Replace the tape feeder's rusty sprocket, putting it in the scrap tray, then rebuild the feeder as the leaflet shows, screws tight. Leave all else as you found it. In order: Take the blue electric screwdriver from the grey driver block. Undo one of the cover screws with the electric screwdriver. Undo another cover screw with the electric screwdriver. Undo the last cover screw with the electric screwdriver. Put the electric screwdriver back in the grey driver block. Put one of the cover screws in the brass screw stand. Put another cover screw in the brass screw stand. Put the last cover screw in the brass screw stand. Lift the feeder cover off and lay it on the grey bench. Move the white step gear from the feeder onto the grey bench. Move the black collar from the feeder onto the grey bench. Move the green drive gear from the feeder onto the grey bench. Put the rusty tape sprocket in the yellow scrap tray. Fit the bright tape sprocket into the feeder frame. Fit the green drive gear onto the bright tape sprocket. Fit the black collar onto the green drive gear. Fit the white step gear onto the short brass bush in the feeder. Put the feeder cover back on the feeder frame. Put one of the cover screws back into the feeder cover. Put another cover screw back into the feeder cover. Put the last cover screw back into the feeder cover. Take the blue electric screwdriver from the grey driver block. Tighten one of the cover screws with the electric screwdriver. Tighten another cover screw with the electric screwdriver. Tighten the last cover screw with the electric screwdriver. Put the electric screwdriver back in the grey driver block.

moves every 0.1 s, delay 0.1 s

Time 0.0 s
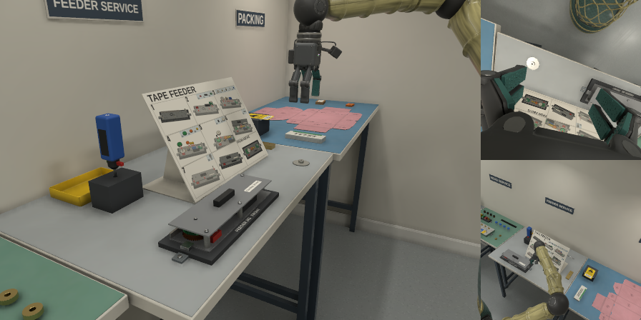C520 R545542487500600499458500409112e658474526

hold
R500498499
R500494500e500494500
R500489500e500488500
R500484499e500483500
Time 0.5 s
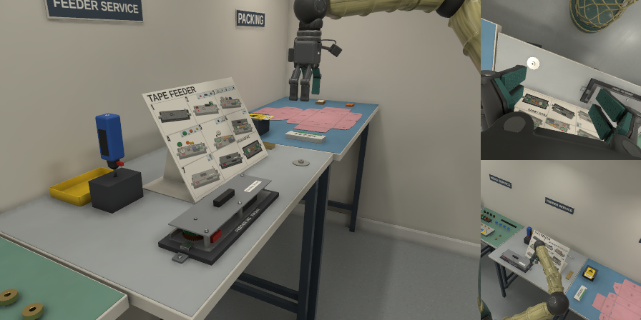C520 R545540488500600499458500409112e658473526

R500480499e500481500
R500475499e500478499
R500474499e501477499
R500476499e500478499
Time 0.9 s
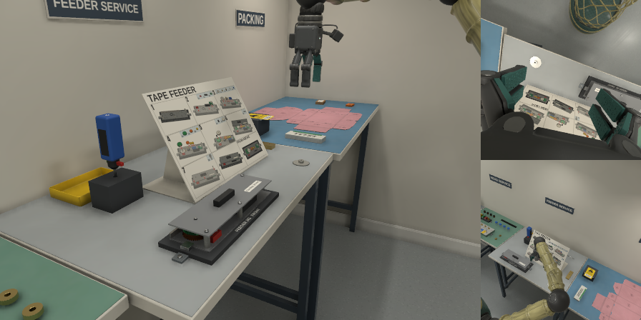C520 R545531487500600499458500409112e658465526

R500480500e500480500
R500481500e500480500
R500480500e500480500
R500480499e500480500
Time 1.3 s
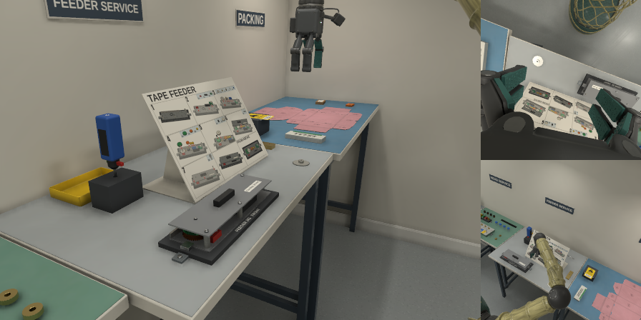C520 R545521488500600499458500409112e659455526

R500480499e500480500
R500479500e500480500
R500480500e500480500
R500480499e499480500
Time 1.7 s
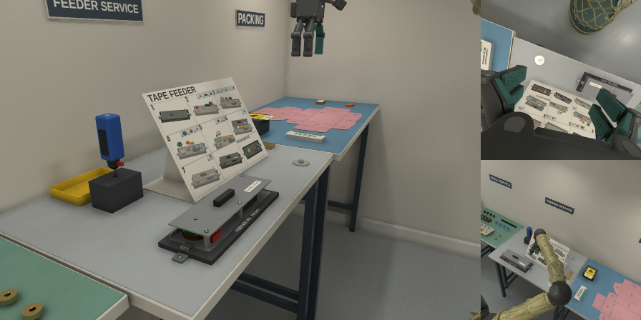C520 R545512488500600499458500409112e659446526

R500480499e499480500
R500480499e500480500
R500479500e500480500
R500480500e500480500
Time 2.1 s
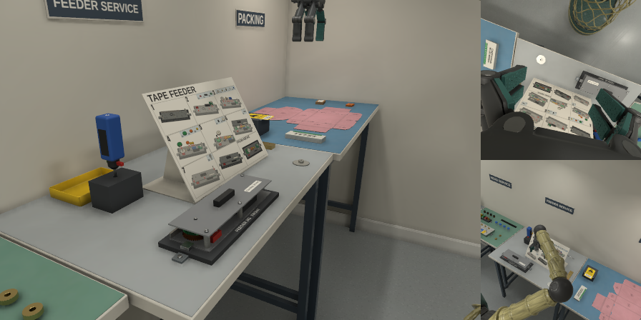C520 R545503487500600499458500409112e659437526

R500480499e500480500
R500481499e499480500
R499483499e499481501
R500488500e499483502
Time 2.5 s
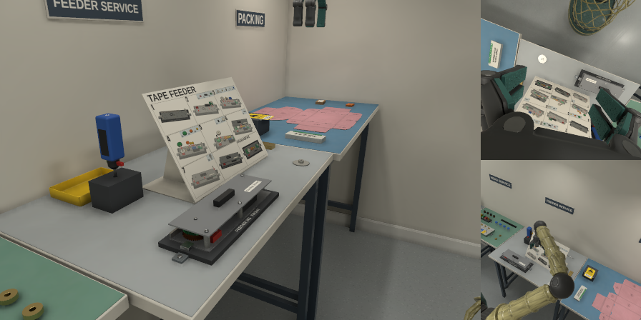C520 R545495487500600499458500409112e659428526

R500494500
hold
hold
hold
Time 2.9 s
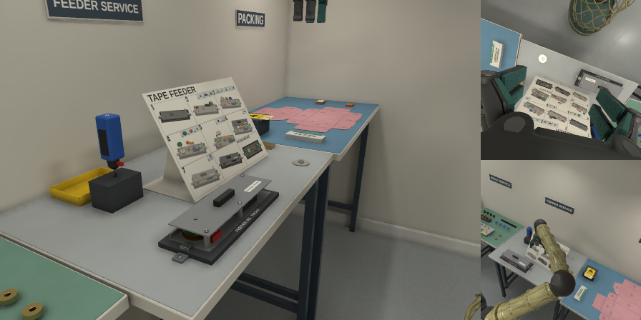C520 R545493488500600499458500409112e658424526

hold
B501500501
R500499499 B509500509
B523500523
B537501537
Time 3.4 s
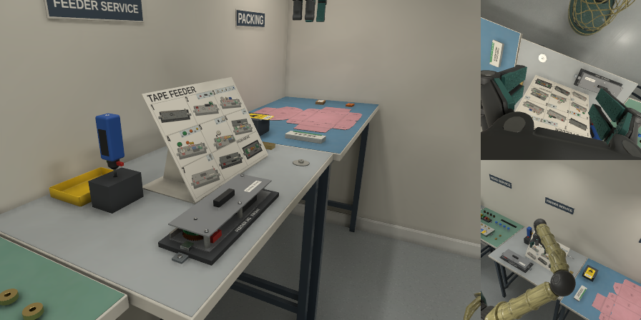C520 R543492487500600499459499409112e655424527

R491503500 B545502547
B548502550
B544502544
B534501534
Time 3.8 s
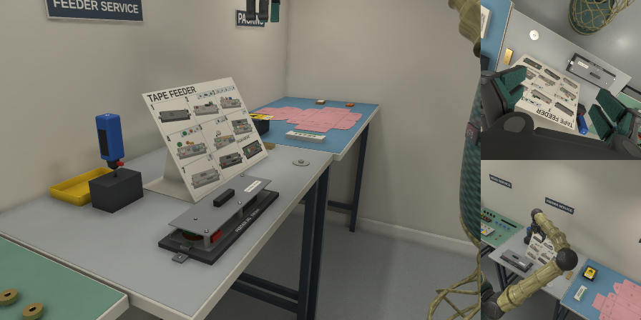C520 R510493476501600499472500404112e617424530

R504498499 B520501519
R505498500
R506498501
R504498500
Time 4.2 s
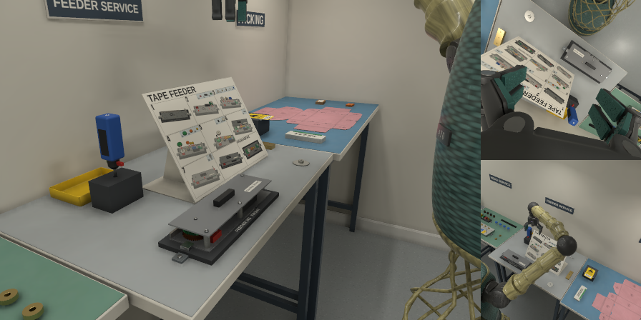C520 R495493469501600500478500402112e598424530

hold
hold
hold
hold
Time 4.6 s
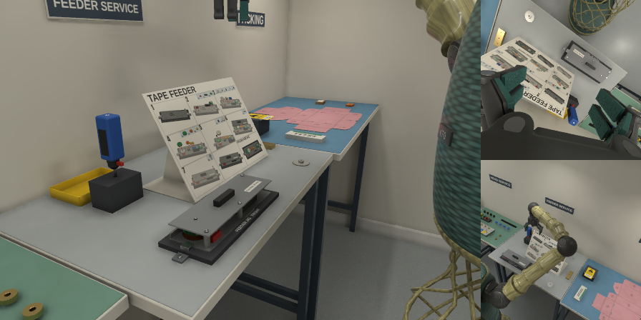C520 R495493469501600500478500402112e598424531

hold
hold
hold
R497490498
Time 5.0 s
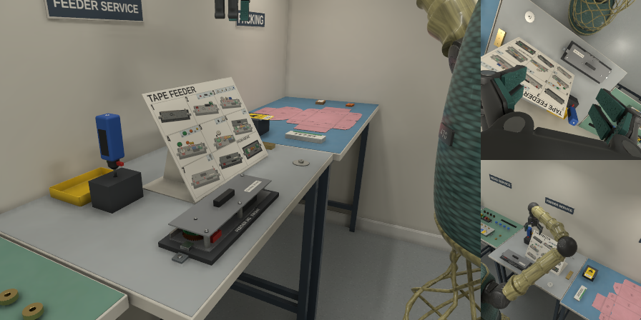C520 R496492469501600500478500402112e599424531

R491482496
R479489492500502500500
R467503489500504500476e472496483
R456516486500505500500e460500479
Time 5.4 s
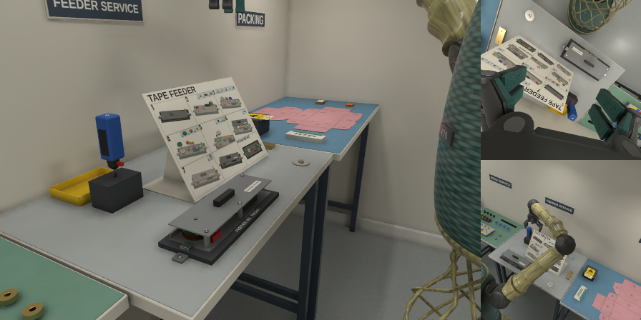C520 R491488468500600499477499403112e595422527

R450524484500506501500e454502476
R447528483501506501500e451505473
R447528482501506501500e451509472
R447528482500506501500e452512472
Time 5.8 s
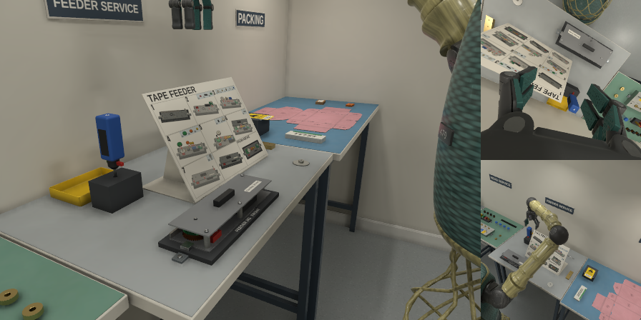C520 R470497461501600500469500405088e576422516

R446528483500506501500e452515471
R446528483500506501500e453518470
R447528482500506502500e454521469
R447528482500506502500e456524469
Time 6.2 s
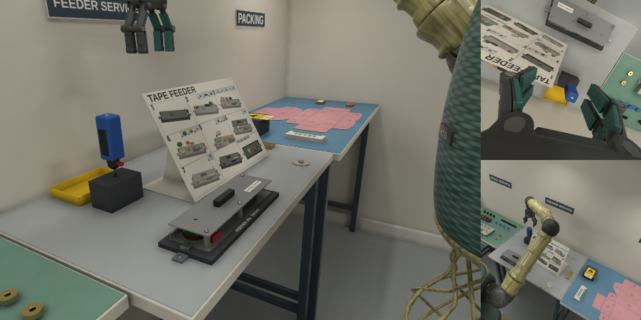C520 R447509454502600500460501408088e554429503

R449530483500506501500e457528468
R457536486500505501500e463529473
R467539490500503501500e471527480
R482532495e483519491
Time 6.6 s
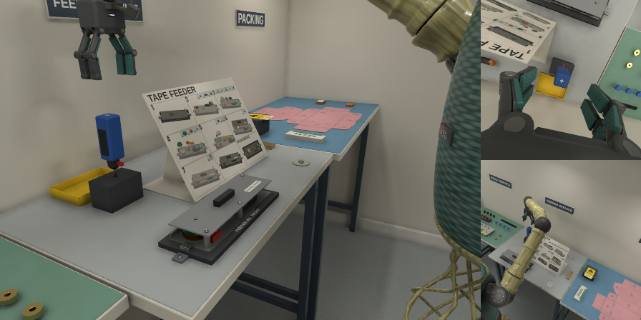C520 R425523446501600500452500412088e535441489

R494523498e492511499
R500512500
hold
hold
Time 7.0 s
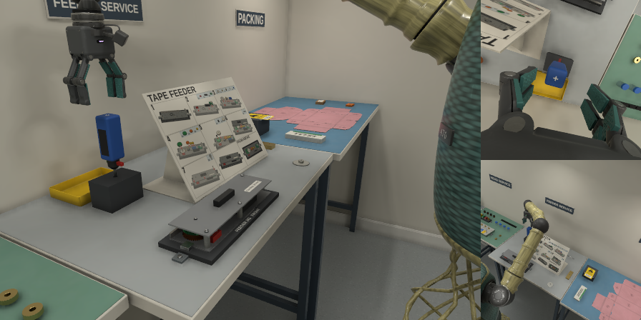C520 R421534445501600500452500412088e530448486

hold
R503509503
R506520505
R506529505500501501500
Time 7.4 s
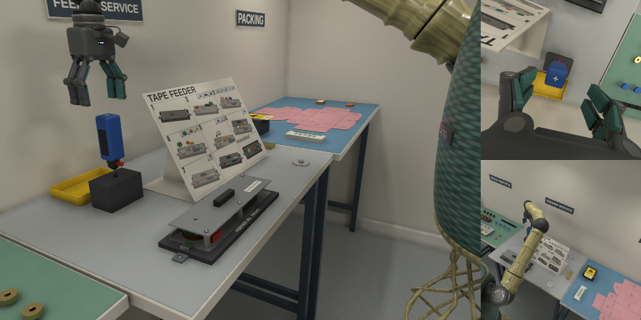C520 R421536446500600500452500412088e530448487

R504532504e497511507
R502532502500500500500e494515505
R500530500e493513502
R500524499e494510500
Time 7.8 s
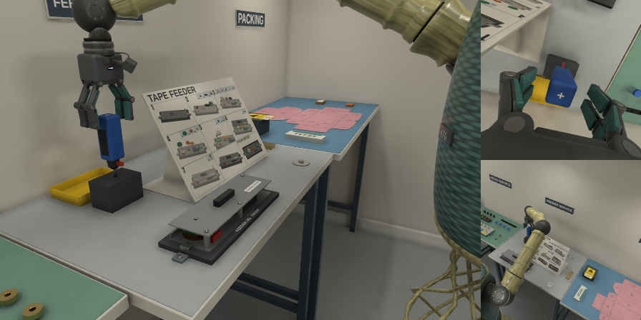C520 R423549447500600500451500413088e529452490

R500516499
hold
R501501500
hold
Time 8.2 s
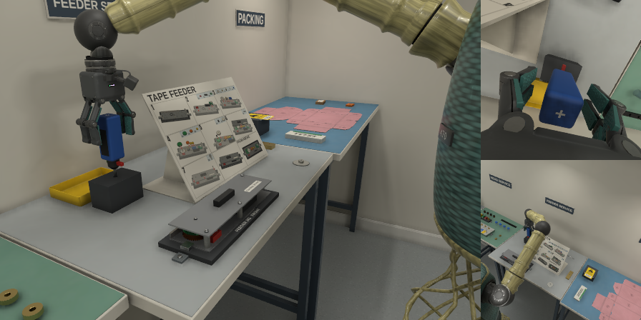C520 R423557447500600500451500413088e527455490

hold
R500500500500500500460
R500500500500500500460
R500500499500500500460
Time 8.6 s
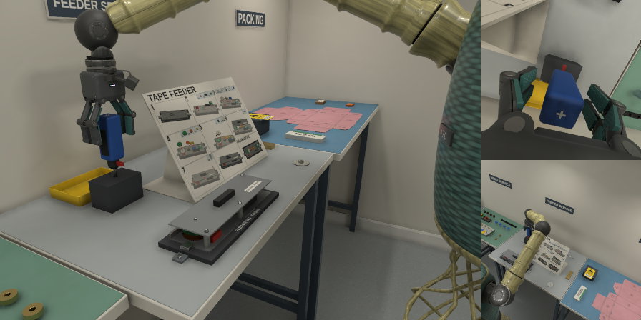C520 R423557447500600500451500413087e527455490

R500499499500500500460
R500499500500500500460
R500499500500500500490
R500499500500500500490
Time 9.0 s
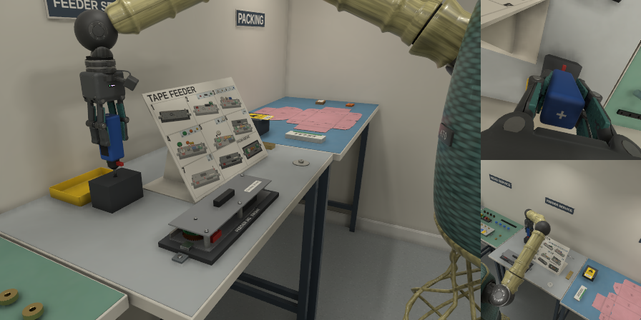C520 R423557447500600500451500413041e527455490

R501499500500500500490
hold
hold
R500499499
hold
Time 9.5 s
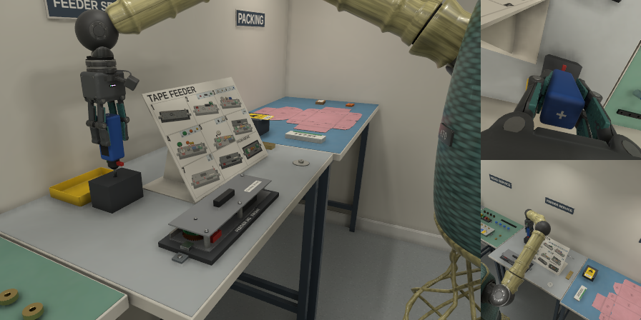C520 R423557447500600499451499413041e527455490

hold
hold
hold
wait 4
R501485500
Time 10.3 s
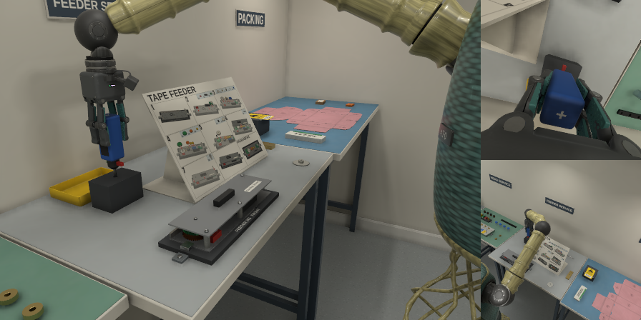C520 R423557447500600500451500413041e527455490

R501470500
R501459499e508484499
R501454499e509484499
R500449499e510482498
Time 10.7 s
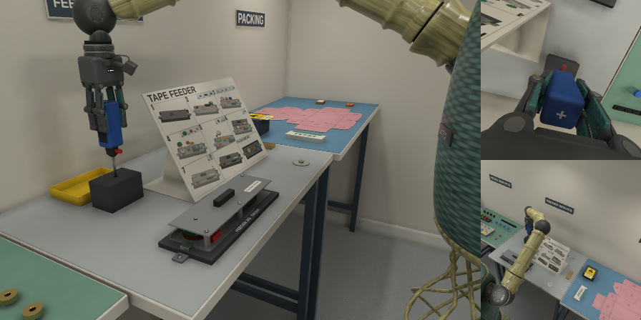C520 R423547447500600500451500413041e529450490

R502447497e510481496
R507457490501498500500e509482495
R511470483501493500500e508485495
R514487479500482500500e506492500
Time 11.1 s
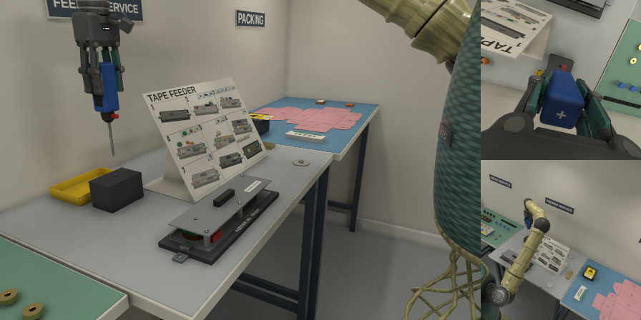C520 R424526446500600500452500412041e534442488

R515500477500471500500e503499504
R520510471500465500500e500502505
R525515463500463499500e498504504
R528518459500463499500e497506502
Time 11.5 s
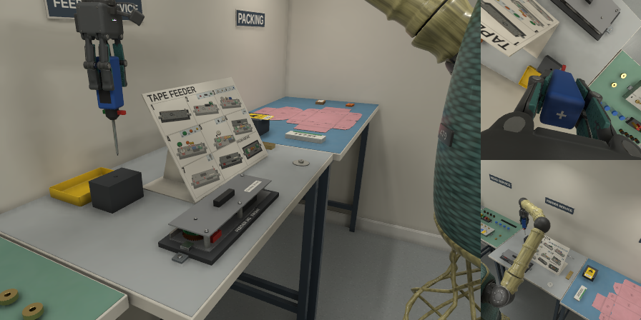C520 R431524435499600500489500401041e536441489

R528518459500463499500e496507501
R528517461500463500500e495507501
R529516462500463500500e494508500
R530515462500462499500e493509499
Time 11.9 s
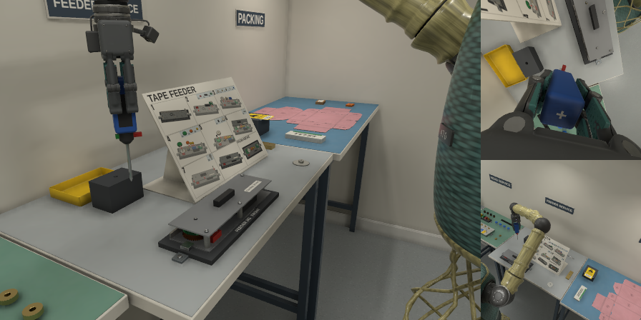C520 R443533417500600501545501411041e534443490

R531514463500463499500e493509498
R532514464500463499500e494508497
R533514466500463499500e493509497
R535512466499462499500e493509497
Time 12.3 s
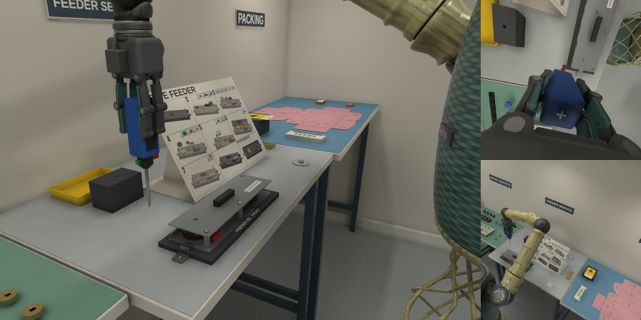C520 R457540401500600501587501450041e531447489

R536511467500462499500e493509496
R537510469500463499500e492510495
R537509470500463499500e492509494
R538509471500463499500e492509493
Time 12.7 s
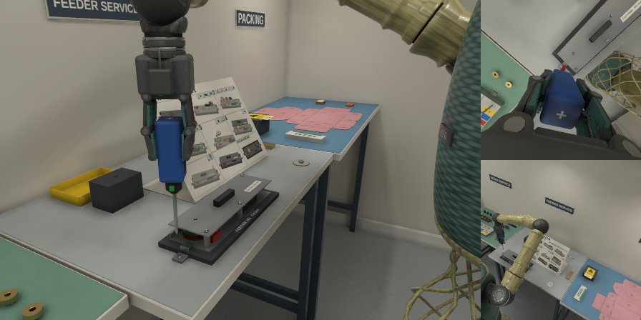C520 R473545386500600501600500506041e528451486

R539509471500463499500e491509491
R539509472500463499500e490510489
R537510473500463499500e490511488
R532514476500465499500e489514487
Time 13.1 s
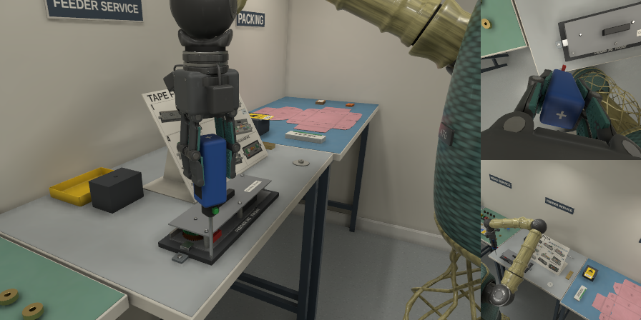C520 R490549374500600501580499560041e524455482

R526520481500470499500e488516488
R518536487499482499500e486522487
R512551491e485526487
R505557496500499500500e485529488
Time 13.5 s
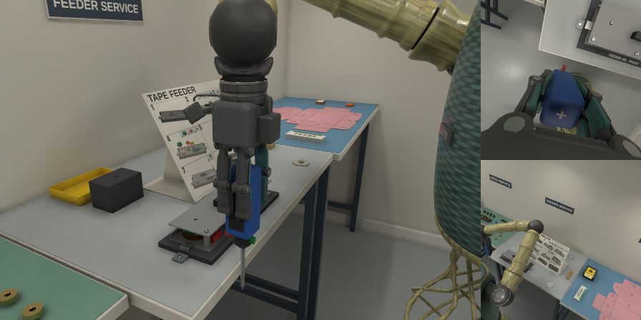C520 R502560365501600501547499588041e518462476

R501556499e486530489
R500543501
R500527501
R501512500
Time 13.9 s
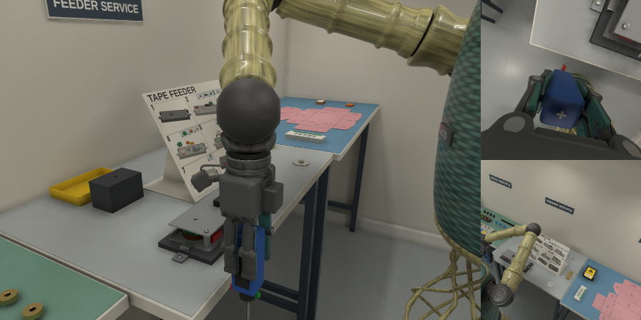C520 R503584364501600501546498589041e513474471

hold
hold
hold
hold
hold
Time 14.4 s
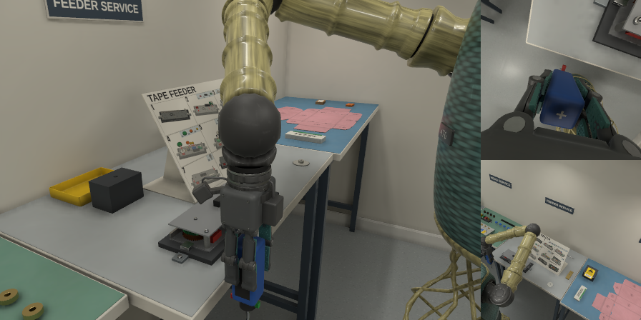C520 R503587364501600501547499588041e512475470

R492499504
R486499507e501504509
R486499507
R491499505
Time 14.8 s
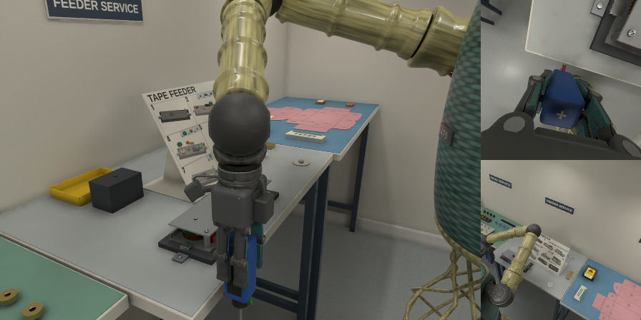C520 R499587366501600501547499588041e512476472

R496499503
R498499501
hold
hold
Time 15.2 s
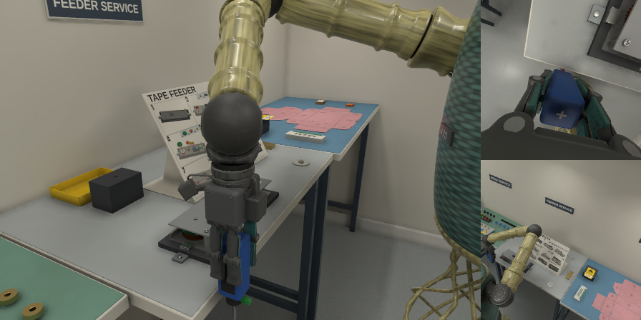C520 R497587367501600501547499588041e512477473

R508494496
R514486493
R511473494e505485502
R504463499500502500500e508482508
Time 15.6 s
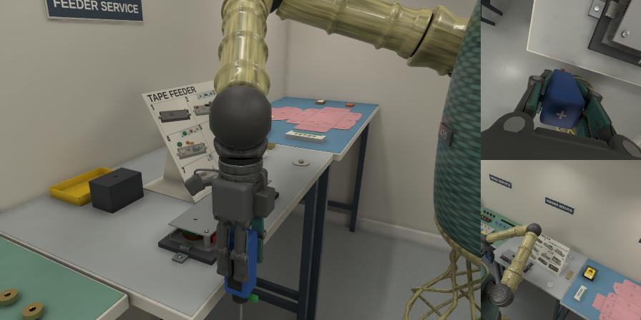C520 R501583365501600501547499588041e513474472

R496458508499511500500e513475514
R491457516500522500500e516473519
R488459520500530500500e518474521
R485462523500533501500e519474520
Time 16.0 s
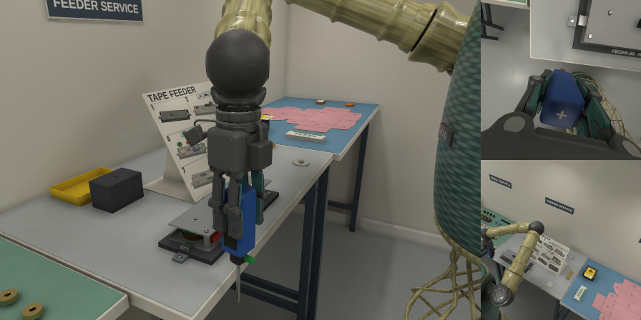C520 R499565370501600500566499575041e518464478

R484463525500534501500
R485463525500535500500
R485463525500535500500e521475517
R485463524500534500500e521478517
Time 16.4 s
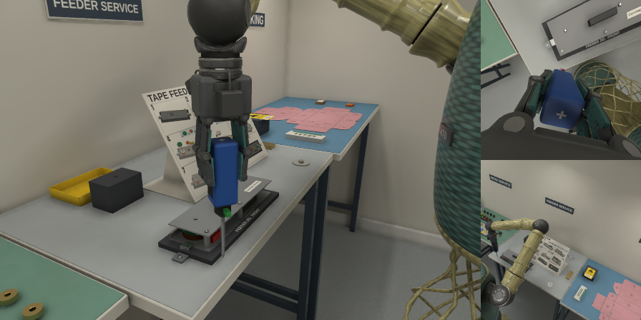C520 R492549381500600500595500531041e527452487

R487469521500531500500e519480512
R489476517500527499500
R493487511500518499500
R495498507500510500500
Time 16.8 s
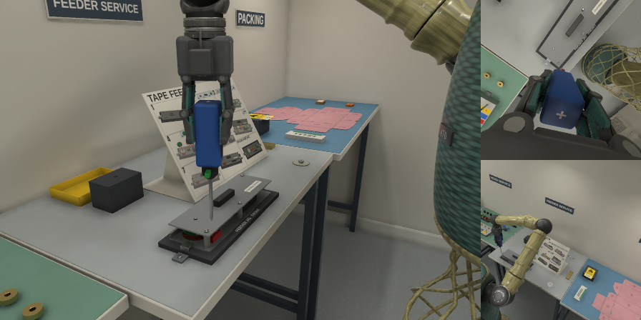C520 R486537389501600499599499487041e535444492

R497509504
R499514502
R500510500
hold
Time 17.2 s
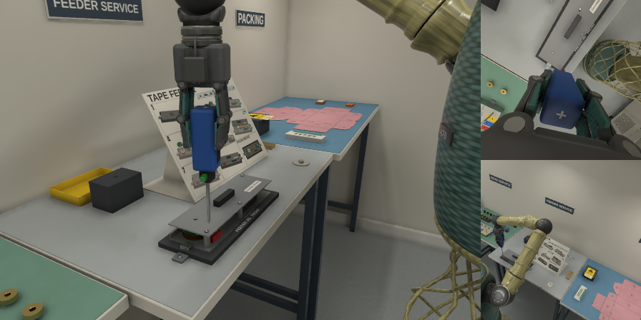C520 R485541391501600499598499482041e536443493

hold
hold
R498503501e497505502
R496507501
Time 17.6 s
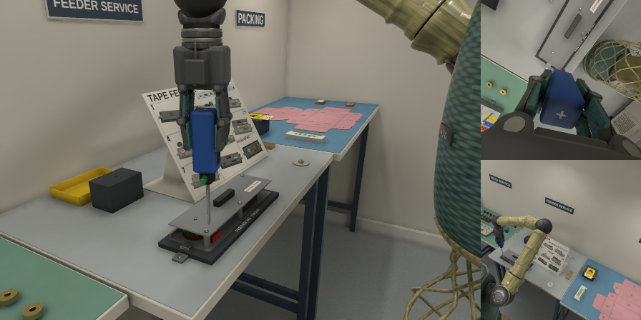C520 R485541391501600499598499482041e535444493

R496508501
R499508500
R501507499
R501507499
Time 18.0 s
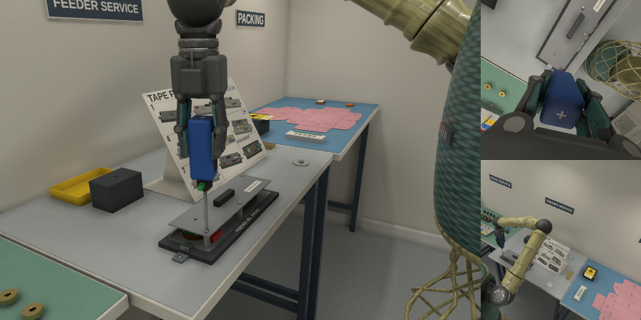C520 R484545391501600500598499482041e534446493

R500509500
hold
hold
hold
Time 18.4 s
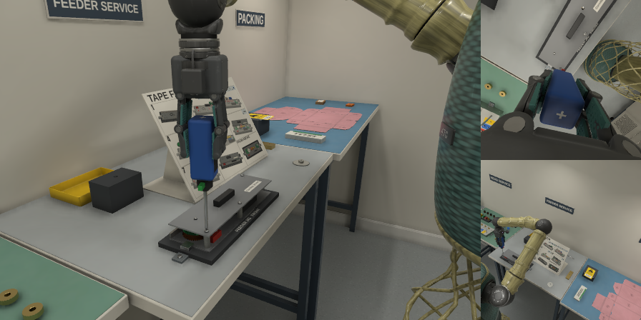C520 R484545391501600499598499482041e534445492

R500510499
hold
hold
hold
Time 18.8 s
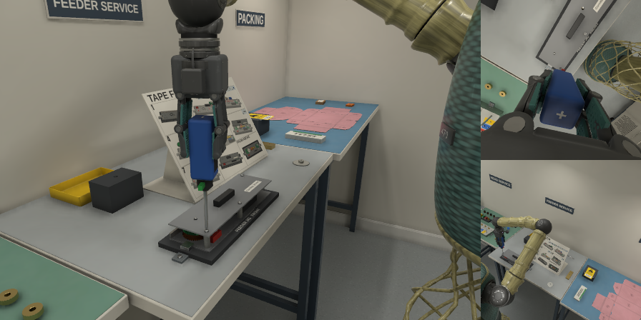C520 R484545391501600500598499482041e534445492

hold
hold
hold
R500511500
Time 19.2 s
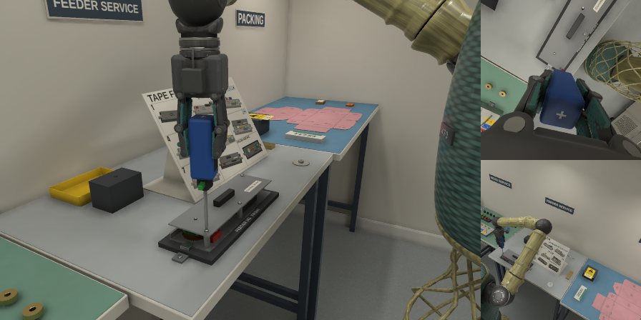C520 R484544391501600500598499482041e534445492

hold
hold
hold
hold
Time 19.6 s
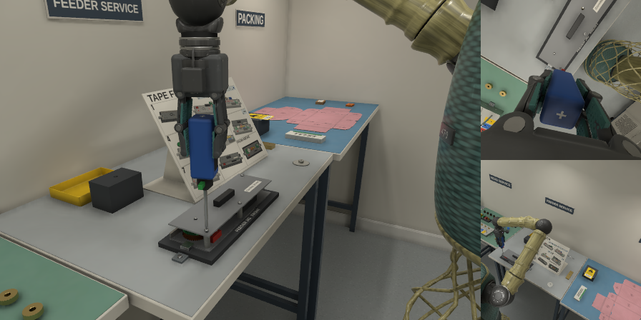C520 R484544391501600500598499482041e534445492

hold
hold
hold
hold
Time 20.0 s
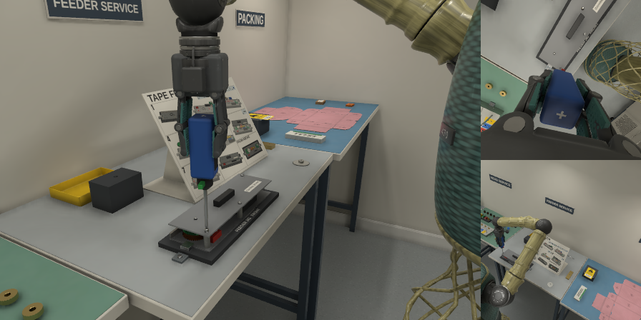C520 R484544391501600500598499482041e534445492

hold
hold
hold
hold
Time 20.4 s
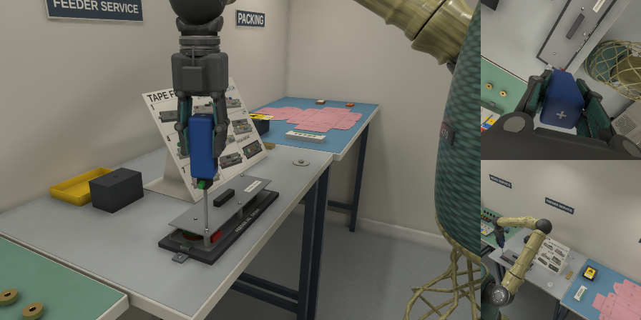C520 R484544391501600500598499482041e534445492

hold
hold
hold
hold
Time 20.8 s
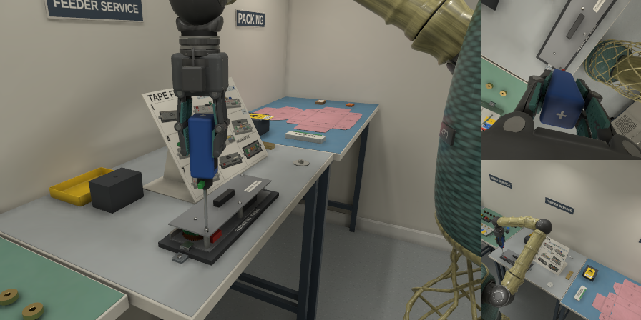C520 R484544391501600500598499482041e534445492

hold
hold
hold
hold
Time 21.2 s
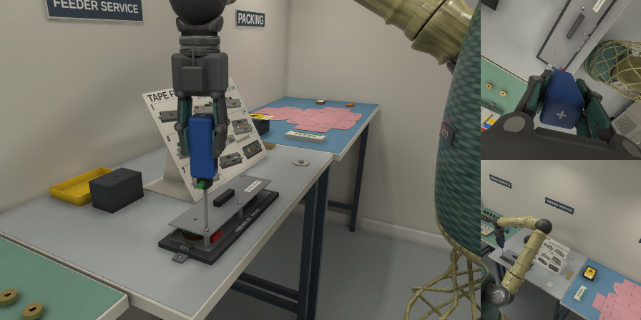C520 R484544391501600500598499482041e534445492

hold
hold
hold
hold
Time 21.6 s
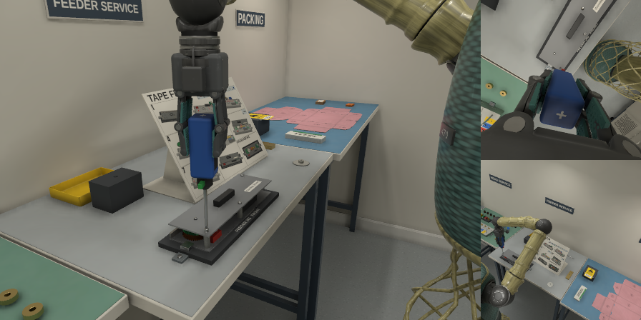C520 R484544391501600500598499482041e534445492

R500502500
R500490500e504498503
R501473501e508493505
R503462503e513486506
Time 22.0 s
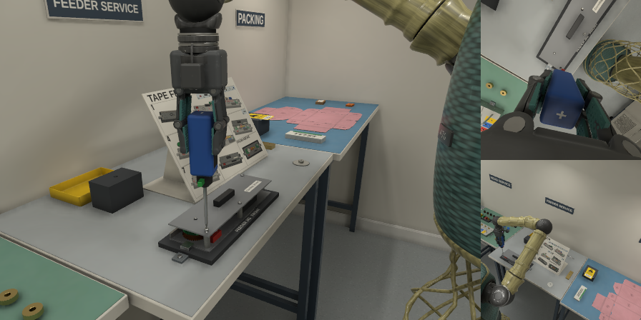C520 R484541391501600499598498482041e535445493

R508473510e514488510
R511491517e513495516
R516502529501500501500e517499527
R522506540
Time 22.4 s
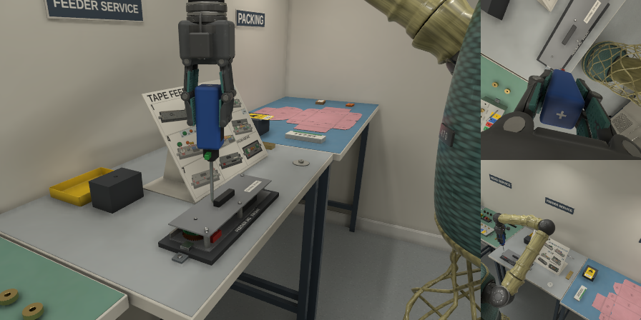C520 R487532397501600499598499482041e541441498

R526504544500500500500
R526501542499500499500e530505540
R519504532e522508531
R512510521e512508519
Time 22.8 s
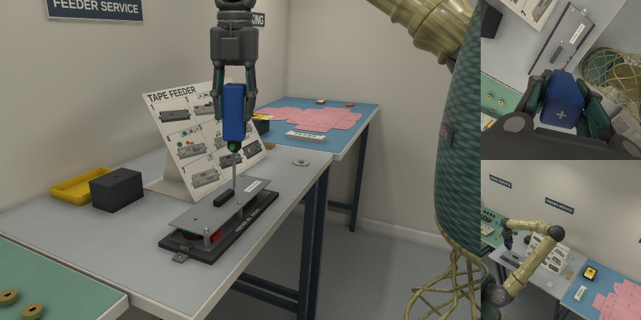C520 R498534416500600499598500482041e553442515

R505515509
R502517502
R500511500
hold
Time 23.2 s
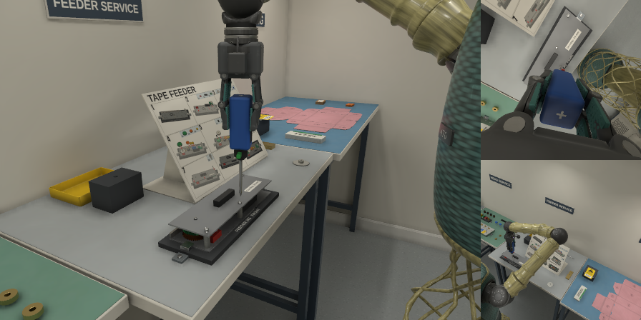C520 R500541420501600499598499482041e555445520

hold
hold
R500503500
R499507501
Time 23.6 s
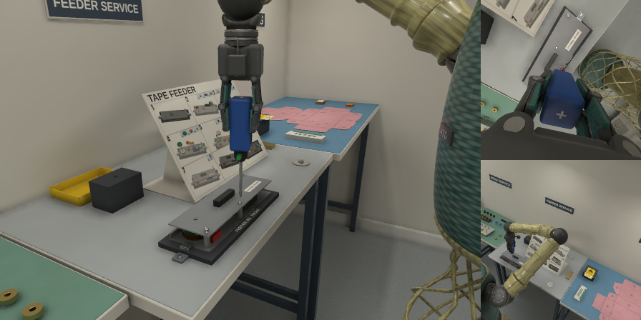C520 R500541420500600499598499482041e555445520

R499508502
R500508501
R501507499
R501507499e496506500
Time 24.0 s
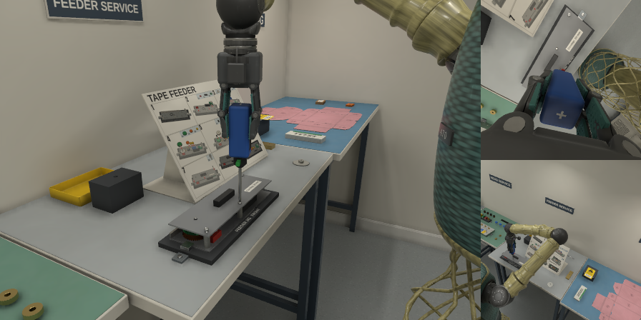C520 R500545421500600499598499482041e554446520

R500508499
R500508500
R500509500
R500509500
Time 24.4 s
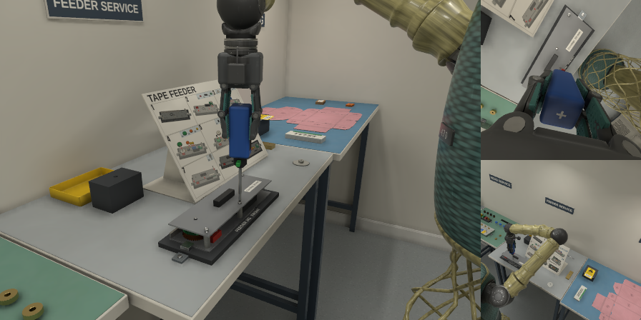C520 R500545420500600499598500482041e553447520

hold
hold
hold
hold
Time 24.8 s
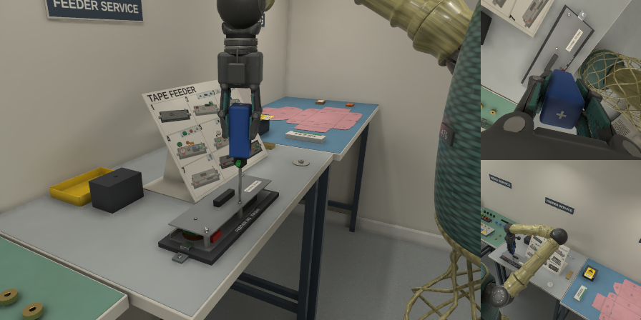C520 R500545420500600499598500482041e553447520

hold
hold
hold
R500510500
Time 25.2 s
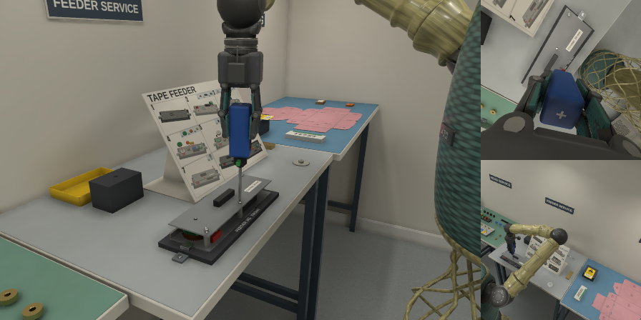C520 R500545420500600499598500482041e553447520

hold
hold
hold
hold
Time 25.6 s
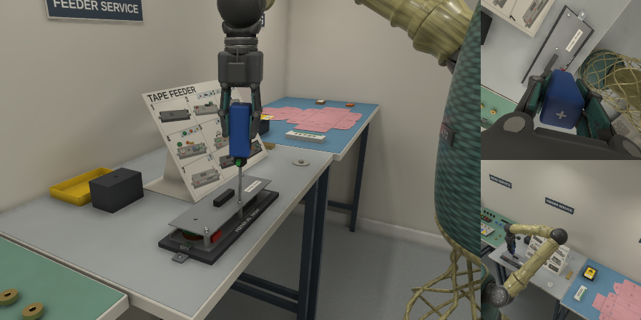C520 R500545420500600499598500482041e554447520

hold
hold
hold
hold
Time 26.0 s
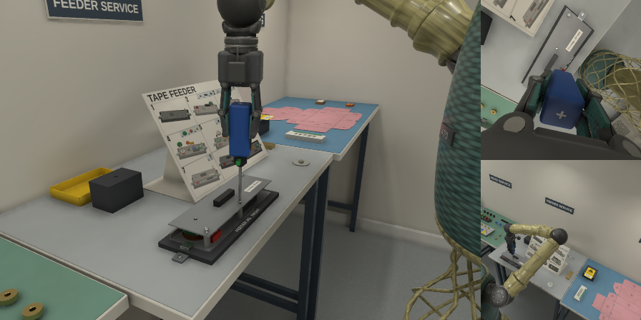C520 R500544420500600499598500482041e554447520

hold
hold
hold
hold
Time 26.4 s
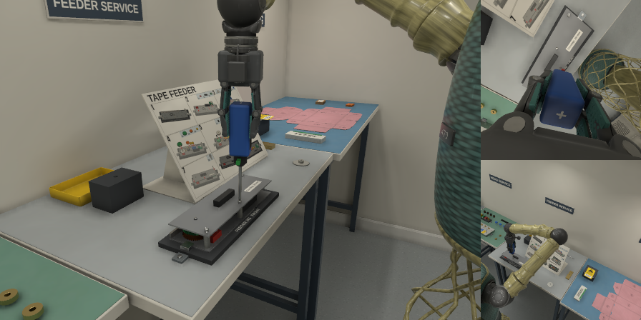C520 R500544420500600499598500482041e554447520

hold
hold
hold
hold
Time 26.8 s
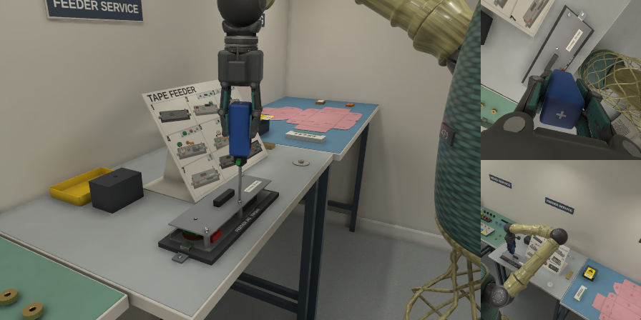C520 R500544420500600499598500482041e554447520

hold
R500501500
R500489501
R500472503e511492504
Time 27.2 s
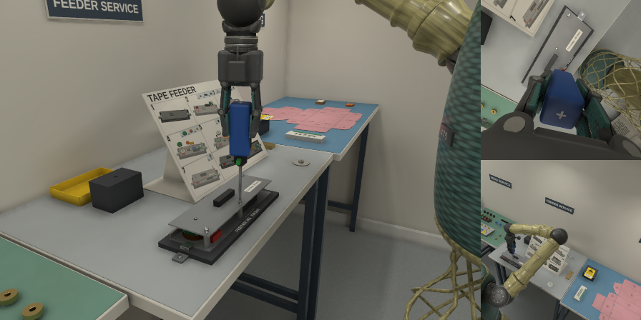C520 R500544420500600499598500482041e554446521

R502462507
R503474517
R502492528
R501502542501500500500e524512529
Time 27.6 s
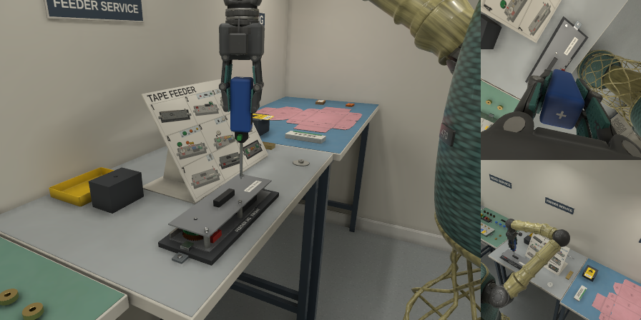C520 R501532426500600499598500482041e561443524

R502503553e531517535
R503500556e535518536
R504499553500500500500e534518532
R502505540500500499500
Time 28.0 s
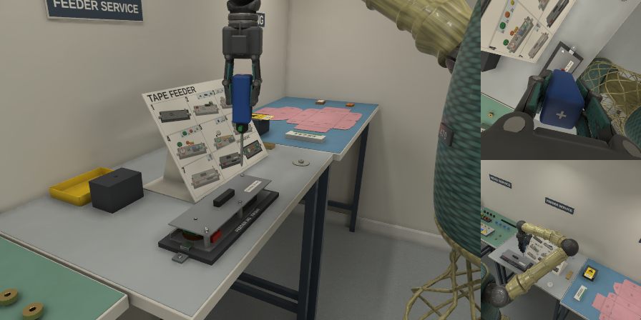C520 R502533449500600499598500482041e574450539

R501512526
R500517512
R500518503
R500511500
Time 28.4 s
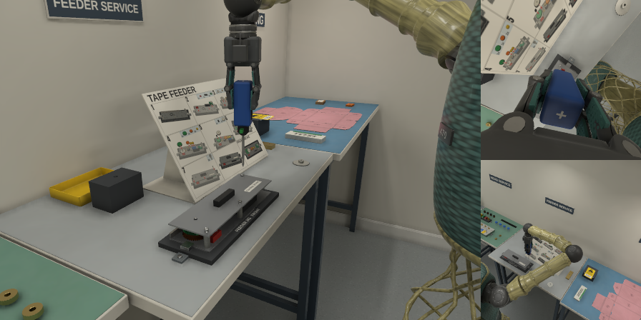C520 R502539459501600499598499482041e581455546

hold
hold
hold
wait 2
R500499499
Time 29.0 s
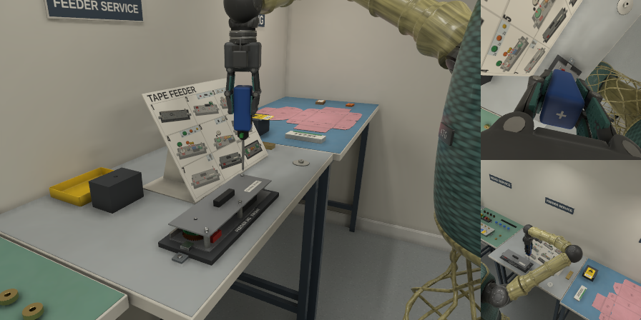C520 R502541459501600499598499482041e580456546

R500500498
hold
R500499499
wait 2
R499503501
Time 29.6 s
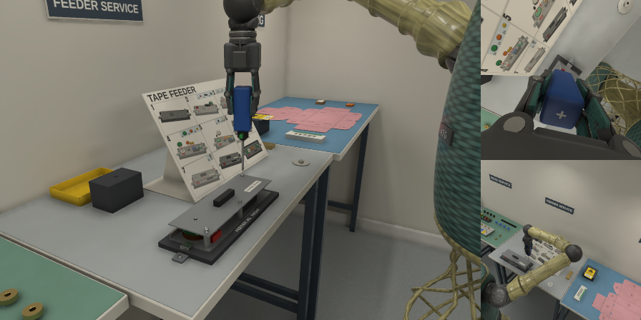C520 R502542459501600499598499482041e580456546

R499506502e499507503
R499508501
R500508500
R500507499
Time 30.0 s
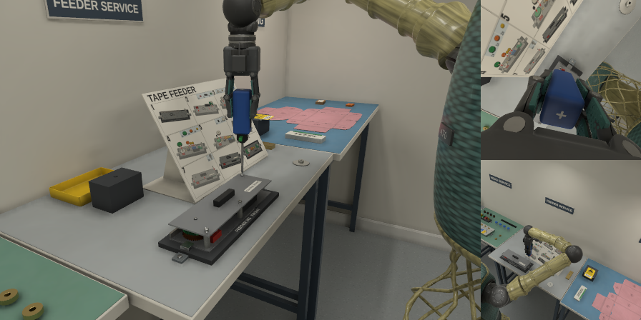C520 R501544460501600499598499482041e579458547

R500507499
R500508499
R500509500
hold
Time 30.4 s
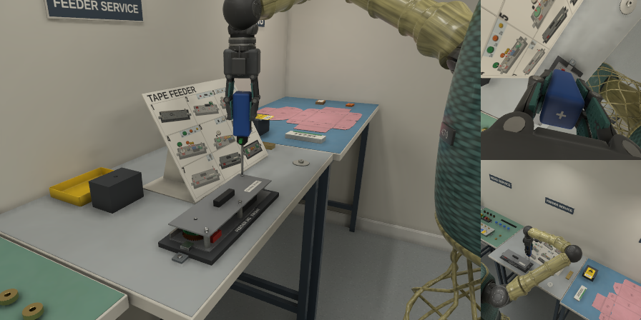C520 R502545459501600500598499482041e579458546

hold
hold
hold
hold
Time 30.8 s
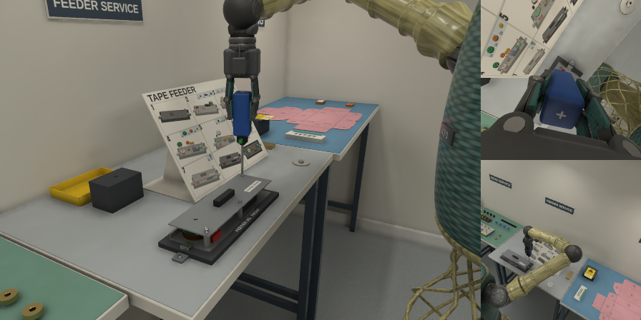C520 R502545460501600500598499482041e579458546

hold
hold
hold
hold
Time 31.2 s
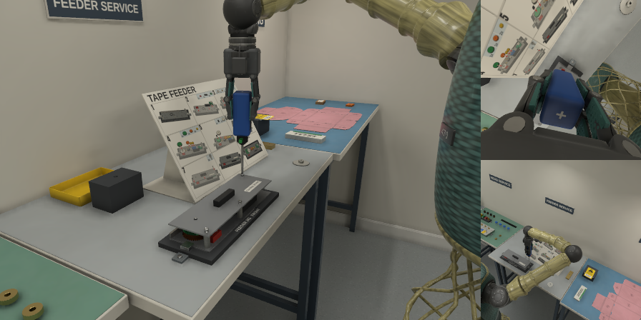C520 R502545460501600500598499482041e579458546

hold
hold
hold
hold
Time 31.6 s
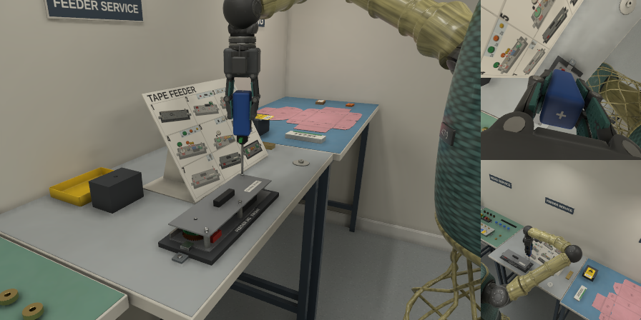C520 R502545460501600500598499482041e579458546

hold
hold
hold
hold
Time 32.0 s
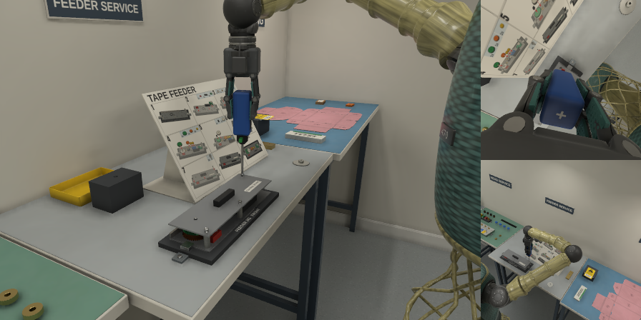C520 R502544460501600500598499482041e579458546

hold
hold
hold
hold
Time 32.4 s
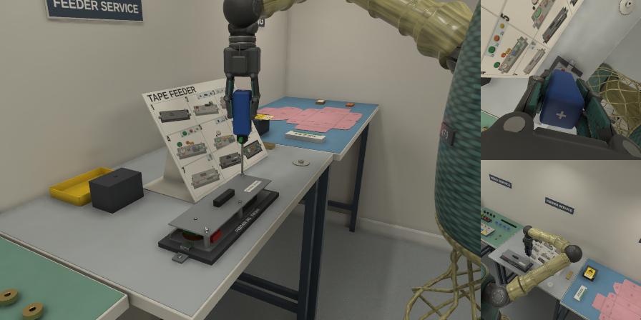C520 R502544459501600500598499482041e579457546

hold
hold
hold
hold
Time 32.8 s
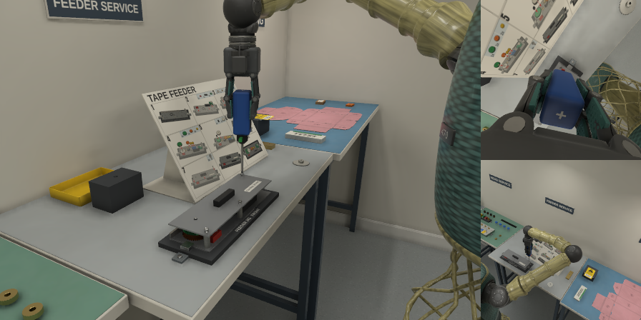C520 R502544459501600500598499482041e579457546

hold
R500501500
R500487500
R497468498e506491498
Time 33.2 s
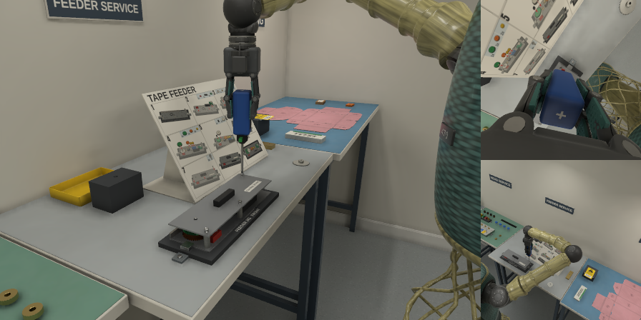C520 R502544460501600500598499482041e579457546

R494454494500502500500e504485494
R488463488500508500500
R479477483500516500500
R467492477501526500500
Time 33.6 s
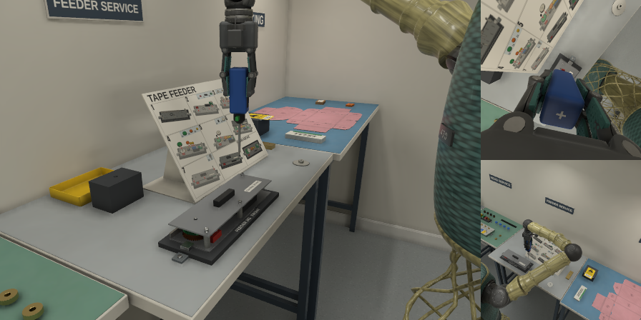C520 R499529457501600499597499477041e580452543

R458500472501533501500e463482465
R453503471501536501500e460486462
R451504474500537501500e461487460
R449502480500537502500e465489461
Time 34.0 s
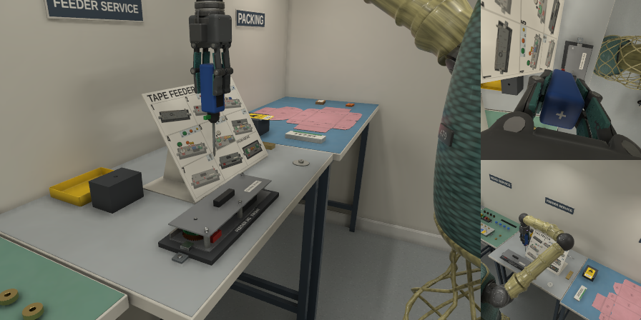C520 R482528446501600500577499436041e565444528

R448501486500537502500e468492462
R447500492500537501500e471496464
R446498498500536501500e473499466
R445497504500536502500e475501469
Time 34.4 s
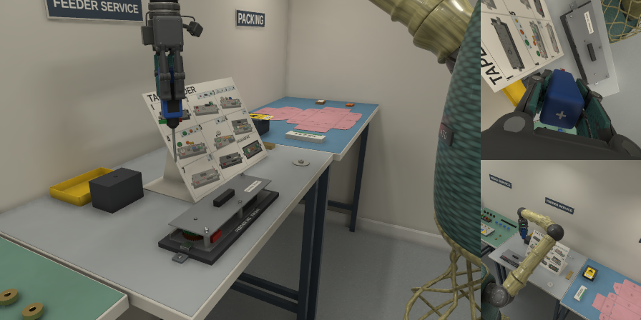C520 R459529440501600500530499405041e550440511

R445496509500537502500e476503470
R450496512500537502500e478504472
R455498513500535502500e480507476
R463507512500525502500
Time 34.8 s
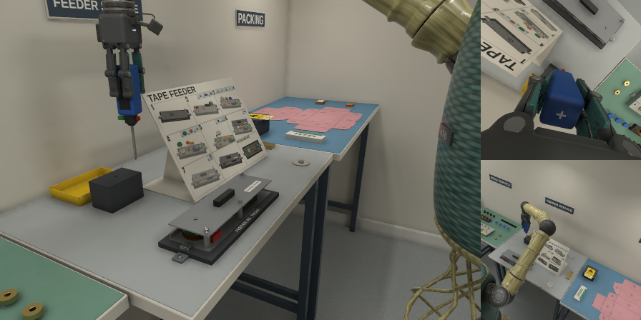C520 R435528443500600500475500403041e539442498

R472516510500514502500
R484521506500507501500
R494520503
R499511501
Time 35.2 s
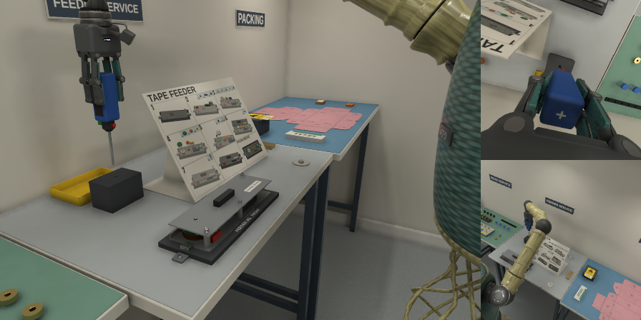C520 R423534447499600500451499413041e532448491

R501502500
R501499500
hold
hold
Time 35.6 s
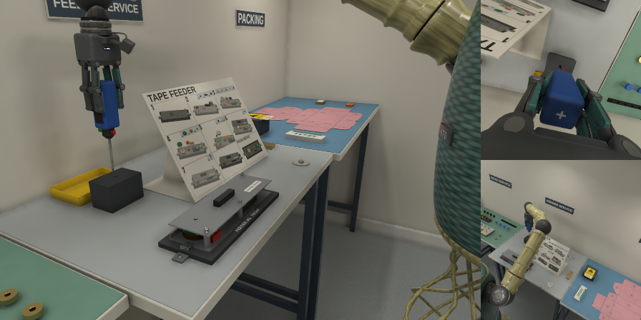C520 R422537447499600500451499413041e531449491

hold
R501498500
hold
hold
R501499500
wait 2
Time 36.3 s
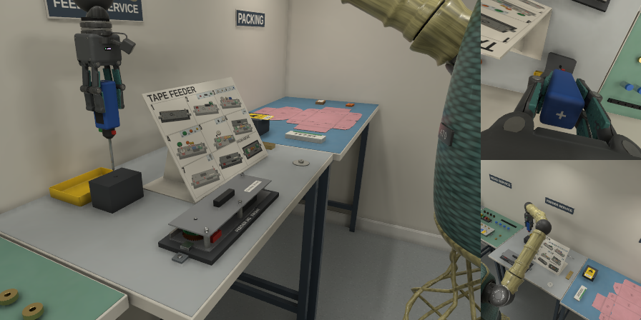C520 R423538447499600500451499413041e531449491

R501506500
R502515500
R502522500e496510504
R501525500e495512504
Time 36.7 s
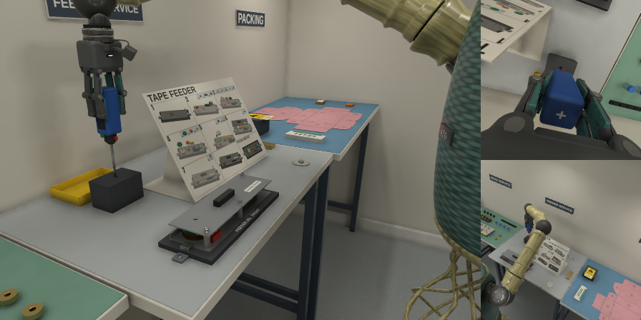C520 R423542447499600500451499413041e531450492

R500527500e494512502
R501527499e494512501
R501520499
R500512500
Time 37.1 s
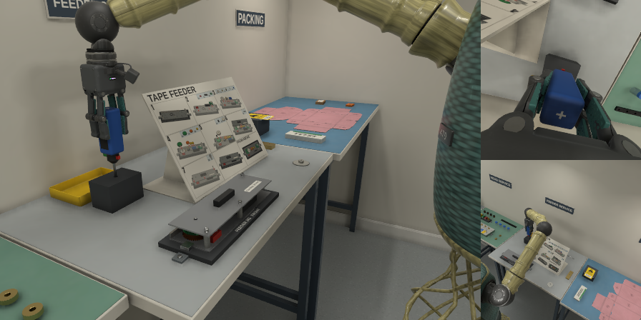C520 R423554447499600500451499413041e528455493

R500504500
hold
hold
hold
hold
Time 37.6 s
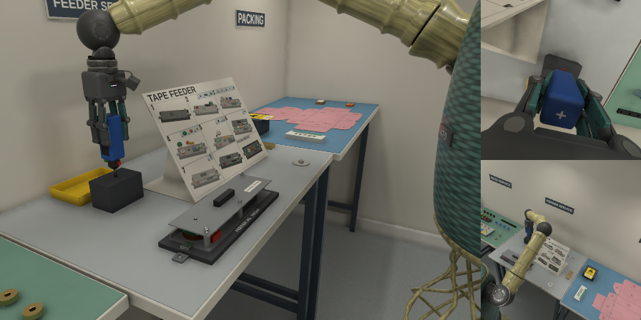C520 R423557447499600500451499413041e528457493

R500499500500500500533
hold
hold
hold
R501498499
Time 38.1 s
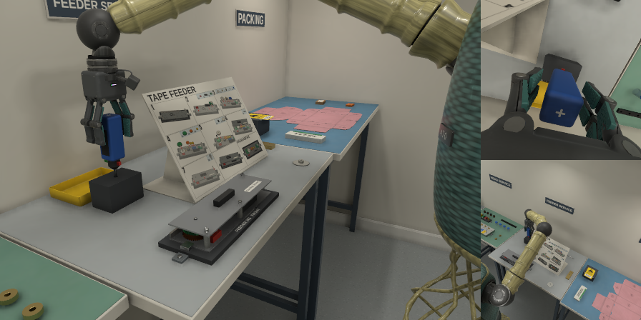C520 R423557447499600500451499413075e528457493

R501486499
R500470500
R500451499e511481500
R502441498e512479500
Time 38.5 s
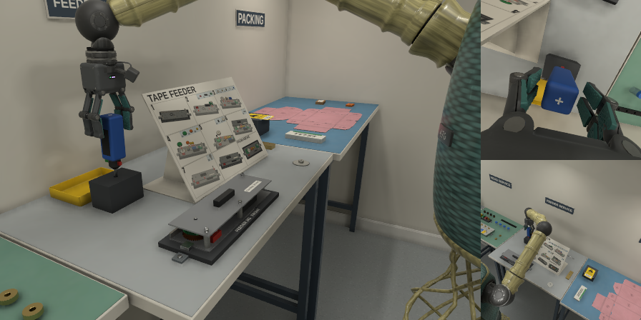C520 R423550447498600500451499413075e529453492

R506446497500498500500
R512460495500495500460
R521485491501488499460
R530508489501482498460e511495514
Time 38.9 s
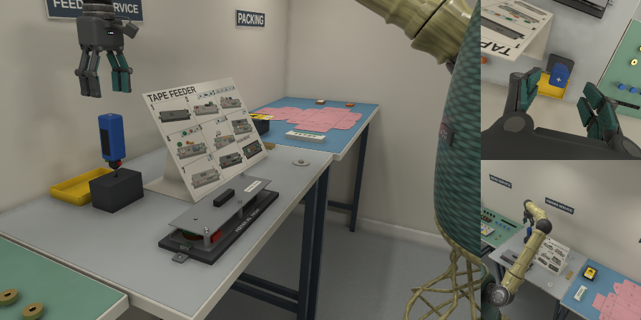C520 R426528446498600500454499411074e535444493

R542524491500479498460e515499525
R551532496500477499500e520500531
R553533502500471499500e521505535
R551530506500464499500e520511537
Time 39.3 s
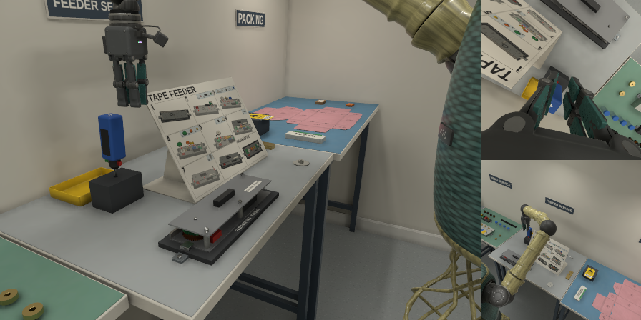C520 R443536443499600500483500401021e542442502

R551532510500462499500e521514539
R553535513500463499500e522516539
R555535515500465499500e524517539
R557536515500466499500e525518537
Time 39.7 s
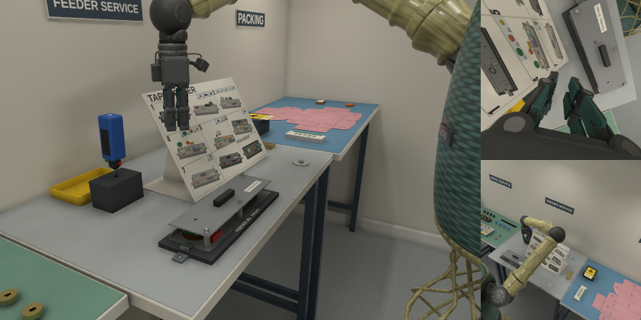C520 R466550447499600500538500407021e552447519

R555536515500466499500e524519534
R551535514501466499500e522520531
R542536511500473499500e515520524
R531537508500482499500e507519516
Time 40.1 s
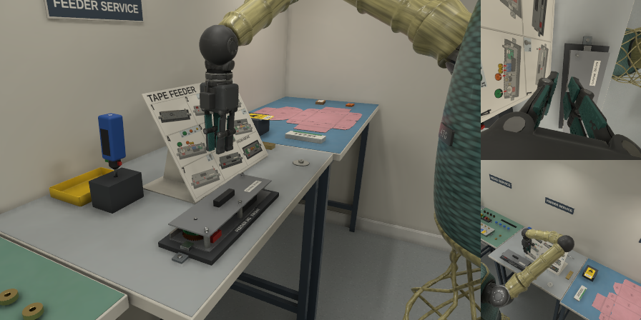C520 R490566453499600500579501439021e562455534

R518534505500491499500e499516508
R507526502e495512502
R502513500
R500504499
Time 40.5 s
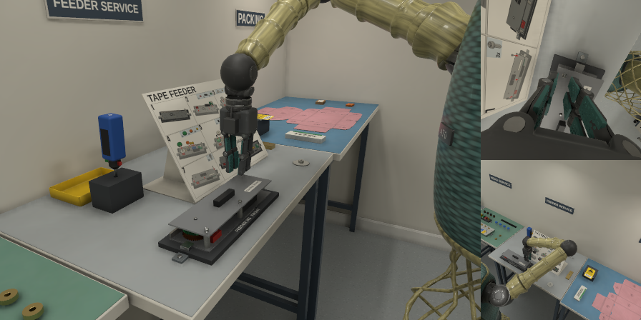C520 R499580456500600500588500453021e563462539

hold
hold
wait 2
R499499499
hold
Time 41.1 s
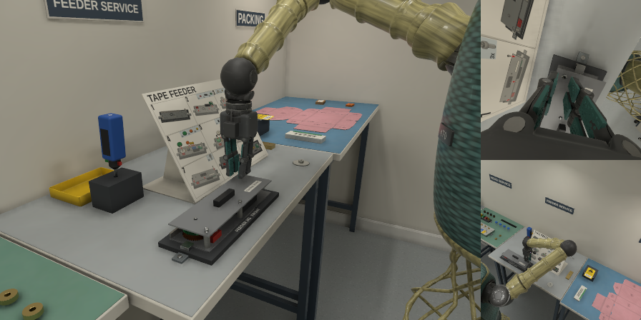C520 R499581456500600500588500453021e563463538

hold
hold
R501501500
R502503500
R501506499
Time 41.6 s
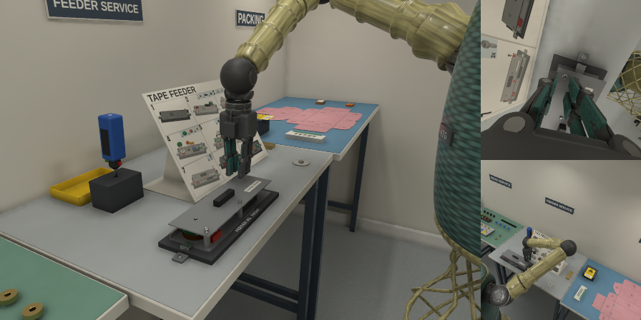C520 R499581456500600500588500453021e562463538

R500506499
R500504500
hold
hold
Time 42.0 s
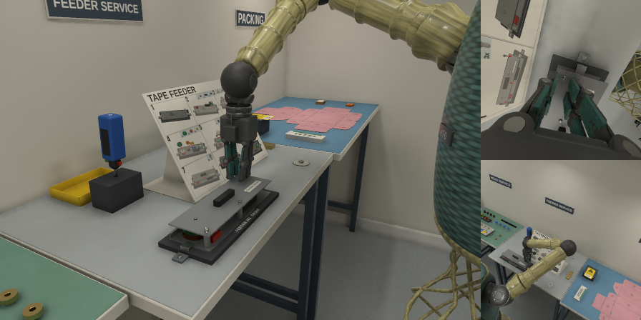C520 R499584456500600500588500453021e562463538

R500500499500500500479
R500500499
hold
hold
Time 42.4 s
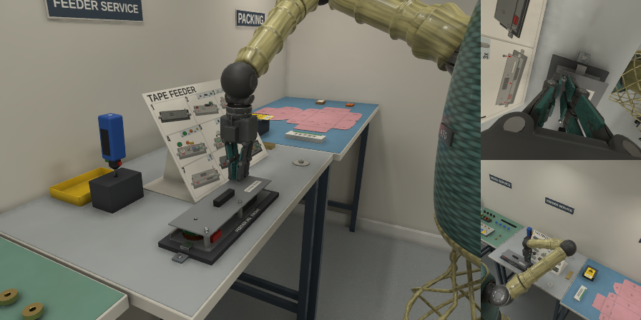C520 R500584456500600500588500453008e562463538

hold
hold
R502499499500485500500e501503502
R504497498501473500500
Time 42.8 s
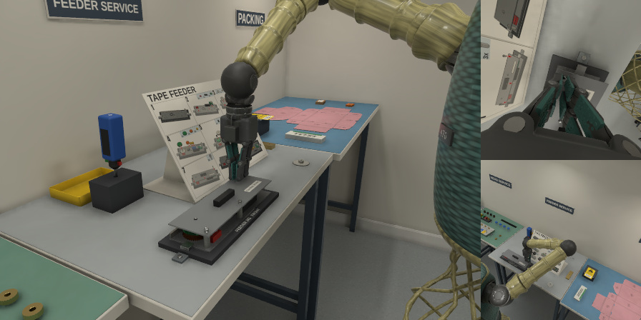C520 R500584456500600500588500453007e562463538

R503490499501481500500
R501481499e509495504
R502468502
R505460508500499500500
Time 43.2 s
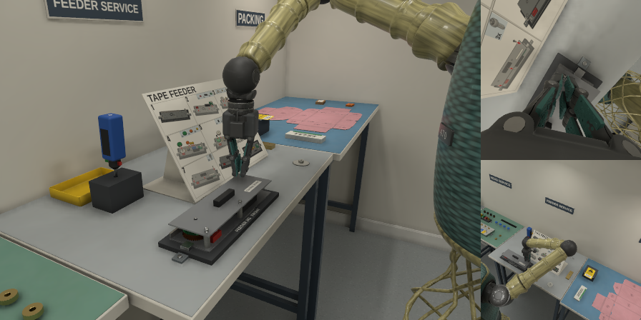C520 R501579455500600500597500478007e564463539

R512465520500495500500e535492518
R520478533500491500500e544505527
R526493547500488499500e553515534
R531503555500487499500e560524536
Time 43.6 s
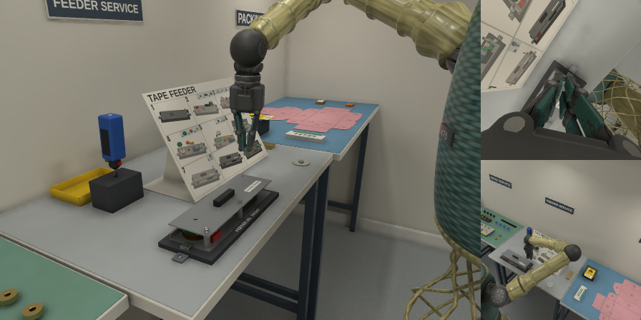C520 R506565464499600500599501485007e579460547

R532507558500486500500e566531535
R533507558501486500500e569535531
R532506557502486499500e568538526
R531506555502486499500e565543520
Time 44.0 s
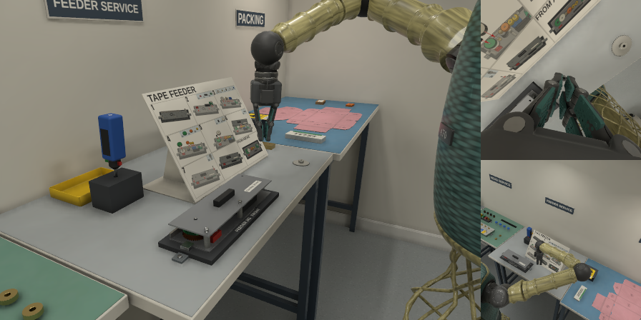C520 R519567489499600499600501506007e608473563

R529507554501486499500
R528507555501486499500
R522506558501484500500
R513506563502481500500
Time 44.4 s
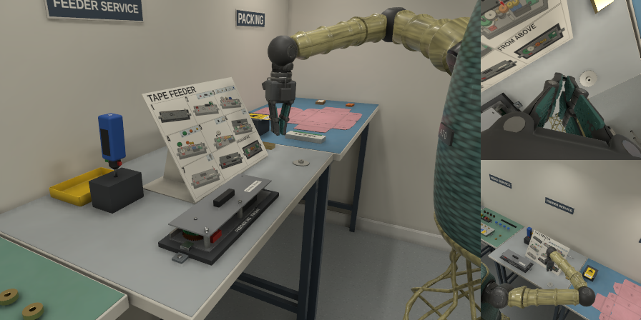C520 R532570513500600499596501527007e637494570

R499505564502482499500
R484504563502484499500
R470503557502485499500
R460503550502485500500
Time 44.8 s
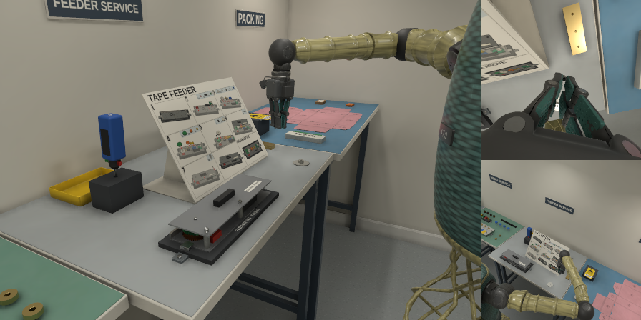C520 R533572541500600499586501552007e649507570

R460510538501488501500e465472500
R469523526501492501500e468482499
R482529515502496501500
R492526506
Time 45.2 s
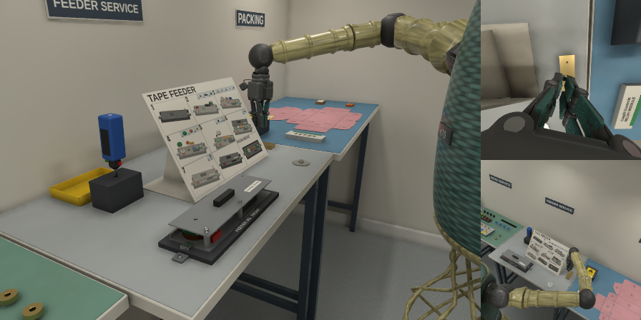C520 R518578559501600499575500566007e634494570

R497517501
hold
hold
R500500500
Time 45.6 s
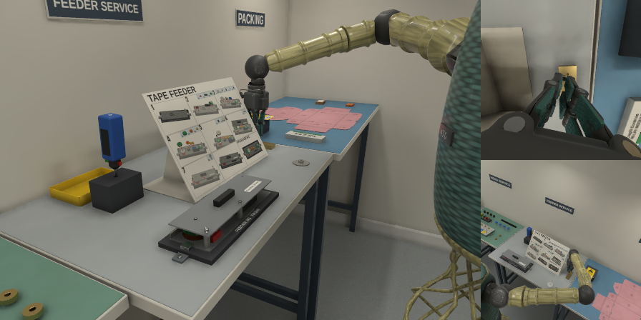C520 R516586560500600500574500567007e631493570

hold
R502502501
R505505503
R505506503
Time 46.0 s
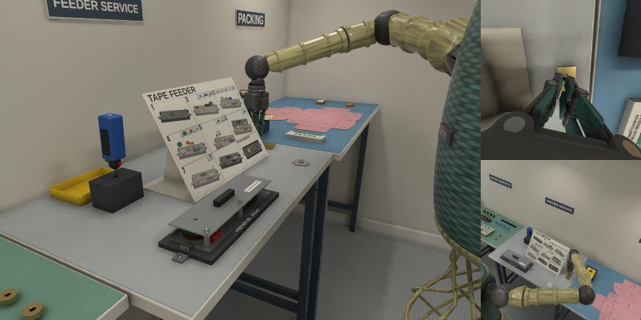C520 R516586561500600500574500567007e631494570

R502505502
R500504500
R499504498
R499504498
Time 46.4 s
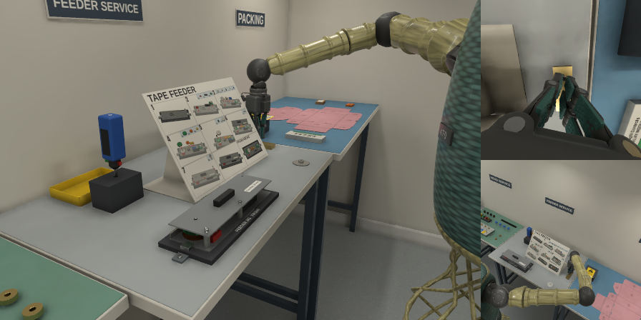C520 R517589562500600500575500567007e632495570

R500504499
hold
hold
R500500500
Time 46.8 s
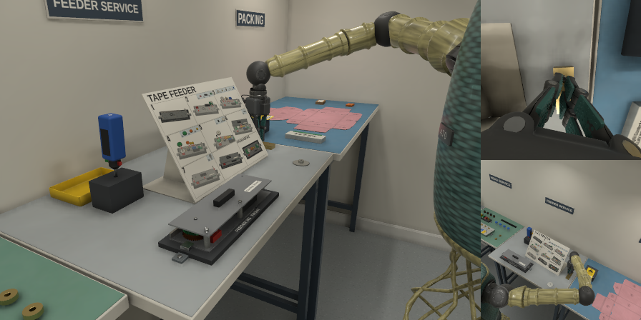C520 R517591562500600500575500567007e631495570

R500500499
hold
R501499498
hold
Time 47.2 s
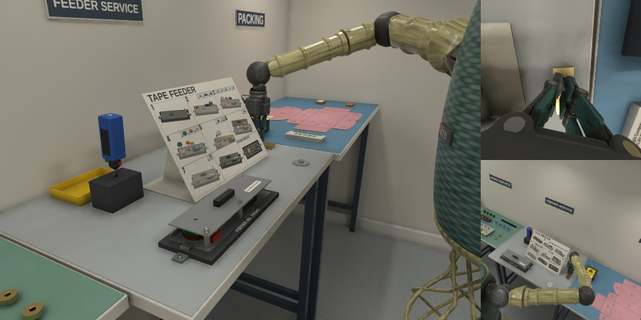C520 R517591562500600500575500567007e631495570

hold
R500501499
R500503499
hold
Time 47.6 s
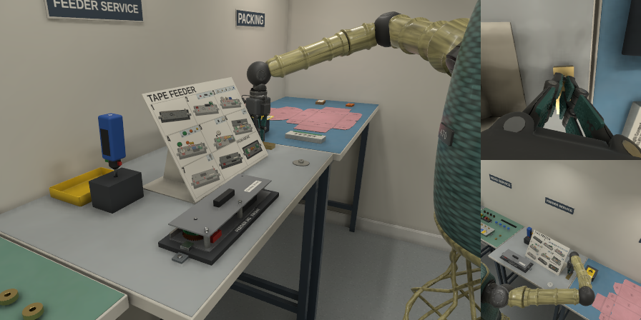C520 R518591562500600500575500567007e631495570

R500500499500499500514
hold
hold
hold
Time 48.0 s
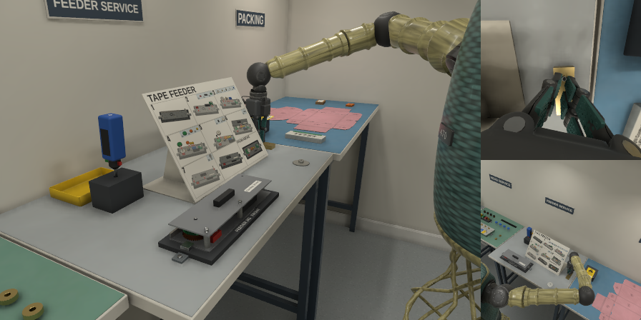C520 R518592562500600500574500567020e631495570

R500497500
R500485500
R501471498
R506461492
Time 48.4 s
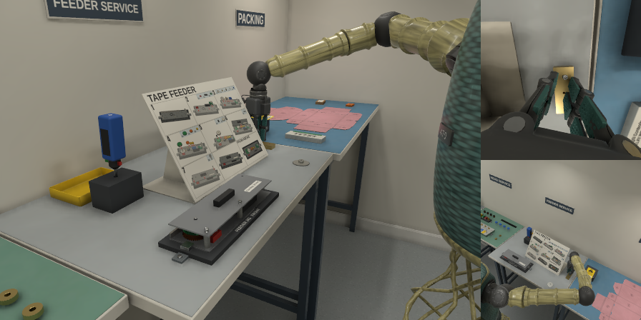C520 R517590562500600500574500567021e632495570

R513457484500502500500e523510501
R524468471500507500500e529521501
R533484459500513499500
R534495450499515499500
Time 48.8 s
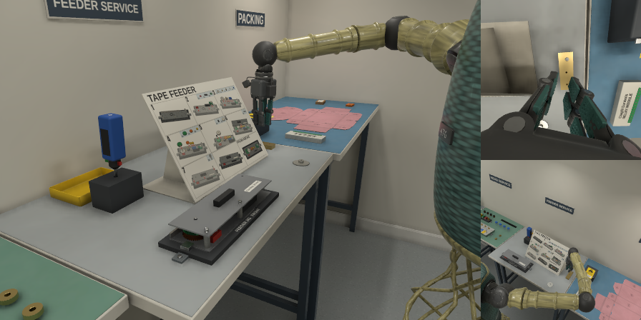C520 R523573555499600500577500564022e642499570

R532499443499514499500
R525500438500513499500
R515500434499513500500
R503500432499516500500
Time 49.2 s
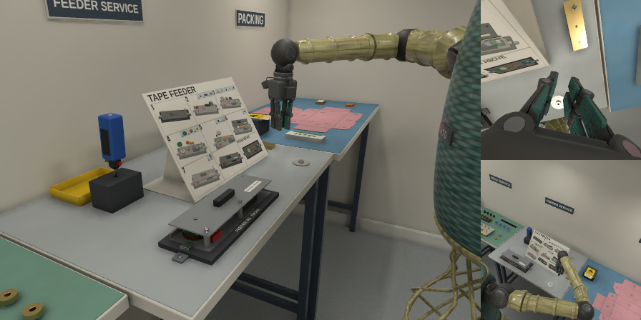C520 R536572532499600501589500546022e650508570

R494500433499519499500
R486500437499518499500
R481500442499515499500e438450491
R479500444498514500500
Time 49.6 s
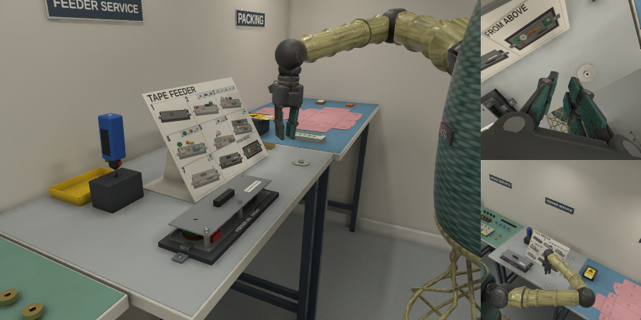C520 R535571503500600501598500522022e632489569

R477500444498513500500
R476499442499513500500e430464475
R475500440499513500500
R475500440499513500500
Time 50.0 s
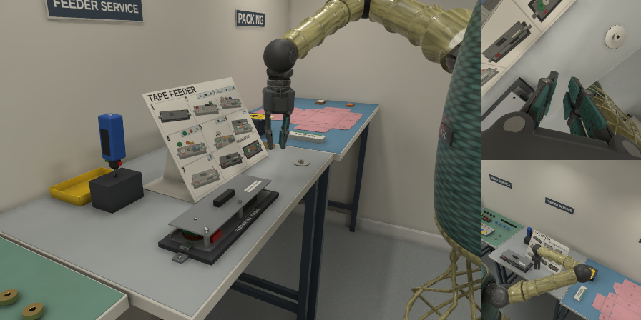C520 R525571479500600501600500501022e602470560

R475500438499514500500e432476461
R474500437499514501500e435482458
R474501437498514501500e439485454
R474500437498515501500e443487451
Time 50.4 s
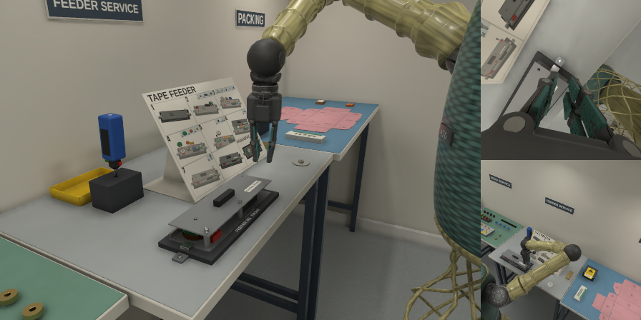C520 R514571453500600501598500481022e572459542

R474500436499515500500e445490448
R475505441499514500500e450495450
R479514449499512500500e456502455
R485520463499508501500e467508467
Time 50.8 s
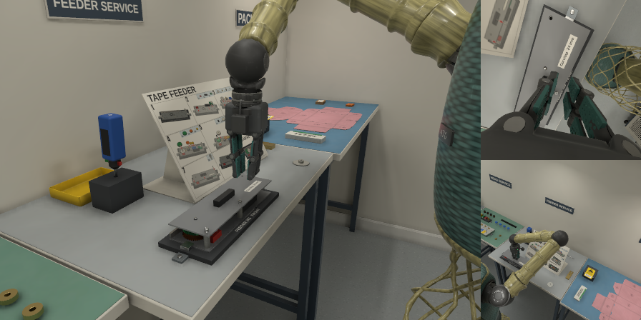C520 R502571427500600501592500460022e548454520

R492523480499504501500
R498520493
R500510498
hold
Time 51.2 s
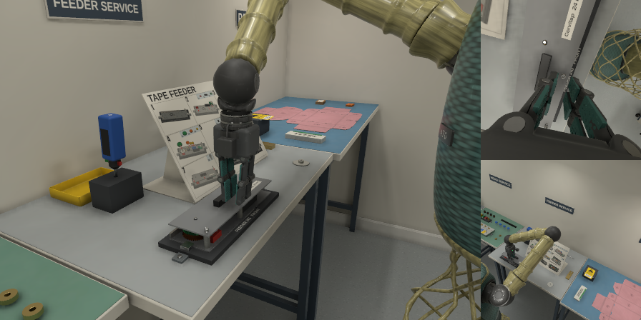C520 R498580416500600501588500453022e537457509

R500500499
hold
hold
hold
R500500500
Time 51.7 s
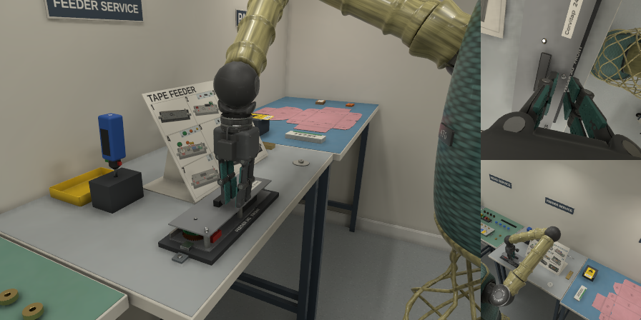C520 R498581416500600500588500453022e537457509

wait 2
R500503500
R500506500
R500507499
R500507499
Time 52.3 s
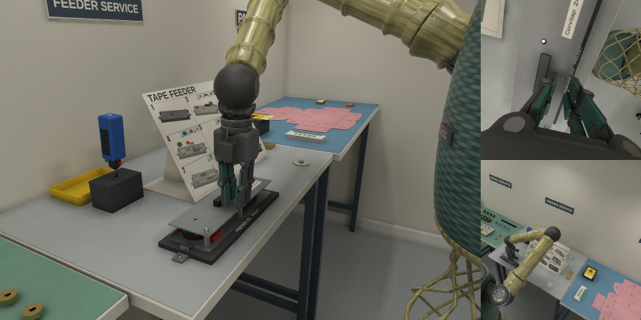C520 R498582416500600500588500453022e537458509

hold
R501501500
R501500500500500500478
hold
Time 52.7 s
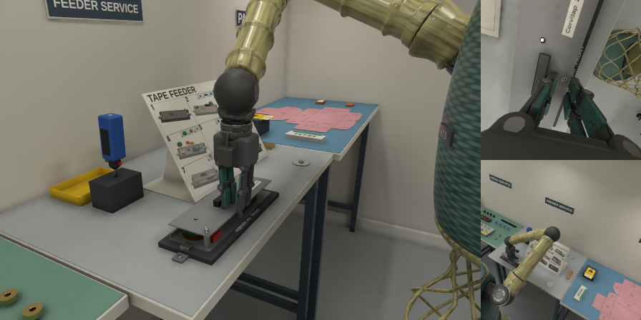C520 R498584416500600500588500453022e536459509

hold
hold
hold
hold
R502499499500485500500e500505504
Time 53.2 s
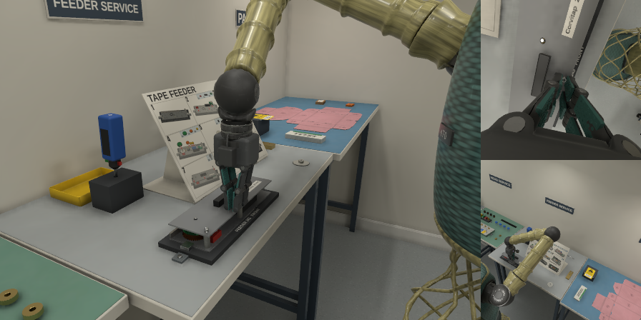C520 R498584416500600500588500453007e536459509

R504497498500473500500
R503491499500481500500
R502482500e507495504
R502470503e514489510
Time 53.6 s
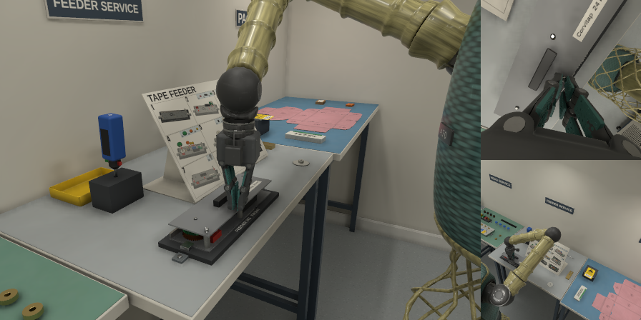C520 R499582416500600500597500477007e537459510

R504464510500499500500e521484515
R509470523500496499500e528488525
R514482537500492499500e534497535
R518494550500490500500e541505544
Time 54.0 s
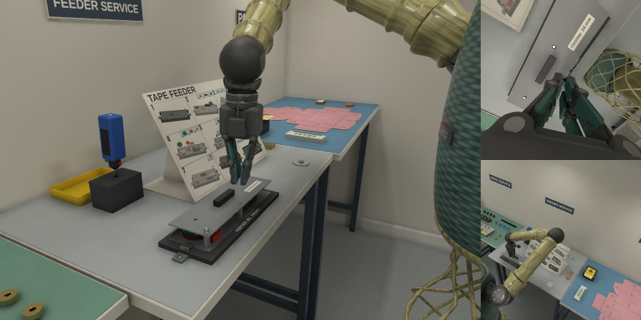C520 R501569421500600500598500481007e546454517

R521502558500489500500e546511547
R523506560501488499500e549515547
R523506560501488499500e553518545
R522507559501489500500e557520543
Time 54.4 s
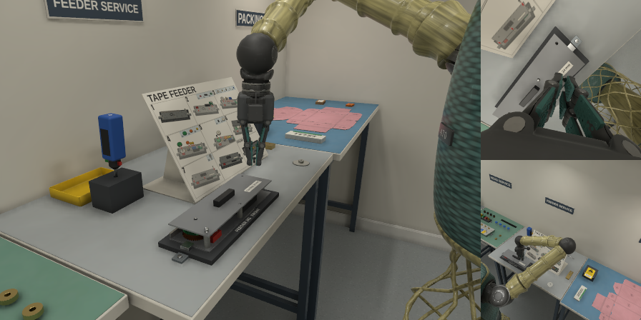C520 R510568446500600499600500498007e566458538

R522506560501489500500e560523540
R522506561501488500500e563525536
R522506561501488500500e565529532
R522506560501489499500e565533528
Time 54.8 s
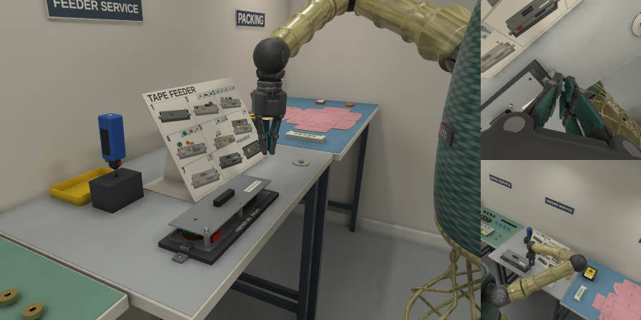C520 R520571472499600499599501515007e593469557

R521506560502488499500e566536524
R521507561502487500500e565541518
R519506562502487500500e562545513
R515505563501486500500
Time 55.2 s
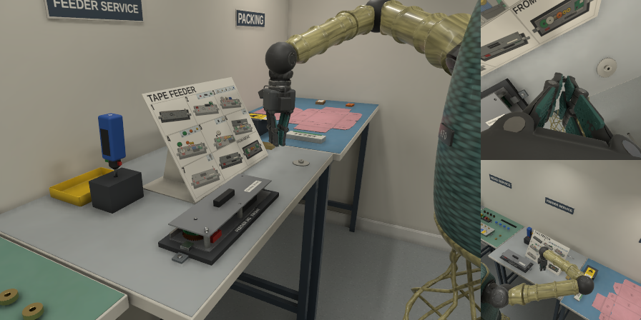C520 R529574499500600499594501533007e623486568

R510505563501485499500
R503505564502487499500
R495504564502490500500
R487503563502491500500
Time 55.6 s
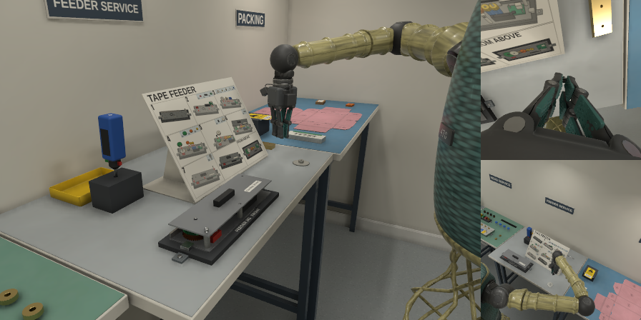C520 R534576523500600499586501551007e645503570

R482503560502490500500
R481510550501491500500
R483519538501493500500
R489522522502496500500
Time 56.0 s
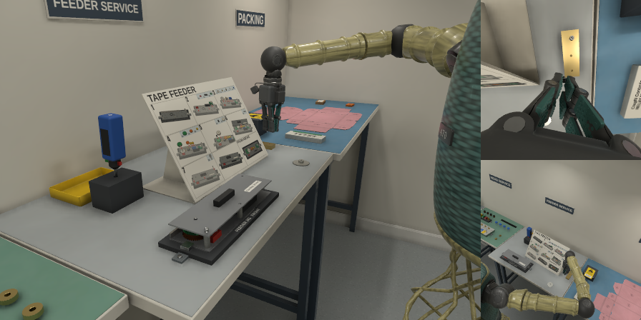C520 R528579552500600499577501564007e645504570

R495520509
R498511502501500501500
R499503500
hold
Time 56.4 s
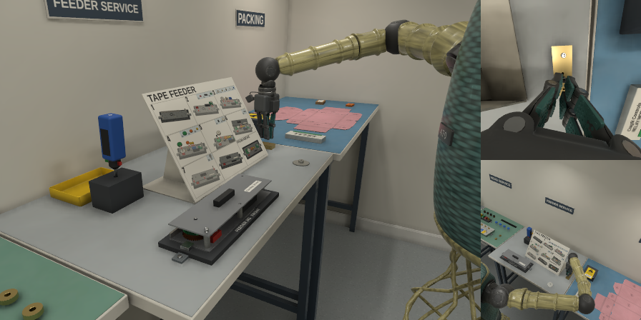C520 R525588558500600500574500567007e641501570

hold
hold
R500499499
R500498498
hold
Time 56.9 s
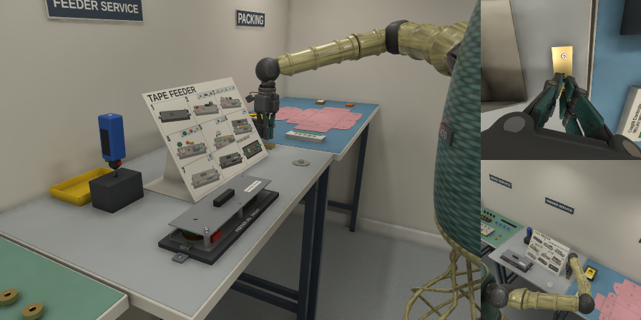C520 R525588558500600500574500567007e641501570

hold
hold
R499503500
R498506500
R499506500
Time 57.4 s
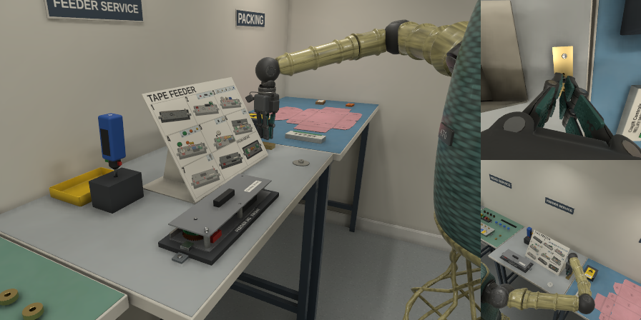C520 R525588558500600500574500567007e641501570

R500505500
R500504499
R500504499
hold
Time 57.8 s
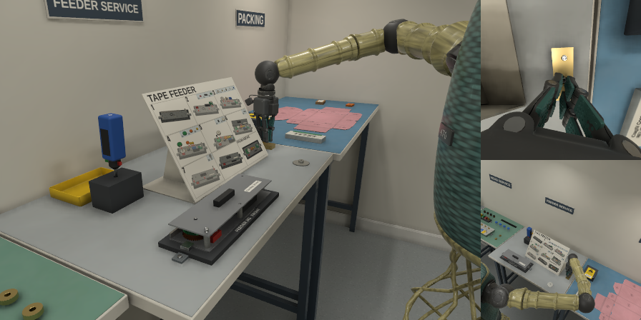C520 R524591558500600500574500567007e640501570

hold
hold
R500501499
R500502499
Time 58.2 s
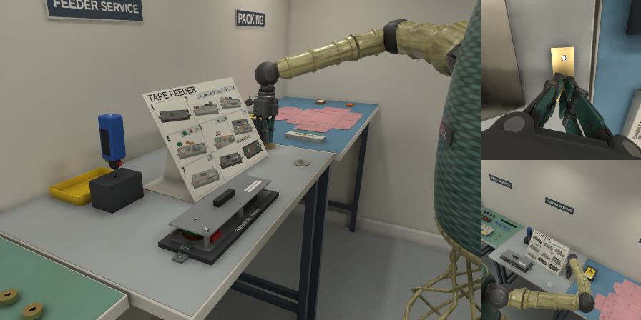C520 R524591558500600500574500567007e639501570

hold
R500500499500500500514
hold
hold
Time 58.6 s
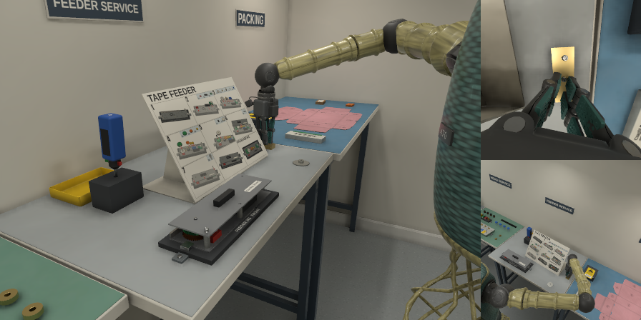C520 R525592558500600500574500567020e639501570

hold
R500497499
R501485498
R503472494
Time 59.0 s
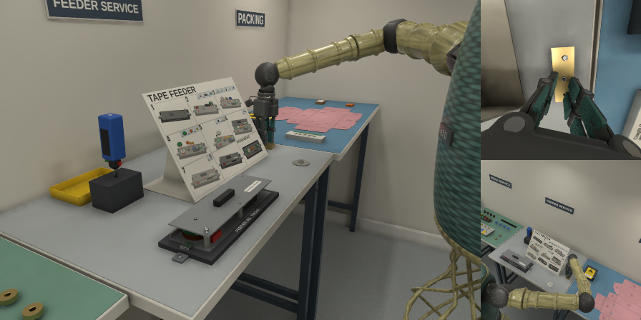C520 R525591558500600500574500567022e639501570

R510469482500503500500
R518474467500507500500
R525485453500510499500
R529495442500512499500
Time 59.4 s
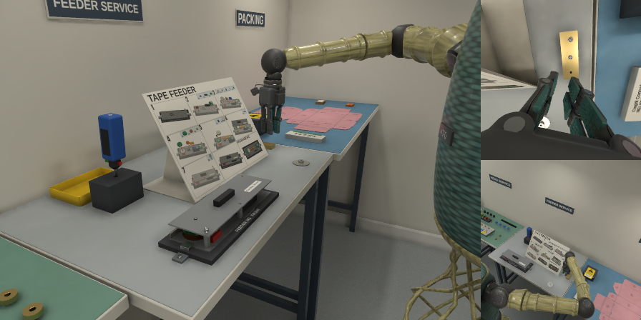C520 R530579548499600500579501561022e646505570

R526500436500512500500
R519500434499511500500
R510499432499511499500
R501499431499512499500e458462501
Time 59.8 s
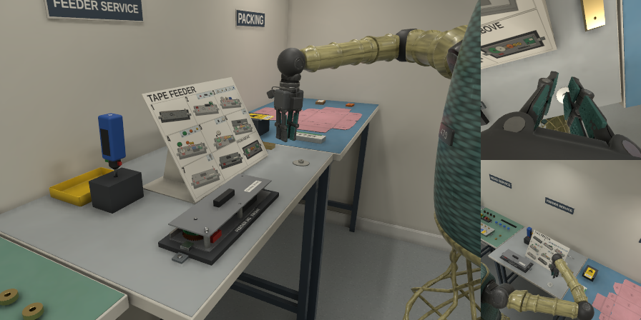C520 R539578524499600501587501549022e649508570

R492499435499514499500
R486498439499515499500
R480497443498514500500
R476497445498513500500e430459482
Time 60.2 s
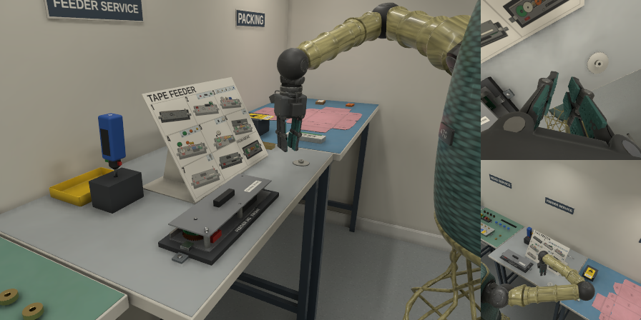C520 R536577493500600501596500527022e626488569

R474497447499512500500e430465477
R473497445499511500500e429469472
R472497443499511500500e430473468
R471496440499512500500e430475462
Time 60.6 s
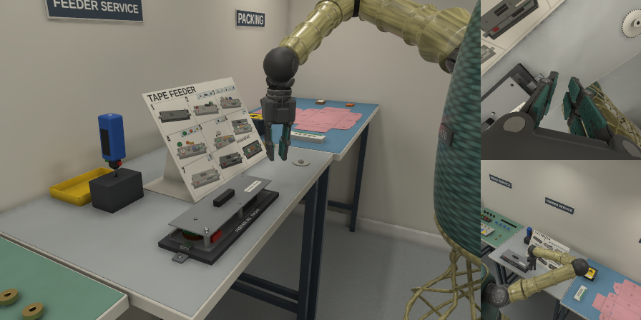C520 R524576470500600501600500510022e595471558

R469496438499512500500e432479457
R469497437499512501500e435484453
R469497437499513501500e440487451
R469496438499513500500e445489449
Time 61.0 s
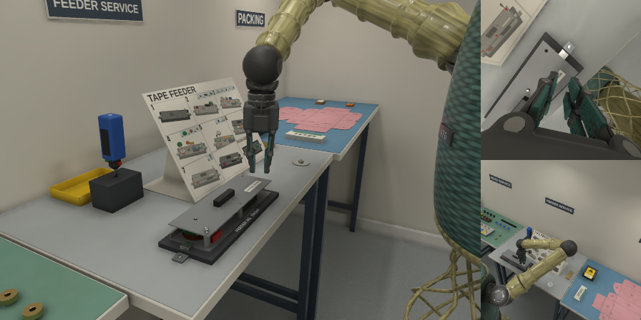C520 R511574443500600501600500491022e565461539

R469497437499513500500e448493447
R468497437499513501500e453494446
R469497437499512501500e458496445
R469496437499512501500e462498444
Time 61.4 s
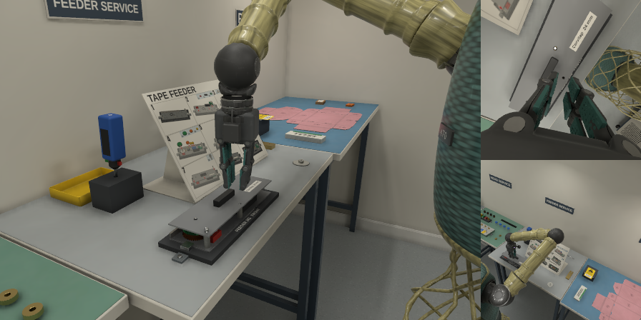C520 R499572420500600501597500474022e542457515

R470499438499513500500e465501445
R473507445499512500500e469506450
R478516457499509501500e474512459
R487522474499505501500
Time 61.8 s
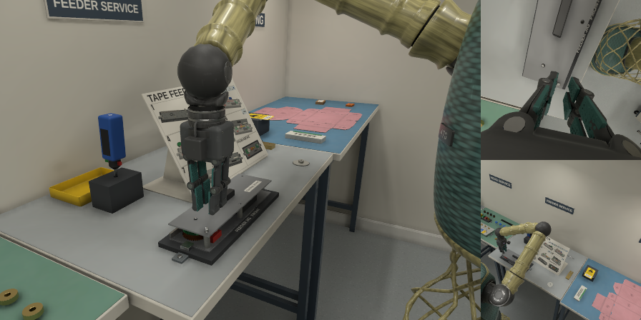C520 R485573392501600501590500456022e526457491

R495522489
R499514497
hold
hold
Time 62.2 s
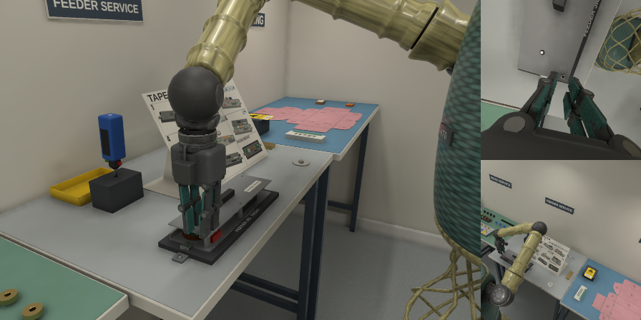C520 R482580387500600501588500453022e521462483

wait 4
R501500500
hold
R500500500
hold
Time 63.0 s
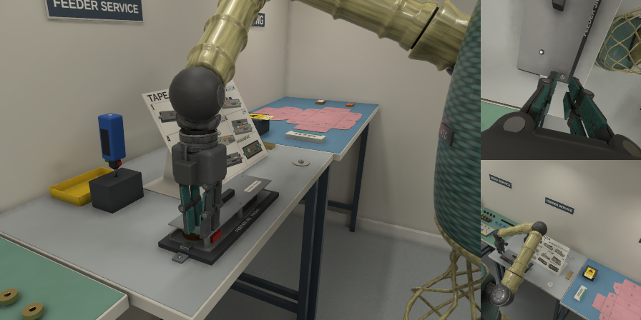C520 R482580387500600500588500453022e521462484

R500500500
R500502500
R499504500
R499506499
R500508499
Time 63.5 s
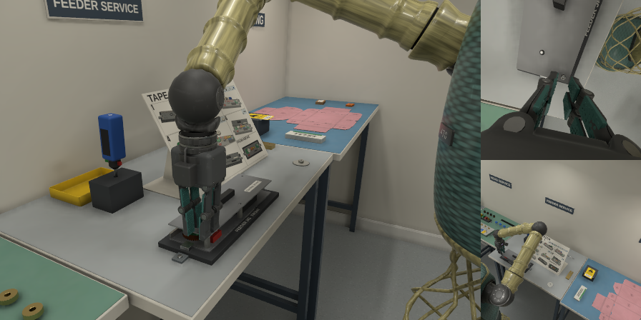C520 R482582387500600500588500453022e521462483

R500506500
hold
hold
R501500500500500500478
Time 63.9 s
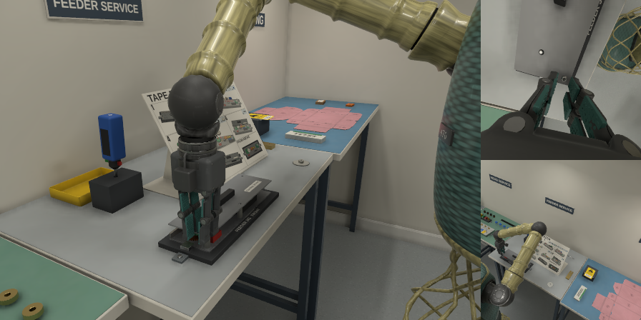C520 R482584387500600500588500453022e520463483

hold
hold
hold
hold
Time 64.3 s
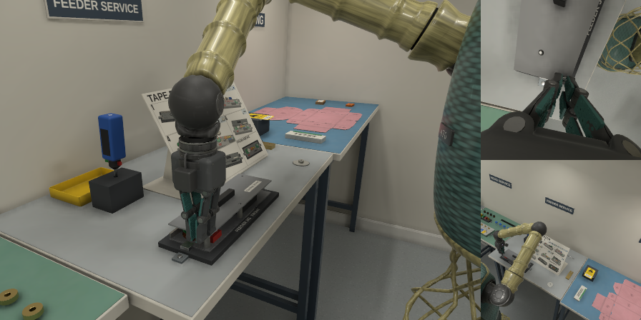C520 R482584387500600500588500453008e520463483

hold
R502499499500486500500e499507505
R504498498500473500500
R503492499500481500500
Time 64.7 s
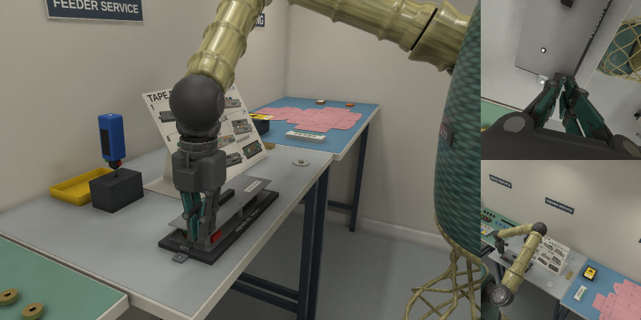C520 R483584387500600500594500466008e520464484

R501482499500493500500
R501469501e510486509
R503461506e514483514
R507464520500498499500e519483524
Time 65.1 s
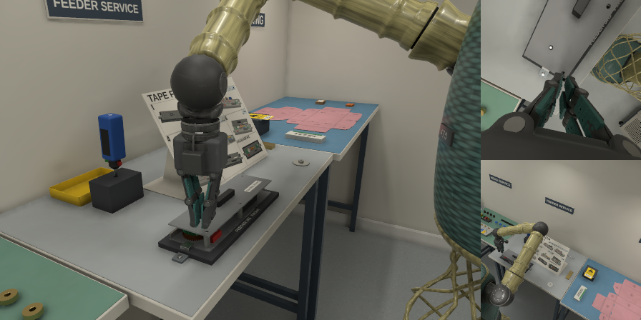C520 R483574387499600500598501478008e522461486

R513476533500495499500e522488534
R518490546500492500500e526495544
R521501555500490500500e530502550
R522505560500490499500e534506553
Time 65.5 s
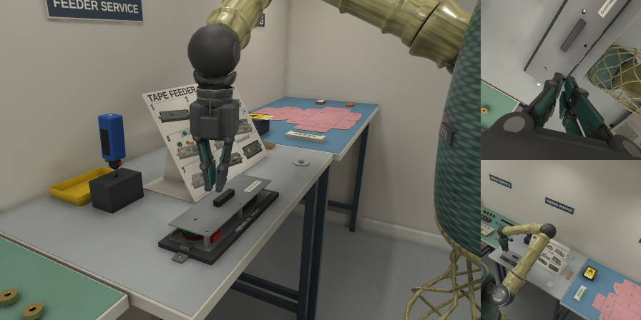C520 R490565404499600500599501487008e532456501

R523506560501490499500e537507552
R523506560501490499500e540509551
R523507560501490500500e543510549
R523506560501490500500e547512548
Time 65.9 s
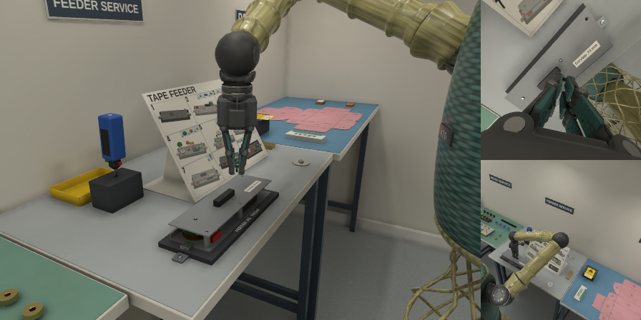C520 R499568430500600499600500503008e549459524

R523506560501490499500e550514546
R522506560501490499500e553516543
R522506560501490500500e556518540
R522506559501490500500e558521537
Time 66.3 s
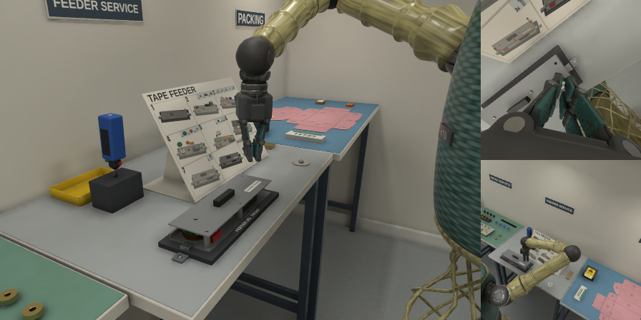C520 R509570457500600499598501518008e571466546

R523506560501490499500e561523534
R523506561501490499500e563526530
R522506560501490500500e563528525
R521506560501488500500e565531522
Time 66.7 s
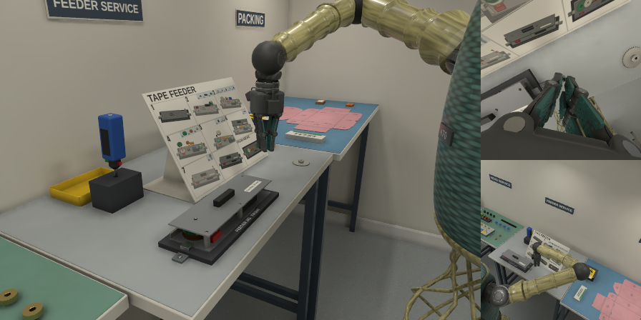C520 R520573484500600499594501533008e599476561

R520506560501487500500e563534517
R518505562502488499500e560535513
R516505563502489499500
R512504563501491500500
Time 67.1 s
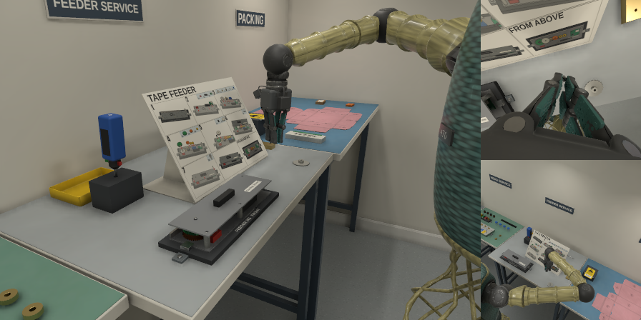C520 R528575510500600499587501550008e627492569

R510503564501492500500
R507503565502492499500
R503504563502491499500
R501511553501492500500
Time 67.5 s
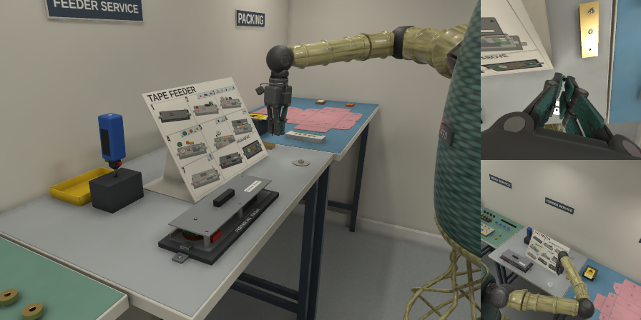C520 R532577538500600499579501561008e646506570

R500519541501494500500
R500522524
R499520509502499500500
R499512502
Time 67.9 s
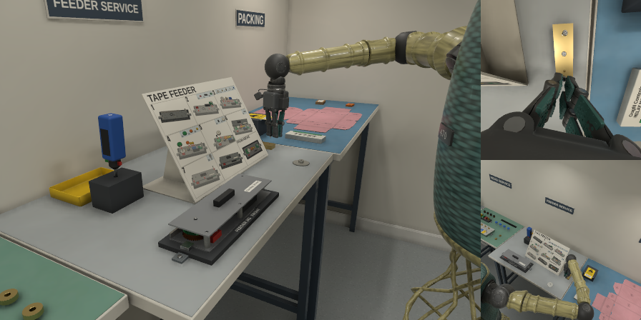C520 R533585553500600499574500567008e650510570

R499503499
hold
hold
hold
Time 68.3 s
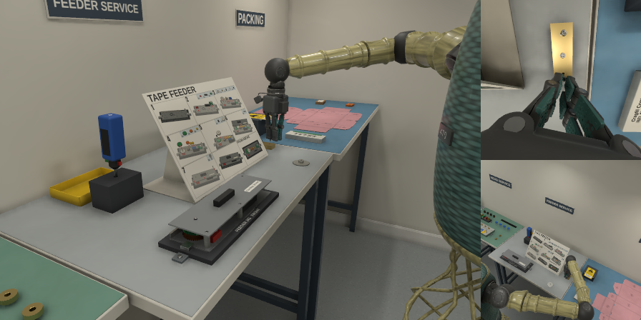C520 R533588554500600500574500567008e649510570

hold
R500502501
R499505501
R499506500
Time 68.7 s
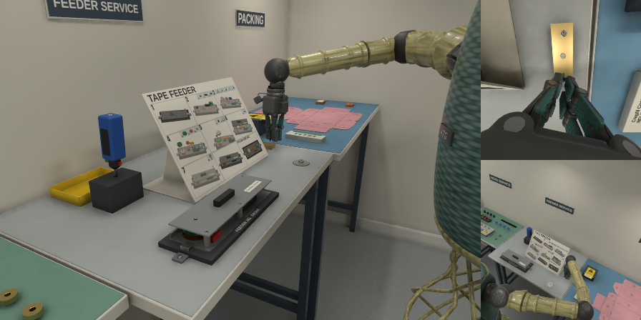C520 R532588554500600500574500567008e649510570

R499505499
R500504499
R500503498
R500502499
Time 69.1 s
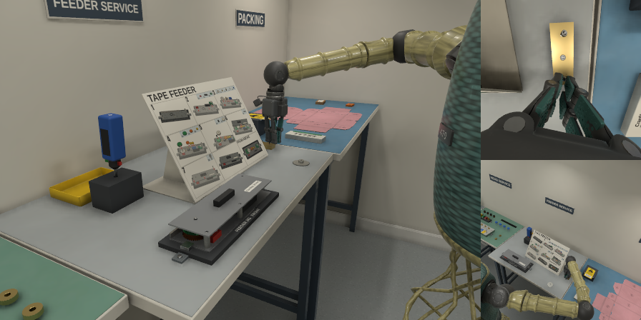C520 R532591554500600500574500567008e648509570

hold
hold
hold
hold
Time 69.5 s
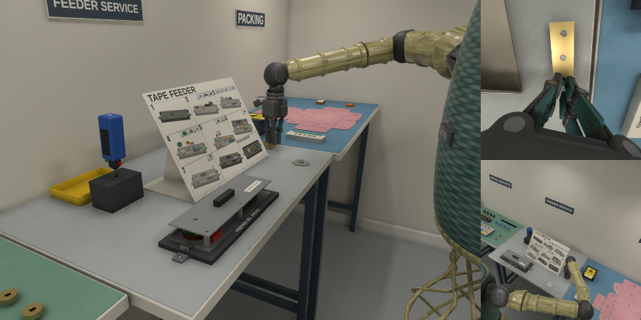C520 R532591554500600500574500567008e648509570

R500499498
hold
hold
R501499499
hold
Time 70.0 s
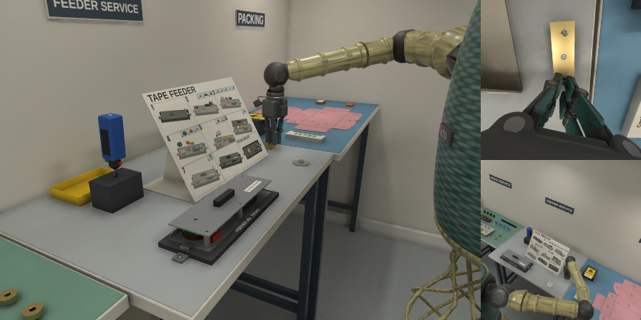C520 R532591554500600500574500567008e648509570

hold
R500501499
R500503499
hold
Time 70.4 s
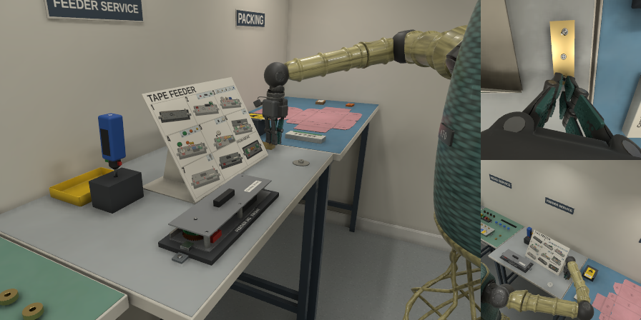C520 R532591554500600500574500567008e649509570

R500500499500500500514
hold
hold
hold
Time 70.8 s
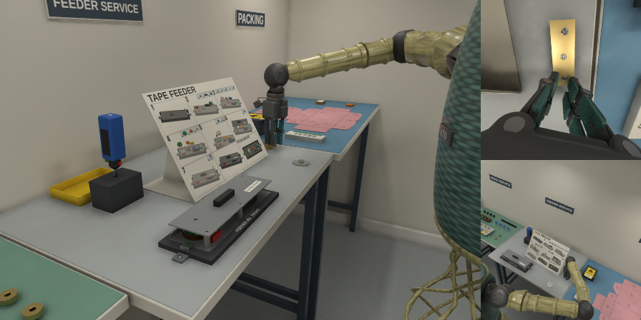C520 R532592554500600500574500567022e648509570

R500497500
R500486499
R500473497
R501465488500502500500
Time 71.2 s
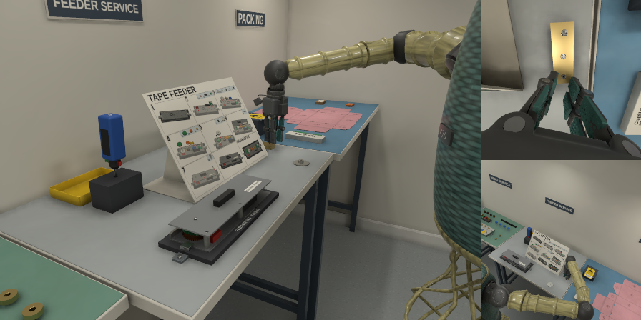C520 R532588553500600500574500567022e649509570

R501463477500505500514
R500476462500509500500
R499489449500512500500
R495496441500512499500
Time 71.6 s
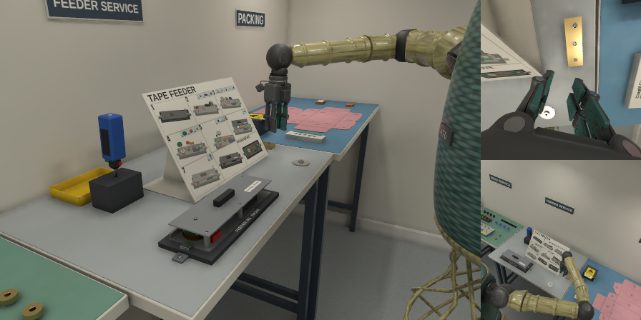C520 R533576541499600500581500559036e649508570

R491497436499512499500e465471501
R487498434499516500500e457467499
R483499436499519500500e448465496
R479498437499520500500e439461491
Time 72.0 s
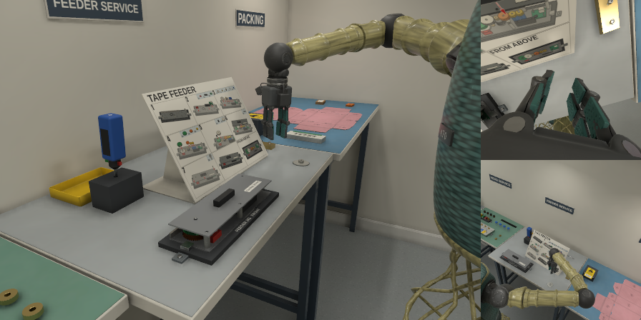C520 R528574514500600501592500540036e635496570

R477499438499520500500e435463486
R475498437499519501500e433466481
R475497438499517501500e433468476
R475497439499516500500e433473472
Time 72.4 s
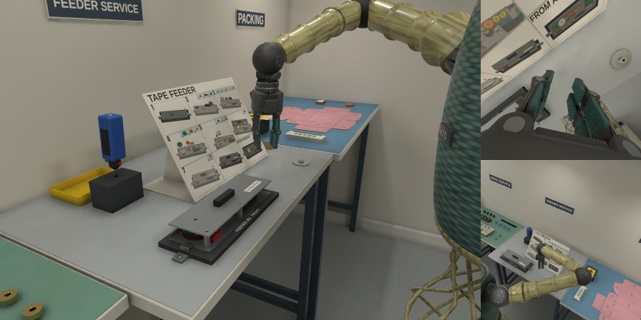C520 R518573487500600501599500512036e606479564

R474498439499517500500e435477469
R473499439499517501500e437479465
R474499438498516501500e440481461
R475498438499516500500e442484458
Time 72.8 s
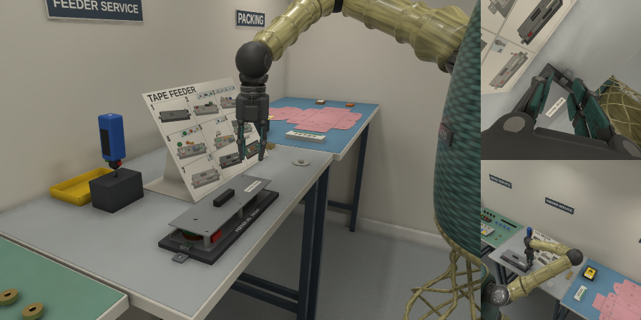C520 R507572460500600501599500486036e577468550

R475498439499517500500e445487455
R475500441499519501500e450490455
R476504444499520501500e454494455
R481514456499513501500e461503462
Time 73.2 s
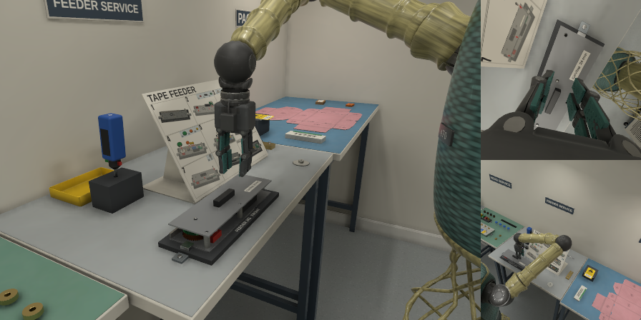C520 R496572434500600501592500460036e553461530

R487525470e470511474
R493527485e480514485
R497521495
R499511499
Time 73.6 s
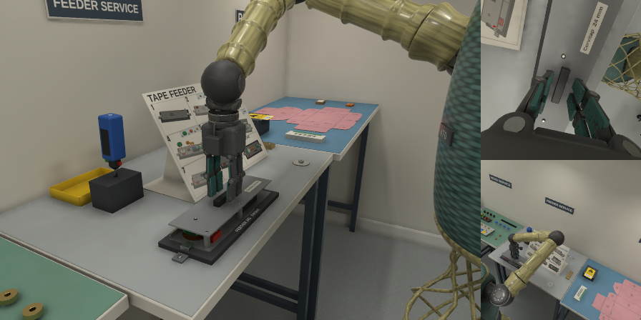C520 R491582424500600501588500453036e539464517

hold
hold
R500500500
hold
hold
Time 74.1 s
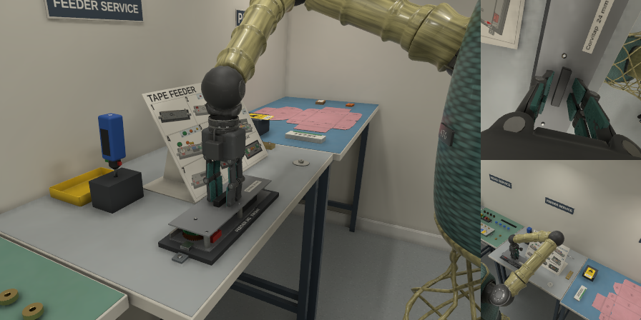C520 R491583423500600500589500453036e538466517

R500500500
R500501500
hold
R500500500
hold
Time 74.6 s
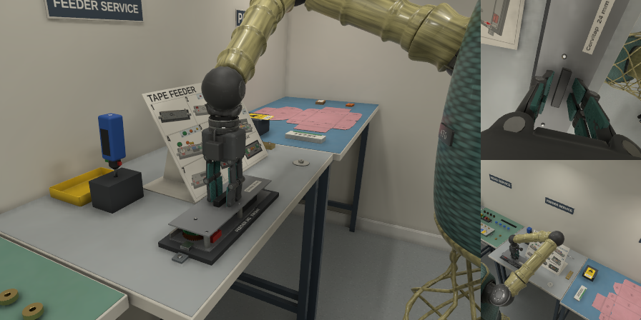C520 R491584424500600500589500453036e538466517

hold
R500500500500501500500
R500500500500501500464
R500499500500501500500
hold
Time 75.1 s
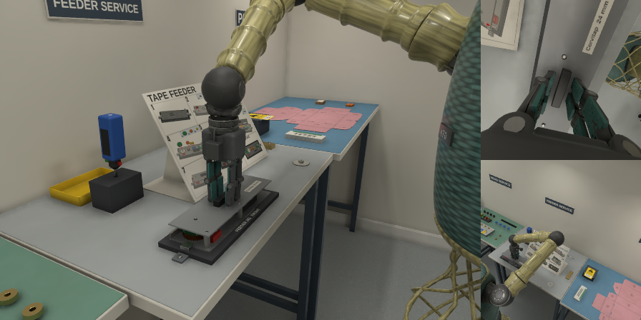C520 R491584424500600500588500453022e538466517

hold
hold
hold
R500493499
R500485499
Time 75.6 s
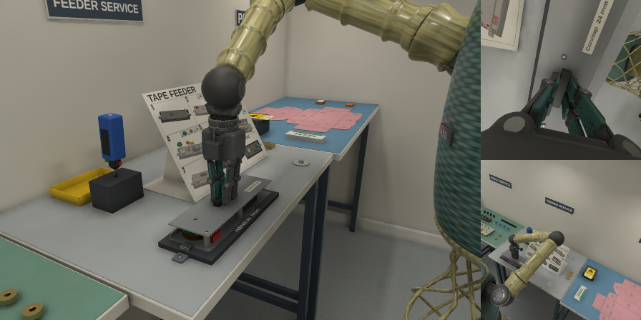C520 R491583424500600500588500452015e538466517

R501473498e508489503
R500465495500499500500e509486502
R498471488500494500500e502488494
R494485480500489499500e491496486
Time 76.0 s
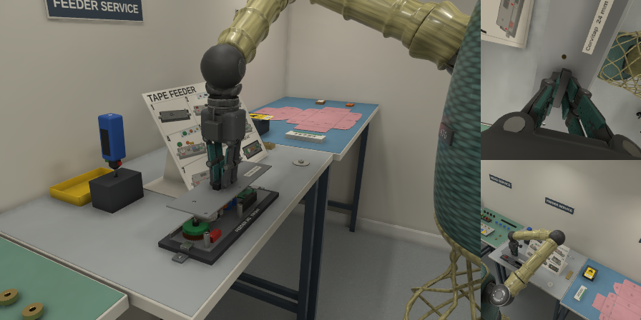C520 R491571422499600500589500454015e542461518

R482498470501484499500e478505475
R469506464500480500500e470513468
R462507466500474500500e470518468
R457503470500467501500e473521471
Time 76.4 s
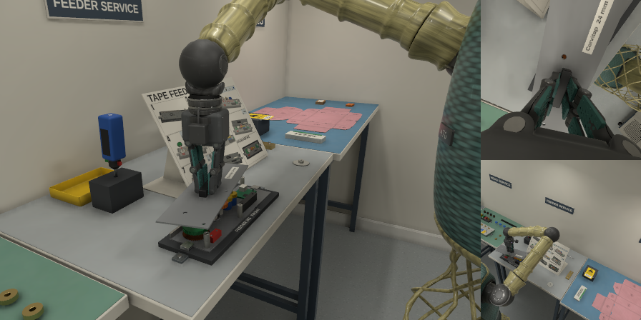C520 R482571409501600500598499480015e533462508

R450501474500463501500e475522472
R445500475500463501500e475523469
R443499477500463501500e477524469
R443499481500463501500e479524469
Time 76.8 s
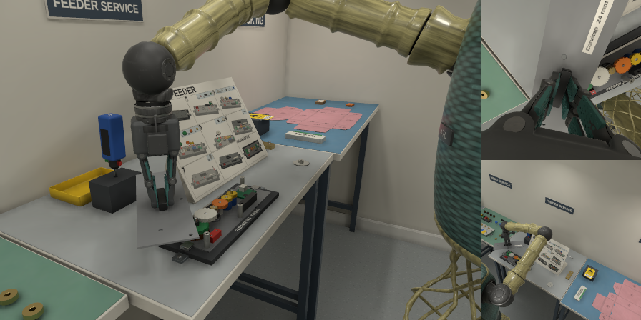C520 R459572398501600500594499534015e522472494

R443498486500465501500e481523469
R445498492500469501500e484521471
R450499502500473501500e489519479
R457502510500479502500e492517486
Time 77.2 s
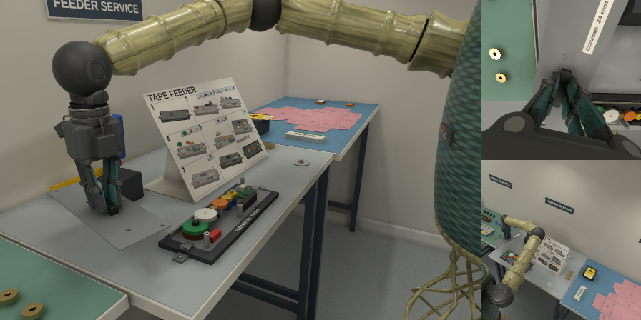C520 R435572392502600500565499576015e513483480

R470514512500485502500e494518492
R483530510500491501500e495522496
R492543506500495501500e496526499
R497547503e496525498
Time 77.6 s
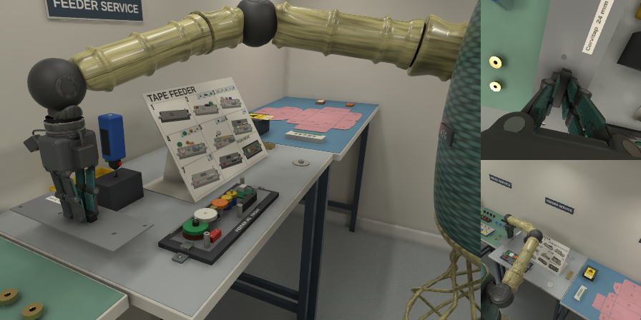C520 R424581396501600500548500588015e510492475

R500536501e497518497
R500521501e499513500
R501509501e499506500
hold
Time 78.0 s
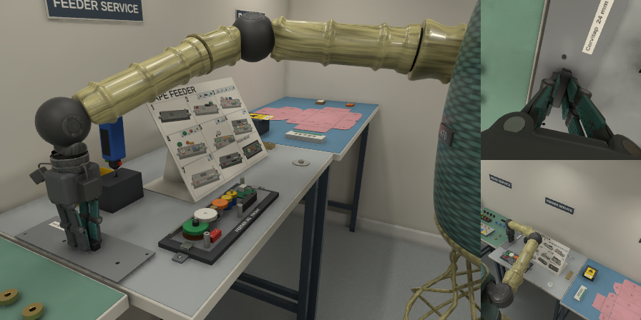C520 R423595397500600500547500588015e508501474

hold
R500499500
hold
R500500500
hold
R501500500
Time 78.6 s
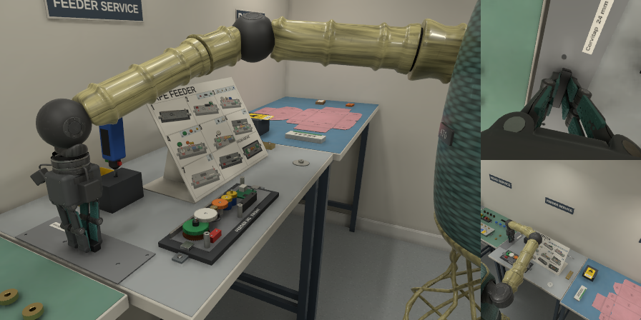C520 R423595397500600500548500588015e508501474

R501501500500500500520
hold
hold
hold
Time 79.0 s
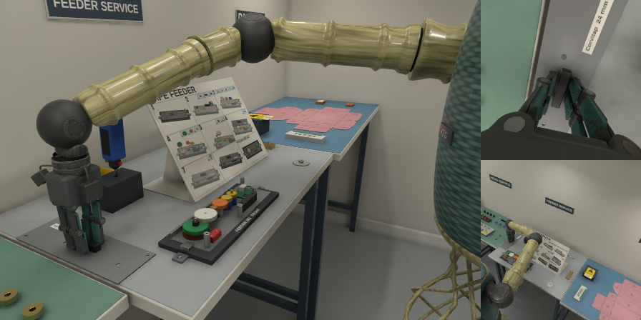C520 R423596397500600499548500588035e508502474

R500497499
R501486500
R503474501500501500500
R510469502500506500500e505480510
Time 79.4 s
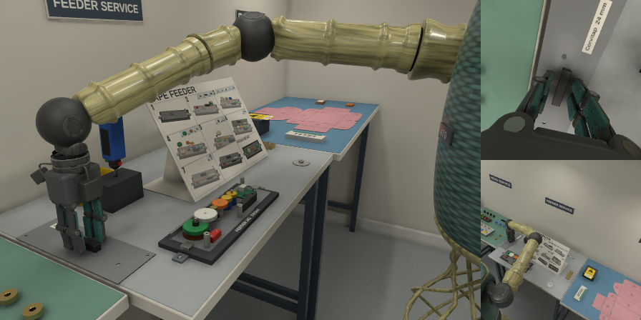C520 R424594397500600500547500588036e508500474

R520473504500512500524e508478517
R530483508500523500500e511478524
R539490510500533500500e514477528
R545493511500537500500e515478528
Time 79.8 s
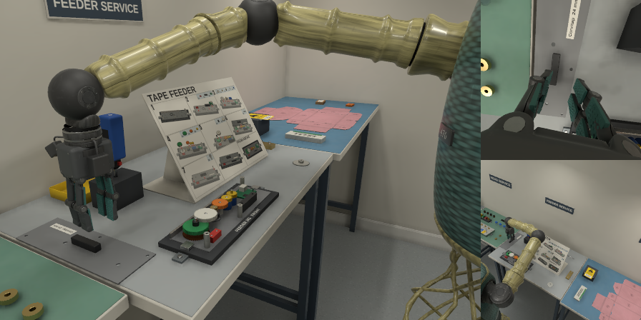C520 R432582399500600500564500577050e512490482

R548493512500538499500
R549494512499538499500
R550494512499538499500e519476525
R550494512500538499500e519478524
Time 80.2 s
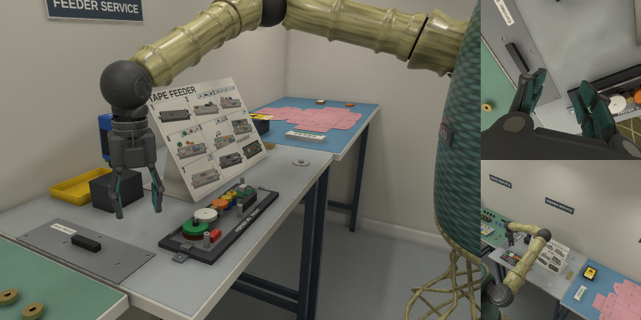C520 R452579404499600500595501530060e519478494

R548495512500538499500e519478521
R543497511499537499500e517479516
R536501508499533499500e514484512
R528511507500523498500e507494507
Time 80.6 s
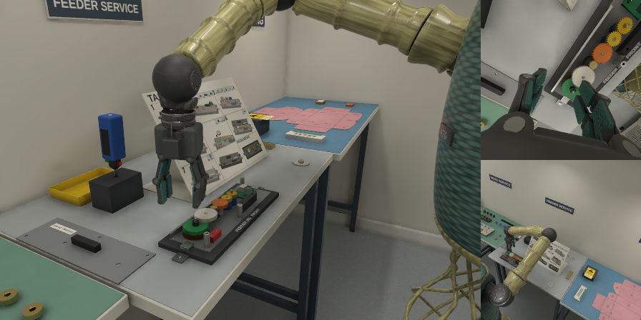C520 R473577409498600500596501473060e528468504

R520521505500512498500e501504504
R511524502e496509500
R504521500e495510499
R501512500e496507498
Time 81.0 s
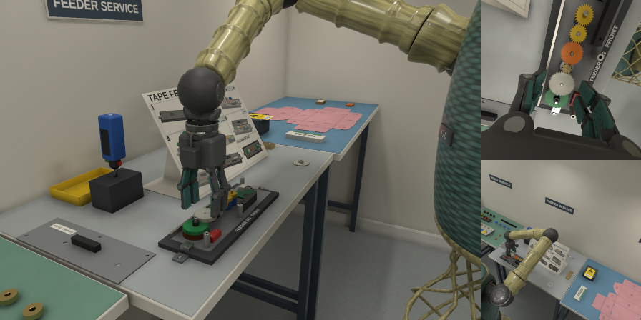C520 R482584411500600500588500452060e529468506

Re499503500
hold
hold
R500500499500500500480
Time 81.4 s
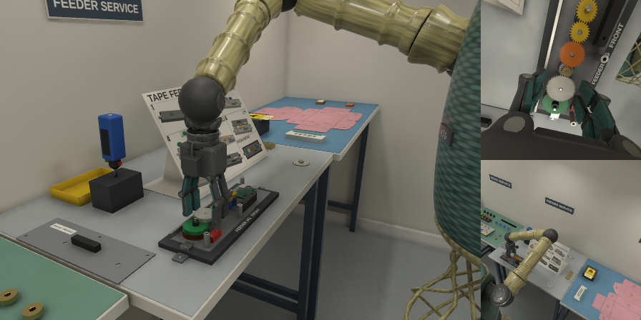C520 R482587412500600500588500452060e528470505

hold
hold
hold
hold
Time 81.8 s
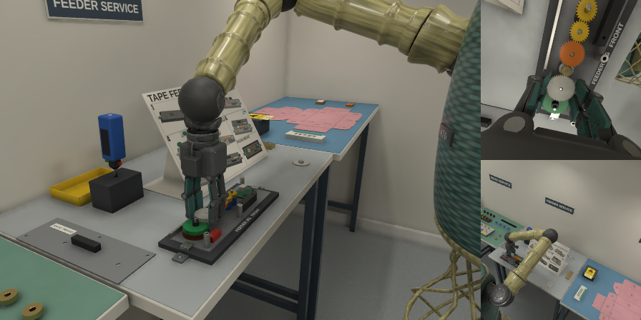C520 R482587411500600500588500452043e528470505

R500499500500500500496
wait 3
R500490500
R500479500
R501469500e509485504
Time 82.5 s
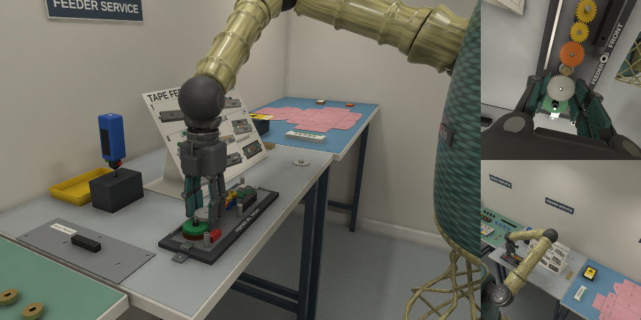C520 R482586411500600500588500452043e529469506

R500467501e510485506
R495479506e508492507
R489494513e505501508
R481513523e502512511
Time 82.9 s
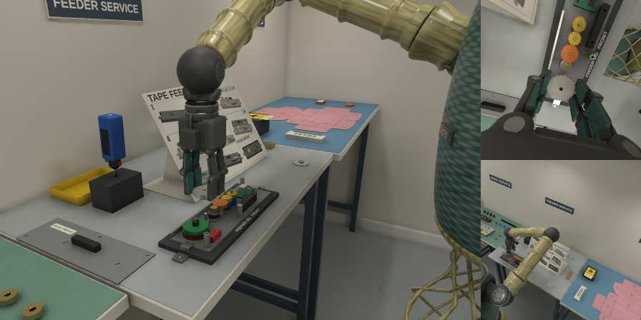C520 R481573413500600500588500452043e533463508

R475524531e500518512
R471526536e501521514
R470524538e502520514
R476524530e500518509
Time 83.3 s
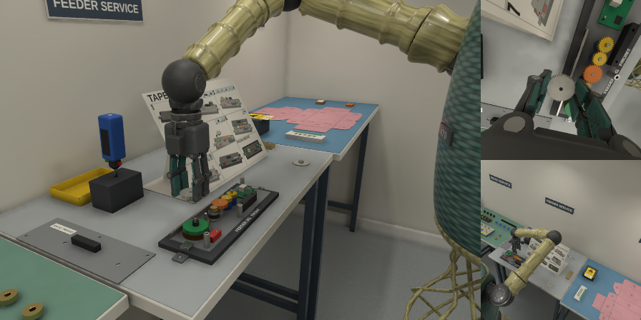C520 R471582425501600500588499452043e533471513

R485523519e498516505
R493520508
R498517502
R500509499
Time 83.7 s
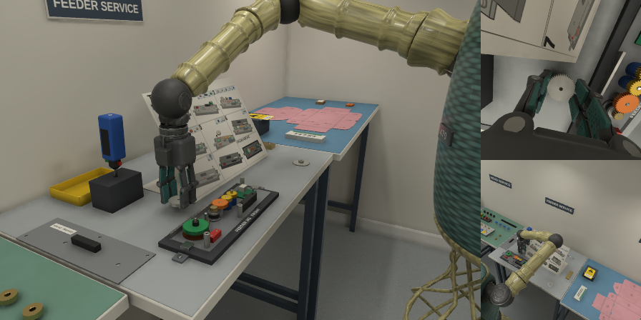C520 R464592435501600500588499452043e533478516

R500502499
hold
hold
R500501500
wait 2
R500502500500500501516
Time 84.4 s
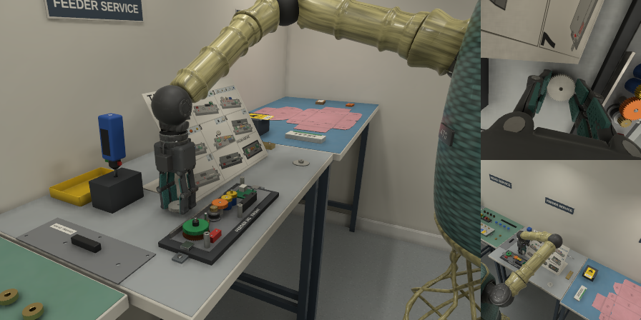C520 R463595435500600500588500452043e532479515

hold
hold
hold
R501497499
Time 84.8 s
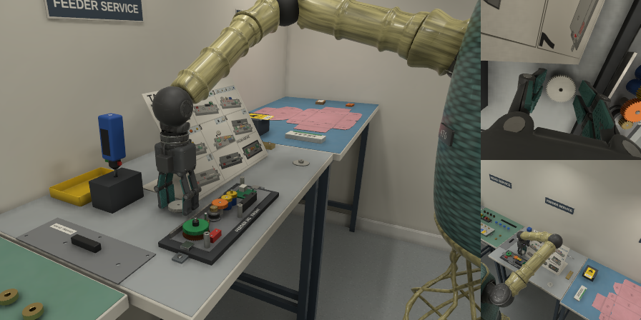C520 R463595435500600500588500452059e532479515

R501486498
R502476495e504490501
R507476486500497500500
R512482474500494499468
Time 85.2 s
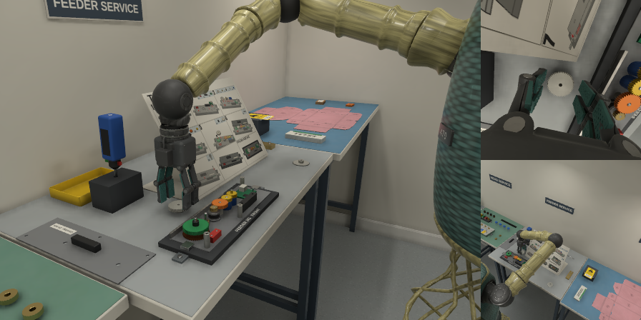C520 R464590434499600500588500452060e533476516

R517485461501492499500e491489481
R521485451501490500500e488489476
R523487450500490500500e488489475
R520490457500491500500e488492476
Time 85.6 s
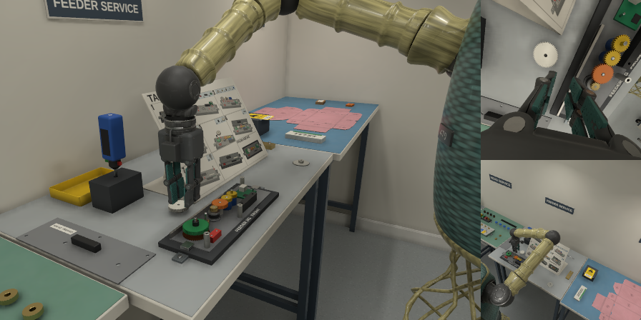C520 R471582418500600501593500463028e530471508

R514501469500494500500
R508512481499496499500
R504519491
R501518498
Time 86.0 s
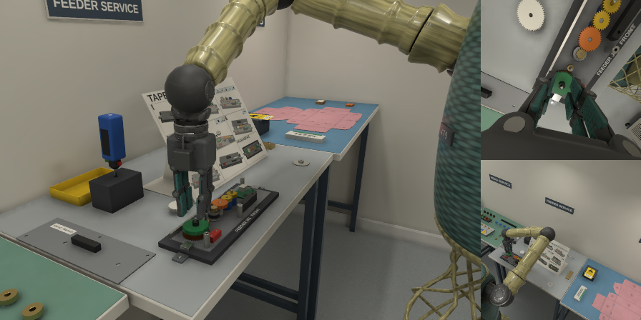C520 R477582404500600500596500473028e525470500

R500511500
hold
hold
hold
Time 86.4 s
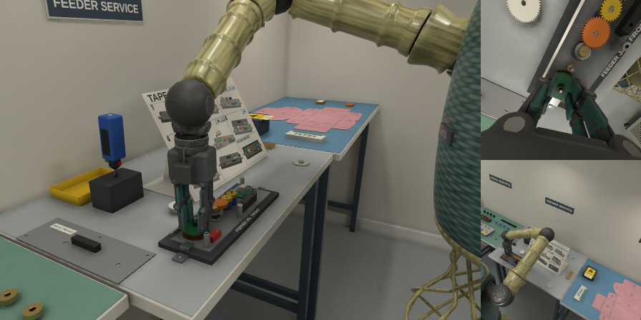C520 R478587403500600500596500473028e524472498

R500499500500500500472
hold
hold
hold
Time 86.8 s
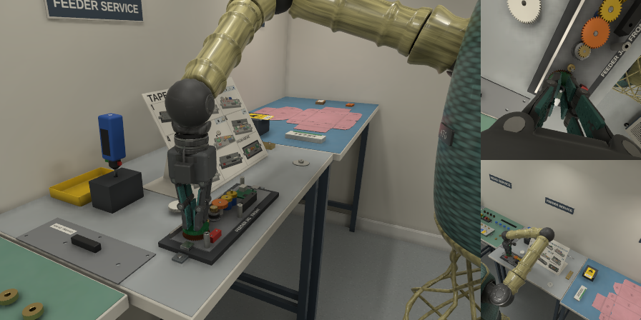C520 R477587403500600500596500473008e524472498

hold
hold
hold
hold
R500490500e503497503
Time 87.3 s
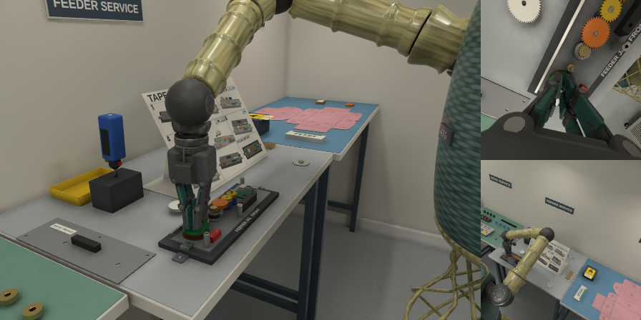C520 R477587403500600500596500473007e524472498

R500479499e505491503
R501470499e507485502
R500466497e508483502
R498479491e502491497
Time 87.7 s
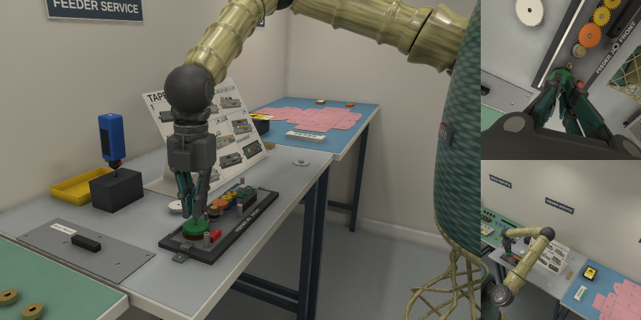C520 R477579403500600500596500473007e526468500

R494496484e493500487
R490515472e482510473
R486526461e476517463
R485530454e474521456
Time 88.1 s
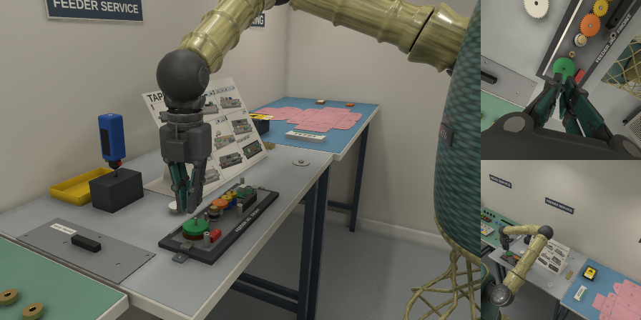C520 R475576396501600500596499473007e523468494

R485528453e476522455
R488526463e482520465
R492525476e487518474
R496522488e492515486
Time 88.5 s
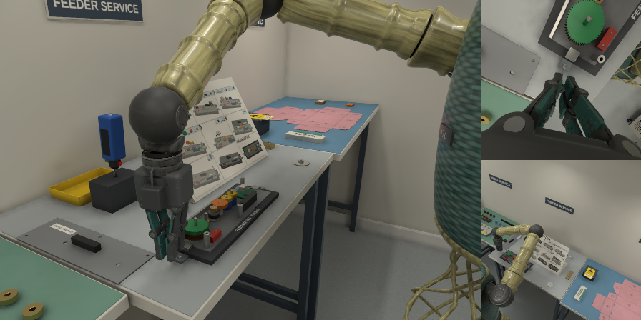C520 R469589377501600501596499473007e513477475

R499518496e496511495
R500510500500500501500e498506498
hold
hold
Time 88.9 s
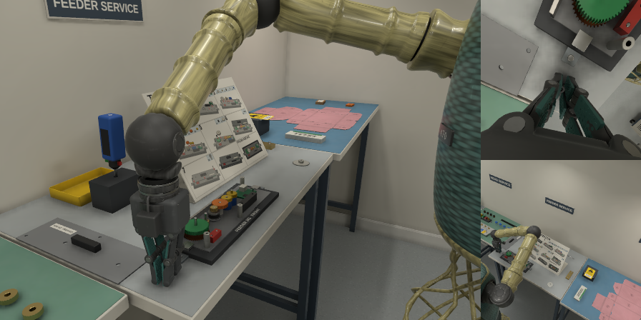C520 R468596374500600500596500473007e511482471

hold
R500501500
R500502500
hold
R500502500500500500520
hold
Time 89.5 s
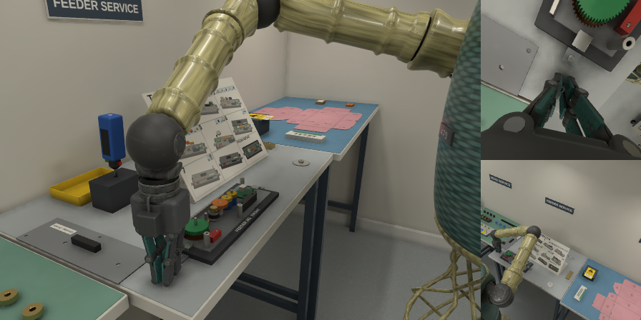C520 R468596374500600500596500473007e511482471

hold
hold
R501499500
R501487500
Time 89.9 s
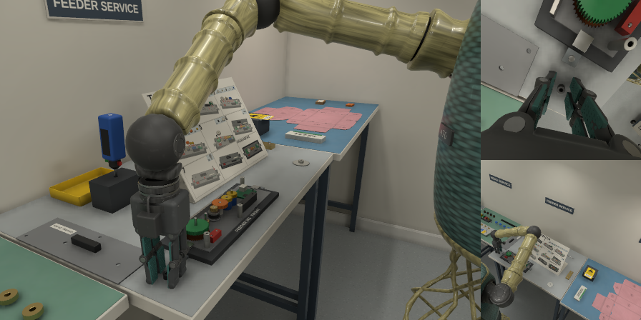C520 R468597374500600500596500473027e510482471

R501474503
R504471511e509483515
R508478521500500500534e511487524
R512483536e516486535
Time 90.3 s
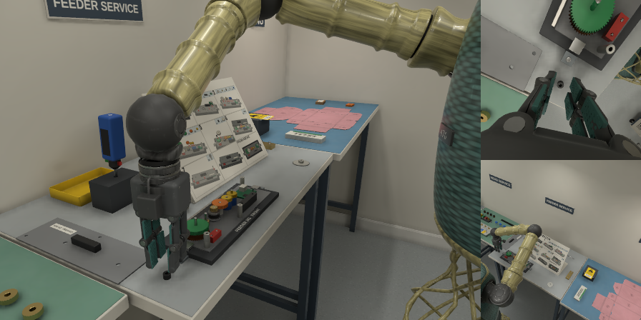C520 R469588376500600500596500473028e513476475

R516485547e521485544
R516486548e523487544
R514490541e520491536
R509504528e512500524
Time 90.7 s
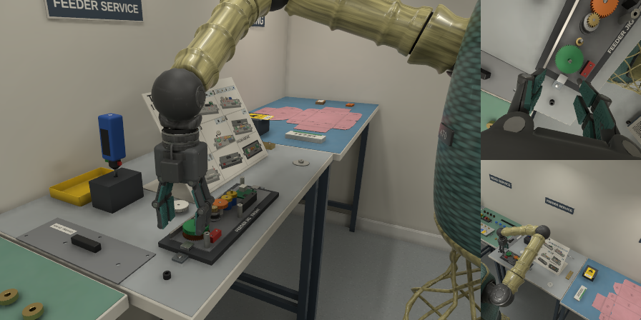C520 R475581395499600500596501473062e521470492

R505517516
R502524506
R500521501
R500512500
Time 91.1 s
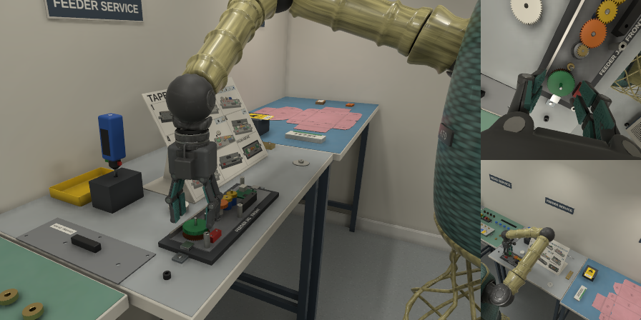C520 R477586403500600500596500473062e524472499

hold
hold
hold
R500500499500500500481
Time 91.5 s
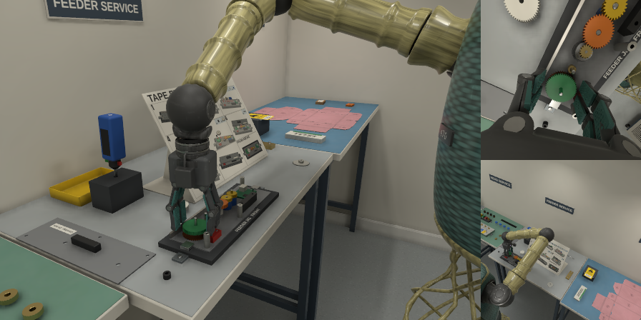C520 R478589403500600500596500473062e523473498

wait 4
R500500500500500500493
R500500500500500500504
hold
hold
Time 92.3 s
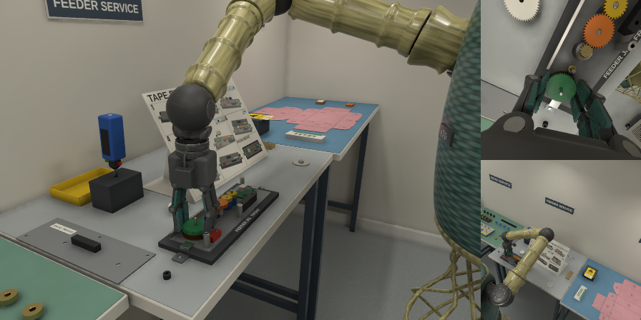C520 R477589403500600500596500473048e523473498

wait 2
R501491500e502498503
R501482500e505493505
R500476500e506489503
R500474500e507487503
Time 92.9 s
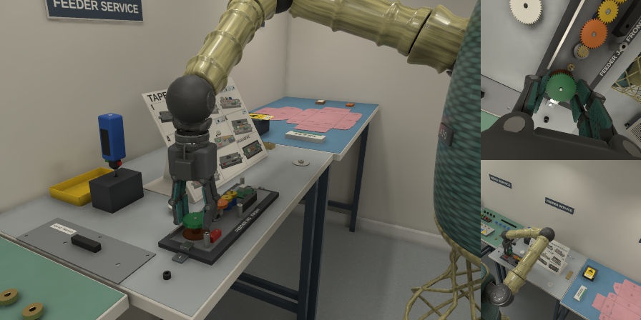C520 R478584403500600500596500473048e524472499

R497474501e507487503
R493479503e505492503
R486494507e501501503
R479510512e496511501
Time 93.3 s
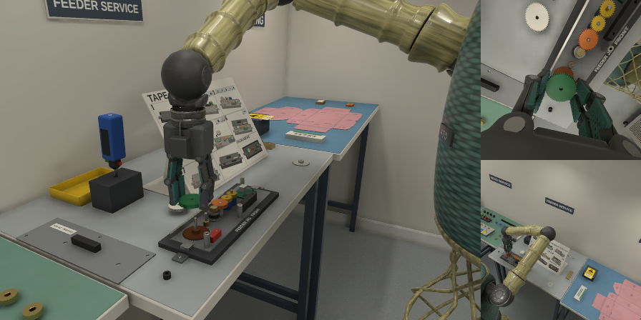C520 R475574404500600500596500473048e527467501

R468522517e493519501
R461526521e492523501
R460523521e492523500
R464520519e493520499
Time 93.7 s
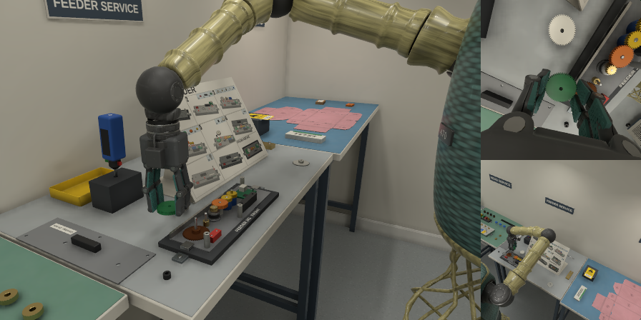C520 R461584412501600500596499473048e524474501

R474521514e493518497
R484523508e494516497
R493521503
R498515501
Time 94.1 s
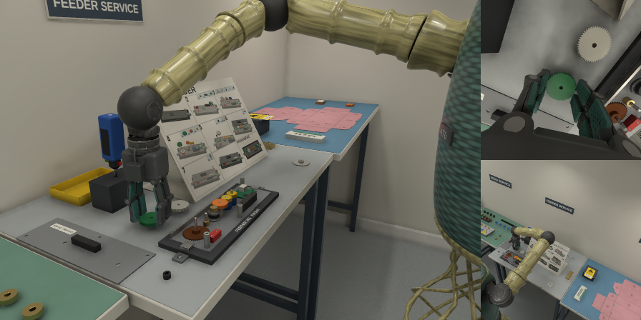C520 R451594418500600500596500473049e521483500

R500507499
R501503499
hold
hold
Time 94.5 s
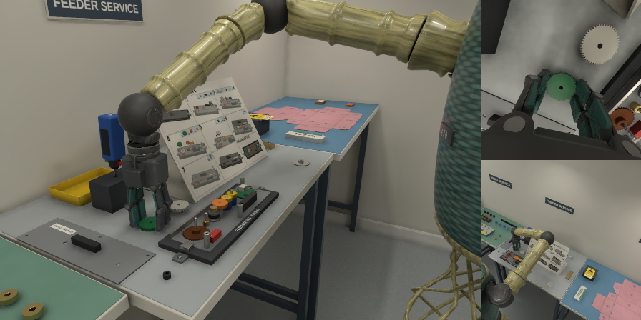C520 R451596418500600500596500473048e521484500

R500500500
hold
hold
R500500499
R500500499500500500513
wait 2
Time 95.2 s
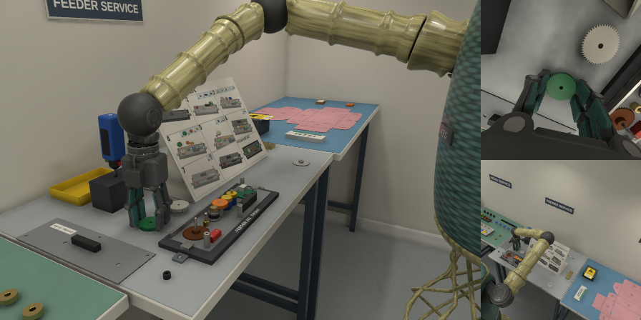C520 R450596418500600500596500473048e521484499

hold
hold
R502492499
R504482498
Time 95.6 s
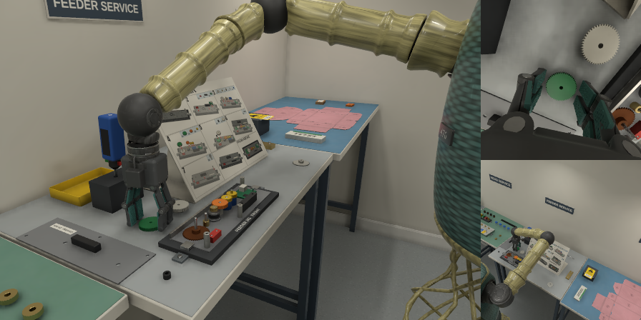C520 R450596418500600500596500473062e521484499

R511477495
R520477489500500500469e506486504
R531478483e507483503
R540476478e508477501
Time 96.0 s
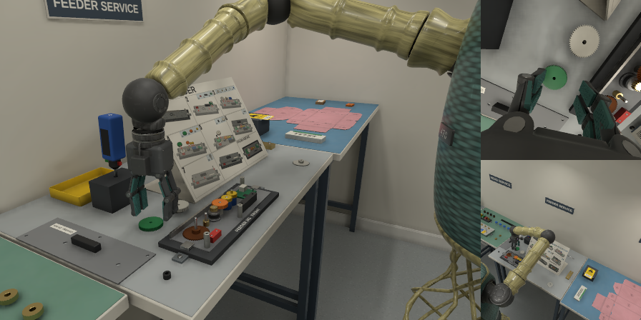C520 R455587415500600500596500473062e523478501

R542477478e508477499
R538479480e507480499
R528490485e503489497
R517504490e498498495
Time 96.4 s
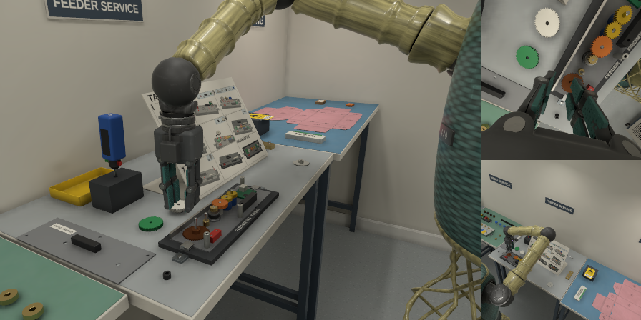C520 R473577406499600500596501473031e526468501

R508520495e494509496
R503532498e491517496
R501532499e491518496
R501524500e493514495
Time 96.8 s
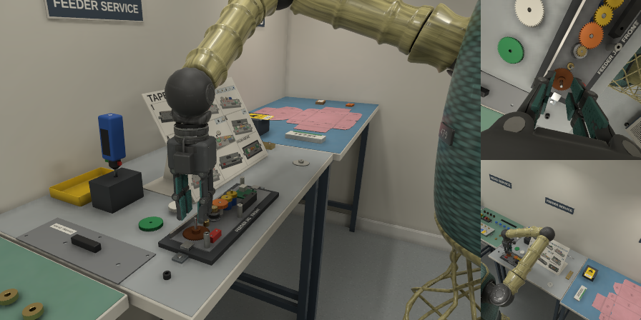C520 R477585403500600500596500473031e524471499

R500513500
R501505499
hold
hold
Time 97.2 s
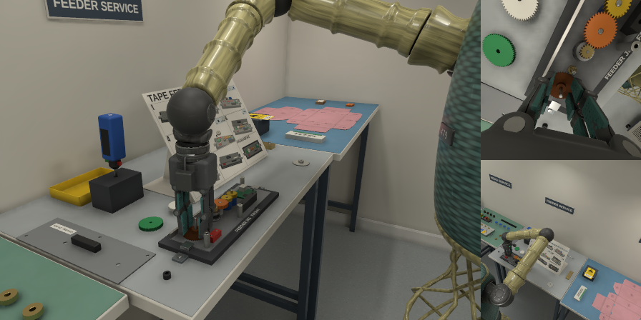C520 R478591403500600500596500473031e523474498

R499499501500500500469
hold
hold
hold
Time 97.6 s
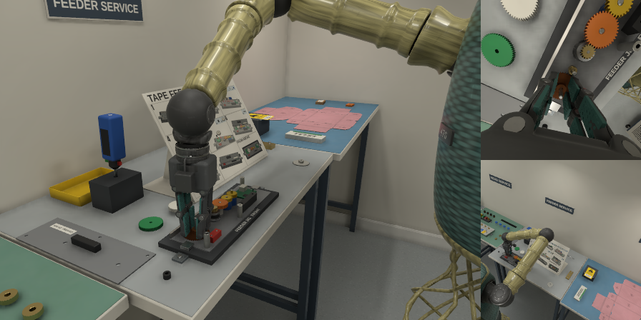C520 R478592403500600500596500473013e523474498

hold
hold
R500491499
R501481499
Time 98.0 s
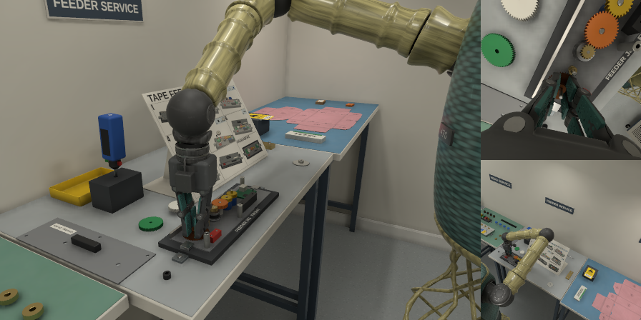C520 R478591403500600500596500473013e523474498

R501476500e506489504
R500475500e506490504
R499470500e508486504
R499465501e510483505
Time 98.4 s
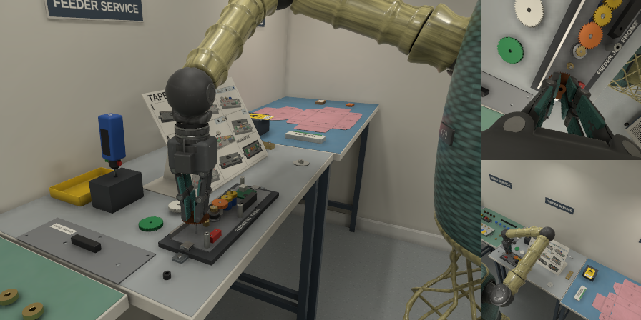C520 R477581403500600500596500473013e525469499

R495470505e509488507
R488479512
R477488522
R469490530e506504513
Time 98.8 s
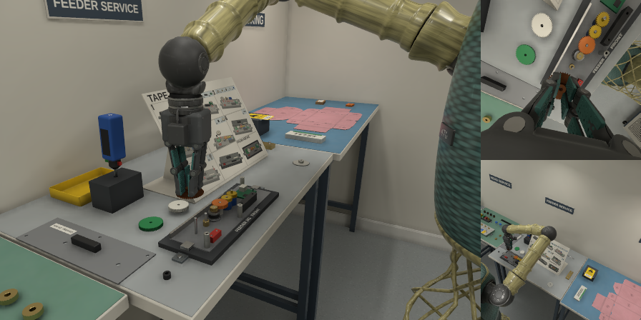C520 R474569407500600500596500473013e529464502

R466487534e507506515
R466484534e507503512
R474485526e505500508
R483488516
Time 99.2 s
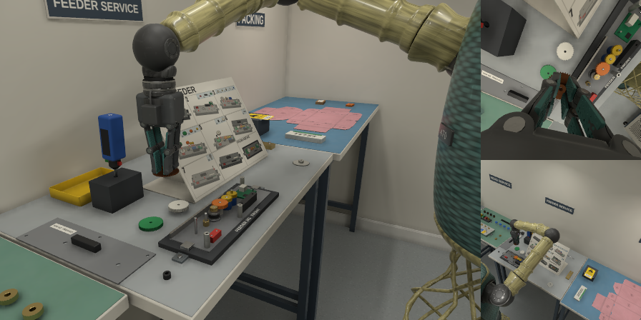C520 R459563422500600500596500473013e532466508

R492494507
hold
hold
hold
hold
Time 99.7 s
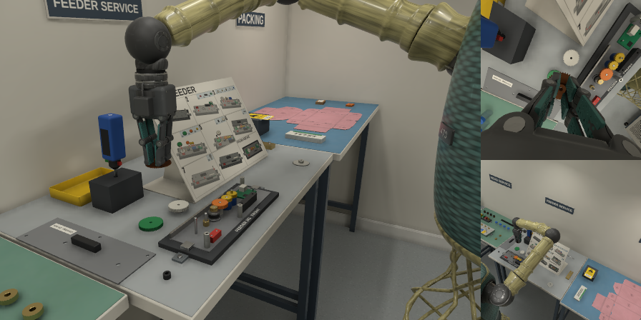C520 R456561425500600500596500473013e533465509

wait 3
B500500503
B500500510
R500500498 B500500522
B500500534
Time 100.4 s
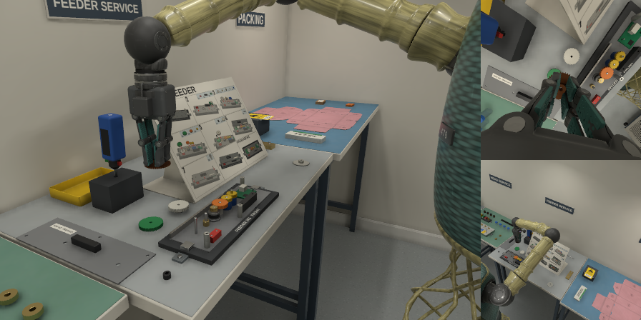C520 R455561423500600500597500474013e531465508

R499500497 B500500543
B500500552
B500500560
R501500498 B499500567
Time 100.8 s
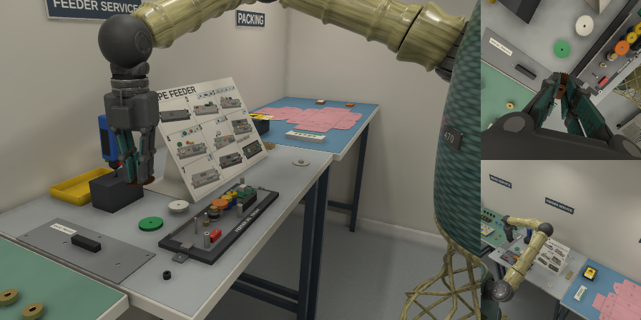C520 R451561398500600500599500487013e515465492

R501500498500499500500 B499500573
R501499498 B499500576
B499500577
B499500576
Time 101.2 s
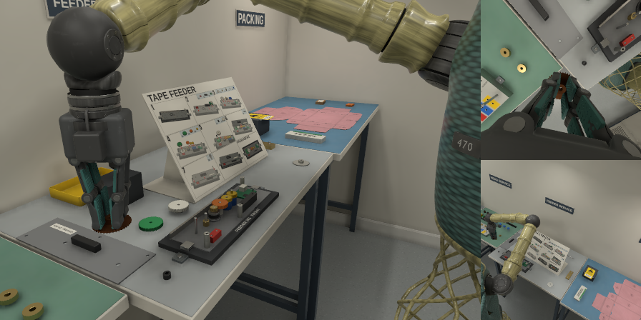C520 R453561357500600500600500510013e495465463

B500500574
B500500570
B499500564
B499500556
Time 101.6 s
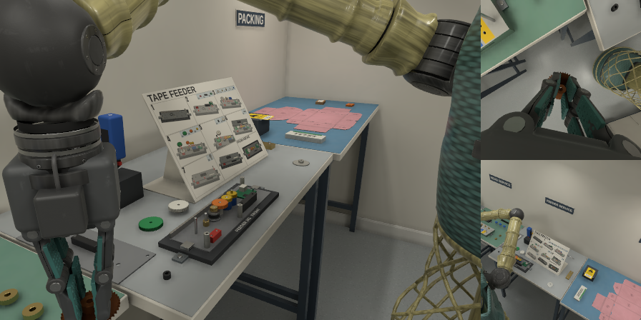C520 R463561315500600500595500532013e480465428

R501499502 B499500548
B499500539
R499500501 B499501529
B499501517
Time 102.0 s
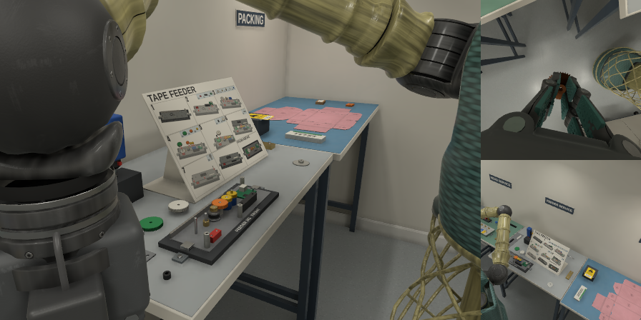C520 R476562290500600500589500546013e475465404

R499499502 B501501506
B510501500
B523500497
B536500493
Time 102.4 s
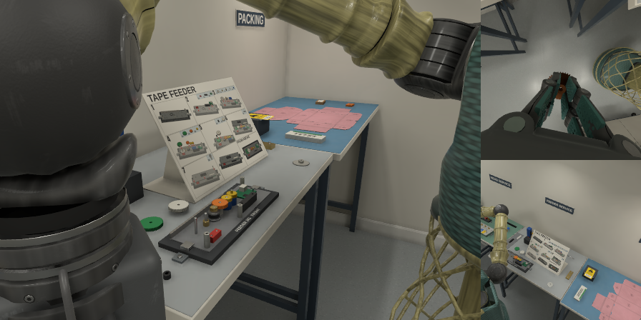C520 R478561284500600499587501549013e473465397

B544500491
R499500500 B548499491
R501499501500501500500 B548499491
B543499493
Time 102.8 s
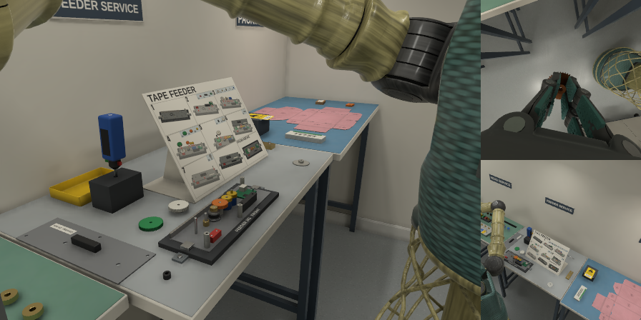C520 R462562274500600500587500549013e458465388

R501500499 B532499494
B519499495
B507499495
B501499489
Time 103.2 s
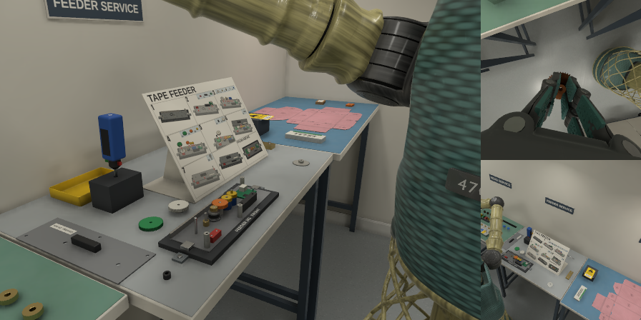C520 R448562268500600501588499547013e446465382

B500499479
R499500500 B500499466
R498501502 B499499454
B499499444
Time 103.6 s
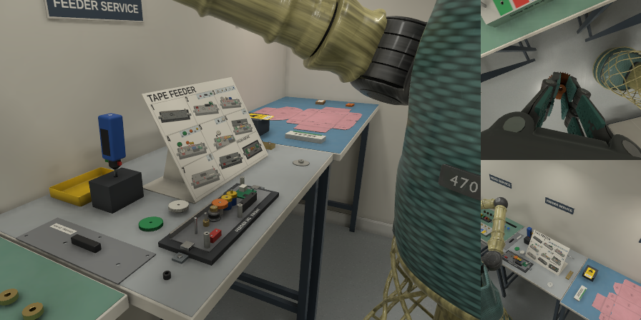C520 R442562279500600500591500541013e447465393

B500499436
R500499500 B500499430
R499500500 B500499426
B500499426
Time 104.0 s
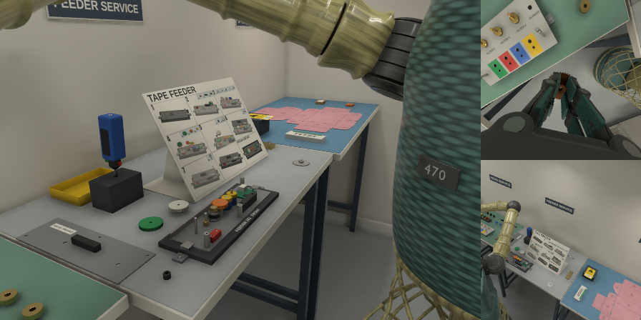C520 R429562314500600500597500523013e456465425

B500499428
B500499432
B500499439
B500499447
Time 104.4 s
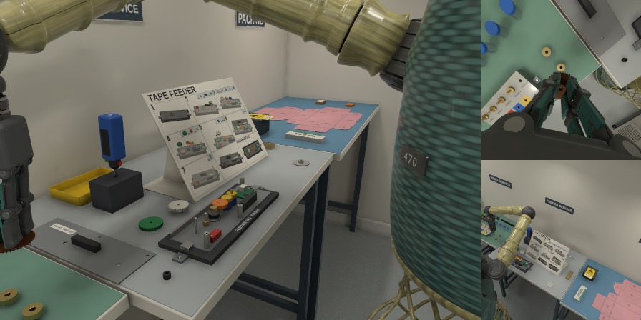C520 R422561355500600500600500501013e473465457

B500499458
R500500498 B500499469
B500499482
R500500497
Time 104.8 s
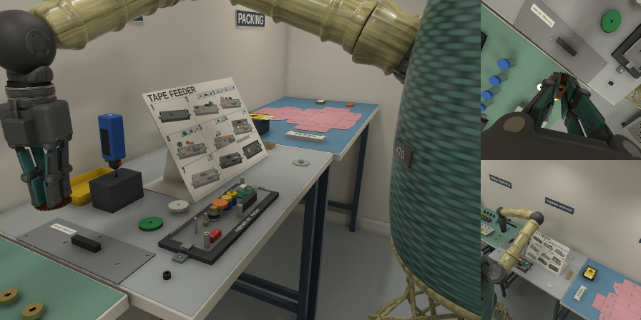C520 R422561380500600500599500487013e486465475

hold
hold
hold
R500499500
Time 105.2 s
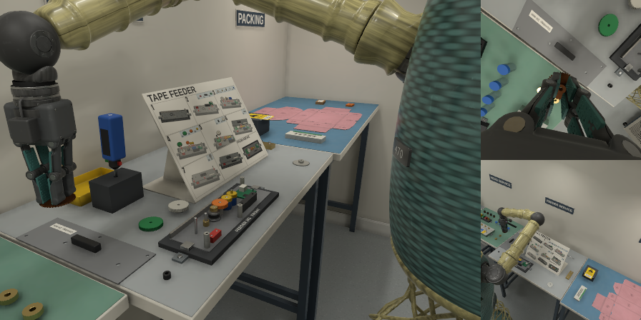C520 R422561382500600500599500486013e487465475

hold
hold
hold
hold
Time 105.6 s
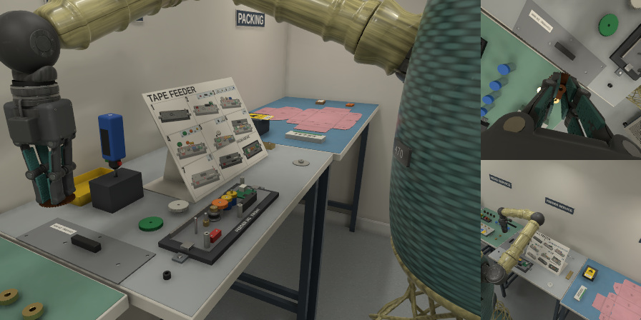C520 R422561382500600500599500486013e487465475

R498489503 B500500500
R494479509
R485481521
R476492533e505507515
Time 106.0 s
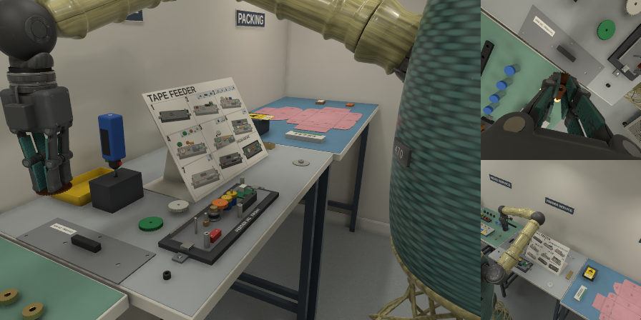C520 R420556385500600500599500486013e489463476

R468502544e504514518
R465508549e503515517
R467508552e505514518
R472509554e506514519
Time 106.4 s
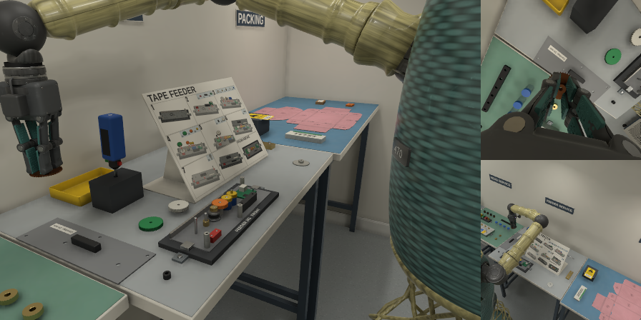C520 R406557405501600500599499486013e491467483

R478510558e509514522
R484510559e512512524
R491511561e515512527
R497509562e518511529
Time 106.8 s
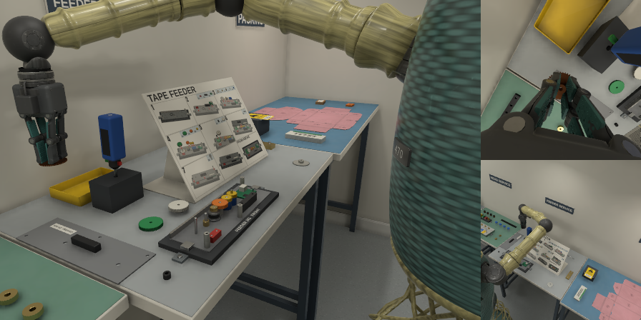C520 R397562431500600500599500486013e494474493

R504509561
R508510560
R509514557e523511529
R509520550
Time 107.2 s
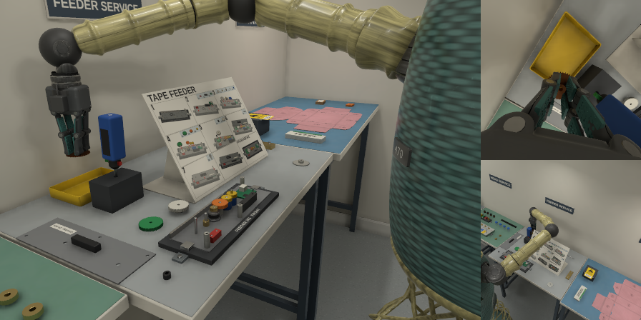C520 R399567458500600500599500486013e503478506

R507533535500500500500
R504541519
R501536506e497517502
R500524500e498513501
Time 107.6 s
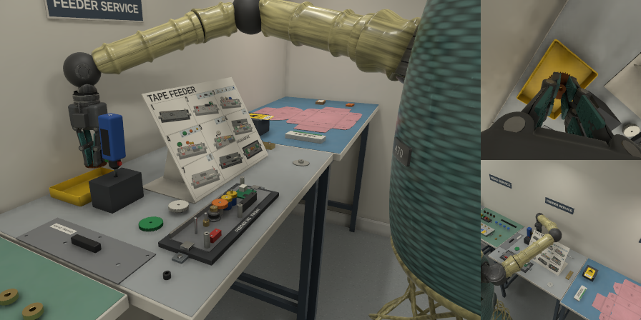C520 R402582471500600499599500486013e508485513

R501512499
hold
hold
hold
hold
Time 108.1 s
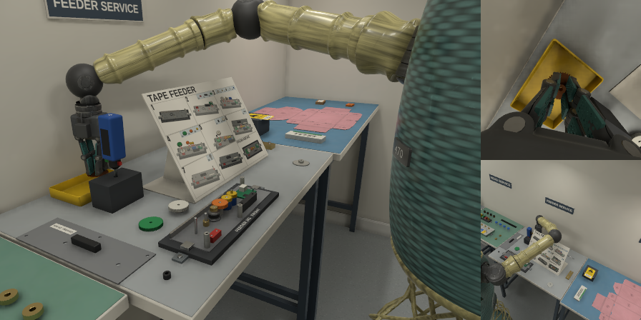C520 R402586471500600500599500486013e507488513

hold
R500510499
R499520499
R499520499
R500513499
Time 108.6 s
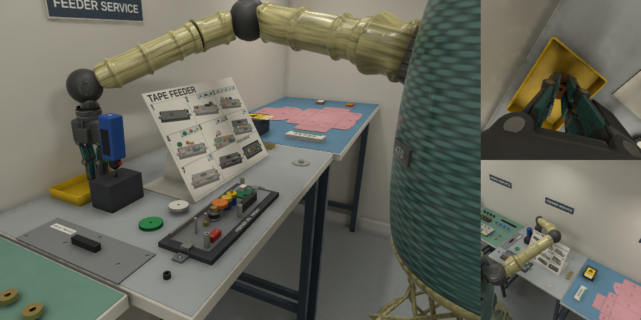C520 R402591471500600500599500486013e506490513

R501506499
hold
hold
R500500500
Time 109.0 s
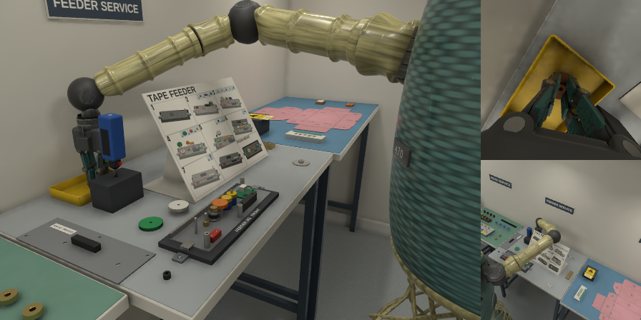C520 R402595471500600500599500486013e505491512

R500501500
hold
R500500499500500500515
hold
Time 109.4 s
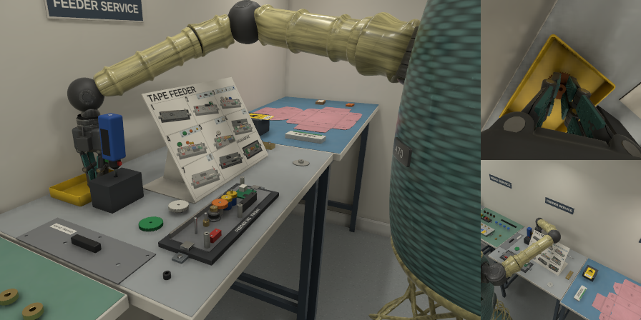C520 R402595471500600500599500486013e505491512

hold
hold
R500497500
R501486499e504496503
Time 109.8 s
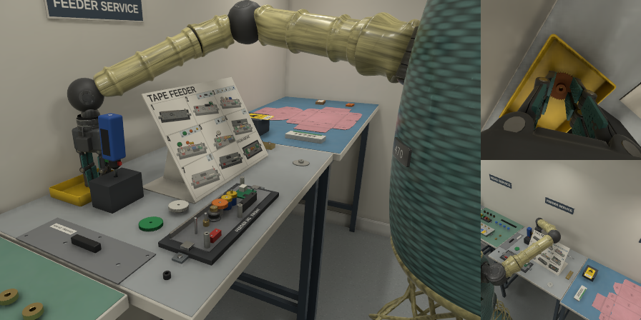C520 R402595471500600500599500486028e505491512

R501471499e506490504
R501453500e509481504
R501441499e510476503
R501436498e510473501
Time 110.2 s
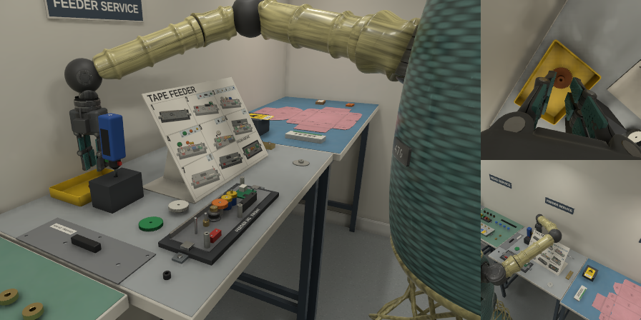C520 R402580471500600500599500486028e508487514

R501434499e509474500
R500434500e509475499
R500434500e508474497
R500433499e507474495
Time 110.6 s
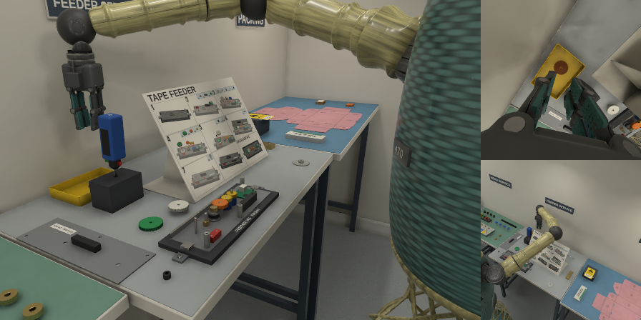C520 R402551471499600499599500486028e512475514

R502435498e506475494
R504440496e507476494
R508446492e507478495
R518464484e510483500
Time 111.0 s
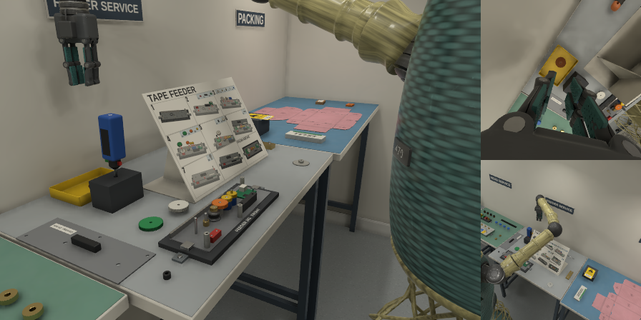C520 R403523470500600499599500486028e516464512

R529485474501501500503e513489505
R538502465e517494510
R545511460500501499500e517496511
R549517459499502499500e516498511
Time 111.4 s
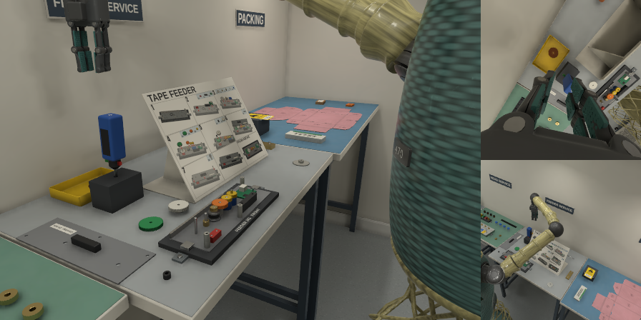C520 R416518458499600501599501485031e522458514

R551518461e515500511
R554520468499501499500e518502514
R557523478499501499500e522506518
R559526493500502499500e529512524
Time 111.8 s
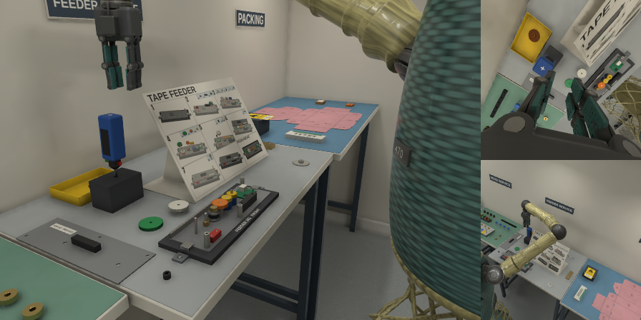C520 R439526443499600500599501483031e530458520

R559527506e535517528
R557527519499501499500e543524533
R554527528499502499500e548530534
R551527534e552536534
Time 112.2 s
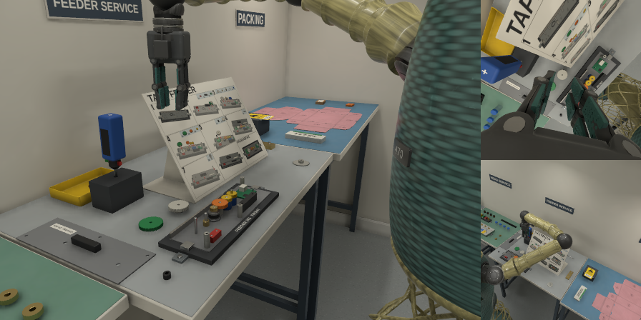C520 R464537447499600500598501481031e545465532

R549527537e555541531
R547526537500501499500e558544528
R547525535500502499500e558549523
R545524534e558553518
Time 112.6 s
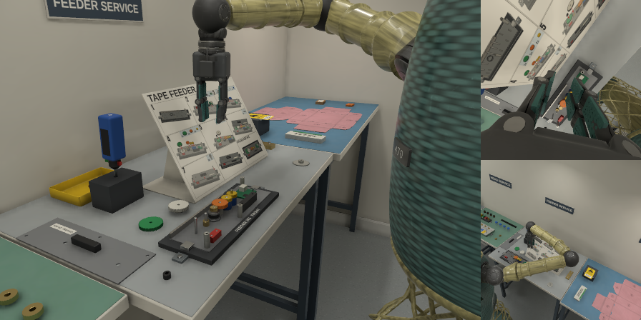C520 R486548463499600500598501479031e569482545

R543523533500501499500
R541522531
R540522530501501499500
R539521530
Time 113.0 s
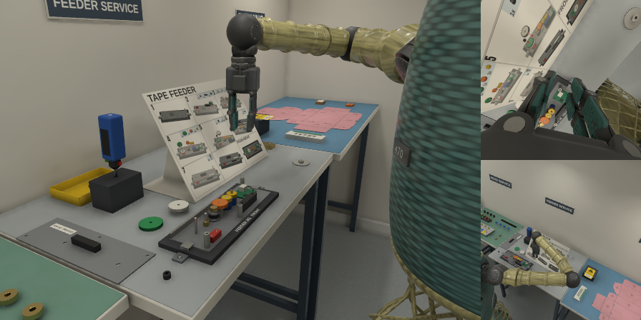C520 R504558478499600499597501478031e595507552

R539521530501501499500
R539521530500501499500
R539521530500501500500
R539522530501502500500
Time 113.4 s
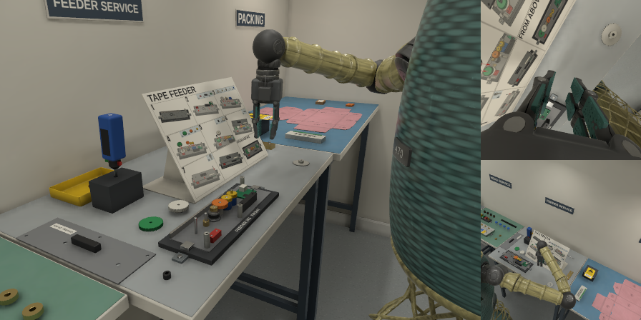C520 R521567491499600499597500476031e621533547

R541522531
R543523534501501499500
R544526534
R540533531501501499500e554524460
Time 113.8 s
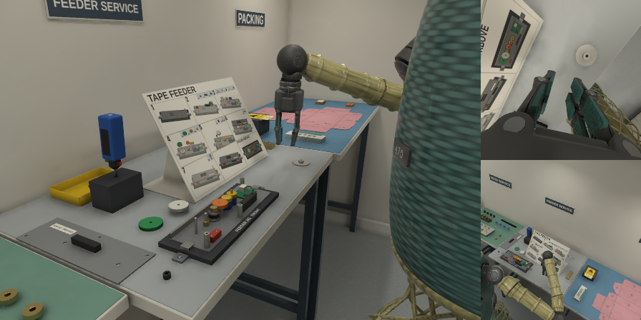C520 R539576506499600499597501474031e648553533

R532536525
R519532514e531496481
R508525506e519484495
R502513501e508487501
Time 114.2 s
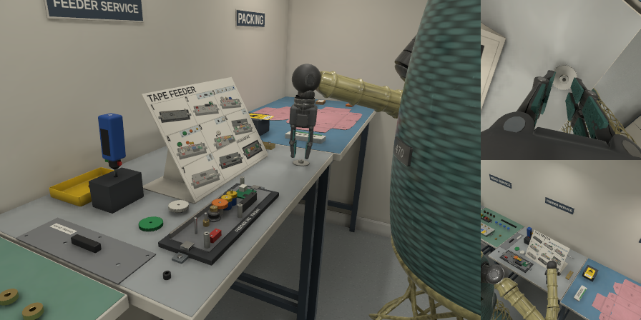C520 R551590514500600500596500474031e667559520

Re503495501
hold
hold
hold
R500500500
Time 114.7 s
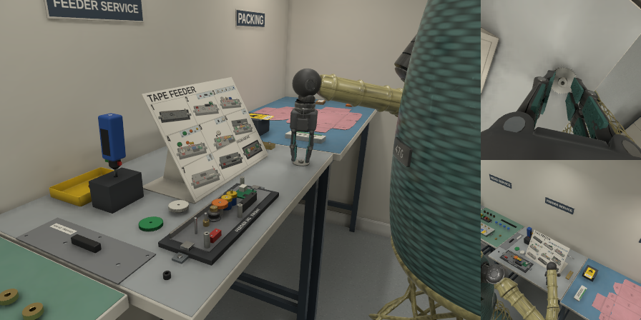C520 R551592515500600500596500474031e669556520

hold
R499499500
hold
hold
hold
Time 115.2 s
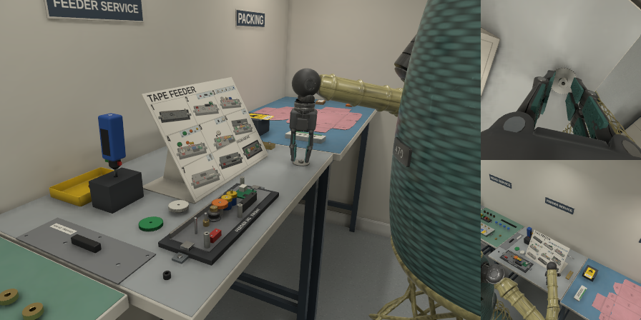C520 R551592515500600500596500474031e669556520

R502504501500501500500e504495499
R504508503e508490499
R503508502e507487501
R501506500e505489502
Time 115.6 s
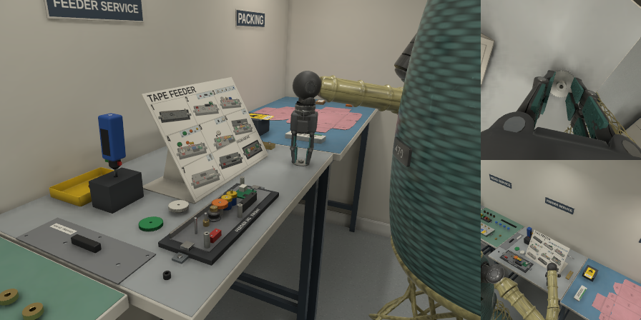C520 R552595516500600500596500473031e670553520

Re502492502
hold
hold
R500501500500500500469
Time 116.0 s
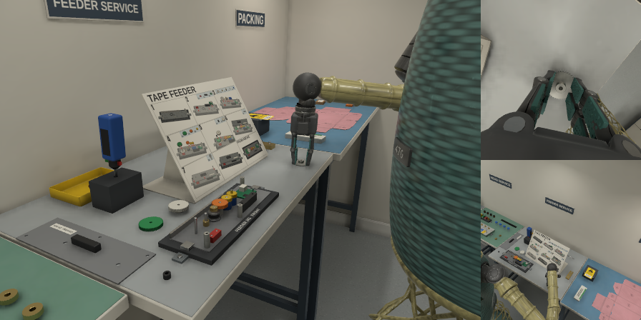C520 R552595516500600500596500473031e671550521

hold
hold
hold
hold
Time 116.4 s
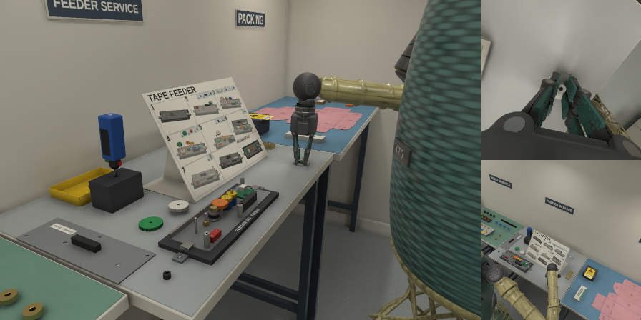C520 R552595516500600500596500473014e671550521

hold
R500489500
R500475500e499486506
R500461499e498476510
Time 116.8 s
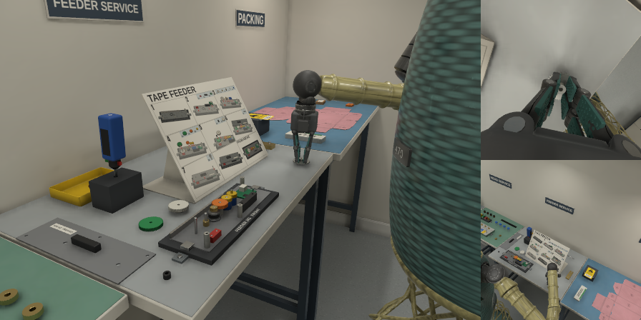C520 R552592516500600500596500473013e671549521

R500452498e495482510
R500446498e490492510
R500442500e487497511
R501441500e487482514
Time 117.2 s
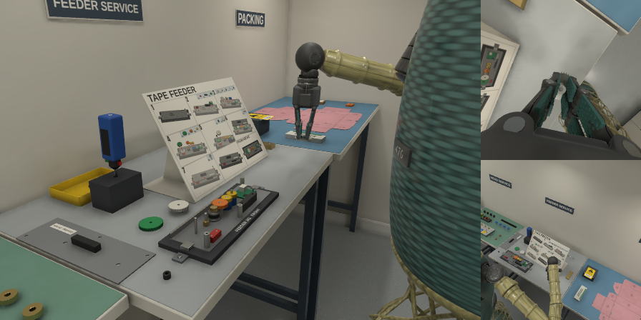C520 R552571516499600500596501473013e669543525

R501444500e494461514
R500456499e497459511
R500470498e498468507
R500484499e501481503
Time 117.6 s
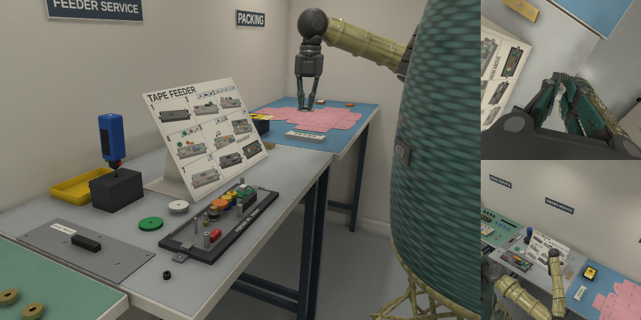C520 R552549516500600500596500473013e666530530

hold
hold
hold
hold
B500500504
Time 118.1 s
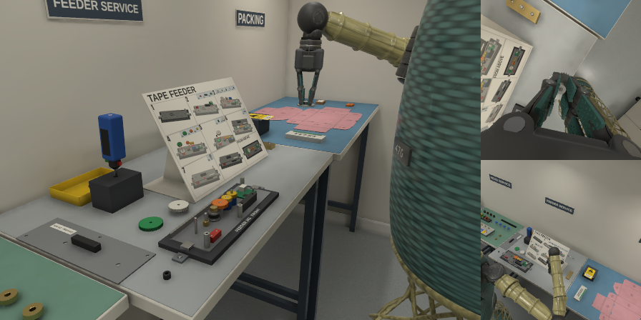C520 R552546516500600500596500473013e666525531

B500500514
B500500527
R497499498 B500500539
B500500550
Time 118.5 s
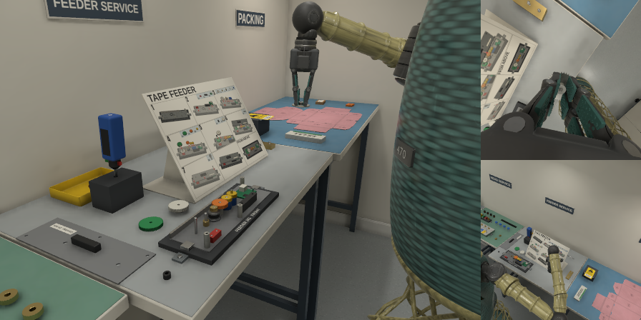C520 R546546513500600500597500477013e659525533

R499500499 B500500560
B500500566
R499499499500499500500 B500500571
B500500574
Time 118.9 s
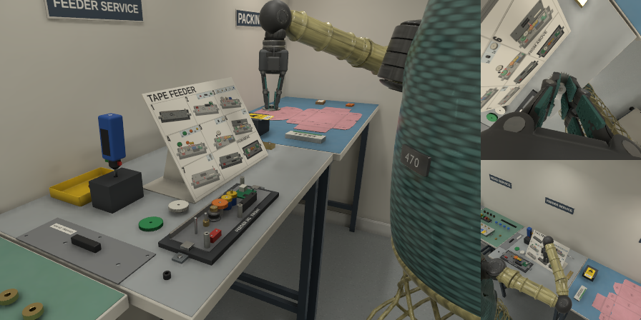C520 R521547500500600500600500494013e628525539

B500500575
B500500573
B500500569
B500500562
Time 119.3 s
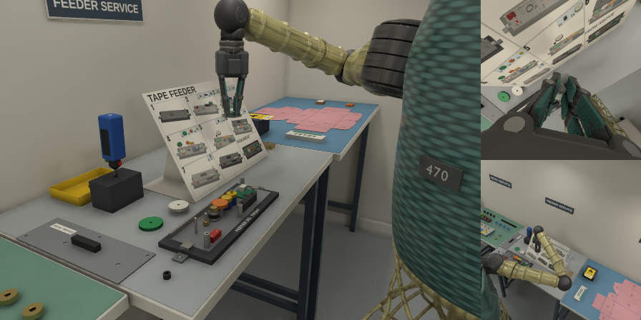C520 R492546476500600500598500518013e587525539

B500500554
B500500544
R502499500 B500500532
B500500520
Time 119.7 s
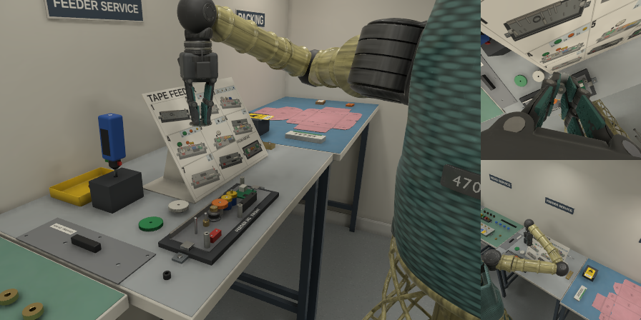C520 R475546455500600500594500534013e558525533

R502499501 B499500508
B490500501
R501500501499501500500 B476500499
B462500499
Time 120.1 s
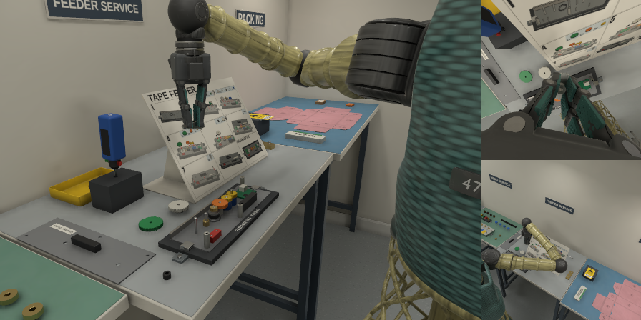C520 R473547451500600500593499538013e554525532

R505498501500500501500 B452500499
R503498500 B448500500
B450500500
B458500500
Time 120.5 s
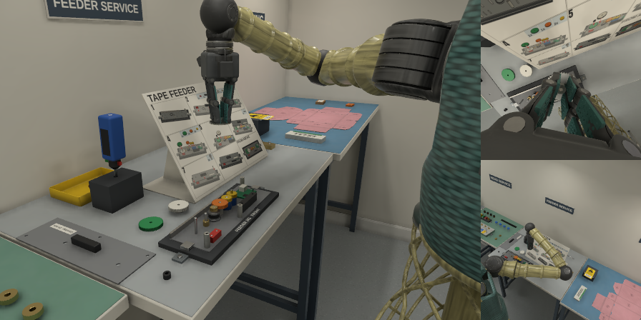C520 R491546462500600500593500537013e571525543

B470500500
B486500500
B496500495
B500500485
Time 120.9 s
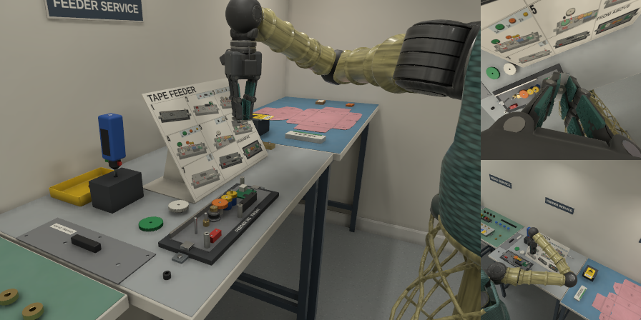C520 R502546469499600499593501537013e582525550

B501500474
B501500463
R502499501 B500500454
B500500445
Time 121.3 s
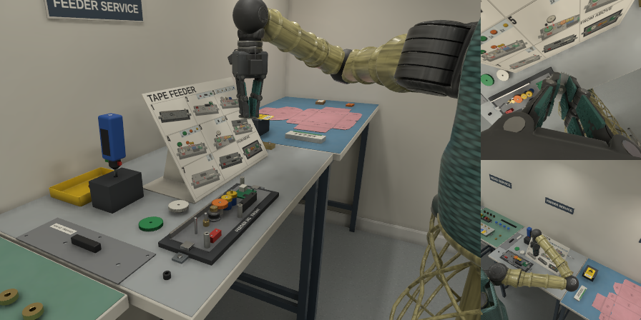C520 R508546479500600500595500530013e595525553

R501499500 B501500437
B501500432
R501499500 B500500427
R501499499 B500500424
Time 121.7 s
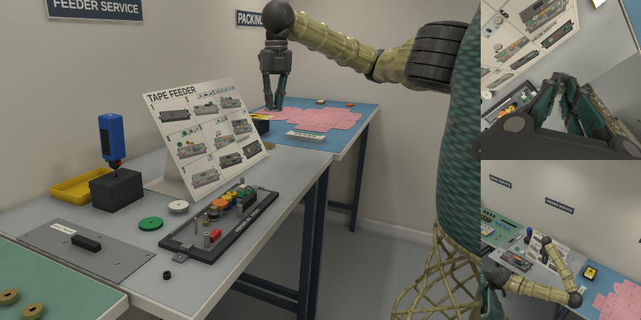C520 R528546502500600500599500512013e628525558

B500500422
B500500424
B500500426
B500500430
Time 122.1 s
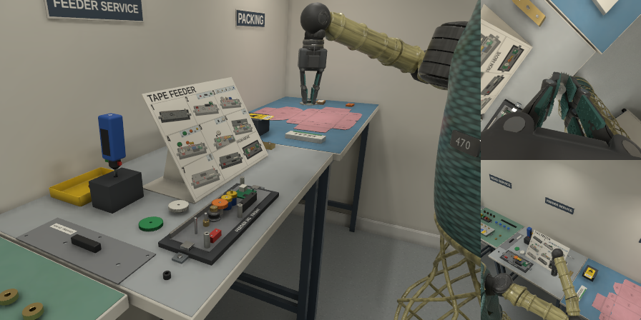C520 R560546524500600500599500488013e669526556

B500500435
B500500442
B499500451
B499500460
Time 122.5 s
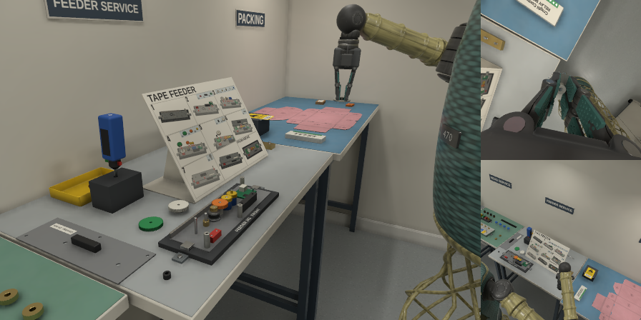C520 R589546537500600500595500469013e703526546

R499499499 B500500470
R498500499 B500500482
R497500499
hold
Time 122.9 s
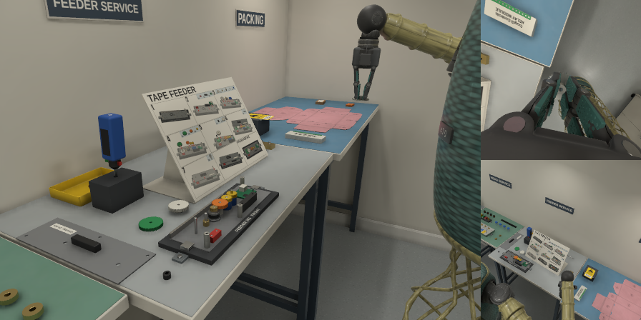C520 R604546541500600500591500460013e718525539

R499499499
hold
hold
R496488497e495489505
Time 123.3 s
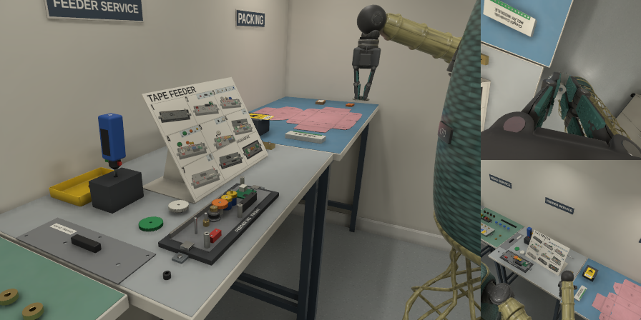C520 R604546541500600500591500460013e718525540

R489478492
R475483483
R461494475500499500500
R452503467500498500500
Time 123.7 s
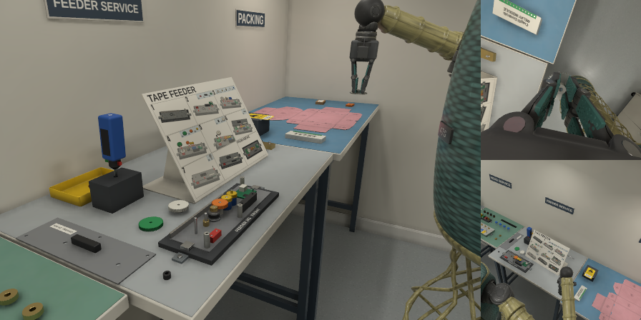C520 R598540537500600500591500460013e712521545

R448509462
R448511458500499500500
R449511456
R451511453499498501500
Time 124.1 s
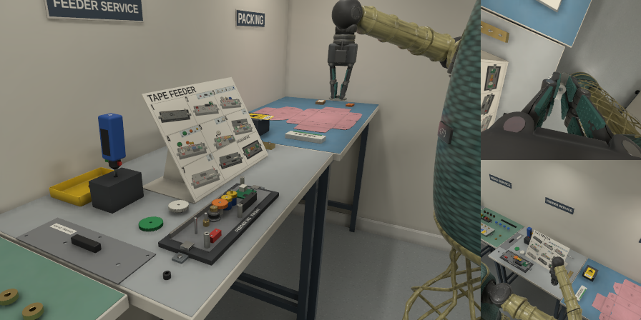C520 R576544522501600501592500462013e685514561

R453511451499498501500
R455511449499498501500
R456511448
R457511448500498500500e415492505
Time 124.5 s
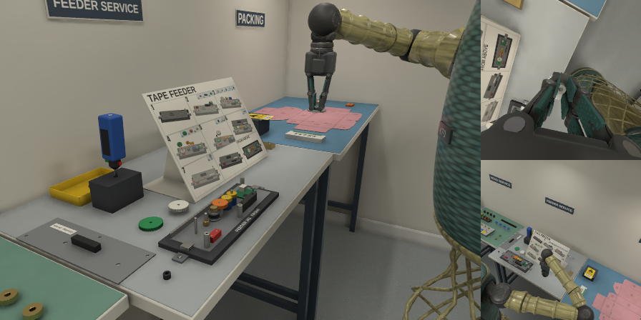C520 R556549501500600500593500464013e651508570

R458511448e414495499
R458511447499499501500e416497492
R458511447499499501500e419495486
R459512448499498501500e421497479
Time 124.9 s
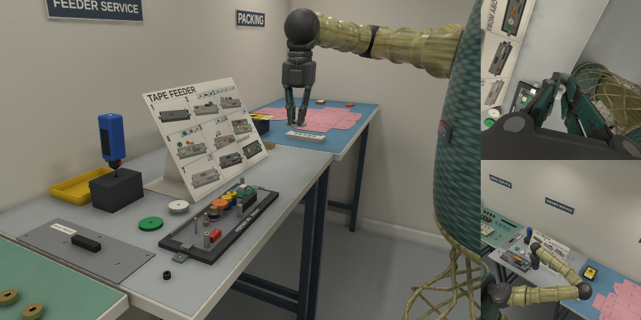C520 R537554478501600501594500466013e612505569

R458510448e423499474
R457510447500499501500e425503471
R457512447500498501500e428503465
R457512447e434504463
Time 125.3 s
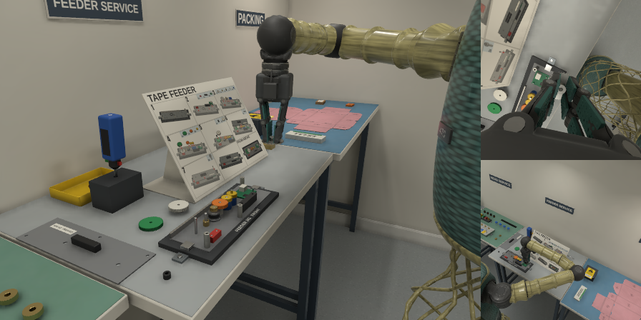C520 R519559455501600500595499468013e577505558

R458511448499499501500e440503460
R458511448499499501500e444503458
R457510449500498501500e447504455
R457511448e450506452
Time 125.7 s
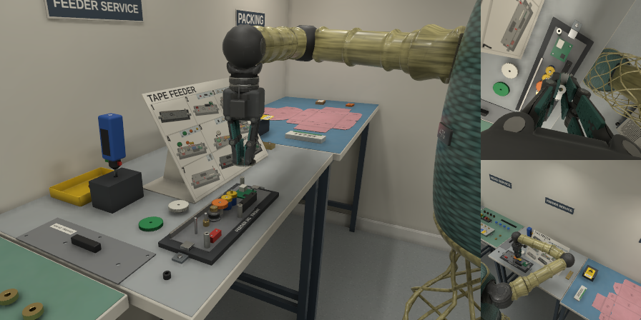C520 R500565431501600500595499470013e549506540

R458513449500499501500e455507451
R462519455499499501500e464511457
R468525463499499501500e472515464
R480526478
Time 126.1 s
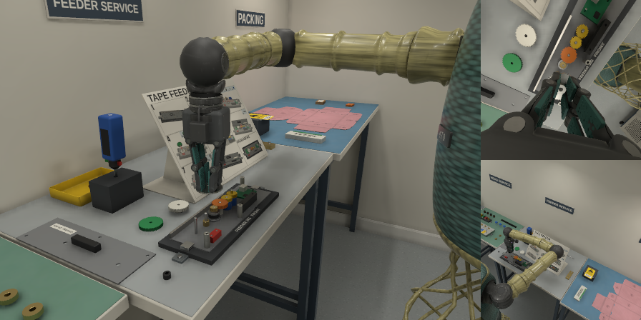C520 R483572409502600500596499472013e530510519

R492525492e495515492
R497513500
hold
hold
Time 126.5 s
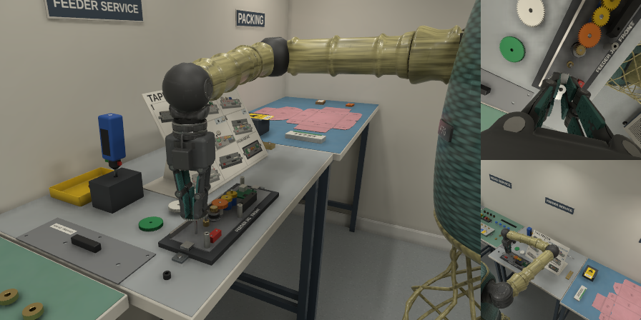C520 R477581403501600500596499473013e525515513

hold
hold
hold
R501500501
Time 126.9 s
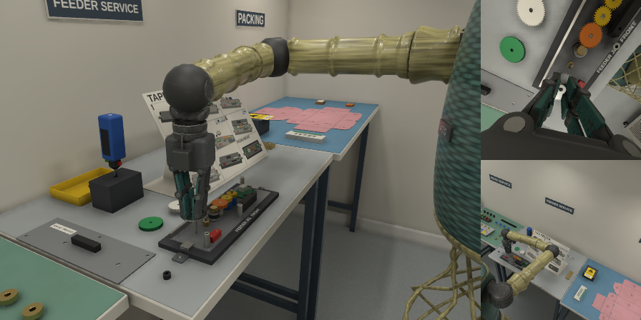C520 R477581403500600500596500473013e525515513

R501500501
hold
hold
hold
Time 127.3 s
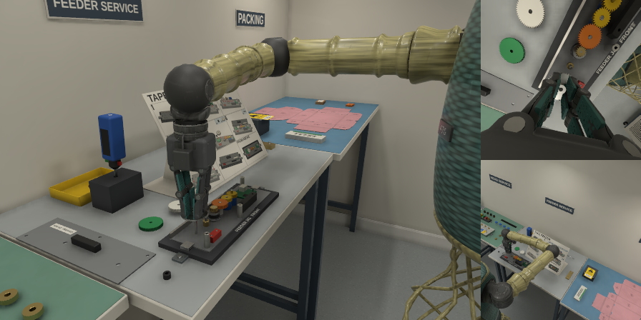C520 R477581404500600500596500473013e525515513

R501500499
R501501499
R501503499
R501503499
R501504500
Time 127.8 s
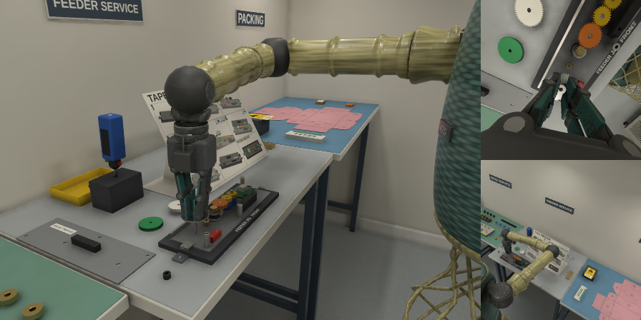C520 R478582404500600500596500473013e525515513

R500505500
R500505500
R500505500
R500505500
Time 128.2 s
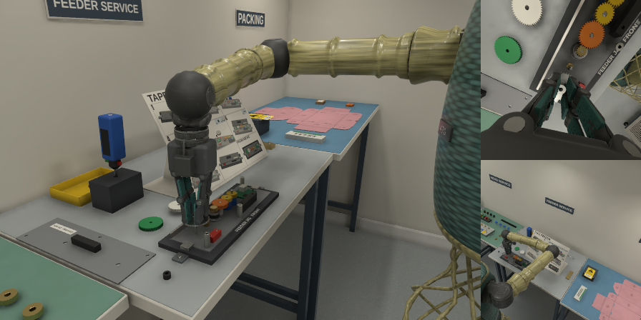C520 R478584404500600500596500473013e525516513

R500505500
R500505500
R500505499e500506500
R500505499
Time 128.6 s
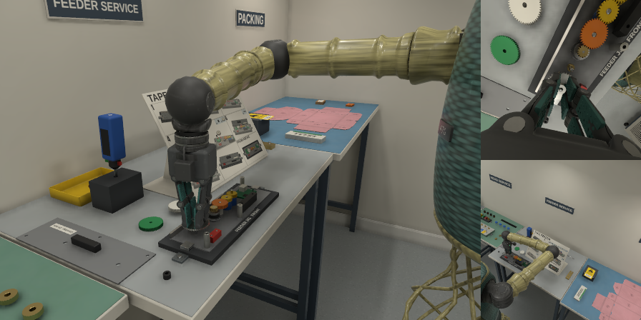C520 R478587404500600500596500473013e525517513

R500505500
R500505500
R501506500
R500505500
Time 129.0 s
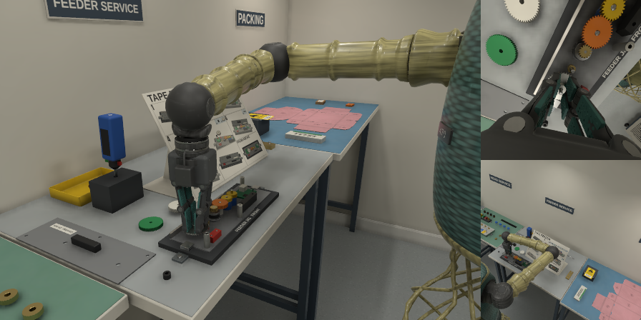C520 R478589404500600500596500473013e525519513

R500505500
R501505499
hold
R500501500
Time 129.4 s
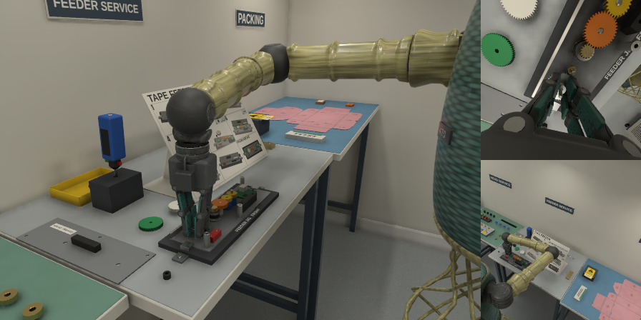C520 R478591404500600500596500473013e525520513

hold
hold
R500500500500500500518
hold
hold
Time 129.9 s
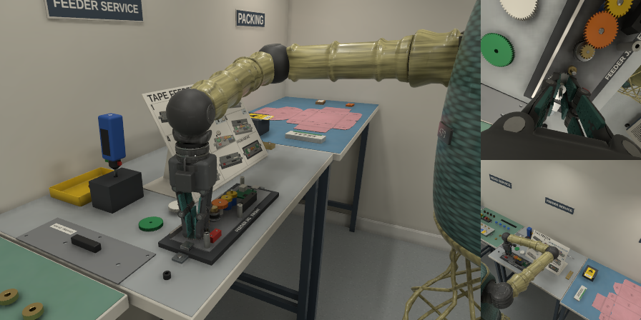C520 R478592404500600500596500473013e525520513

hold
R500497500
R500485499e500496500
R500471500e500487501
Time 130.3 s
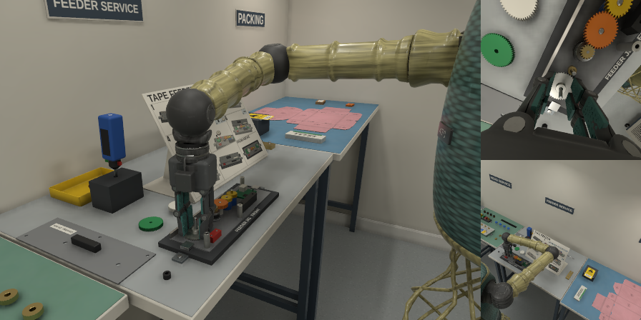C520 R478591404500600500596500473031e525519513

R498464501e500483501
R494466503500500500531e500483501
R485483507
R475503513
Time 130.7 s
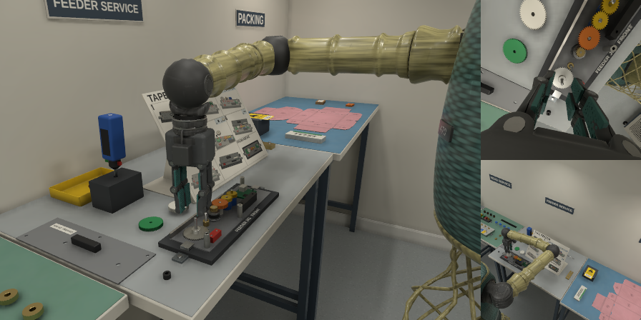C520 R476577404500600500596500473037e526513513

R460514520
R452521524e499514498
R457522523501499501500e498519496
R467522518e498512496
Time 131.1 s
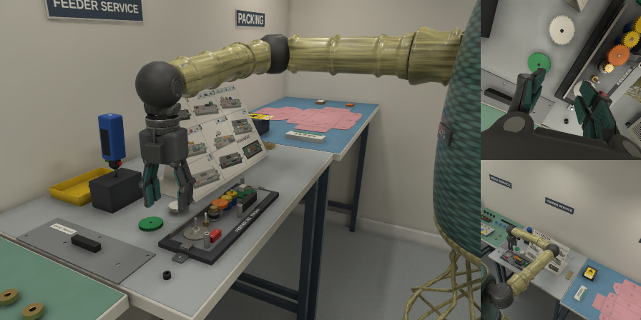C520 R460582412501600499596499473062e525514513

R481522510e498510496
R491522504e499512497
R498514500
hold
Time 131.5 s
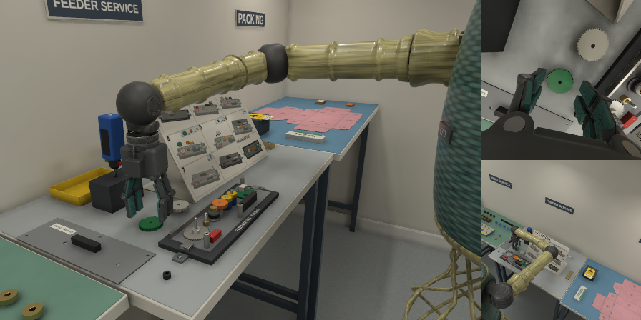C520 R451592418501600500596500474062e524520511

hold
R500499500
R500501500
R500505501
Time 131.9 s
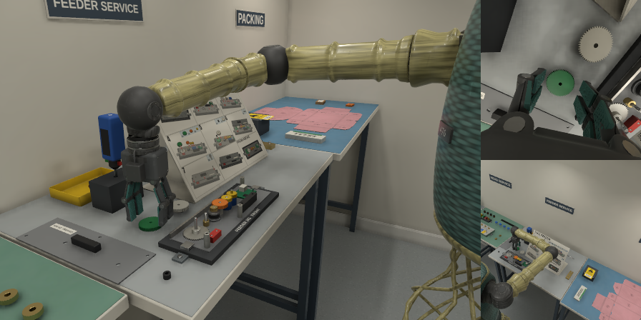C520 R451593418500600500596500474062e524520511

R500508502
R500507502
R500505500
R500503499
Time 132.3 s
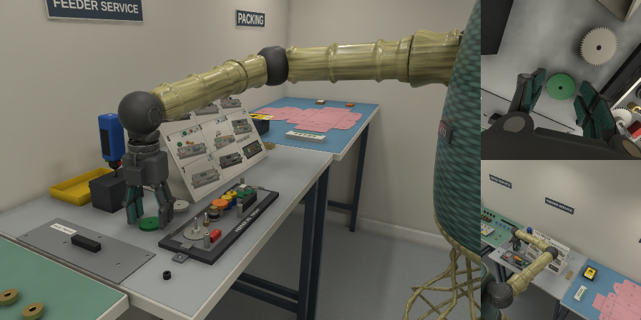C520 R451596419500600501596500474062e525521511

hold
R500500500499500500481
hold
hold
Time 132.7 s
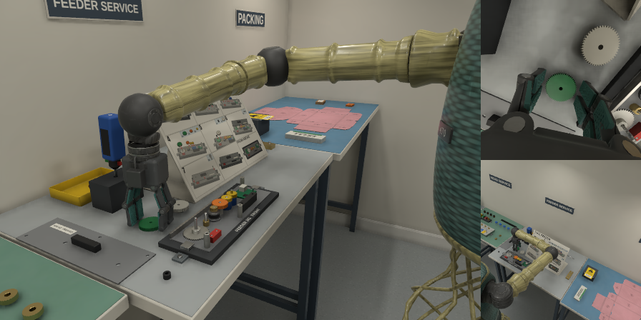C520 R451596419500600500596500474062e525522511

hold
hold
R500500499501500500493
R500500500501500500504
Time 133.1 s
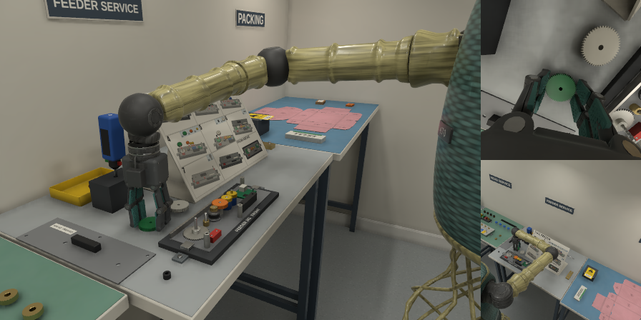C520 R451596419500600500596500474048e525522511

hold
hold
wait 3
R501500499
hold
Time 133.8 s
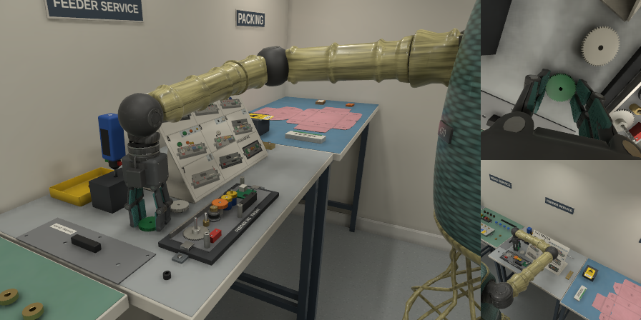C520 R451596419500600500596500474048e525521511

R500501499
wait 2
R500501500500501500510
R500501500500501500508
R500501499500500500500
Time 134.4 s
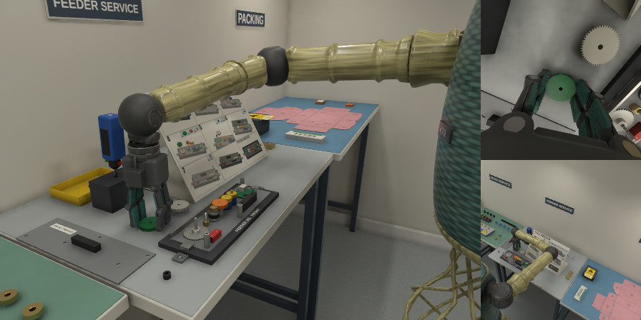C520 R451596419500600500596500473049e525521511

R500499499
hold
R500501499
R500502499500500500486
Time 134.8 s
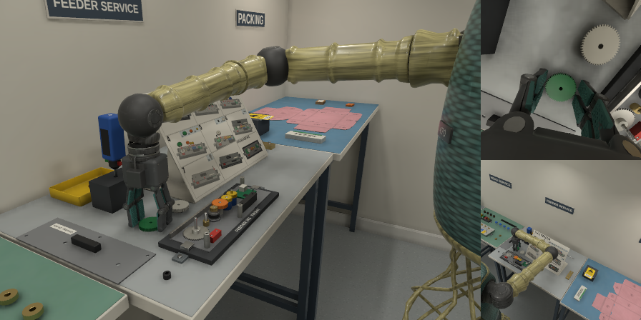C520 R451596418500600500596500473057e525521511

hold
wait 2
R500500500500500500493
R500500499500500500504
Re501503501
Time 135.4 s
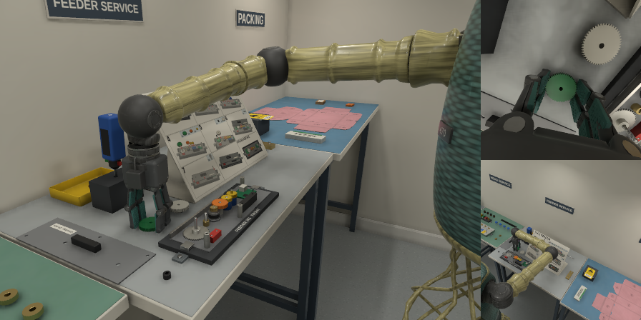C520 R451597418500600500596500473048e524522511

hold
hold
hold
hold
R501488499
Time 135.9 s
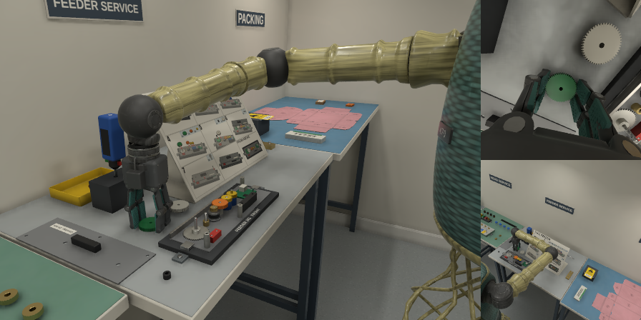C520 R451597418500600500596500473048e525522511

R504477498e501489503
R510474495e501489503
R518479491e502491504
R528481484e502490504
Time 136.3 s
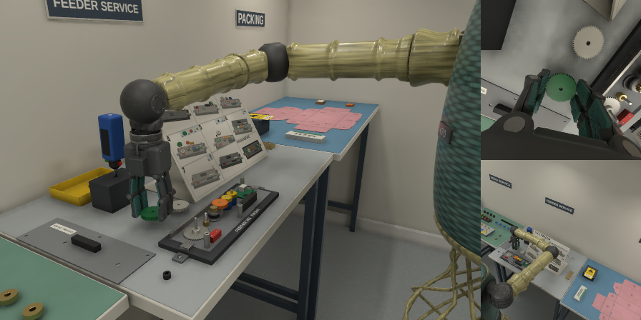C520 R454588416500600500596500473048e525519512

R537482479e501492502
R542480477e501491502
R540481478e500492500
R530489483
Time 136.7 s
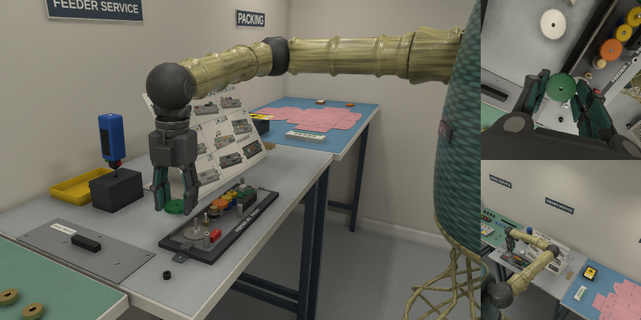C520 R470580408499600500596501473048e526515513

R519499489
R511509494
R504514497e500510500
R501511499
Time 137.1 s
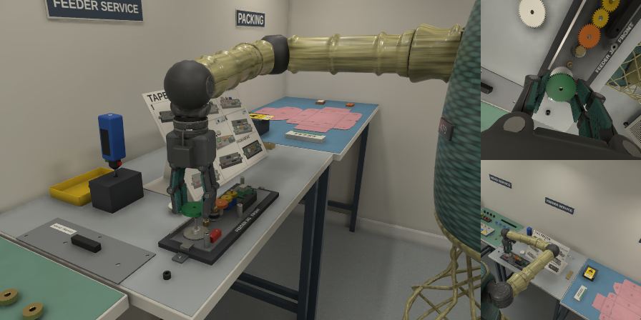C520 R477580403500600500596500473048e525513513

hold
hold
hold
hold
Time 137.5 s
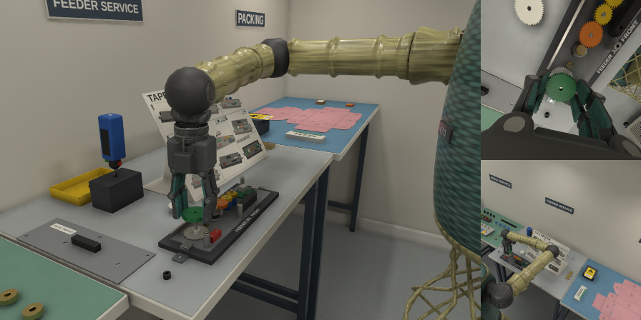C520 R478582403500600500596500473048e525516513

R500501500
R500502501
R501502501
R501503500
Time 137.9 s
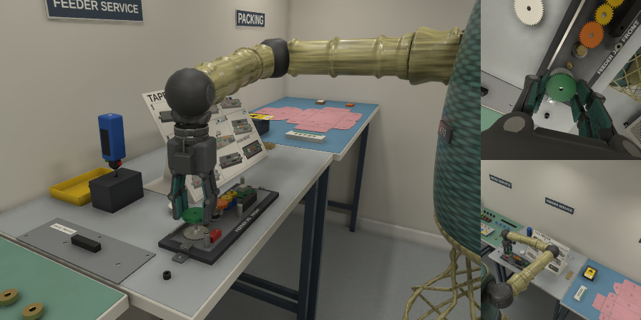C520 R477583404500600500596500473048e525516513

R500505500
R500505500
R500506500
R500505500
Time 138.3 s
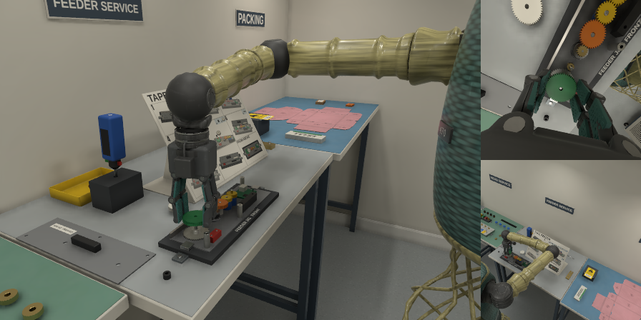C520 R478585404500600500596500473048e525516513

R500505499
R500505499
R500505500e500507499
R500505500e501507501
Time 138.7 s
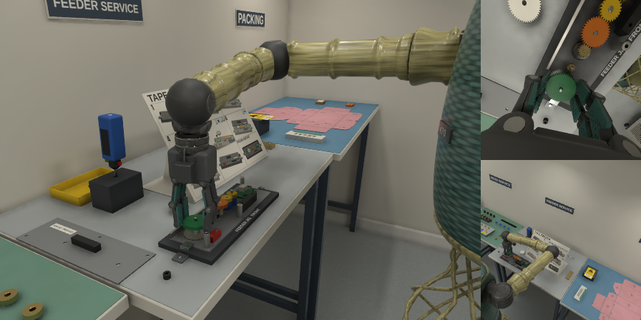C520 R478587403500600500596500473048e525517513

R500506500
R500505500
hold
hold
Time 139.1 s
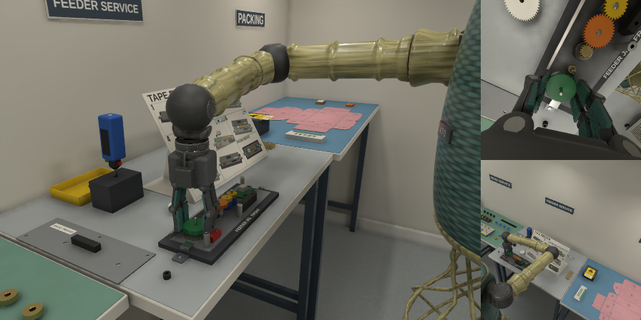C520 R478590404500600500596500473048e525519513

R501500500500500500513
hold
R500500499
hold
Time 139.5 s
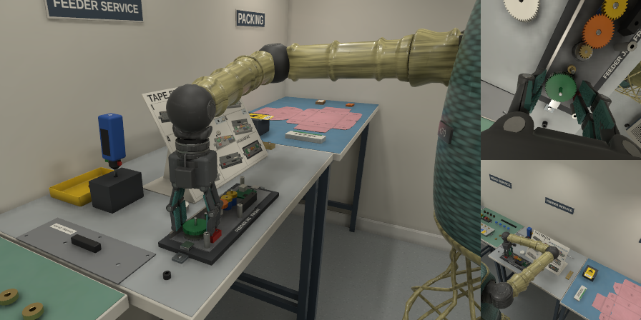C520 R478590404500600500596500473062e525519513

R500499500
R500490500
R500480499e499491499
R498479493
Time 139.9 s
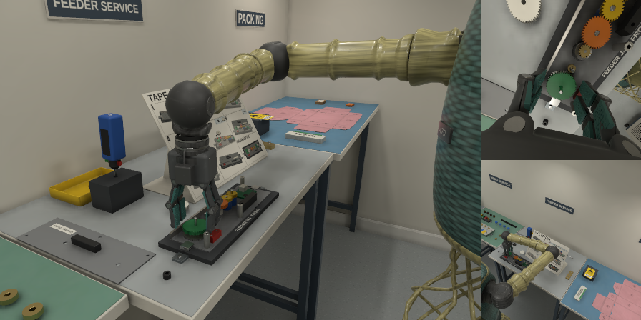C520 R477587404500600500596500473062e525518513

R496486486500500500466
R492496475e486497478
R488504464e481505467
R486508456e478508458
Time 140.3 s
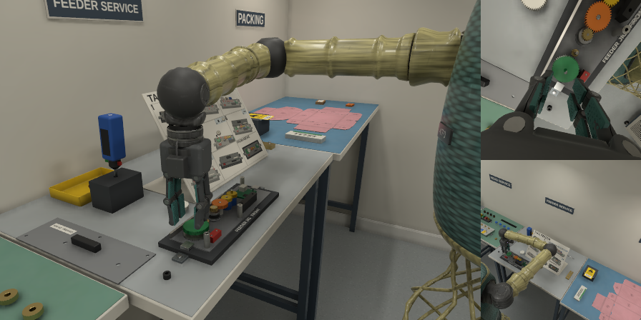C520 R475583395500600500596500473028e522515507

R485509453e479504457
R488512460e483508461
R491512471e489508472
R495515484e494509483
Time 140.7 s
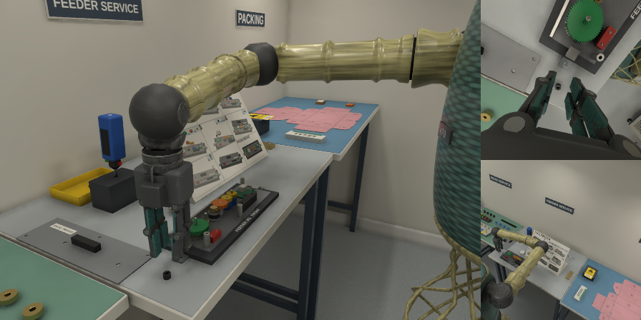C520 R469587377501600500596499473028e513518490

R498518494e498510493
R499512499e500508498
Re500502500
hold
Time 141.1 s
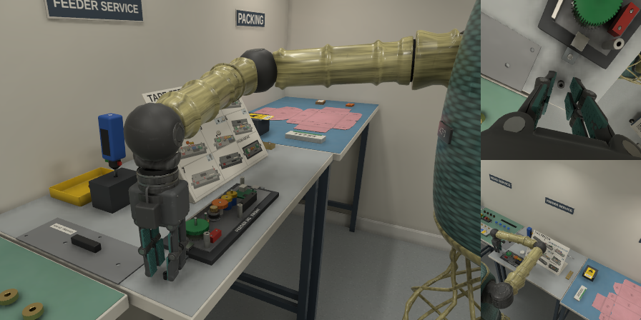C520 R468593374500600500596500473028e512522485

R501500499
hold
R500504500
R500508501
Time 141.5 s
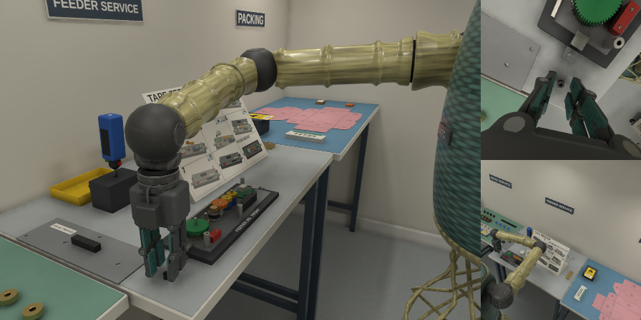C520 R468593374500600500596500473028e512522485

R500509501
R500506501
R501503500
hold
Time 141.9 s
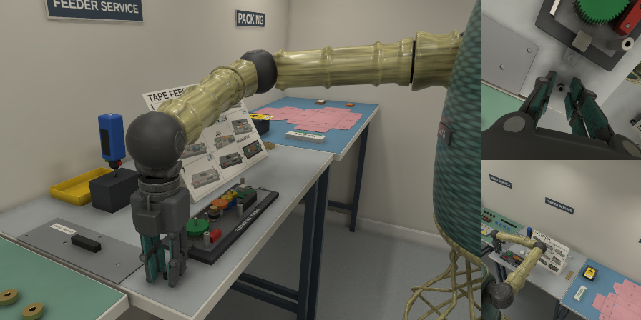C520 R468596375500600500596500473028e512523485

R500500500
R500500500500500500472
Re500502499
hold
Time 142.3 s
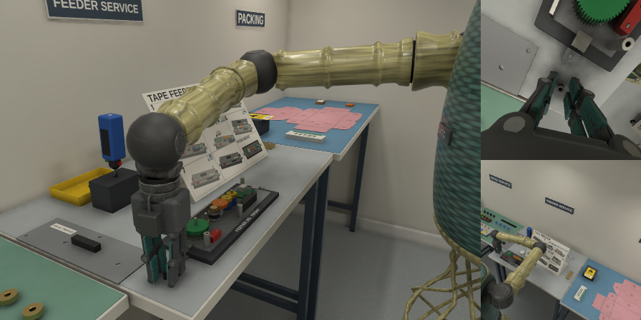C520 R468596375500600500596500473014e512523485

hold
hold
hold
R500488501e500496501
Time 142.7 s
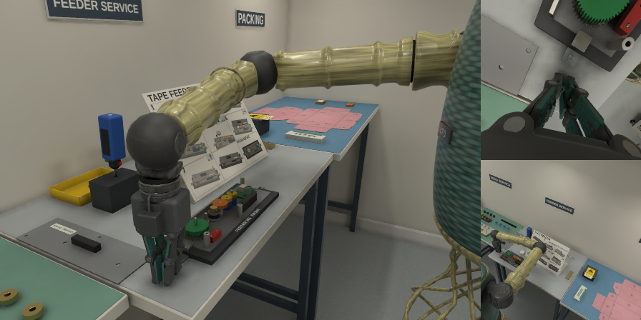C520 R468596375500600500596500473007e512523485

R501476503e501490505
R504475510e503486511
R507479518e506489517
R510482530e512489530
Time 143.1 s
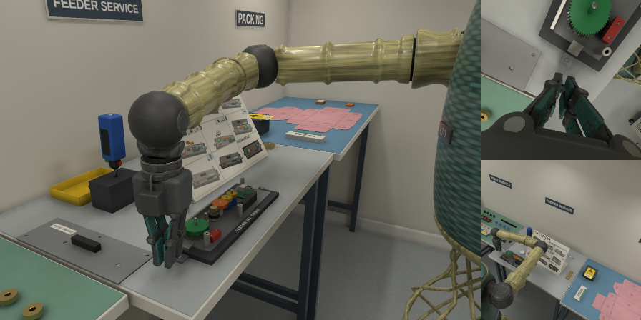C520 R469588378500600500596500473007e513520488

R513483540e517490538
R515481545e520490540
R514481542e521487539
R511489532e517493529
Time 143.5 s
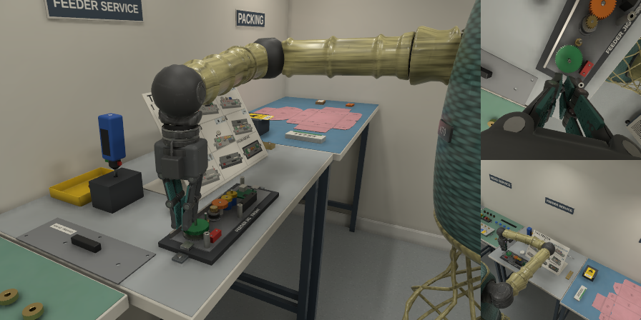C520 R475579395499600500596501473007e520515503

R507498520e511500517
R502508510e504502509
R502516504e502506503
R501511502e501507501
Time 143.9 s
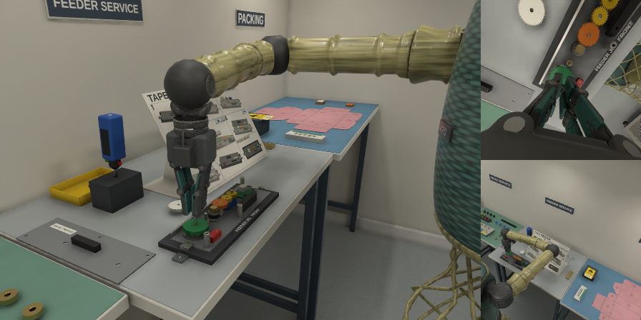C520 R478581403500600500596500473007e525514513

R499501501
hold
R500500498
R500500499
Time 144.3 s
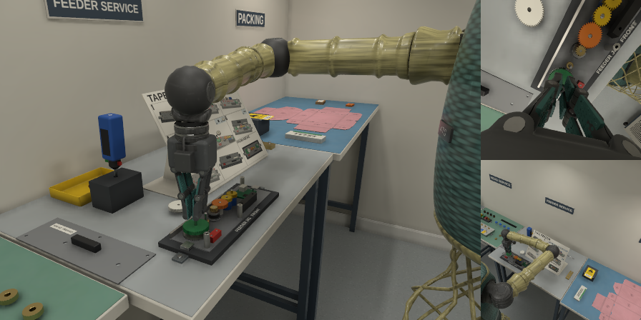C520 R478582403500600500596500473007e525515513

R500501500
R501502501
R501503501
R500503500
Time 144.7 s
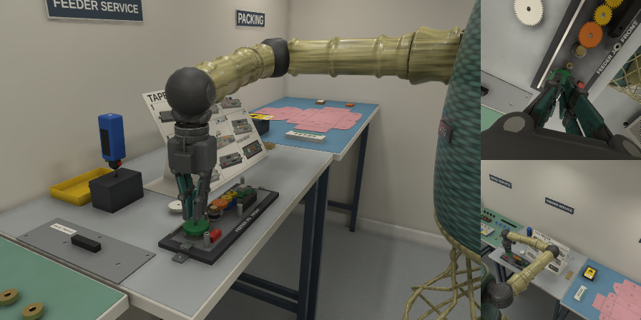C520 R478583404500600500596500473007e525515513

R500504500
R500505500
R500506499
R500506499
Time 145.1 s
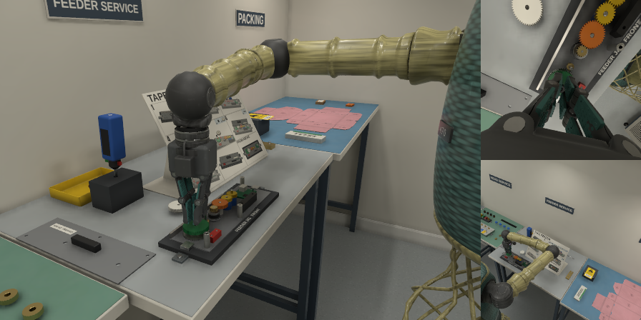C520 R478585404500600500596500473007e525516513

R500506500
R500505500e500507499
R500503500
R500502500
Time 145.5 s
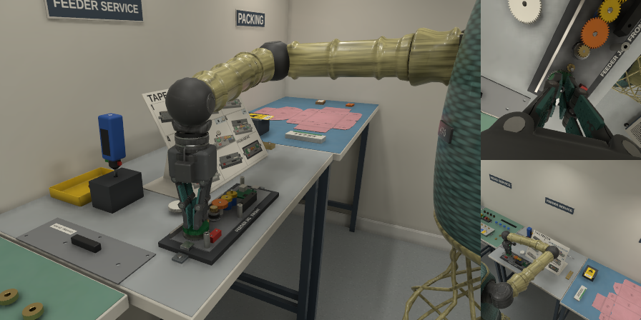C520 R478587404500600500596500473007e525518513

hold
R501500499
hold
hold
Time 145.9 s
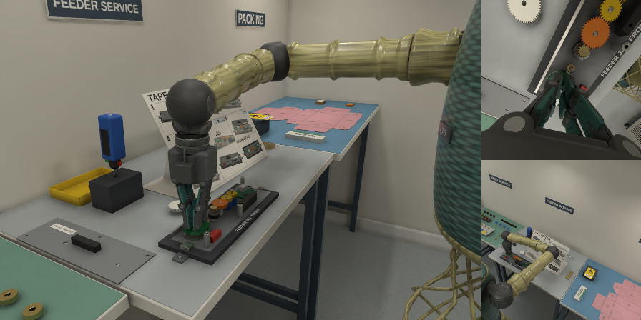C520 R478587404500600500596500473007e526518513

R500500500500500500520
hold
hold
hold
R500498499
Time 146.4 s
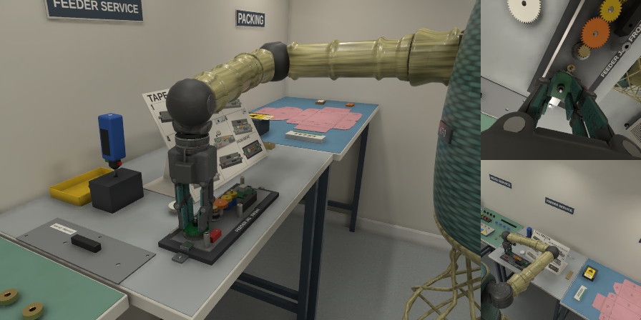C520 R478587404500600500596500473028e526518513

R500488500
R500478502
R496480509500502500500e504489507
R492488518500506500532e507496510
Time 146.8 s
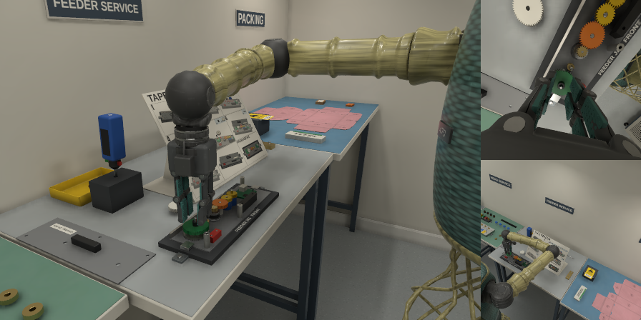C520 R477582404500600500596500473028e526515513

R486498531500509500500e513501518
R481504541500512500500e516503521
R479509546500514500500e518506523
R478509547500514500500e518503522
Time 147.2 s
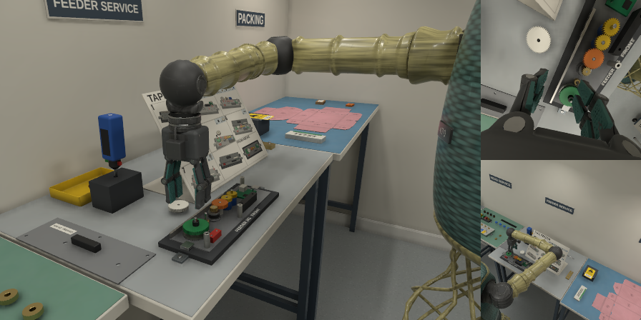C520 R472581417500600500592500461060e531515521

R482511538500511500500e514504516
R488513525500508500500e509505510
R494518513e505508505
R498518505e501510500
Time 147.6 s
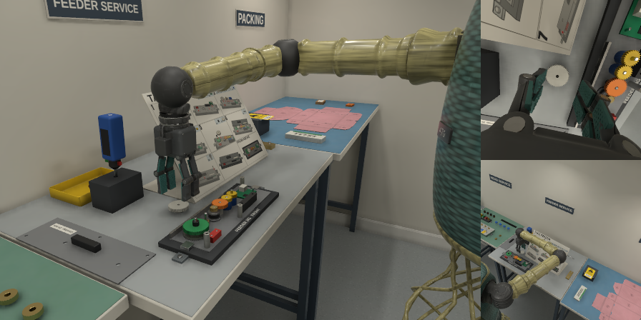C520 R464586433500600499584499446060e537517528

R499510502
R500505500
hold
R500499498
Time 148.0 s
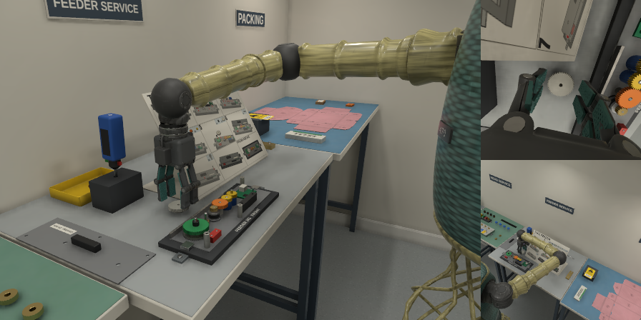C520 R463591435500600500583500445060e537519528

R500499499
hold
R501502500
R501506501
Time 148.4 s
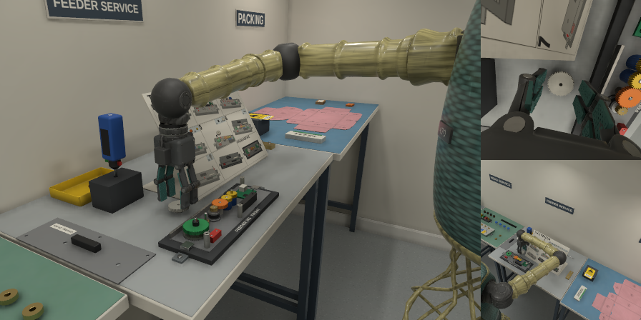C520 R463591435500600500583500445059e537519528

R501509501
R500507500
R500503499
R500501499
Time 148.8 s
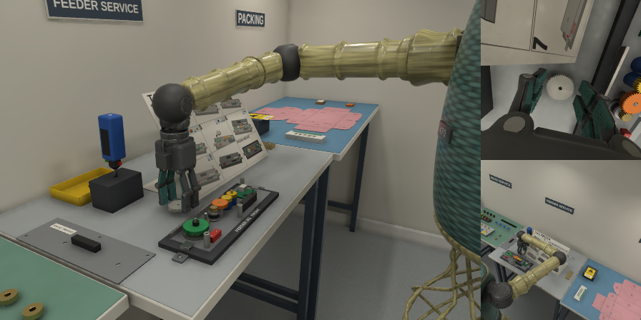C520 R464594435500600500584500445060e538520528

R500500500500500500480
hold
hold
hold
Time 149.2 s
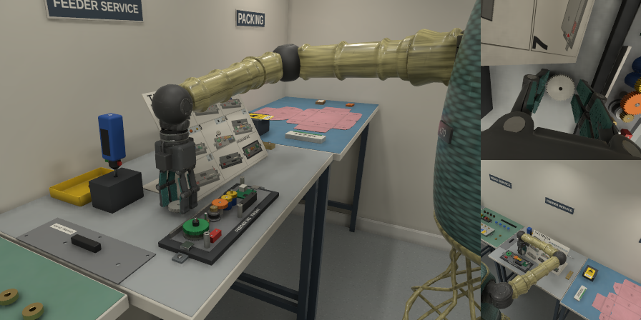C520 R464594435500600500583500445044e538520528

hold
hold
R501488498e500498500
R503477497e501492502
R507476492e499490500
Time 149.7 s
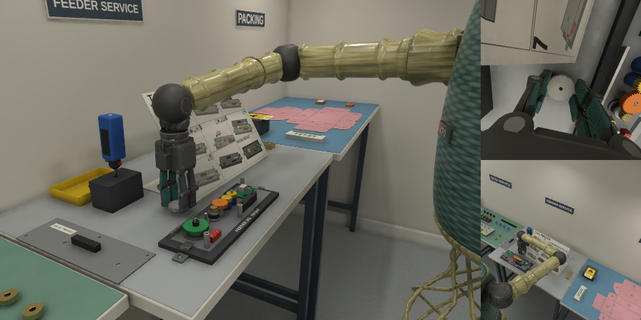C520 R464592435500600500584500445043e538520528

R512481485501499500500
R519484474501497500500
R525485466500496500500e491494490
R529484462500496500500e489497487
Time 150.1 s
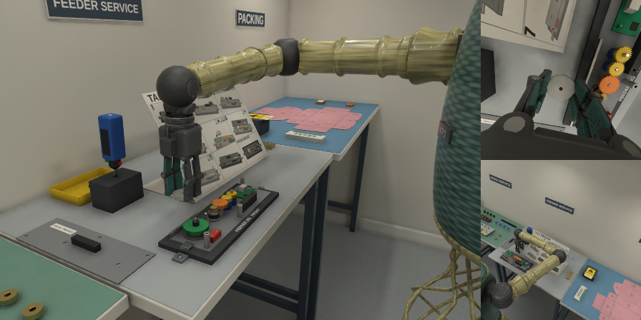C520 R469583428500600500585501447043e536515527

R528485464500496499500
R521491472500497499500
R514500482500498499500
R507509491e497508496
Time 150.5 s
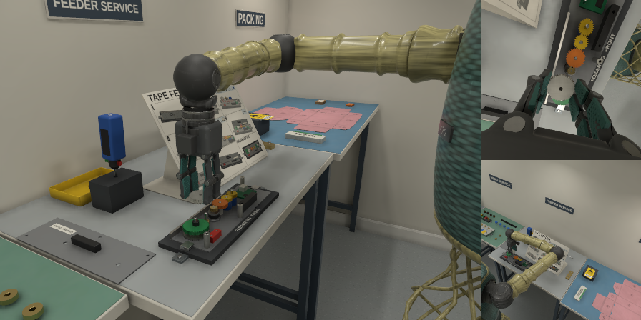C520 R480577414500600501587501451043e531512521

R502514497
R500510499499500500500
R500503499
hold
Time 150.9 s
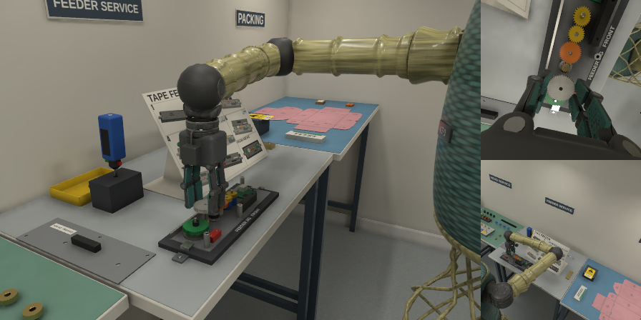C520 R482582411500600500588500452043e531515520

hold
R500500500
R500502500
R501503501
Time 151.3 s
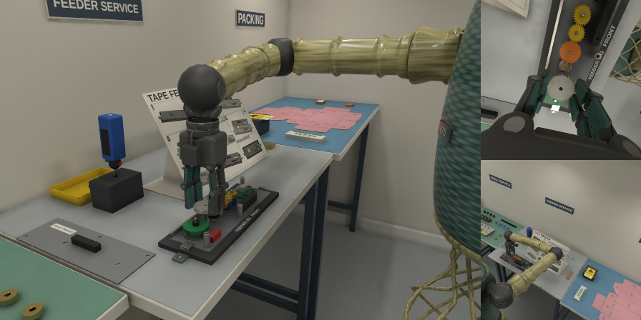C520 R482582411500600500588500452043e531515520

R500503501
R500504500
R500506500
R500508500
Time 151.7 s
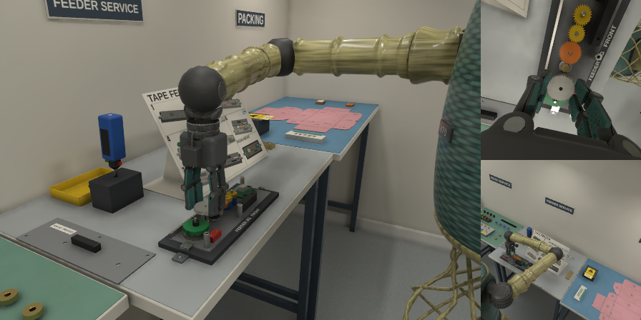C520 R482583411500600500588500452044e531516521

R500510500
R500499501
R500497501500500500504
R500497500500500500500
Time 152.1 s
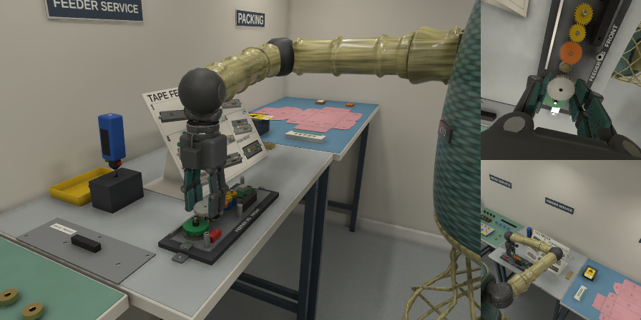C520 R482583412500600500588500452044e531515520

hold
hold
hold
R501500500
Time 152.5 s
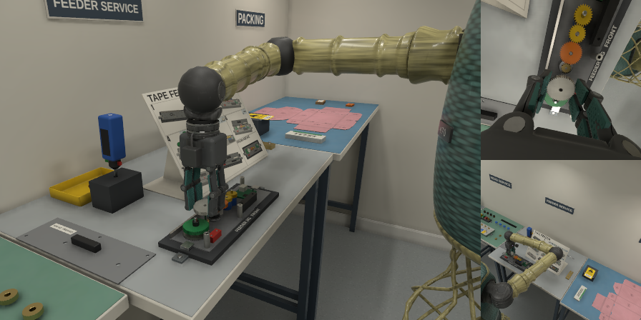C520 R482583412500600500588500452043e531515521

R501501500
hold
hold
R500500499
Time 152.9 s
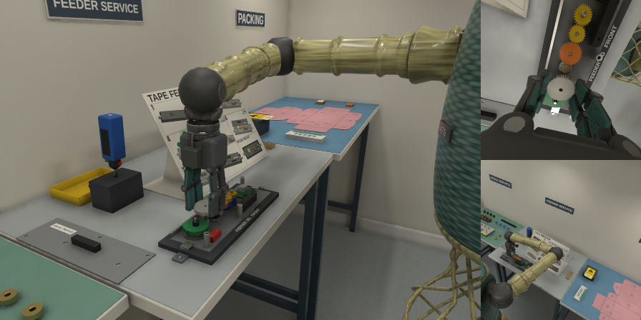C520 R482583412500600500588500452043e531515521

R500500498501500500500
R501500499
hold
R501500500
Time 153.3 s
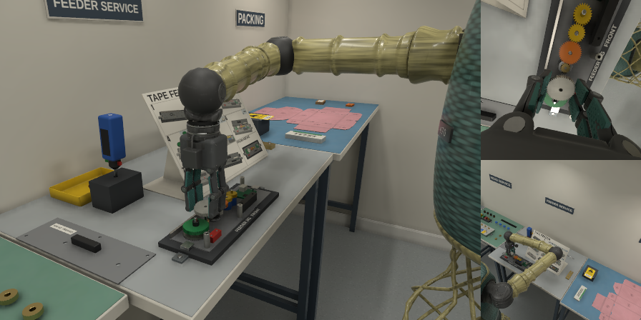C520 R482583411500600501588500452043e530515520

hold
R501500501
hold
R500501501
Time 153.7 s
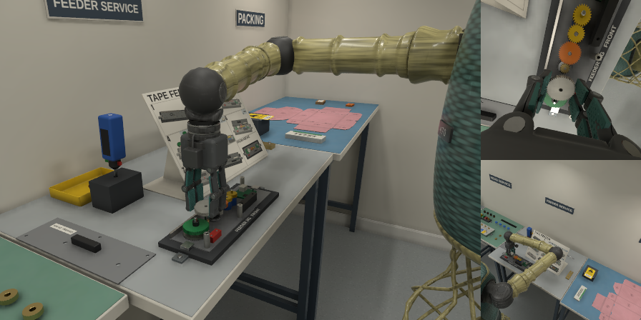C520 R482583412500600501588500452043e531514520

hold
R499501500
R498501500
R499502499
R500505499
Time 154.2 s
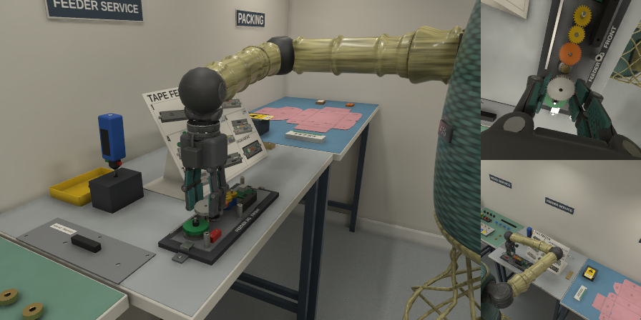C520 R482583412500600501588500452043e531514520

R500507499e501508501
R500509500e500509499
R500512500
R501509500
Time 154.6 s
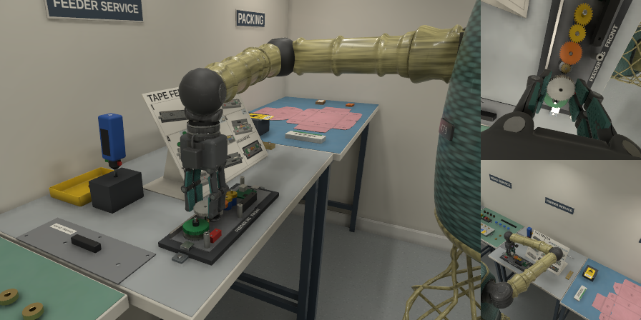C520 R482584411500600500588501452043e531516520

R501506500
R501506499
hold
hold
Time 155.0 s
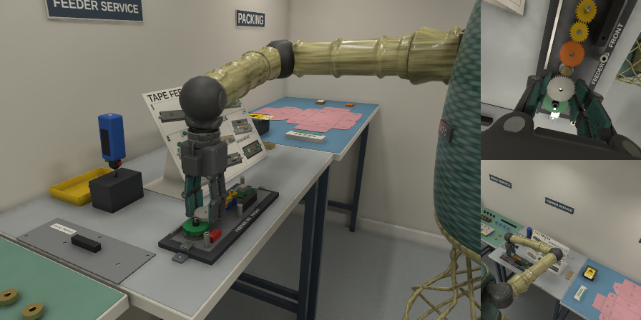C520 R482587412500600501588501452043e531517520

hold
R500500499
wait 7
R500500500500500500516
hold
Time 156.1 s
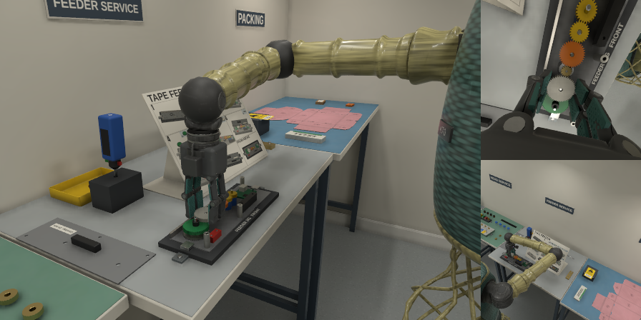C520 R482587412500600501588500452043e531517520

hold
hold
R500499499
R500489499
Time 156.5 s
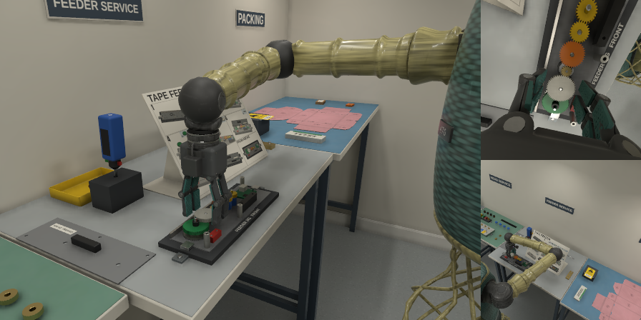C520 R482587412500600501588500452059e531517520

R499478499e500489501
R492474497500496500500e497488497
R485479495500491500476e494489493
R474488493500481500500e490493486
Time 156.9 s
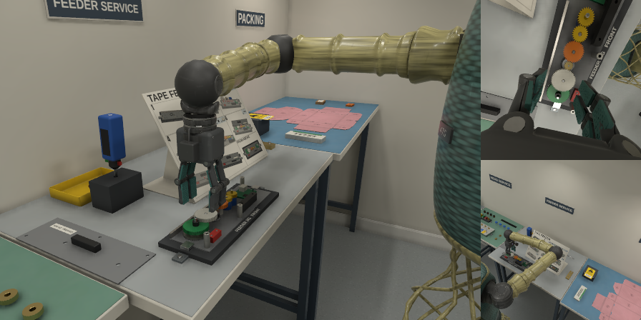C520 R480579411500600500590500456059e530513520

R466496491500471500500e486498480
R460502489500466500500e483500476
R455504489500464500500
R452503488500463501500
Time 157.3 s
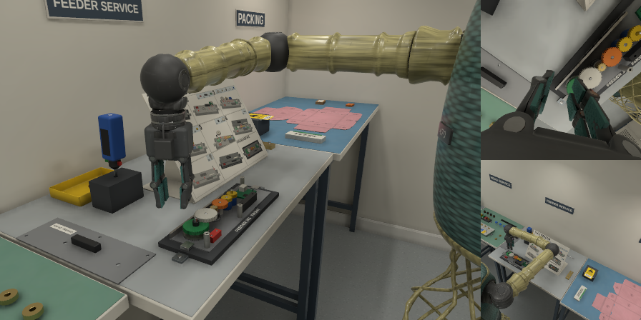C520 R464577407501600500600499499035e524511512

R453503488501464501500
R453503488501464501500
R453503488500463501500
R455504489500464501500
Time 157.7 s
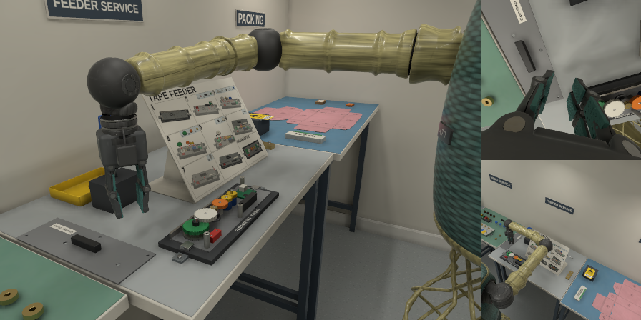C520 R443579402501600500585499552035e517509498

R458505489500465501500
R466511491500472501500
R474518494500481501500
R484522497500490502500
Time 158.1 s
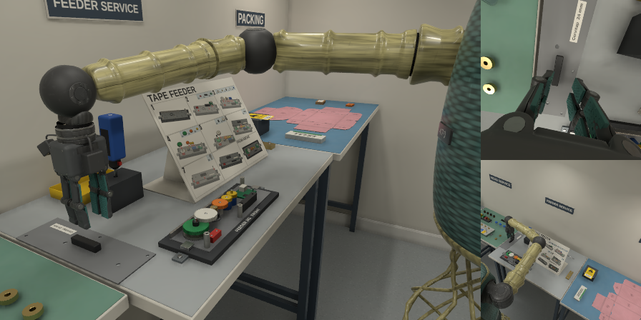C520 R427583397501600500553499585035e511509483

R493522499e499531495
R499515500
hold
hold
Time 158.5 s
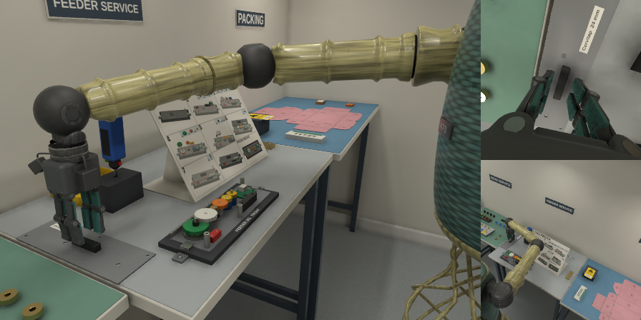C520 R423590397500600500548500588035e510519479

R500500500
hold
R500507500
R501514500
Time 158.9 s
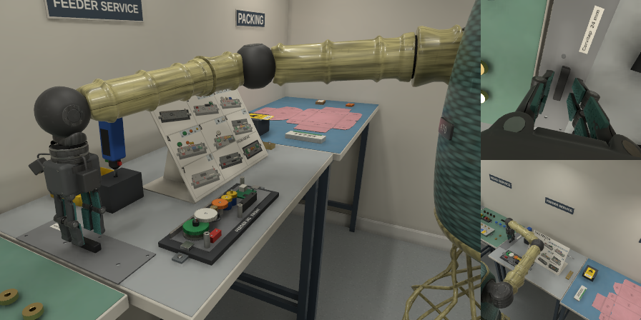C520 R423591397500600500548500588035e510519479

R501514500
R500508500
R500504500
hold
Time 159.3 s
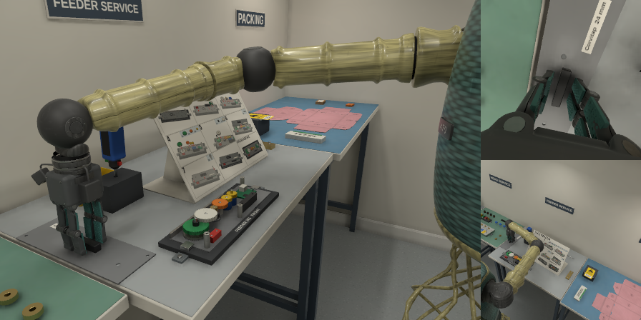C520 R424596397500600500548500588035e510521479

hold
R500500500500500500464
hold
hold
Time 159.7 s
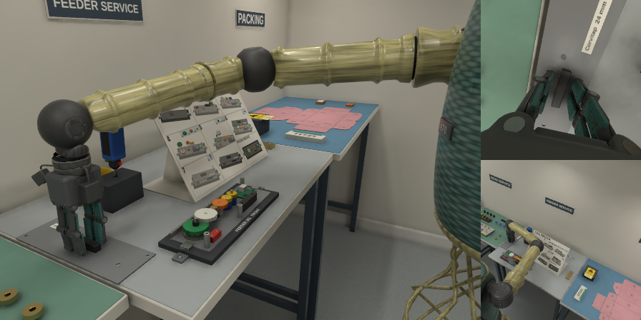C520 R424596397500600500548500588031e510521479

hold
hold
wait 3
R501486500e499496501
R502472499e499488502
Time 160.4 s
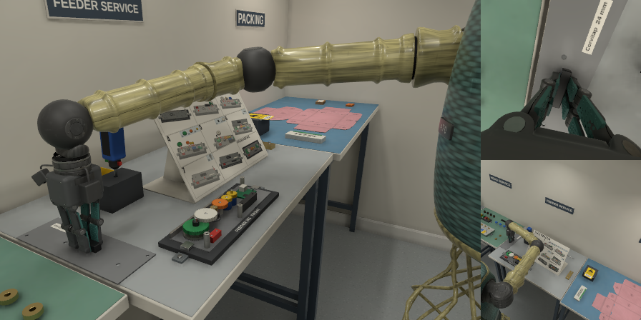C520 R424596397500600500548500588015e510521479

R509459498e502480509
R519454498500502500500e503476514
R532465496500515499500e506483519
R543477495500529499500e509488524
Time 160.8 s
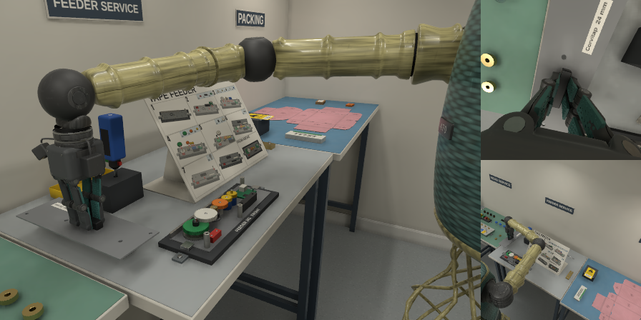C520 R428581397499600500549500587015e511513483

R552484497500535500500e512492529
R560488501500536499500e514494533
R561487508499536499500e516492534
R559489515499536499500
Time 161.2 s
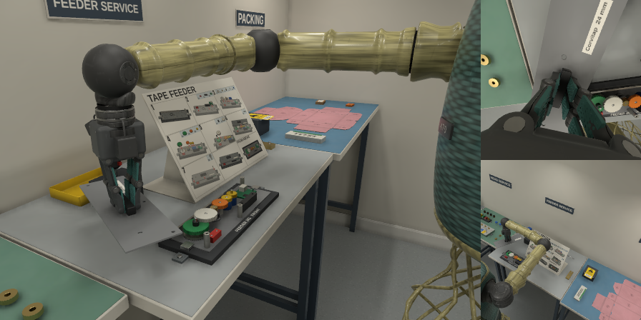C520 R449572396499600501585501553015e516509496

R555488524499537498500e523493540
R551488531500537498500e526498542
R548488538500537499500e531495545
R543489541500535499500e534491545
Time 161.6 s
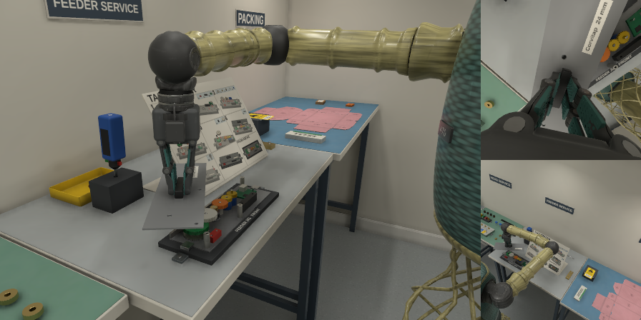C520 R474567406499600500600501500015e526507513

R536499537500530498500e531499538
R524507528500524499500e523504526
R515525518500514499500
R509537511e509518511
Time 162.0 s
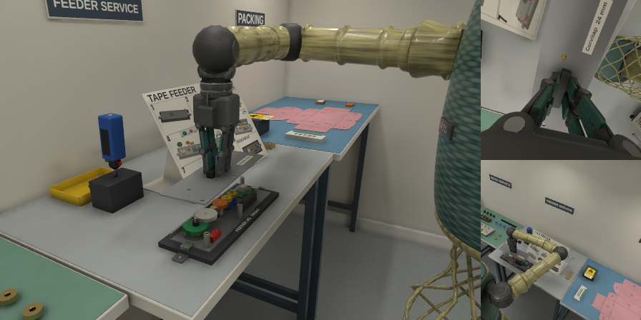C520 R489566421499600500590501456015e539505530

R504534505
R501524501e501513501
R500511499e500507500
Re500502500
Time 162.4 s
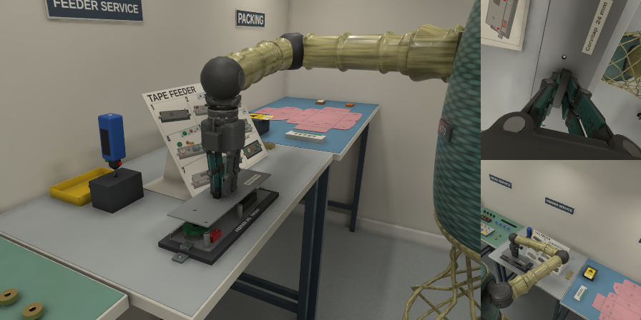C520 R491580424500600500588500452015e541512533

hold
hold
hold
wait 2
R500499499
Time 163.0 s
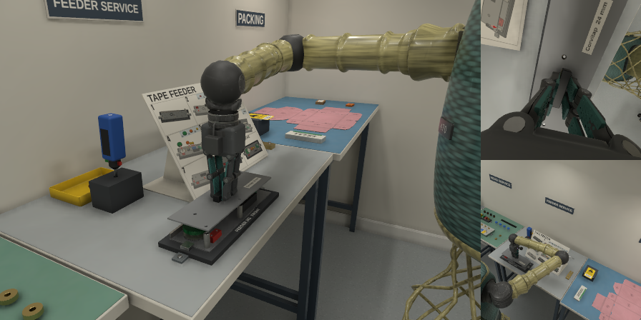C520 R491581424500600500588500452015e541513532

hold
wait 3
R501500500
R501502500
R501503500
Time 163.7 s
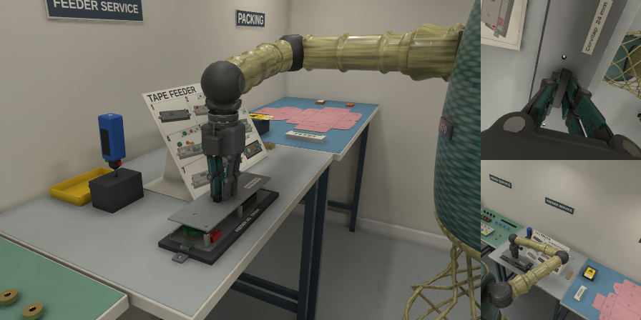C520 R491581424500600500588500452015e541513532

R500503500
R500504500
R500503499
R500501499
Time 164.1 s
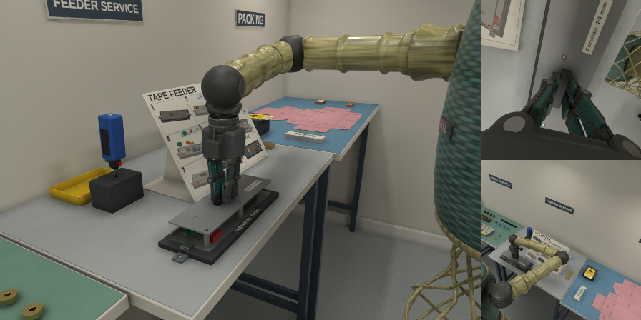C520 R492583424500600500588500452016e541514532

hold
hold
R500500500500500500518
hold
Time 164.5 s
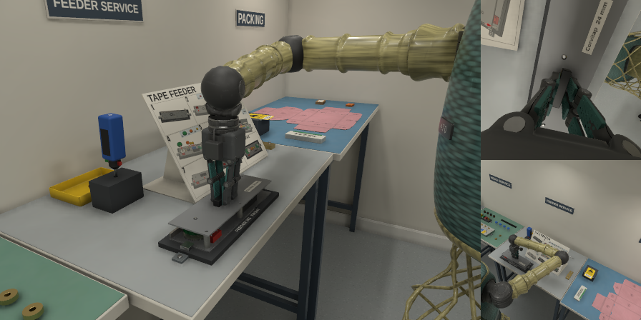C520 R491583424500600501588500452016e541514532

hold
hold
R501495500
R501484501e503495504
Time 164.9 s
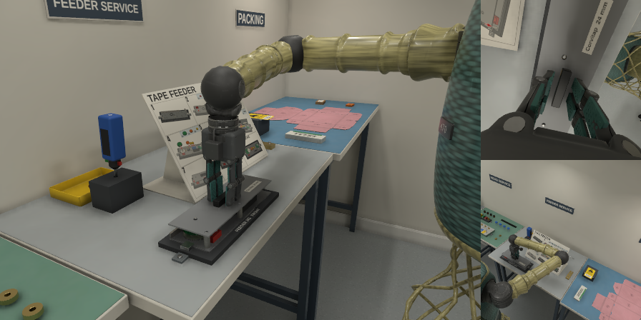C520 R492583424500600501588500452034e541514532

R503474506
R508473517500498500500e515487515
R514480531500494500488e527492525
R519490545500487500500e541497535
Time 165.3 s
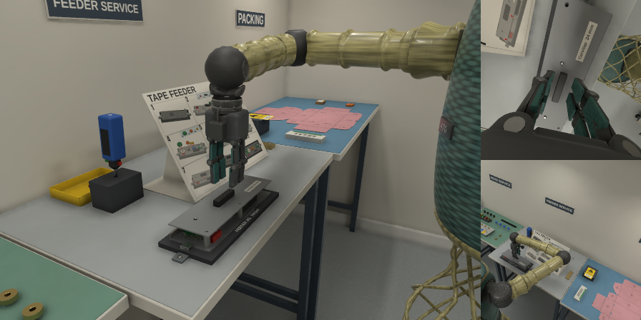C520 R494573429500600500589500455033e544509536

R523498554500482500500e550499538
R524502557500482499500e555500538
R524502557500483499500e558500535
R524502557501483500500e561500532
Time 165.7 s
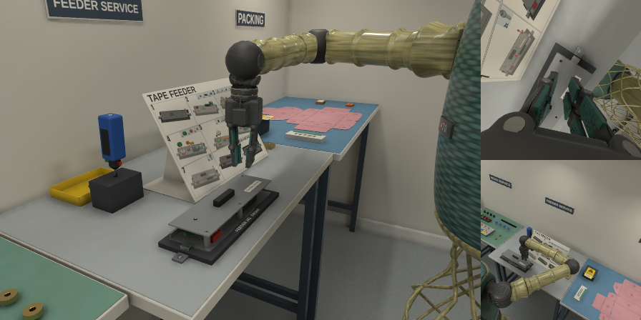C520 R504572454500600500598500478022e565509552

R524502558501484500500e562500528
R524502558501484499500e562501524
R524502557500484499500e564501521
R524502557500484500500e564501516
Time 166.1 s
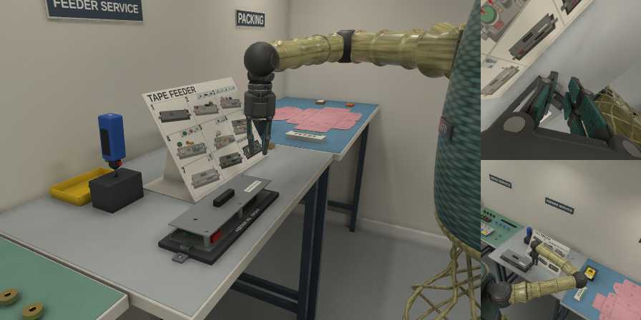C520 R515573479500600500600500504022e593509565

R524502557501483500500e563501512
R523502558501482500500
R521502559501481500500
R519502559501480500500
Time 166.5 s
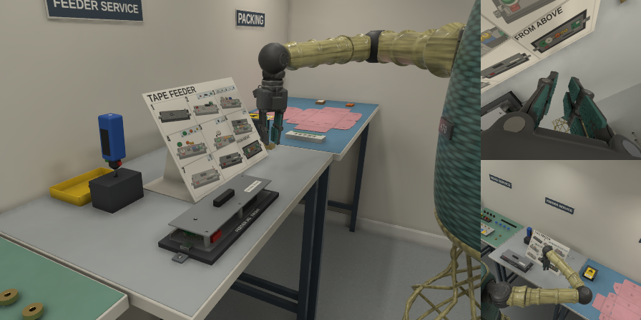C520 R525574505500600499596501530022e622509571

R516501559501481500500
R513501560501485499500
R509502561501487499500
R503503558501487500500
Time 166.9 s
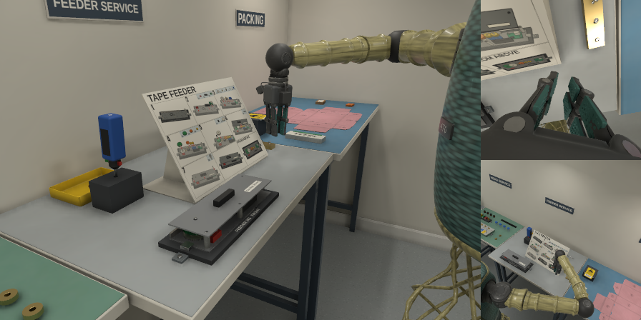C520 R532575532500600499585500553022e643509571

R500508551501487500500
R498519536501491500500
R498527521501495500500
R498527509
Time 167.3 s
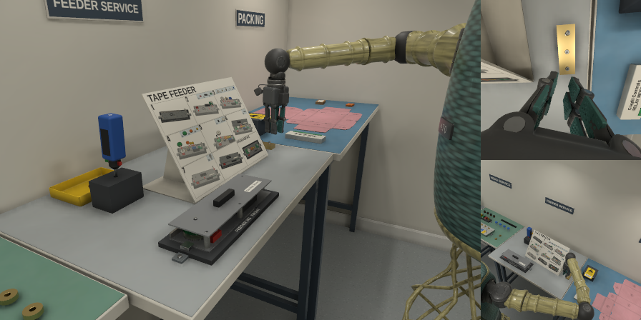C520 R532581552500600499575500566022e650510570

R498519502
R499509499
hold
hold
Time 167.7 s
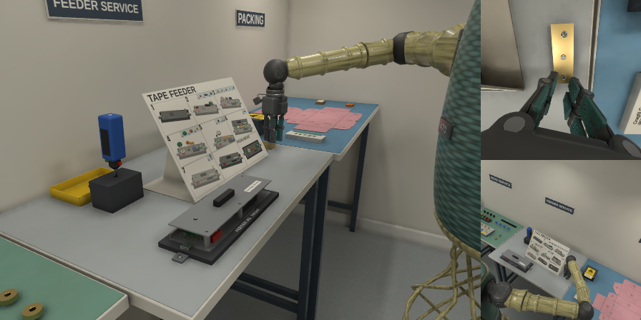C520 R532588554500600500574500567022e649510571

hold
R501502499
R502505500
R501507500
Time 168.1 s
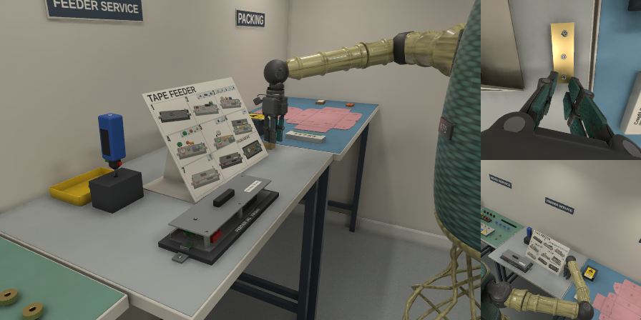C520 R532589554500600500574500567022e649510571

R500507499
hold
hold
R500499499500500500478
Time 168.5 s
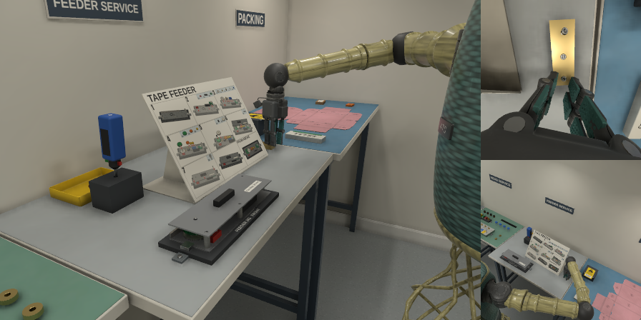C520 R533592554500600500574500567022e649511571

hold
hold
hold
hold
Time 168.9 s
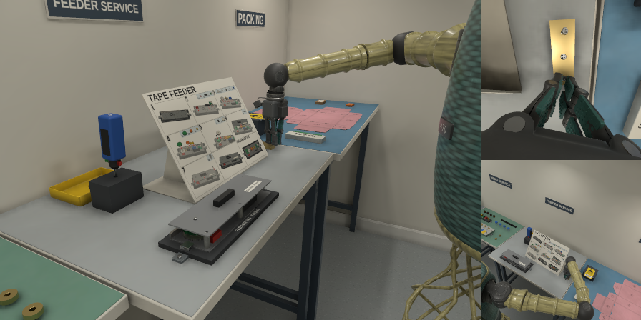C520 R533592554500600500574500567007e649511571

hold
R500490500
R500479499
R501467493
R500461484
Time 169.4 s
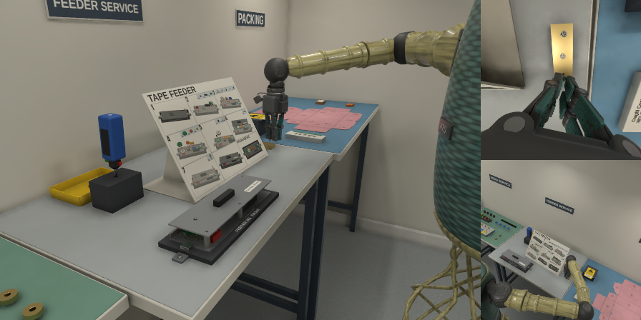C520 R533586554500600500574500567007e650510570

R499472468500505500500
R498488453500510500500
R496499442500512500500
R494503435500512499500
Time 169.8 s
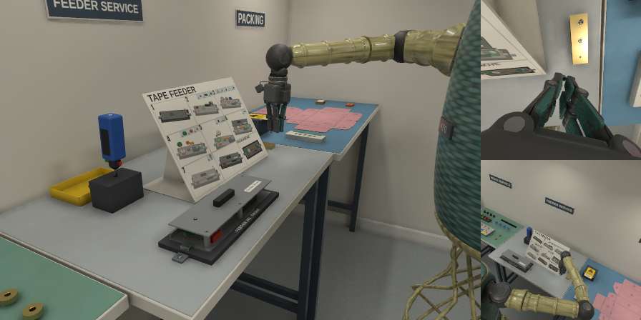C520 R532576538499600500581500559007e648509571

R491504432499510499500
R487503432499510500500
R483501433499514500500
R481499434499518500500e441511497
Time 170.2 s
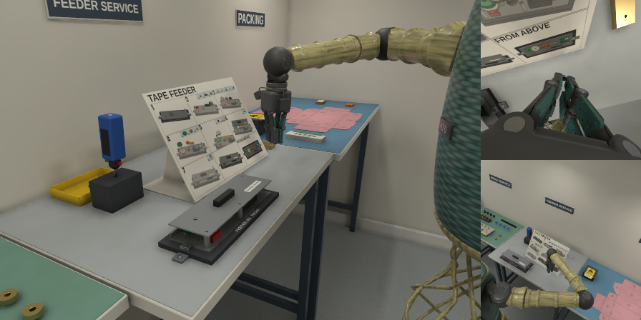C520 R527577509500600501590500544007e632507571

R478497434499517500500e437515493
R476496432499517500500e431508489
R475495433500515500500e427499483
R475495435499514500500e431499479
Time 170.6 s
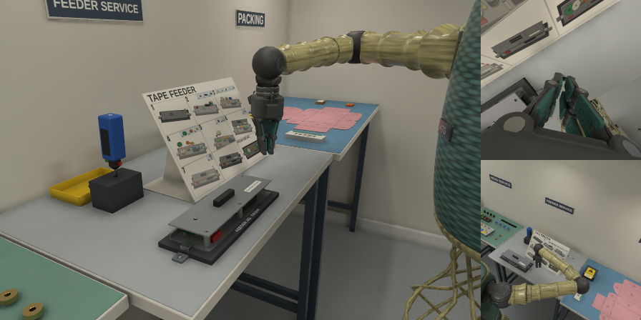C520 R518576481500600501598500520007e603510568

R476495435499514501500e431500474
R476496437499513501500e434500470
R476496437499513500500e435500465
R476495437500514500500e437500461
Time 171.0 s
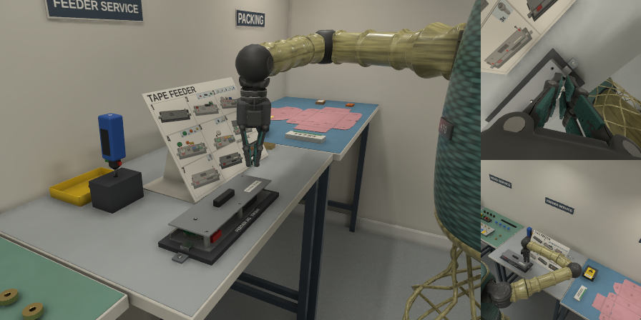C520 R507574452500600500600500499007e573509556

R476495436500514501500e440500458
R476495437499513501500e443499454
R476495437499513500500e448499452
R476495437499514500500e451499448
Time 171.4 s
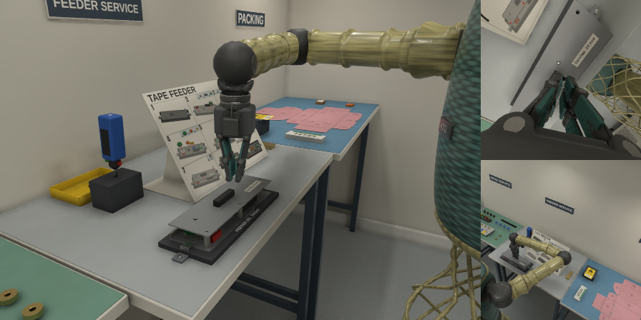C520 R496572424500600501598500479007e546509537

R475496436500514501500e454499446
R476498438500513501500
R479505445499512501500e467504451
R483513455499510501500e476509460
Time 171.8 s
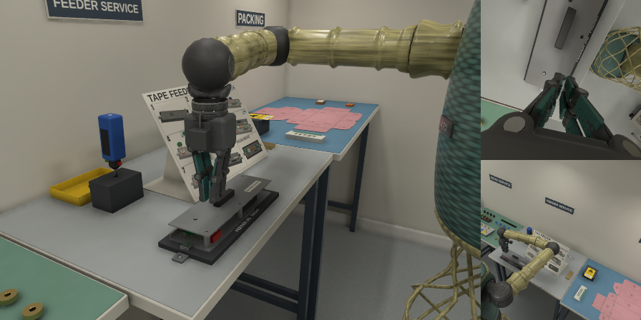C520 R486570397501600501591500459007e525507513

R489519474499506501500
R494520490e494512492
R499514499
hold
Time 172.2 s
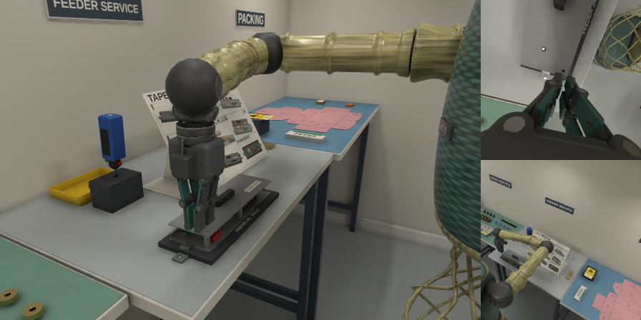C520 R482578386500600500588500452007e518512500

hold
hold
R500503502
R501507504
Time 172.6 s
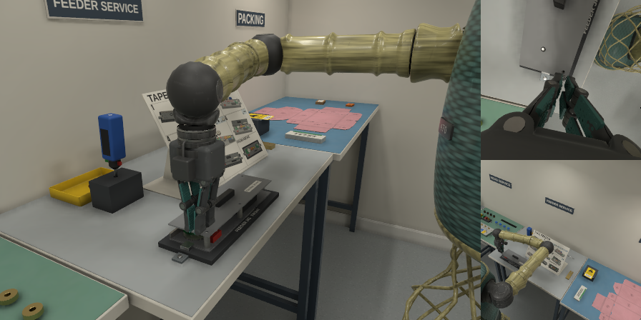C520 R482579387500600500588500452007e518513501

R501508503
R500506501
R500505499
R500504499
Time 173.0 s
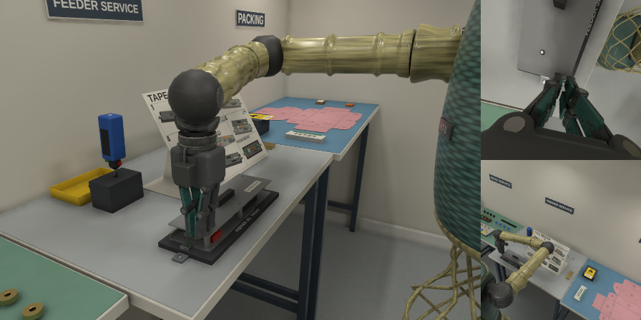C520 R482582388500600500588500452007e518514501

R500502500
hold
hold
R500501500e500505499
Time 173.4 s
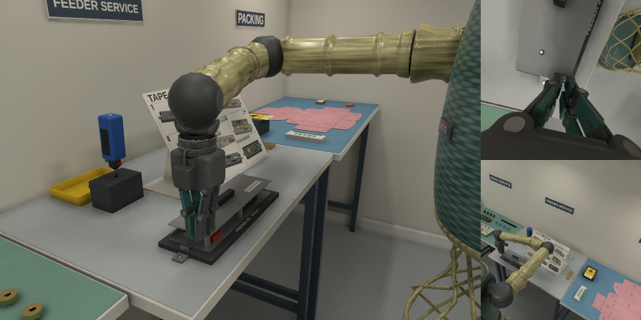C520 R482583388500600500588500452007e518514501

R500502500
R500502500
R500501500500500500514
hold
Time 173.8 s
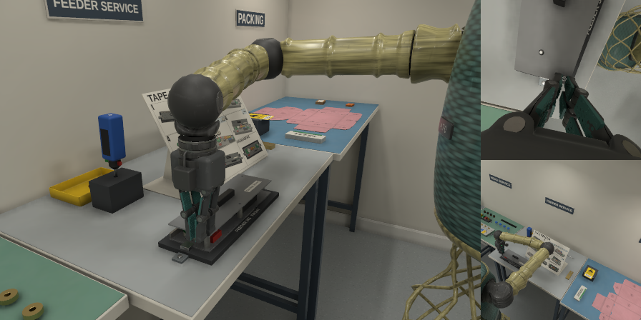C520 R482584388500600500588500452007e519515501

hold
hold
R501497500
R501486501
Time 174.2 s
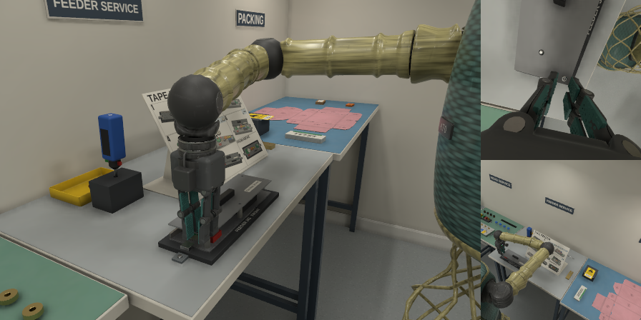C520 R482584388500600500588500452022e519516501

R503476504e501486506
R509474516500498500500e509487517
R516479531500495500500e517489530
R523487545500491500500e527493542
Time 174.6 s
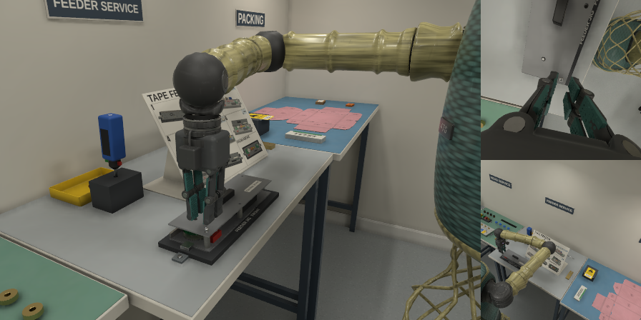C520 R485574393500600500589500455022e520511505

R528497554500488500500e535499550
R529501557501487499500e540501552
R530502557501487499500e544500550
R530503557501488499500e548500549
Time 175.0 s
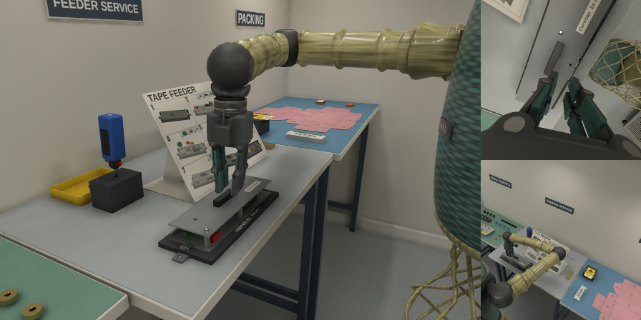C520 R495572413499600500595501469022e535509526

R529502557500488499500e551500547
R530502558500488499500e558499546
R530502558501488499500e560499543
R530502557501488499500e563501539
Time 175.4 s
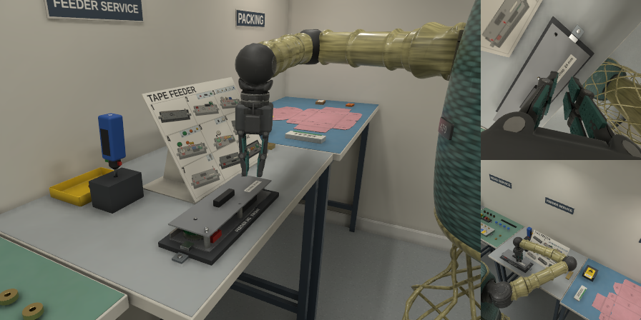C520 R510573442499600500599501489022e558509547

R529502556501488499500e567501536
R529502557501488500500e570501531
R529502558501488500500e573500527
R530502557500488499500e574500521
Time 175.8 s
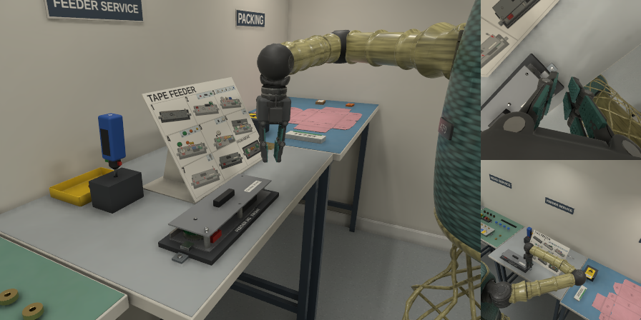C520 R523574467499600500600501507022e588509563

R529501557500488499500e575500516
R528501557501488500500e574501511
R526502557501487500500
R521501559501485499500
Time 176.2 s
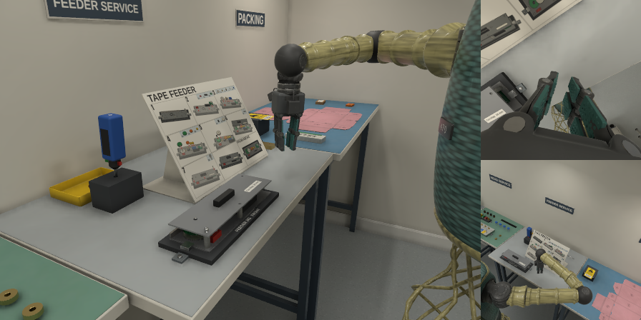C520 R535575492499600500597501526022e622509571

R514501562501484499500
R505501563501486500500
R497501563501489500500
R488501562501490500500
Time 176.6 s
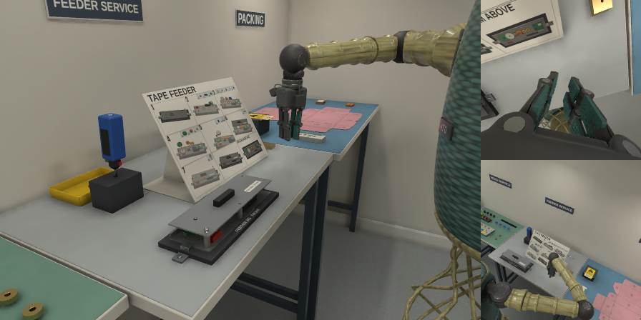C520 R540575520500600499589501546022e647510571

R480501560501489500500
R474501558501488500500
R471504555501488500500
R474514544502490500500
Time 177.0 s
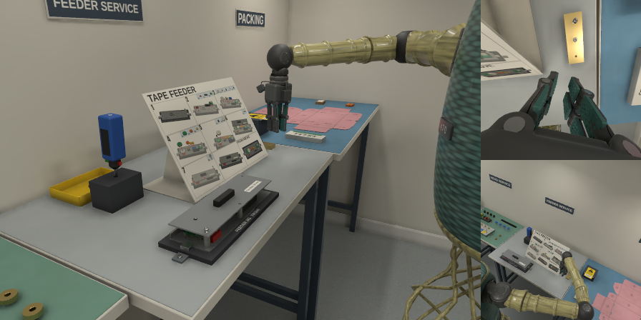C520 R532576546500600499579501561022e650510570

R480525531502494501500
R488527516
R495522505
R498512499501500500500
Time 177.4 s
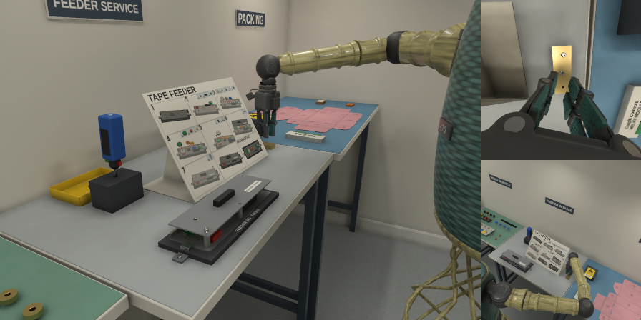C520 R526586559500600500574500567022e644510571

R498503498
hold
hold
hold
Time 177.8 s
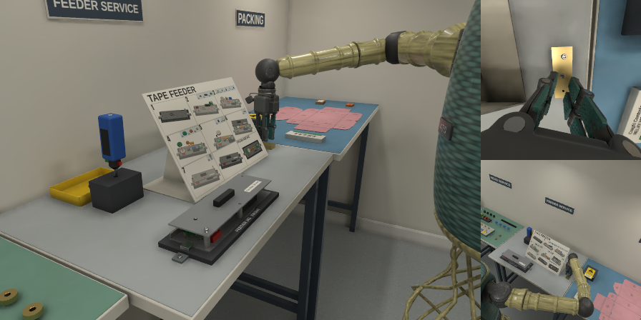C520 R525588558500600500574500567022e642510571

hold
R499503499
R499506499
R500507499
R500507499
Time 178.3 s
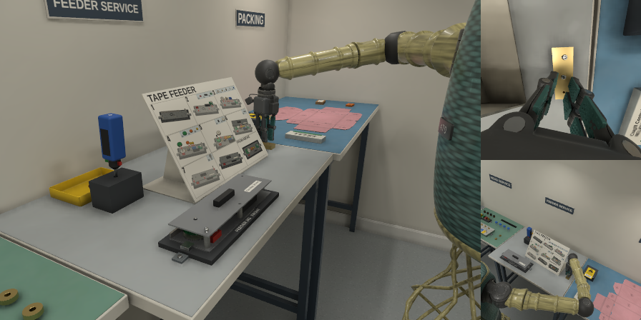C520 R525590558500600500574500567022e642510571

hold
R500501499
R501500499500500500478
hold
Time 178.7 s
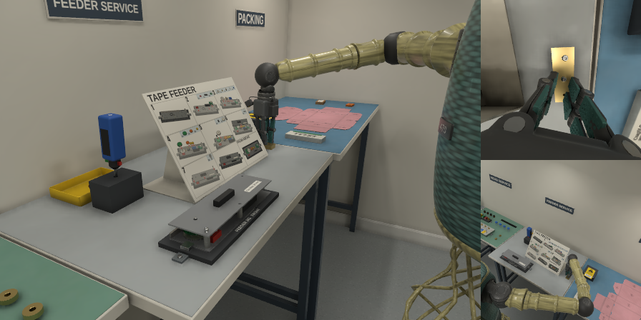C520 R525592558500600500574500567022e641510571

hold
hold
hold
hold
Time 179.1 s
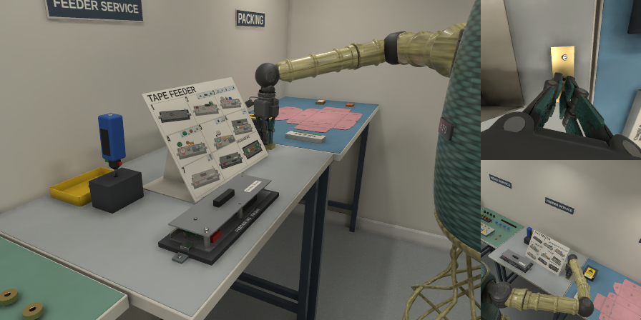C520 R525592558500600500574500567007e642511571

R500490499
R500479499
R501466496
R504459491500501500500
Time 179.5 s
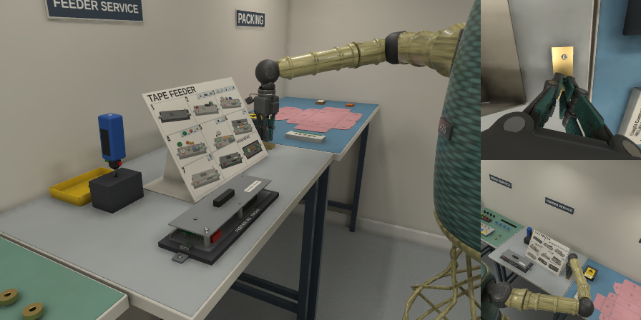C520 R525588558500600500574500567007e643510571

R509467480500505500500
R514483467500509499500
R516497453500511499500
R517506443499512500500
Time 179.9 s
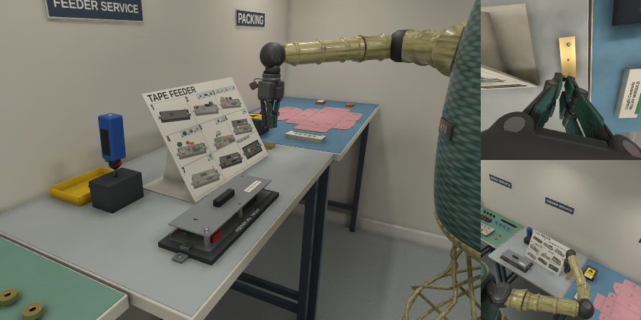C520 R529574550500600501579500561007e646509571

R512508437499512500500
R505505434499513500500
R497502434499516499500
R490500435499519499500
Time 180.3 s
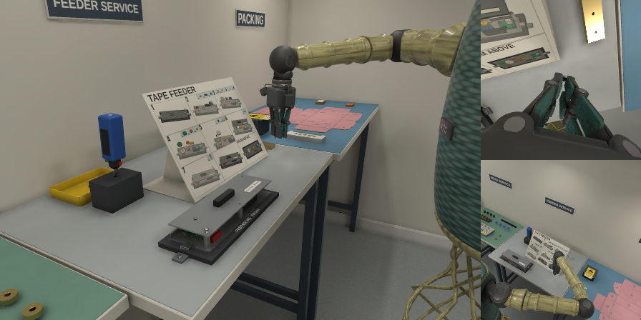C520 R534577523499600501589500545007e643508571

R484498436499519500500
R480496436499518500500
R478495437499516500500
R477495437499515500500e433519489
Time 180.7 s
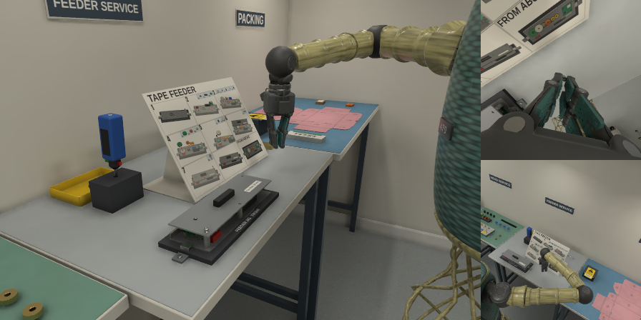C520 R528576496500600501598500519007e620504571

R477495438499515500500e433525485
R475494432499517500500e424515479
R474494433500516500500e426502474
R476495436499516501500e434499471
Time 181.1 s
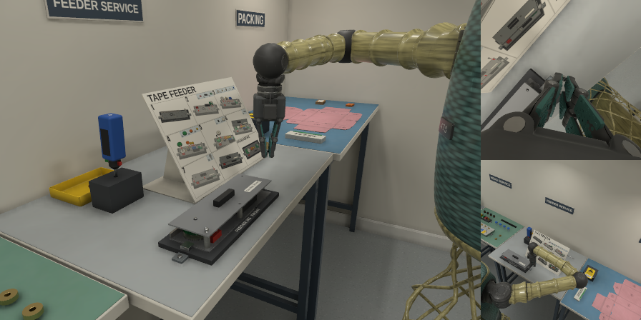C520 R518573469500600501600500496007e589509563

R478494437499515501500
R478494440499515500500e437496461
R477496440500516500500e441501460
R477497441500515501500e445500456
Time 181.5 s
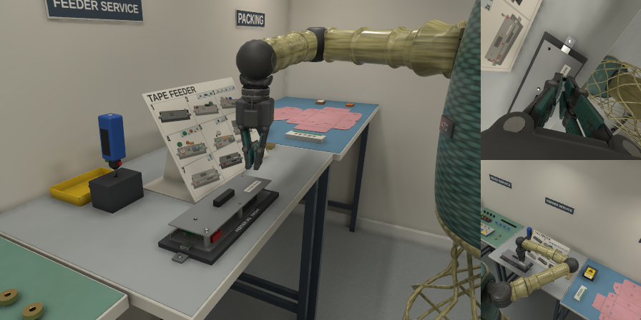C520 R507571441500600500596500472007e560507548

R480504447499513501500e455501460
R485512459499510501500e467506468
R491519476499506501500
R496520491
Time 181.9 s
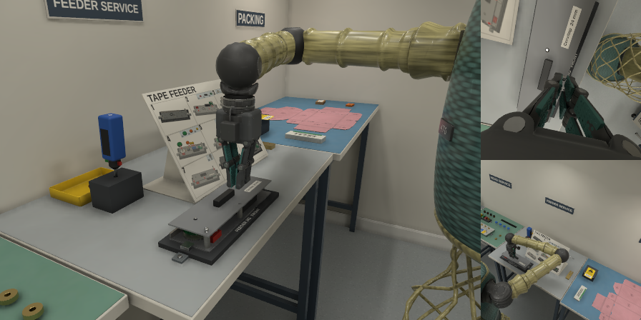C520 R499573418500600501589500454007e539509530

R499514499
R500504501500500500500e501507501
Re501504501
hold
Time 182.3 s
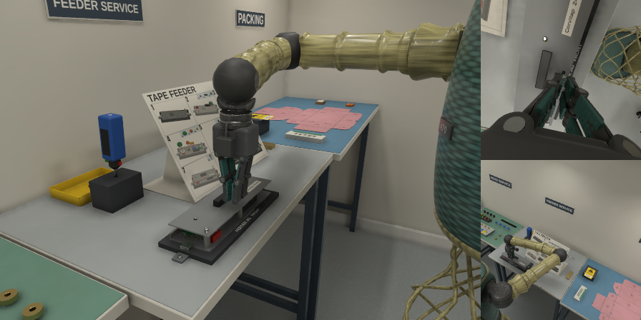C520 R498579416500600500588500452007e537512528

hold
hold
hold
R501503501
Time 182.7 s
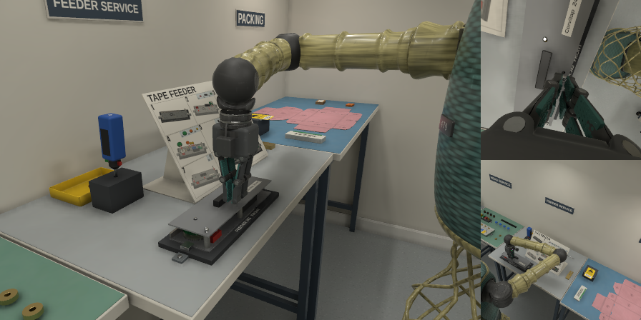C520 R498579416500600500588500452007e537512528

R501507502
R501507502
R500506501
R500505500
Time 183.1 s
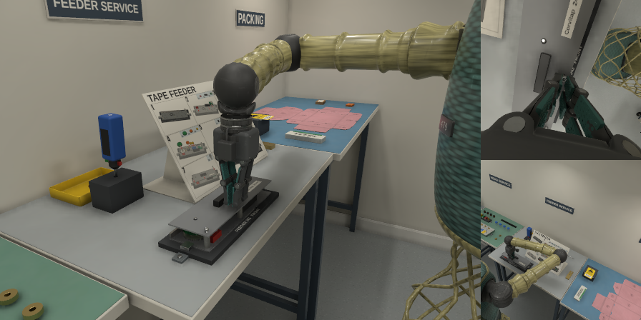C520 R498581417500600500588500452007e538513529

R500504500
R500502500
hold
hold
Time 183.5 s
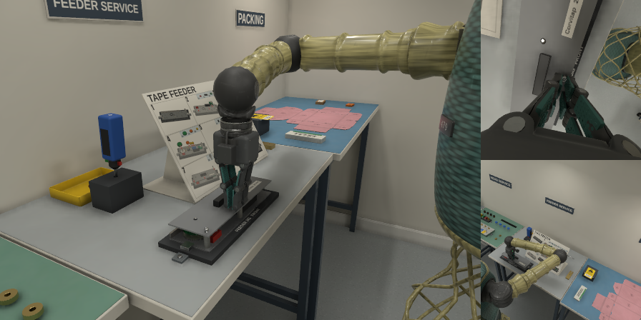C520 R498583417500600500588500452007e538513529

R500501499
R500502499
hold
R501501500500500500514
R501500500
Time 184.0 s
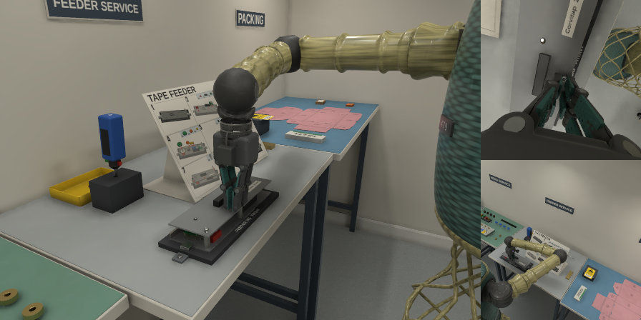C520 R498584417500600500588500452007e538514529

hold
hold
R500498500
R500486501e502496503
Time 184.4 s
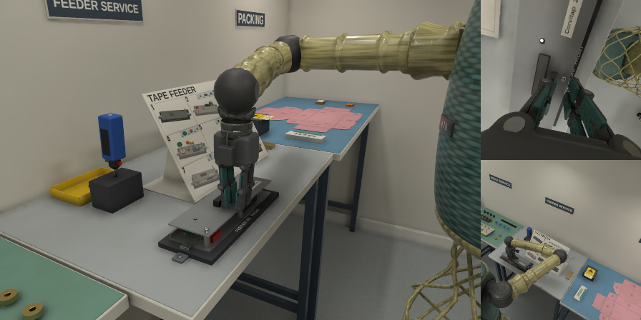C520 R498584417500600500588500452022e538514529

R502473504e504489505
R508470517500497500500
R514474531500493500500e527487527
R520484547500489500500e542494538
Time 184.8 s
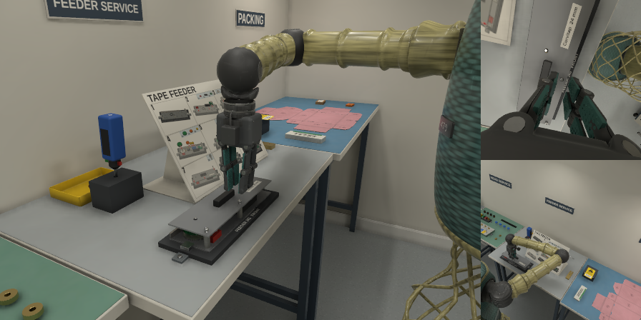C520 R500573422500600500589500455022e541509532

R525495558500486500500e554498543
R527500561500485499500e560498545
R527500561501485499500e564499540
R526500561501485500500e567500535
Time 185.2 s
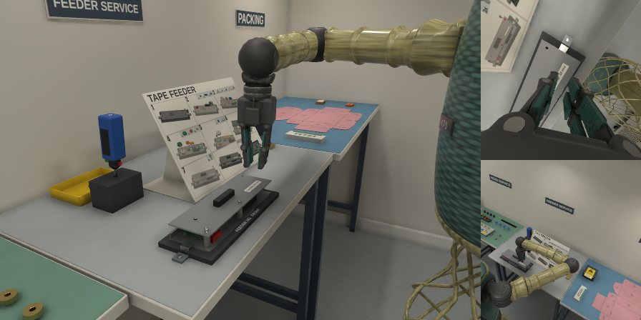C520 R511570447500600499597500475022e564507551

R526500562501485500500e572501533
R526500562501486499500e573499527
R526500561501486499500e572500522
R526500560501486500500e575501517
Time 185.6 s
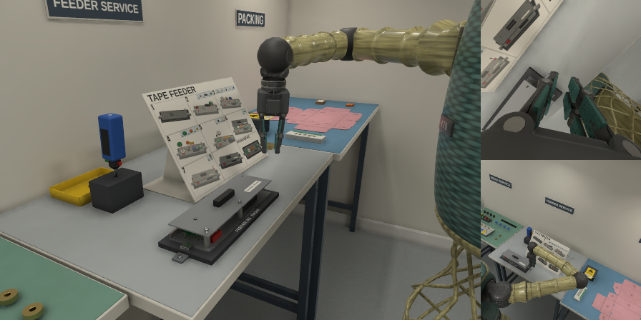C520 R523570475500600500600500497022e595507566

R526500561501486500500e574500512
R526500562501485499500e572501507
R523499562500484499500e566501502
R517500563501482500500e558501499
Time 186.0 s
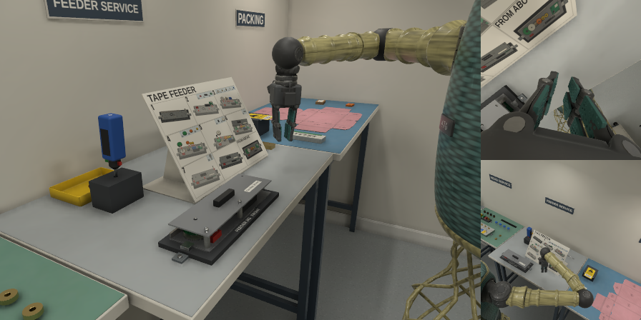C520 R534570502500600500598500520022e629508571

R510500565501480500500e546501497
R499499564501482500500
R487499564501486500500
R476499562501487500500
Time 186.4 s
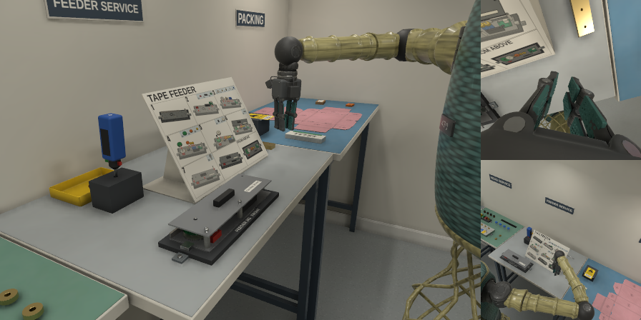C520 R537570531499600499589501545022e650508570

R468500558501486500500
R463504552502485500500
R463511544502486500500
R471525529501491500500
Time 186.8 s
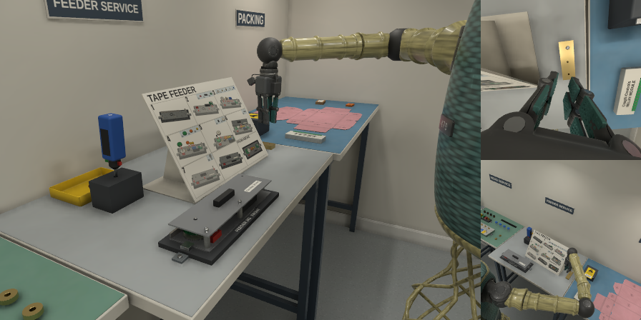C520 R524572556500600499578500563022e644508571

R482538515501497501500
R492537505
R497527500
R499514498e498506499
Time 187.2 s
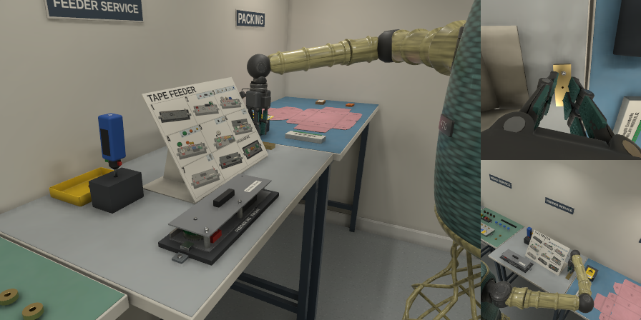C520 R518586563500600499574500567022e636509571

hold
hold
hold
R499502499
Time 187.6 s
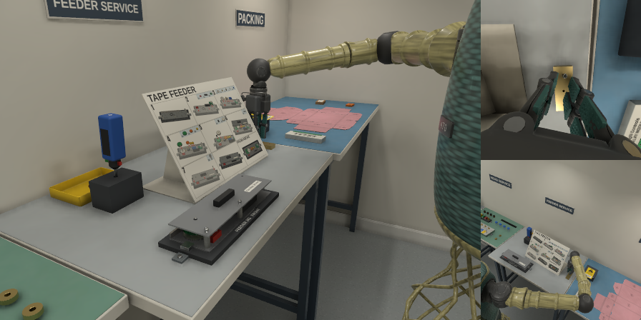C520 R518588562500600500574500567022e636510571

R498506500
R499507501
R499506500
R500504499
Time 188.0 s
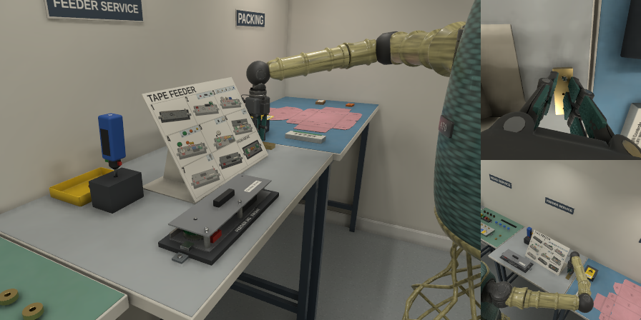C520 R517591563500600500574500567022e635510571

R500501498
hold
R500499499500500500478
hold
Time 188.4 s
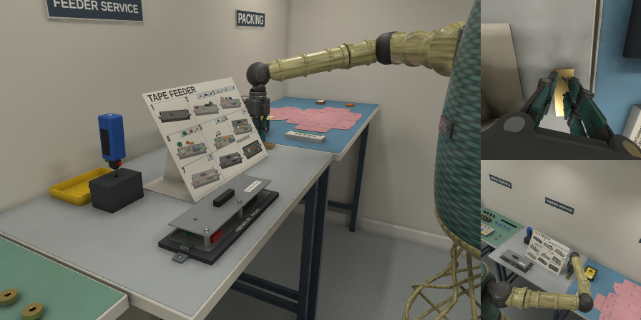C520 R517592563500600500574500567022e635511571

hold
hold
hold
hold
R500490499
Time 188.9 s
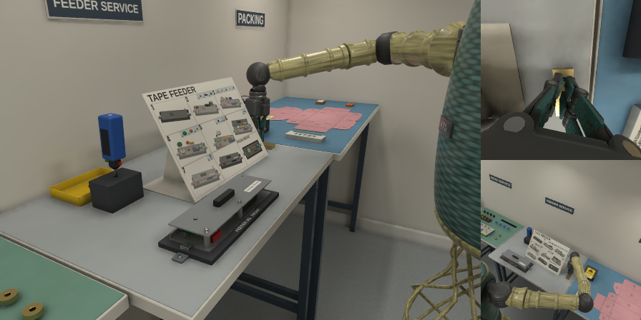C520 R517592563500600500574500567007e635511571

R501479499
R503466496
R508459492500501500500
R518467483500506499500
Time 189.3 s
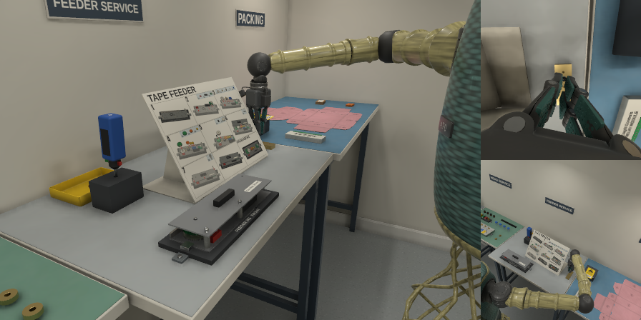C520 R518581562499600500574501567007e636509571

R528482472500511499500
R534497460500515500500
R536507451499517500500
R528507443499518499500
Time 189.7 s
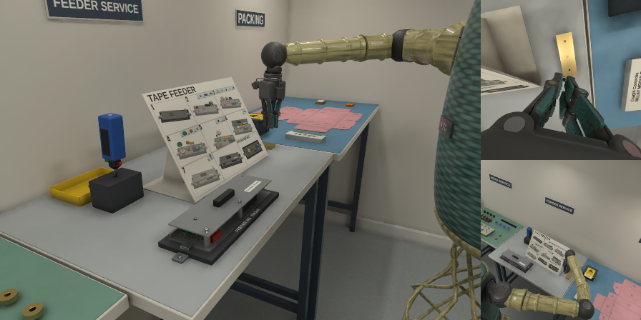C520 R531575548499600501585500552007e647508571

R516505436499519499500
R500502434499521499500
R487498434499524499500
R476495437499523499500
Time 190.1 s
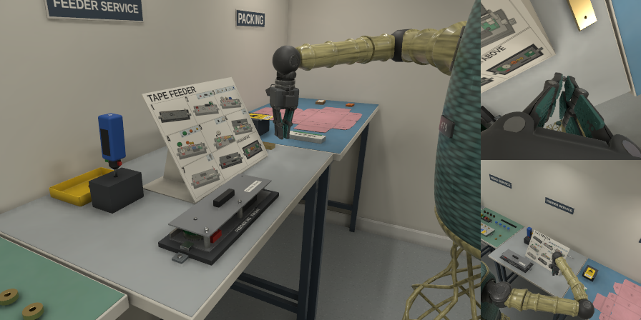C520 R535576521500600501597500524007e646508571

R470494439499521500500
R467494440499519500500
R467493441499518500500e430508492
R467493441499518501500e432513488
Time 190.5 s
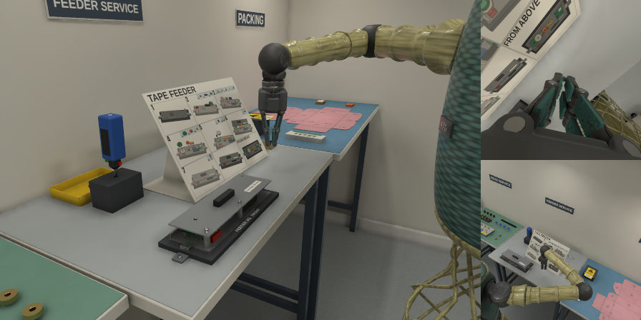C520 R522574495500600501600500493007e618505570

R466494440499519501500e428507482
R465493440500518500500e428500478
R468495443499518500500e435499475
R473503451499516501500e446501476
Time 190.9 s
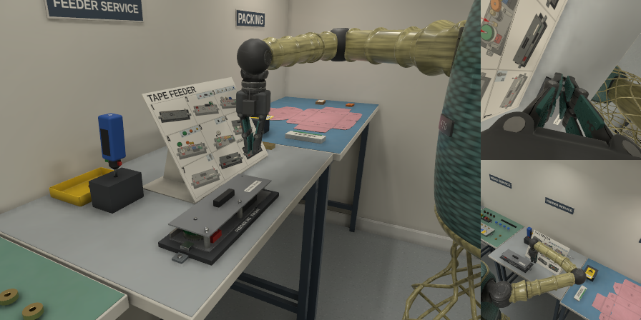C520 R507571469501600501594500466007e587507563

R479512462499512501500e458506478
R487519478
R494520491500502500500
R499513498
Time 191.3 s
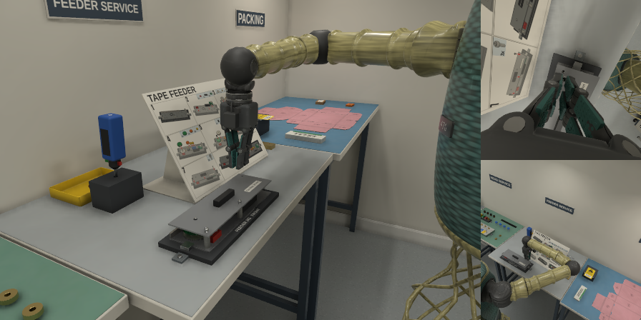C520 R499577455501600500588500452007e568509553

R501504500
hold
hold
R501504502
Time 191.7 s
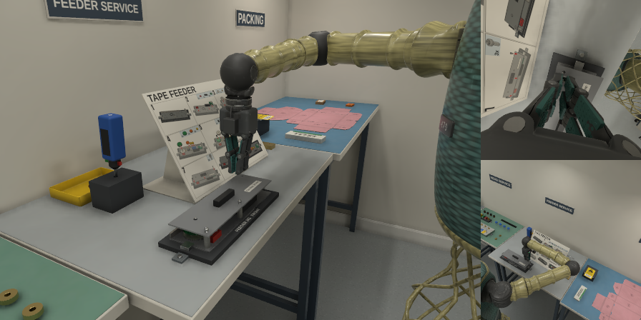C520 R499579455500600500588500452007e567510553

R502508504
R502508503
R501506501
R500505500
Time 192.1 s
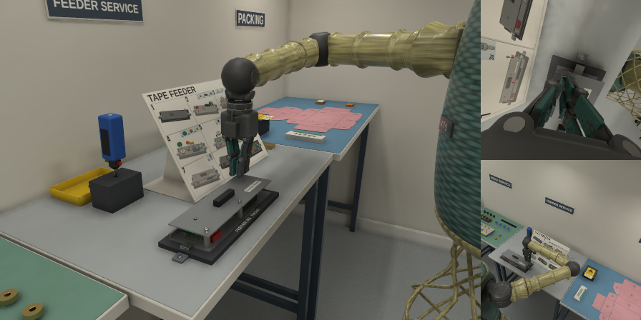C520 R500582457500600500588500452007e568511554

R500504499
R500502499
hold
R500502500
Re502506501
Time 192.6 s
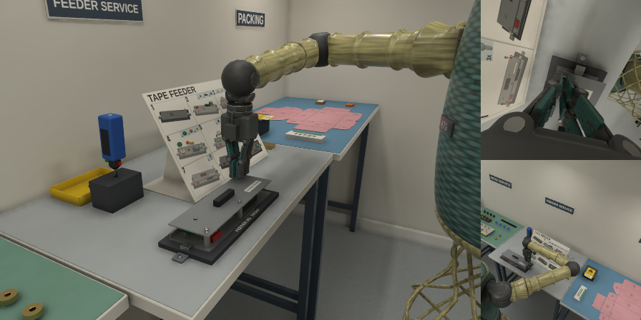C520 R500583456500600501588500452007e568511554

hold
hold
R500500500
R500498500
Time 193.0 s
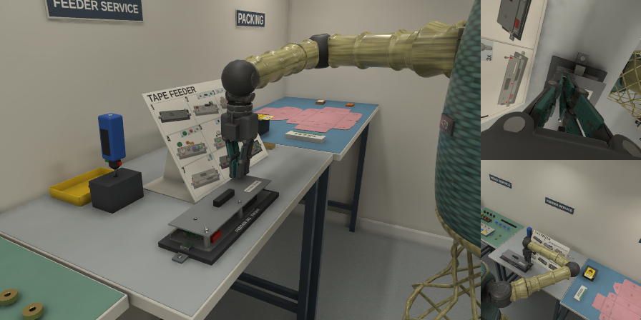C520 R500583457500600501588500452007e568513554

R500497500
hold
hold
R500501500
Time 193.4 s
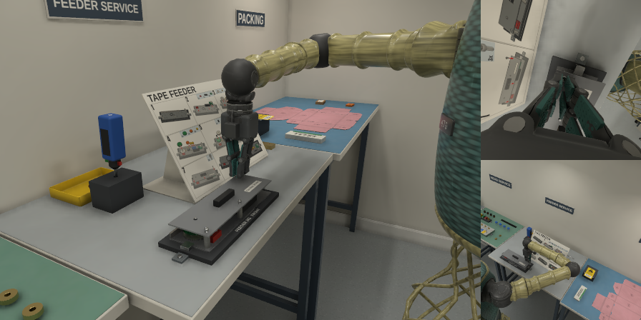C520 R500582457500600500588500452007e569512554

R500502500
R500503500
hold
R500502499
hold
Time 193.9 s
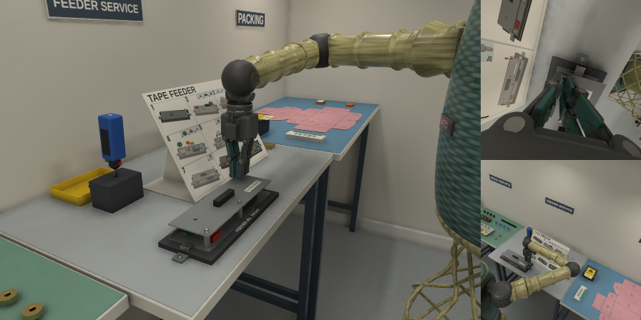C520 R500583457500600500588500452007e569512554

hold
R500500499
R500498499
R500497500
R501497500
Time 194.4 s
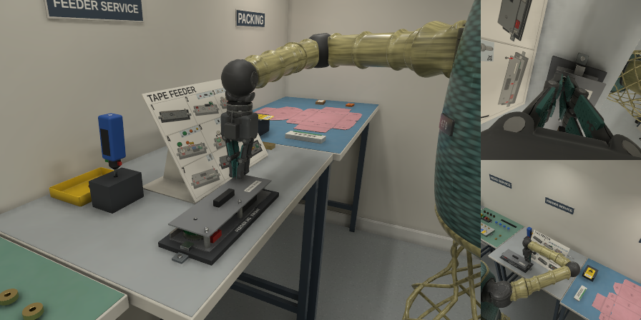C520 R500582457500600500588500452007e569512554

R501499499
R500501499
R500503500
R500504500
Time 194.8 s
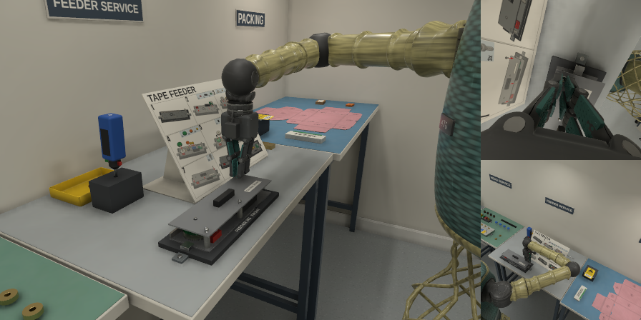C520 R500582457500600500588500452007e569512554

hold
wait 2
R500500499
R500501499
R499502498
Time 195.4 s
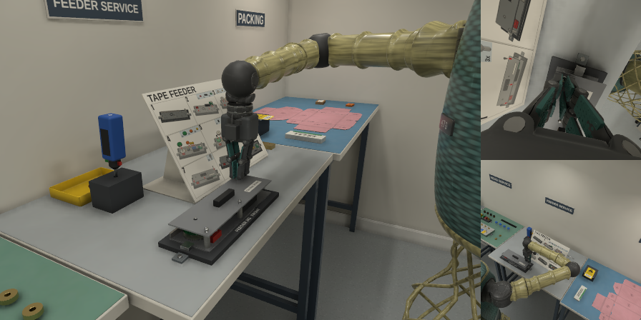C520 R500583457500600500588500452007e569512554

hold
hold
R500500499500500500500
hold
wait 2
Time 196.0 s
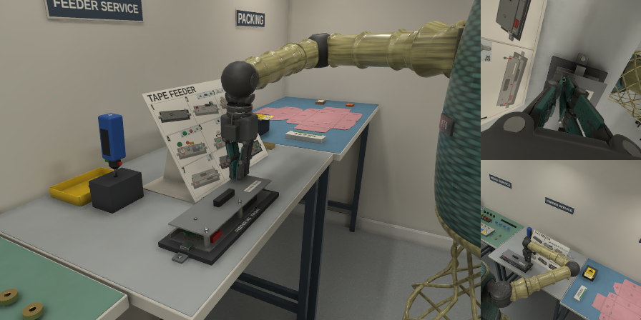C520 R500583457500600501588500452007e568512553

R500500499500500500514
hold
hold
hold
R500499500
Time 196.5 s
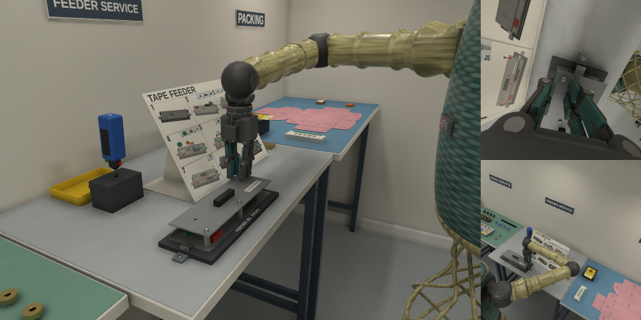C520 R500583456500600501588500452022e568512553

R500490499
R499478497499500501500
R496472490499496501500e493489498
R491472484500491500540e484491491
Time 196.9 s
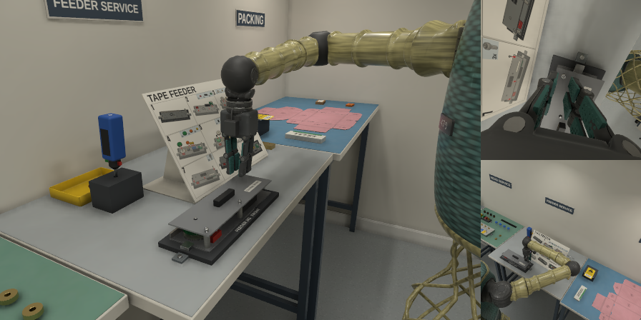C520 R500579456500600500588500452022e568509554

R479473477501487499540
R468475473500484499540
R460475475500479500540e464488473
R456473481500473501500e467490473
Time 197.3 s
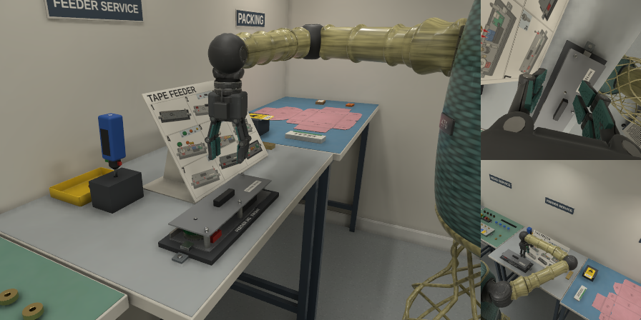C520 R493568448500600500594500466060e557504546

R453471486500470501500e471489475
R449469490500468500500e471487473
R447469491501469500500e472487472
R446469493501470501500e473487471
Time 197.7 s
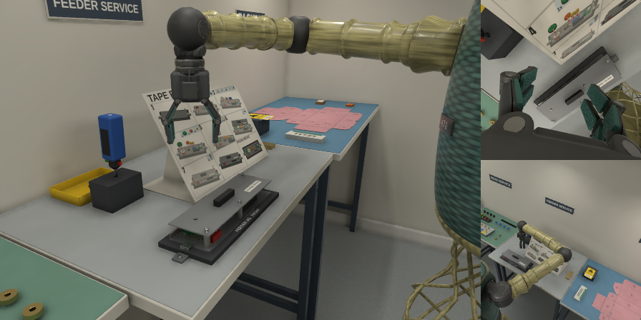C520 R470554440501600500599499513087e544499535

R448469495500469501500e476488472
R449469498500467501500e477488471
R449472502501470502500e479488471
R450472506501474502500e481486471
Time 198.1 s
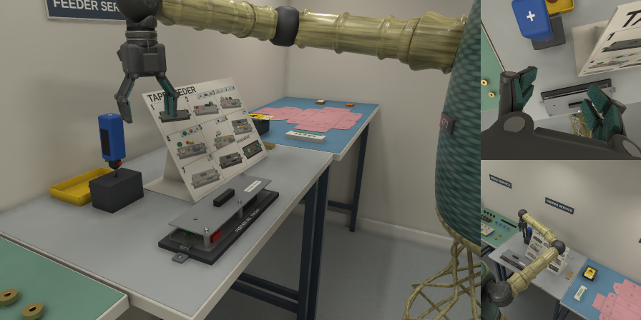C520 R447541438501600500581499558087e532493521

R455475513500478501500e485489476
R463480520500481501500e491492484
R474495520501486502500e495498492
R485512514501492501500e498507498
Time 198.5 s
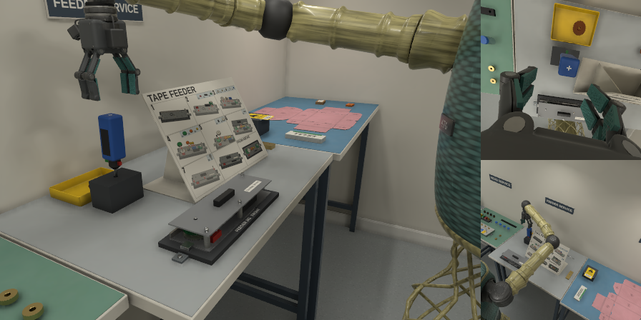C520 R427530443501600499556500583087e525489510

R492521508e499511501
R497522503500499501500e501510504
R500515501e502506504
Re501503502
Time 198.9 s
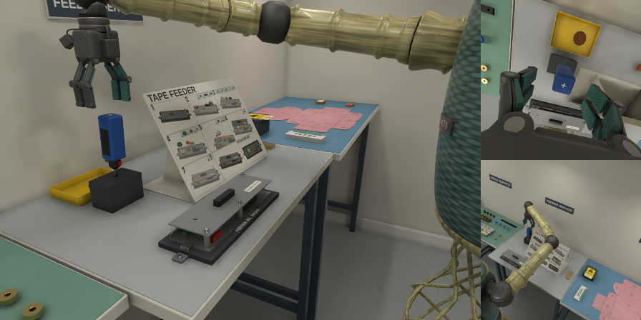C520 R423537447501600500549500587087e524492509

hold
hold
R503512501
R505525503
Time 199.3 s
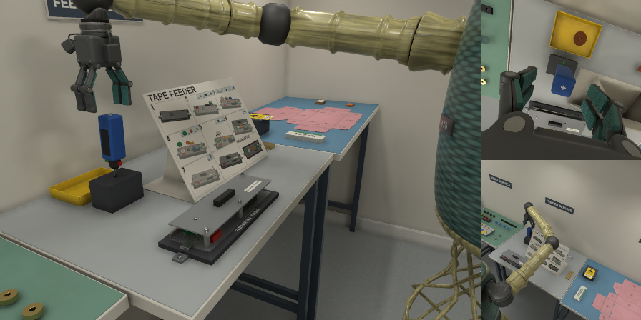C520 R423538447500600500549500587087e524493510

R504534503500501500500e501519506
R501536500e501520504
R500530499e499515501
R500519499
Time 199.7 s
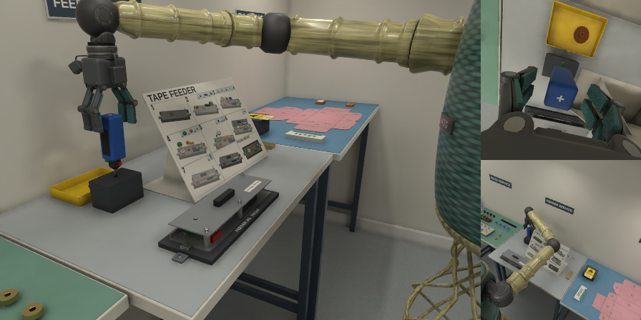C520 R424552448500600500550500587087e525499512

R500507500
hold
hold
R500500499
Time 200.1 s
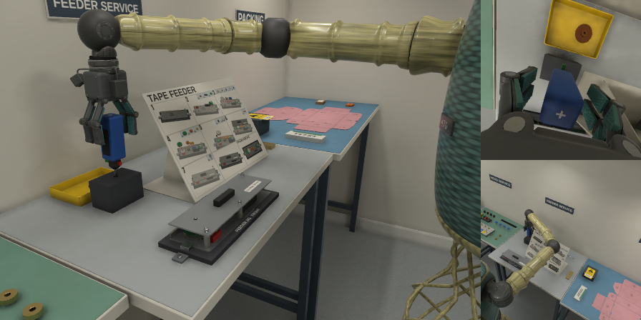C520 R424557448500600500550500587087e525502513

R500500499500500500460
R501500500500500500460
R501500500500500500460
R500500500500500500460
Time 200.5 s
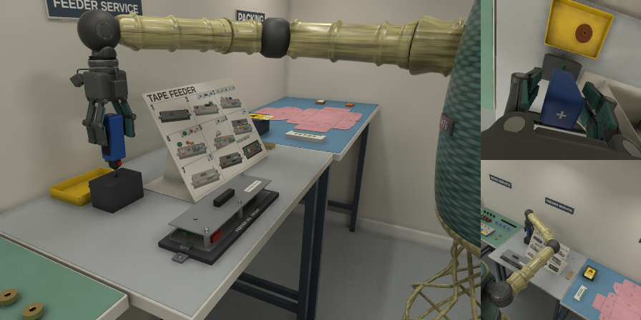C520 R424557448500600500550500587060e525502513

R500500500500500500460
R500500500500500500490
R500500500500500500490
R500500500500500500490
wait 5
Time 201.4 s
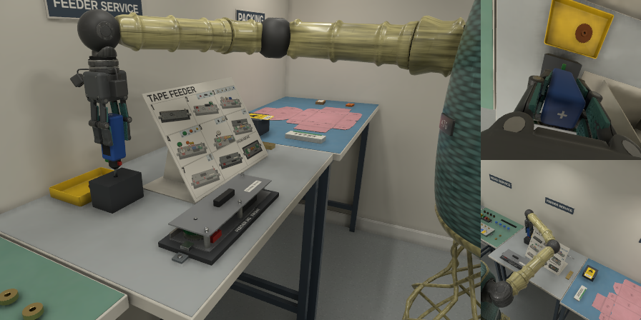C520 R424557448500600500550500587041e525502513

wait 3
R500487500
R501472500e500486499
R501459500e501482499
R501454499e500480497
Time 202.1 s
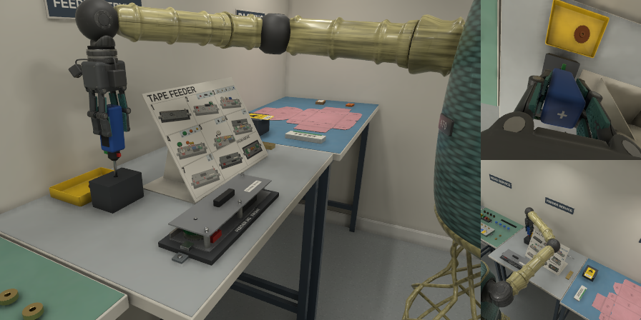C520 R424550448500600499550500587041e525499513

R501449498e498476494
R503448497501500500500e501475495
R510456492e503478498
R520469484e504486502
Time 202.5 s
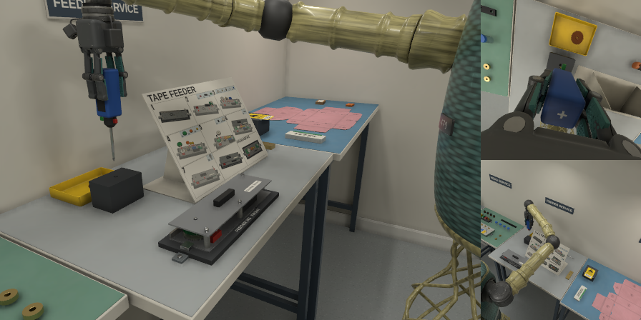C520 R425528448500600500550500587041e525489511

R532489475e506496508
R540506469e508502512
R546517465e507507512
R549519462499499499500e505508509
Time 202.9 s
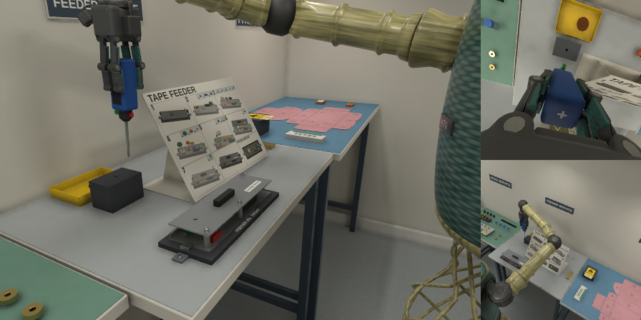C520 R440526436499600501550500587041e528486514

R551519461e503507506
R551519460e501507503
R552517460e499506500
R552515460e496504495
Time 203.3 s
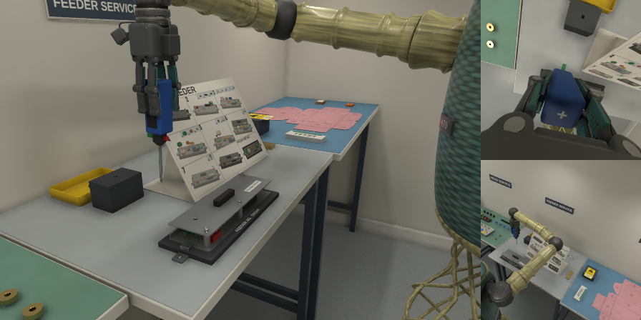C520 R462534419499600500549500587041e530489517

R552513460500499498500e493504491
R552512460e491503488
R552511459500500498500e489503485
R552510459500500498500e487501481
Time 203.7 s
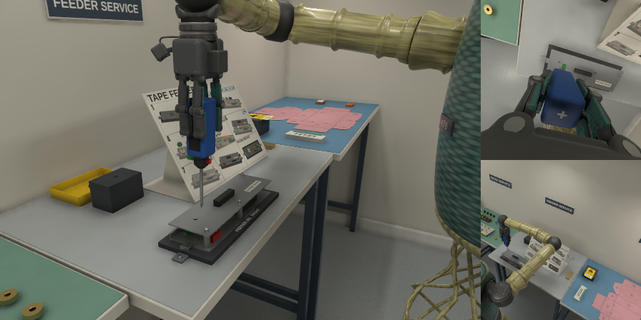C520 R485540402500600501548499588041e527490514

R553511459500499498500e485501476
R550513461500499498500e485502476
R541525469500500498500e486510477
R528538478e488521482
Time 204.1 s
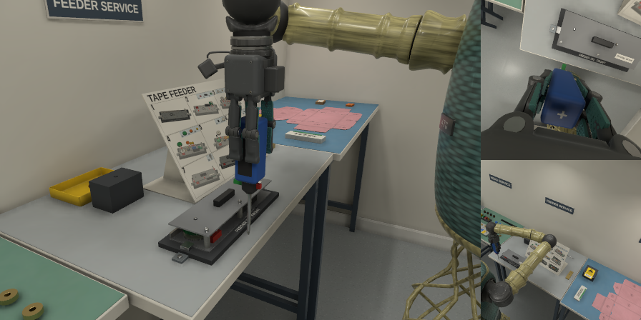C520 R507545385502600501548498588041e521491504

R514552488e492531491
R505560496e496535497
R501562499e498535499
R500557500
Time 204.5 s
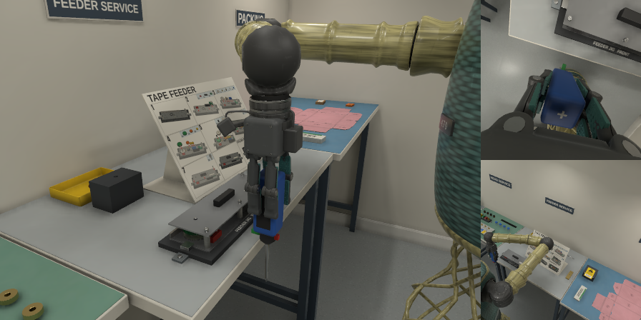C520 R512569381503600501548497588041e517503499

R500543500e500525499
R500527500e501520501
R500512500
R500503500500500500500
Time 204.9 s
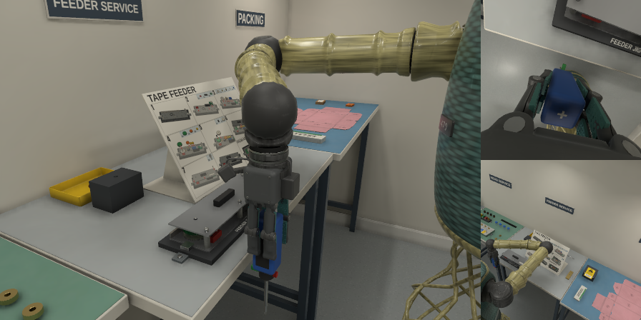C520 R512586381503600501548497588041e517514499

hold
hold
R492498504
R486497508
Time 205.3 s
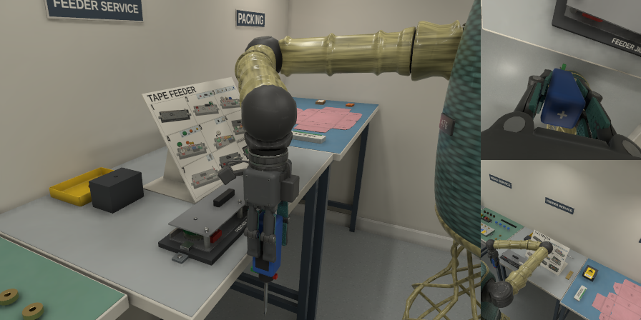C520 R512586381503600501548497588041e517515499

R486498508e504500508
R490499505
R495499502
hold
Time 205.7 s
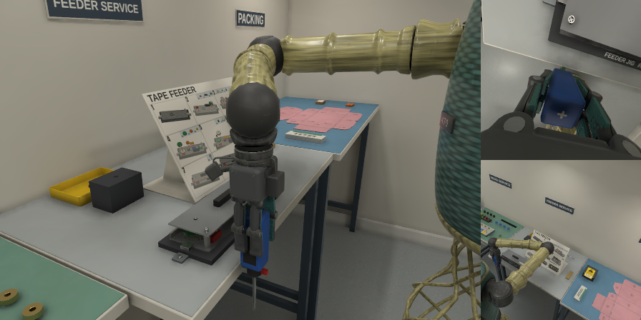C520 R507586384504600501548497588041e519514501

hold
hold
R508493496
R514485492
R510469494
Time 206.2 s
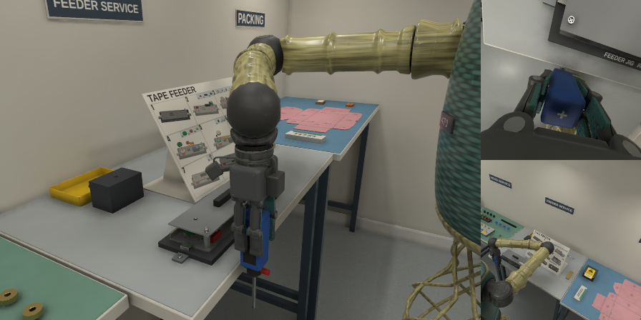C520 R508585383504600501548497588041e518513501

R500455499e500478502
R486448505500500501500
R475449510499500502500e505473509
R468446512e507474509
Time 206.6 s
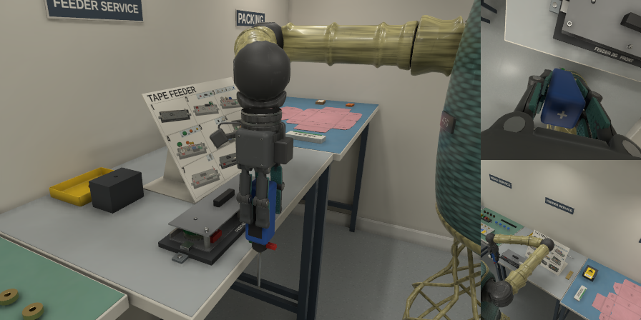C520 R508568383502600501548498588041e518503501

R466446513500500501500e506473507
R467448512501500500500e505474503
R469451511501500499500e503474499
R477468508
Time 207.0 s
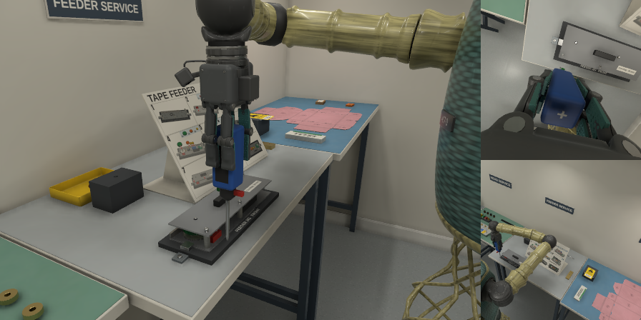C520 R493545388502600500548499588041e521491504

R484482505
R492501503501500500500
R497511501e499508500
R500510500e499509501
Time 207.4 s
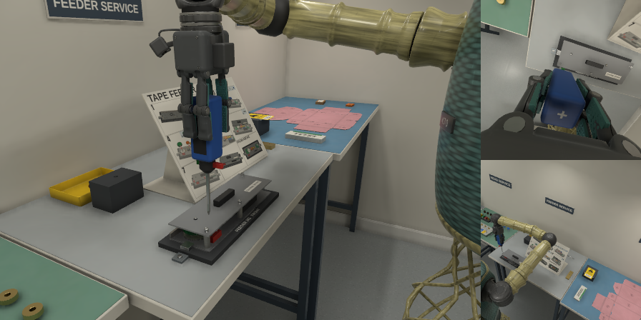C520 R485537391503600501548497588041e521487504

R500503500e500503501
Re500498500
hold
hold
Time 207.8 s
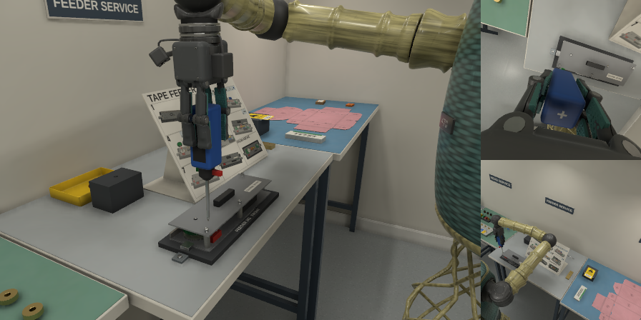C520 R485540391503600502548497588041e521489504

R499504499
R497507499
R498508499
R499507500
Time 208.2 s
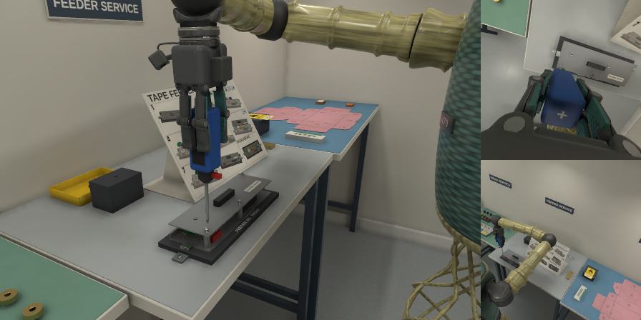C520 R485541391503600502548497588041e521490504

R501507500
R501506500
R500507500e499508501
R500509500e499510501
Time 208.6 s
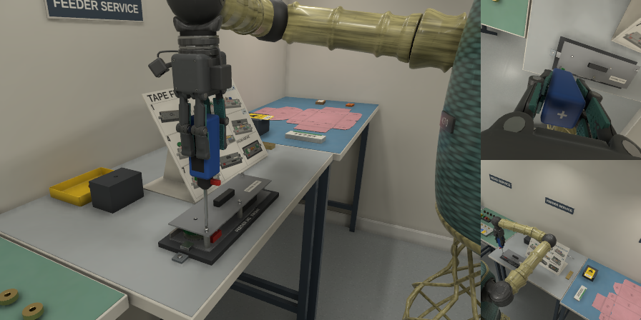C520 R485544391502600502548497588041e521490504

Re500507501
hold
R499509500
hold
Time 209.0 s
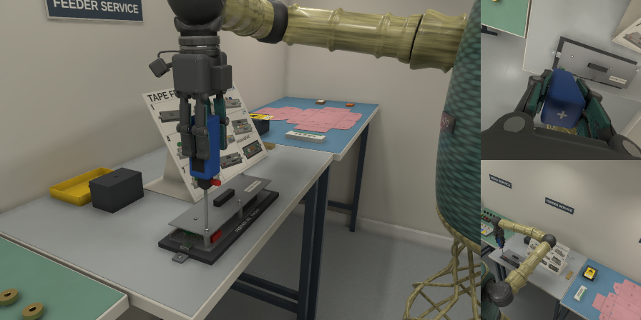C520 R485544391502600502548497588041e521492504

hold
R500509500
hold
hold
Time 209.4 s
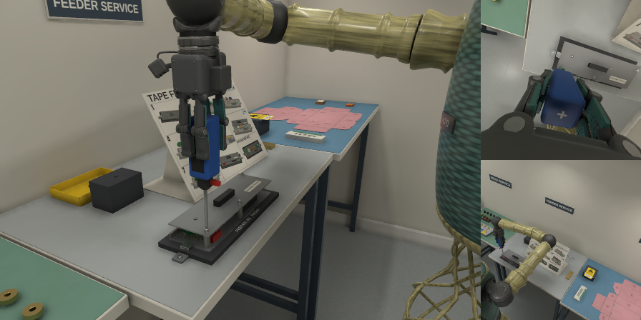C520 R484544391502600502548497588041e521492504

hold
hold
hold
hold
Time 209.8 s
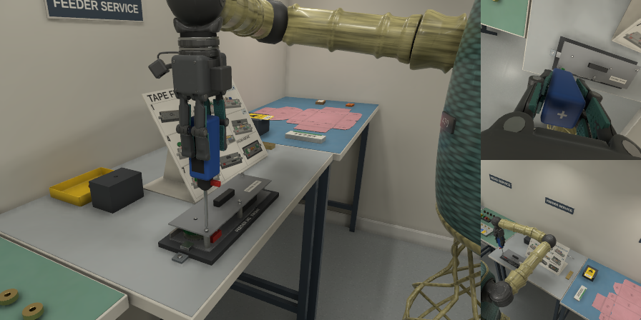C520 R485544391502600502548497588041e521492504

hold
hold
hold
hold
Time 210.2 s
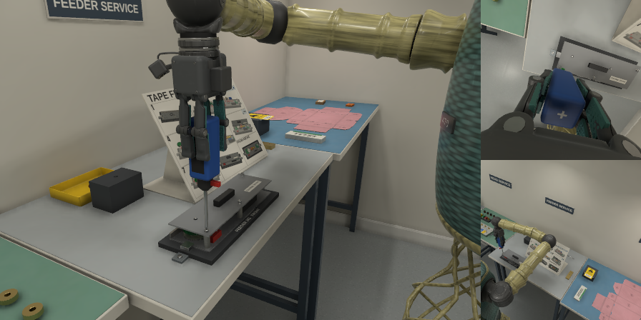C520 R484545391502600502548497588041e521492504

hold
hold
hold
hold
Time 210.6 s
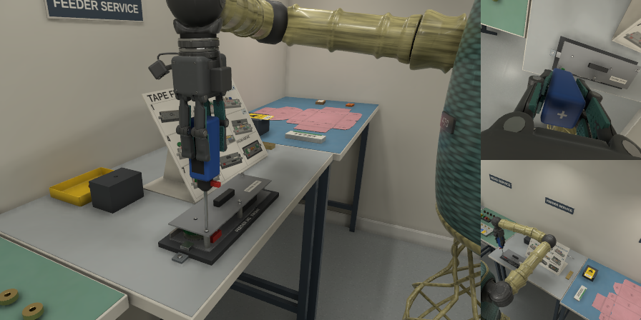C520 R484545391502600502548497588041e521492504

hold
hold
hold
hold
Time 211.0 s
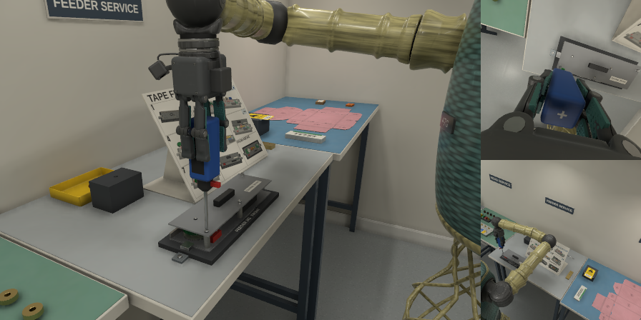C520 R485545391502600502548497588041e521492504

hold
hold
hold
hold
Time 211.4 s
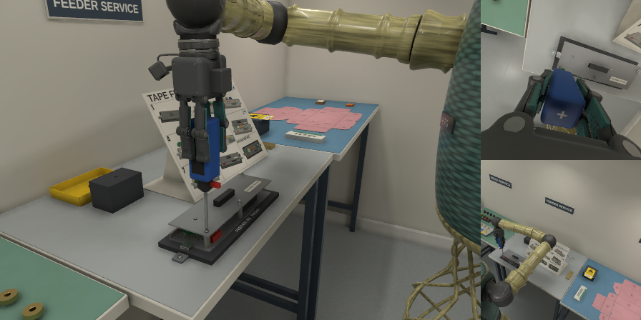C520 R484545391502600502547497588041e521492504

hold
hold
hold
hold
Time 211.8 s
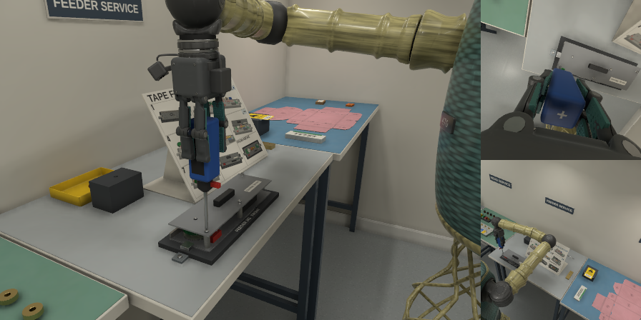C520 R484545391503600502546497589041e520492503

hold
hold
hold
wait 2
R500491500
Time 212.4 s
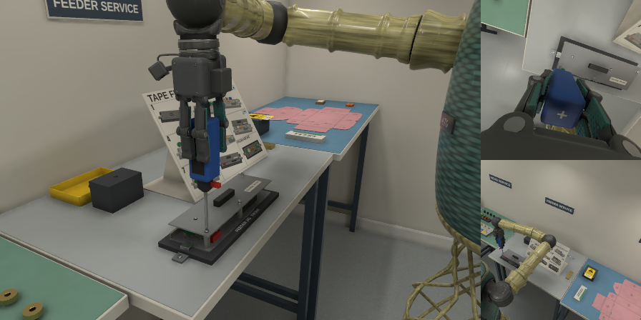C520 R484545391502600502546497589041e521492504

R501478501
R504466506e505484505
R510457513500502501500
R517480525499500502500
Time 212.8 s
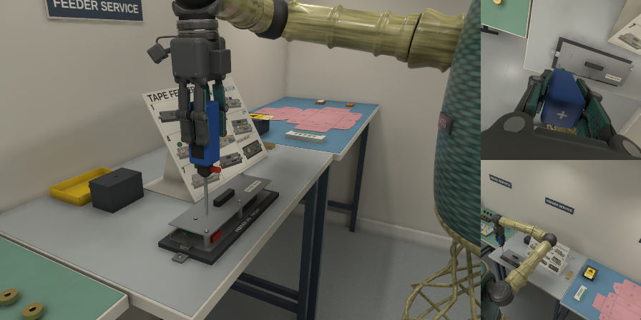C520 R485536393503600501548498588041e522488505

R519496537e525501538
R524500547e530508544
R529497550501500498500e534505544
R525499540501500498500e529503535
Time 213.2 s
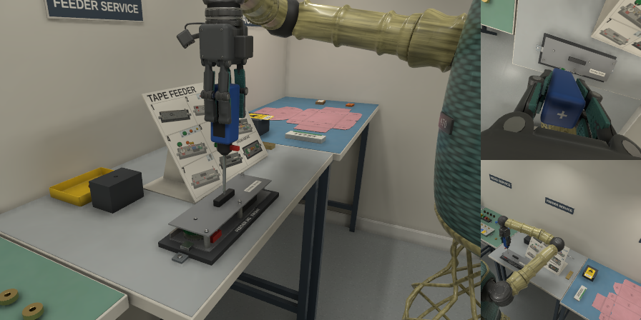C520 R495533410501600500548500588041e532487520

R517506526501500498500
R508515513501500498500
R502521505
R500513501
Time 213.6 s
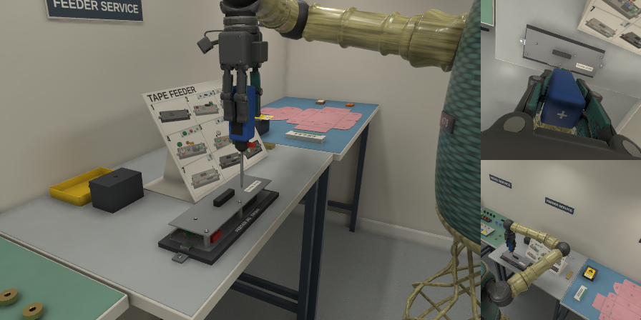C520 R501537421503600501548498588041e542489531

hold
hold
hold
R498503499e498506499
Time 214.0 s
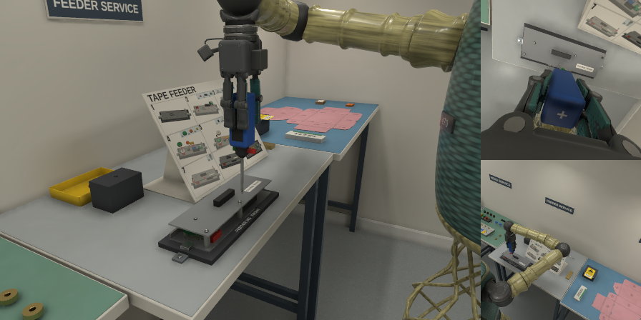C520 R501539421503600501548497588041e542490532

R497507499
R498509499
R499508499
R500507499
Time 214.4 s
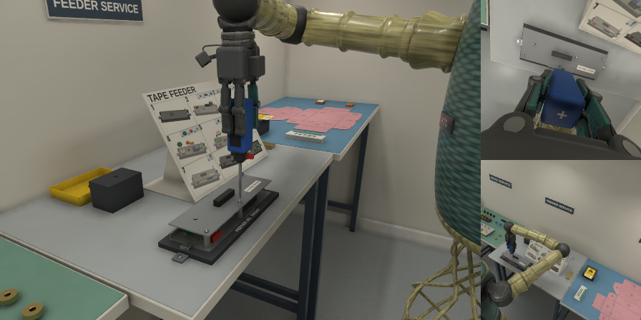C520 R500543421504600501548497588041e541492531

R500507499
R500507500
R500510500
hold
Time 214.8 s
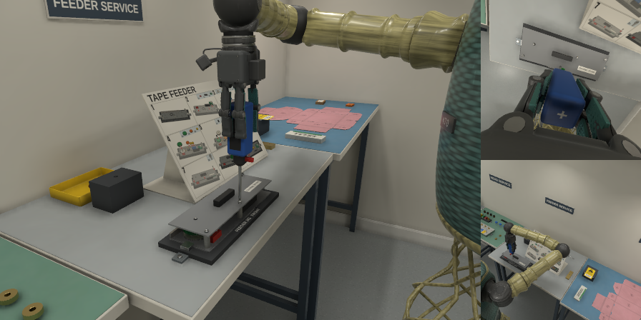C520 R500544420503600501548498588041e541493531

hold
hold
hold
hold
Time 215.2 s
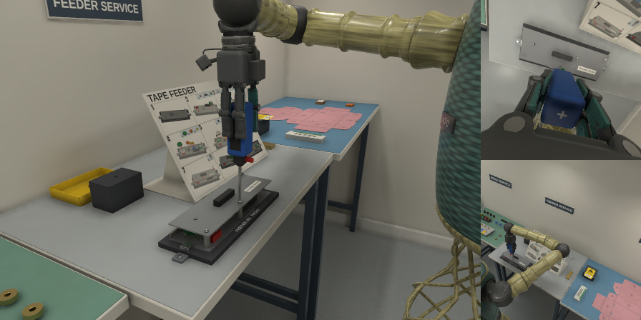C520 R500544420503600501548497588041e541493531

hold
hold
hold
hold
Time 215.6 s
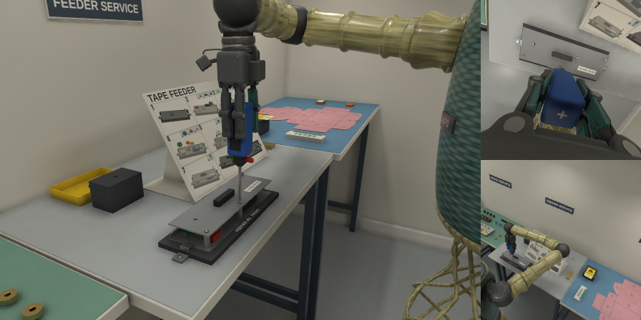C520 R500544420503600501548498588041e541493531

hold
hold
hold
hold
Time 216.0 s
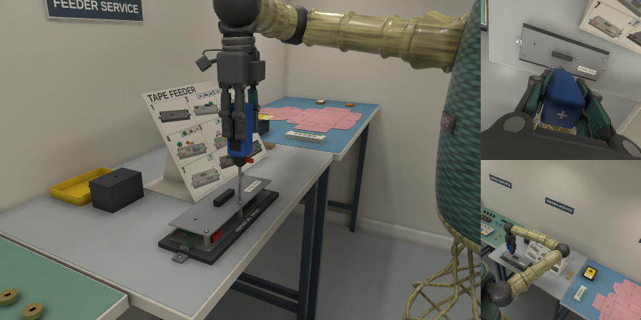C520 R500545420503600501548498588041e541493531

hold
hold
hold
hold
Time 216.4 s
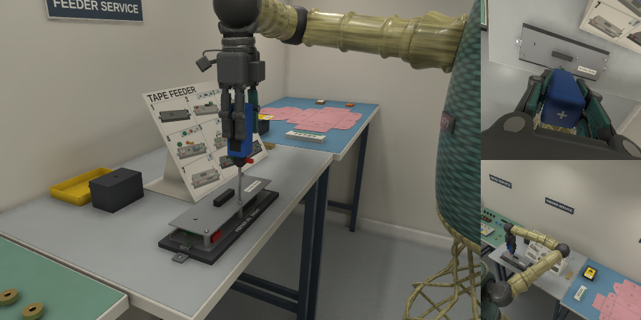C520 R500545420503600501548498588041e541493531

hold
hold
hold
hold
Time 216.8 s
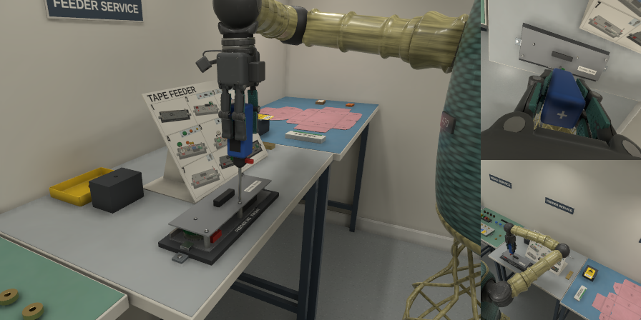C520 R500545420503600501548498588041e541493531

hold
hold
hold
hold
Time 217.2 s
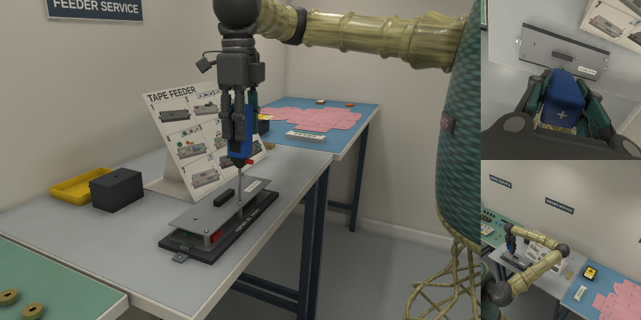C520 R500545420503600501547498588041e541493531

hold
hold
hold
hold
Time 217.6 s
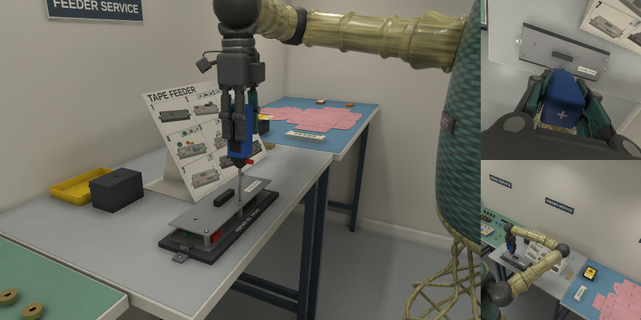C520 R500545420503600501547498588041e541493531

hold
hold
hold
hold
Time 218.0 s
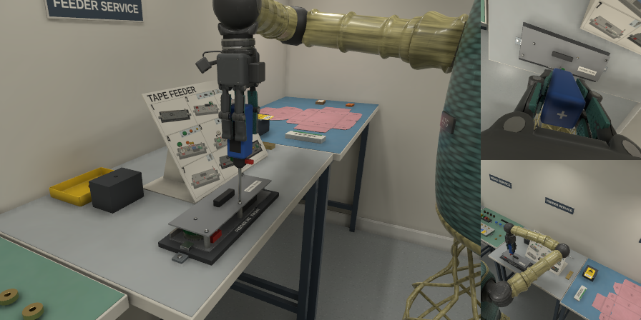C520 R500545420503600501546498589041e541493531

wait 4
R500493500e500499500
R500480501e500492498
R501462503e503482500
R503450507e507476504
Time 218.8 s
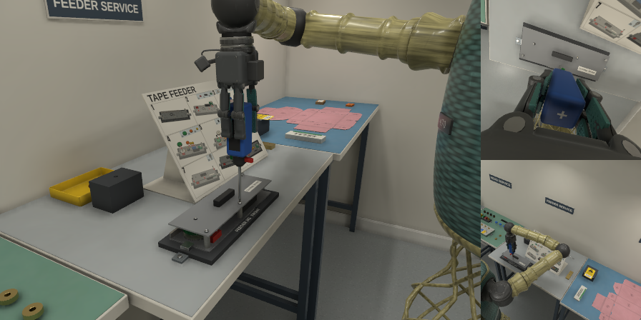C520 R499542421504600501547498588041e541494532

R504472516500500501500
R501493528500500501500
R501503544499500501500e533507530
R504503555499500502500e543512536
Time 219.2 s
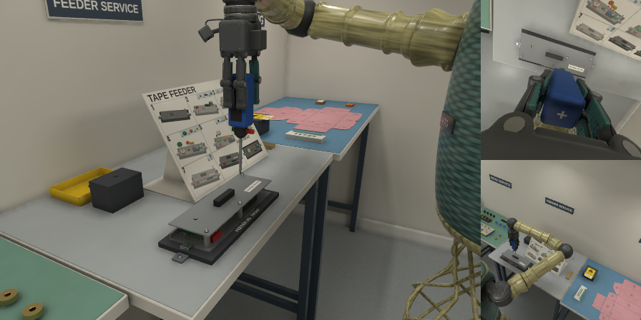C520 R501531430502600500548499588041e547487537

R506500557500500500500e545510535
R505498553502500498500e539506527
R502504540502500498500
R501512526501500498500
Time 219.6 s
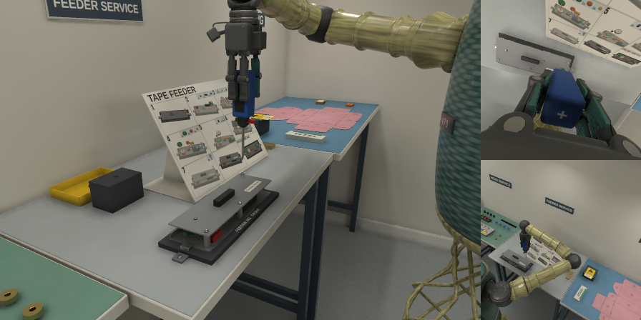C520 R503532455502600500548499588041e566492551

R501516513
R501517504
R500511500
hold
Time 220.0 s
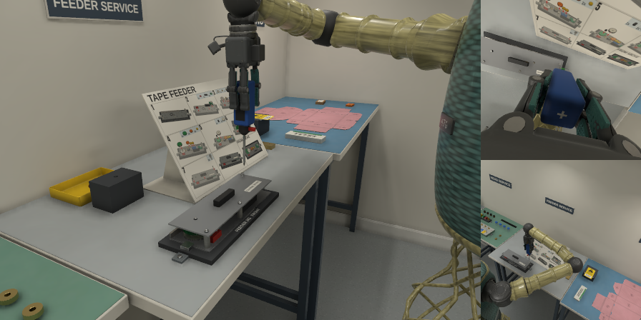C520 R503539461504600501548497588041e572494555

hold
R501499499
hold
hold
hold
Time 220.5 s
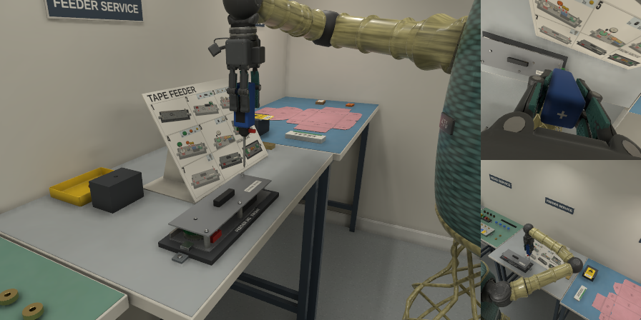C520 R503540460504600501548498588041e572495555

R500499498
hold
hold
hold
R498502499e497506499
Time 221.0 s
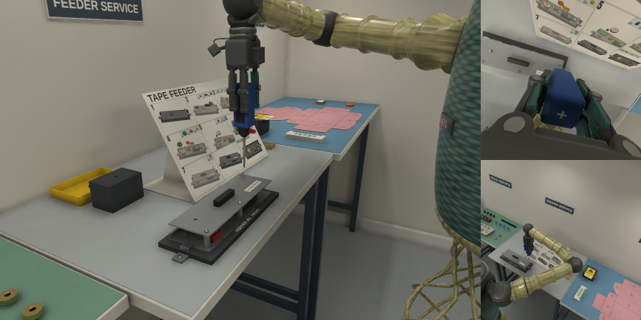C520 R503540460504600501548497588041e572495555

R496506499e496507499
R496509499
R499509499
R501507499
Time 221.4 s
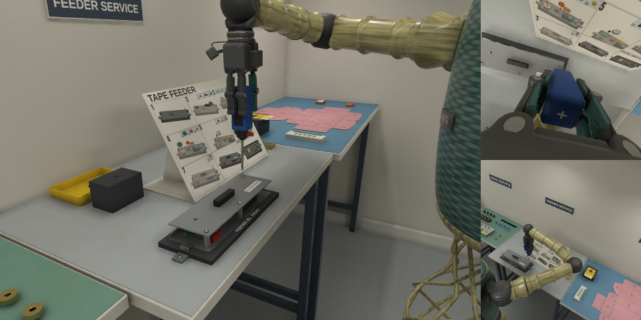C520 R502542460504600501548497588041e571497555

R500505500
R500507500
R500509500
hold
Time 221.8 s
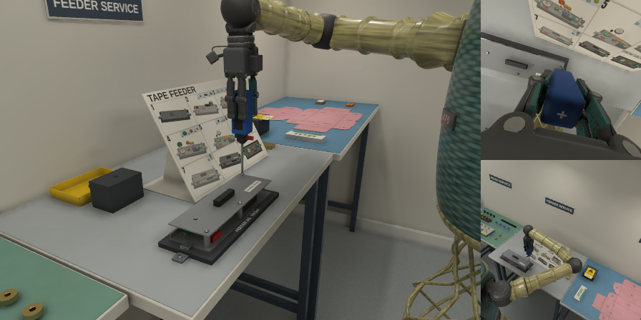C520 R502544460503600501548497588041e571497555

hold
hold
R500509500
hold
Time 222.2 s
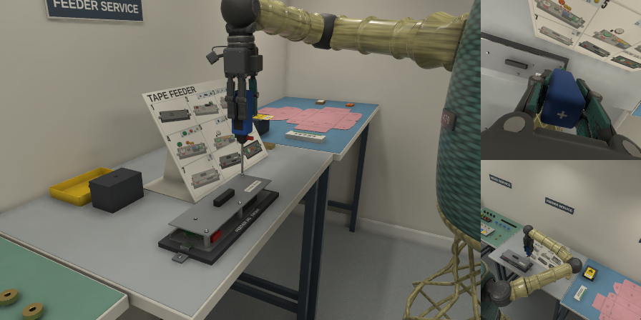C520 R502544460503600501548497588041e571497555

hold
hold
hold
hold
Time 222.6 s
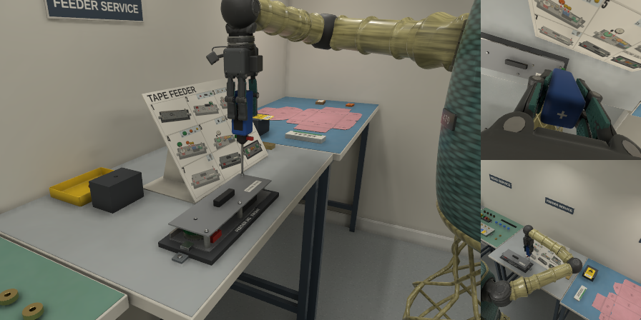C520 R502544460503600501548497588041e571497555

hold
hold
hold
hold
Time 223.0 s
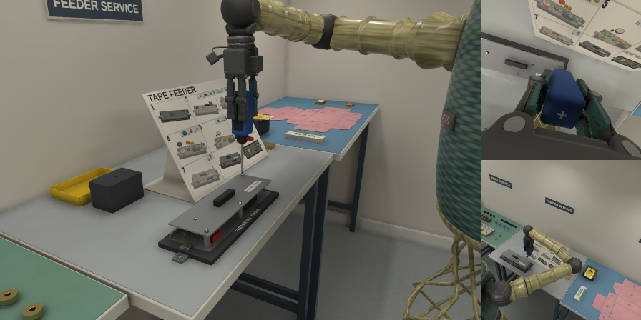C520 R502545460503600501548497588041e571497555

hold
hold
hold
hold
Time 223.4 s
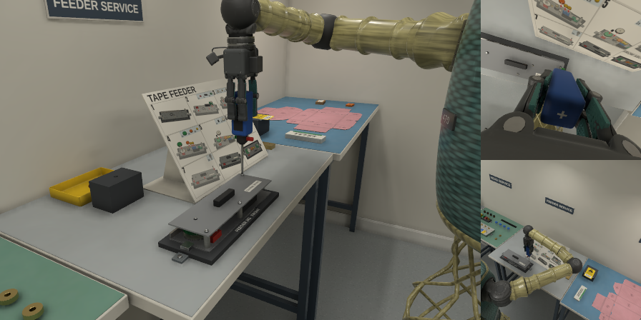C520 R502545460503600501548497588041e571498555

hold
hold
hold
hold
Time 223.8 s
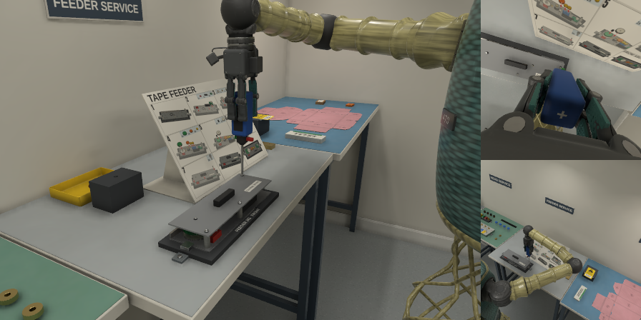C520 R502545460503600501548497588041e571498555

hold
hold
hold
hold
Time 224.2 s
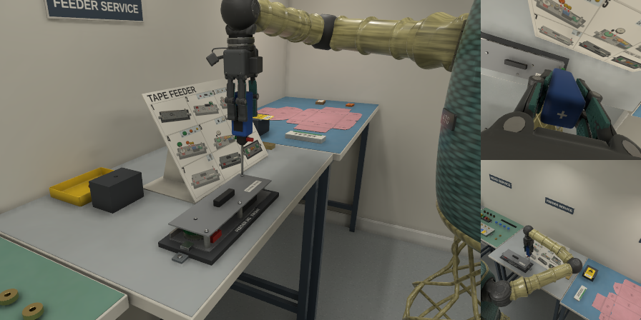C520 R502545460503600501548497588041e571498555

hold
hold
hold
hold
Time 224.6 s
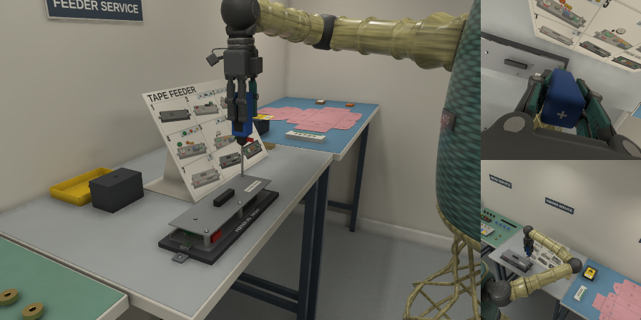C520 R502545460503600501547498588041e571498555

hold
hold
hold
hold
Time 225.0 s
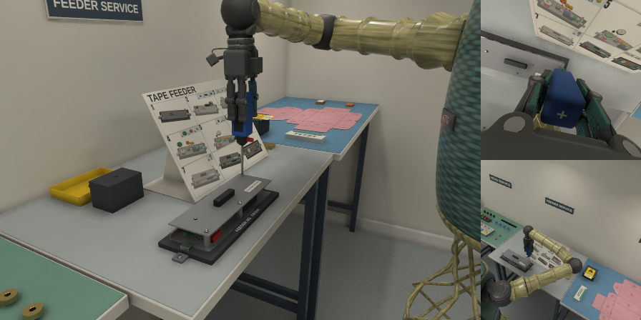C520 R502545460503600501546498589041e571498555

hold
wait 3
R500492499
R499478499
R494459495e491483494
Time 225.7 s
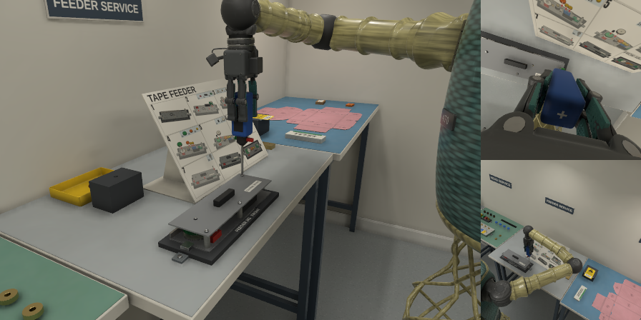C520 R502545460503600501547498588041e571497555

R487445488e482477487
R474466477501500501500e470483479
R458486470500500501500e460491472
R447496469e456495468
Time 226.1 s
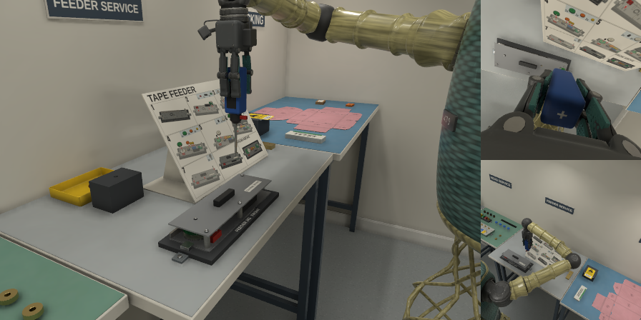C520 R498530457503600501548498588041e564490550

R444501470500501502500e457498466
R442500475500501503500e461499466
R438498481e464498466
R435498492e468498467
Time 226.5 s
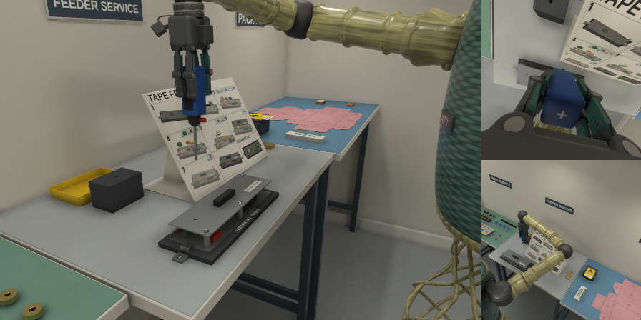C520 R471529443502600501549499587041e544488534

R434497501500501501500e471497466
R435496509500501500500e474498467
R438495515501500500500e476497468
R448503516e481500473
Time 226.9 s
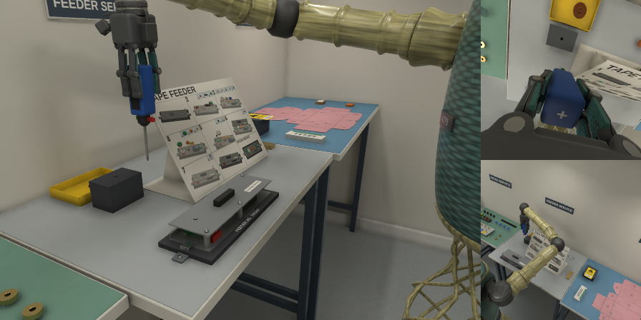C520 R442528442503600500550498587041e531488519

R461516513501501501500e485506479
R477521509e492510489
R491520504e496510498
R499513502e500507502
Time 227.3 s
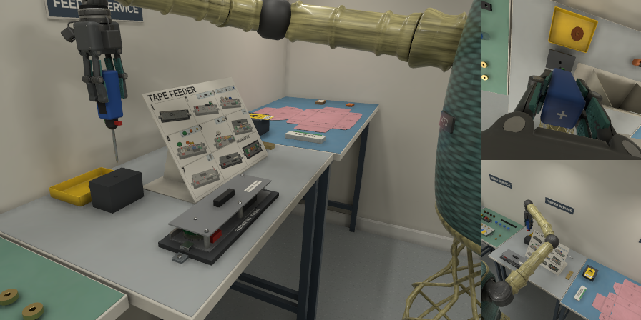C520 R424533447504600501550497586041e524489509

R501503501500500500500e500501501
hold
hold
hold
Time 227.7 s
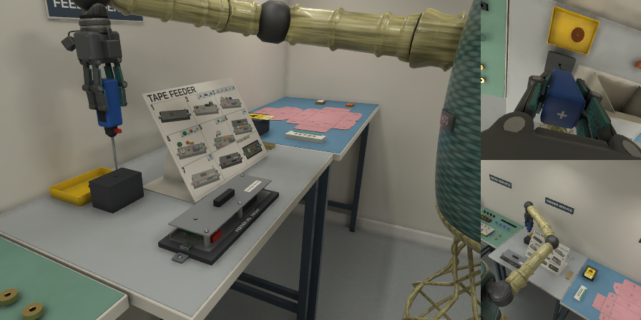C520 R424536448503600501550498587041e524491509

hold
hold
R501498501
hold
R500498500
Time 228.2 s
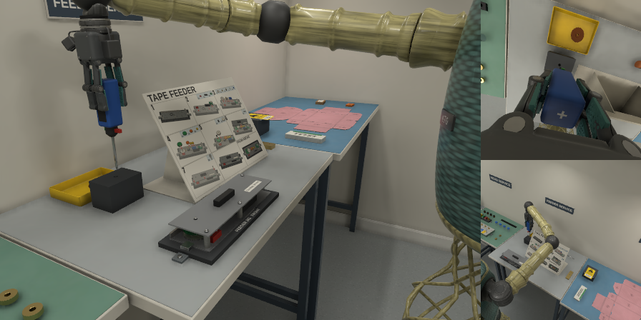C520 R424537448504600501550497587041e524491509

R500498499
hold
R500502499
R498508499
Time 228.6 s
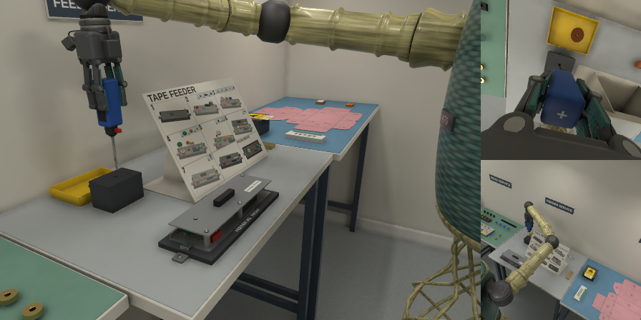C520 R424537448504600501550497587041e524491509

R497513499
R498515499
R499520500e500512502
R500526500e500516502
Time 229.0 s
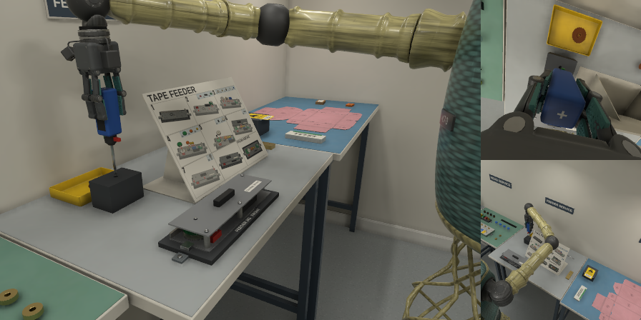C520 R423543448504600501550497587041e523493509

R500527500e500514502
R500523500e500512502
R501515500
R502512499
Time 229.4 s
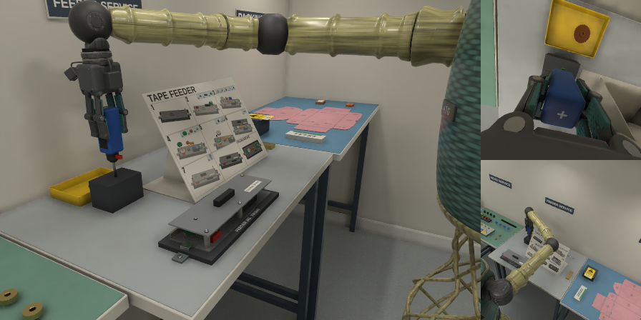C520 R423554448504600501550498586041e523499510

R501506499
hold
hold
hold
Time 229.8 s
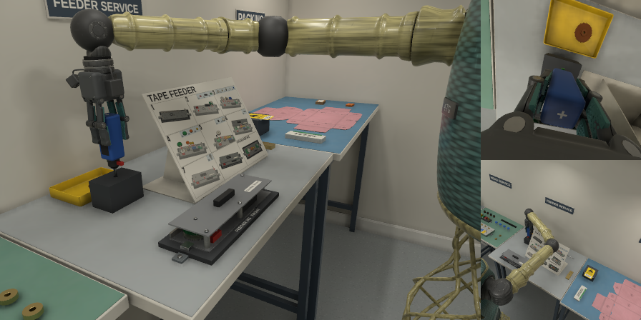C520 R423557448504600501550498587041e523501510

hold
R500500500500500500533
hold
hold
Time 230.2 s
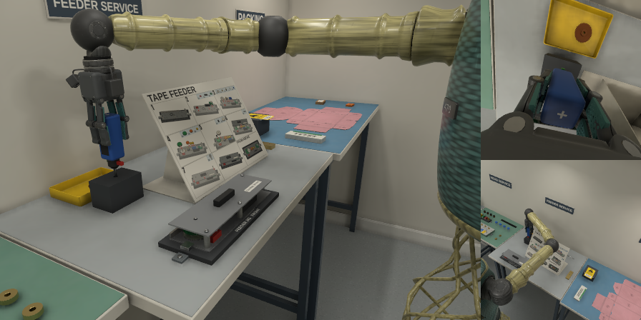C520 R423557448503600501550498586046e523501510

hold
hold
hold
R501497499
R501485499
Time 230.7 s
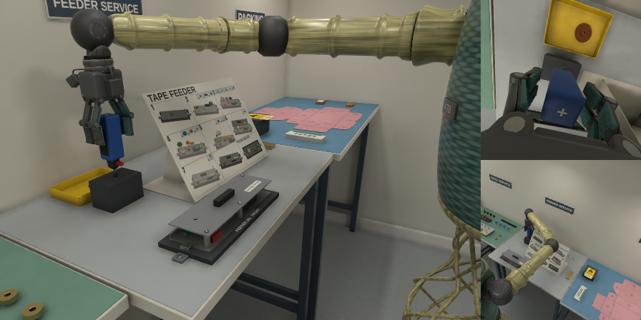C520 R423557448504600501550498586075e523501510

R501471499e500486500
R507462498e502484503
R516460495500500500537e505482507
R531466491e511485515
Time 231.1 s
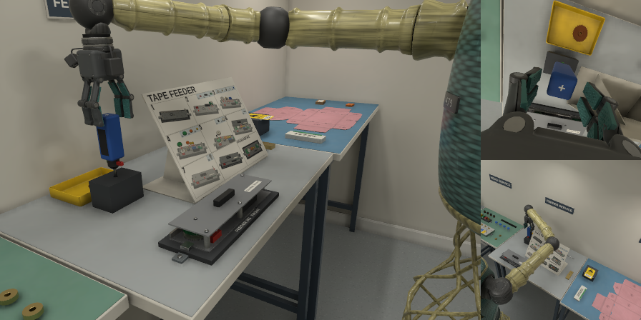C520 R425544447503600501550498586075e524495511

R541472488e515488519
R537480489e513491517
R527487491e508495511
R513493495
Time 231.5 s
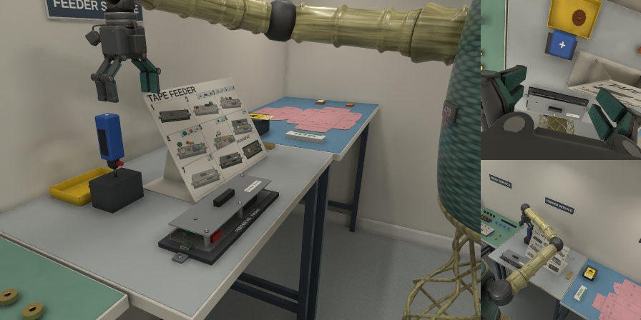C520 R440532443502600501550498586112e529490518

R504501498
hold
hold
hold
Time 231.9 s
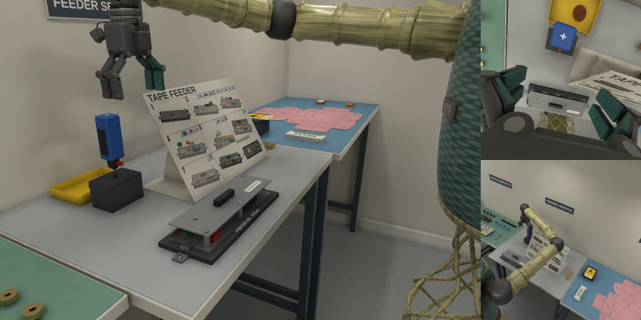C520 R442532442503600501550498586112e530489519

hold
hold
hold
hold
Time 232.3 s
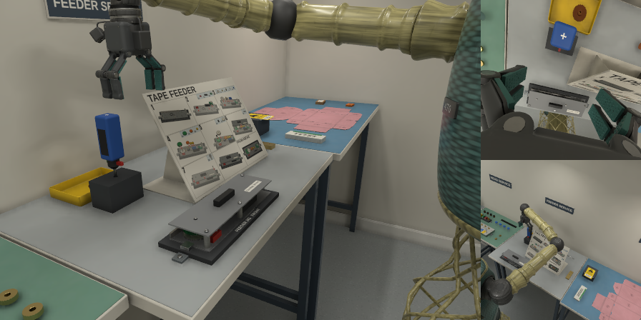C520 R442532442503600501550498586112e530489519

hold
hold
hold
hold
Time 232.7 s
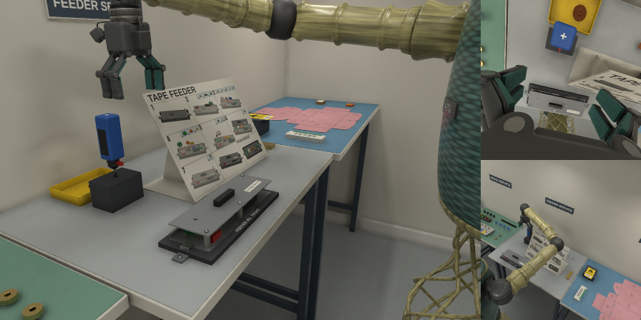C520 R442532442503600501550498586112e530489519

done
